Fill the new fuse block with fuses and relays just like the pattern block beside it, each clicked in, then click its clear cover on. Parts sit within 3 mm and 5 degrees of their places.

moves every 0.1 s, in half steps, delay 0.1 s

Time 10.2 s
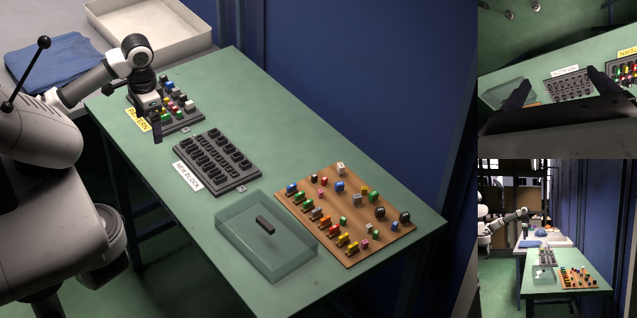C542 R434770573500600500452500588110e361752539

hold
R499500502500496500500
R499500504500490500500e495482490
R496500513500470500500e490446472
R490500524500444500500e491424462
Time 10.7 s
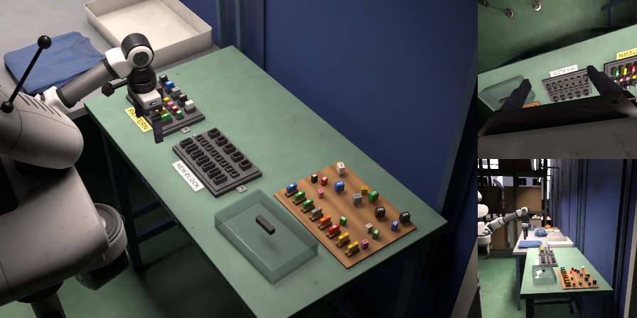C542 R433770574500600500445500583110e360748536

R486500538500418500500e497434468
R484502545500402500500e504454480
R485502550500392500500e509478497
R484502552500390500500e512494508
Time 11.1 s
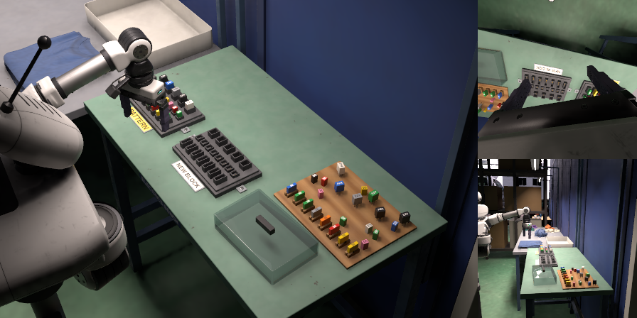C542 R431770582500600500410500543110e360738532

R485502550500390500500e513500512
R483502549500390500500e513498510
R485502550502390501500e515502513
R484502552502390501500e517500514
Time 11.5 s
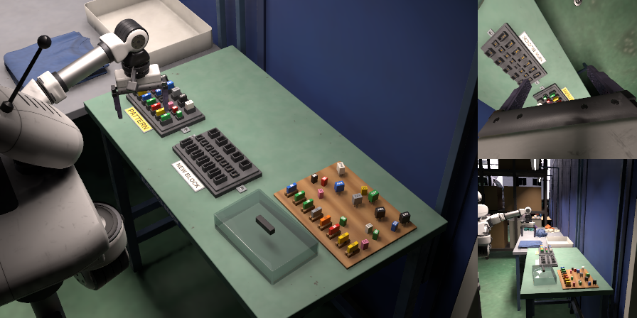C542 R427770593500600500409500458110e364737534

R484502552502390501500e517500514
R483502549500388500500e518502516
R483502549500388500500e519500514
R485502550500390500500e522500517
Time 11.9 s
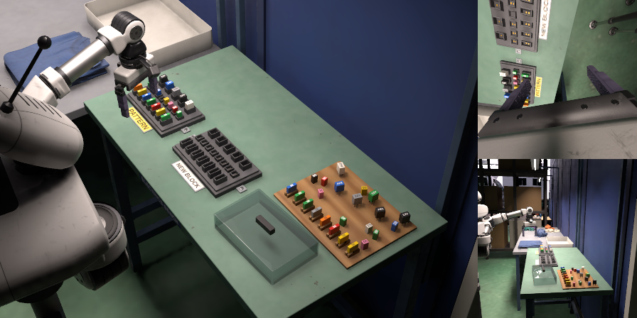C542 R423771603500600499465500406110e368738538

R485502550502394501500e522500515
R486502546501398503500
R486502538502416501500
R492500527500440500500e515500511
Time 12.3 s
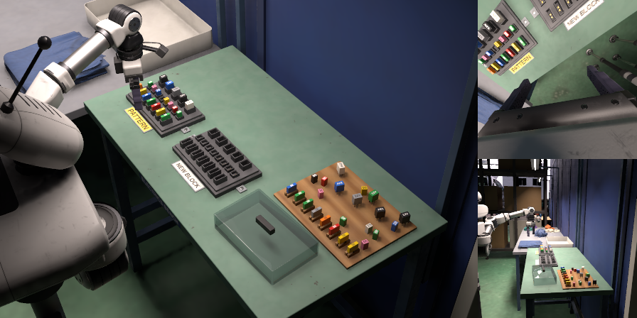C542 R421771612500600500533500405110e373737540

R493500515500466500500e506508508
Re503508505
hold
R500500500500500500500
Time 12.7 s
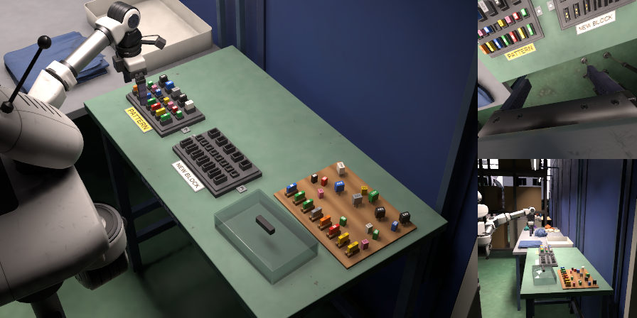C542 R420771614500600500547500412110e373738542

hold
hold
hold
Re499508504
Re497524510
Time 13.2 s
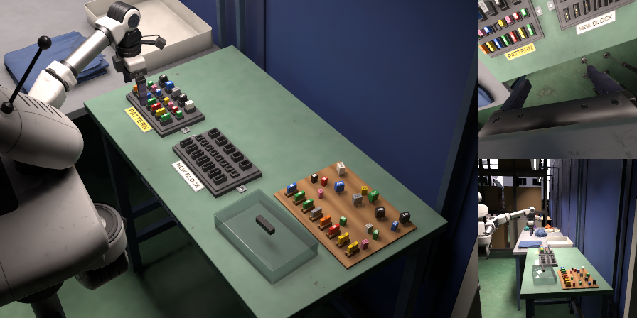C542 R420771614500600500547500412110e373739542

Re498536514
hold
hold
hold
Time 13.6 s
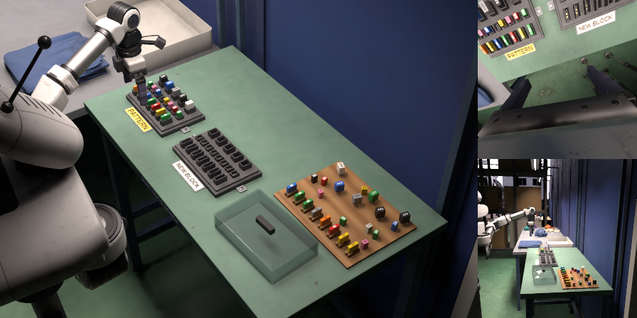C542 R420771614500600500547500412110e373743544

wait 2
B507497503
B520492508
B536485515
B548481520
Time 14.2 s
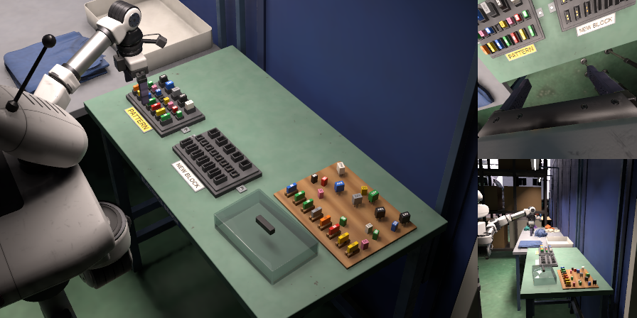C542 R423771616500600500549500413110e378743545

B554478522
B553479521
B545482518
B532488513
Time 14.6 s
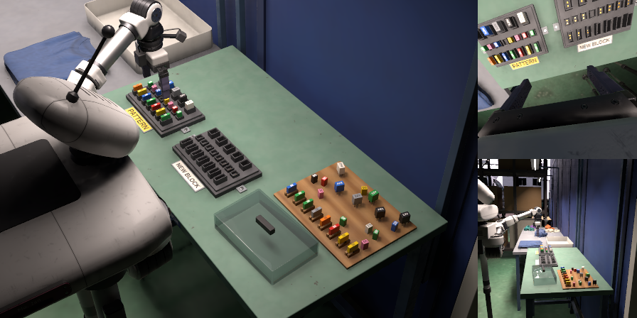C542 R436771622500600500554500416110e395743548

B515494507
hold
hold
hold
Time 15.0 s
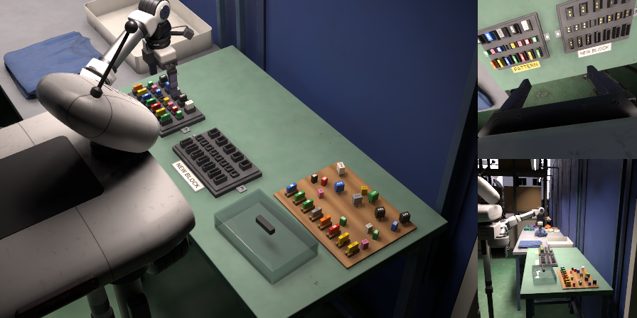C542 R437771623500600500555500416110e398743549

hold
hold
hold
R506500495500500500460
R519502487500500500460
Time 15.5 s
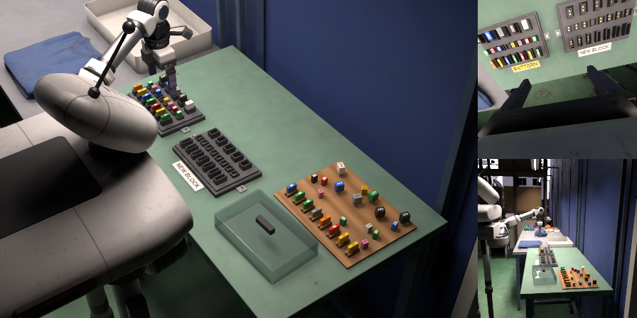C542 R437771623500600500555500416110e397743549

R546504466500500500460
R572506445
R598506426500500500460
R612508416500500500460
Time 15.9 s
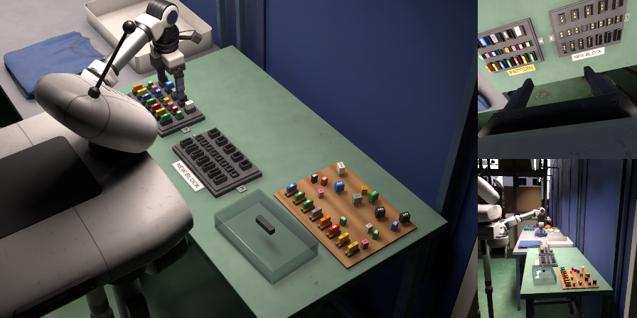C542 R448772615500600500555500416085e396743548

R620508412500500500460
R620508410500500500464
R620508410
R620510410
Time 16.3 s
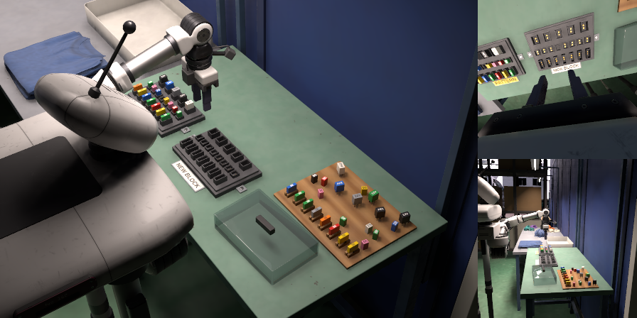C542 R472774598499600501555501416028e401740550

R620510410
R620510410
R620508410
R620508410
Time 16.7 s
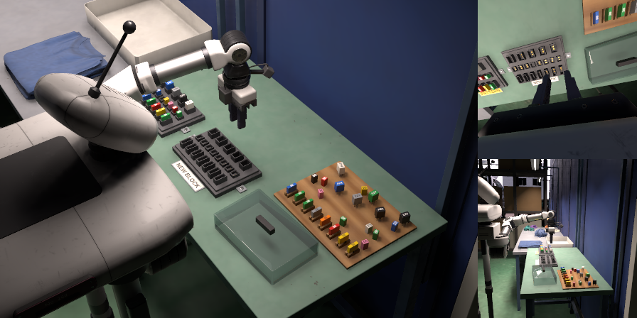C542 R496776580500600501555501416027e414736555

R620508410
R620508412e605506533
R620510412e614514531
R620510412e617504520
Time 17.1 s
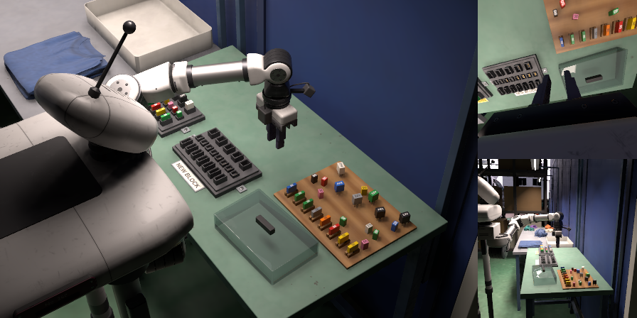C542 R520777561500600500555500416027e435736561

R615508414501498498500e618490503
R607508420e616512505
R581508441e593522504
R554504462e563516501
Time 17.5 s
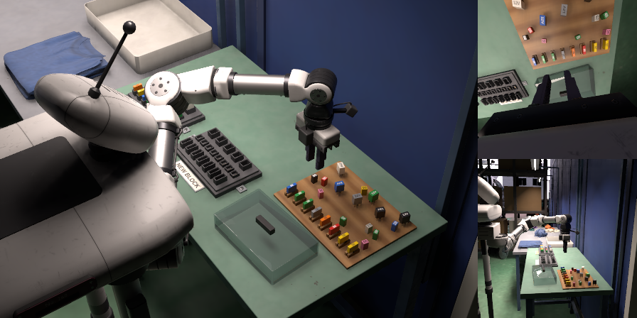C542 R543779545500600500555500417027e458737562

R524500482
R509500492
hold
hold
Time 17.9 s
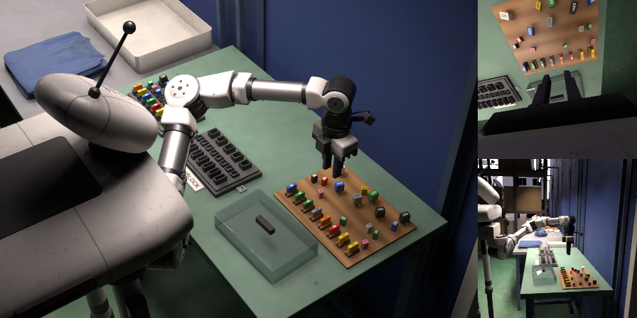C542 R548779541500600500556500417027e461737562

hold
hold
R506500500500502500500
R519504500
R547520496499508502500
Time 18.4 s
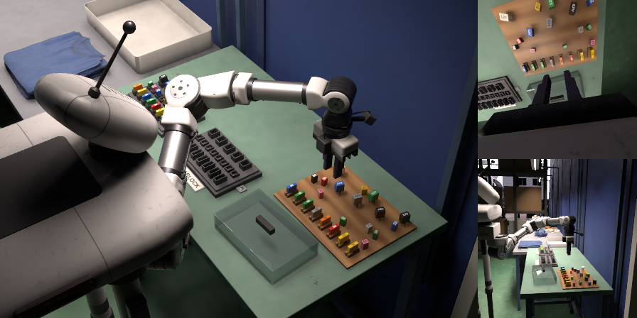C542 R549780541500600500555500416027e463737561

R577542495500512500500
R605566493500516500500
R620580491500518500500
R627586489500520500500
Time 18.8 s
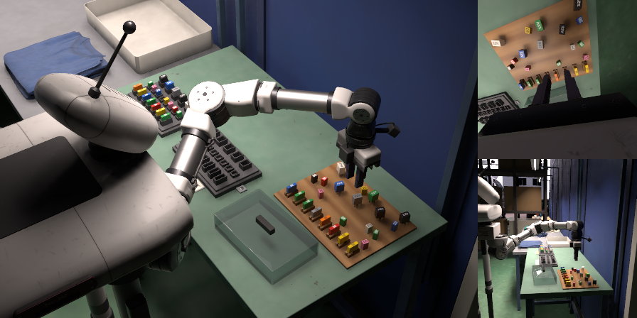C542 R568791540499600500546500411027e481744559

R627584489501518498500
R618572493501516498500
R602560494501516498500
R573544495501512498500
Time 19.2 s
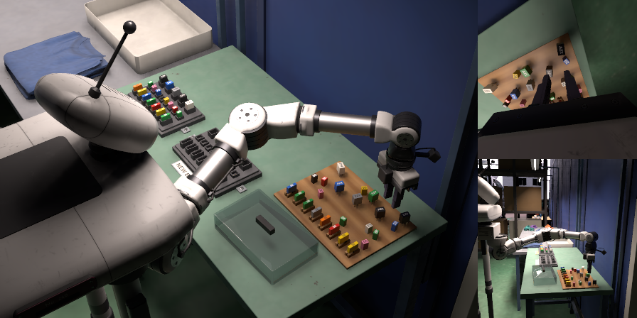C542 R591806538499600499535500406027e503754549

R543532497
R518518502503502497500
R506510502
hold
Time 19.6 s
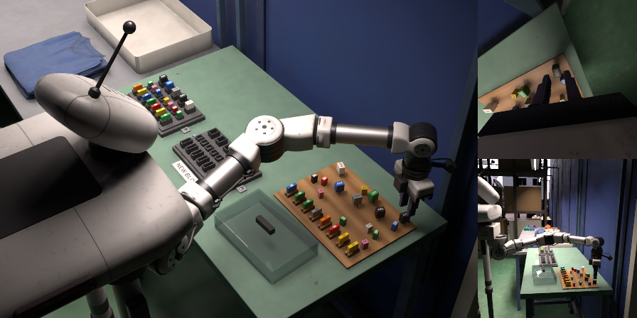C542 R597811538500600500532500405027e507756546

hold
hold
R500508500498502499500
R500516500498504499500
R499528502500504500500
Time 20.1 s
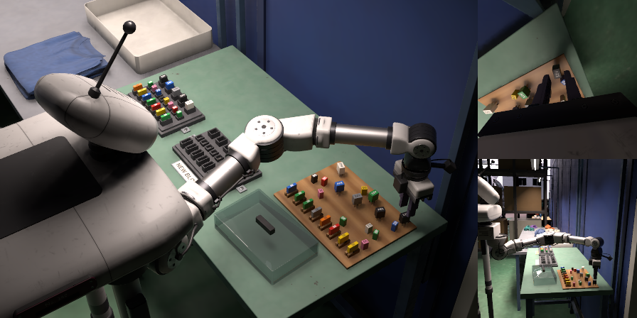C542 R597812538500600500532500405027e507757546

R499532502
R500528500
R500518500500500500473
R500508500
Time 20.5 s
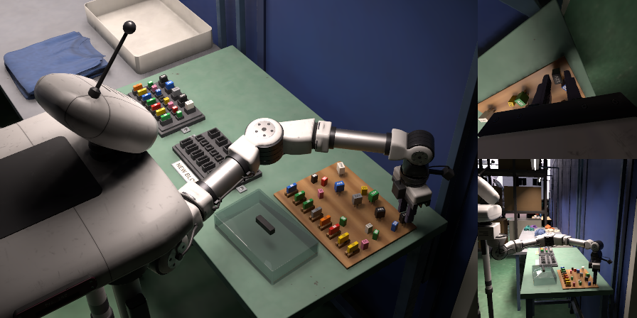C542 R597817538500600500530500405027e507760547

R500504500
hold
hold
hold
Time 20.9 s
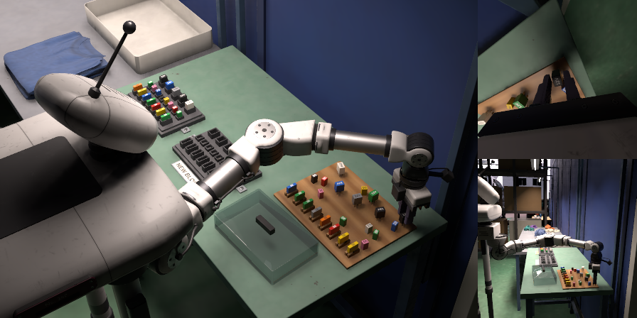C542 R597818538500600500530500405016e507760547

hold
hold
R497490501
R494480505
R479456514
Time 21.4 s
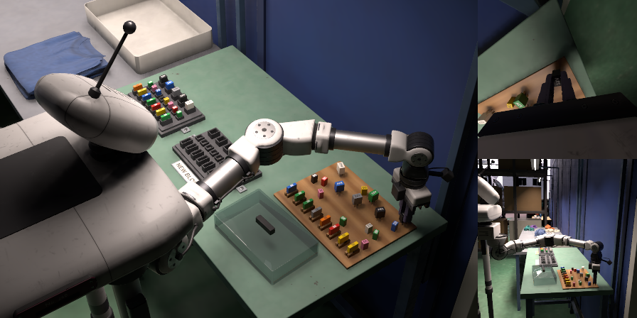C542 R597816538500600500530500405015e507759547

R458440529499498502500
R425438552500494500500
R401454570500494500500
R385476579497492501500
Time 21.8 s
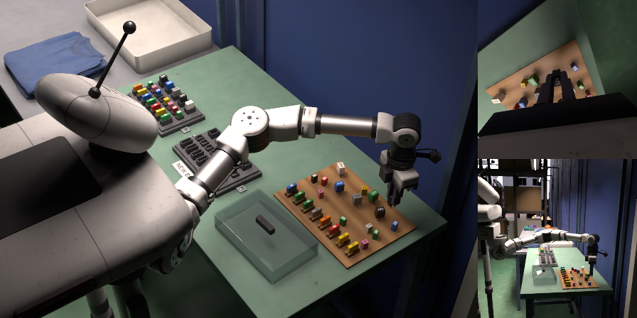C542 R583805548501600501533501406015e493753555

R380492582497492501500
R380500584499492502500
R378500583499492502500
R378500582499492502500
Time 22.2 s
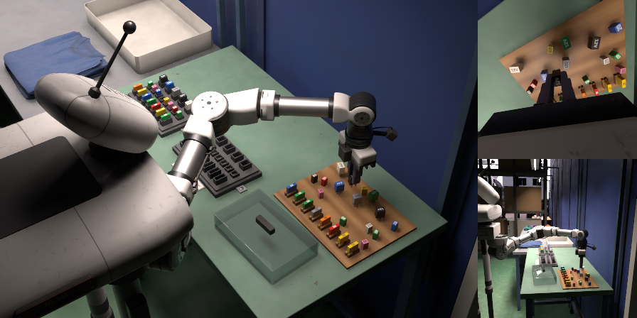C542 R559804564500600500538500407015e469751565

R378500583500492500500
R380500584500494500500e385508512
R380500584499492502500
R380502582499492502500
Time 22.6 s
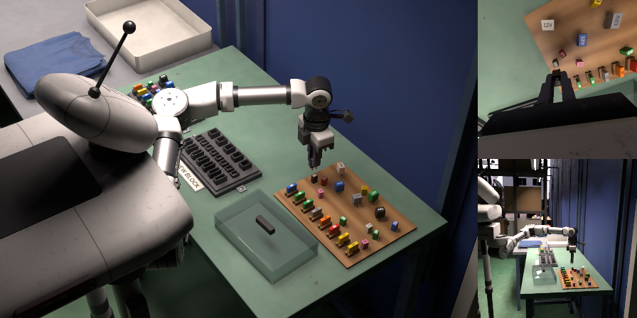C542 R535804581500600500543500410015e446752568

R380500582500492500500
R380500582500492500500
R380500584500492500500
R382500585499492502500
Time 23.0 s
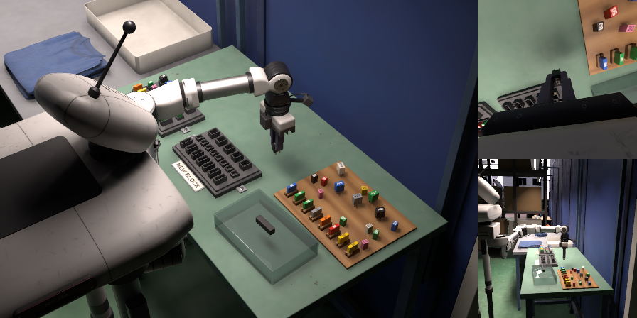C542 R510804597501600500548500412015e426753565

R380500584499492502500
R380502582500492500500
R382504583502492501500
R390510577502494501500
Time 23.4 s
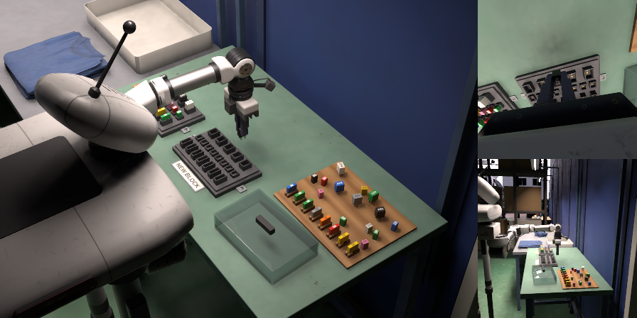C542 R486805614501600500552500415015e414754561

R404514566500494500500
R433518546500496500500
R463514526
R486510510
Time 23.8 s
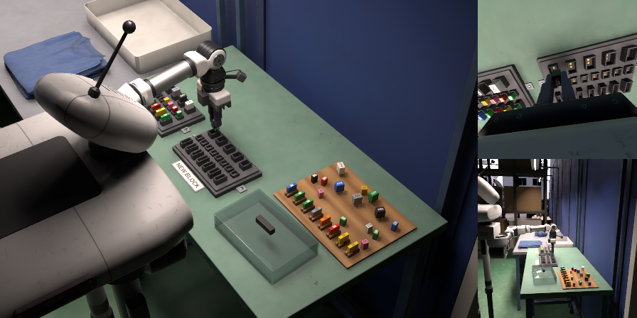C542 R471808624501600500555499416015e409757560

R495506503
hold
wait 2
R502502501500498500500
R500506500
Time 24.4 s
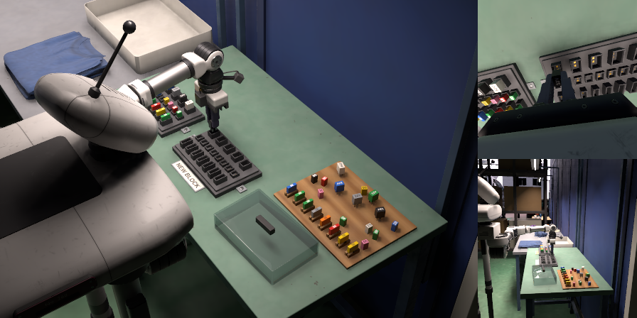C542 R471809625500600500555500416015e409757560

R500510500
R498512499
R500512500
R500512500
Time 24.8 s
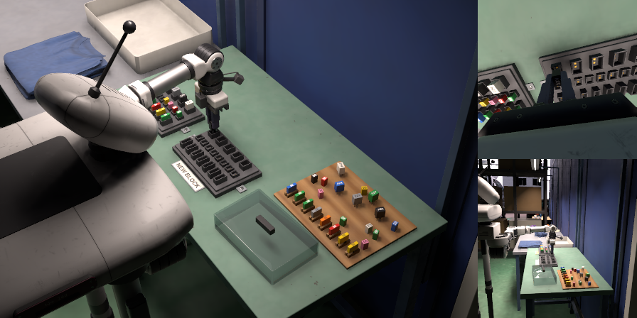C542 R471810625500600500555500417015e408758560

R500510500
R500512500
R500516500
R500518500
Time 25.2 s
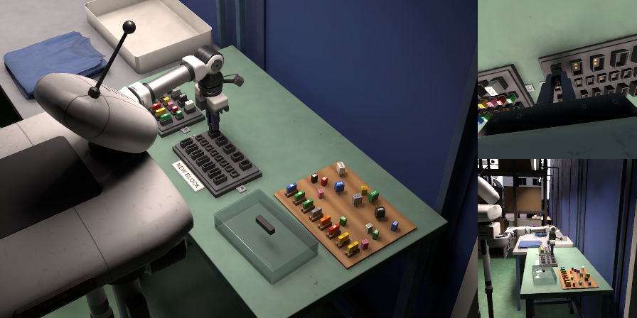C542 R471812625500600500555500417015e408759560

R499516502
R499518502
R500520500
R500524500
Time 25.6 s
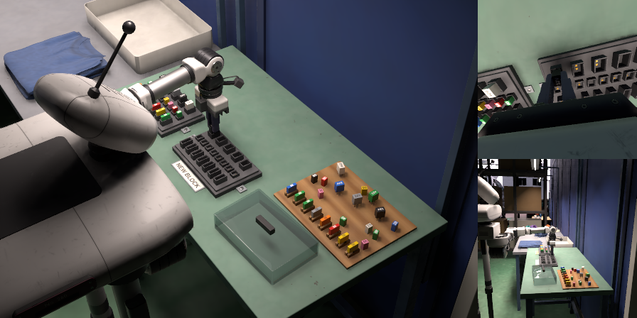C542 R471813625501600500555500417015e408759560

hold
R499510502
R499506502
R500504500
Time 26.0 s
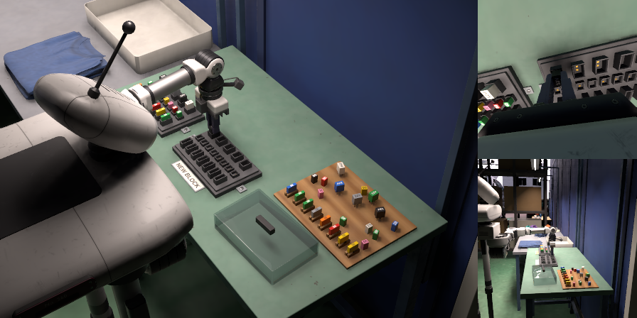C542 R471814625500600500555500417015e408760560

hold
hold
R500500500
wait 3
R500500500500500500510
R500502500500500500506
hold
R497504501
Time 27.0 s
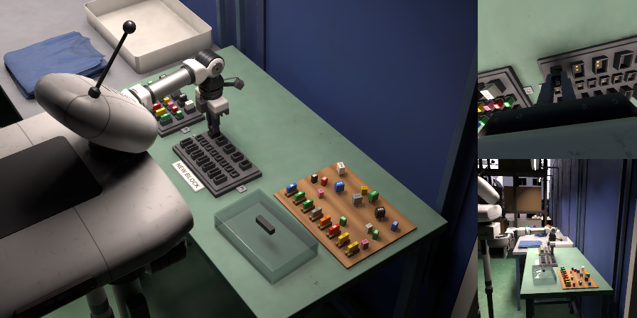C542 R471814625500600500555500417015e408759560

hold
R500500500
hold
hold
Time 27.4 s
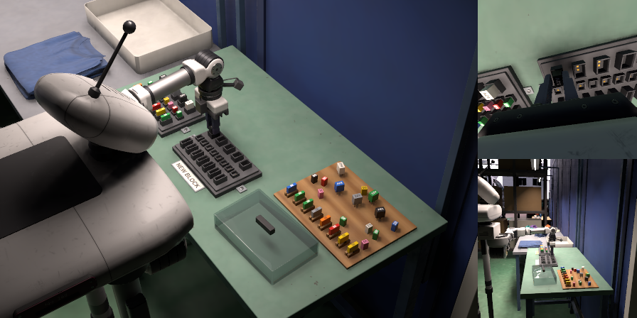C542 R470815625500600500555500417021e408760560

hold
R500494500
R500486500500500500514
R500474500
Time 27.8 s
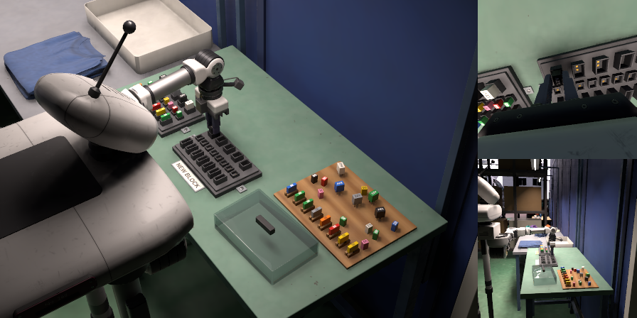C542 R471813625500600500555500417021e408759560

R503468499
R513474492500494500500
R529484482500488500500
R561494460500476500500
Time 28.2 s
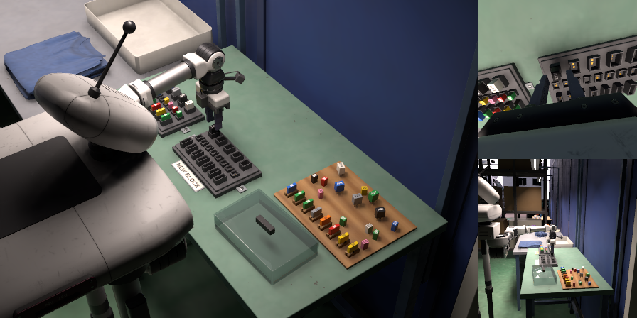C542 R473808623500600500559500419035e409756560

R587498441500464500500
R609500427500454500500
R618500424500450500500
R621500420500450500500
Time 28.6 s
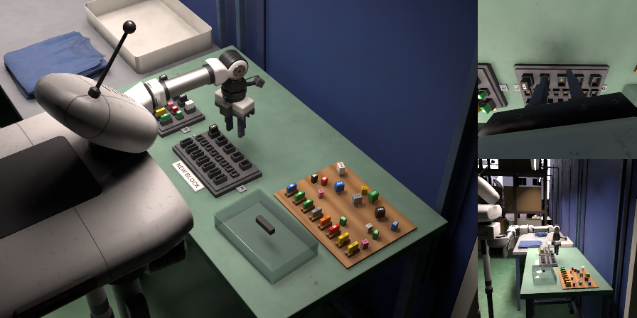C542 R493808610500600500579500439035e417753562

R622500418500450500500
R621500420500448500500
R621500420498448499500
R622500418498448499500
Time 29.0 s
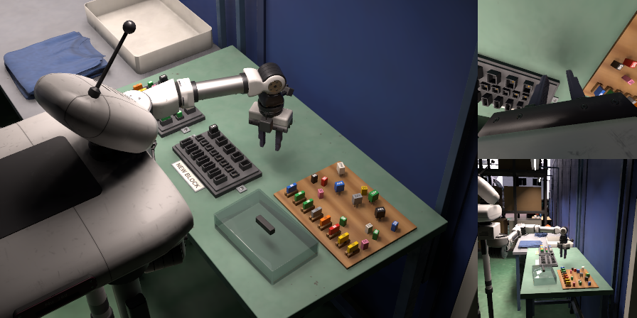C542 R518808594500600500596500471035e433750566

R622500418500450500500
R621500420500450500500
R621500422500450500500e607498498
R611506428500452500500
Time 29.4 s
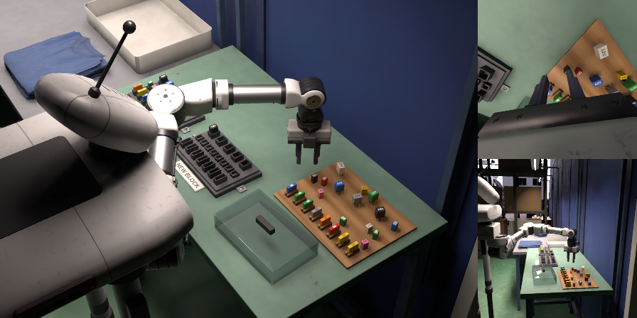C542 R543808578500600500600500505035e454748566

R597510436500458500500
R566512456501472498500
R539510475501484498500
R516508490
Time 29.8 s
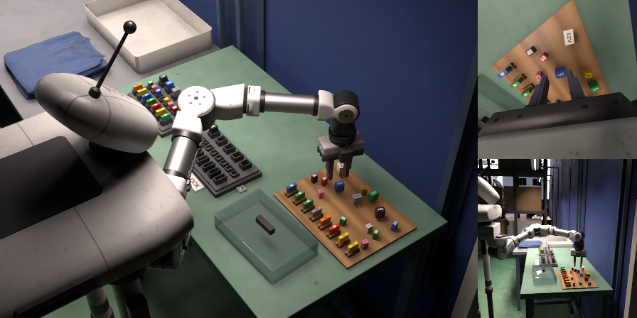C542 R557810568500600500596500527035e468748564

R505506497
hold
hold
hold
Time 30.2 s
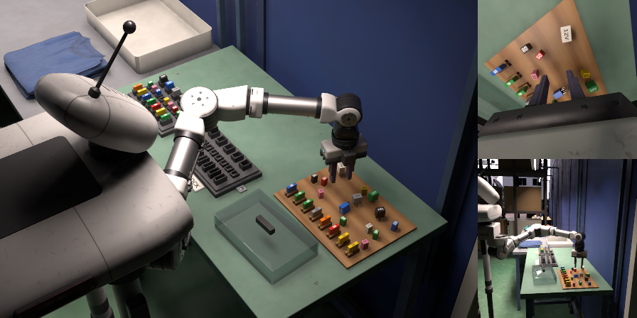C542 R558811567500600500596500527035e468748564

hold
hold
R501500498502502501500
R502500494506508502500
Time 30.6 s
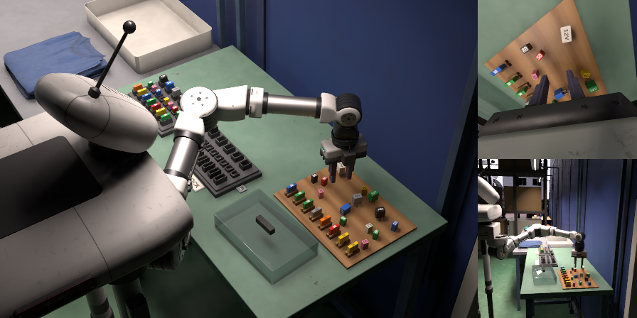C542 R558811567500600500596500527035e468748564

R502500486516524503500
R503500478528542505497
R504500468539558502500
R505500464547570498500e495486496
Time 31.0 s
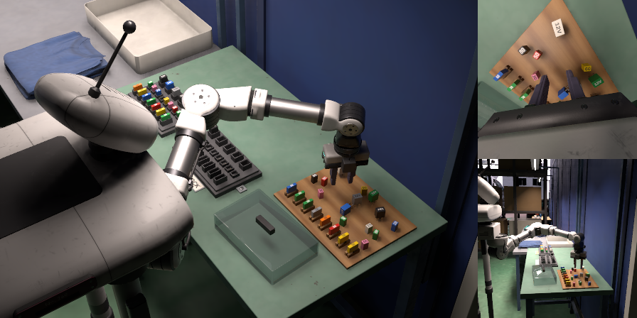C542 R559811563500598518600500501035e470744563

R506500460549574492500e480498504
R508502461548576486500e468522515
R508502461546576479500e453520517
R508506461542572473500
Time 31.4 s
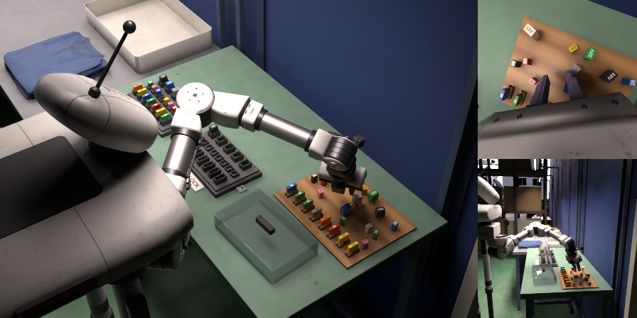C542 R560811555525586544587500450032e464746565

R506510466533562475500
R504512474524548478500
R503512484513530485500
R500510492507516492500
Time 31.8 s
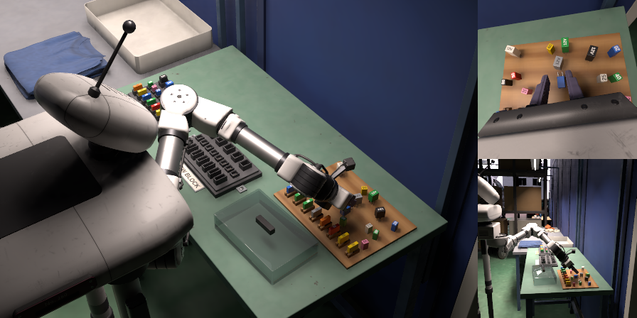C542 R561813550553572545564500423032e454749567

R501506496
R500504500
hold
R499502502
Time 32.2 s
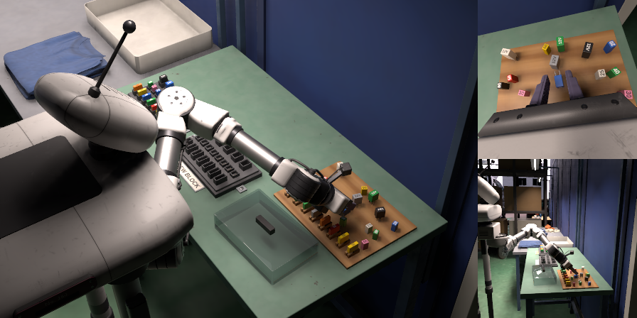C542 R561814549555571544562500422032e453750567

hold
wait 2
R500506500500498500500
R500512500500496500500
R500518500500494500500
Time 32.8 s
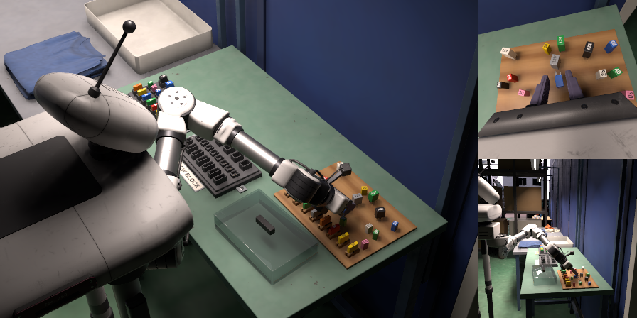C542 R561815549555571545563500423032e454751567

R500522500500494500500
R500524500500494500500
R499522502500494500500
R500514500500494500500
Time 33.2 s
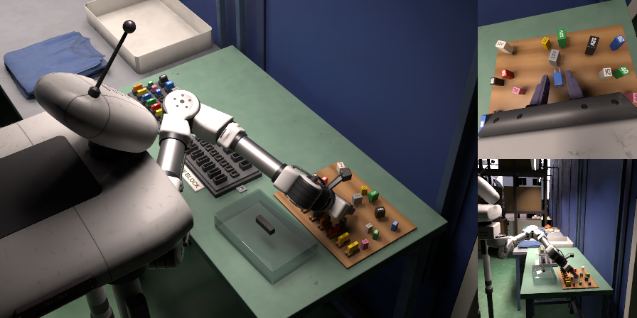C542 R561820549553571547567500425032e457754568

R500508500500496500468
hold
R500502500
hold
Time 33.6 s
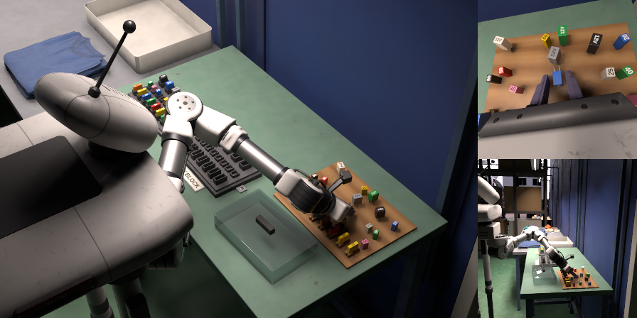C542 R561821549552571548568500427016e458754568

R500502500
hold
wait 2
R500494500
R500486500
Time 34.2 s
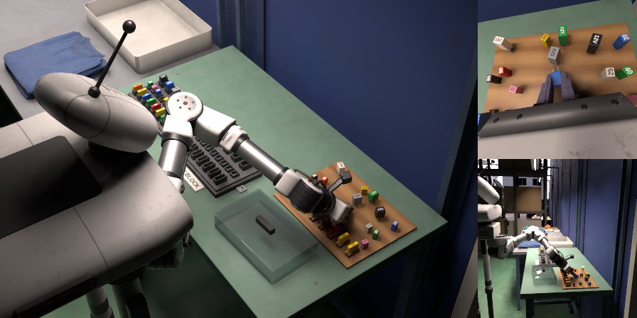C542 R561821549552571548568500427015e458754568

R499464502497502501500e487470494
R494446505494504505500
R483440514490510513500
R472448523482518524500
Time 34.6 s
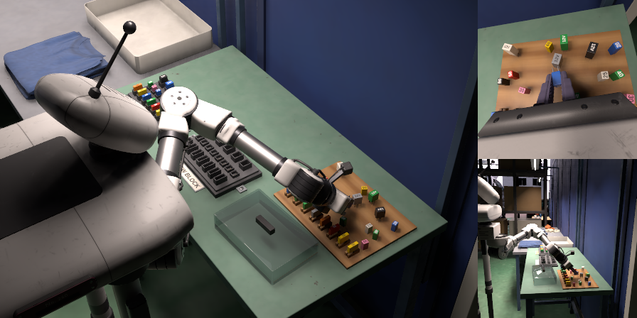C542 R560812550550574544565500424015e453747566

R461466532475524534500
R454484534470530541500
R449496535469532545500
R449500536472534548500
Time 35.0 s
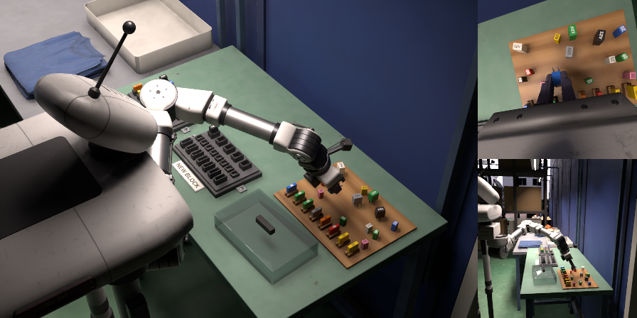C542 R551807557534592520550501413015e443743565

R448500534476534551500
R448500534477534554500
R447500536481534555500
R448500538485534554500
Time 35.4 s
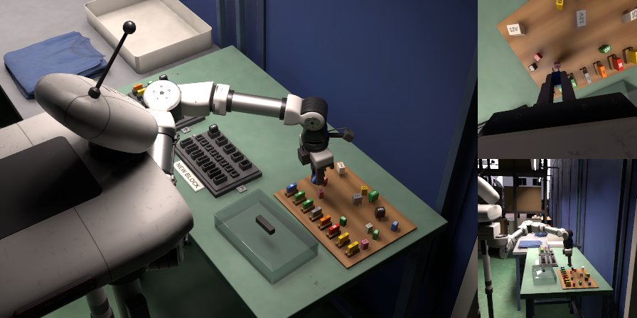C542 R540807564502600500528499404015e449744565

R448502538491534556500
R448502538495534557500
R446506538497534558500
R446512538499534556500
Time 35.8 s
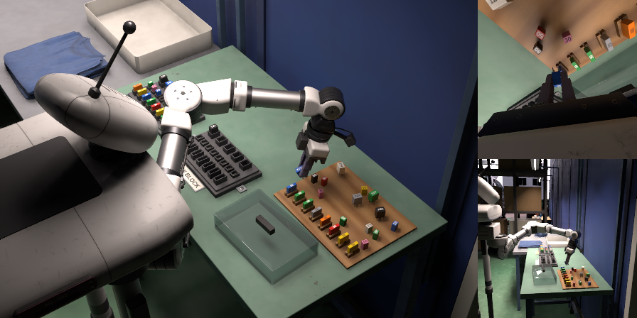C542 R530807572465593498505499400015e462743564

R449524536504532556500
R454534534507530552500e559502487
R462540528508526542500e550502488
R473538521506518529500e534506492
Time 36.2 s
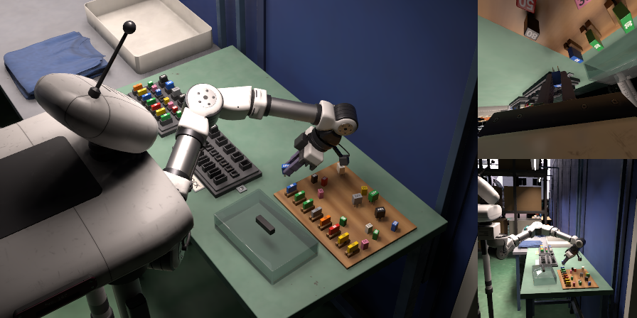C542 R521812578437578508487499401015e470745563

R484532512503510516500e518510497
R494524505502504507500e514502496
R500514500e510492495
R500508500e508490494
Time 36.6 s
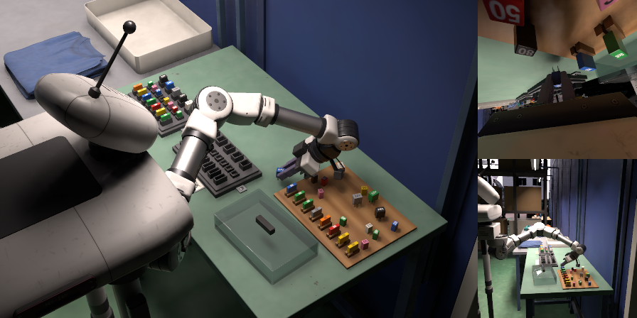C542 R519819580431571514480500402015e476745561

R500504500e506492495
hold
hold
hold
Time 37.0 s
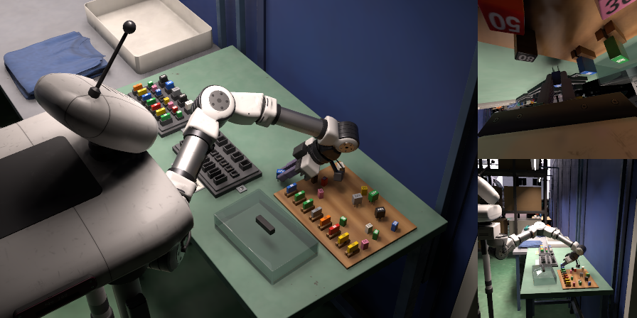C542 R519819580431571514480500402015e477744560

hold
R499502502
R499504502
hold
R500504500
R500504500
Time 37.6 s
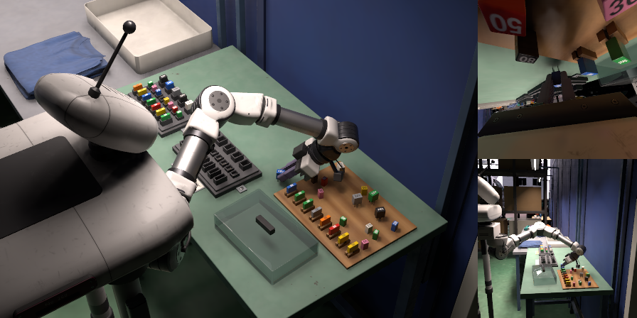C542 R518820580431571514480500402015e477745561

R500504500
R500504500
R500504500
R500504500
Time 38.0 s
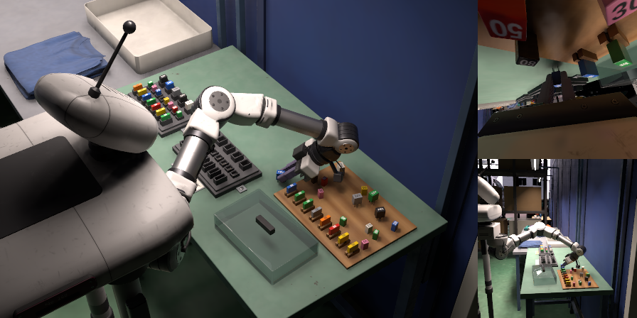C542 R518821580431571514480500402015e477745561

R501504498
R501504498
R500504500
R500506500
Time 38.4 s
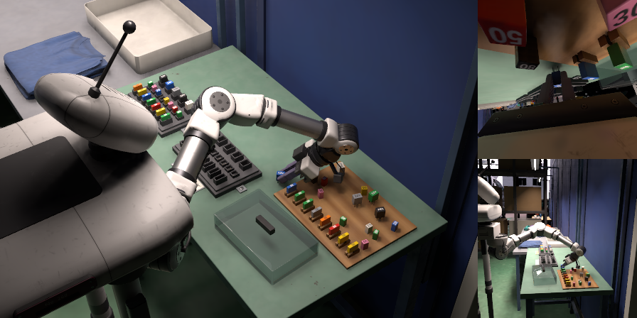C542 R519821580431571514480500402015e477745561

R500500500
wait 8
R500500500500500500513
hold
hold
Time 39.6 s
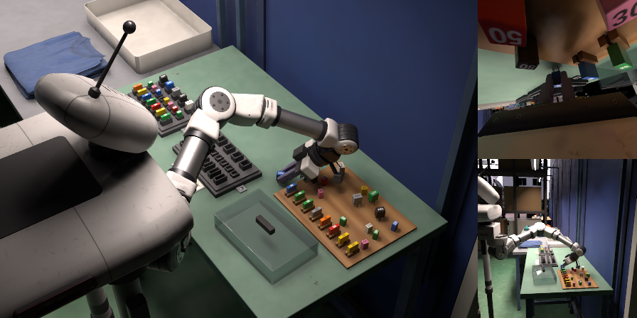C542 R519821580431571514480500402015e477745561

hold
hold
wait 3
R500494500
R500486500
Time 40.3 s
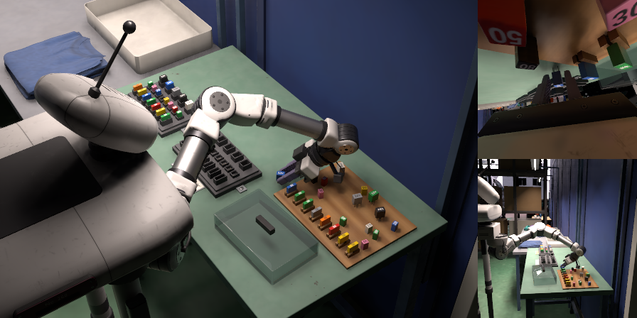C542 R519821580431571514480500402028e477745561

R500470500499500496500
R498458499499500491500
R497458501496500480500
R498468499493500469500
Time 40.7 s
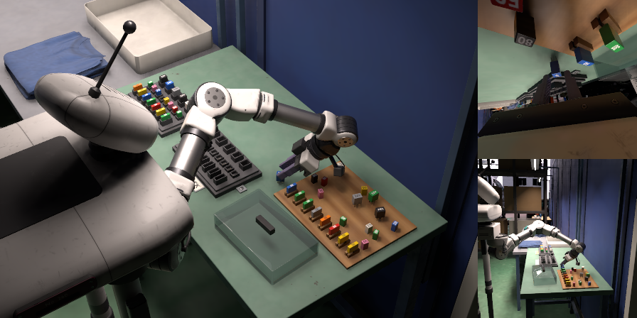C542 R518814580436575513480500402028e472740560

R500484500490500457500
R500494500490500451500e399494515
R500500500489500446500e385520521
R500500500488498446500
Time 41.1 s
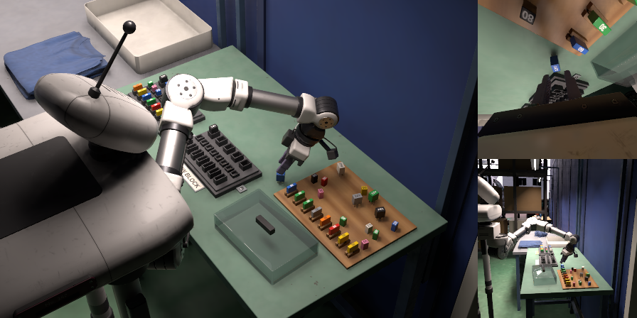C542 R518812580459591509480500402028e459737562

R500502500489498448500e382552516
R501502498490500453500
R500504500492500464500e421548505
R500504500495500475500
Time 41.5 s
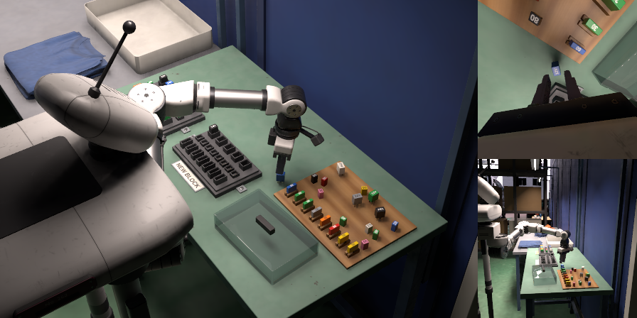C542 R518812580495600501480500402028e433747565

hold
hold
R502502501500500500500
R500502500
hold
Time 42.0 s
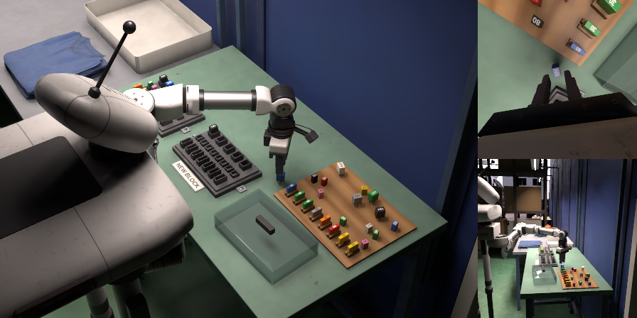C542 R519812580500600500480500402028e430749565

hold
hold
R501508503500502500500
R501516503
R499528502500502500500
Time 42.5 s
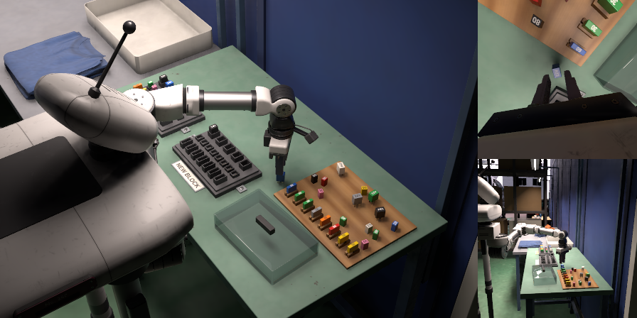C542 R518814580500600500480500402028e430750565

R499534502
R500530500
R500520500500500500472
R500510500
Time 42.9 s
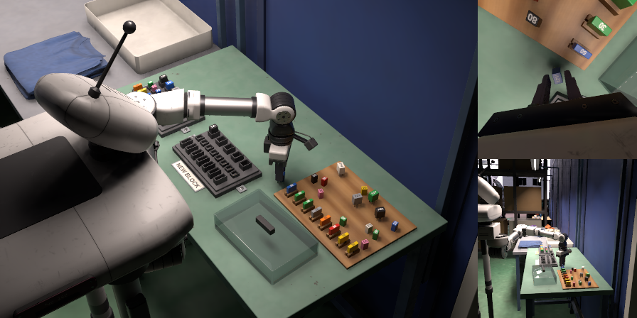C542 R518820580500600500479500402028e430753566

hold
hold
hold
hold
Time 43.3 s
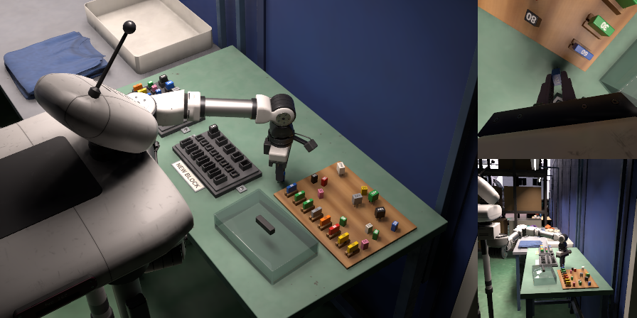C542 R518820580500600500479500402015e430753566

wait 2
R497492503
R491480508500496500500
R469458526500484500500
R443440547500470500500
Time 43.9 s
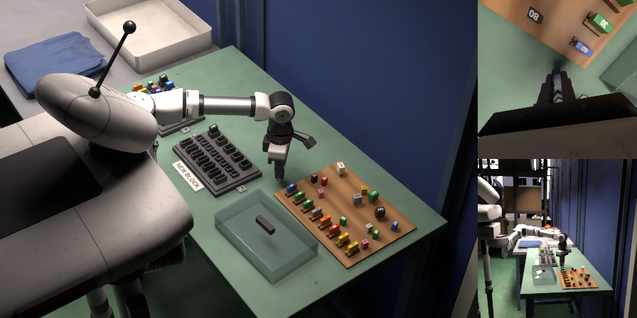C542 R516816582500600500483500401015e428751565

R415442572500454500500
R397456587500444500500
R386478597499438502500
R386492597499438502500
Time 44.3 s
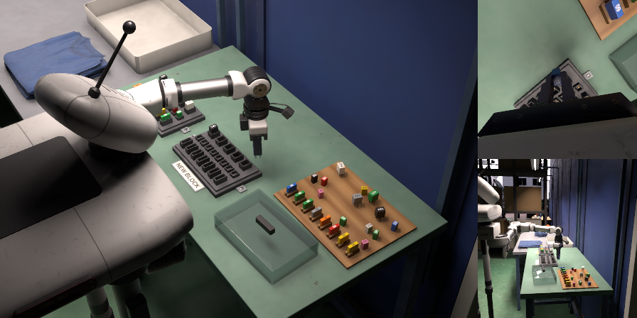C542 R497807599500600500519500402015e415746560

R394502591500442500500
R409506578500448500500
R435506555502464501500
R463506530502480501500
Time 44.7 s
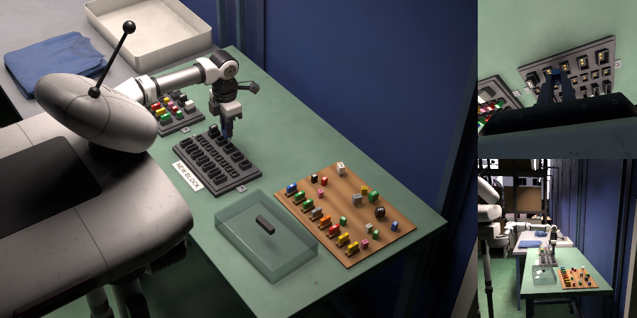C542 R478808614500600499552499415015e409747557

R486506512502492501500
hold
hold
hold
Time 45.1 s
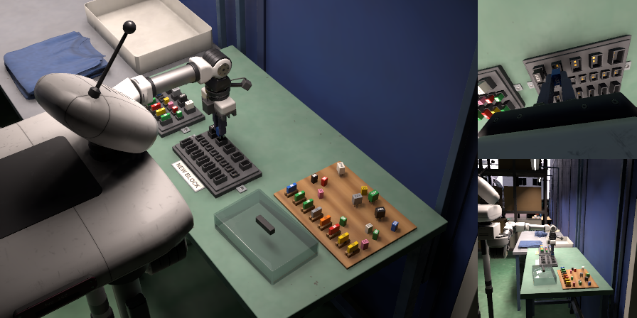C542 R476808616500600500556500417015e408748557

hold
R500502500
R500506500
R502510501
R502512501
R499512502
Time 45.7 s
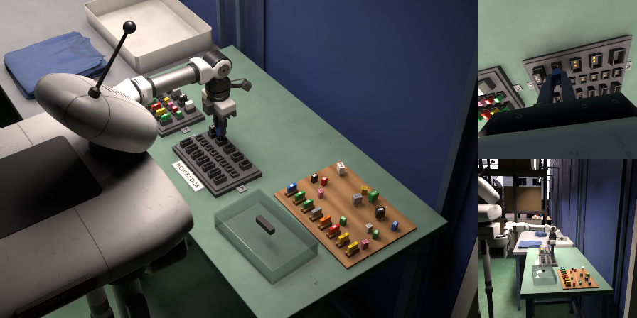C542 R476810616500600500555500417015e408748557

R498512499
R500512500
R500512500
R501516503
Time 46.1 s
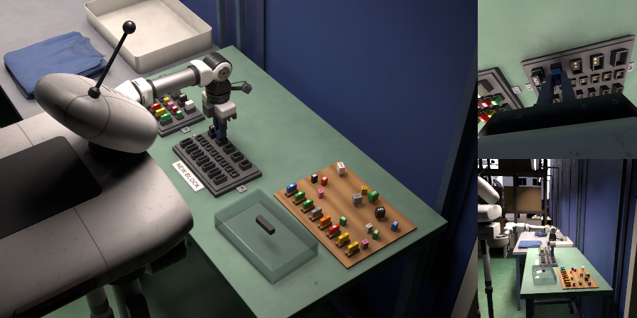C542 R476811616500600500555500417015e408749557

R501516503
R501514503
R501516503
R501520503
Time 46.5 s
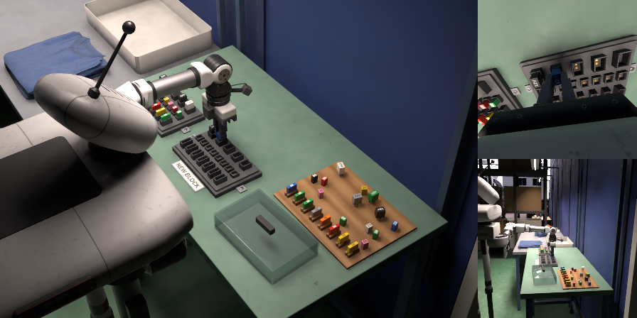C542 R476813616500600500555500417015e408750558

R501524503
hold
R501510503
R501506503
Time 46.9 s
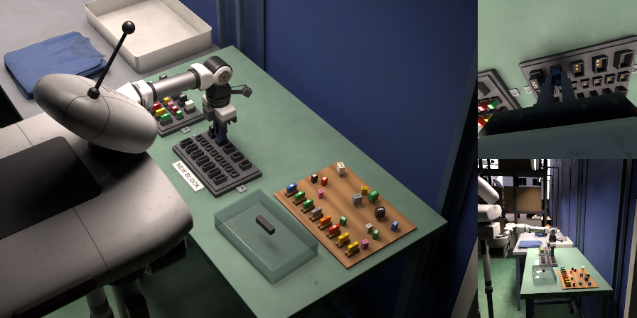C542 R476814616500600500555500417015e408750558

R501504503
hold
hold
R500500500500500500500
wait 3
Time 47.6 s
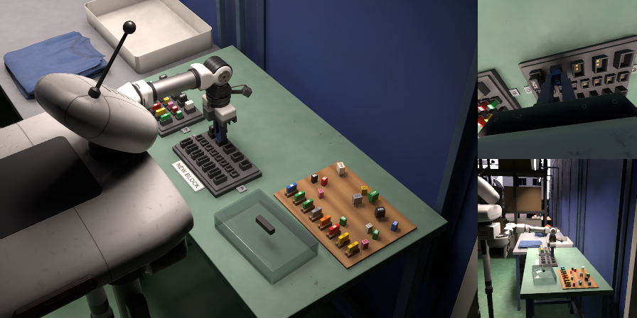C542 R476814616500600500555500417015e408750558

R500502500500500500510
R501502503500500500506
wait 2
R500502500
hold
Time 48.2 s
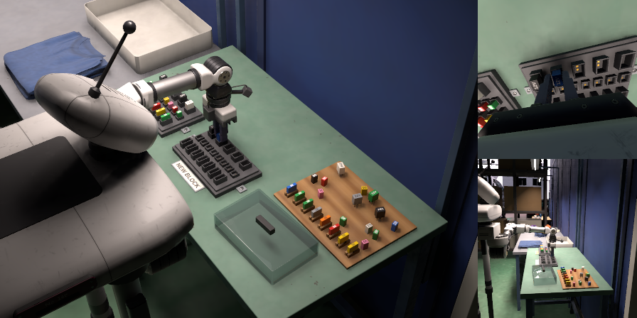C542 R476815616500600500555500417021e408750558

hold
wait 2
R500492500
R500484500500500500507
R500468500
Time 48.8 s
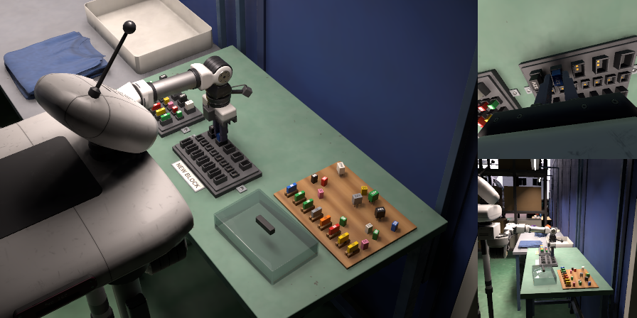C542 R476813616500600500555500417021e408750558

R505458497
R521462486500502500500
R544478472500504500500
R576490450500508500500
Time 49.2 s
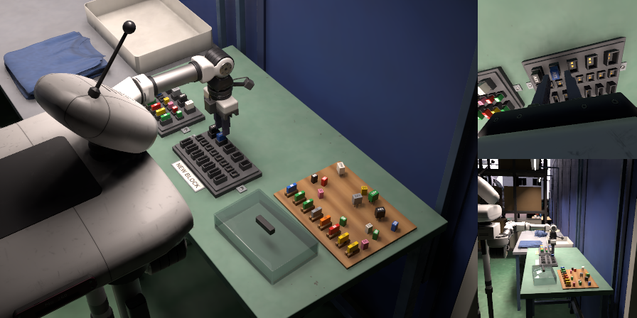C542 R480806613500600500554500416028e410746557

R602498433500510500500
R617500421500512500500
R622500418500512500500
R624500419500512500500
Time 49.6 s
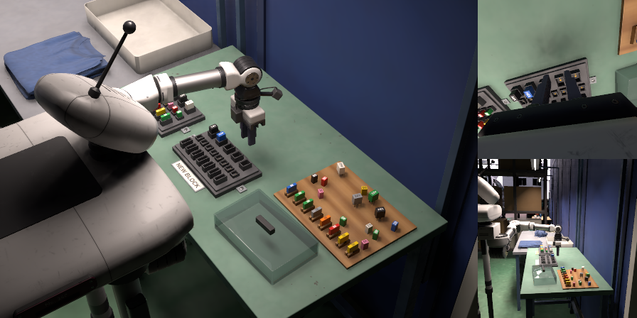C542 R503806599500600500548500412028e421744561

R624500417500514500500
R622500417500514500500
R622500417498512499500
R624500419498512499500
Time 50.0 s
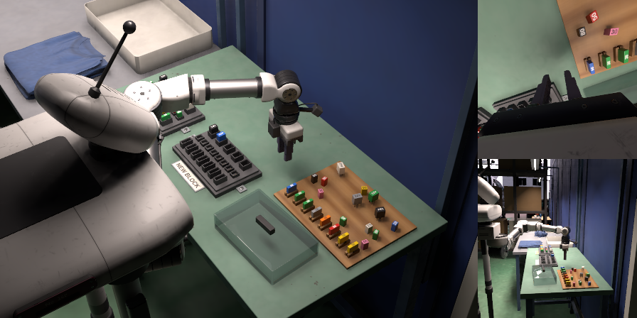C542 R528806582500600500540500408028e440743565

R624502419500512500500
R624504419501512498500
R622506418501512498500
R614512424500512500500
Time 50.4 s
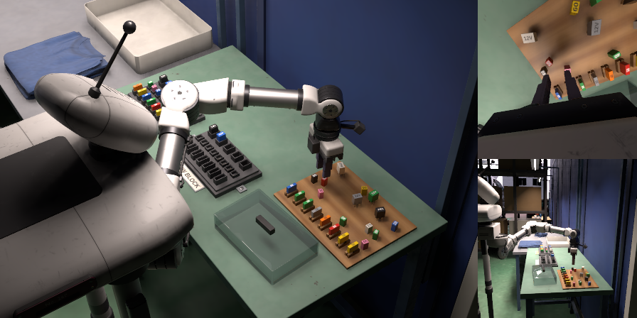C542 R553807566500600500532500405028e463744564

R598516434500512500500
R569518454
R539516475501504498500
R516512490
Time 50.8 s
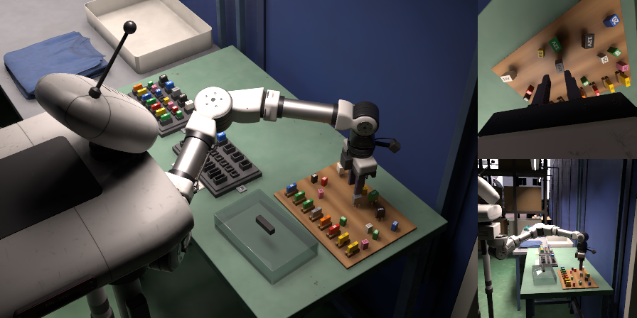C542 R568810556499600500526500404028e478747561

R505506497
hold
R499502502
hold
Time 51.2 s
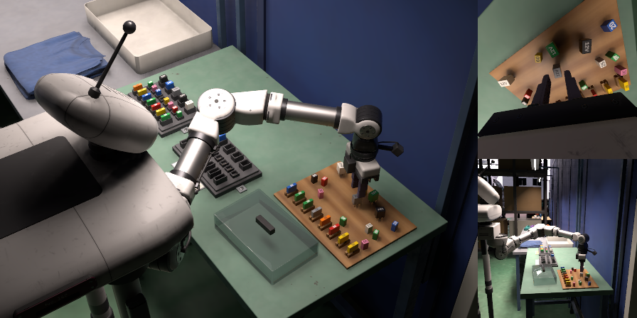C542 R568811555500600500526500403028e479747561

hold
hold
R501506498500502500500
R501516498500504500500
R500528500500504500500
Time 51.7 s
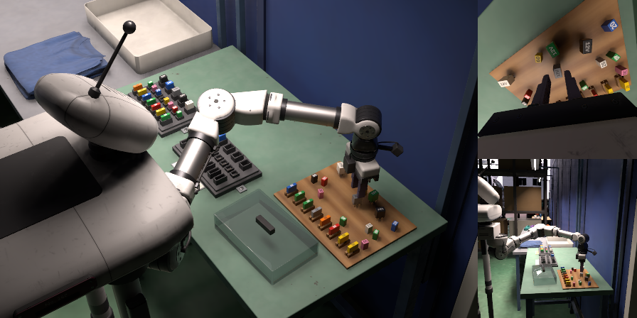C542 R568812555500600500525500403028e479748561

R500532500500504500500
R498528499
R500518500500500500472
R500510500
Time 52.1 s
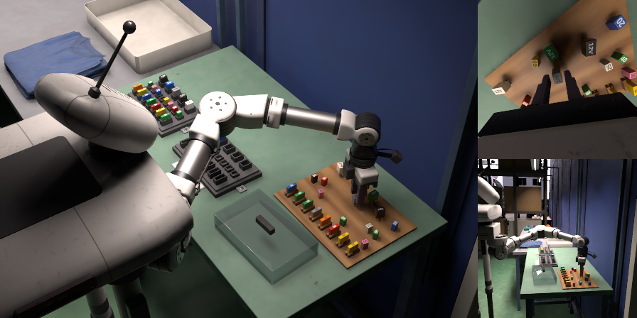C542 R568817555500600500523500403028e479750562

hold
hold
hold
hold
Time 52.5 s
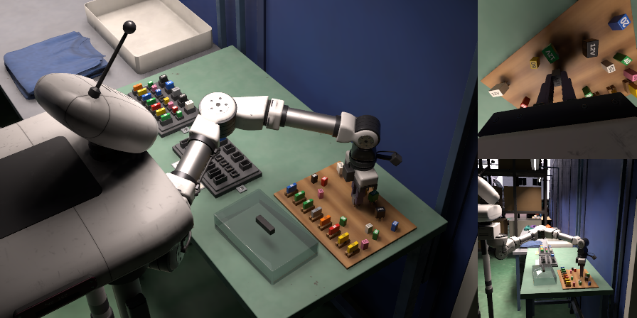C542 R568818555500600500524500403015e479751562

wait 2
R497492503
R489480507
R466458521500496500500
R438440537500492500500
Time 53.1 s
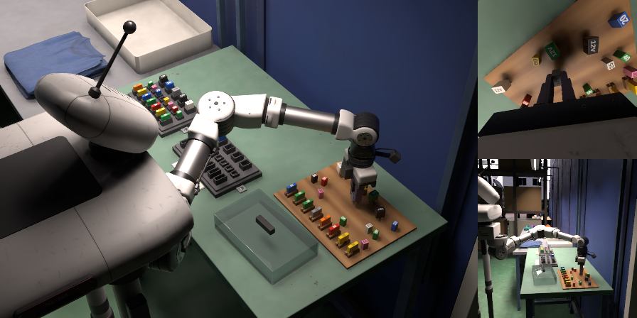C542 R566814557500600500524500403015e476748562

R406440559500488500500
R384456571500486500500
R374478576497486501500
R371492577497486501500
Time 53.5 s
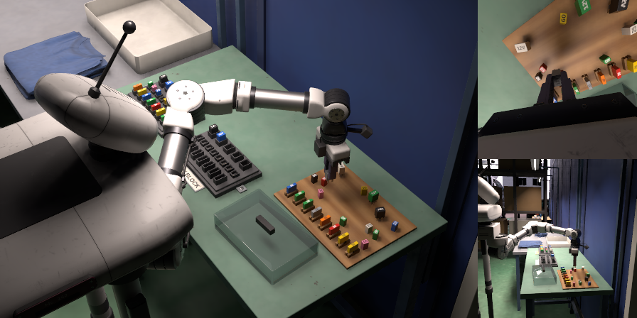C542 R544805570501600500533500406015e454742565

R371500577499486502500
R371500579500484500500
R371500579500484500500
R371500579499484502500
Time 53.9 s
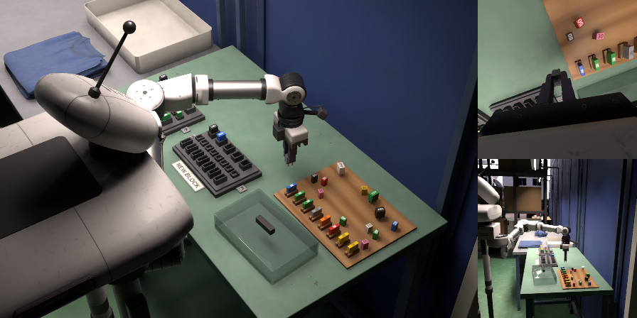C542 R518805586501600500543500410015e431742563

R373502578499486502500
R376502577500486500500
R382508570500486500500
R397512562501486503500
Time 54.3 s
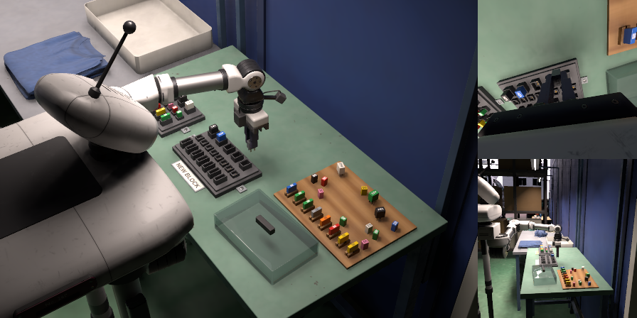C542 R493805601501600500552499414015e413744558

R428514544
R459512525500496500500
R484510510500498500500
R494506505
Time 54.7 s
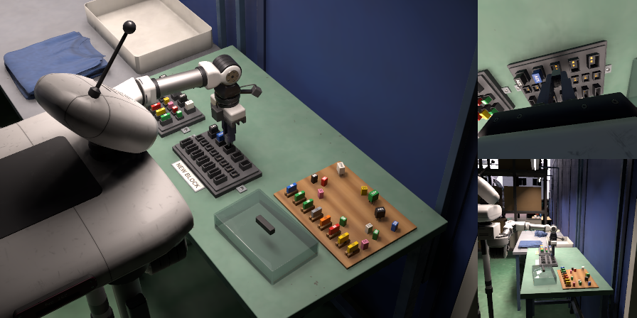C542 R482808607500600500555500417015e408746556

hold
R500500500
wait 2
R500502500
R502508501
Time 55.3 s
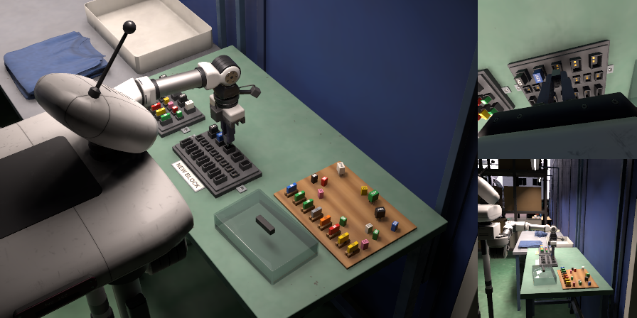C542 R482808607500600500555500417015e408746556

R503512499
R503512499
R500510500
R500510500
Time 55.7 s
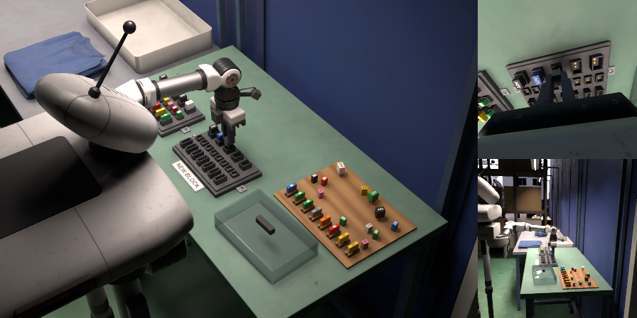C542 R482811607500600500555500417015e408747557

R500510500
R500512500
R500514500
R500516500
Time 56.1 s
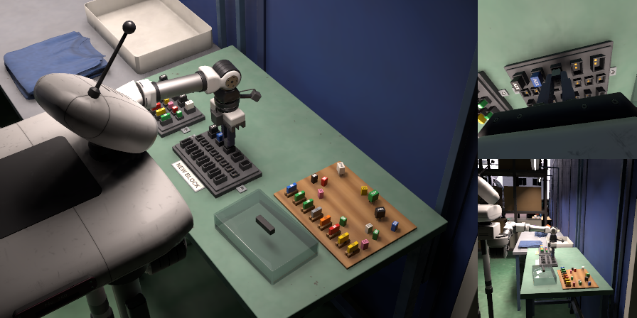C542 R482812607500600500555500417015e408747557

R500516500
R500516500
R500520500
R500522500
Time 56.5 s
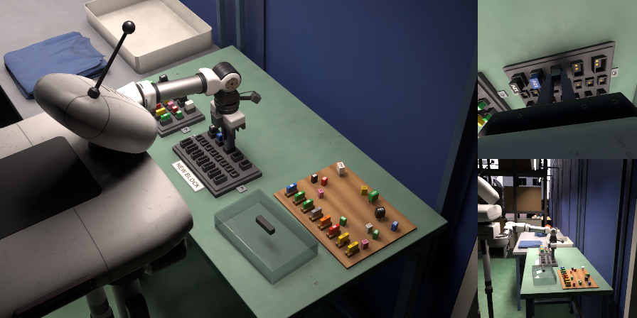C542 R482813607500600500555500417015e408748557

hold
R500508500
R500504500
R500502500
hold
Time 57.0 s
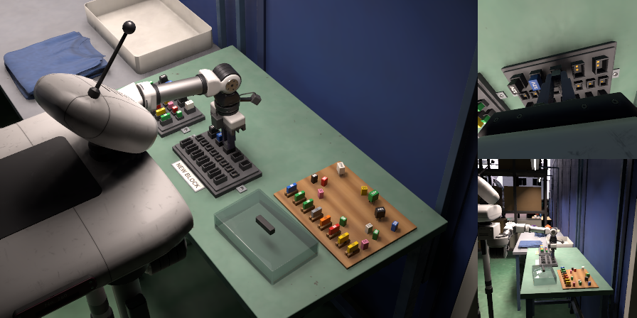C542 R482814607500600500555500417015e408748557

hold
R500502500500500500510
R500502500500500500506
hold
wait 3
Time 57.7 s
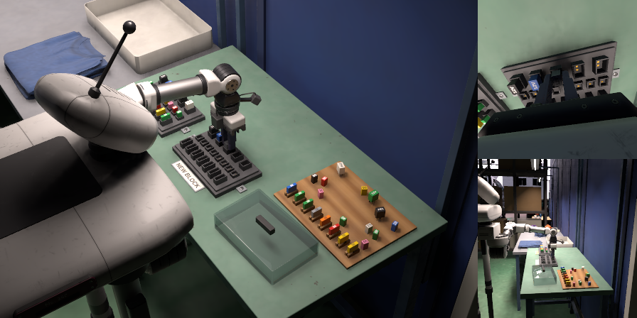C542 R482815607500600500555500417021e408748557

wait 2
R500494500
R500486500500500500514
R499474502
R502466501
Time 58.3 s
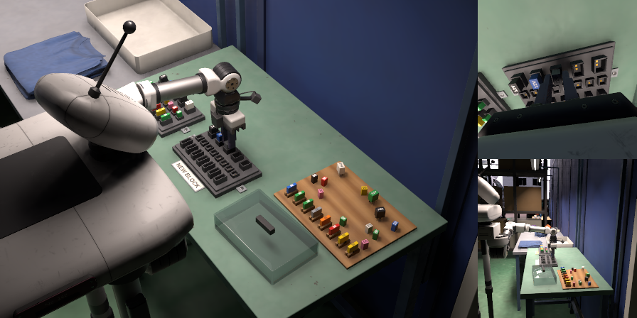C542 R482812607500600500555500417021e408747557

R513472492500496500500
R529484480500490500500
R561494460500480500500
R589498444500472500500
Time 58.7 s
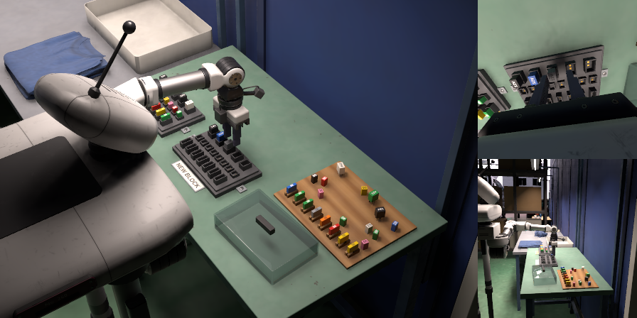C542 R488808603500600500561500421035e411744557

R610500429500464500500
R616500423500460500500e570512530
R621500420500460500500e580518531
R621500420500460500500
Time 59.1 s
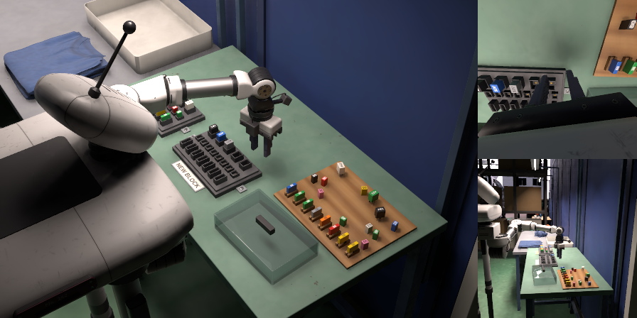C542 R511808588500600500580500440035e425745563

R623500421500458500500
R621500420500458500500
R621500422500458500500e610510511
R621500422501458498500e611522507
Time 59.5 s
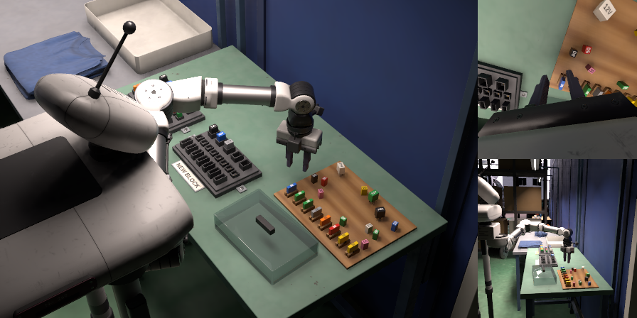C542 R536808573499600500594501465035e447743565

R621500420501460498500e614516498
R621500420500460500500
R621500422500458500500
R620502424501458498500
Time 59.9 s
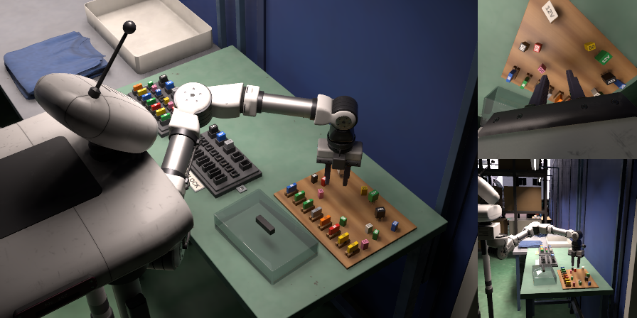C542 R560808557499600500600501493035e471745562

R611506428501462498500
R597510436501468498500
R568512456500478500500
R539512476500488500500
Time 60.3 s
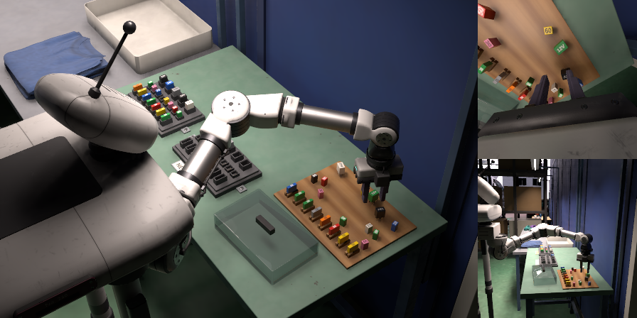C542 R580810544499600500599501515035e491746554

R515508492501494498500
R505506497
hold
hold
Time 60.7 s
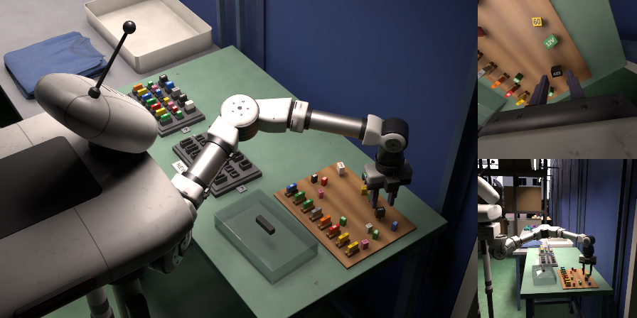C542 R582811543500600500598500518035e493747554

hold
R498508499
R500516500
R500528500
R500532500
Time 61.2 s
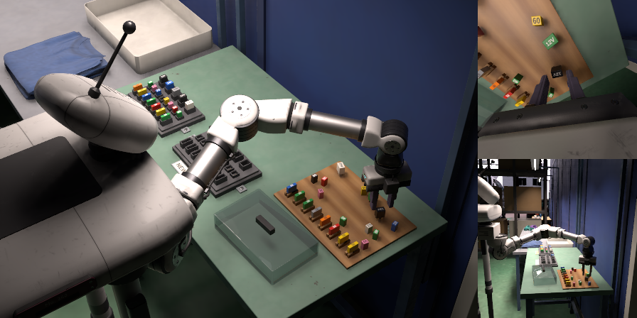C542 R582813543500600500598500518035e493748554

R500528500
R500518500500500500465
R500510500
hold
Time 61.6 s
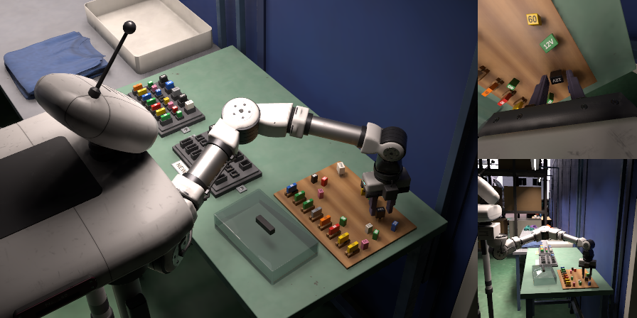C542 R582818543500600500598500518035e493750555

hold
hold
hold
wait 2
R500492500500502500500
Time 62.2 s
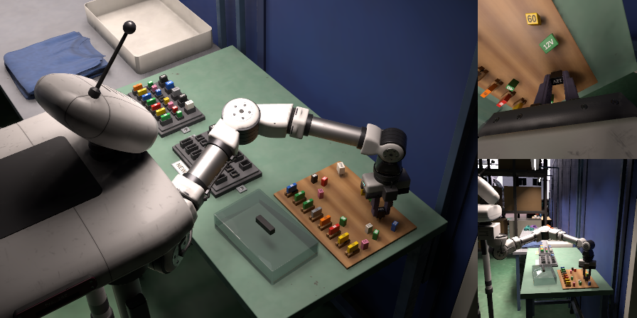C542 R582818543500600500598500518022e493750555

R495480503500504500500
R477460514500518500500
R454448527500538500500
R423450547500564500500
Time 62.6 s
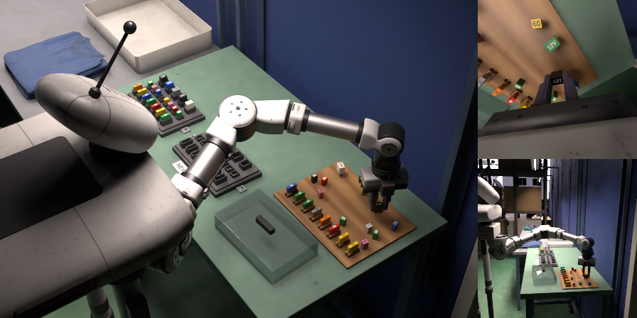C542 R578812545500600500600500505022e488747556

R397464562499586502500
R379482571499600502500
R374494574497604501500
R374500576497606501500
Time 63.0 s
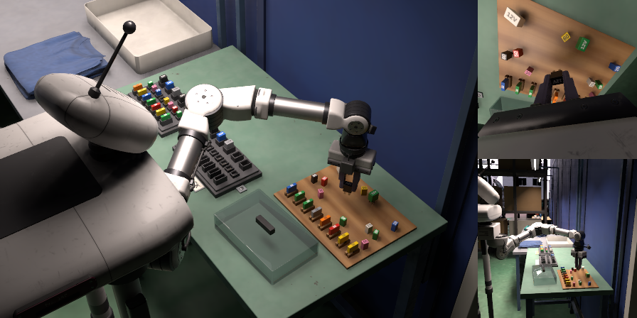C542 R555806559500600500583500444022e465746564

R374502576500606500500
R374500576500608500500
R372500575500608500500
R374500576499606502500
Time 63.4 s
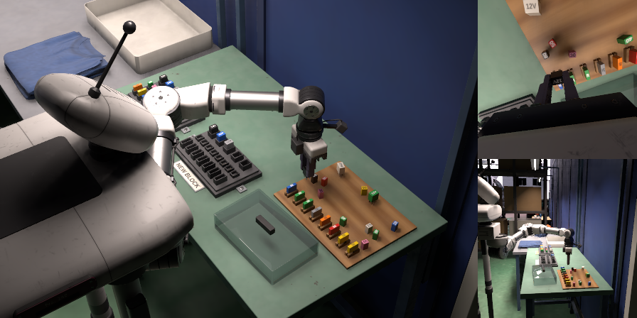C542 R530806574501600500522500403022e439750567

R374502576499606502500
R374500576499608502500
R374502576500606500500
R384502571500598500500
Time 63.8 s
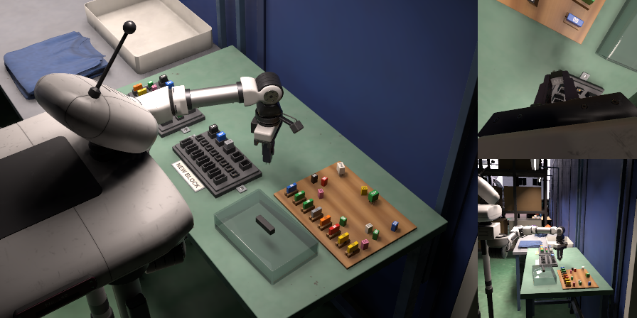C542 R504807589500600500451500413022e418756563

R399504561500586500500
R431506541499562502500
R461506524499536502500
R484504510502516501500
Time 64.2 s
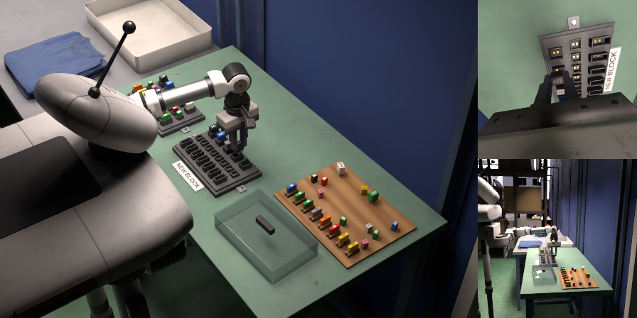C542 R488808598500600499418500443022e408760560

hold
R500502500500500500500
hold
hold
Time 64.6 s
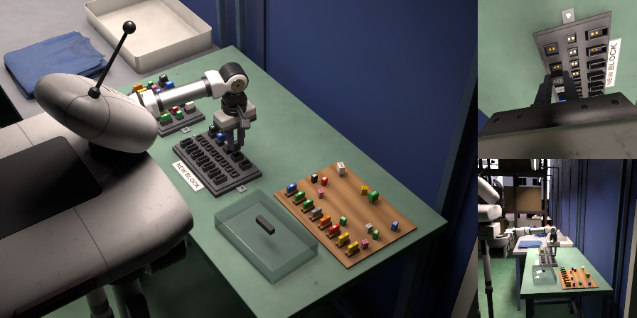C542 R488808599500600500417500445022e407760560

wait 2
R503504499
R504508499
R504512499
R503512499
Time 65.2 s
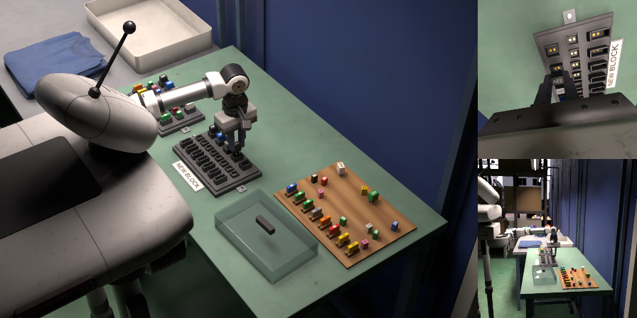C542 R488809598500600500417500445022e408761560

R500512500
R498512499
R498512499
R500512500
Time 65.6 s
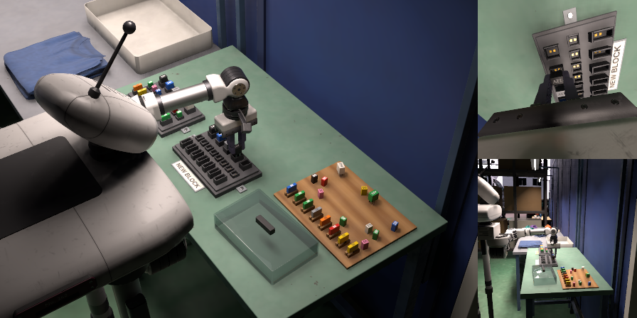C542 R488812598500600500417500445022e407762560

R500514500
R500518500
R500516500
R500516500e501516503
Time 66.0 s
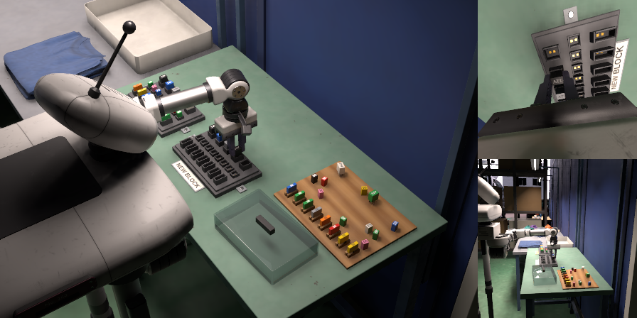C542 R488813598500600500417500445022e407763560

R502520501
R502522501
R500516500
R500506500
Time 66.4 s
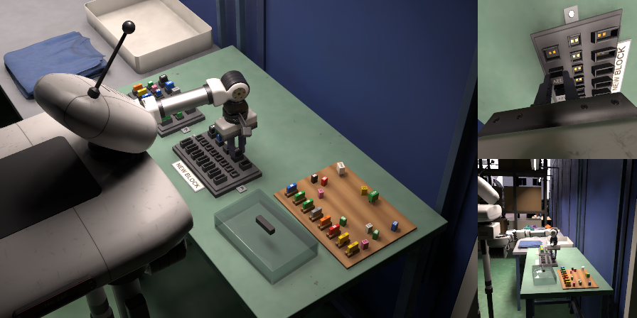C542 R488814598500600500417500445022e408764560

R500502500
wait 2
R500502500500500500510
R500502500500500500506
hold
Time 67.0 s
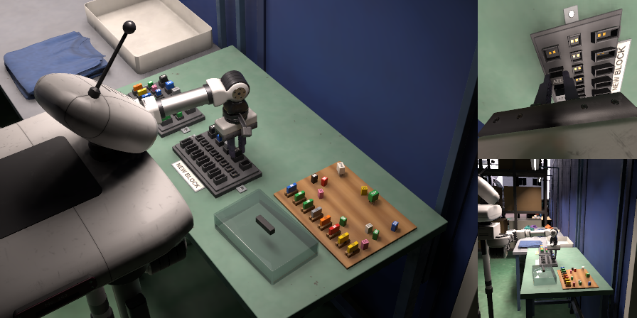C542 R488814598500600500417500445022e407764560

hold
hold
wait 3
R500494500
R500486500
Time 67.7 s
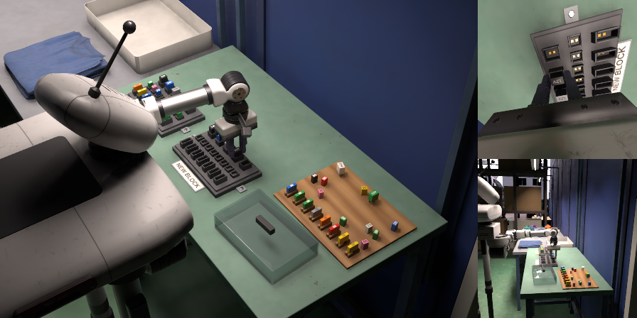C542 R488815598500600500417500445028e407764560

R502474501
R504466499
R516472497500502500500
R533484494500504500500
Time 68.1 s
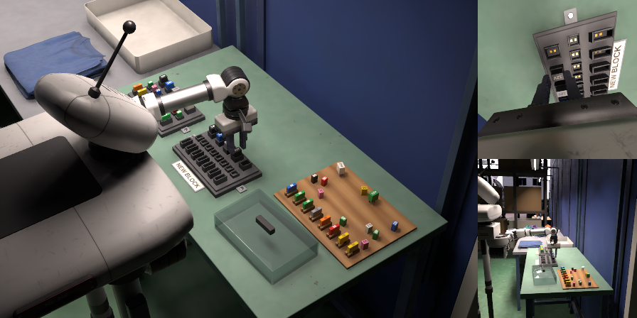C542 R489809598500600500417500445028e409761560

R569494488500510500500
R602498482500516500500
R627500477500520500500
R636500475500520500500
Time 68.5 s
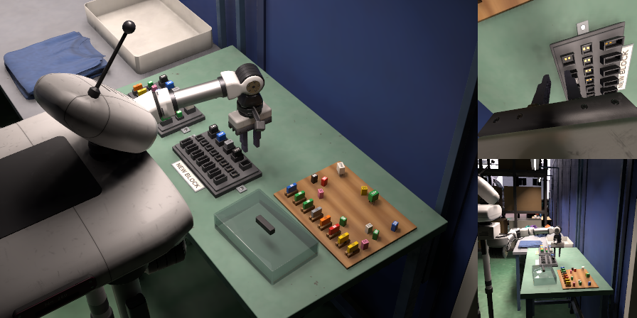C542 R504808595500600500413500452028e424760566

R640500474500520500500
R641502473501520498500
R642502473501520498500
R640502474503520499500
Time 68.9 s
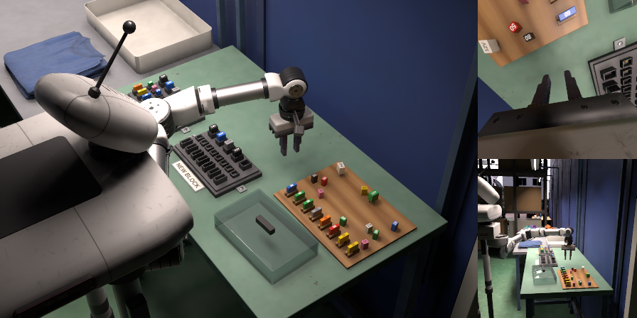C542 R532808590500600499407500464028e449760569

R629504477503518499500
R611510480501516498500
R578512486501512498500
R546512493
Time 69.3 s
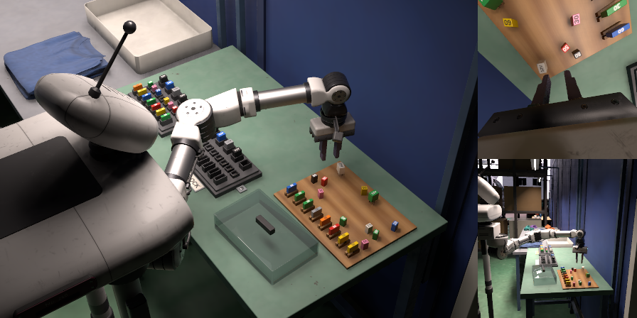C542 R557809586500600499403500476028e471760566

R517508499502502501500
R504506501500502500500
R500504500
hold
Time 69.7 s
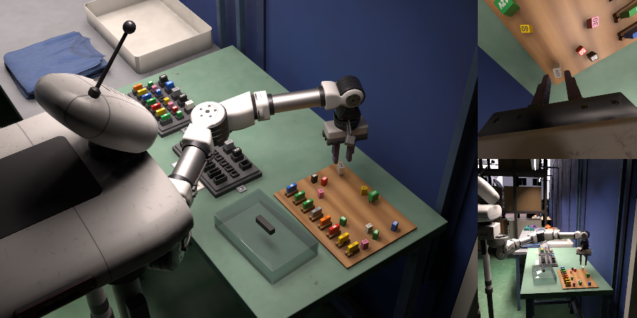C542 R561811585500600500402500478028e474761565

hold
R500500500
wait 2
R500508500
R497516501
R497526501
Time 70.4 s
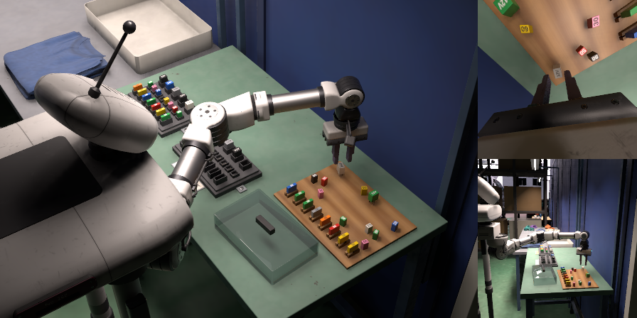C542 R561812585500600500402500478028e473762566

R497530501
R500528500
R500520500500500500472
R500510500
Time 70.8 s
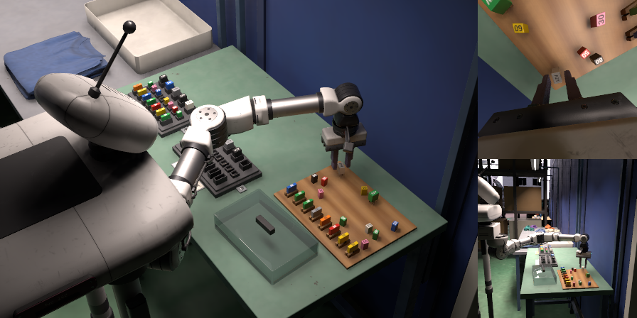C542 R561817585500600500402500478028e473764566

R500504500
hold
hold
hold
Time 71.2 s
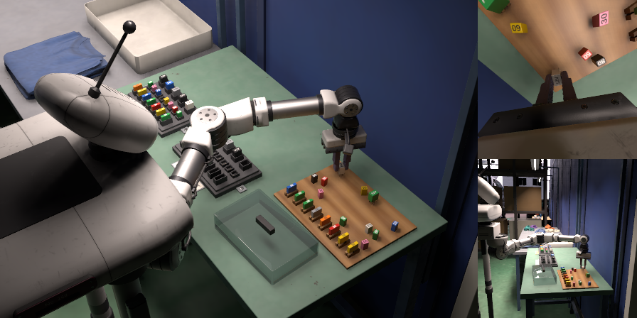C542 R561818585500600500402500478015e473765566

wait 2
R500492500500498500500
R496482501500494500500
R479462502500482500500
R455448503500464500500
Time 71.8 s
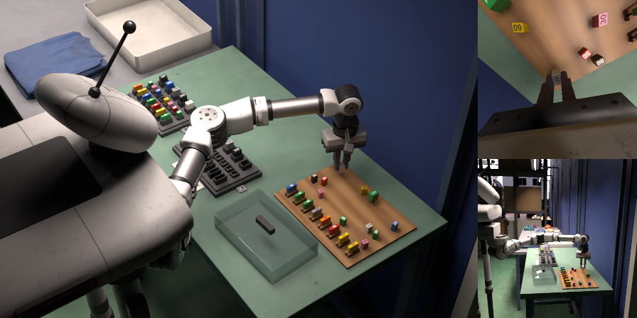C542 R560816585500600500403500476015e471763566

R423448505500438500500
R400464506500416500500
R382482509500402500500
R378494508499398502500
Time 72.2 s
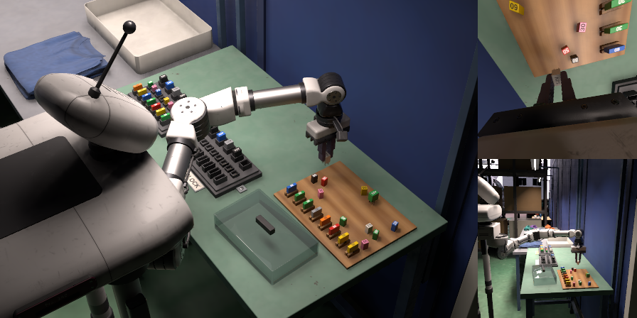C542 R544807586501600501424501435015e453757569

R376500508497396501500e384494495
R376500508497396501500e385494487
R376500509500396500500e383490478
R377500510500398500500e387488471
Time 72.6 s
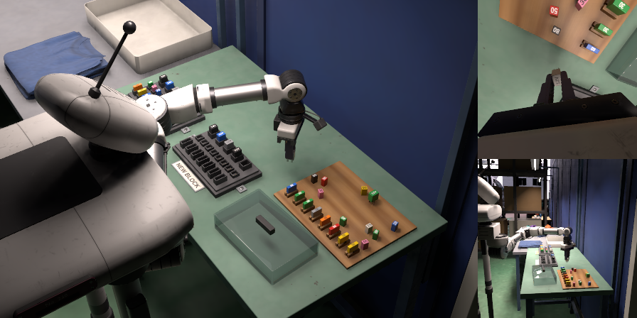C542 R519807588500600500486500401015e429755566

R387502507499406502500
R402504505497418501500
R432506504499442502500
R461506505500466500500
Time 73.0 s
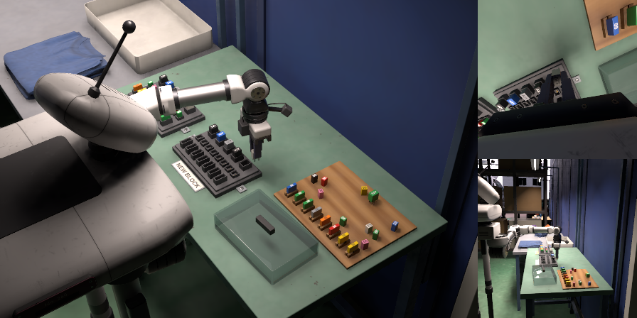C542 R497807589500600500547500411015e411754560

R485506502500484500500
hold
R498502499
hold
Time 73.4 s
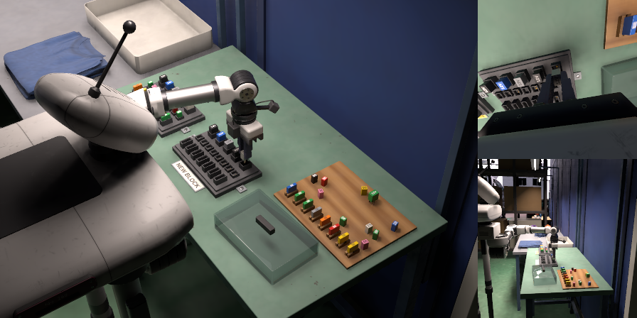C542 R494808590500600500556500417015e409754559

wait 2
R500502500
R500506500
R500510500
R500512500
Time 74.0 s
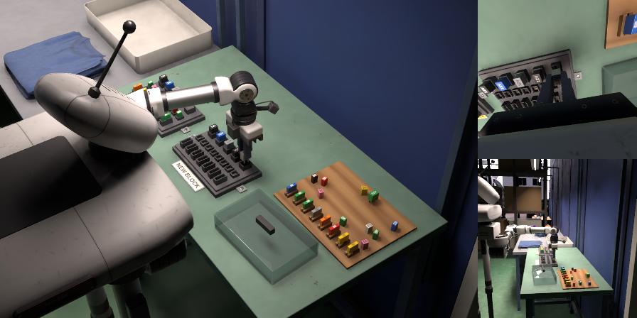C542 R494809590500600500556500417015e409754559

R500512500
R500512500
R500510500
R500512500
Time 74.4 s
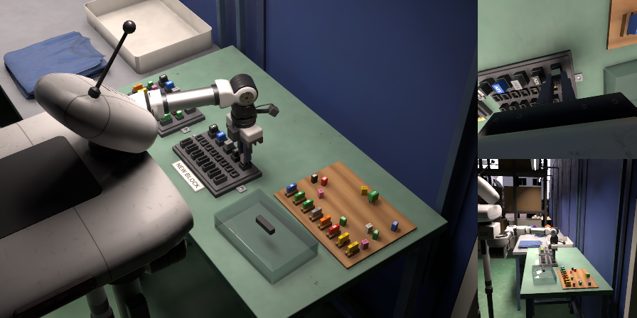C542 R494811589500600500556500417015e409755560

R500514500
R500516500
R500516500
R500516500
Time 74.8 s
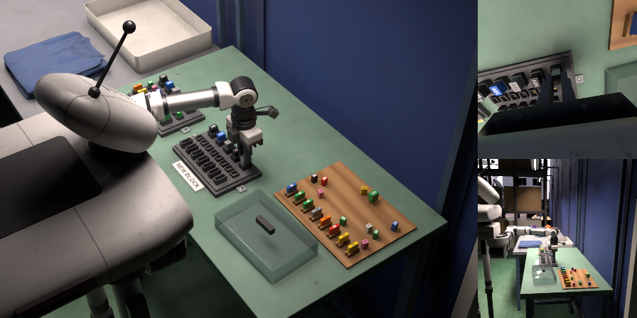C542 R494813589500600500556500417015e409756560

R499520502
R499522502
hold
R500508500
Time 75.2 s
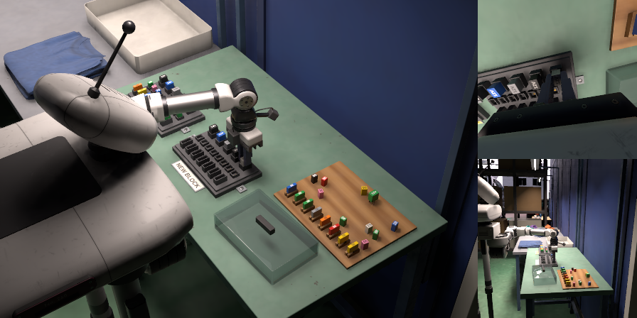C542 R494814589500600500556500417015e409757560

R500504500
hold
hold
R500500500
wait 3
R500500500500500500510
R500502500500500500506
hold
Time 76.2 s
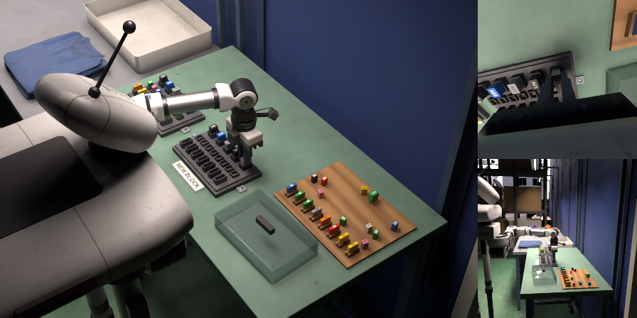C542 R494814589500600500556500417015e409756560

hold
hold
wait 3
R500494500
R500484500500502500503
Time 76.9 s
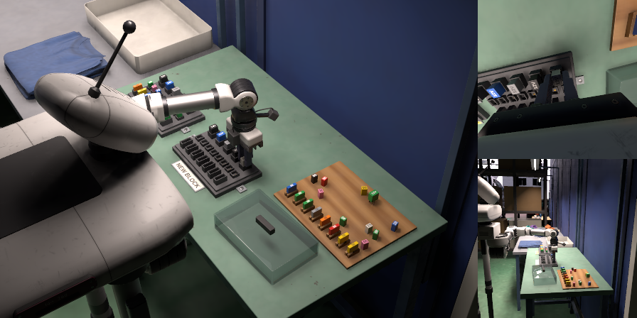C542 R494814589500600500556500417021e409756560

R500468500500500500500
R503458497500496500500
R520464483500484500500
R542476467500468500500
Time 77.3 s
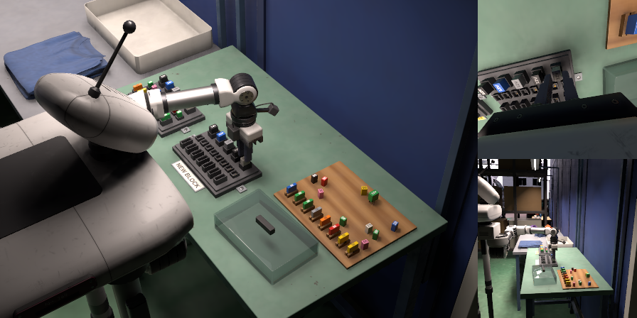C542 R494808589500600500557500418024e410752559

R573490441499444502500
R598496421499422502500
R613500407500410500500
R615500406500406500500
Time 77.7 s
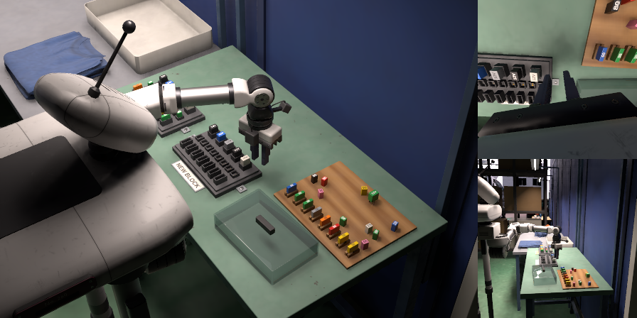C542 R510806576500600500586500449024e424746563

R616500402500406500500e612480516
R618502405500406500500e619500516
R618506403500404500500e623500507
R615512406500406500500e626486493
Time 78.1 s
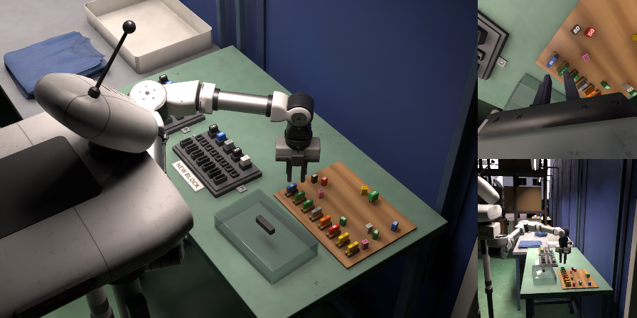C542 R534806557500600500599500511024e448743565

R607518412502412501500e620482483
R593524422501424498500
R567524447501446498500
R539520470501468498500
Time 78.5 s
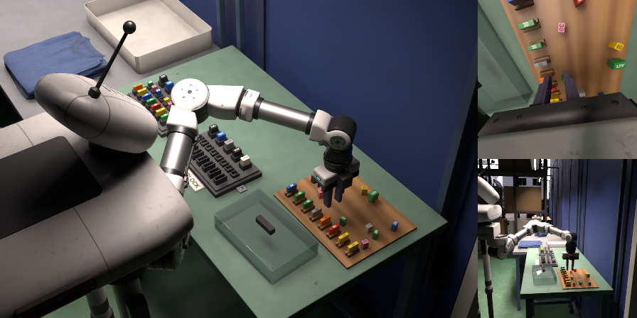C542 R554810540500600500577500563024e469741561

R516512490500486500500
R503508497
hold
R498502499501500498500
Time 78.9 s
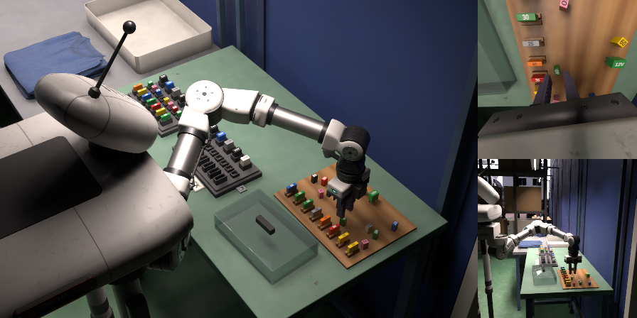C542 R558812538499600500571500570024e472741561

R500500500
hold
hold
R500508500
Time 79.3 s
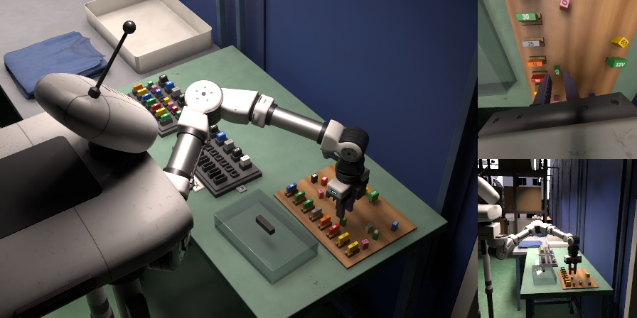C542 R558813538500600500571500570024e472741561

R502518501
R502528501
R502534501
R500530500
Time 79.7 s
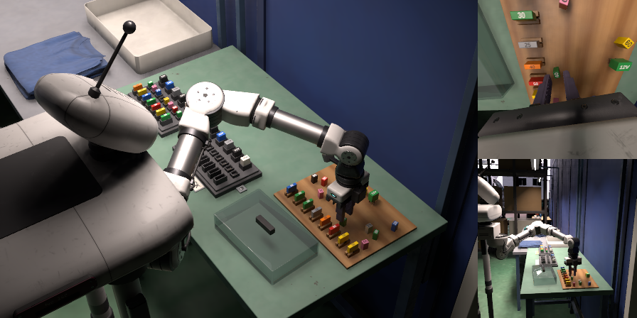C542 R558817538500600500571500570024e472743562

R500520500500500500476
R500510500
hold
hold
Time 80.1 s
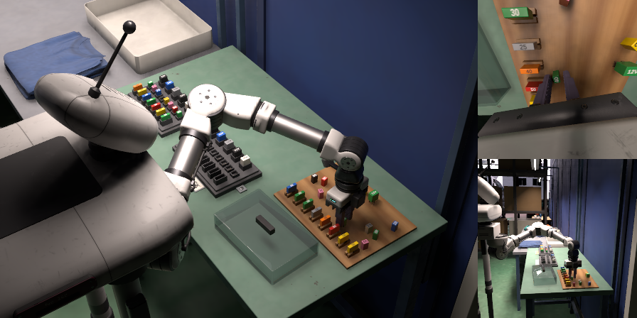C542 R558820538500600500571500570024e473745562

hold
hold
hold
hold
hold
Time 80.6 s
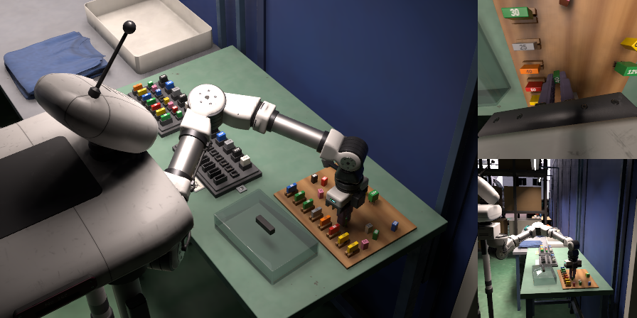C542 R558820538500600500571500570011e473745562

hold
R497492503
R489478507500504500500
R469452526500516500500
R446434546500528500500
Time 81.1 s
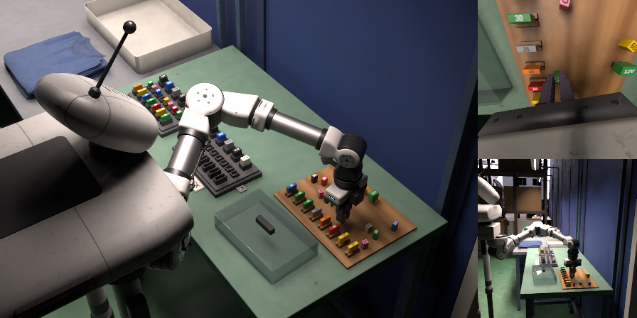C542 R555816540500600500574500567011e469742562

R420432569499542502500e401510522
R400444584499552502500e388530524
R391470596497558501500e375534518
R388488597500558500500e379524504
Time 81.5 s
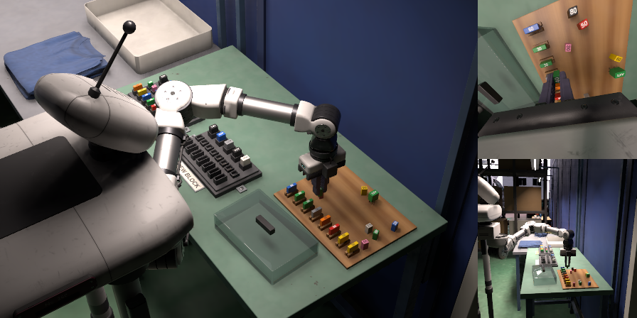C542 R537804556500600500592500539011e447745566

R387500595500558500500e385528498
R387500595500558500500
R388500597499560502500e399514481
R388500597500560500500e409510476
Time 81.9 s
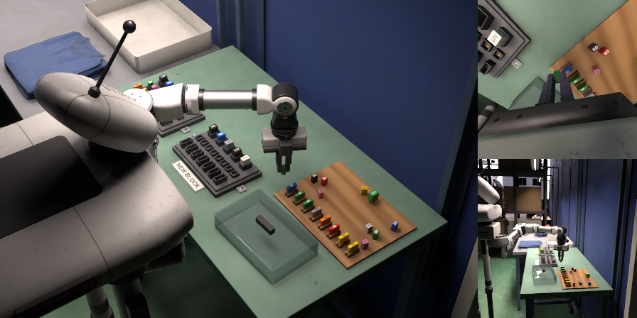C542 R514804575501600500600499500011e425750564

R389500595502560501500e416514474
R389500595502558501500e424524476
R388502597500558500500
R388502597500560500500
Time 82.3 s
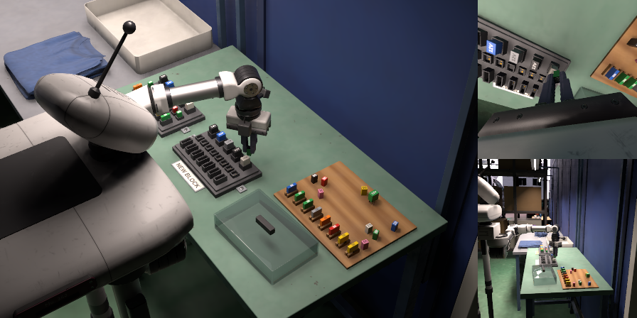C542 R491804594500600500592499460011e409754559

R388508597502560501500
R389516593502558501500
R397524587499554502500
R412528575500548500500
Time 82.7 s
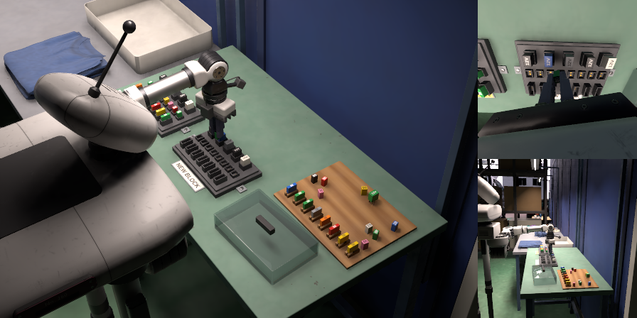C542 R469807613500600499569499427011e401759556

R439526554502534501500
R465522531502520501500
R488514513
R497508503
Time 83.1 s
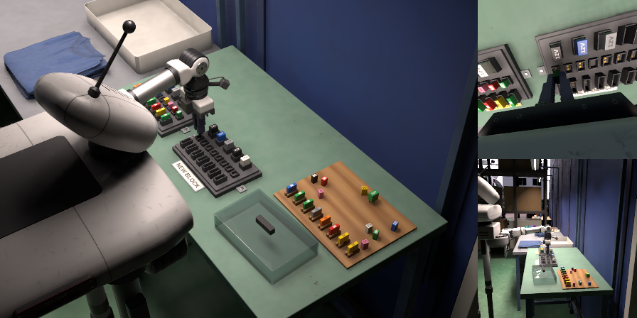C542 R460811621500600500556500417011e399762555

hold
hold
R500500500
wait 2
R500502500
R501506498
R501510498500502500500
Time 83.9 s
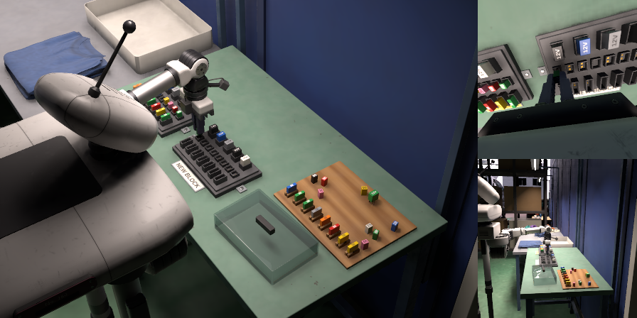C542 R460812621500600500556500417011e399762555

R500512500
R500512500
R500510500
R500510500
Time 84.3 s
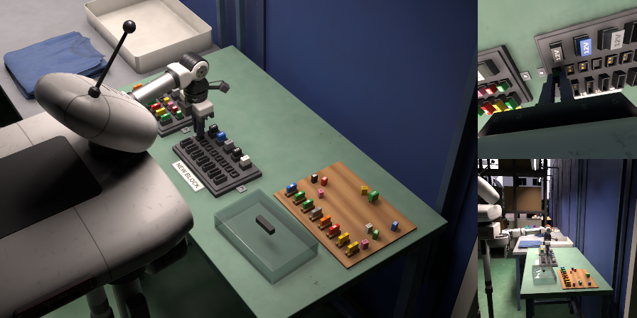C542 R460814621500600500555500417011e399763555

R502512501
R502514501
R502516501
R502520501
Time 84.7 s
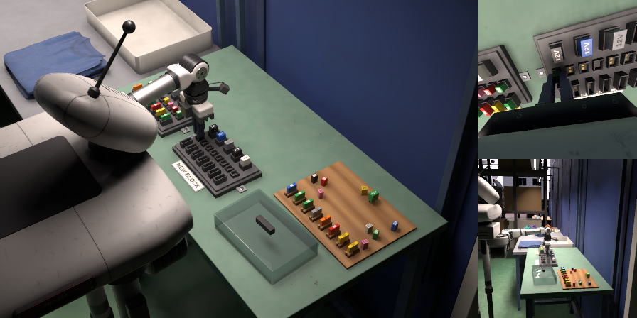C542 R460815621500600500555500417011e399764555

R500522500
hold
R502514501
R502502501
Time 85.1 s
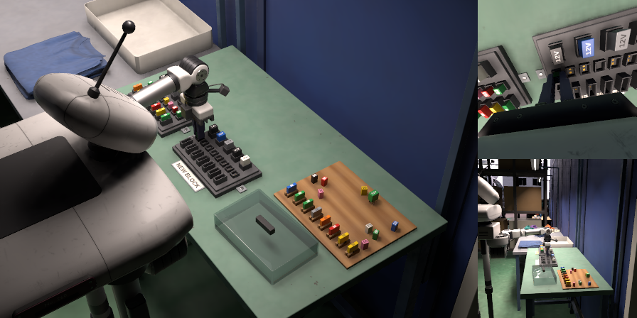C542 R460817621500600500555500416011e399764555

hold
hold
R502500501500500500510
R502500501500500500506
hold
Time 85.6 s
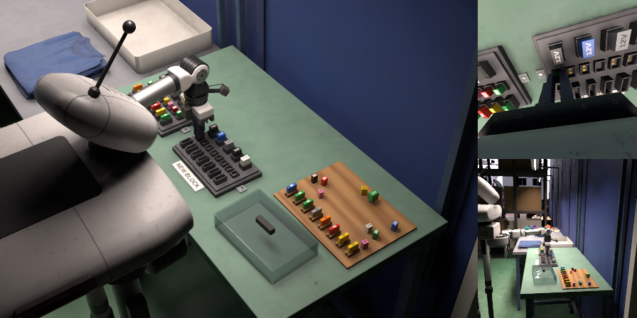C542 R460817621499600500555500417011e399764555

hold
hold
hold
hold
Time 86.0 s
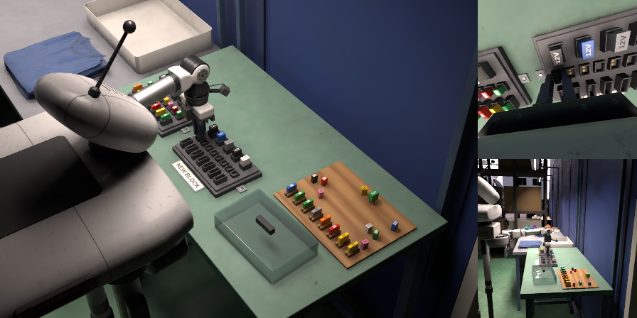C542 R460817621500600500555500417017e399764555

hold
R498494499
R500484500500500500507
R500468500
R505458497500502500500
R519462487500512500500
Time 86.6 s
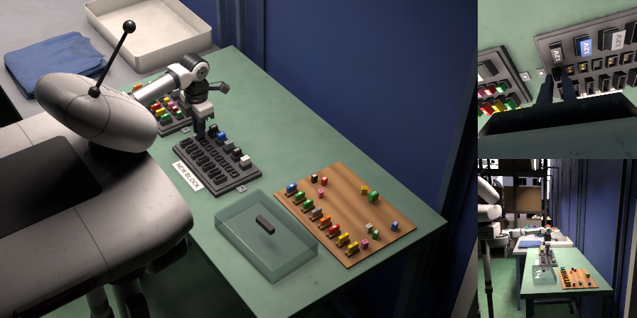C542 R460812621500600500555500416017e399761555

R541474471500526500500
R571488453500544500500
R595496437500560500500
R609500427500568500500
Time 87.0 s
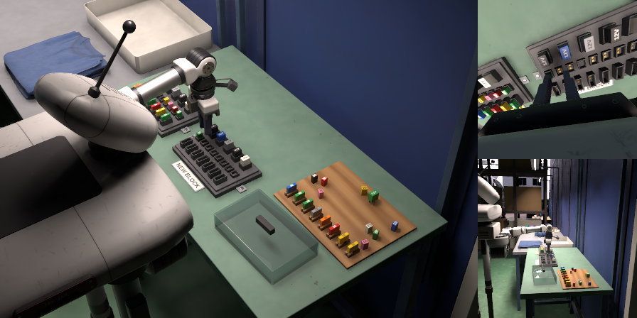C542 R470808614500600500535500406024e403760557

R612502422498572499500
R614500422498572499500
R614500422498572499500
R614500422501572498500e570512530
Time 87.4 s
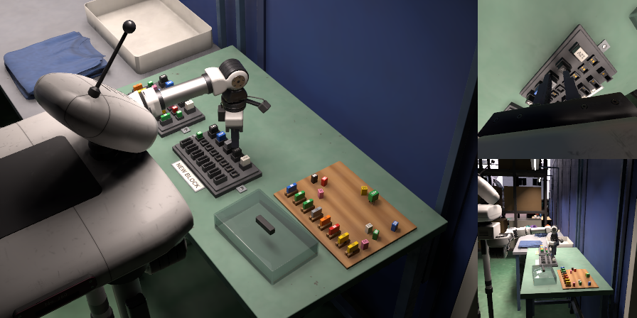C542 R493808598499600500486500401024e414760562

R614500422501572498500e579510529
R614500422498572499500
R612502422498572499500
R612502422500572500500
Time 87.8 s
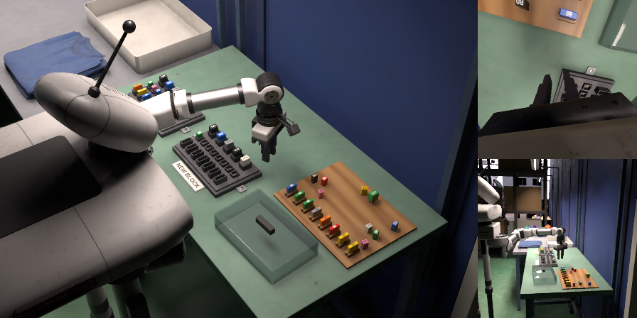C542 R516808583500600500440500420024e431761568

R612506424500572500500
R606510430500566500500
R590518438498558499500
R564518457501540498500
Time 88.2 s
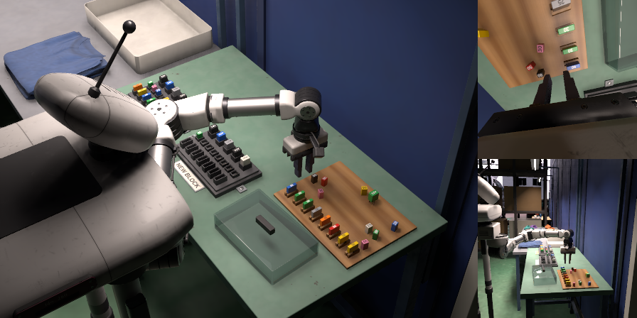C542 R538809568499600500409499458024e451762569

R537516476501522498500
R516510490501508498500
R503506497
R500504500
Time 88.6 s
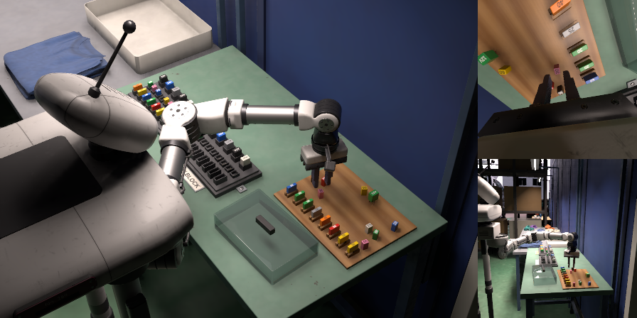C542 R545812563500600500404500472024e456763569

hold
hold
hold
R498508499
R498518499
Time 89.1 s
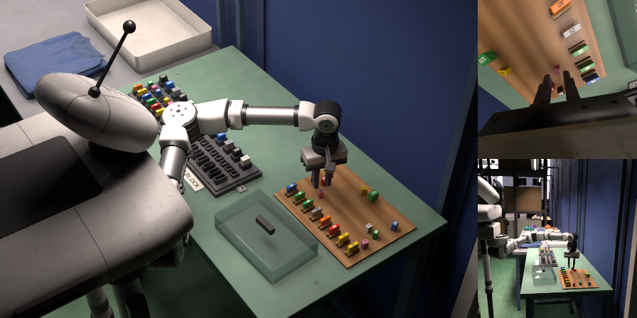C542 R545812563500600500404500471024e456763569

R497530501
R499534502
R499530502
R500522500500500500476
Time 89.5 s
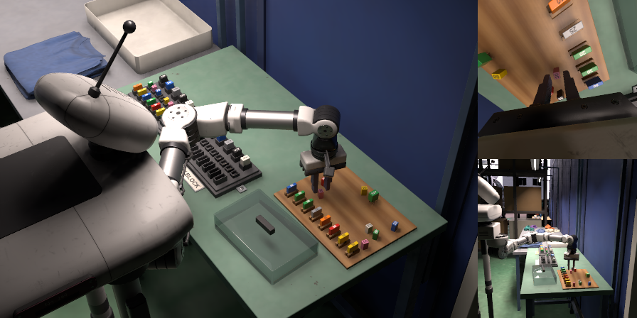C542 R545818563500600500404500471024e455766569

hold
R500504500
hold
hold
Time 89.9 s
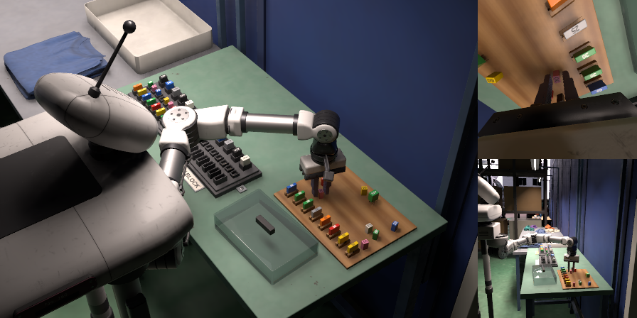C542 R545820563500600500404500471011e455767570

hold
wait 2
R497490501
R490478505500494500500
R468450522500478500500
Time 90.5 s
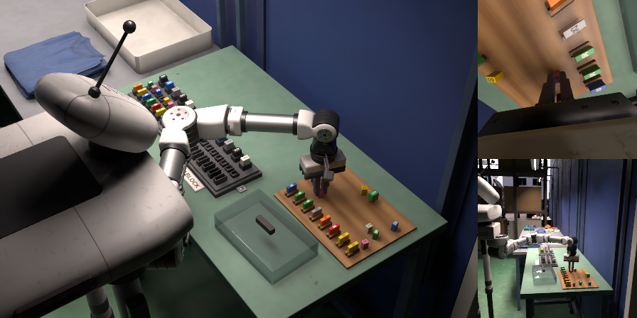C542 R544819564500600500405500470011e454766570

R442426538500460500500
R413420557500442500500
R393434567499430502500e402472491
R382462576497422501500
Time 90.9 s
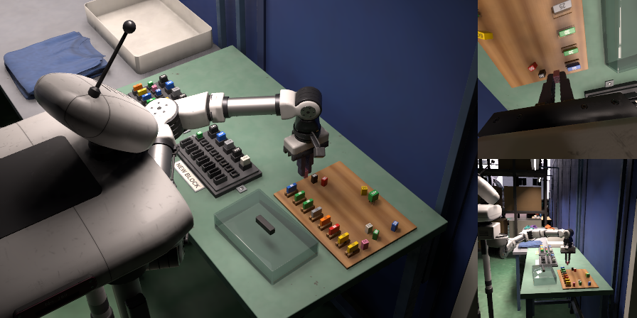C542 R528804574500600500422501438011e439759569

R379484578499420502500
R377498579500420500500
R378500577502420501500
R379502580500420500500
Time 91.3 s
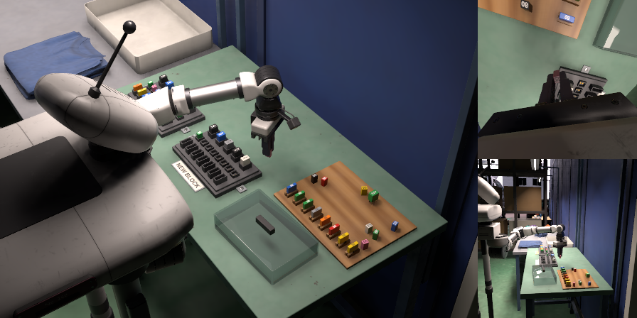C542 R504802590501600500467500406011e418758564

R381502578499420502500
R379514578499420502500
R382524576501420503500
R389532572502426501500
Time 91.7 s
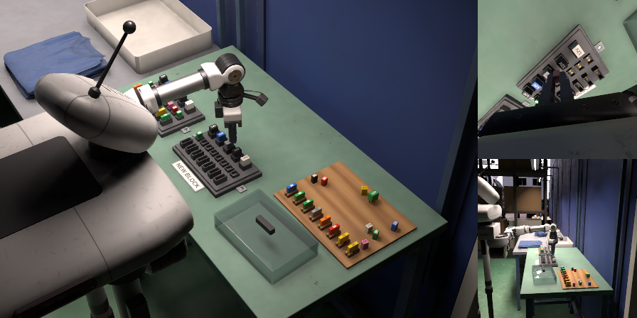C542 R479805605500600500523500403011e404758558

R403532562502436501500
R432528544500456500500
R461522525500474500500
R484516510
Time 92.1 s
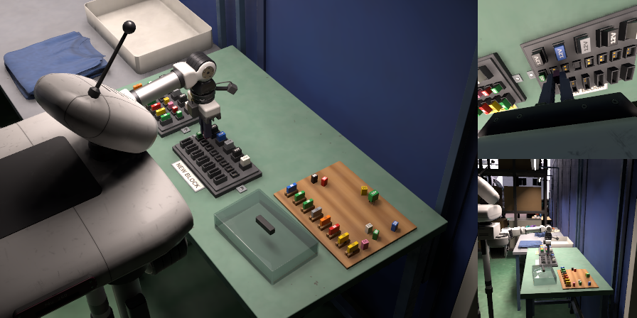C542 R464810615500600500554499416011e399760554

R497510503
R502504501
R502502501500500500500
hold
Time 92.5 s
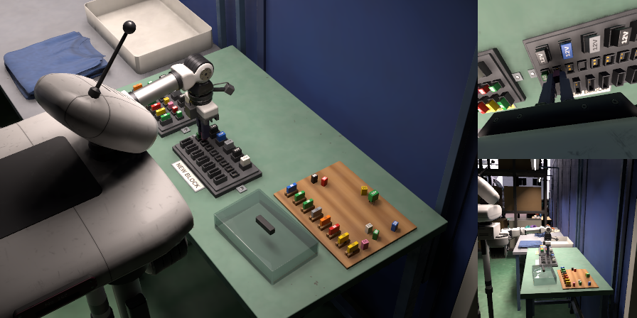C542 R464812615500600500555500417011e398761554

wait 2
R501502498
R499506497
R499510497
R500510500
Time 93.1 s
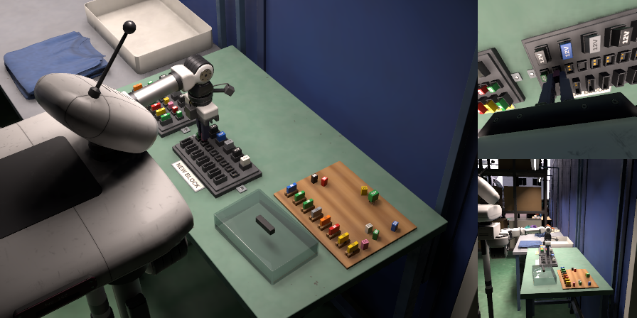C542 R464813615500600500555500417011e398762554

R500510500
R500510500
R500510500
R502512501
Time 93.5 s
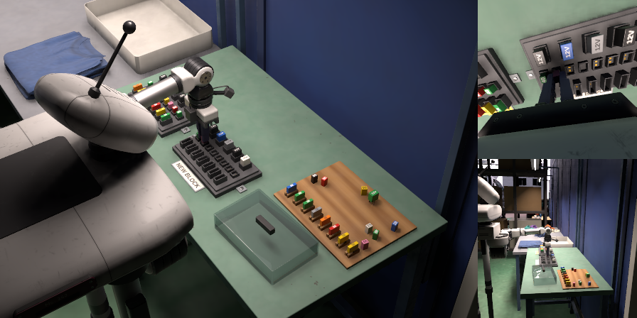C542 R464815615500600500555500417011e398762554

R502514501
R502516501
R502520501
R502522501
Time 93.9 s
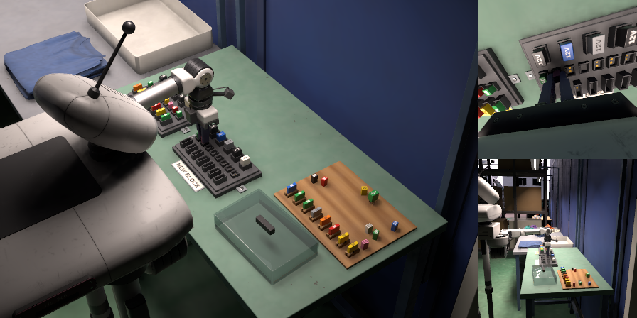C542 R464815615500600500555500417011e398763554

hold
R502514501
R502502501
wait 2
R502502501500500500510
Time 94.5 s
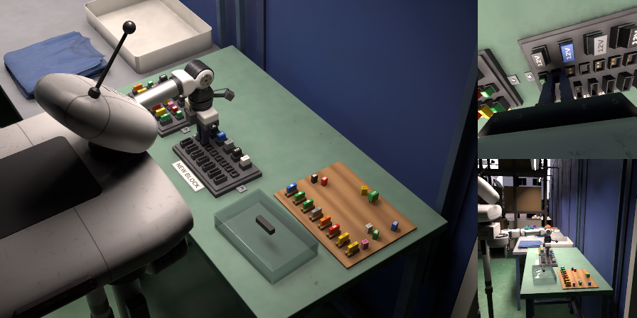C542 R464817615500600500555500417011e398763554

R502502501500500500506
hold
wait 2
R500500500
hold
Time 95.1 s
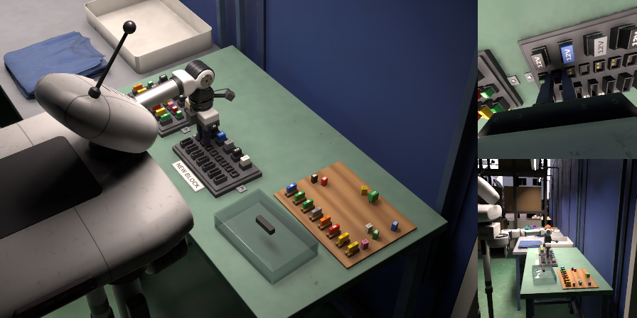C542 R464817615500600500555500417017e398763554

hold
R500494500
R500484500500500500507
R501468498
R505456497
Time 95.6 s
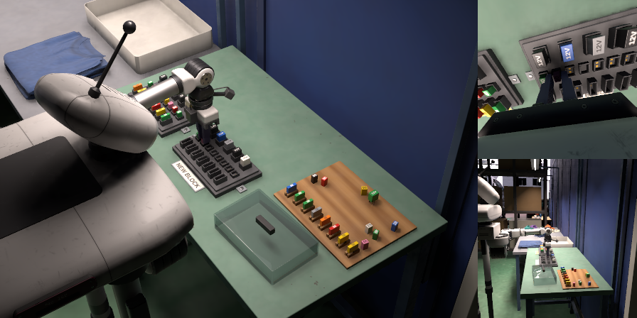C542 R464814615500600500555500417017e398762554

R521460488500498500500
R542474471500496500500e516490509
R574490450500494500500e521498513
R597496436500492500500
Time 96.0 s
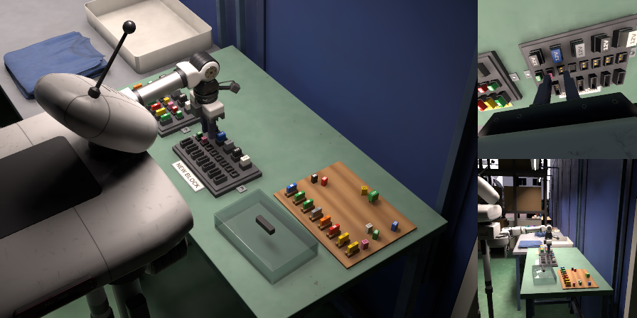C542 R472808610500600500557500418024e401759556

R615500427500492500500
R618500424500492500500
R619502420500492500500
R619502420500492500500
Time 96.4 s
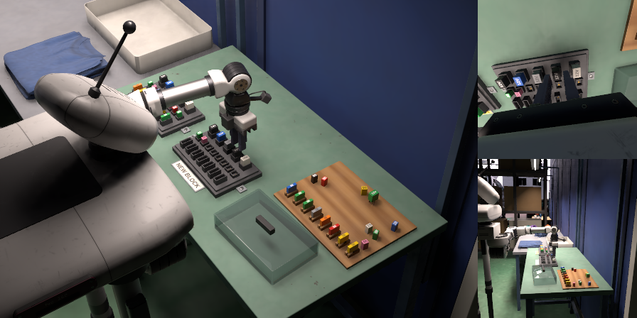C542 R495808594500600500562500421024e412757561

R621500420500492500500
R621500422500492500500
R621500422500490500500
R621500422499490497500
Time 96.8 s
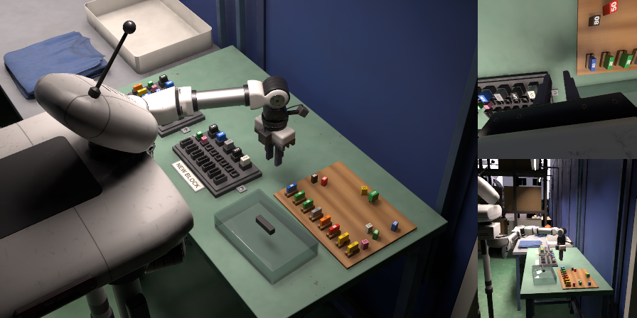C542 R520808579499600500566501425024e431754567

R621500420499492497500e613500512
R619500422500492500500
R619500420500492500500
R621500422501492498500
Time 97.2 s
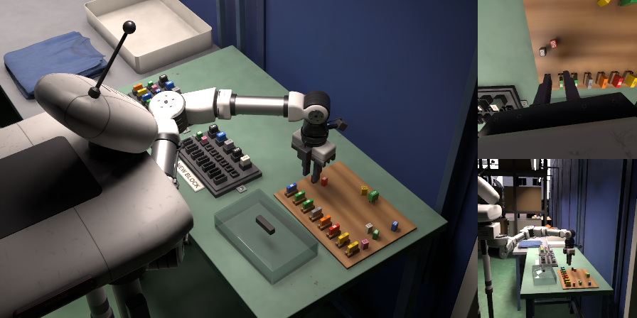C542 R544808563499600500571500430024e455753568

R621500422501492498500
R621500422500492500500
R621502422500490500500
R619506422501490498500
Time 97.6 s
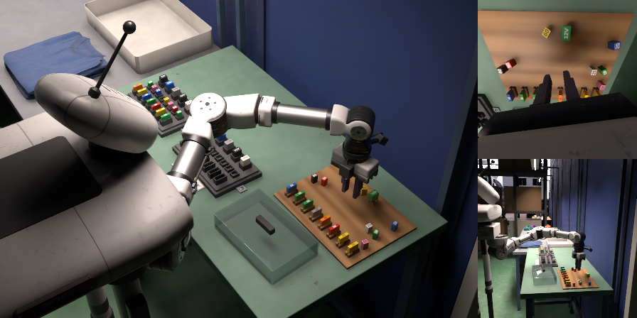C542 R569808547499600500575500434024e481753561

R609512427501492498500
R595516437501494498500
R567518458
R539516476501498498500
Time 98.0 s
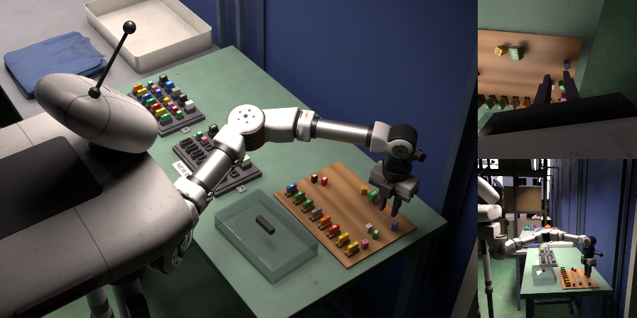C542 R588811534499600500578500437024e500755551

R515512492
R504508499
hold
hold
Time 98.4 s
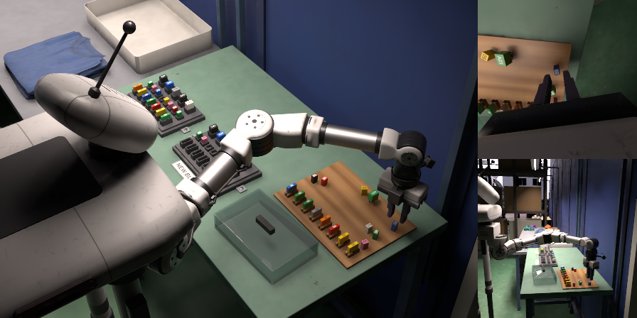C542 R590812533500600500578500438024e502756550

R500500500
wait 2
R500508500500502500500
R500518500500504500500
R500530500500504500500
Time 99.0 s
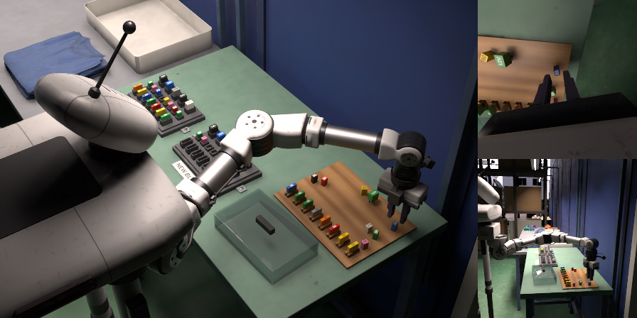C542 R590814533500600500578500437024e502757550

R500534500500504500500
R500530500
R500520500500500500476
R500512500
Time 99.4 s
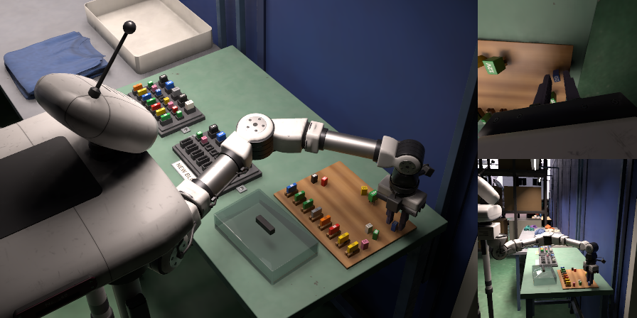C542 R590820533500600500577500436024e502759551

hold
hold
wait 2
R497490503
R489476507500502500500
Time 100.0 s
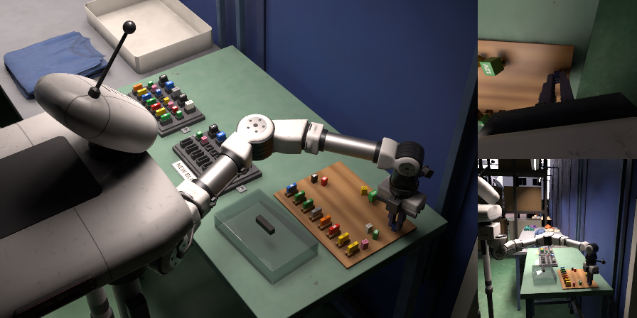C542 R590820533500600500577500436011e502759551

R466446521
R440420538500504500500
R409410557500506500500e409460545
R386424571499508502500
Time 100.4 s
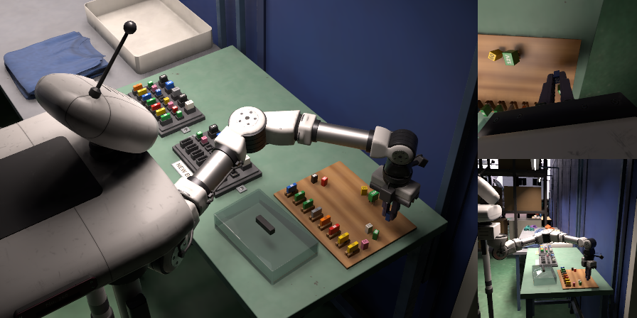C542 R582808538501600500575500434011e490752557

R375454578499508502500
R374478580499508502500
R373494580499508502500
R373500580499510502500
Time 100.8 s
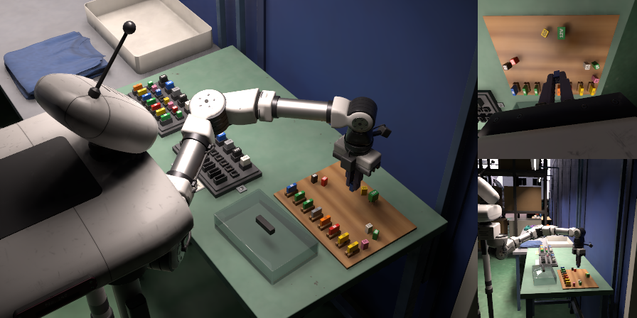C542 R557800554501600501571500430011e465749565

R373502580499510502500
R373500580497508501500
R373500580497508501500
R373500580500508500500
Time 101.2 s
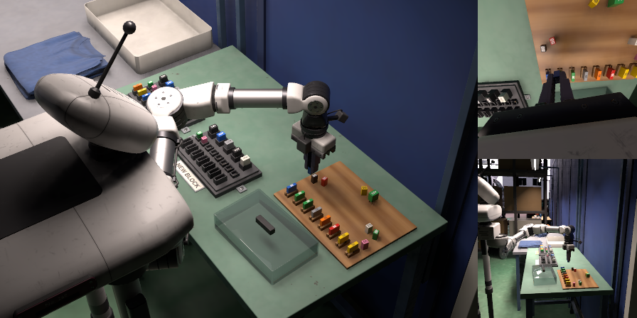C542 R531800570500600500567500426011e439751567

R375500578502508501500
R375502578500508500500e398520479
R375504578499508502500e403522474
R374510580499508502500e411520470
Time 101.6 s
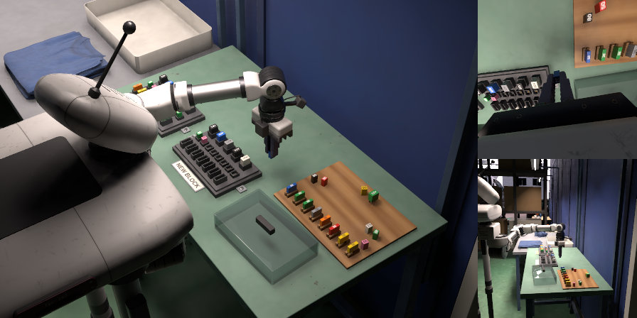C542 R506800585501600500562499422011e417755563

R374522580499508502500e420522469
R375534578500508500500e426530469
R386540571500508500500
R401538563502506501500
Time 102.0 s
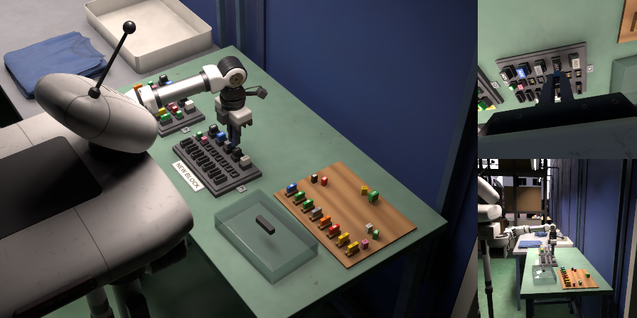C542 R480805601500600499558499418011e402760556

R431532546502504501500
R459526525
R484516510
R495510503
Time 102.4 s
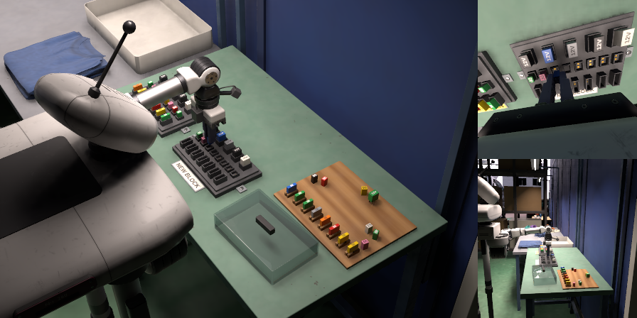C542 R468811609500600500556500417011e397763554

R500504500500502500500
hold
R502500501
hold
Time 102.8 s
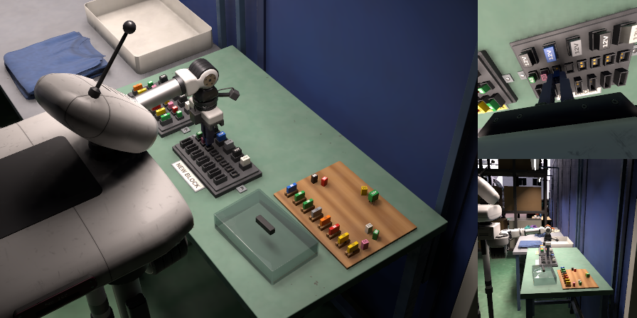C542 R467812609500600500555500417011e397763554

hold
hold
R500502500
R500506500
R500510500
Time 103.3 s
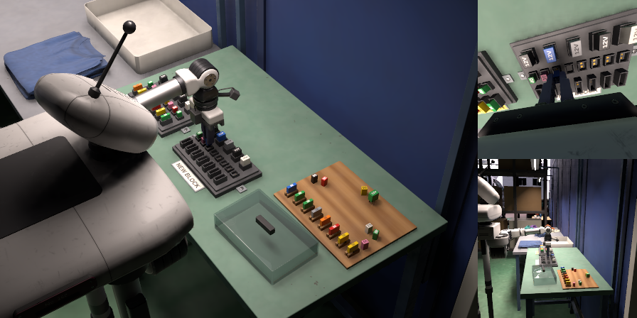C542 R468812609500600500555500417011e397764554

R500512500
R500510500
R500510500
R500510500
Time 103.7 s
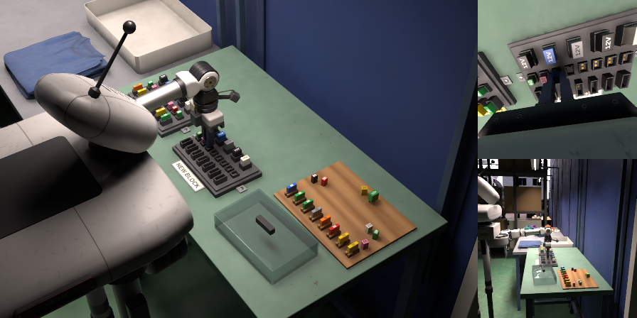C542 R468814609500600500555500417011e397765554

R500512500
R500514500
R500518500
R500520500
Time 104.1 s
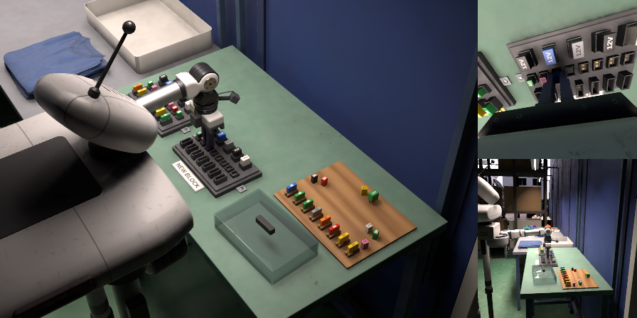C542 R468815609500600500555500417011e397765554

R500522500
hold
R502510501
R500502500
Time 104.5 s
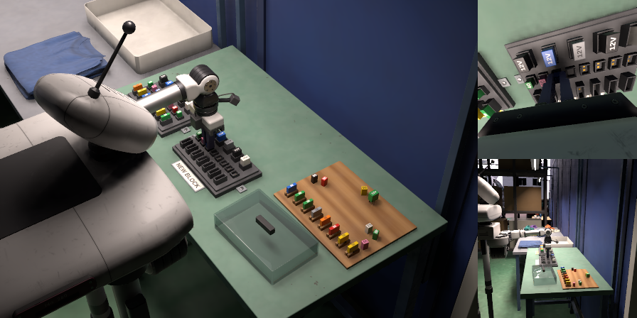C542 R468816609500600500555500417011e397766554

hold
hold
R500502500500500500510
R500502500500500500506
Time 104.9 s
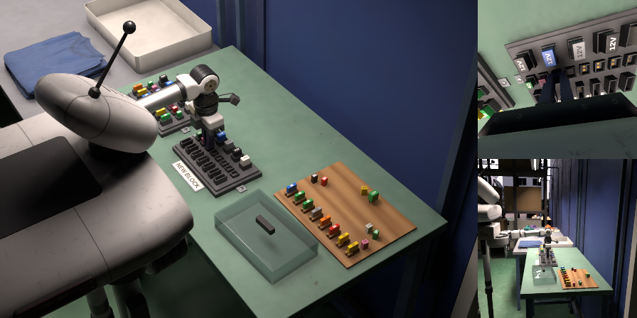C542 R468816609500600500555500417011e397766554

hold
hold
hold
hold
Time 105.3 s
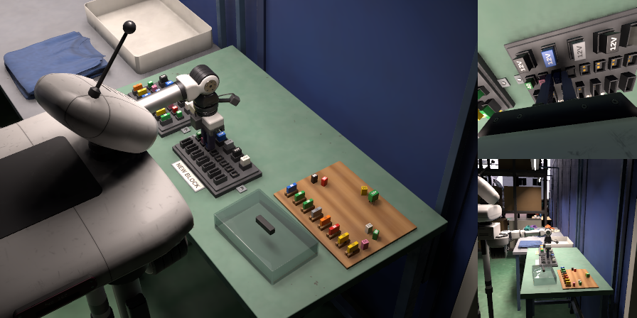C542 R468817609500600500555500417017e397766554

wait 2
R502492501
R503480499500500500507
R505456497
R510440495
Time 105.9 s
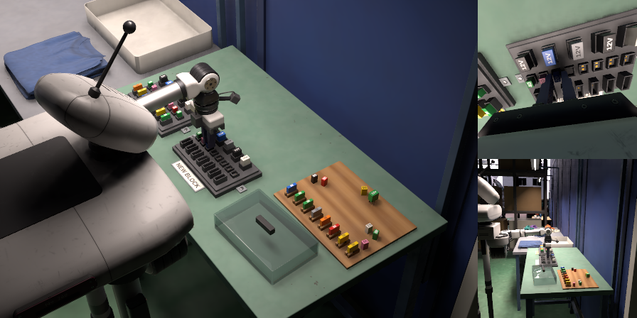C542 R468813609500600500555500417017e397764554

R536440486500506500500
R567456473500510500500
R601478458499516502500
R622492450499520502500
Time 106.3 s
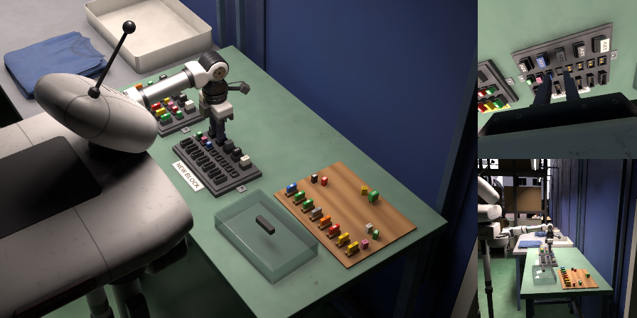C542 R480803604500600500550500413024e404758558

R637500444500522500500
R639500443500522500500
R639502443500522500500
R637500442500522500500e610504530
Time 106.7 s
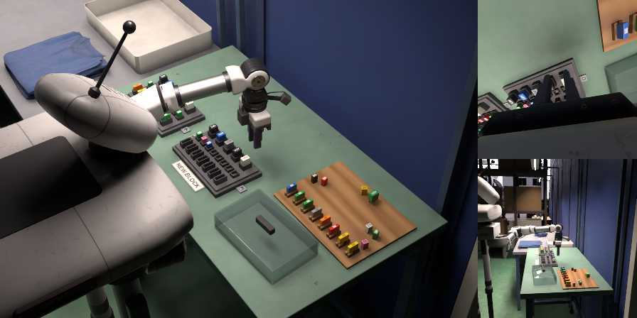C542 R508803593499600500536500407024e424756565

R637500442501522498500e614502523
R637500442499522497500e619502516
R639500443499522497500
R639504443500522500500
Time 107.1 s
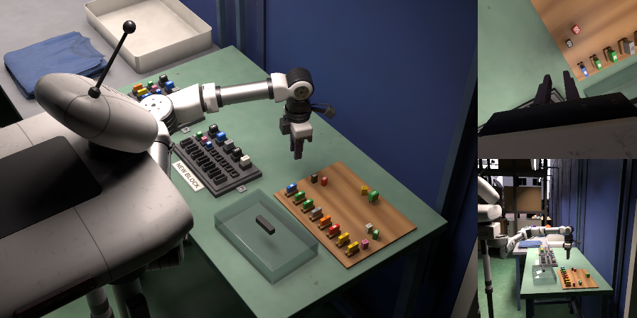C542 R536803581500600499521500402024e448757569

R639514443500522500500
R637524444501522498500
R627530447501520498500
R610532455503518499500
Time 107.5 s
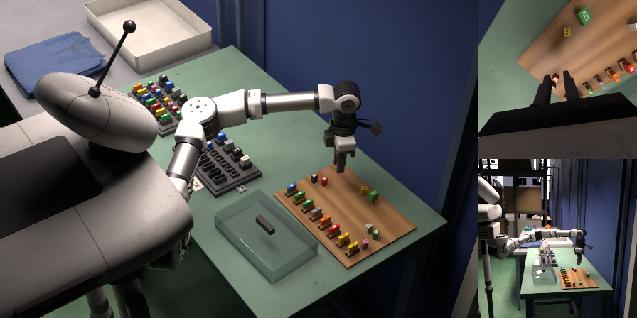C542 R563807570499600499506500400024e474758565

R577528467501512498500
R543524482501506498500
R516516497
R506510500
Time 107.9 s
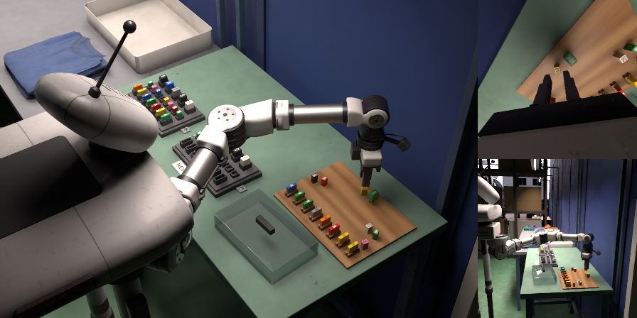C542 R574812565500600500500500400024e485761561

hold
hold
hold
R498508499
R500518500
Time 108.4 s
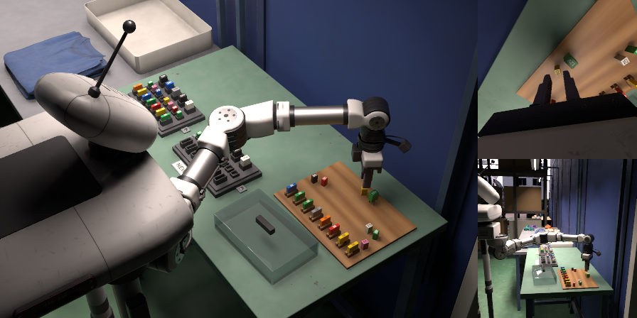C542 R575813565500600500500500400024e485761561

R500530500
R500536500
R500532500
R499522502500500500476
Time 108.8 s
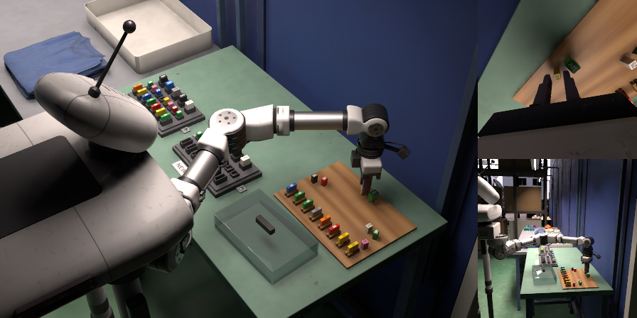C542 R575819565500600500500500400024e485764562

R500510500
hold
R500500500
hold
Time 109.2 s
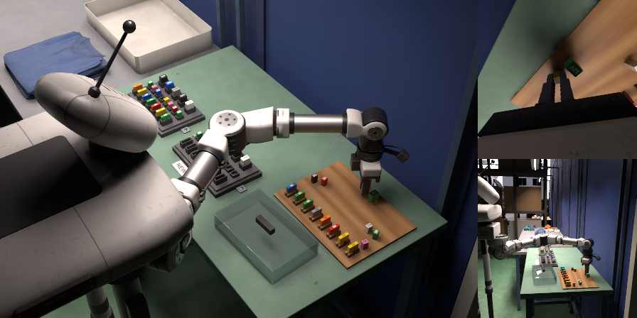C542 R575821565500600500500500400011e485765562

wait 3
R497490501
R489478503
R463448511500494500500
R432426523500488500500
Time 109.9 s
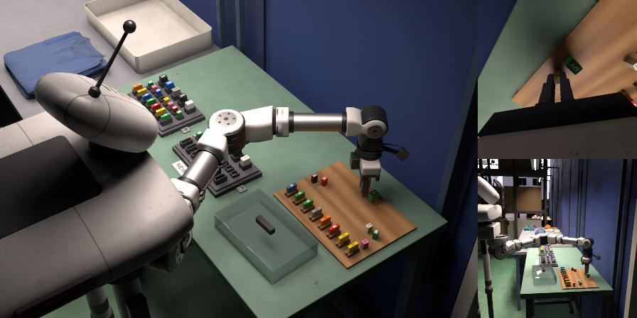C542 R573818566500600500501500400011e482762563

R399420536500482500500
R376434541499480502500
R364460546499478502500e374486522
R360482546499476502500
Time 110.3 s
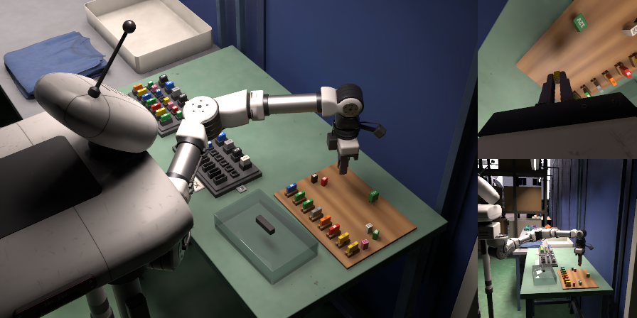C542 R552803573500600501513501401011e460755568

R360498546497476501500
R360500546497476501500
R360500546500476500500
R360500546500476500500
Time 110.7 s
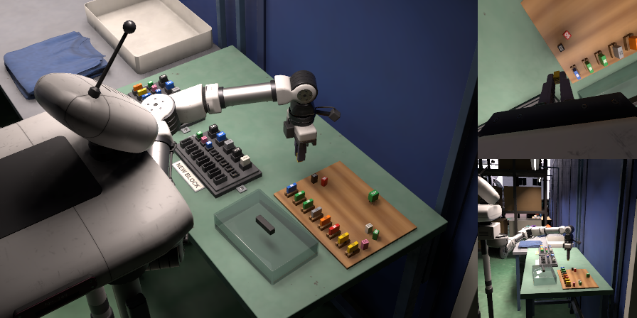C542 R528802581500600500527500404011e440756568

R360502546499476502500
R362504545499476502500
R364514546499478502500
R371524544500478500500
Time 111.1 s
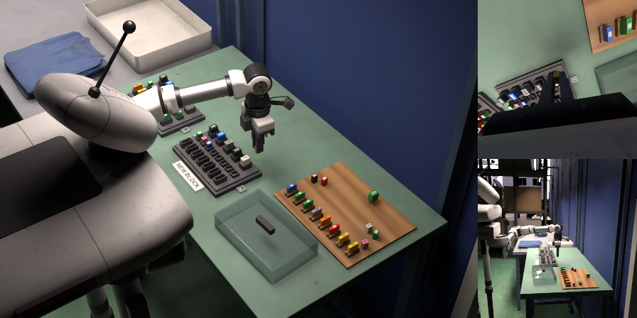C542 R496803591500600500545500411011e410757560

R393532536500482500500
R421532526500486500500
R456530514
R481524507
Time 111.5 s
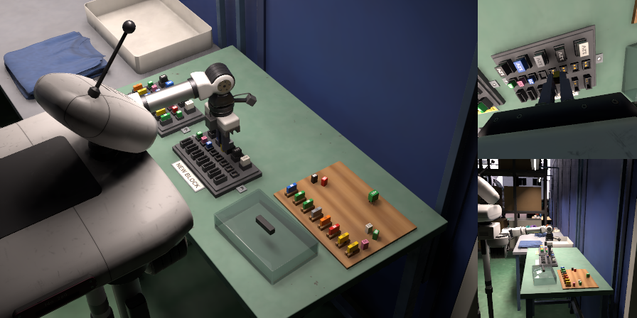C542 R476809598500600500555500416011e398761554

R497516501499500502500
R500508500
R500504500
hold
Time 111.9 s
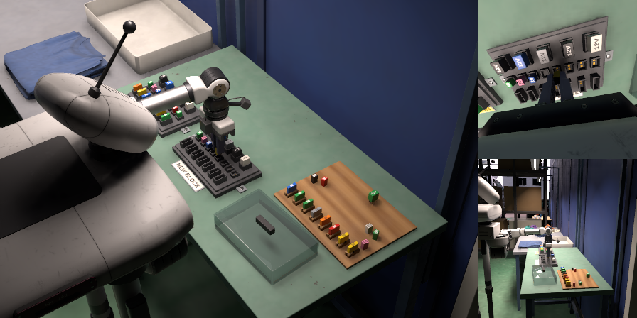C542 R475812598500600500555500417011e398762554

hold
hold
R500502500
R502506501
R502510501
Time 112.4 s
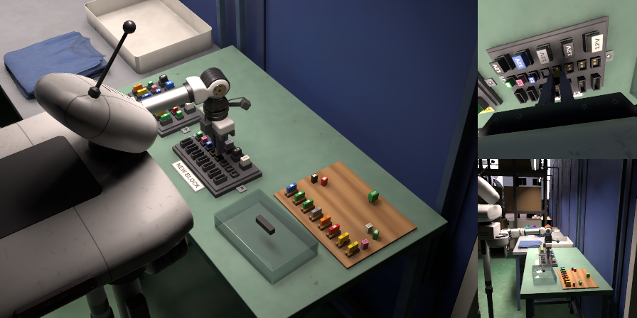C542 R475812598500600500555500417011e398763554

R500512500
R500512500
R500510500
R500510500
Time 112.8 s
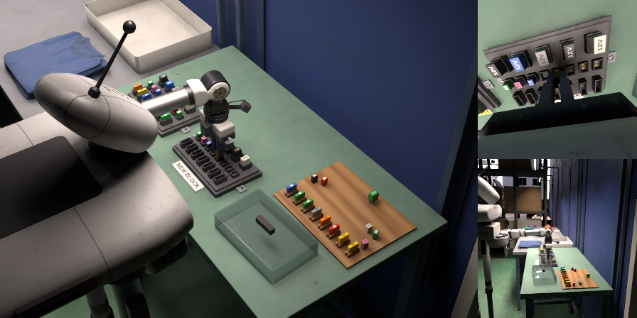C542 R475815598500600500555500417011e398764554

R500512500
R500514500
R500516500
R500518500
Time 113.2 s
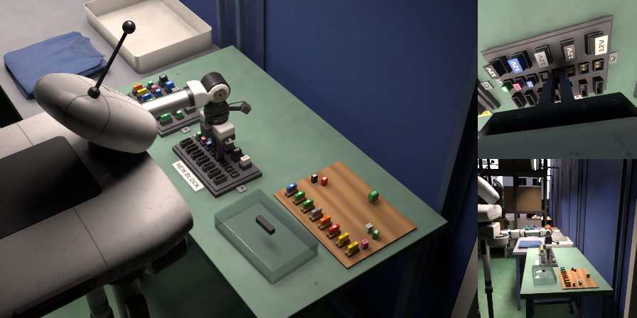C542 R475816598500600500555500417011e397764554

R500520500
R500518500500500500500
R500512500
R500502500
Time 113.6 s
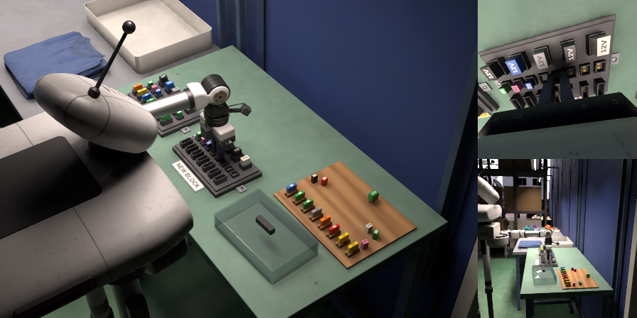C542 R475817598500600500555500417011e397765554

R500500500
hold
hold
R500500500500500500510
R500500500500500500506
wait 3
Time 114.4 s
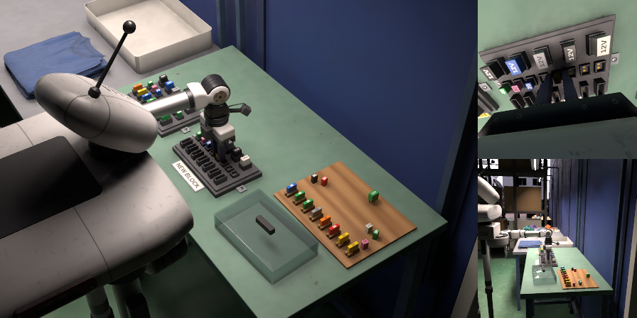C542 R475817598500600500555500417020e397765554

hold
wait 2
R500494500
R500484500500500500507
R501466498e502492501
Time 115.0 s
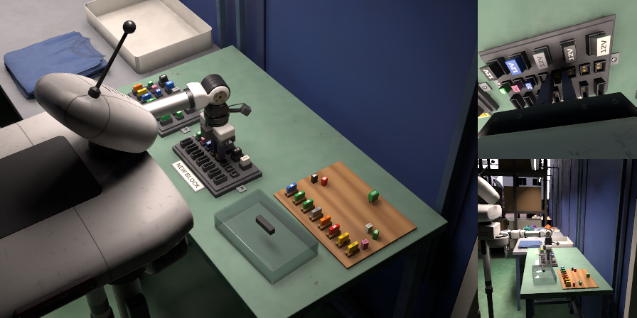C542 R475817598500600500555500417017e397765554

R506456495500504500500
R520462483500520500500
R539474468500540500500
R568488442500568500500
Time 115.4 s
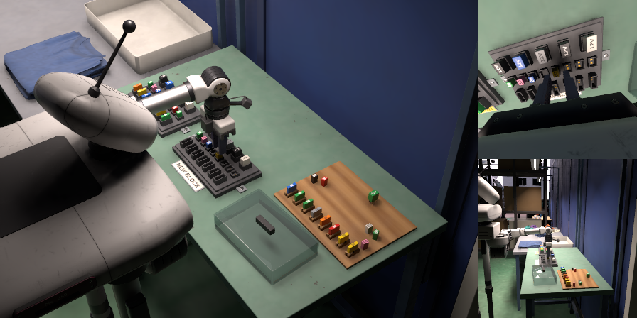C542 R478809596500600500548500412024e399762555

R591496422500590500500
R606500409498606499500
R609502406498610499500
R609502404500612500500
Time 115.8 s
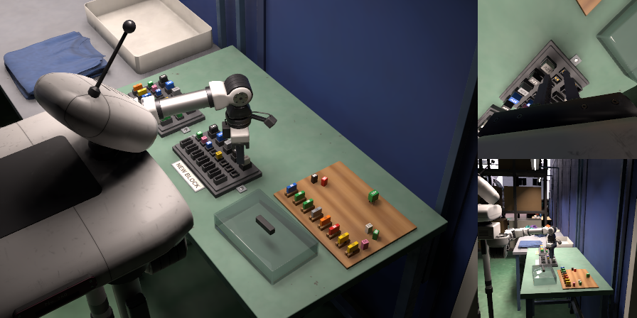C542 R496808581500600500486500401024e412762562

R611500405500612500500
R611500405498612499500
R611500405498612499500
R611500405498612499500
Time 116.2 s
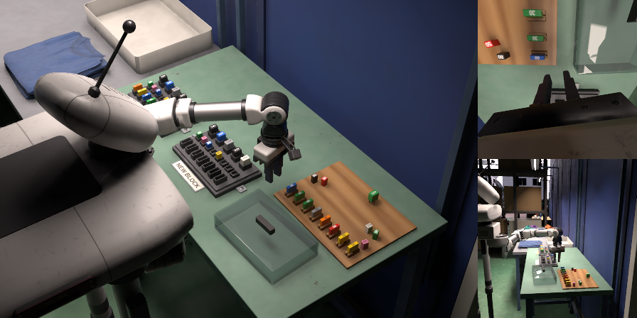C542 R519808561500600500420500440024e433763568

R611500405500612500500
R611500405498612499500
R611500405499612497500e633512491
R609502404499612497500e636516480
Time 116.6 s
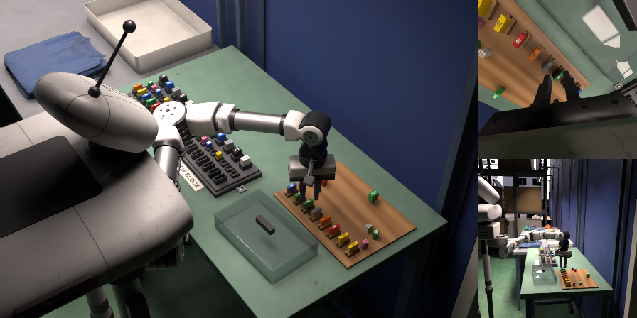C542 R541808542499600500401499514024e461764569

R609506406501612498500e631508470
R601510412500604500500e621504462
R588516425500590500500e602506461
R562518448501562498500e568510471
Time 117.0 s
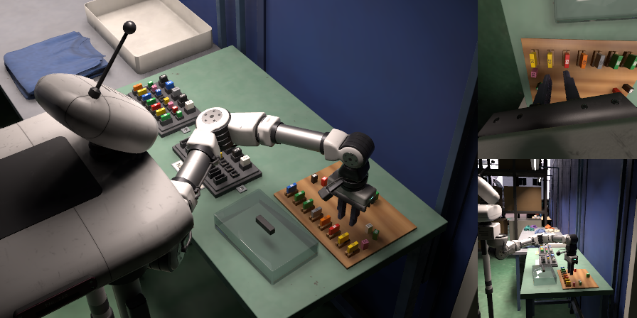C542 R562809524499600500437499578024e486765561

R536516471499536497500e536512484
R514510490499516497500
R505506497
hold
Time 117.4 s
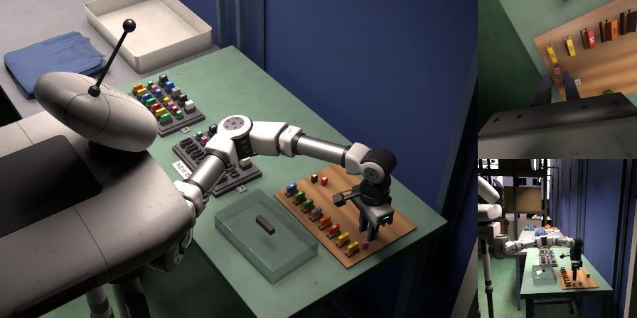C542 R569812518500600500458500591024e490767559

R499502502
hold
hold
hold
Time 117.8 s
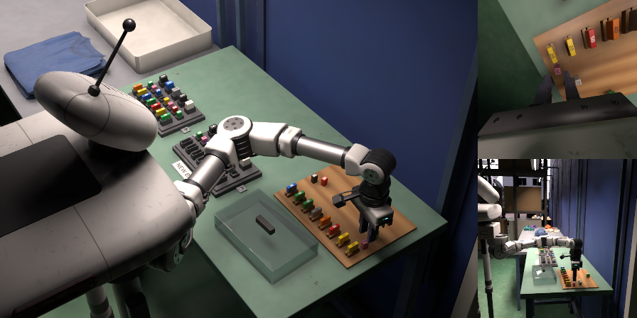C542 R569812518500600500458500591024e490767559

R500508500
R497518501
R497530501
R497536501
R500530500
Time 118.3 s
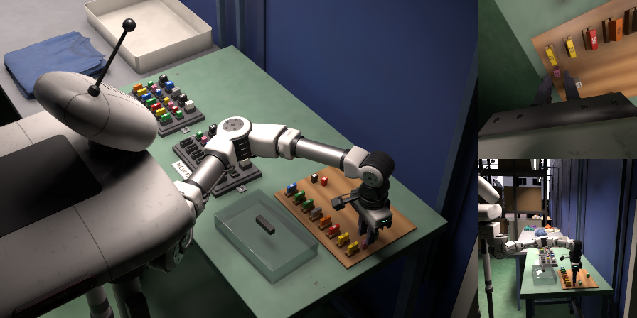C542 R569817518500600500458500591024e490770560

R500520500500500500476
R500510500
hold
hold
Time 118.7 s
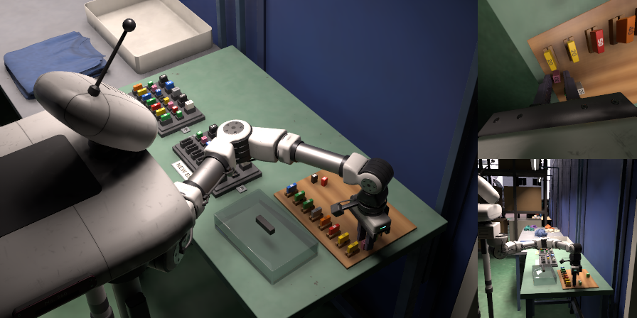C542 R569820518500600500458500591012e489771560

hold
hold
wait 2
R500492500
R497482503500496500500
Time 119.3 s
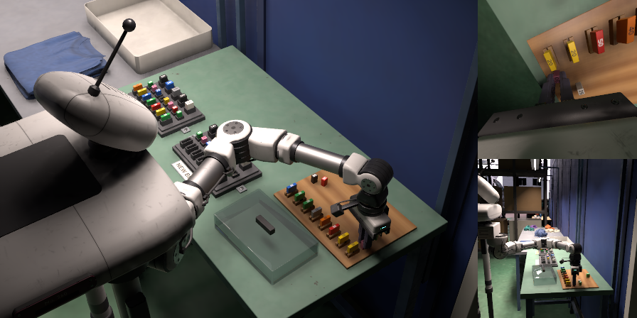C542 R569820518500600500458500591011e489771560

R483460516502480501500
R463444532502460501500
R435444555500432500500
R412460573497408501500
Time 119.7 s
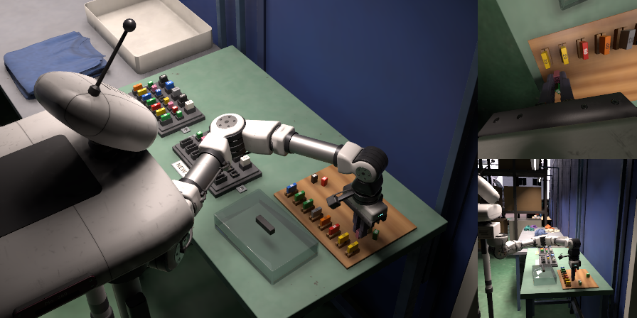C542 R562810524501600501435500576011e482766563

R399480584499394502500
R394492586499390502500
R393498588499388502500
R392500590499388502500e369500510
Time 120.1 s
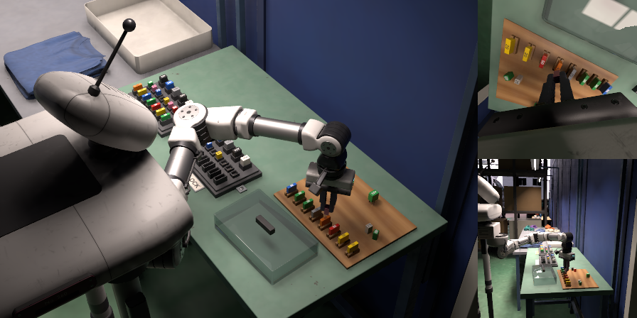C542 R541808541500600500401500511011e456763569

R393500588499388502500e372502500
R394500586502386501500e377502491
R395498589502386501500e378494483
R395502589499388502500
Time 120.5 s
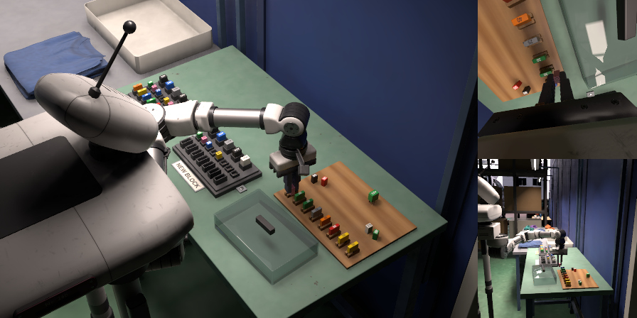C542 R519808559500600500422500437011e431764568

R395500589499388502500
R394500586500388500500
R393500588502388501500
R395504587501390503500
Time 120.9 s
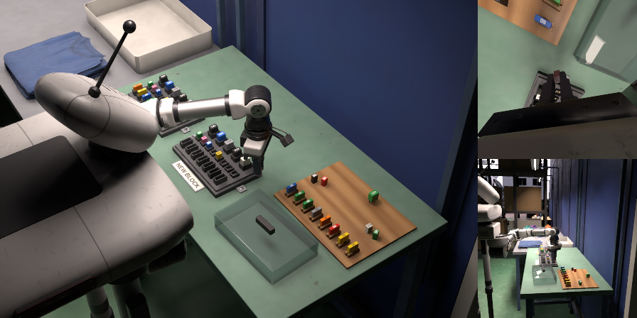C542 R498808577501600500490500401011e410762561

R404510581499396502500
R415514570500410500500
R441516549502438501500
R466514529502464501500
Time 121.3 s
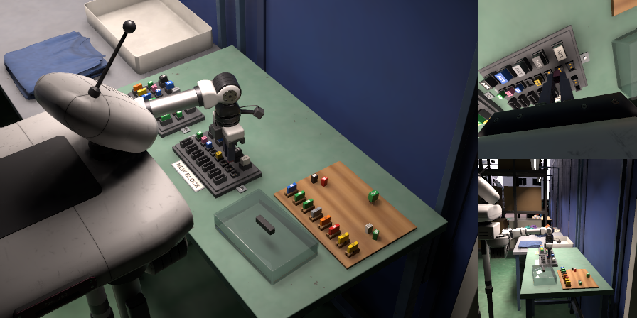C542 R481810591500600500550499413011e399761555

R488510513502484501500
R496506505
hold
R501502498
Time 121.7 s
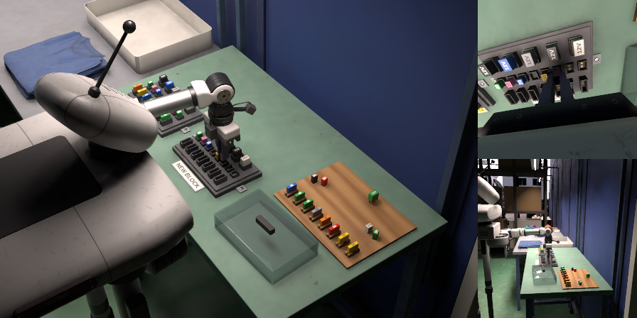C542 R479812593500600500556500417011e398762554

hold
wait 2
R500502500
R500506500
R500510500
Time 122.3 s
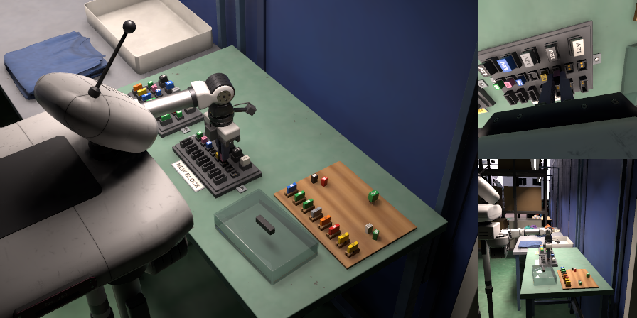C542 R479812593500600500555500417011e398762554

R503512499
R503512499
R500510500
R500510500
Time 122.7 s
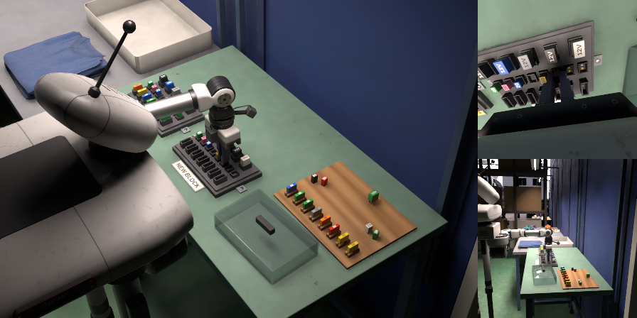C542 R479814593500600501556501417011e398763554

R501514498
R501516498
R501518498
R501520498e501520503
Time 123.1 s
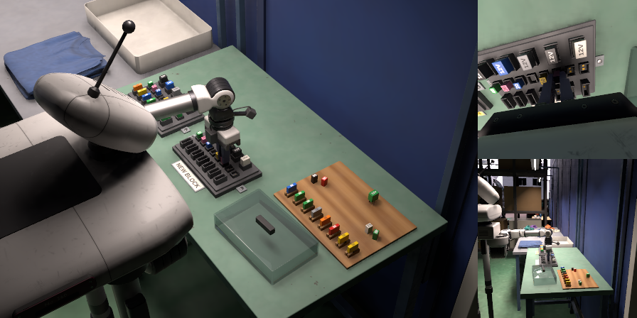C542 R479815593500600501556501417011e398764554

R501522498e501520503
Re500512500
R501508498
R501504498
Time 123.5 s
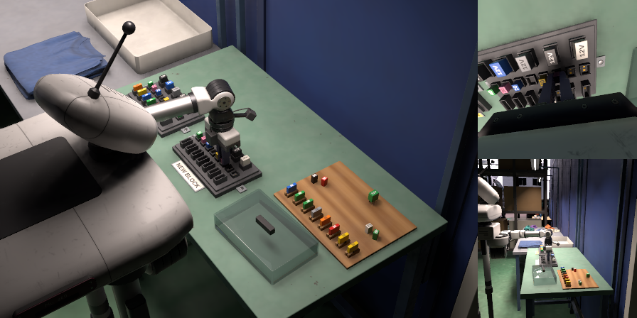C542 R479816593500600501556501417011e398765554

R501502498
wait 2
R501502498497502501510
R501502498497502501506
hold
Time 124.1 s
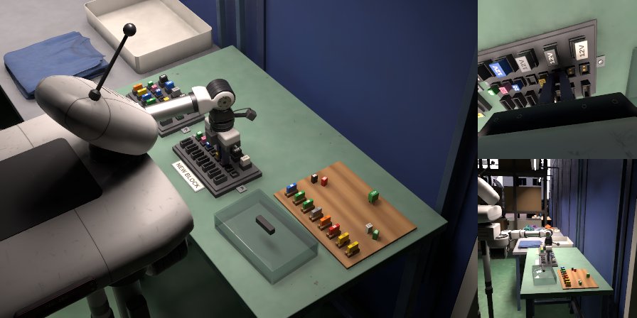C542 R479816593500600500555500416011e398765555

hold
hold
hold
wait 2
R500494500
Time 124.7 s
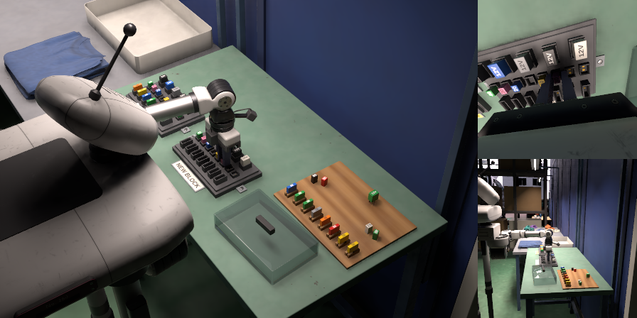C542 R479817592500600500555500416017e398765555

R500484500500500500510
R502468501
R506456500500502500500
R523462494500512500500
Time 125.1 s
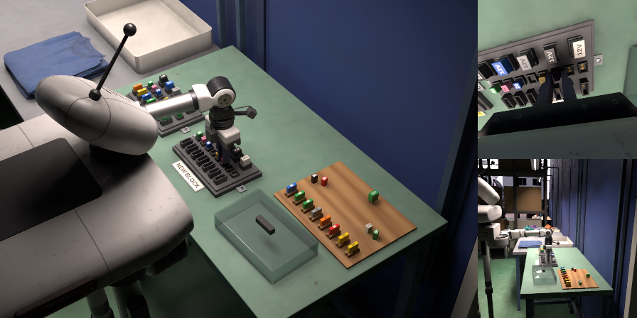C542 R479812592500600500555500416017e399762555

R545474489500524500500
R577490480500540500500
R604496474500554500500
R621500468500564500500
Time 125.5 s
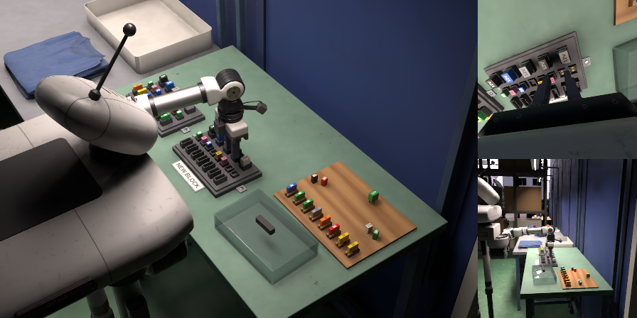C542 R491808590500600500537500407027e409760560

R627502468500568500500
R629502469501568498500
R629502469501568498500
R628502466500568500500
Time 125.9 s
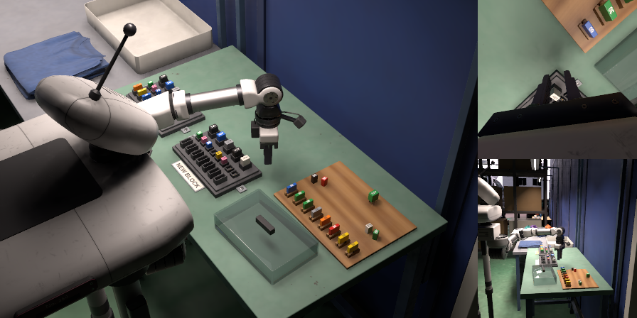C542 R516808583500600500491500400027e432761568

R625506468500566500500
R618512472501562498500
R602516475501554498500
R570518482501538498500
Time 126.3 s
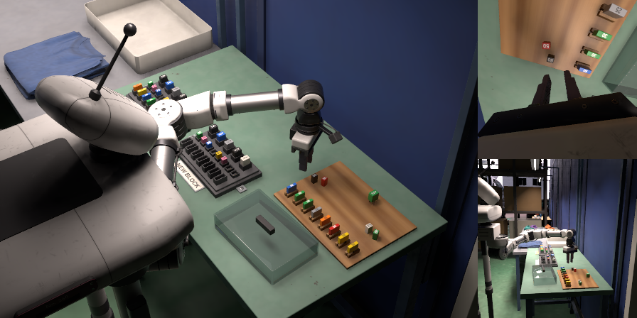C542 R541809577500600500448500415027e454762569

R541516490500522500500
R516512497
R504506499
R500504500
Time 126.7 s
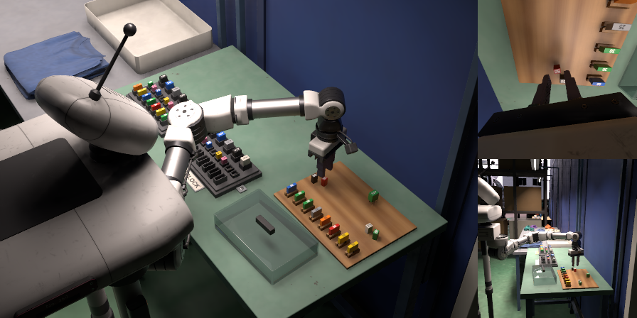C542 R548812575499600500436499423027e460763569

hold
hold
hold
R500508500
R500518500501502498500
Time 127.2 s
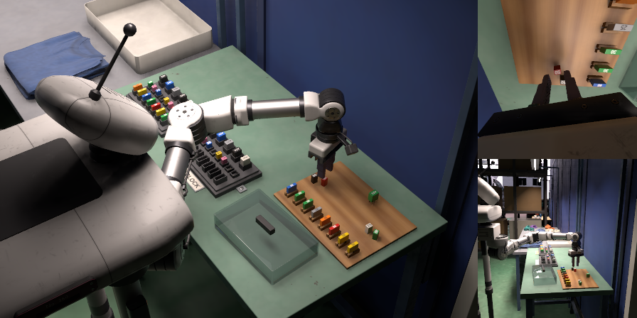C542 R548813575499600500436500423027e460763569

R500530500
R498534499
R499530497
R500520500500500500473
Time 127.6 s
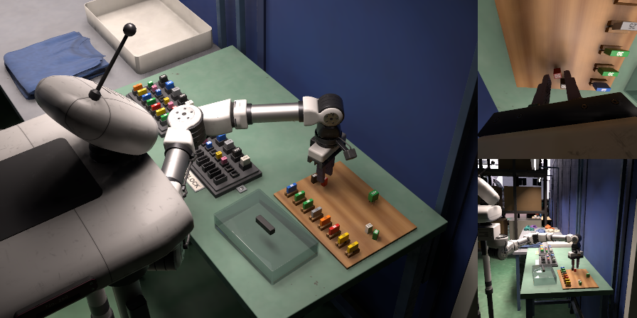C542 R548819575500600500436500423027e459766569

R500510500
hold
R500502500
hold
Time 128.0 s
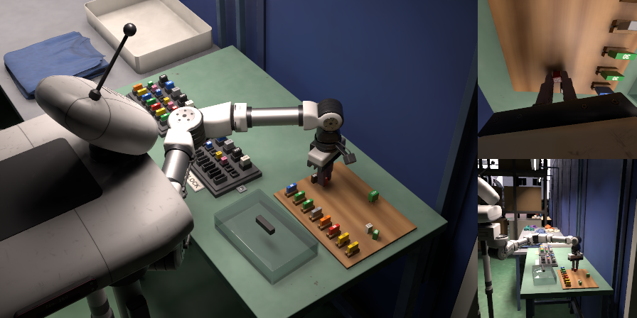C542 R548820575500600500436500423014e459767569

hold
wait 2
R500492500
R496478501
R475448505500502500500
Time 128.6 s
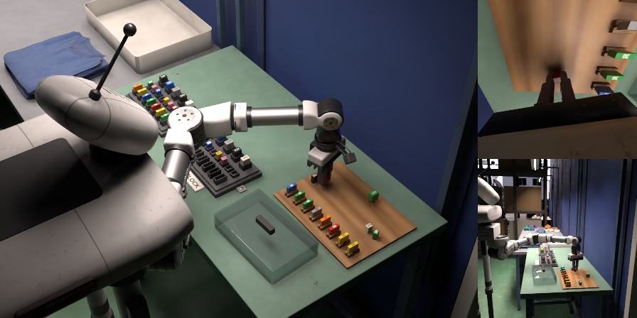C542 R548819575500600500436500423014e459766569

R451426510500506500500
R417420516500510500500e427472500
R391434521497514501500
R373462523497516501500e382482490
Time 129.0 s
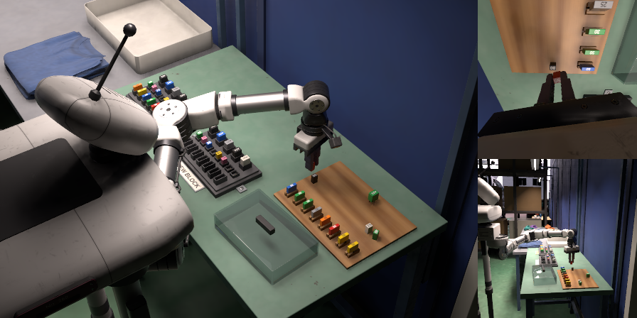C542 R533804578501600501431501428014e445761569

R367484524499518502500e371470479
R364498525499518502500e373478471
R366504525499516502500
R368514526497516501500
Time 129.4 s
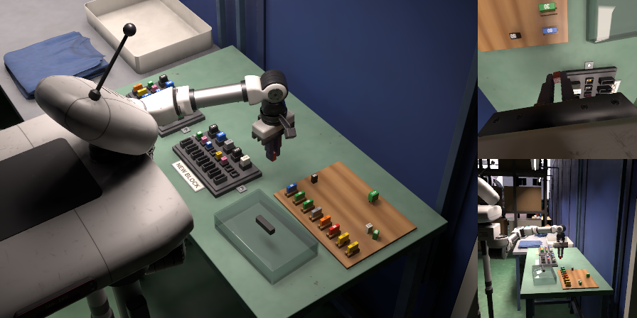C542 R507803583500600500423500436014e420757564

R373524523500516500500
R396532518500512500500
R424532514500510500500
R458530508
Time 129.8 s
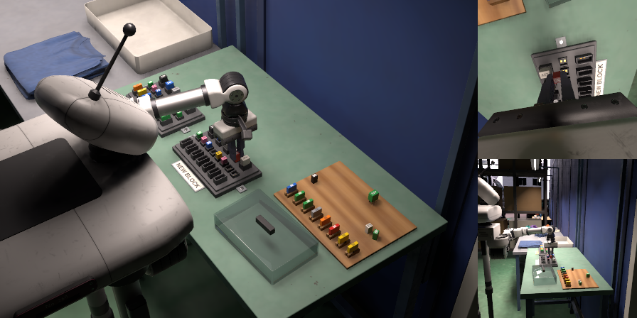C542 R485808587501600500417501444014e401763556

R482524505
R496516501
R500508500
R500504500
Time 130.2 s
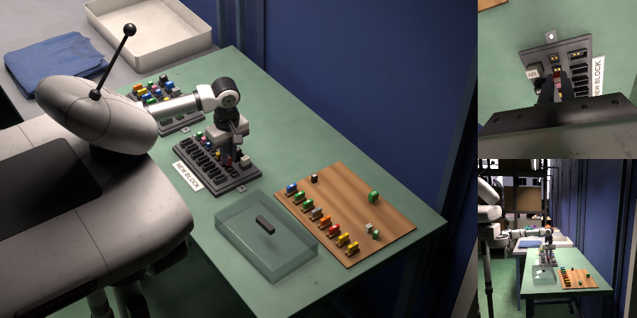C542 R483812587500600500417500445014e399764555

hold
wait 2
R500502500
R501506498
R501510498
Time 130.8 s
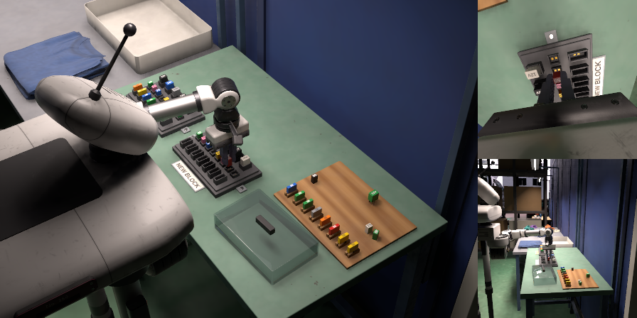C542 R483812587500600500417500444014e399765555

R500510500
R500510500
R500512500
R500512500
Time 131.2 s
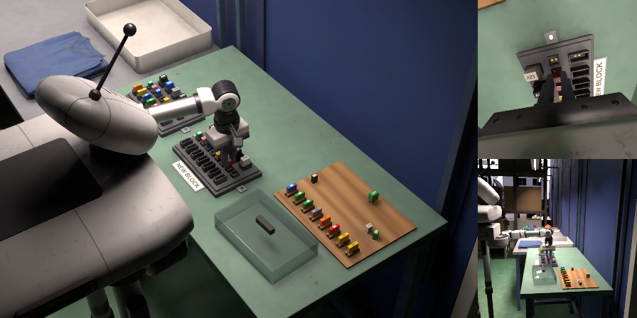C542 R483814587500600500417500444014e399766555

R500512500
R500514500
R500518500
R500520500
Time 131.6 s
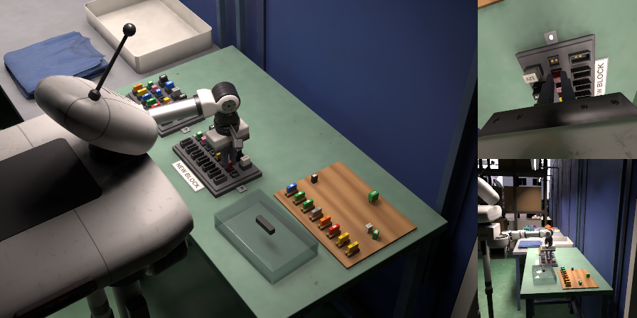C542 R483815587501600500417501444014e399766555

R500522500
hold
R500508500
R500504500
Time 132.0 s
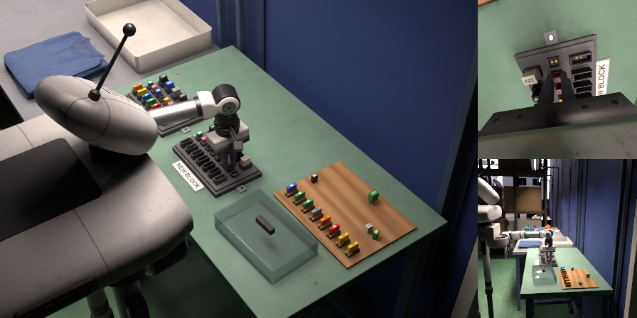C542 R483817587500600500417501444014e399767555

R500502500
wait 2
R500502500500500500510
R500502500499500502506
hold
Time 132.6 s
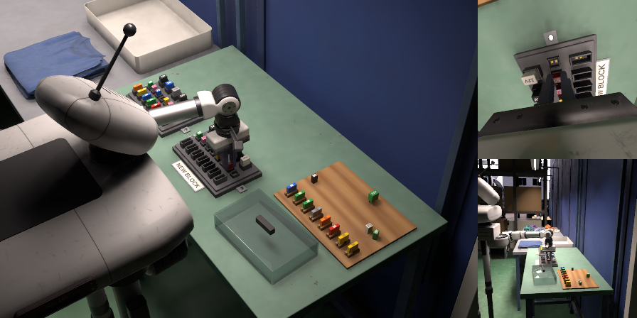C542 R483817587500600500417500444016e399767556

hold
hold
hold
hold
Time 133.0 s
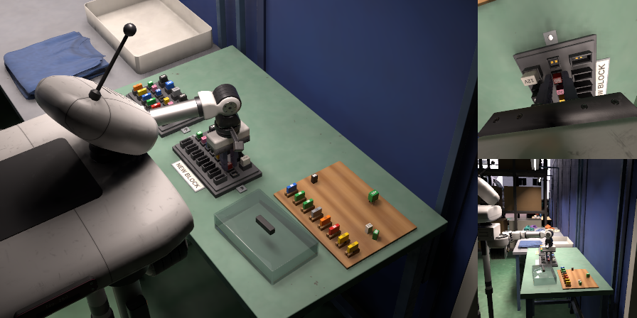C542 R483817587499600500417500444020e399767556

hold
R500494500
R500484500500500500507
R503468499
R510456495
R534460479501496498500
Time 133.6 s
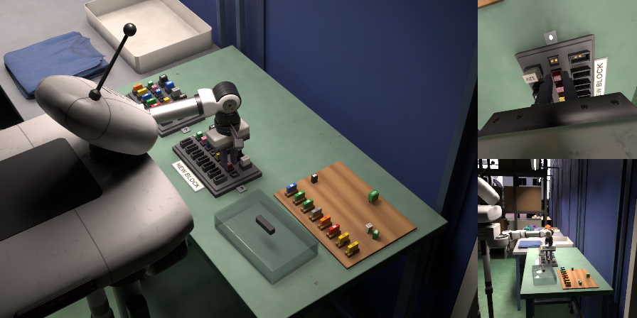C542 R483812587500600500417500444020e400764556

R560476462500490500500
R589490442500486500500
R608498429500484500500
R619500422500482500500
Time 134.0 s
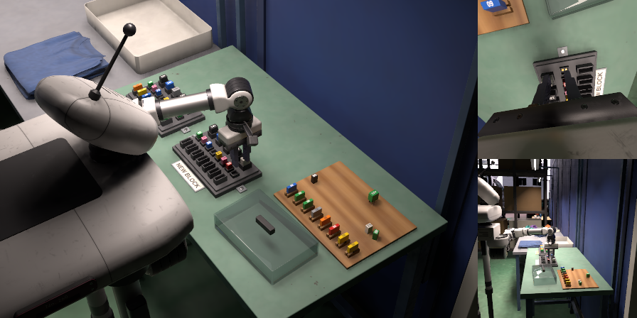C542 R497808578500600500421500439027e412760561

R621500420500482500500
R623500421500482500500
R623500421500482500500
R623500421501482498500
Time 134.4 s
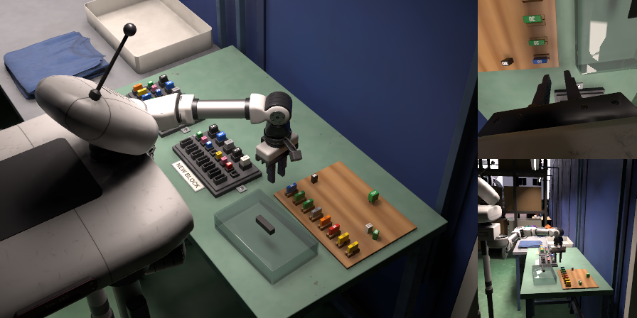C542 R518808564499600500428500430027e429757566

R621500420499482497500e630494505
R621500420499482497500e631500497
R621500420500480500500
R623502421500480500500
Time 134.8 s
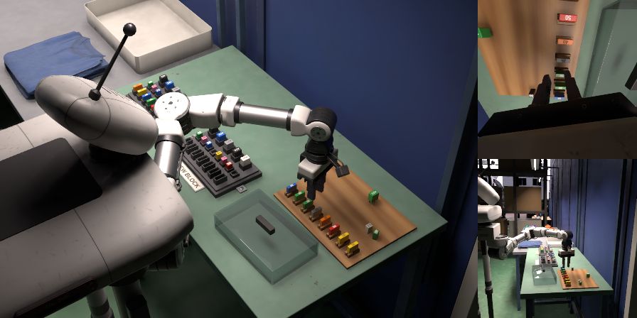C542 R546808546500600500439499421027e463754567

R621504422501482498500
R612512428501484498500
R597516436501486498500
R568518456501490498500
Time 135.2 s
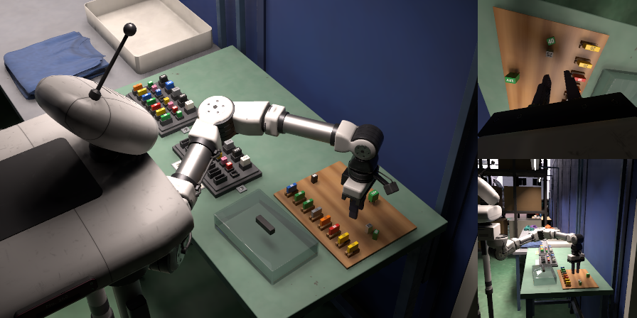C542 R570809531499600500450499414027e487754559

R539516476501494498500
R514512494
R505506497
hold
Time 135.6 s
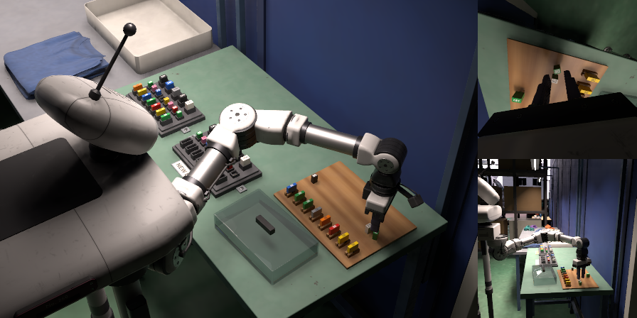C542 R577812526500600500453500412027e492755556

R499502502
hold
hold
hold
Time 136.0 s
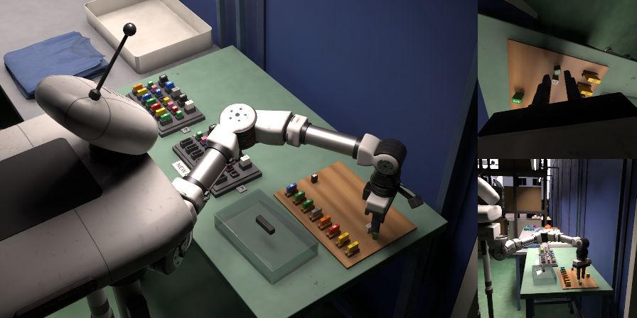C542 R577813526500600500453500412027e492756556

R500508500
R500516500500502500500
R500530500
R500536500
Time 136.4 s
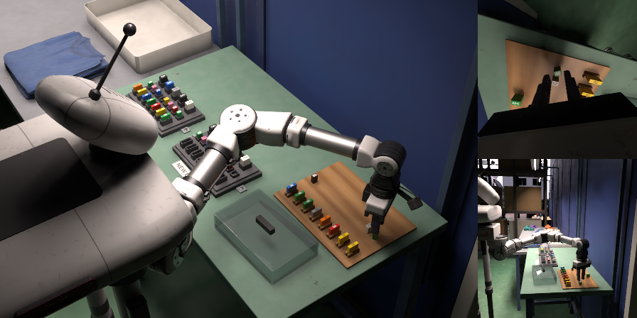C542 R577815526500600500452500412027e492756556

R498532499
R500520500500500500473
hold
R500504500
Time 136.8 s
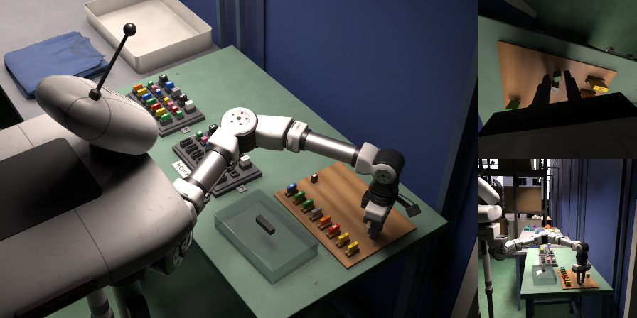C542 R577820526500600500452500412027e492759557

hold
hold
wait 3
R500492500
R500482500
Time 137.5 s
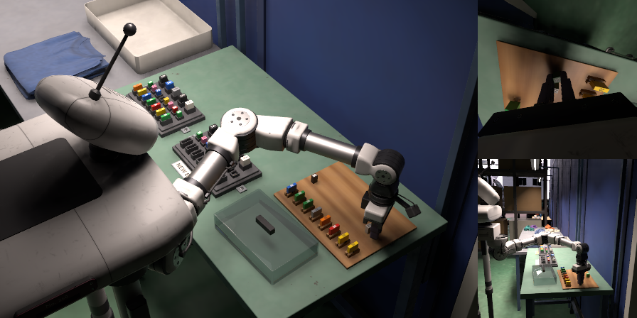C542 R577820526500600500452500412014e492759557

R497462501500498500500
R490448505500492500500
R469450520500474500500
R443466535500452500500
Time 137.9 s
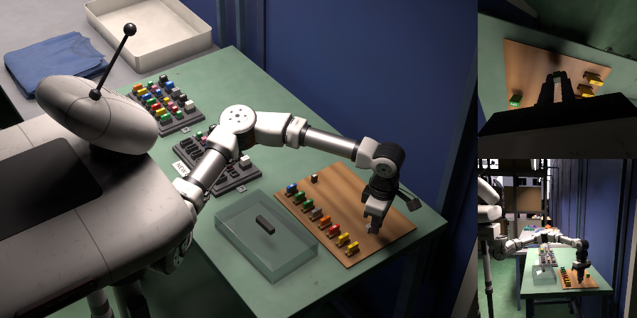C542 R575812527500600500456500410014e489754558

R416482554500428500500
R396494564500412500500
R384500571499404502500
R383500573499402502500
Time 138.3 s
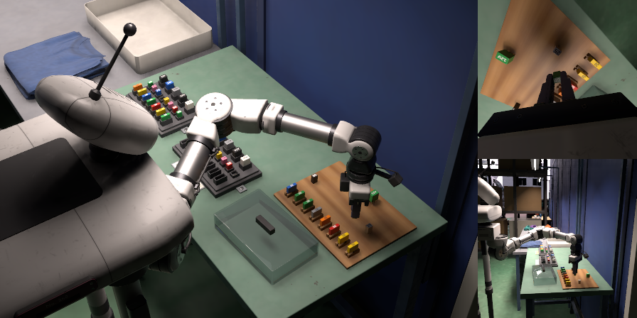C542 R558809538501600500506500400014e468750564

R383500573499400502500
R384500571500400500500
R382500570499400502500e373482492
R384500571499400502500
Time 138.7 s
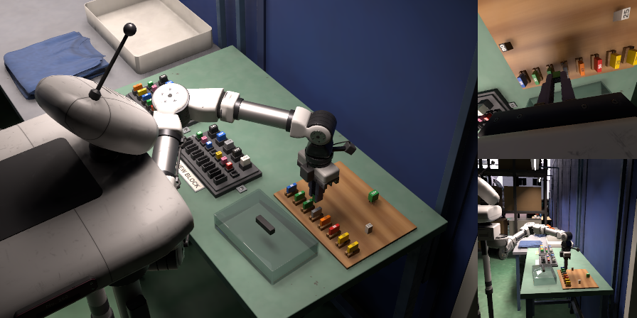C542 R534809552501600500569500427014e442745565

R383500573499400502500e379508483
R383498573500400500500e381516478
R383500573500400500500e389508467
R386502571501402503500e400488456
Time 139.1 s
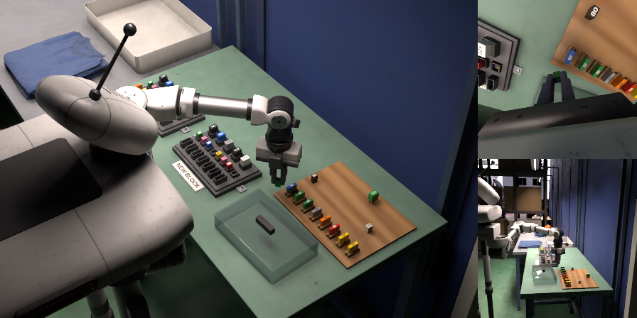C542 R510809567501600500599499489014e418746560

R394504565499410502500
R407508557499422502500
R433512540499444502500
R462512522501468503500
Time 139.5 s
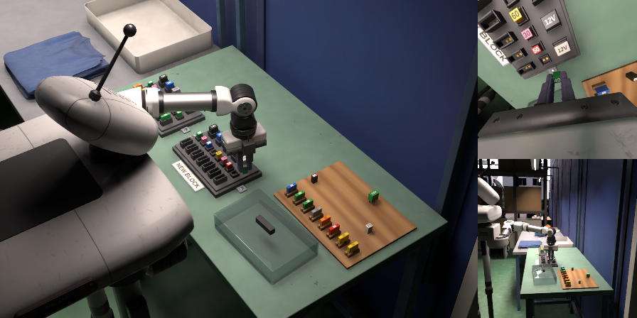C542 R490810579500600499588500547014e403744552

R485508508502486501500
R497504503
hold
R500502500
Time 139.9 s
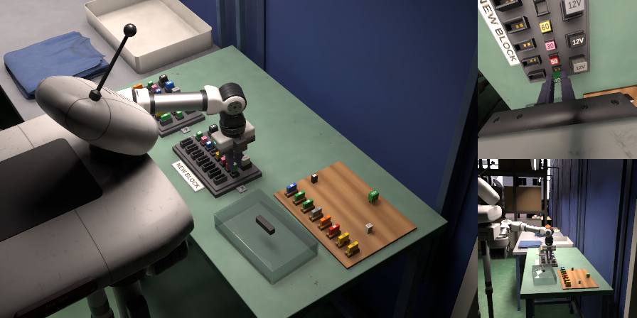C542 R487812581500600500583500555014e402744552

hold
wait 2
R502502501
R501506503
R501510503
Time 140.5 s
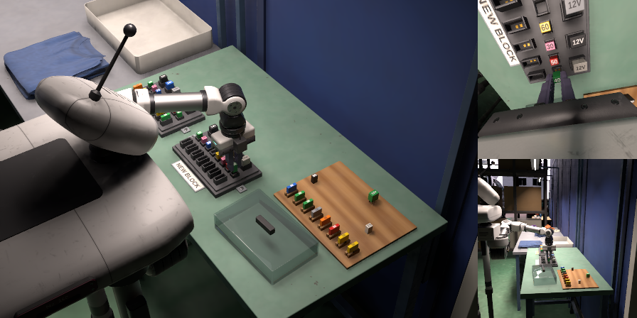C542 R487812581500600500583500555014e402744552

R500512500
R500510500
R500510500
R500510500
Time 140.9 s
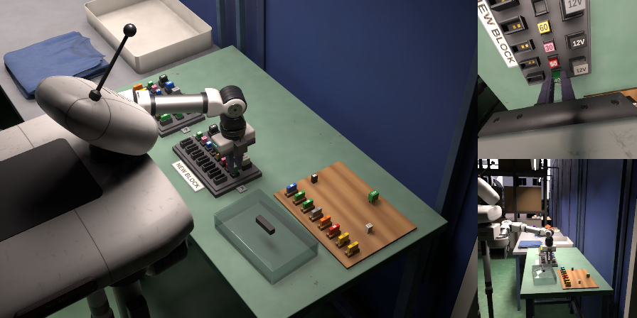C542 R487814581500600500583500555014e402745552

R500512500
R500516500
R500518500
R500520500
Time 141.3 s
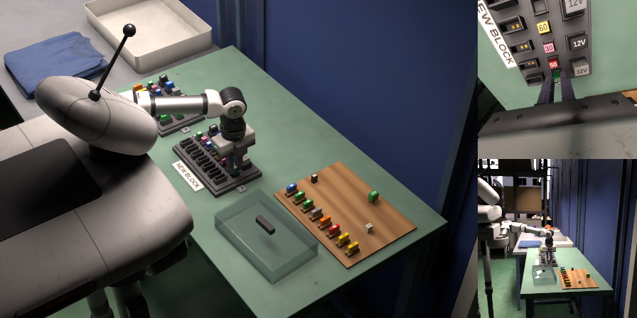C542 R487815581500600501583500555014e402745552

R500522500
hold
R500508500
R500504500
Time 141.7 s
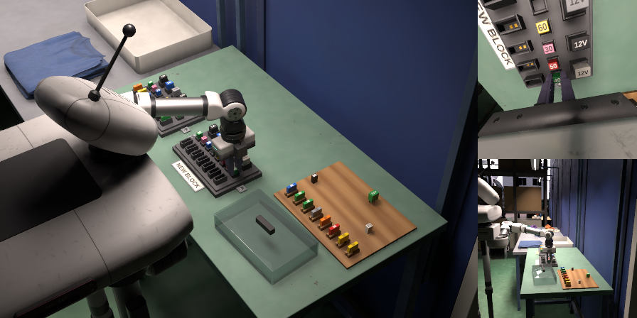C542 R487817581500600501583500555014e402746553

hold
R500502500
hold
hold
R500502500500500500510
R500502500500500500506
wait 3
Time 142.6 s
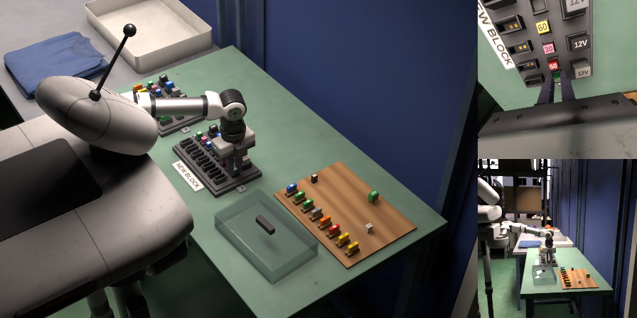C542 R487817581500600500583500555023e402746553

hold
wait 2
R500492500
R503480499500502500500
R508456496500506500500
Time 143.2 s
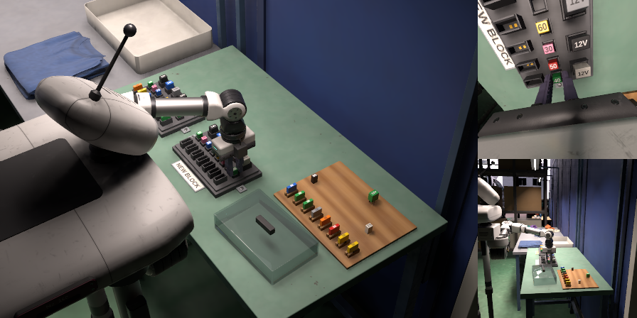C542 R487816581500600500583500555020e402746553

R519436487500514500500e509498505
R544434466500534500500e525514520
R572450443498556499500e548516534
R599474424497574501500
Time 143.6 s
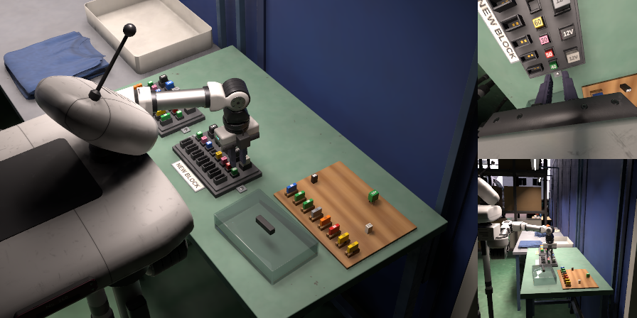C542 R493804577500600500591500541020e407746555

R613490414500584500500
R618500409500590500500
R618504409500592500500
R619514407500592500500
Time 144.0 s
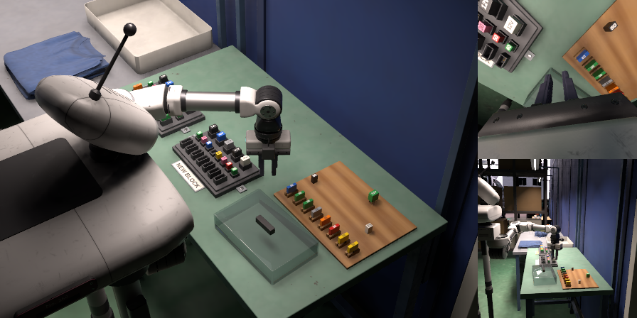C542 R515802560500600500599500483020e429746564

R618524409499590497500
R610532415499584497500
R596534427498574499500
R566530449500550500500
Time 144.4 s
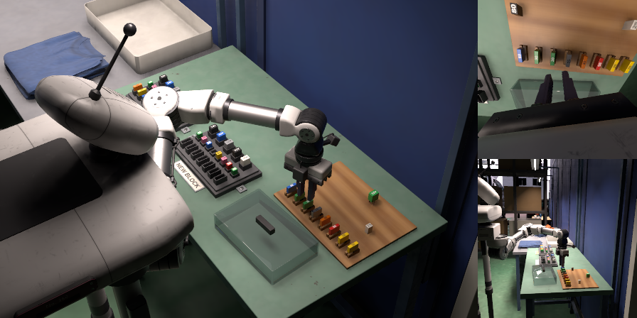C542 R538807542500600500571500429020e455751567

R539522470501528498500
R516514490501512498500
R505508497
R500506500
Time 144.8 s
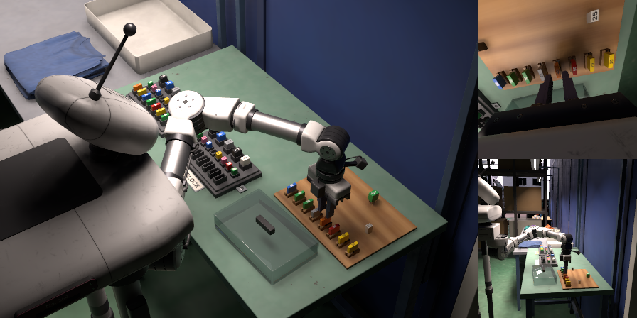C542 R546811537499600500556501417020e461753567

hold
hold
hold
R500506500e501514503
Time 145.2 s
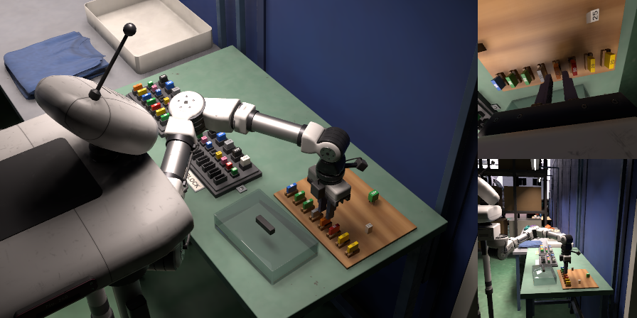C542 R546812536500600500556500417020e461753567

R500514500e499516504
R501524498
R500528500
R501526498
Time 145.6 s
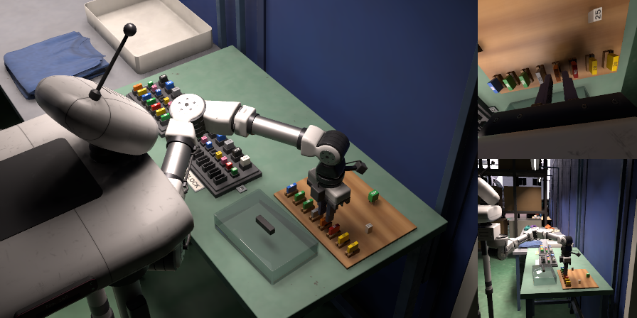C542 R546816536500600500556500417020e462756567

R500518500500500500480
R500508500
hold
hold
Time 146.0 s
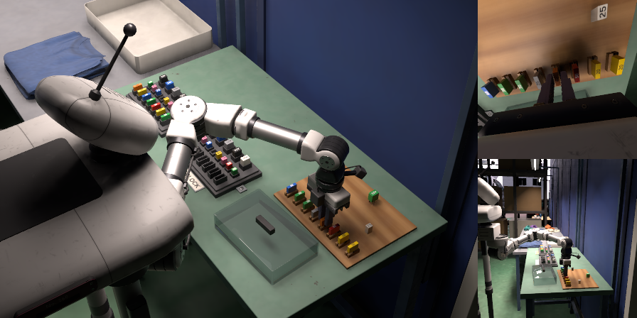C542 R546818536500600500556500417008e462757567

hold
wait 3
R500492500
R500482500
R497458503
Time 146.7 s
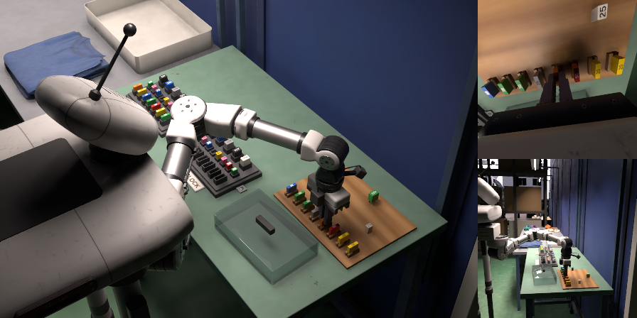C542 R546817536500600500556500417008e462757567

R491442508
R471442525
R447456542
R421476565
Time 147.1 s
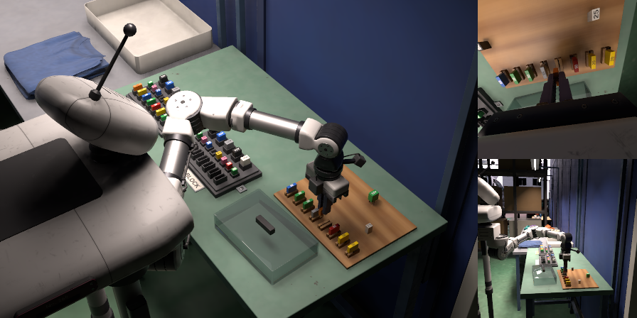C542 R542807539500600500556500417008e454752567

R404492579
R393500588
R390502589
R390500589e384524481
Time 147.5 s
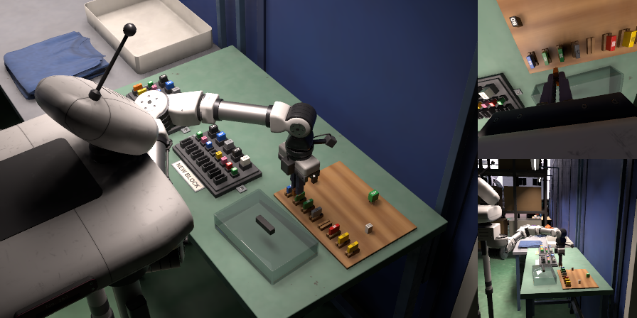C542 R522805555500600500556500417008e430754566

R392500590e393524475
R392500590500500500500
R392500590
R393500588
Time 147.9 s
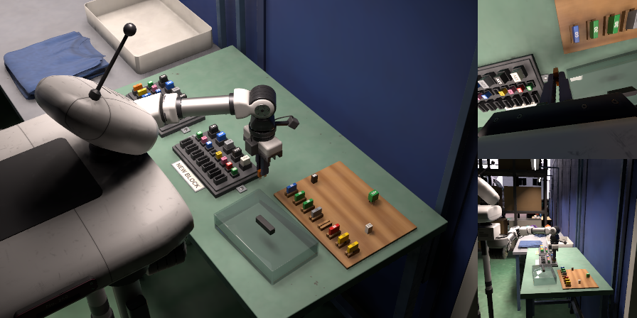C542 R500805573500600500556500417008e410758560

R392500590
R390500589
R390500589
R392502590
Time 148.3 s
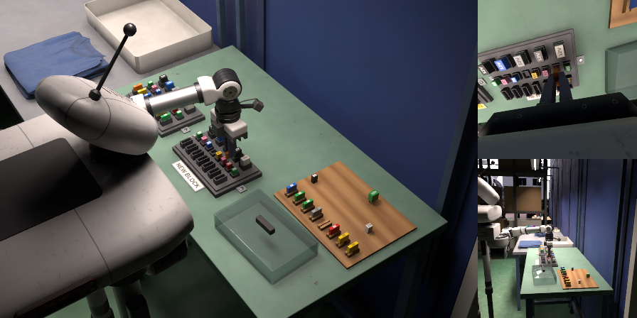C542 R481805589500600500556500417008e399760555

R395502589
R401506582500502500500
R413510571
R438514550
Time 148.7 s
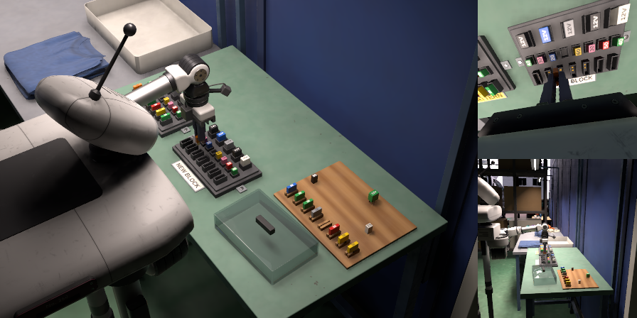C542 R457806609501600499555499417008e391762549

R466512529
R488508513
R497506503
hold
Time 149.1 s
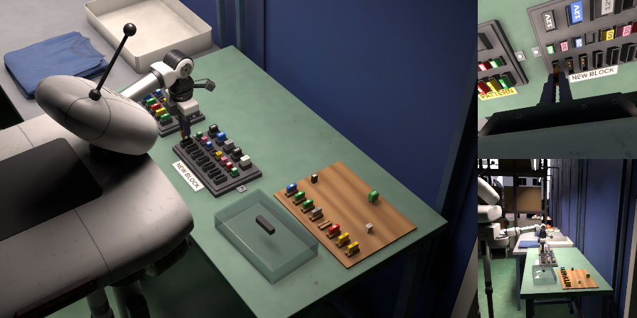C542 R451808614500600500555500417008e391763549

hold
hold
R500502500
R500506500
R500510500
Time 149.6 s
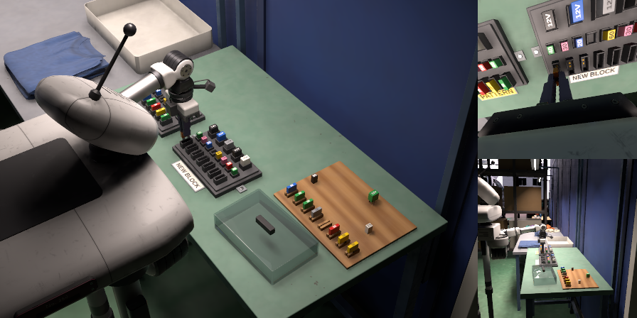C542 R451808614500600500555500417008e390763549

R500512500
R500512500
R500512500
R500512500
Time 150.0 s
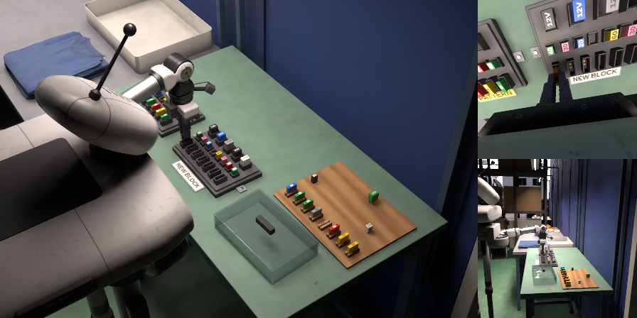C542 R451810614500600500555500417008e390764549

R500514500
R500516500
R500516500
R500514500
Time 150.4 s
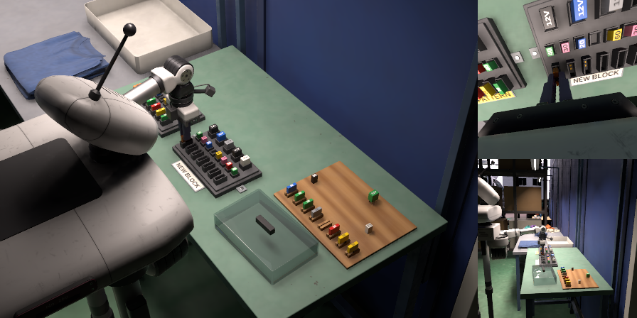C542 R451812614500600500555500417008e390766549

R500518500
R500520500
R500524500
hold
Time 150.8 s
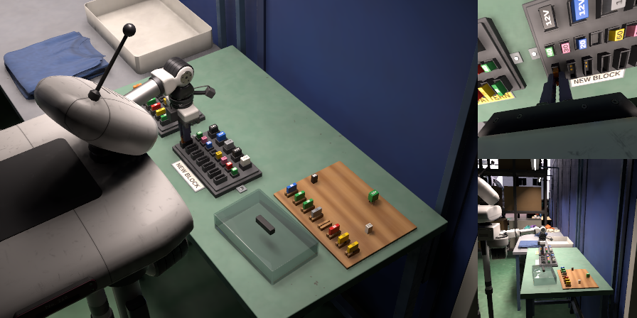C542 R451814614500600500555500417008e390766549

R502510501
R502506501
hold
R500504500
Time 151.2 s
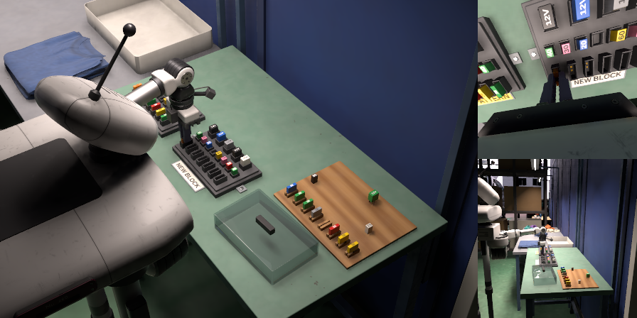C542 R451814614500600500555500417008e390766549

hold
hold
R500500500
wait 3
R500502500500500500510
R500502500500500500506
R500504500
hold
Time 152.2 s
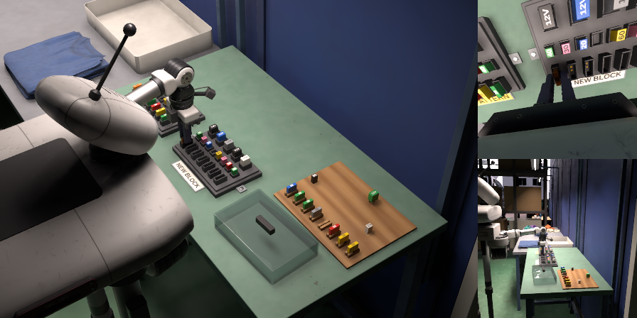C542 R451814614500600500555500417014e390766549

hold
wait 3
R502494501
R502484501500500500507
R500470500
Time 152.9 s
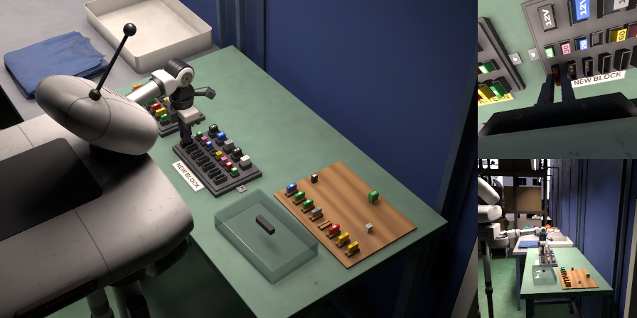C542 R451813614500600500555500417014e390766549

R503462497
R520466483
R540480464
R567492439
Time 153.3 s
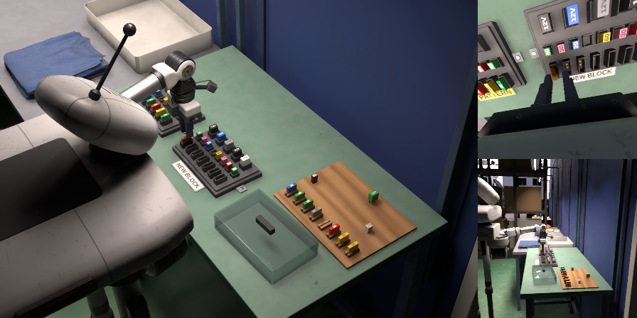C542 R455807611500600500555500417021e391762549

R590496421
R606498407
R610500402
R611500400
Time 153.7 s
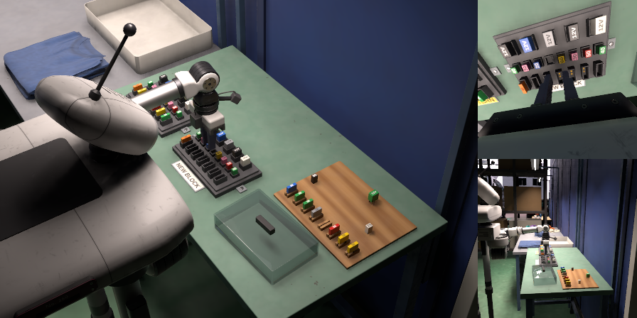C542 R474807593500600500555500417021e395760552

R610500402
R610500402e569494540
R611502400
R610502402
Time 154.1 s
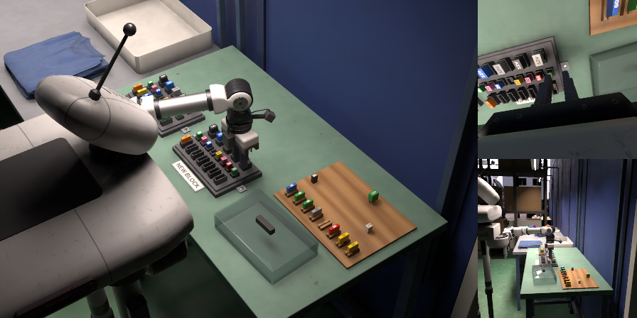C542 R497807573500600500555500417021e409758560

R612500403500500500500
R612500403
R611500400
R610500402
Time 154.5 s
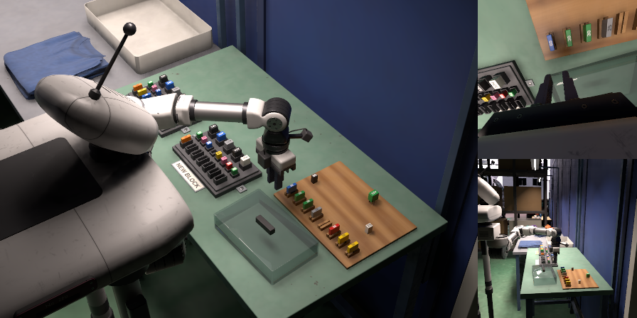C542 R519807554500600500555500417021e431754566

R610498402
R610502402
R609506404
R601512410e629502483
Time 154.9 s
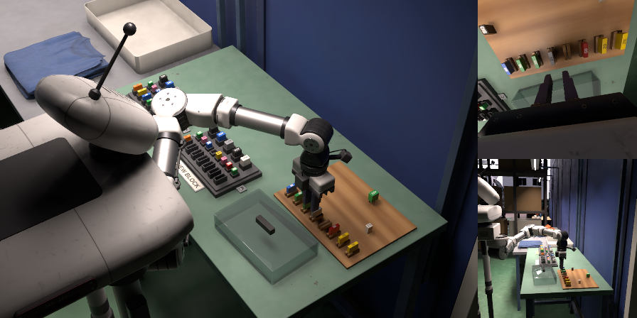C542 R542807534500600500555500417021e458750566

R587518422
R561518446
R537516470
R516510488
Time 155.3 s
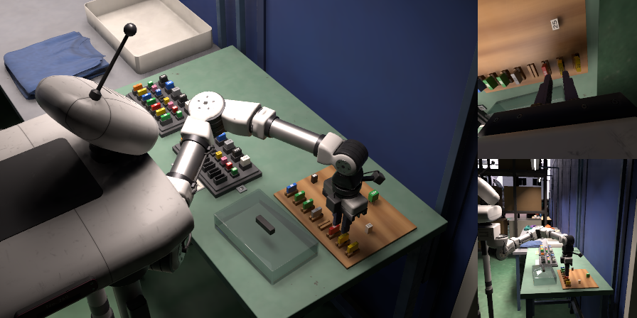C542 R555810522500600500555500417021e475752563

R505508497
hold
hold
hold
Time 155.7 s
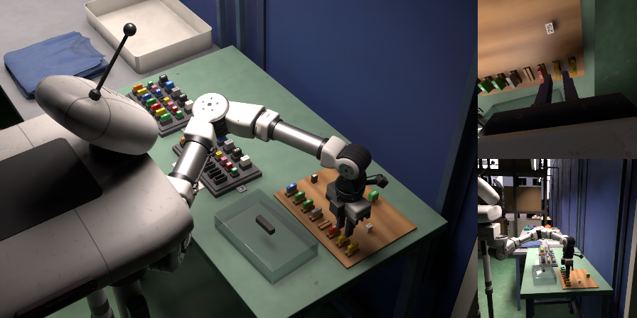C542 R556811521500600500555500417021e476752563

R500506500
R500514500
R500526500
R500530500
R500526500
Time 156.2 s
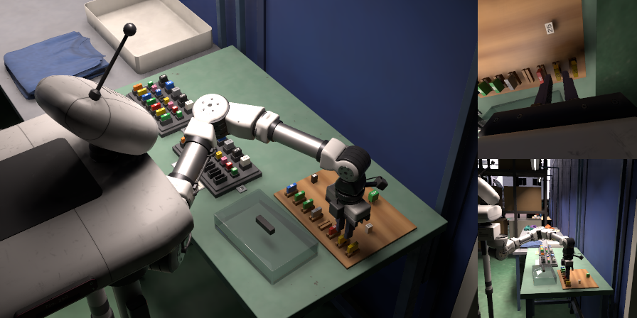C542 R556815522500600500555500417021e476754563

R500518500500500500479
hold
hold
R500500500
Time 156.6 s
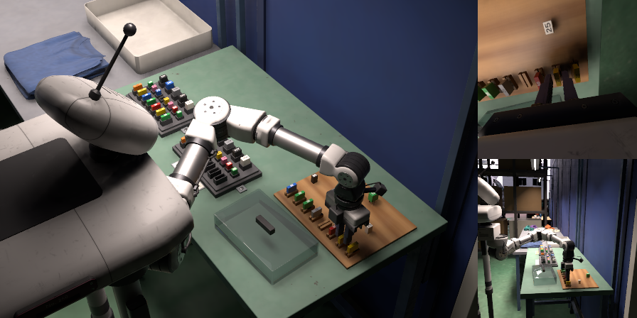C542 R556818521500600500555500417009e476755563

hold
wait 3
R500492500
R500480500
R499456504
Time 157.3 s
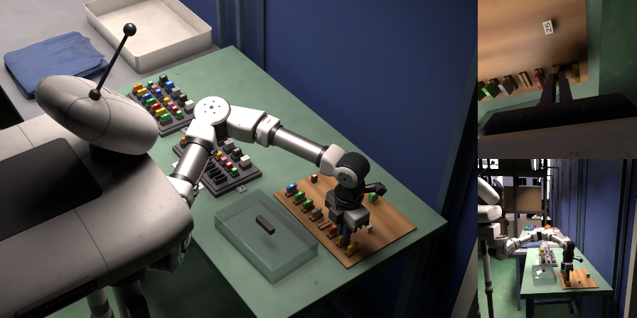C542 R556817521500600500555500417008e476754563

R491438508
R474438523
R449452543
R425474565
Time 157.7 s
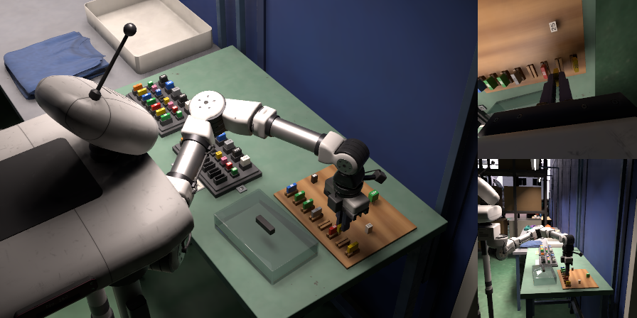C542 R552806524500600500555500417008e469749564

R408488580e385508521
R400498586e376516516
R397500587e374518507
R395502589
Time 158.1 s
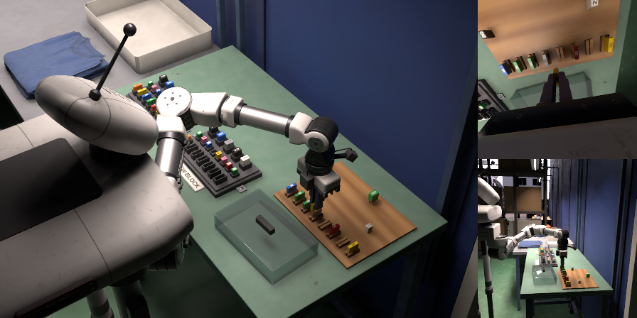C542 R534804540501600500555499417008e445751567

R395500589
R397500589
R397500589
R397500589
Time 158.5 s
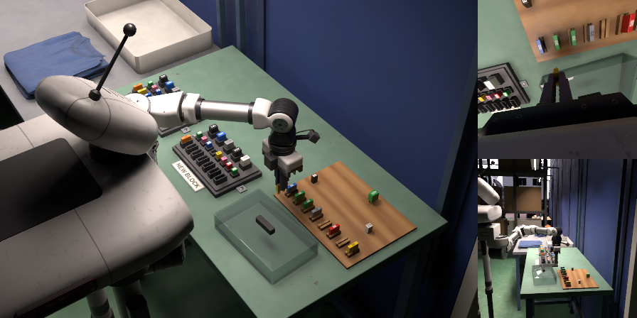C542 R515804556500600500555500417008e426754565

R397500587
R397500587
R397500589
R397500589
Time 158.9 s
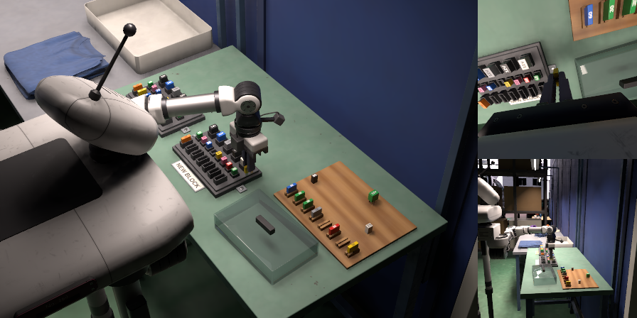C542 R492804576500600500555500417008e403758556

R397502589
R397502589e453520471
R399504588
R405510582
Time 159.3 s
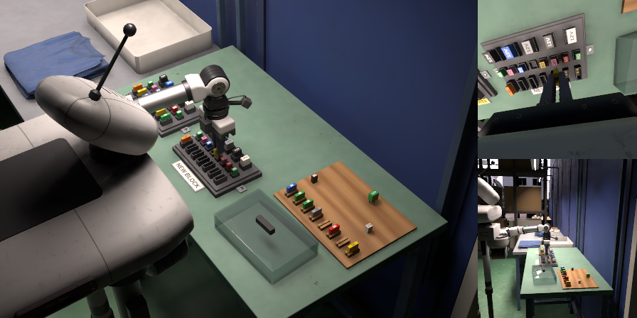C542 R471804594500600500555500417008e393762550

R419516571
R443516549
R468514528
R488510513
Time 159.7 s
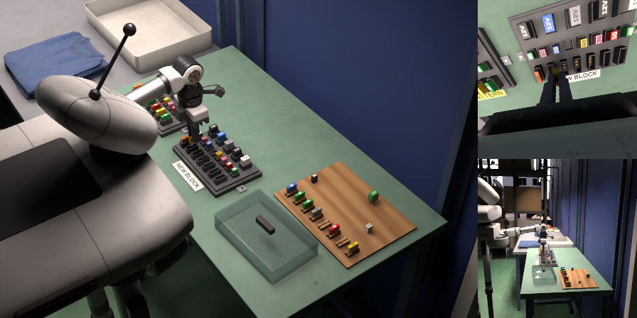C542 R456807607500600500555500417008e390764548

R496508505
hold
hold
hold
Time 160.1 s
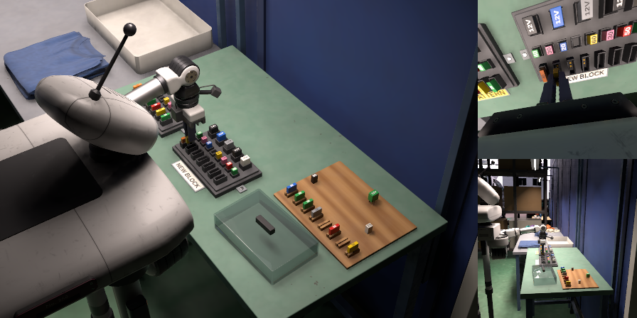C542 R455808608500600500555500417008e389764548

hold
R501504498
R501508498
R500512500
R500512500
R500512500
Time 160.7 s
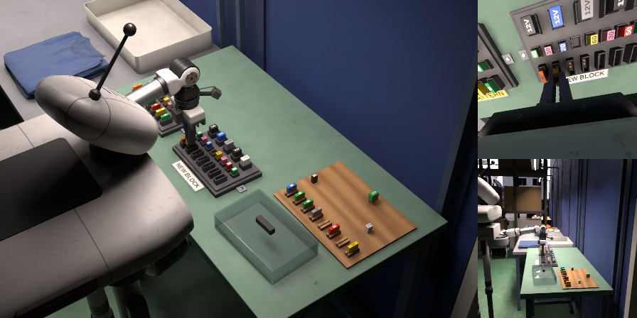C542 R455810608500600500555500417008e389765548

R500512500
R500512500
R500514500
R500516500
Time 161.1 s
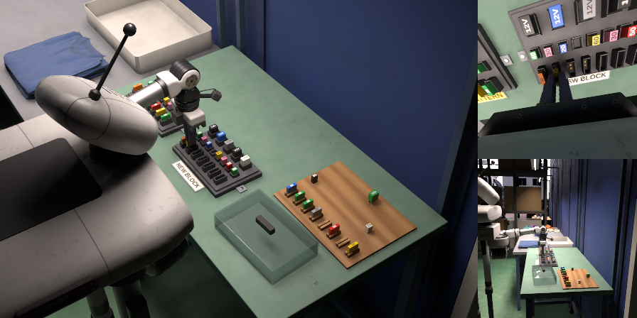C542 R455811608500600500555500417008e389766548

R500518500
R500516500
R500518500
R500522500
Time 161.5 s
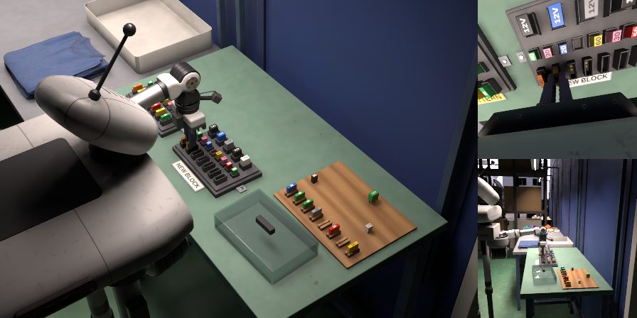C542 R455813608500600501555501417008e389767548

R500524500
R500516500
R500506500
R500504500
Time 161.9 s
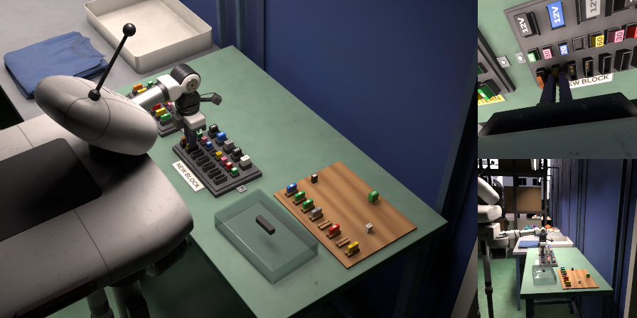C542 R455814608500600501555501417008e389767548

hold
hold
R500500500
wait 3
R500500500500500500510
R500502500500500500506
hold
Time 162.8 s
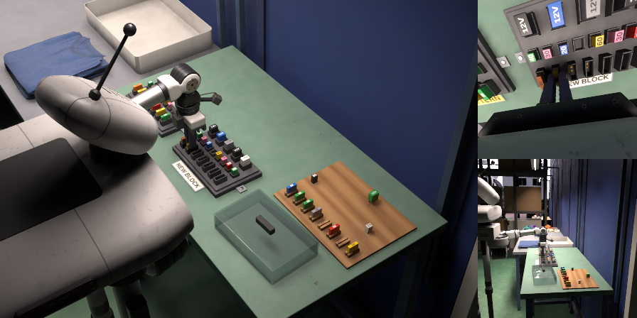C542 R455814608500600500555500417008e389767548

hold
hold
hold
hold
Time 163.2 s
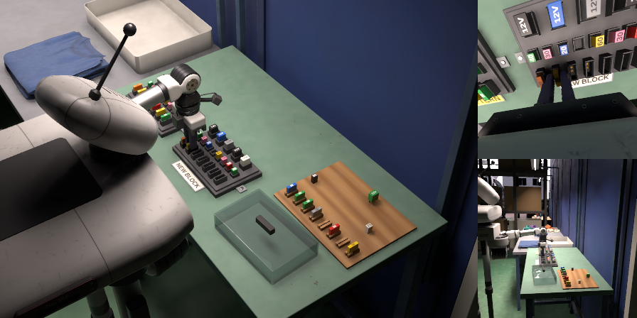C542 R455814608500600500555500417014e389767548

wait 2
R498494499
R500488500500500500507
R501474498
R506468495
R523472486
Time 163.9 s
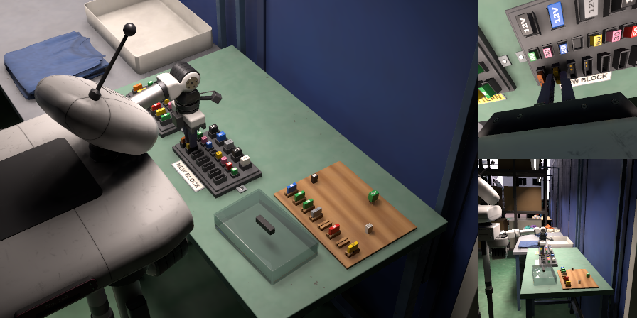C542 R455811607500600500555500417014e389765548

R546484474
R579494453
R607498439
R625500428
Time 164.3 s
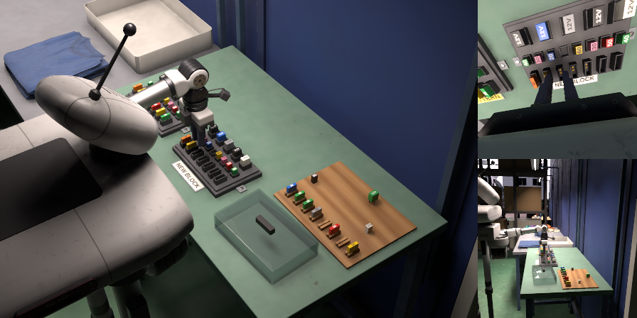C542 R467808601500600500555500417021e395763552

R628500425
R629500423
R629500423
R631502423
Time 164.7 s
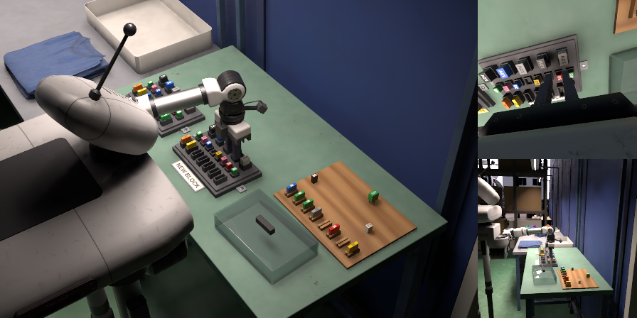C542 R493808586499600500555501417021e410760561

R628502425e607498540
R620506431e605500533
R603512440
R572514457501502498500
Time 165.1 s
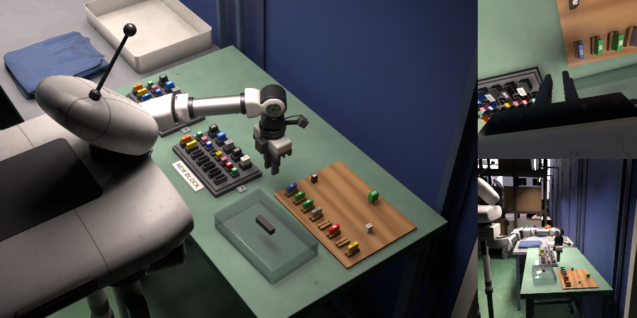C542 R518809571499600500555500417021e431759567

R541514475
R518510491
R505506497498500499500
R500504500
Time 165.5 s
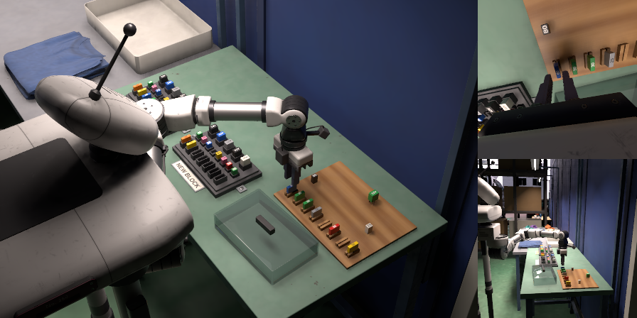C542 R526811566500600500554500416021e436760568

hold
hold
hold
R500506500
R500514500
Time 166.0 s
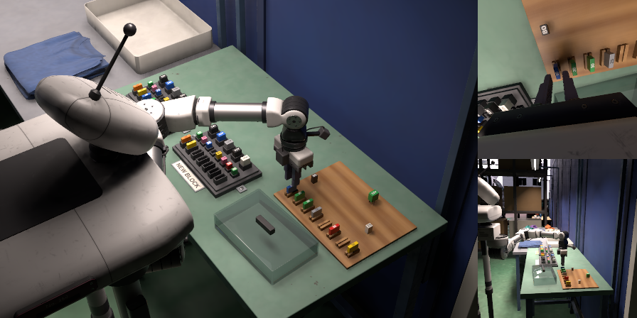C542 R526812566500600500554500416021e436760568

R500524500
R500530500
R500526500
R500518500500500500479
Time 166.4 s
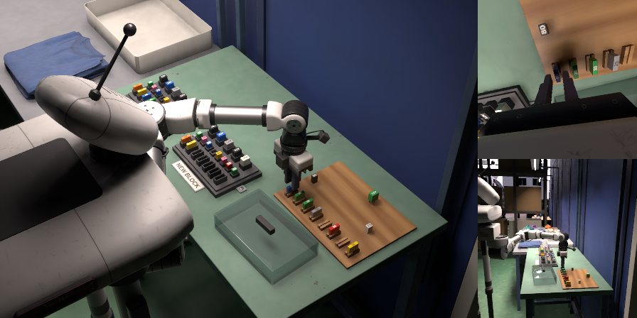C542 R526817566500600500554500416021e436763569

hold
R500502500
hold
hold
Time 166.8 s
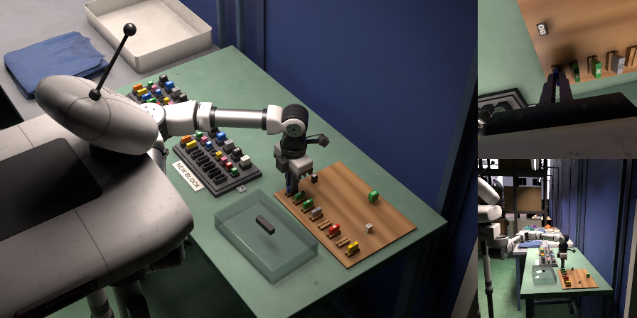C542 R526818566500600500554500416008e436763569

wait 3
R500492500
R500480500
R497454501
R490432505
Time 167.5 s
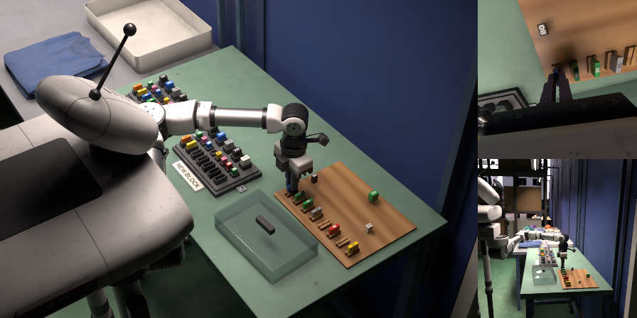C542 R526815566500600500554500416008e436761568

R467430517
R442444530
R417470545
R397488554
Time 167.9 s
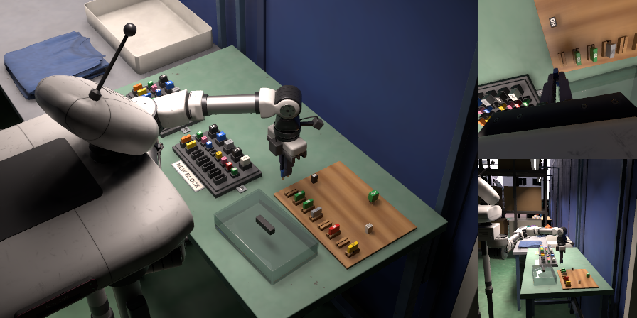C542 R518803571500600500554500416008e426756566

R385498559
R382500562e406520466
R384500562e413516463
R384502562e418488454
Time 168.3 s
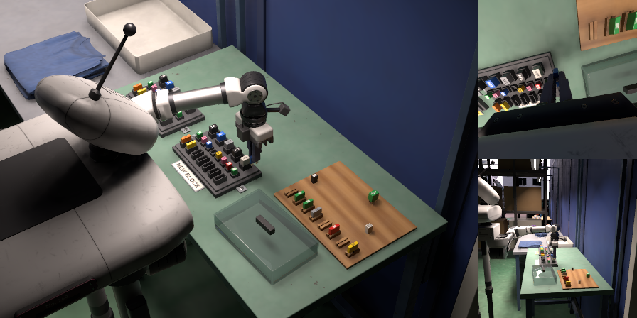C542 R498802581500600500554500416008e411758561

R384504562e424478449
R385508561502498501500
R392516557
R407520549
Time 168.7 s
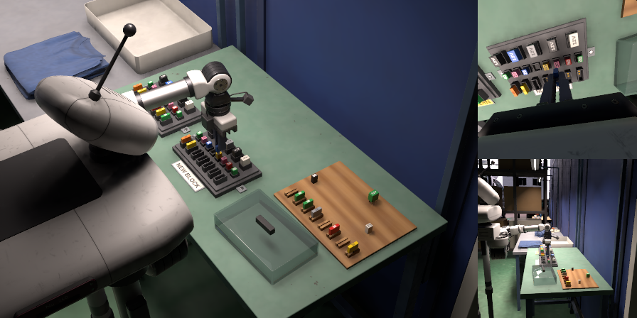C542 R472803595500600500555500416008e393758550

R435522534
R462518520
R485512508
R497508503
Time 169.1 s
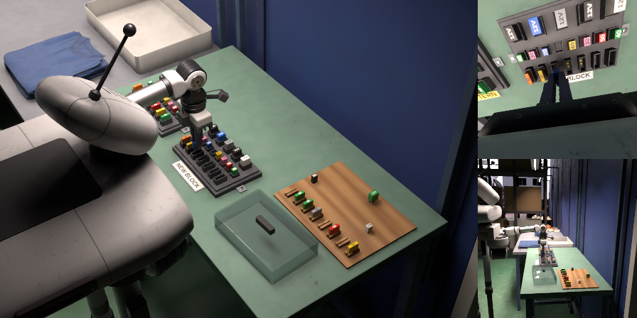C542 R459807601500600500555500417008e389760547

hold
hold
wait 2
R500504500
R500510500
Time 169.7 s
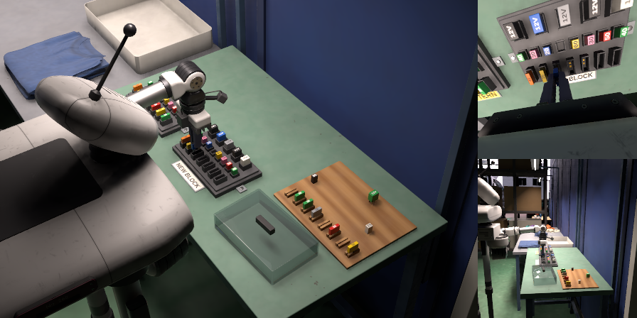C542 R459808601500600500555500417008e389761547

R500512500
R500512500
R500512500
R500512500
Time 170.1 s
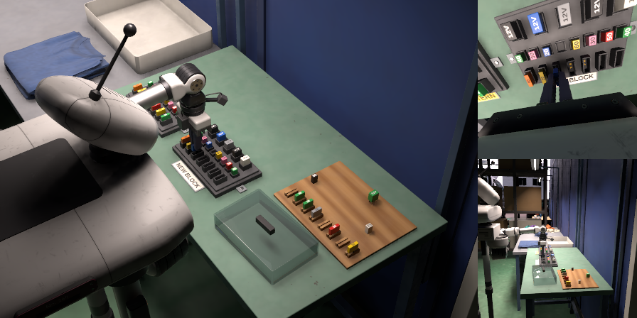C542 R459810601500600500555500417008e388762547

R500512500
R500514500
R500516500
R500516500
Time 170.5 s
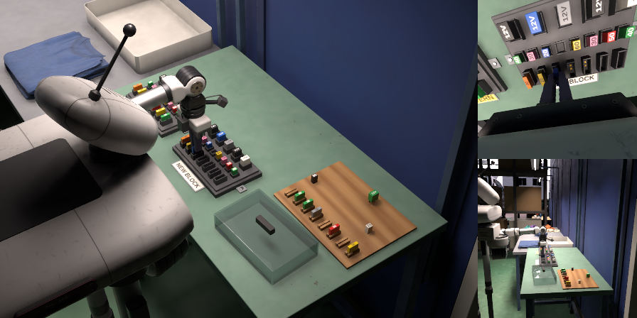C542 R460812601500600500555500417008e388763547

R500514500
R500518500
R500522500
R500522500
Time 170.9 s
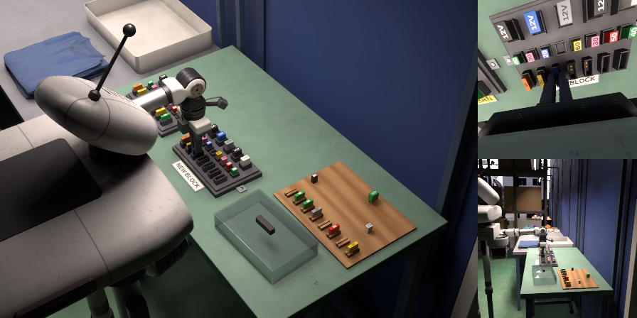C542 R459813601500600501555501417008e388763547

R500514500
R500506500
R500504500
hold
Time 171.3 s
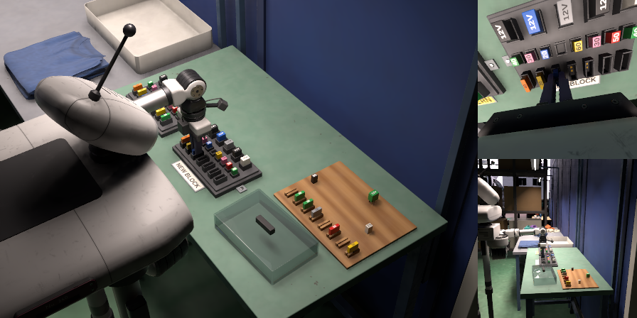C542 R460814601500600500555500417008e388764547

hold
R500500500
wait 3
R500500500500500500510
R500502500500500500506
hold
hold
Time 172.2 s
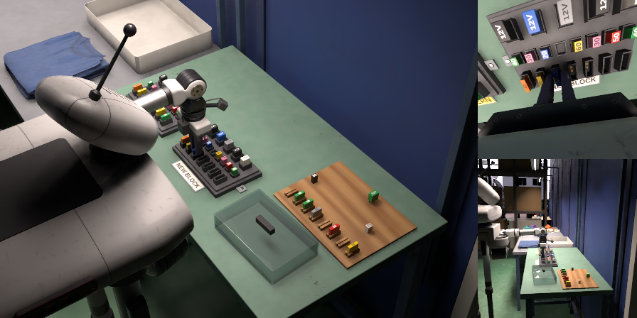C542 R460814601500600500555500417018e388764547

hold
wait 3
R500494500
R500488500498500499507
R500478500
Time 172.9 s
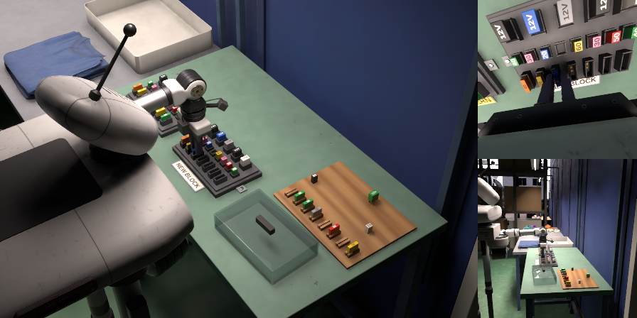C542 R460814601500600500555500417014e388763547

R503472499
R513476492
R529486480
R561496460
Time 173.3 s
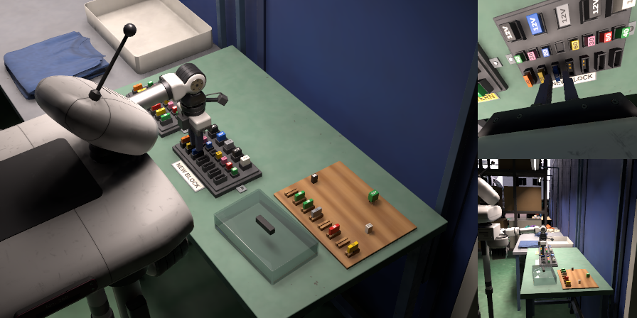C542 R461809600500600500555500417021e390761547

R589498442
R611500428
R619500422
R622500418500500500500
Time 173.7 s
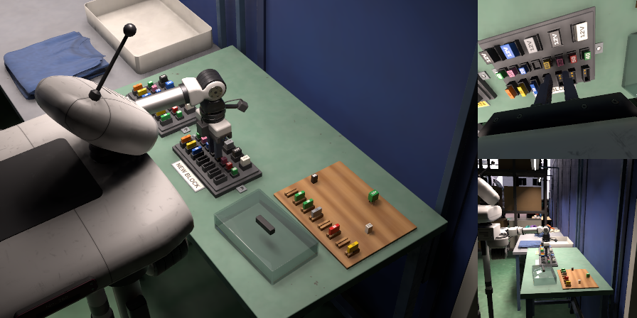C542 R479809588500600500555500417021e399758554

R624500419
R624500419
R624500419e606490542
R624500417e614494538
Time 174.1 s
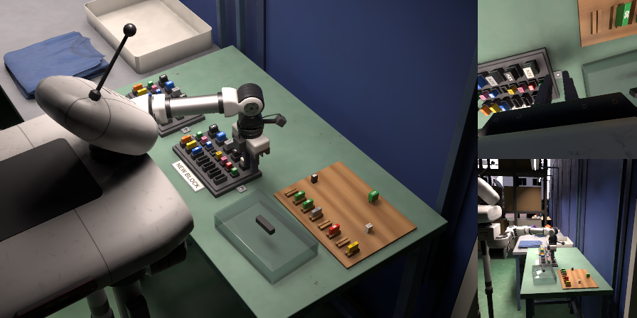C542 R504809572500600500555500417021e418755563

R621502420
R611506426
R597510436
R569512454
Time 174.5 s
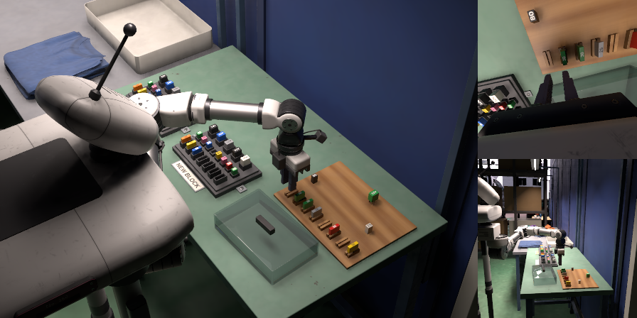C542 R528809556500600500555500417021e441753567

R539512475
R516508490
R505506497
hold
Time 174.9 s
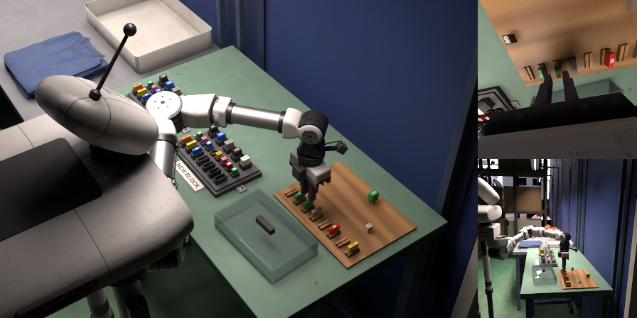C542 R536811551500600500555500417021e447754568

hold
hold
R500506500
R500514500
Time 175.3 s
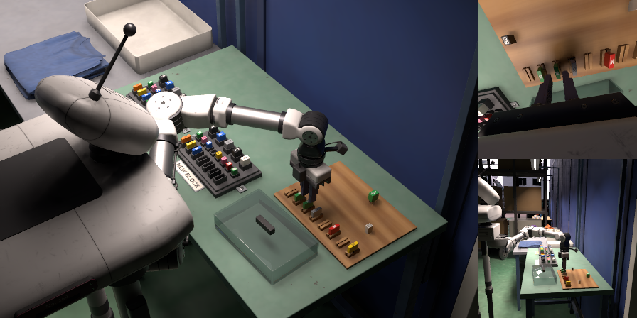C542 R536812551500600500555500417021e447754568

R500524500
R500528500
R500526500
R500518500500500500479
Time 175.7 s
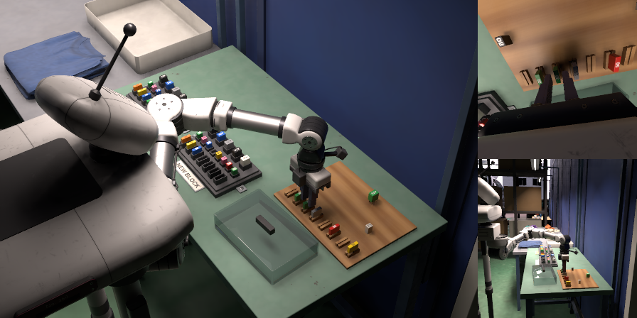C542 R536817551500600500555500417021e447756568

hold
hold
R500500500
hold
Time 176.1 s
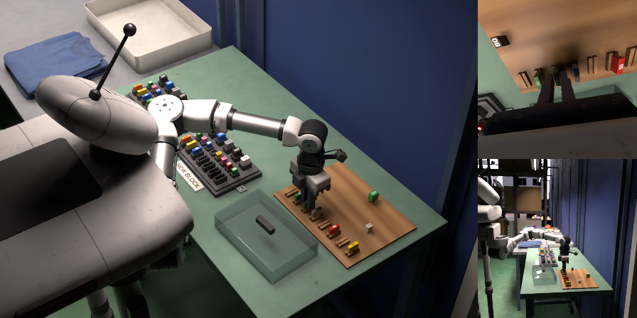C542 R536818551500600500555500417008e447757568

hold
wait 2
R500492500
R500482500
R497458501
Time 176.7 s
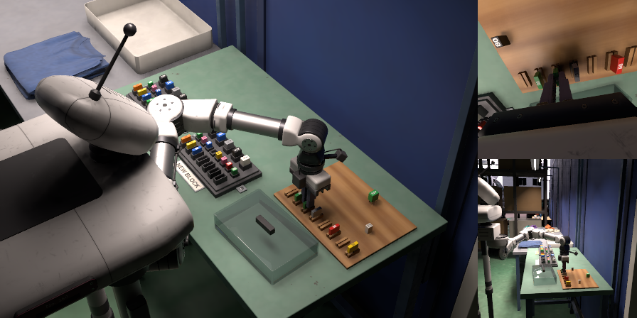C542 R536817551500600500555500417008e447756568

R489442507
R466442521
R439456535
R407476555
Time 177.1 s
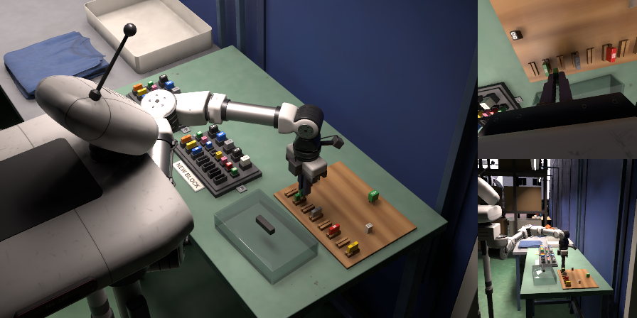C542 R529806555501600500555500417008e440751567

R387492567e386510481
R376500575e378520475
R373500578e385520466
R373500578e389518459
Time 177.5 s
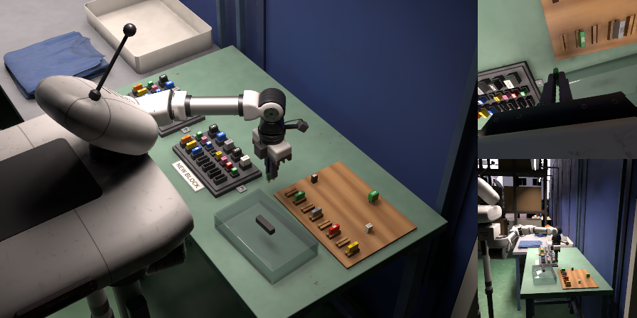C542 R506805569501600500555499417008e416754562

R373500578e397516453
R374502576e410518453
R376502575
R384506571
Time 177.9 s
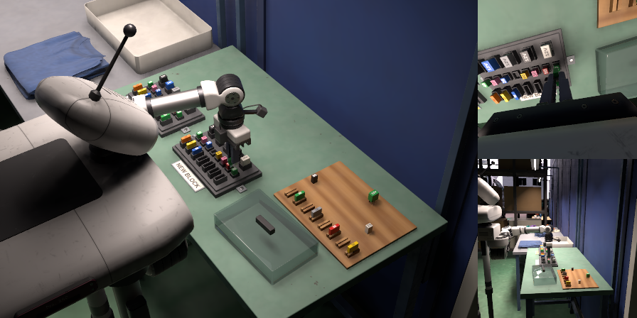C542 R480805585501600500555499417008e397758553

R399510561
R430512543
R459512525
R484510510
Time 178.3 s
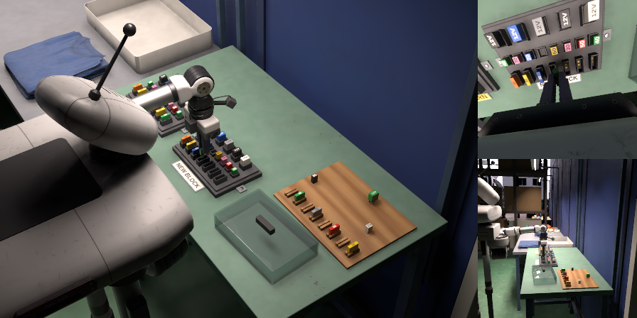C542 R464807594500600500555499417008e389761547

R495506503
hold
hold
R502500501
hold
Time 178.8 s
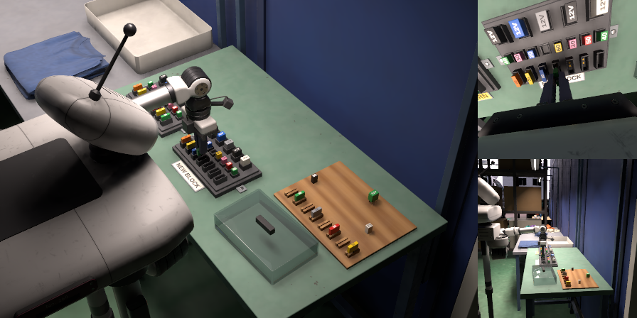C542 R464808594500600500555500417008e389761547

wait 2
R500502500
R500508500
R500512500
R500512500
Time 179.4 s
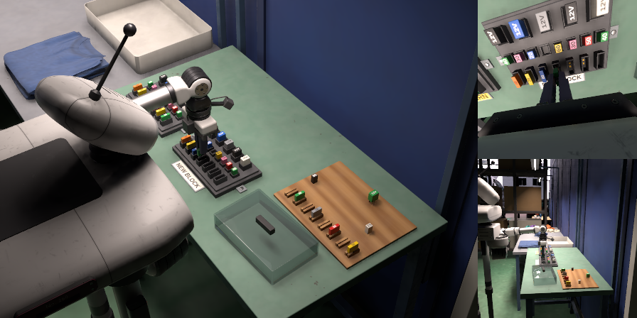C542 R464809595500600500555500417008e389762547

R500510500
R500510500
R500512500
R500514500
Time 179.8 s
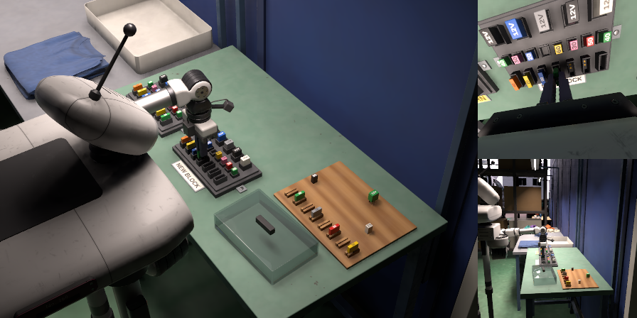C542 R464811595500600500555500417008e388763547

R500516500
R500516500
R500514500
R500516500
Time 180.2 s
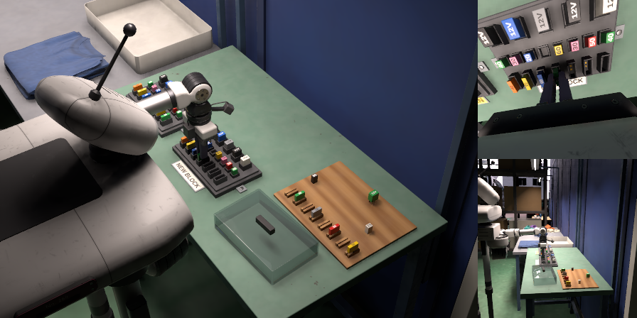C542 R464813595500600500555500417008e388764547

R500518500
R500522500
hold
R500508500
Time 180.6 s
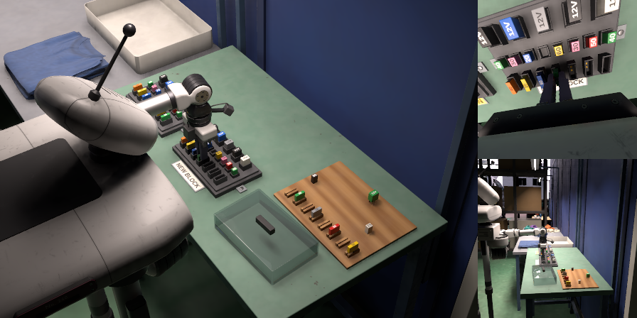C542 R464814595500600500555500417008e388764547

R500504500
R500502500
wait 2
R500502500500500500510
R500502500500500500506
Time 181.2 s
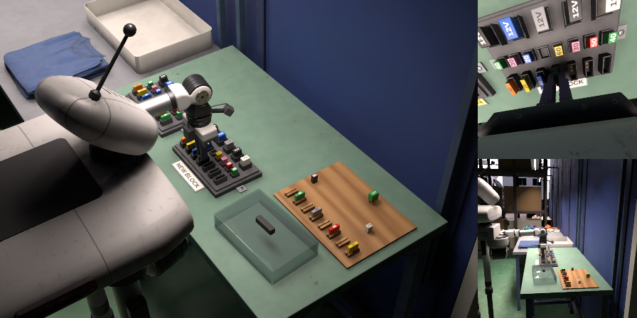C542 R464814595500600500555500417008e388764547

hold
hold
hold
hold
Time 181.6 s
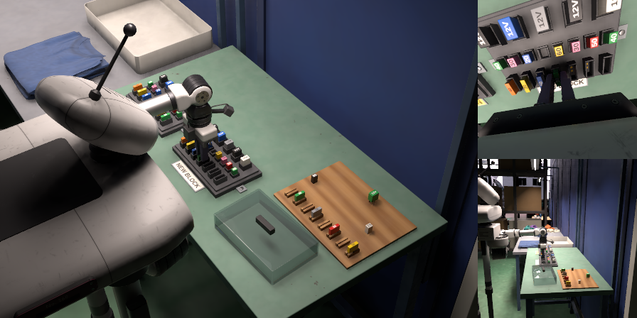C542 R464814595500600500555500417014e388764547

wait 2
R500494500
R500486500500500500507
R503470499
R506462495
R521466486
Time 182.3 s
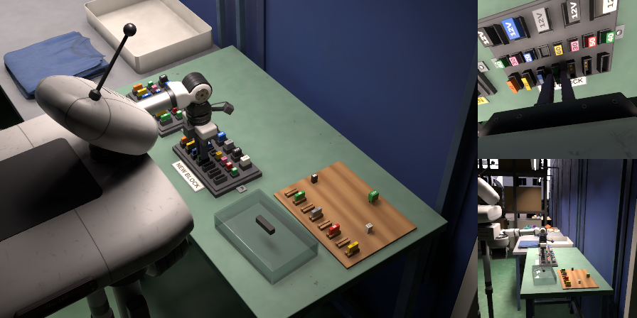C542 R464810594500600500555500417019e389762547

R541480469
R571492447
R593498429
R612500416
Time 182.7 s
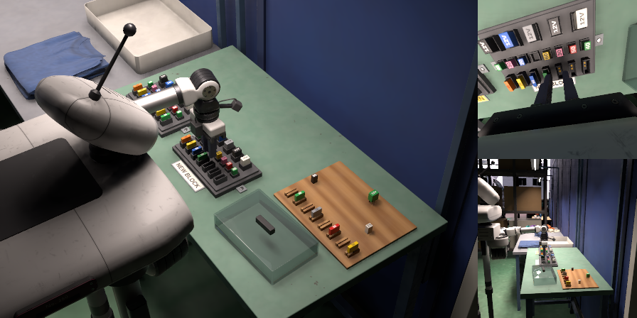C542 R474807587500600500555500417021e394759551

R615500412
R616500410e586488548
R616500410e596490547
R618500411
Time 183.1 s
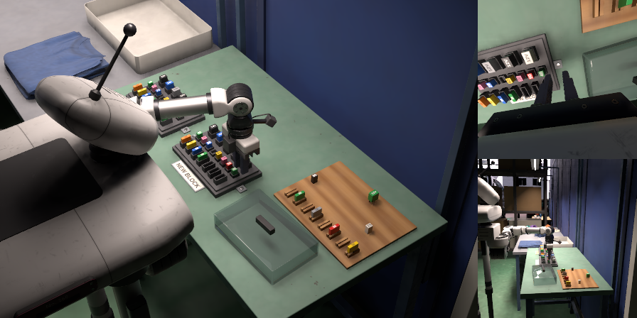C542 R498807569500600500555500417021e411755560

R617500413
R615500412
R616500410
R616502410
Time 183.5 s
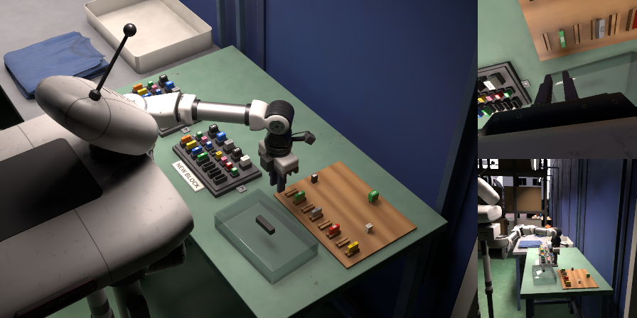C542 R521807551500600500555500417021e436751566

R615506412
R607514420
R593518430500498500500
R565518451
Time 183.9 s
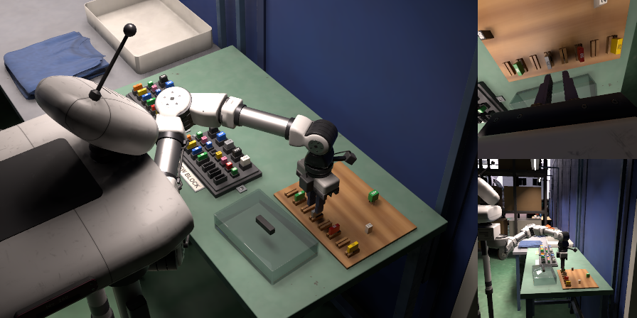C542 R544809534500600500555500417021e462750566

R538516472501500498500
R514512490
R503508497
R500504500
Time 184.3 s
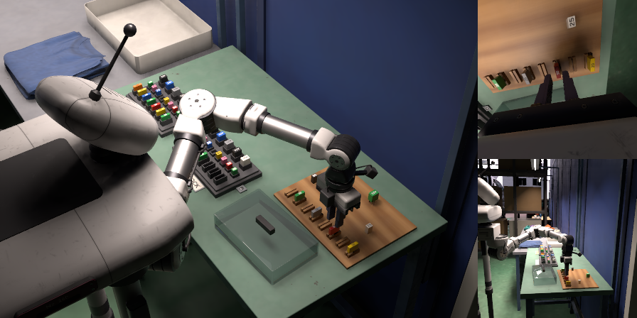C542 R551811529500600500556500417021e468750565

hold
hold
R500506500
R502514501
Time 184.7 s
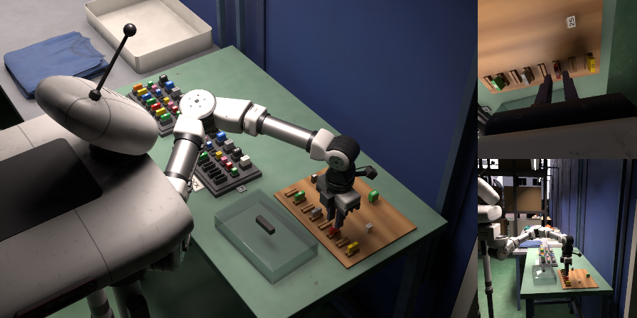C542 R551812529500600500556500417021e468751565

R502524501
R500528500e505522504
R498526499
R500518500500500500479
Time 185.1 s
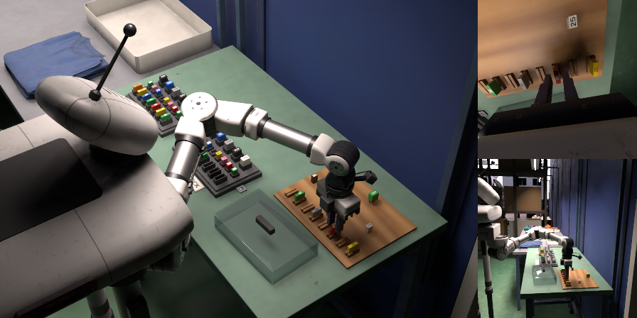C542 R551817529500600500556500417021e469754565

R500508500
hold
R500500500
hold
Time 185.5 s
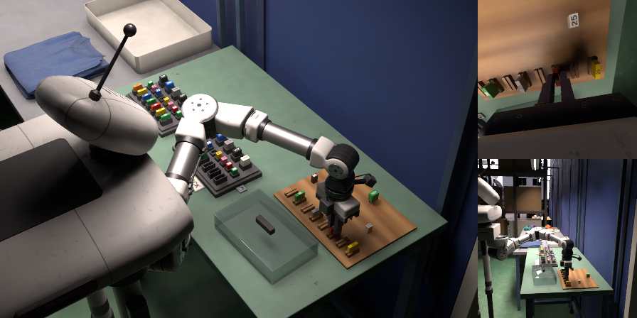C542 R551818529500600500556500417008e469755565

hold
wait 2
R500492500
R500480500
R497456503
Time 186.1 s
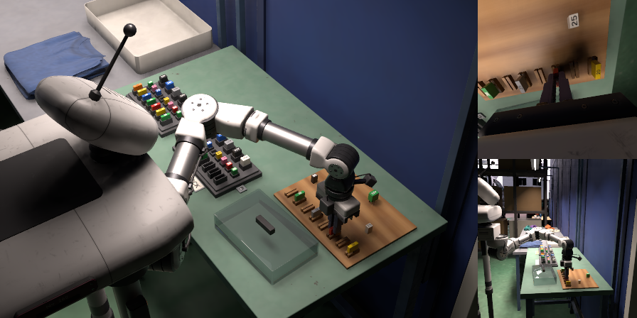C542 R551817529500600500556500417008e469754565

R491438508
R471438520
R449452536
R422474555
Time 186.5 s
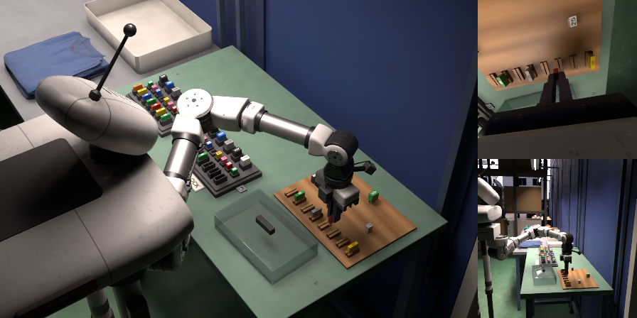C542 R547806531500600500556500417008e461749565

R405488569
R395498576
R392500577
R392502577
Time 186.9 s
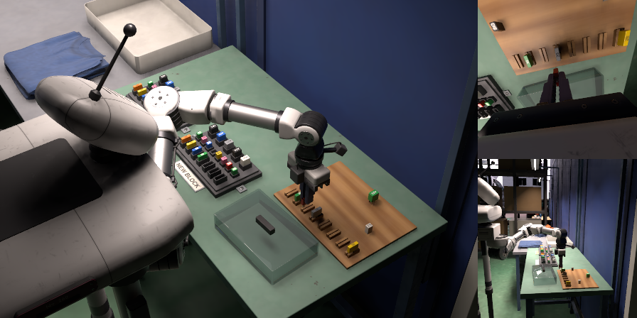C542 R528804545501600500556500417008e437750566

R392502577
R392500577e389524474
R392500577
R394500578
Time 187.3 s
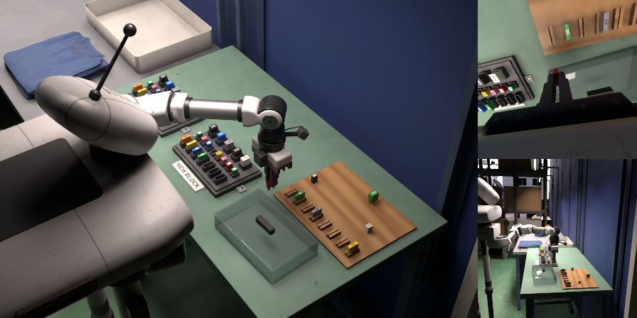C542 R506804561501600500556499417008e414754561

R394500578
R395502576
R395504576
R401510570
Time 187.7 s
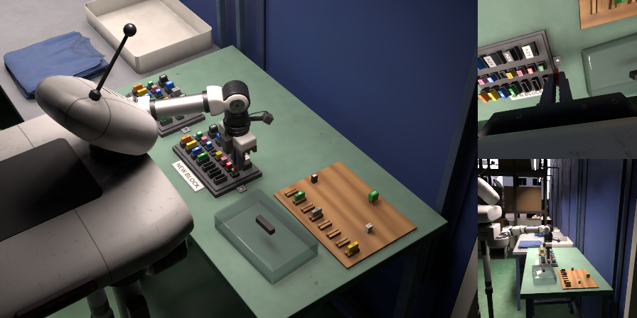C542 R485804576500600500556500417008e397758552

R414514561
R440516544
R466514527
R486512510
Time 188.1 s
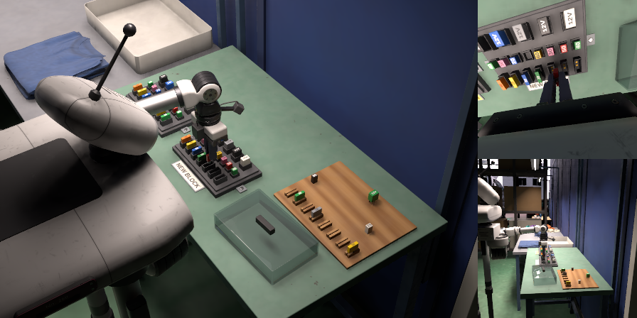C542 R469807588500600500556500417008e389761547

hold
R500504500
hold
hold
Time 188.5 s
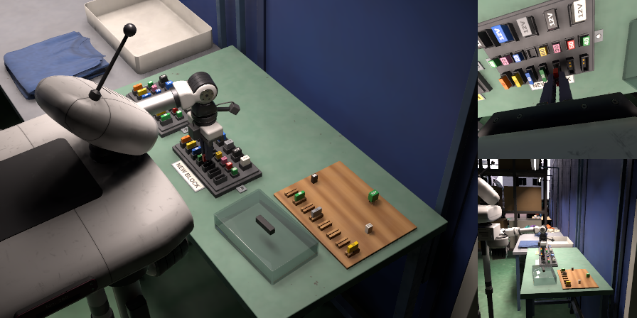C542 R468808588500600500556500417008e389762547

hold
R501502498
R501506498
R500510500
R502512501
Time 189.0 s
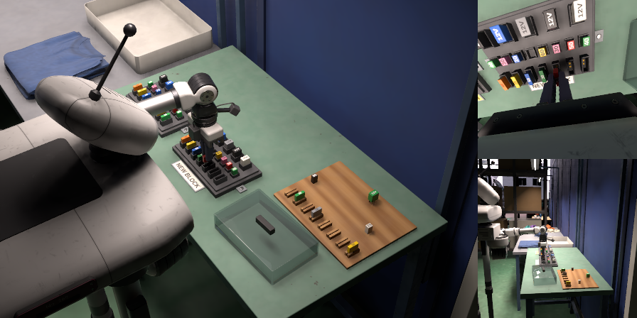C542 R468809588500600500556500417008e389762547

R502512501
R500512500
R500510500
R500512500
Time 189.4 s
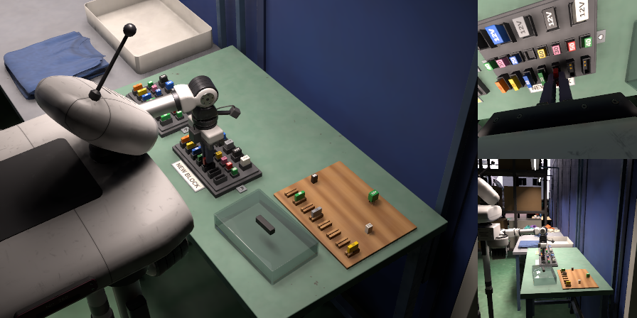C542 R468811588500600500556500417008e389763547

R500514500
R500518500
R500516500
R500516500
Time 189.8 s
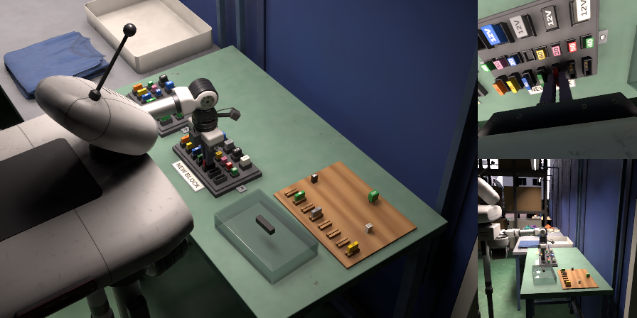C542 R468813588500600500556500417008e389764547

R500518500
R500522500
hold
R500508500
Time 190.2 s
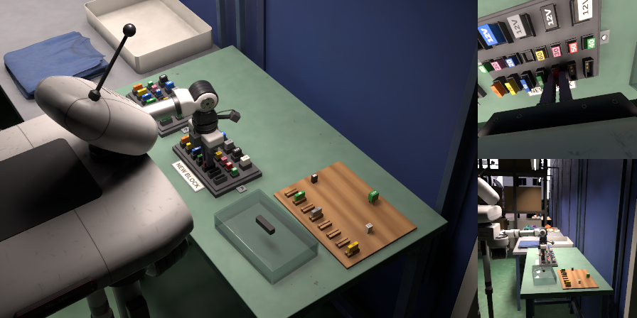C542 R468814588500600500556500417008e389765547

R500504500
R500502500
hold
hold
R500502500500500500510
R500502500500500500506
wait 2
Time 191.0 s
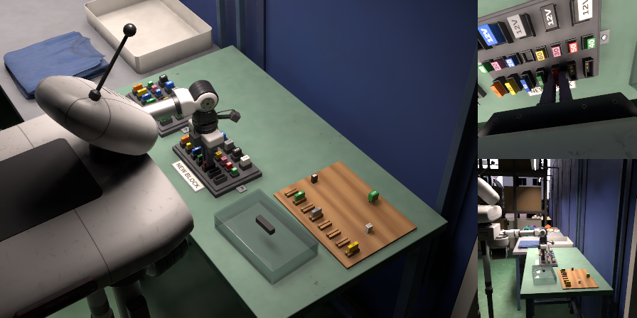C542 R468814588500600500556500417008e389764547

hold
hold
hold
hold
R500494500
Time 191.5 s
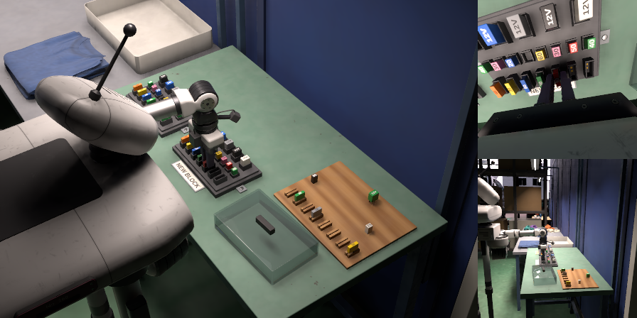C542 R468814588500600500556500417014e389765547

R500488500500500500507
R500476500
R503470499
R511476491
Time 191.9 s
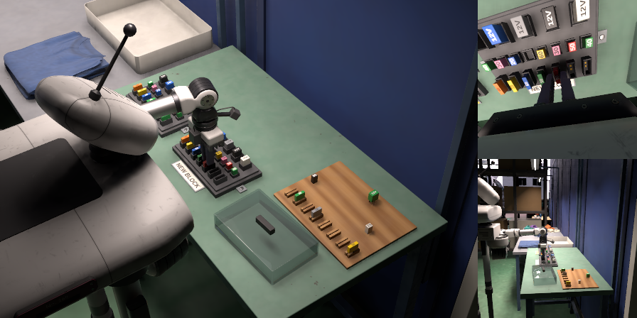C542 R468810588500600500556500417014e389762547

R527486479
R556496455e527496521
R582500433e544494533
R601502418e562490542
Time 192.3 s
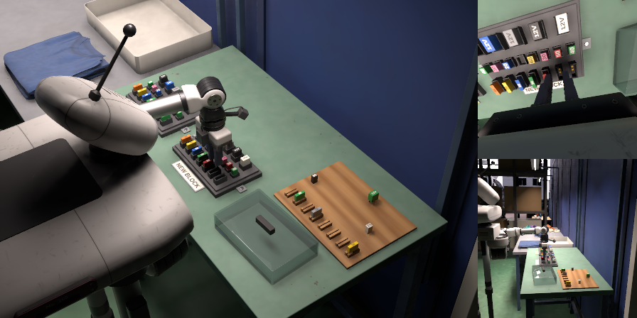C542 R478809580500600500556500417021e394761551

R609500412e575488548
R612500409
R612500409
R612500409
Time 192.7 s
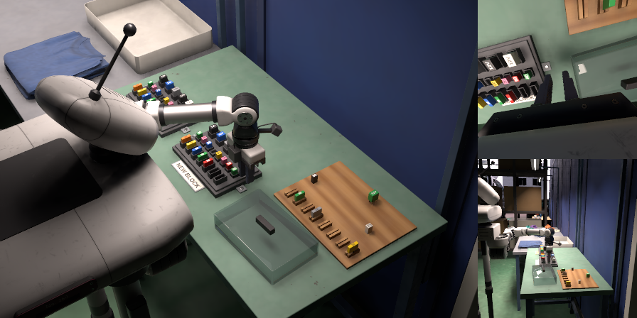C542 R501809562500600500556501417021e411758561

R612500409
R614500410
R614500410
R612500409
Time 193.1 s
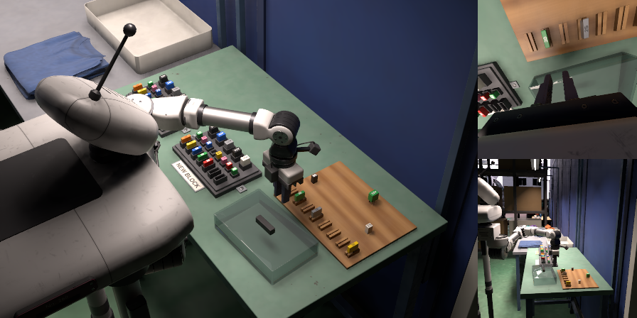C542 R524809544500600500556500417021e437753567

R612500409
R612500409
R611500411e641498479
R603506417
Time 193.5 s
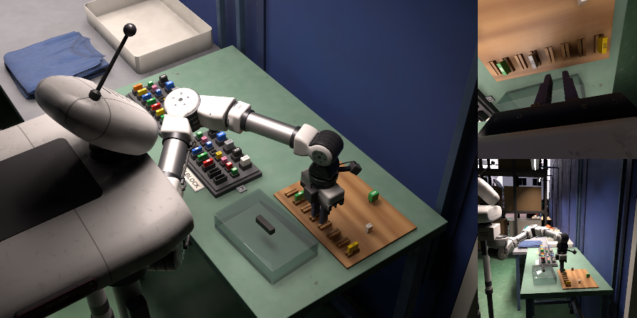C542 R546809526500600500556500417021e466750565

R592510428
R564512451
R536510471
R514508490
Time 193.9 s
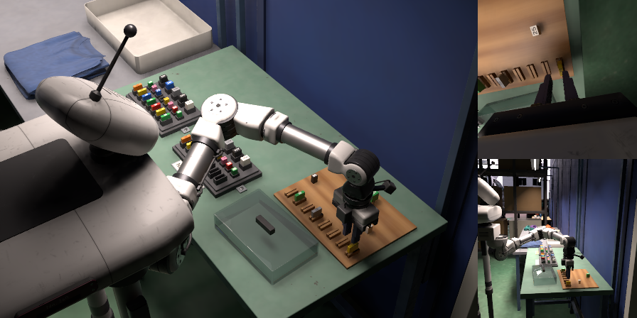C542 R560811514500600500556500417021e483751560

R503506497
R500504500
R499502502
hold
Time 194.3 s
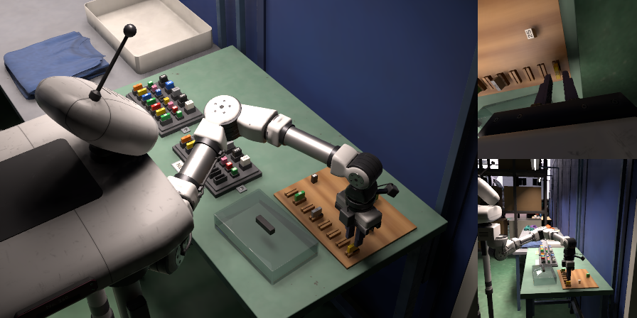C542 R561812514500600500556500417021e483752560

hold
hold
R500506500
R500514500
R501524498
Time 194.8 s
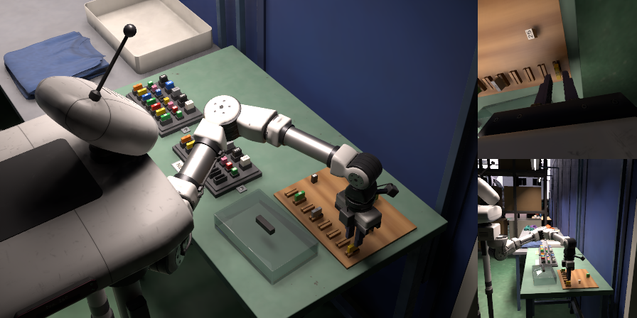C542 R561813514500600500556500417021e483752560

R501528498
R500526500
R500518500500500500479
R500508500
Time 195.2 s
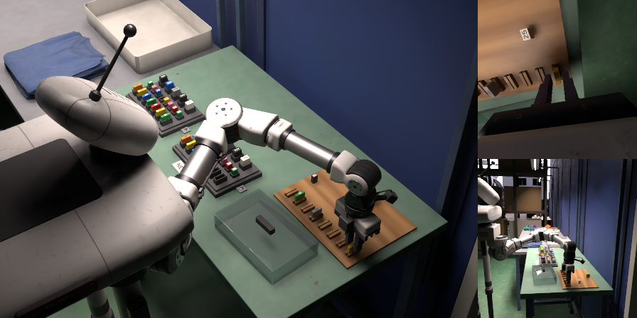C542 R561818514500600500556500417021e484754560

hold
hold
hold
hold
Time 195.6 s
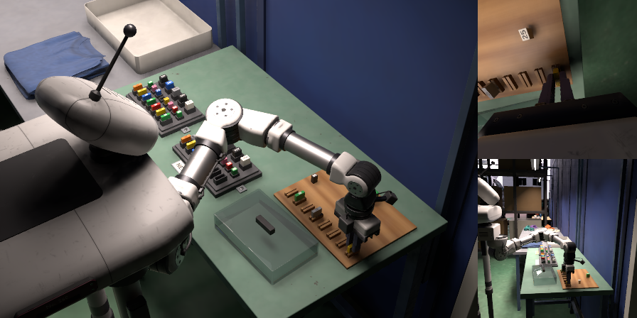C542 R561818514500600500556500417008e484755560

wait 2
R500492500
R500480500
R497456503
R491438508
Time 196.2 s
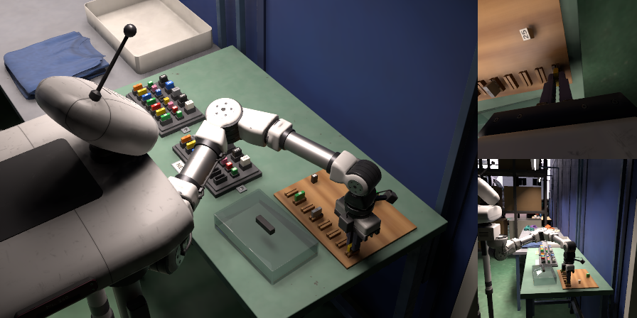C542 R561815514500600500556500417008e483753560

R469438524
R445452543
R417474564
R398490579e379508532
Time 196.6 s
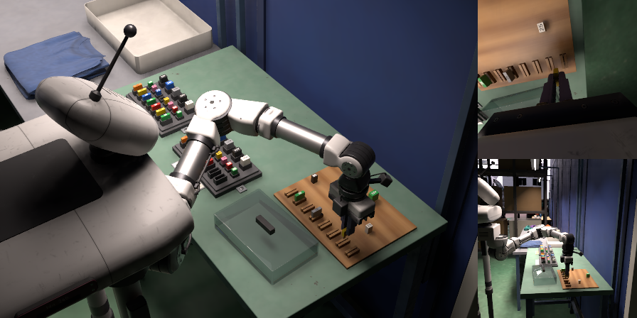C542 R553804520501600500556500417008e470748563

R387500586
R385500588
R385500588
R385500588
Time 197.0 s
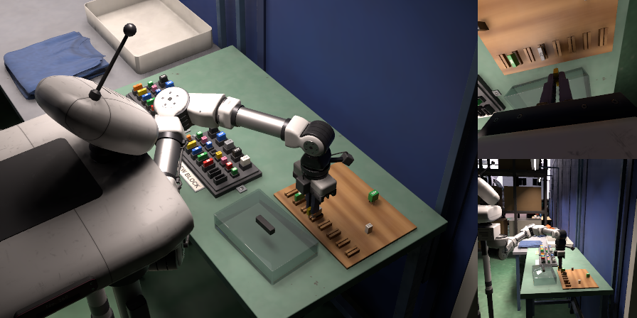C542 R531804537501600500556499417008e442751567

R385500588
R385500588
R386500590e379530466
R386500590
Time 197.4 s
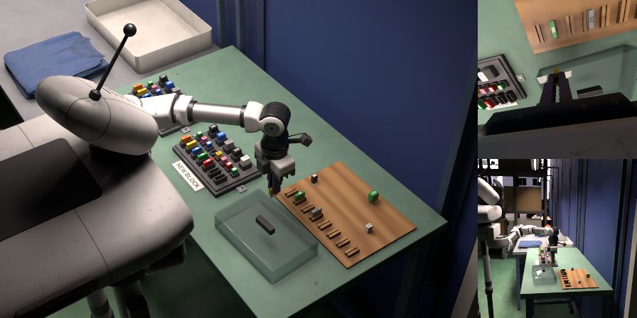C542 R507804555501600500556500417008e415756562

R387504588
R387506586
R395510581
R408514572
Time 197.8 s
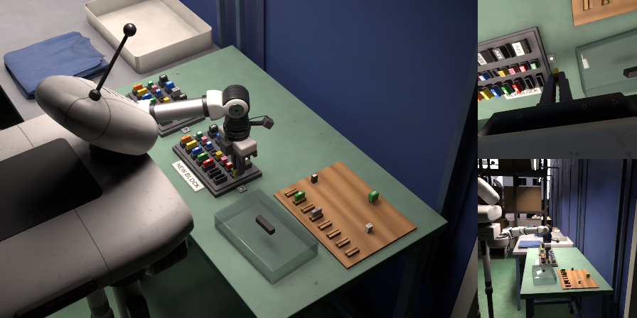C542 R484804572500600500556500417008e396761552

R436516549
R464514529
R486510512
R496508505
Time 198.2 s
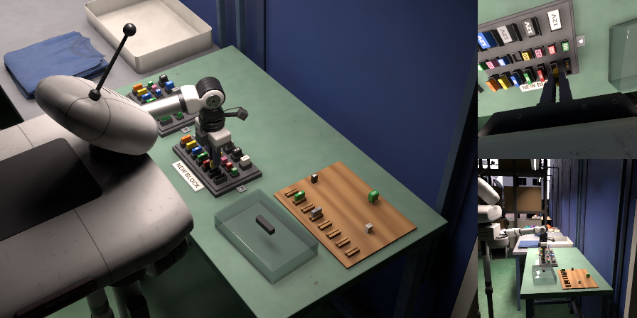C542 R473807581500600500556500417008e390763549

hold
hold
hold
R500502500
R500506500
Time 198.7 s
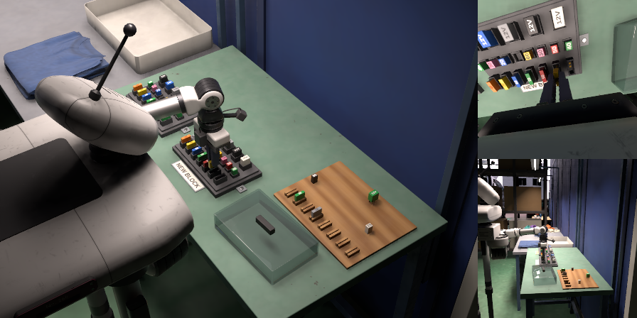C542 R473808582500600500556500417008e390764549

R500510500
R500512500
R500512500
R500512500
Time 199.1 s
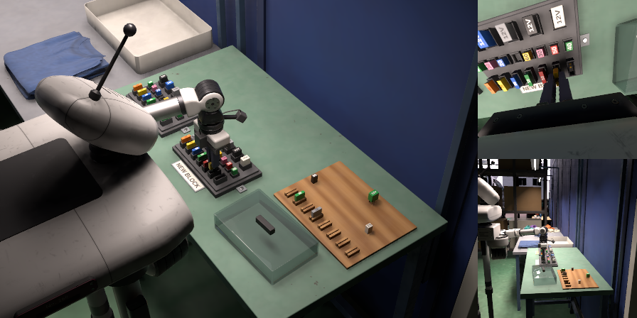C542 R472810582500600500556500417008e390765549

R500512500
R500514500
R500516500
R500516500
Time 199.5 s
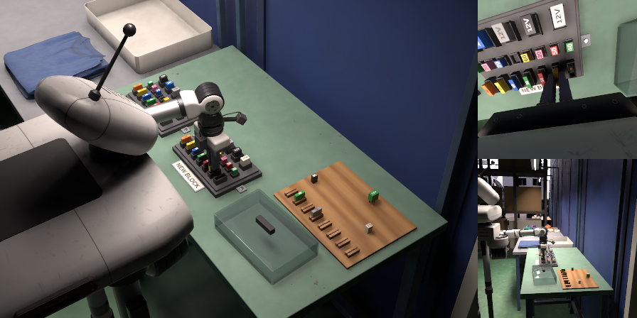C542 R473812582500600500556500417008e390766549

R500514500
R500516500
R500520500
R500522500
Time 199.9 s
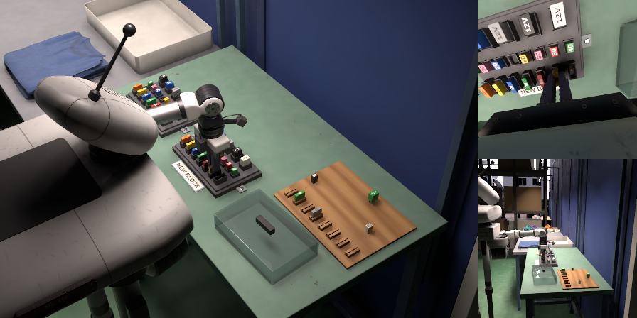C542 R473813582500600500556500417008e390766549

hold
R500510500
R500506500
R500504500
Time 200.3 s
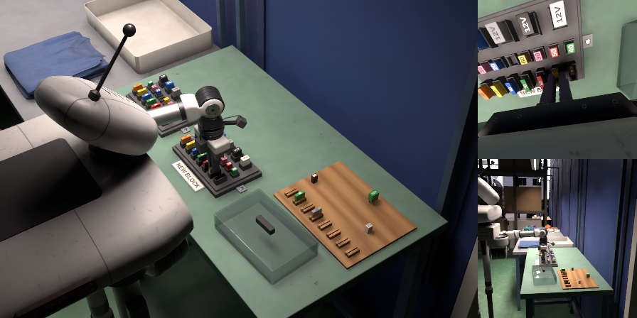C542 R473814582500600500556500417008e390767549

hold
hold
R500500500
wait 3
R500500500500500500510
R500502500500500500506
hold
hold
R500502500
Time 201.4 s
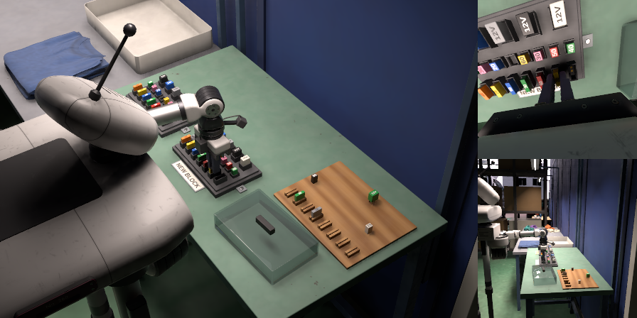C542 R473814582500600500556500417018e390767549

hold
hold
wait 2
R500494500
R500488500500502500507
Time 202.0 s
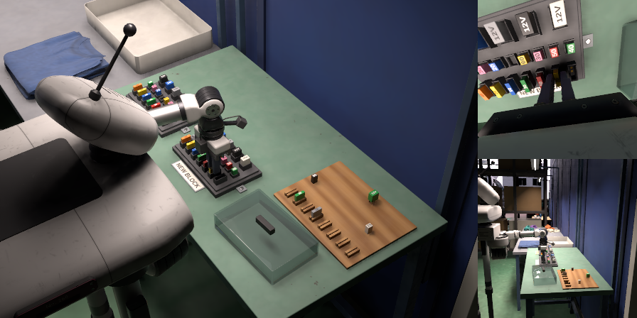C542 R473814582500600500556500417014e390767549

R500476500
R503470499500500500500
R514476494
R533486487
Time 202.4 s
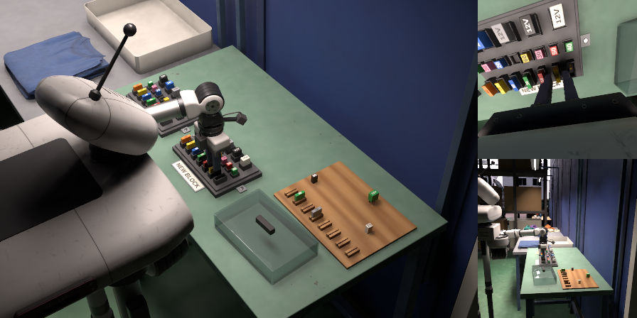C542 R473810582500600500555500417021e391764549

R569496473
R602500461
R627502449
R634500445
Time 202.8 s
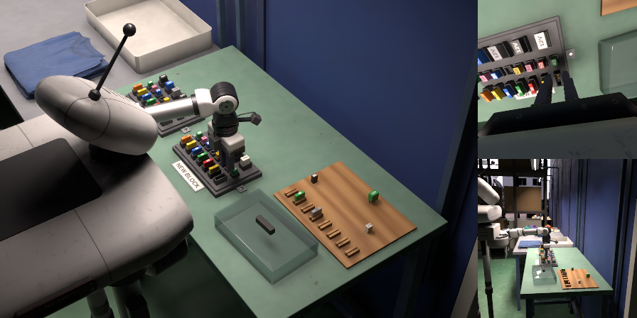C542 R488809576500600500555500417021e404761558

R639500443
R639502445
R629506448
R612510455e612502522
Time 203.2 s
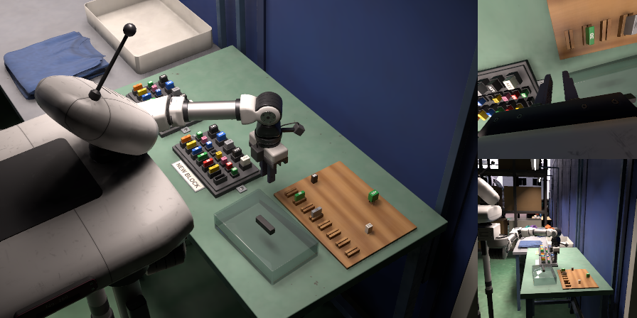C542 R516809565500600500555500417021e430758567

R577512469
R543510482
R516508495
R506506500500502500500
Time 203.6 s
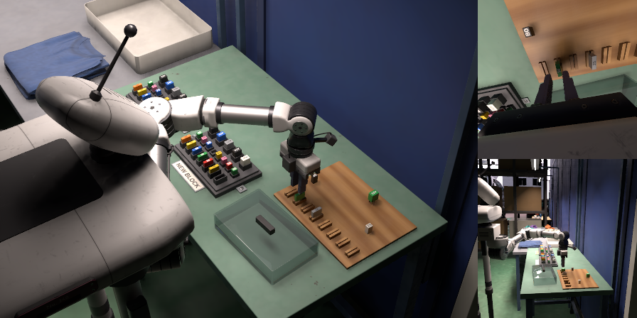C542 R530811559500600500555500417021e442759568

hold
hold
R498500499
hold
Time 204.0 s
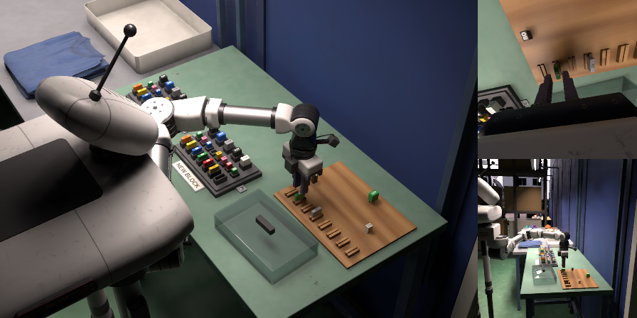C542 R531812559500600500555500416021e442759569

hold
hold
R500506500
R501514498
R501524498
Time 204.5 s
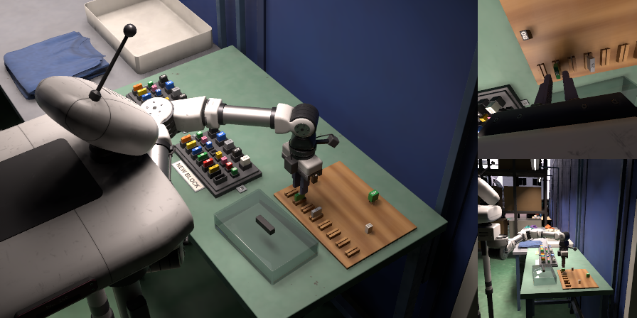C542 R531812559500600500555500416021e442759569

R501528498
R500524500
R500518500500500500479
hold
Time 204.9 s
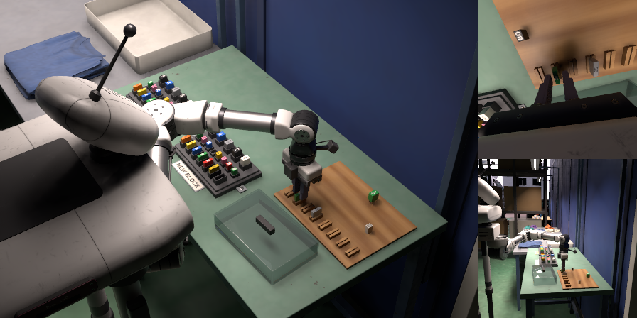C542 R531817559500600500555500416021e442762569

R500504500
hold
hold
hold
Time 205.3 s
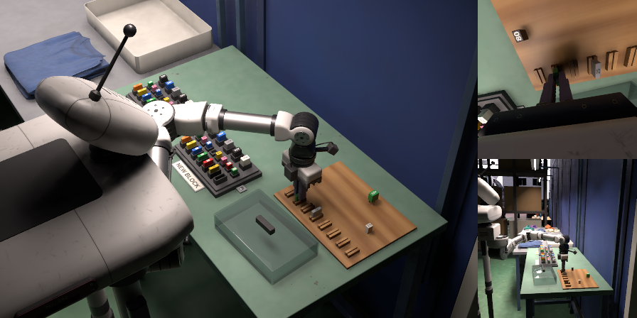C542 R531818559500600500555500416008e442762569

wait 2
R500492500
R500480500
R497456501
R491438503
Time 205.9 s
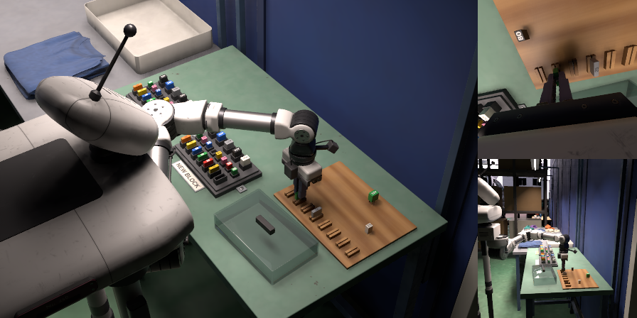C542 R531814559500600500555500416008e441760569

R470438509
R445452516
R416474526
R398490533
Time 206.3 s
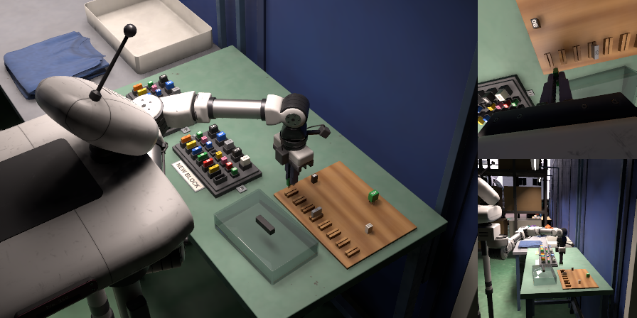C542 R521804562500600500555500416008e431755567

R386500536
R384500535e389520466
R384502535e393526460
R386504536500498500500e399524454
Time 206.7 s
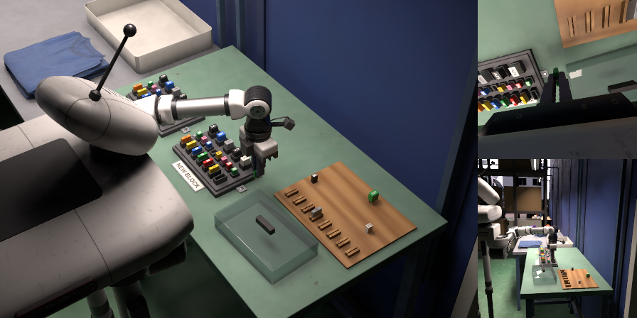C542 R497804569500600500555500416008e409759560

R393510534
R408514528
R435516520
R463514511
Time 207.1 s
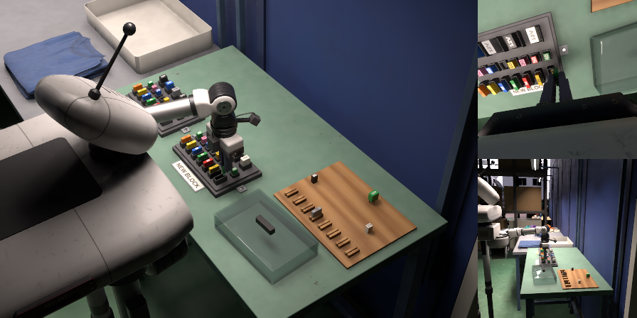C542 R479806575501600500555500417008e393763551

R486512506
hold
R500504500
hold
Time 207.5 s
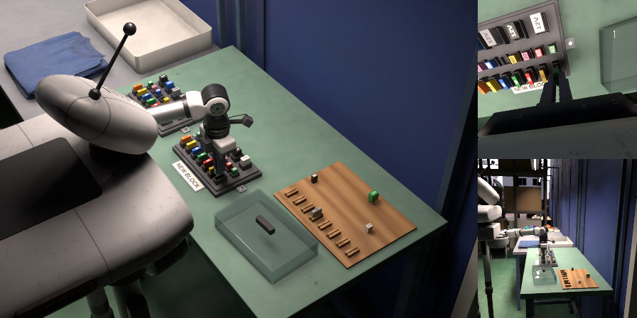C542 R477808575500600500555500417008e392764550

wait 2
R500502500
R500506500
R500510500
R500512500
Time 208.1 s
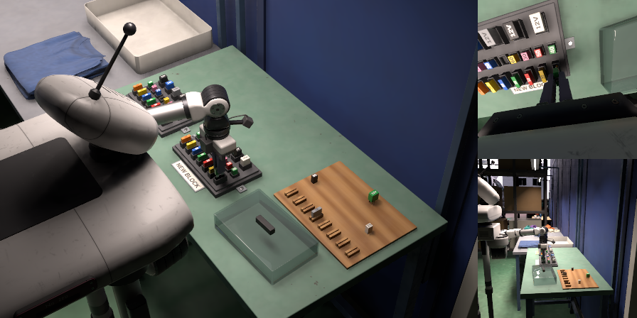C542 R477809575500600500555500417008e392765550

R500512500
R500512500
R500512500
R500514500
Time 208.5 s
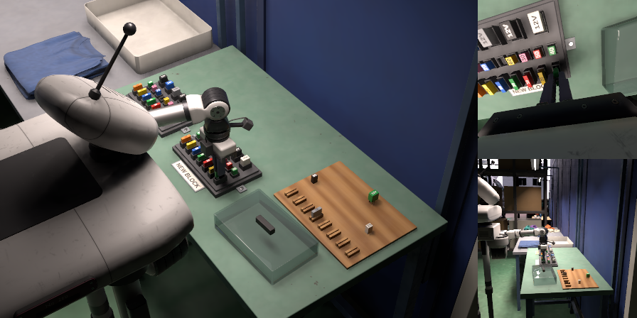C542 R477811575500600500555500417008e391766550

R500516500
R500514500
R500514500
R500516500
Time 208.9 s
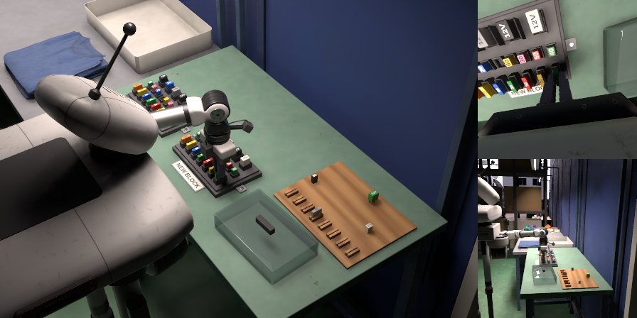C542 R477813575500600500555500417008e391767550

R500520500
R500522500
hold
R500510500
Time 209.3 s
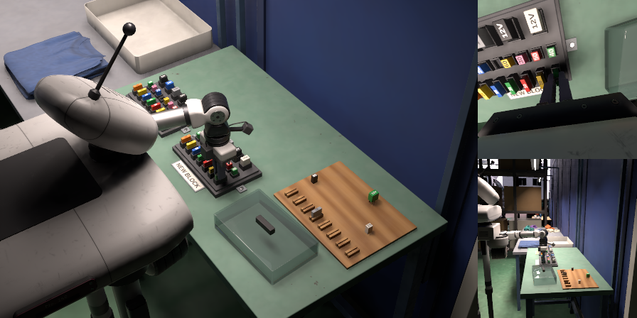C542 R477814575500600500555500417008e391767550

R500506500
R500504500
hold
hold
R500500500
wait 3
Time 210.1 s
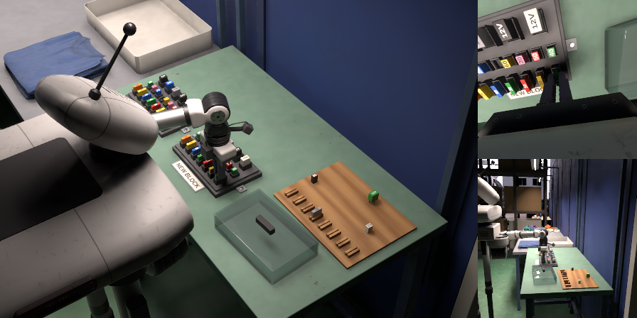C542 R477814575500600500555500417008e391767550

R500500500500500500510
R500502500500500500506
hold
hold
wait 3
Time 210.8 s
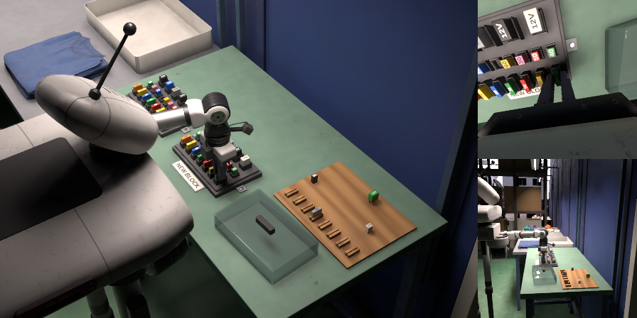C542 R477814575500600500555500417014e391767550

hold
R500494500
R500482500500500500522
R501462498
R504448495500504500500e505454497
R512450481500518500500e508442496
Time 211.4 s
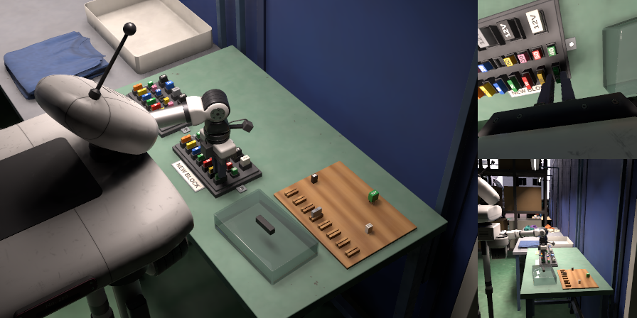C542 R477809575500600500555500417014e392763550

R525464462500536500500e512456502
R542484431500560500500
R555496410500580500500
R564500394498592499500
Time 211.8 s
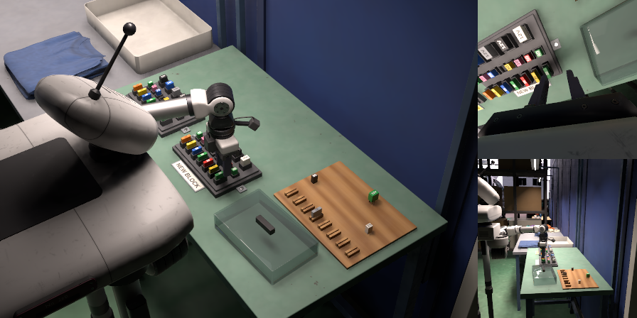C542 R483803565500600501527500404036e396757552

R565500391498596499500
R568500389500598500500
R567500391500596500500
R563500398498588499500
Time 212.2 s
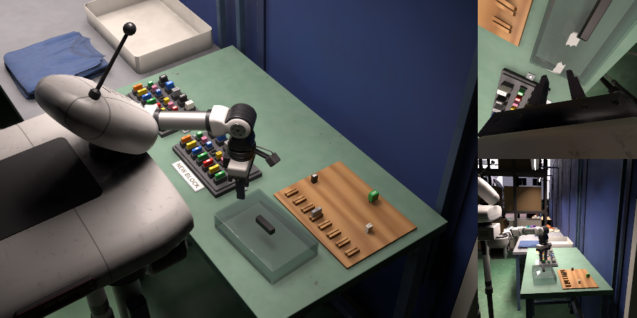C542 R496803543500600501461501408036e412758561

R553500412498578499500
R536500438498554499500
R521500465500532500500
R509500486
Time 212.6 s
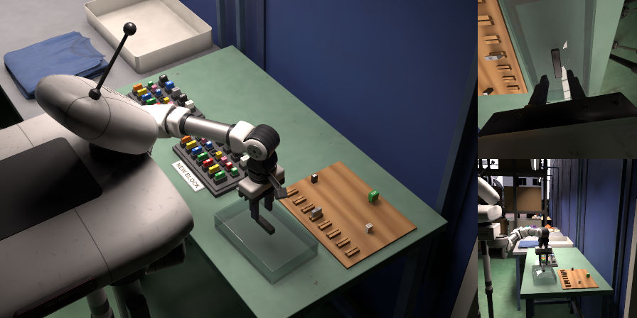C542 R506803528500600500423500436036e427759566

R504500495498504499500
R500500500498500499500
hold
hold
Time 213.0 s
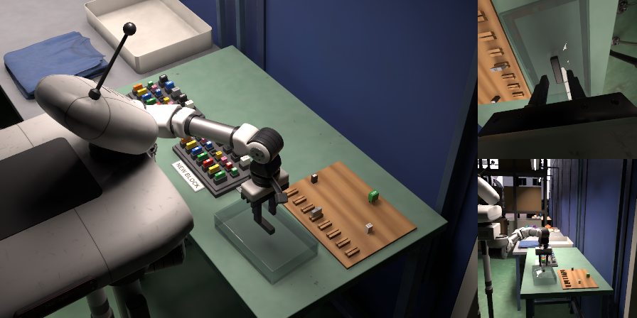C542 R507803526500600500421500439036e427759566

hold
R502508501
R502516501
R501528498500502500500
R501534498
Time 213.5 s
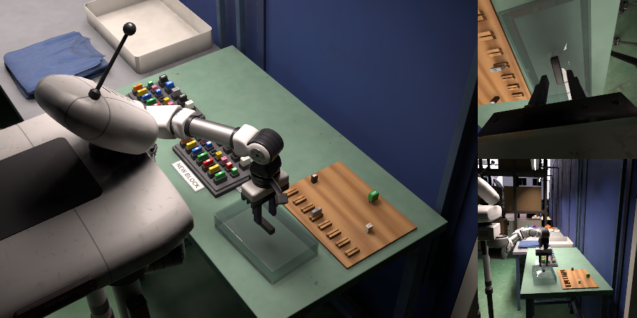C542 R507805527500600500421500439036e427760567

R500532500
R500524500500500500464
R500514500
hold
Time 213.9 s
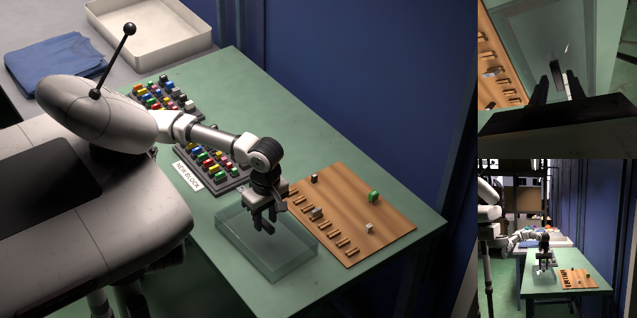C542 R507811526500600500421500439036e427763567

hold
hold
hold
hold
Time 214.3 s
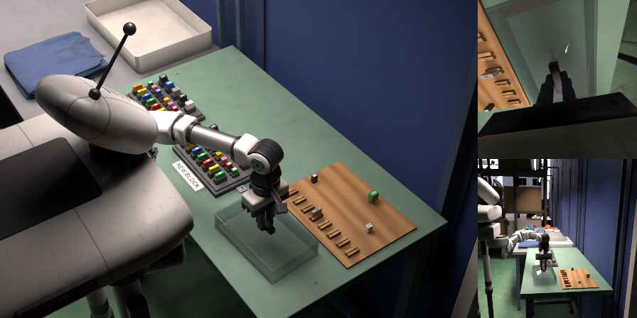C542 R507811526500600500421500439016e427763567

hold
R499490502
R498476506
R491446522
R481418542e457444478
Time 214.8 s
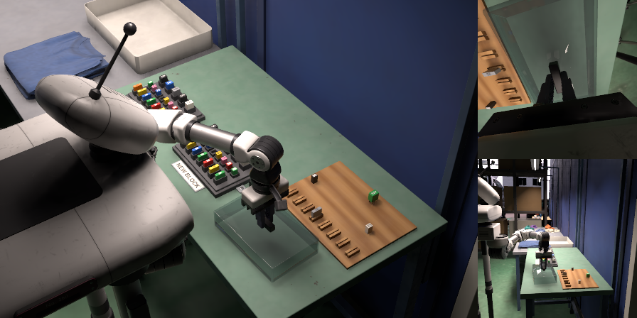C542 R506806528500600500421500439015e426761566

R467408573500502500500e428428463
R455418599e416434453
R448448614500502500500e416464455
R446476619500504500500e428474457
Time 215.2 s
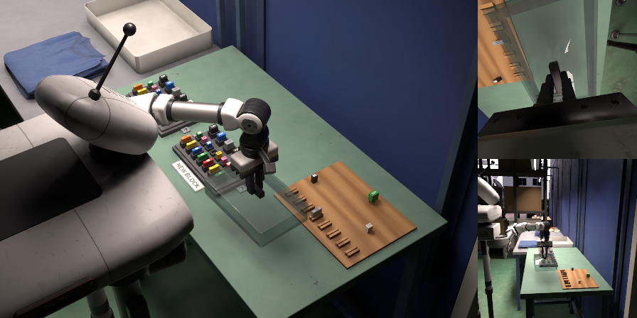C542 R498791546500600499420500440015e410749558

R446496621e443496468
R445500623502502501500e457506476
R446502621502502501500e466490475
R445500623502504501500e477488480
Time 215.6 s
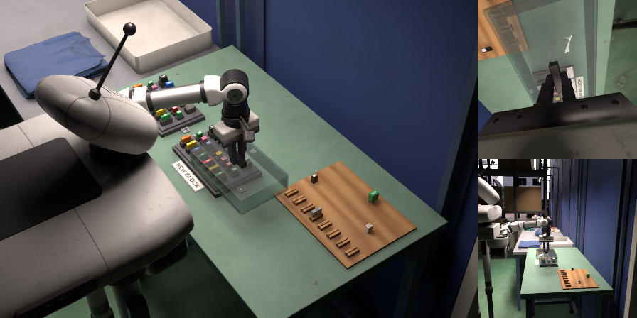C542 R487790570500600499418500442015e400749552

R446502621e486502491
R449510618502502501500
R453524605502502501500
R463538585
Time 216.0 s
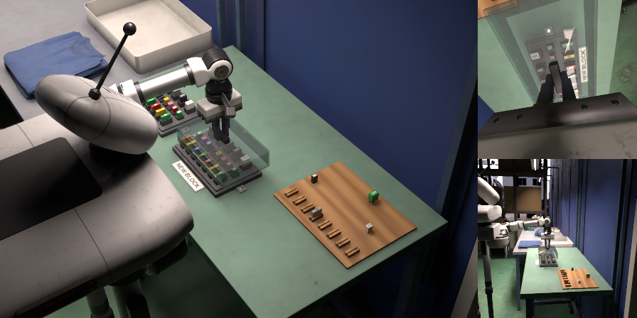C542 R476792594500600500417500444015e398751552

R477542554
R492542527
R500534508
R502526501
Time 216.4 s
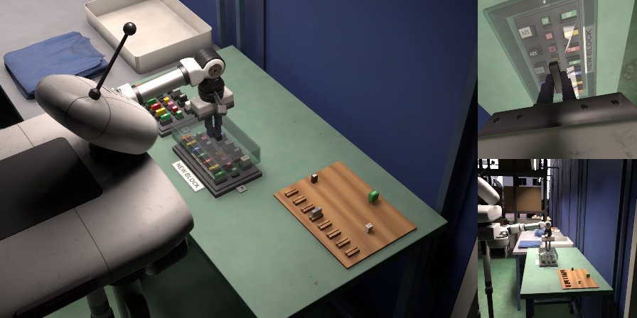C542 R473800601500600500417500444015e398755553

R500516500
R500510500
hold
hold
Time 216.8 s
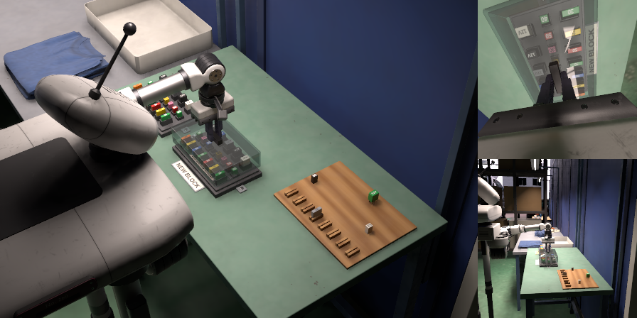C542 R473802601500600500417500444015e398757553

hold
R501502498500502500500
R499506496
R499510496
R499510497
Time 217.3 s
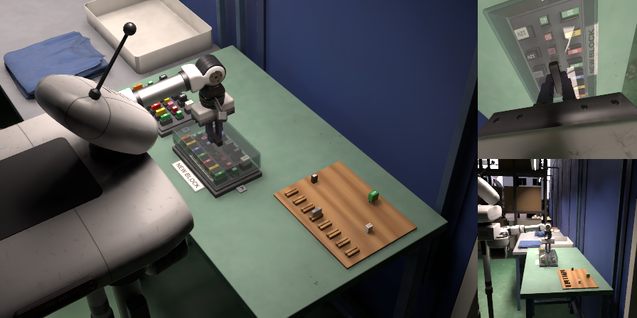C542 R473804601500600500417500445015e397757553

R500512500
R500512500
R500512500
R500510500
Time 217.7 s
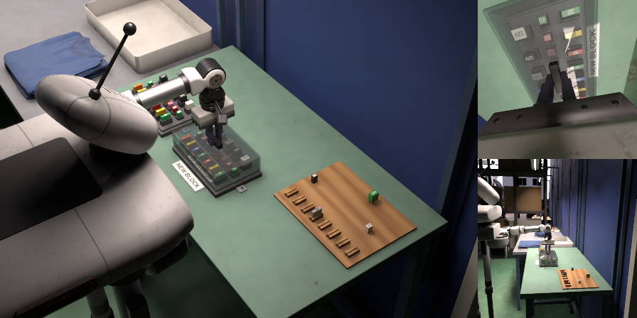C542 R473806601500600500417500445015e397758553

R500510500
R500510500
R500514500
R500518500
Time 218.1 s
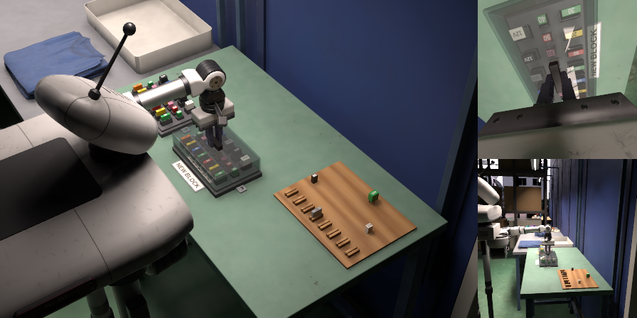C542 R473807601500600500417500445015e397759553

R500522500
R500500500
hold
hold
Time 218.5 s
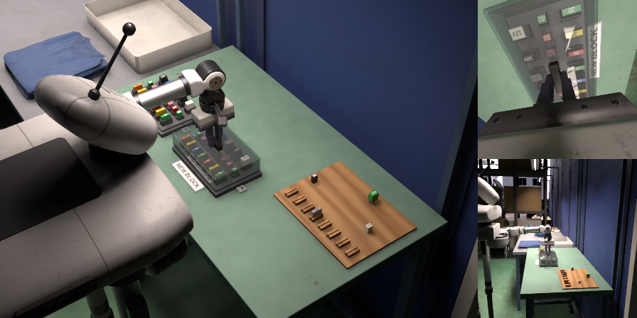C542 R473807601500600501417500445015e397759553

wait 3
R501498498
R501496498
hold
hold
R501496498498502499525
hold
hold
R501496498500500500500
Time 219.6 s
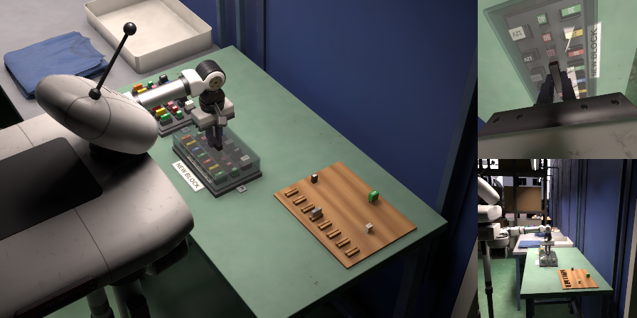C542 R473807601500600500416500445016e397759553

hold
hold
hold
hold
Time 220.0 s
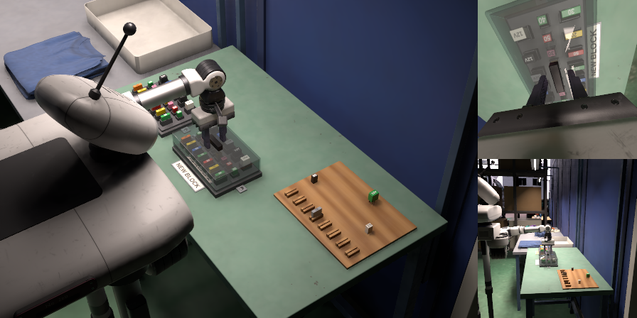C542 R473807601500600500416500445040e397759553

R500496500
R500490500
R500470500
R500452500
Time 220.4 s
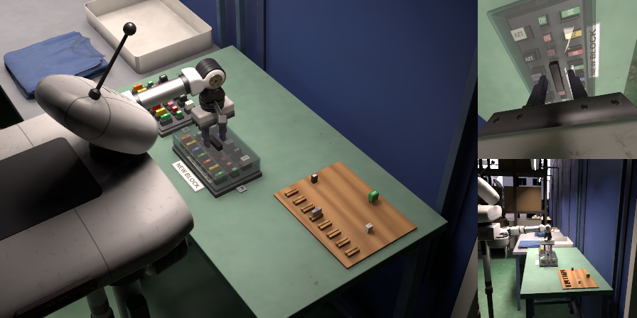C542 R473804600500600500416500445040e397757553

R494434498
R489426495
R479422487
R472422481
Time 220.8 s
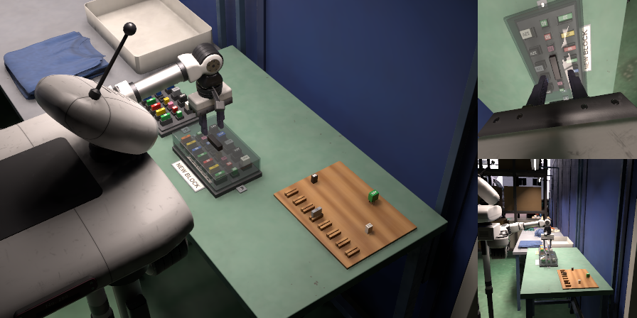C542 R471790599500600500416501445040e397751551

R467430479
R471440480
R479460487
R488478492
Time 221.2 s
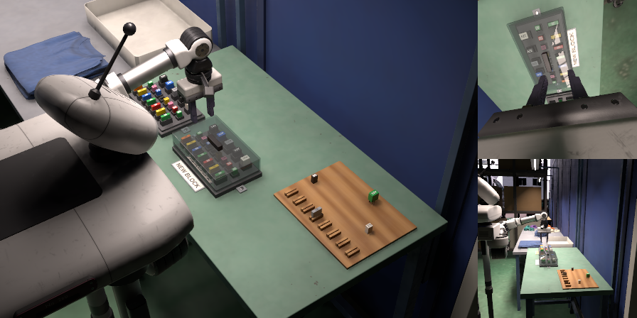C542 R465778595500600500416501445040e394745547

hold
hold
hold
hold
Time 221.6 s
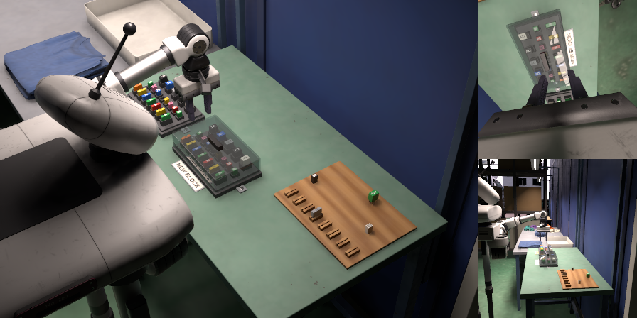C542 R464777595500600500416500445040e394745546

hold
hold
hold
hold
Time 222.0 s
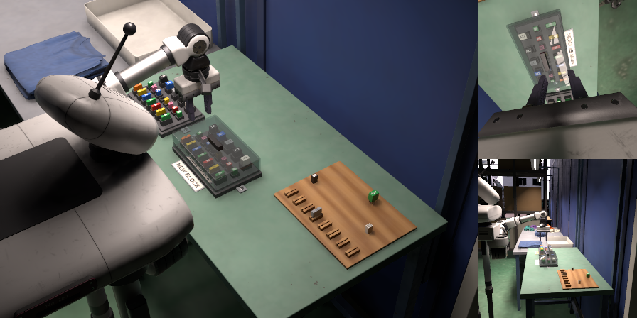C542 R464777595500600500416500445040e394745546

hold
hold
hold
hold
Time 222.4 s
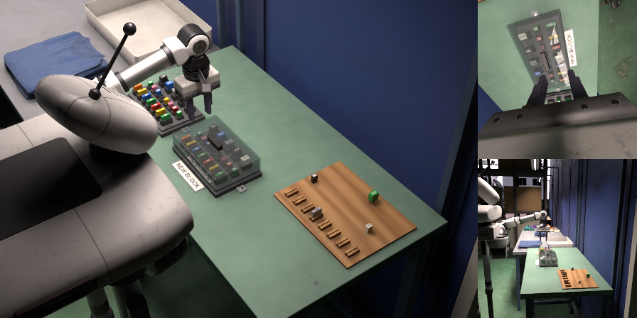C542 R464777595500600500416500445040e394745546

done
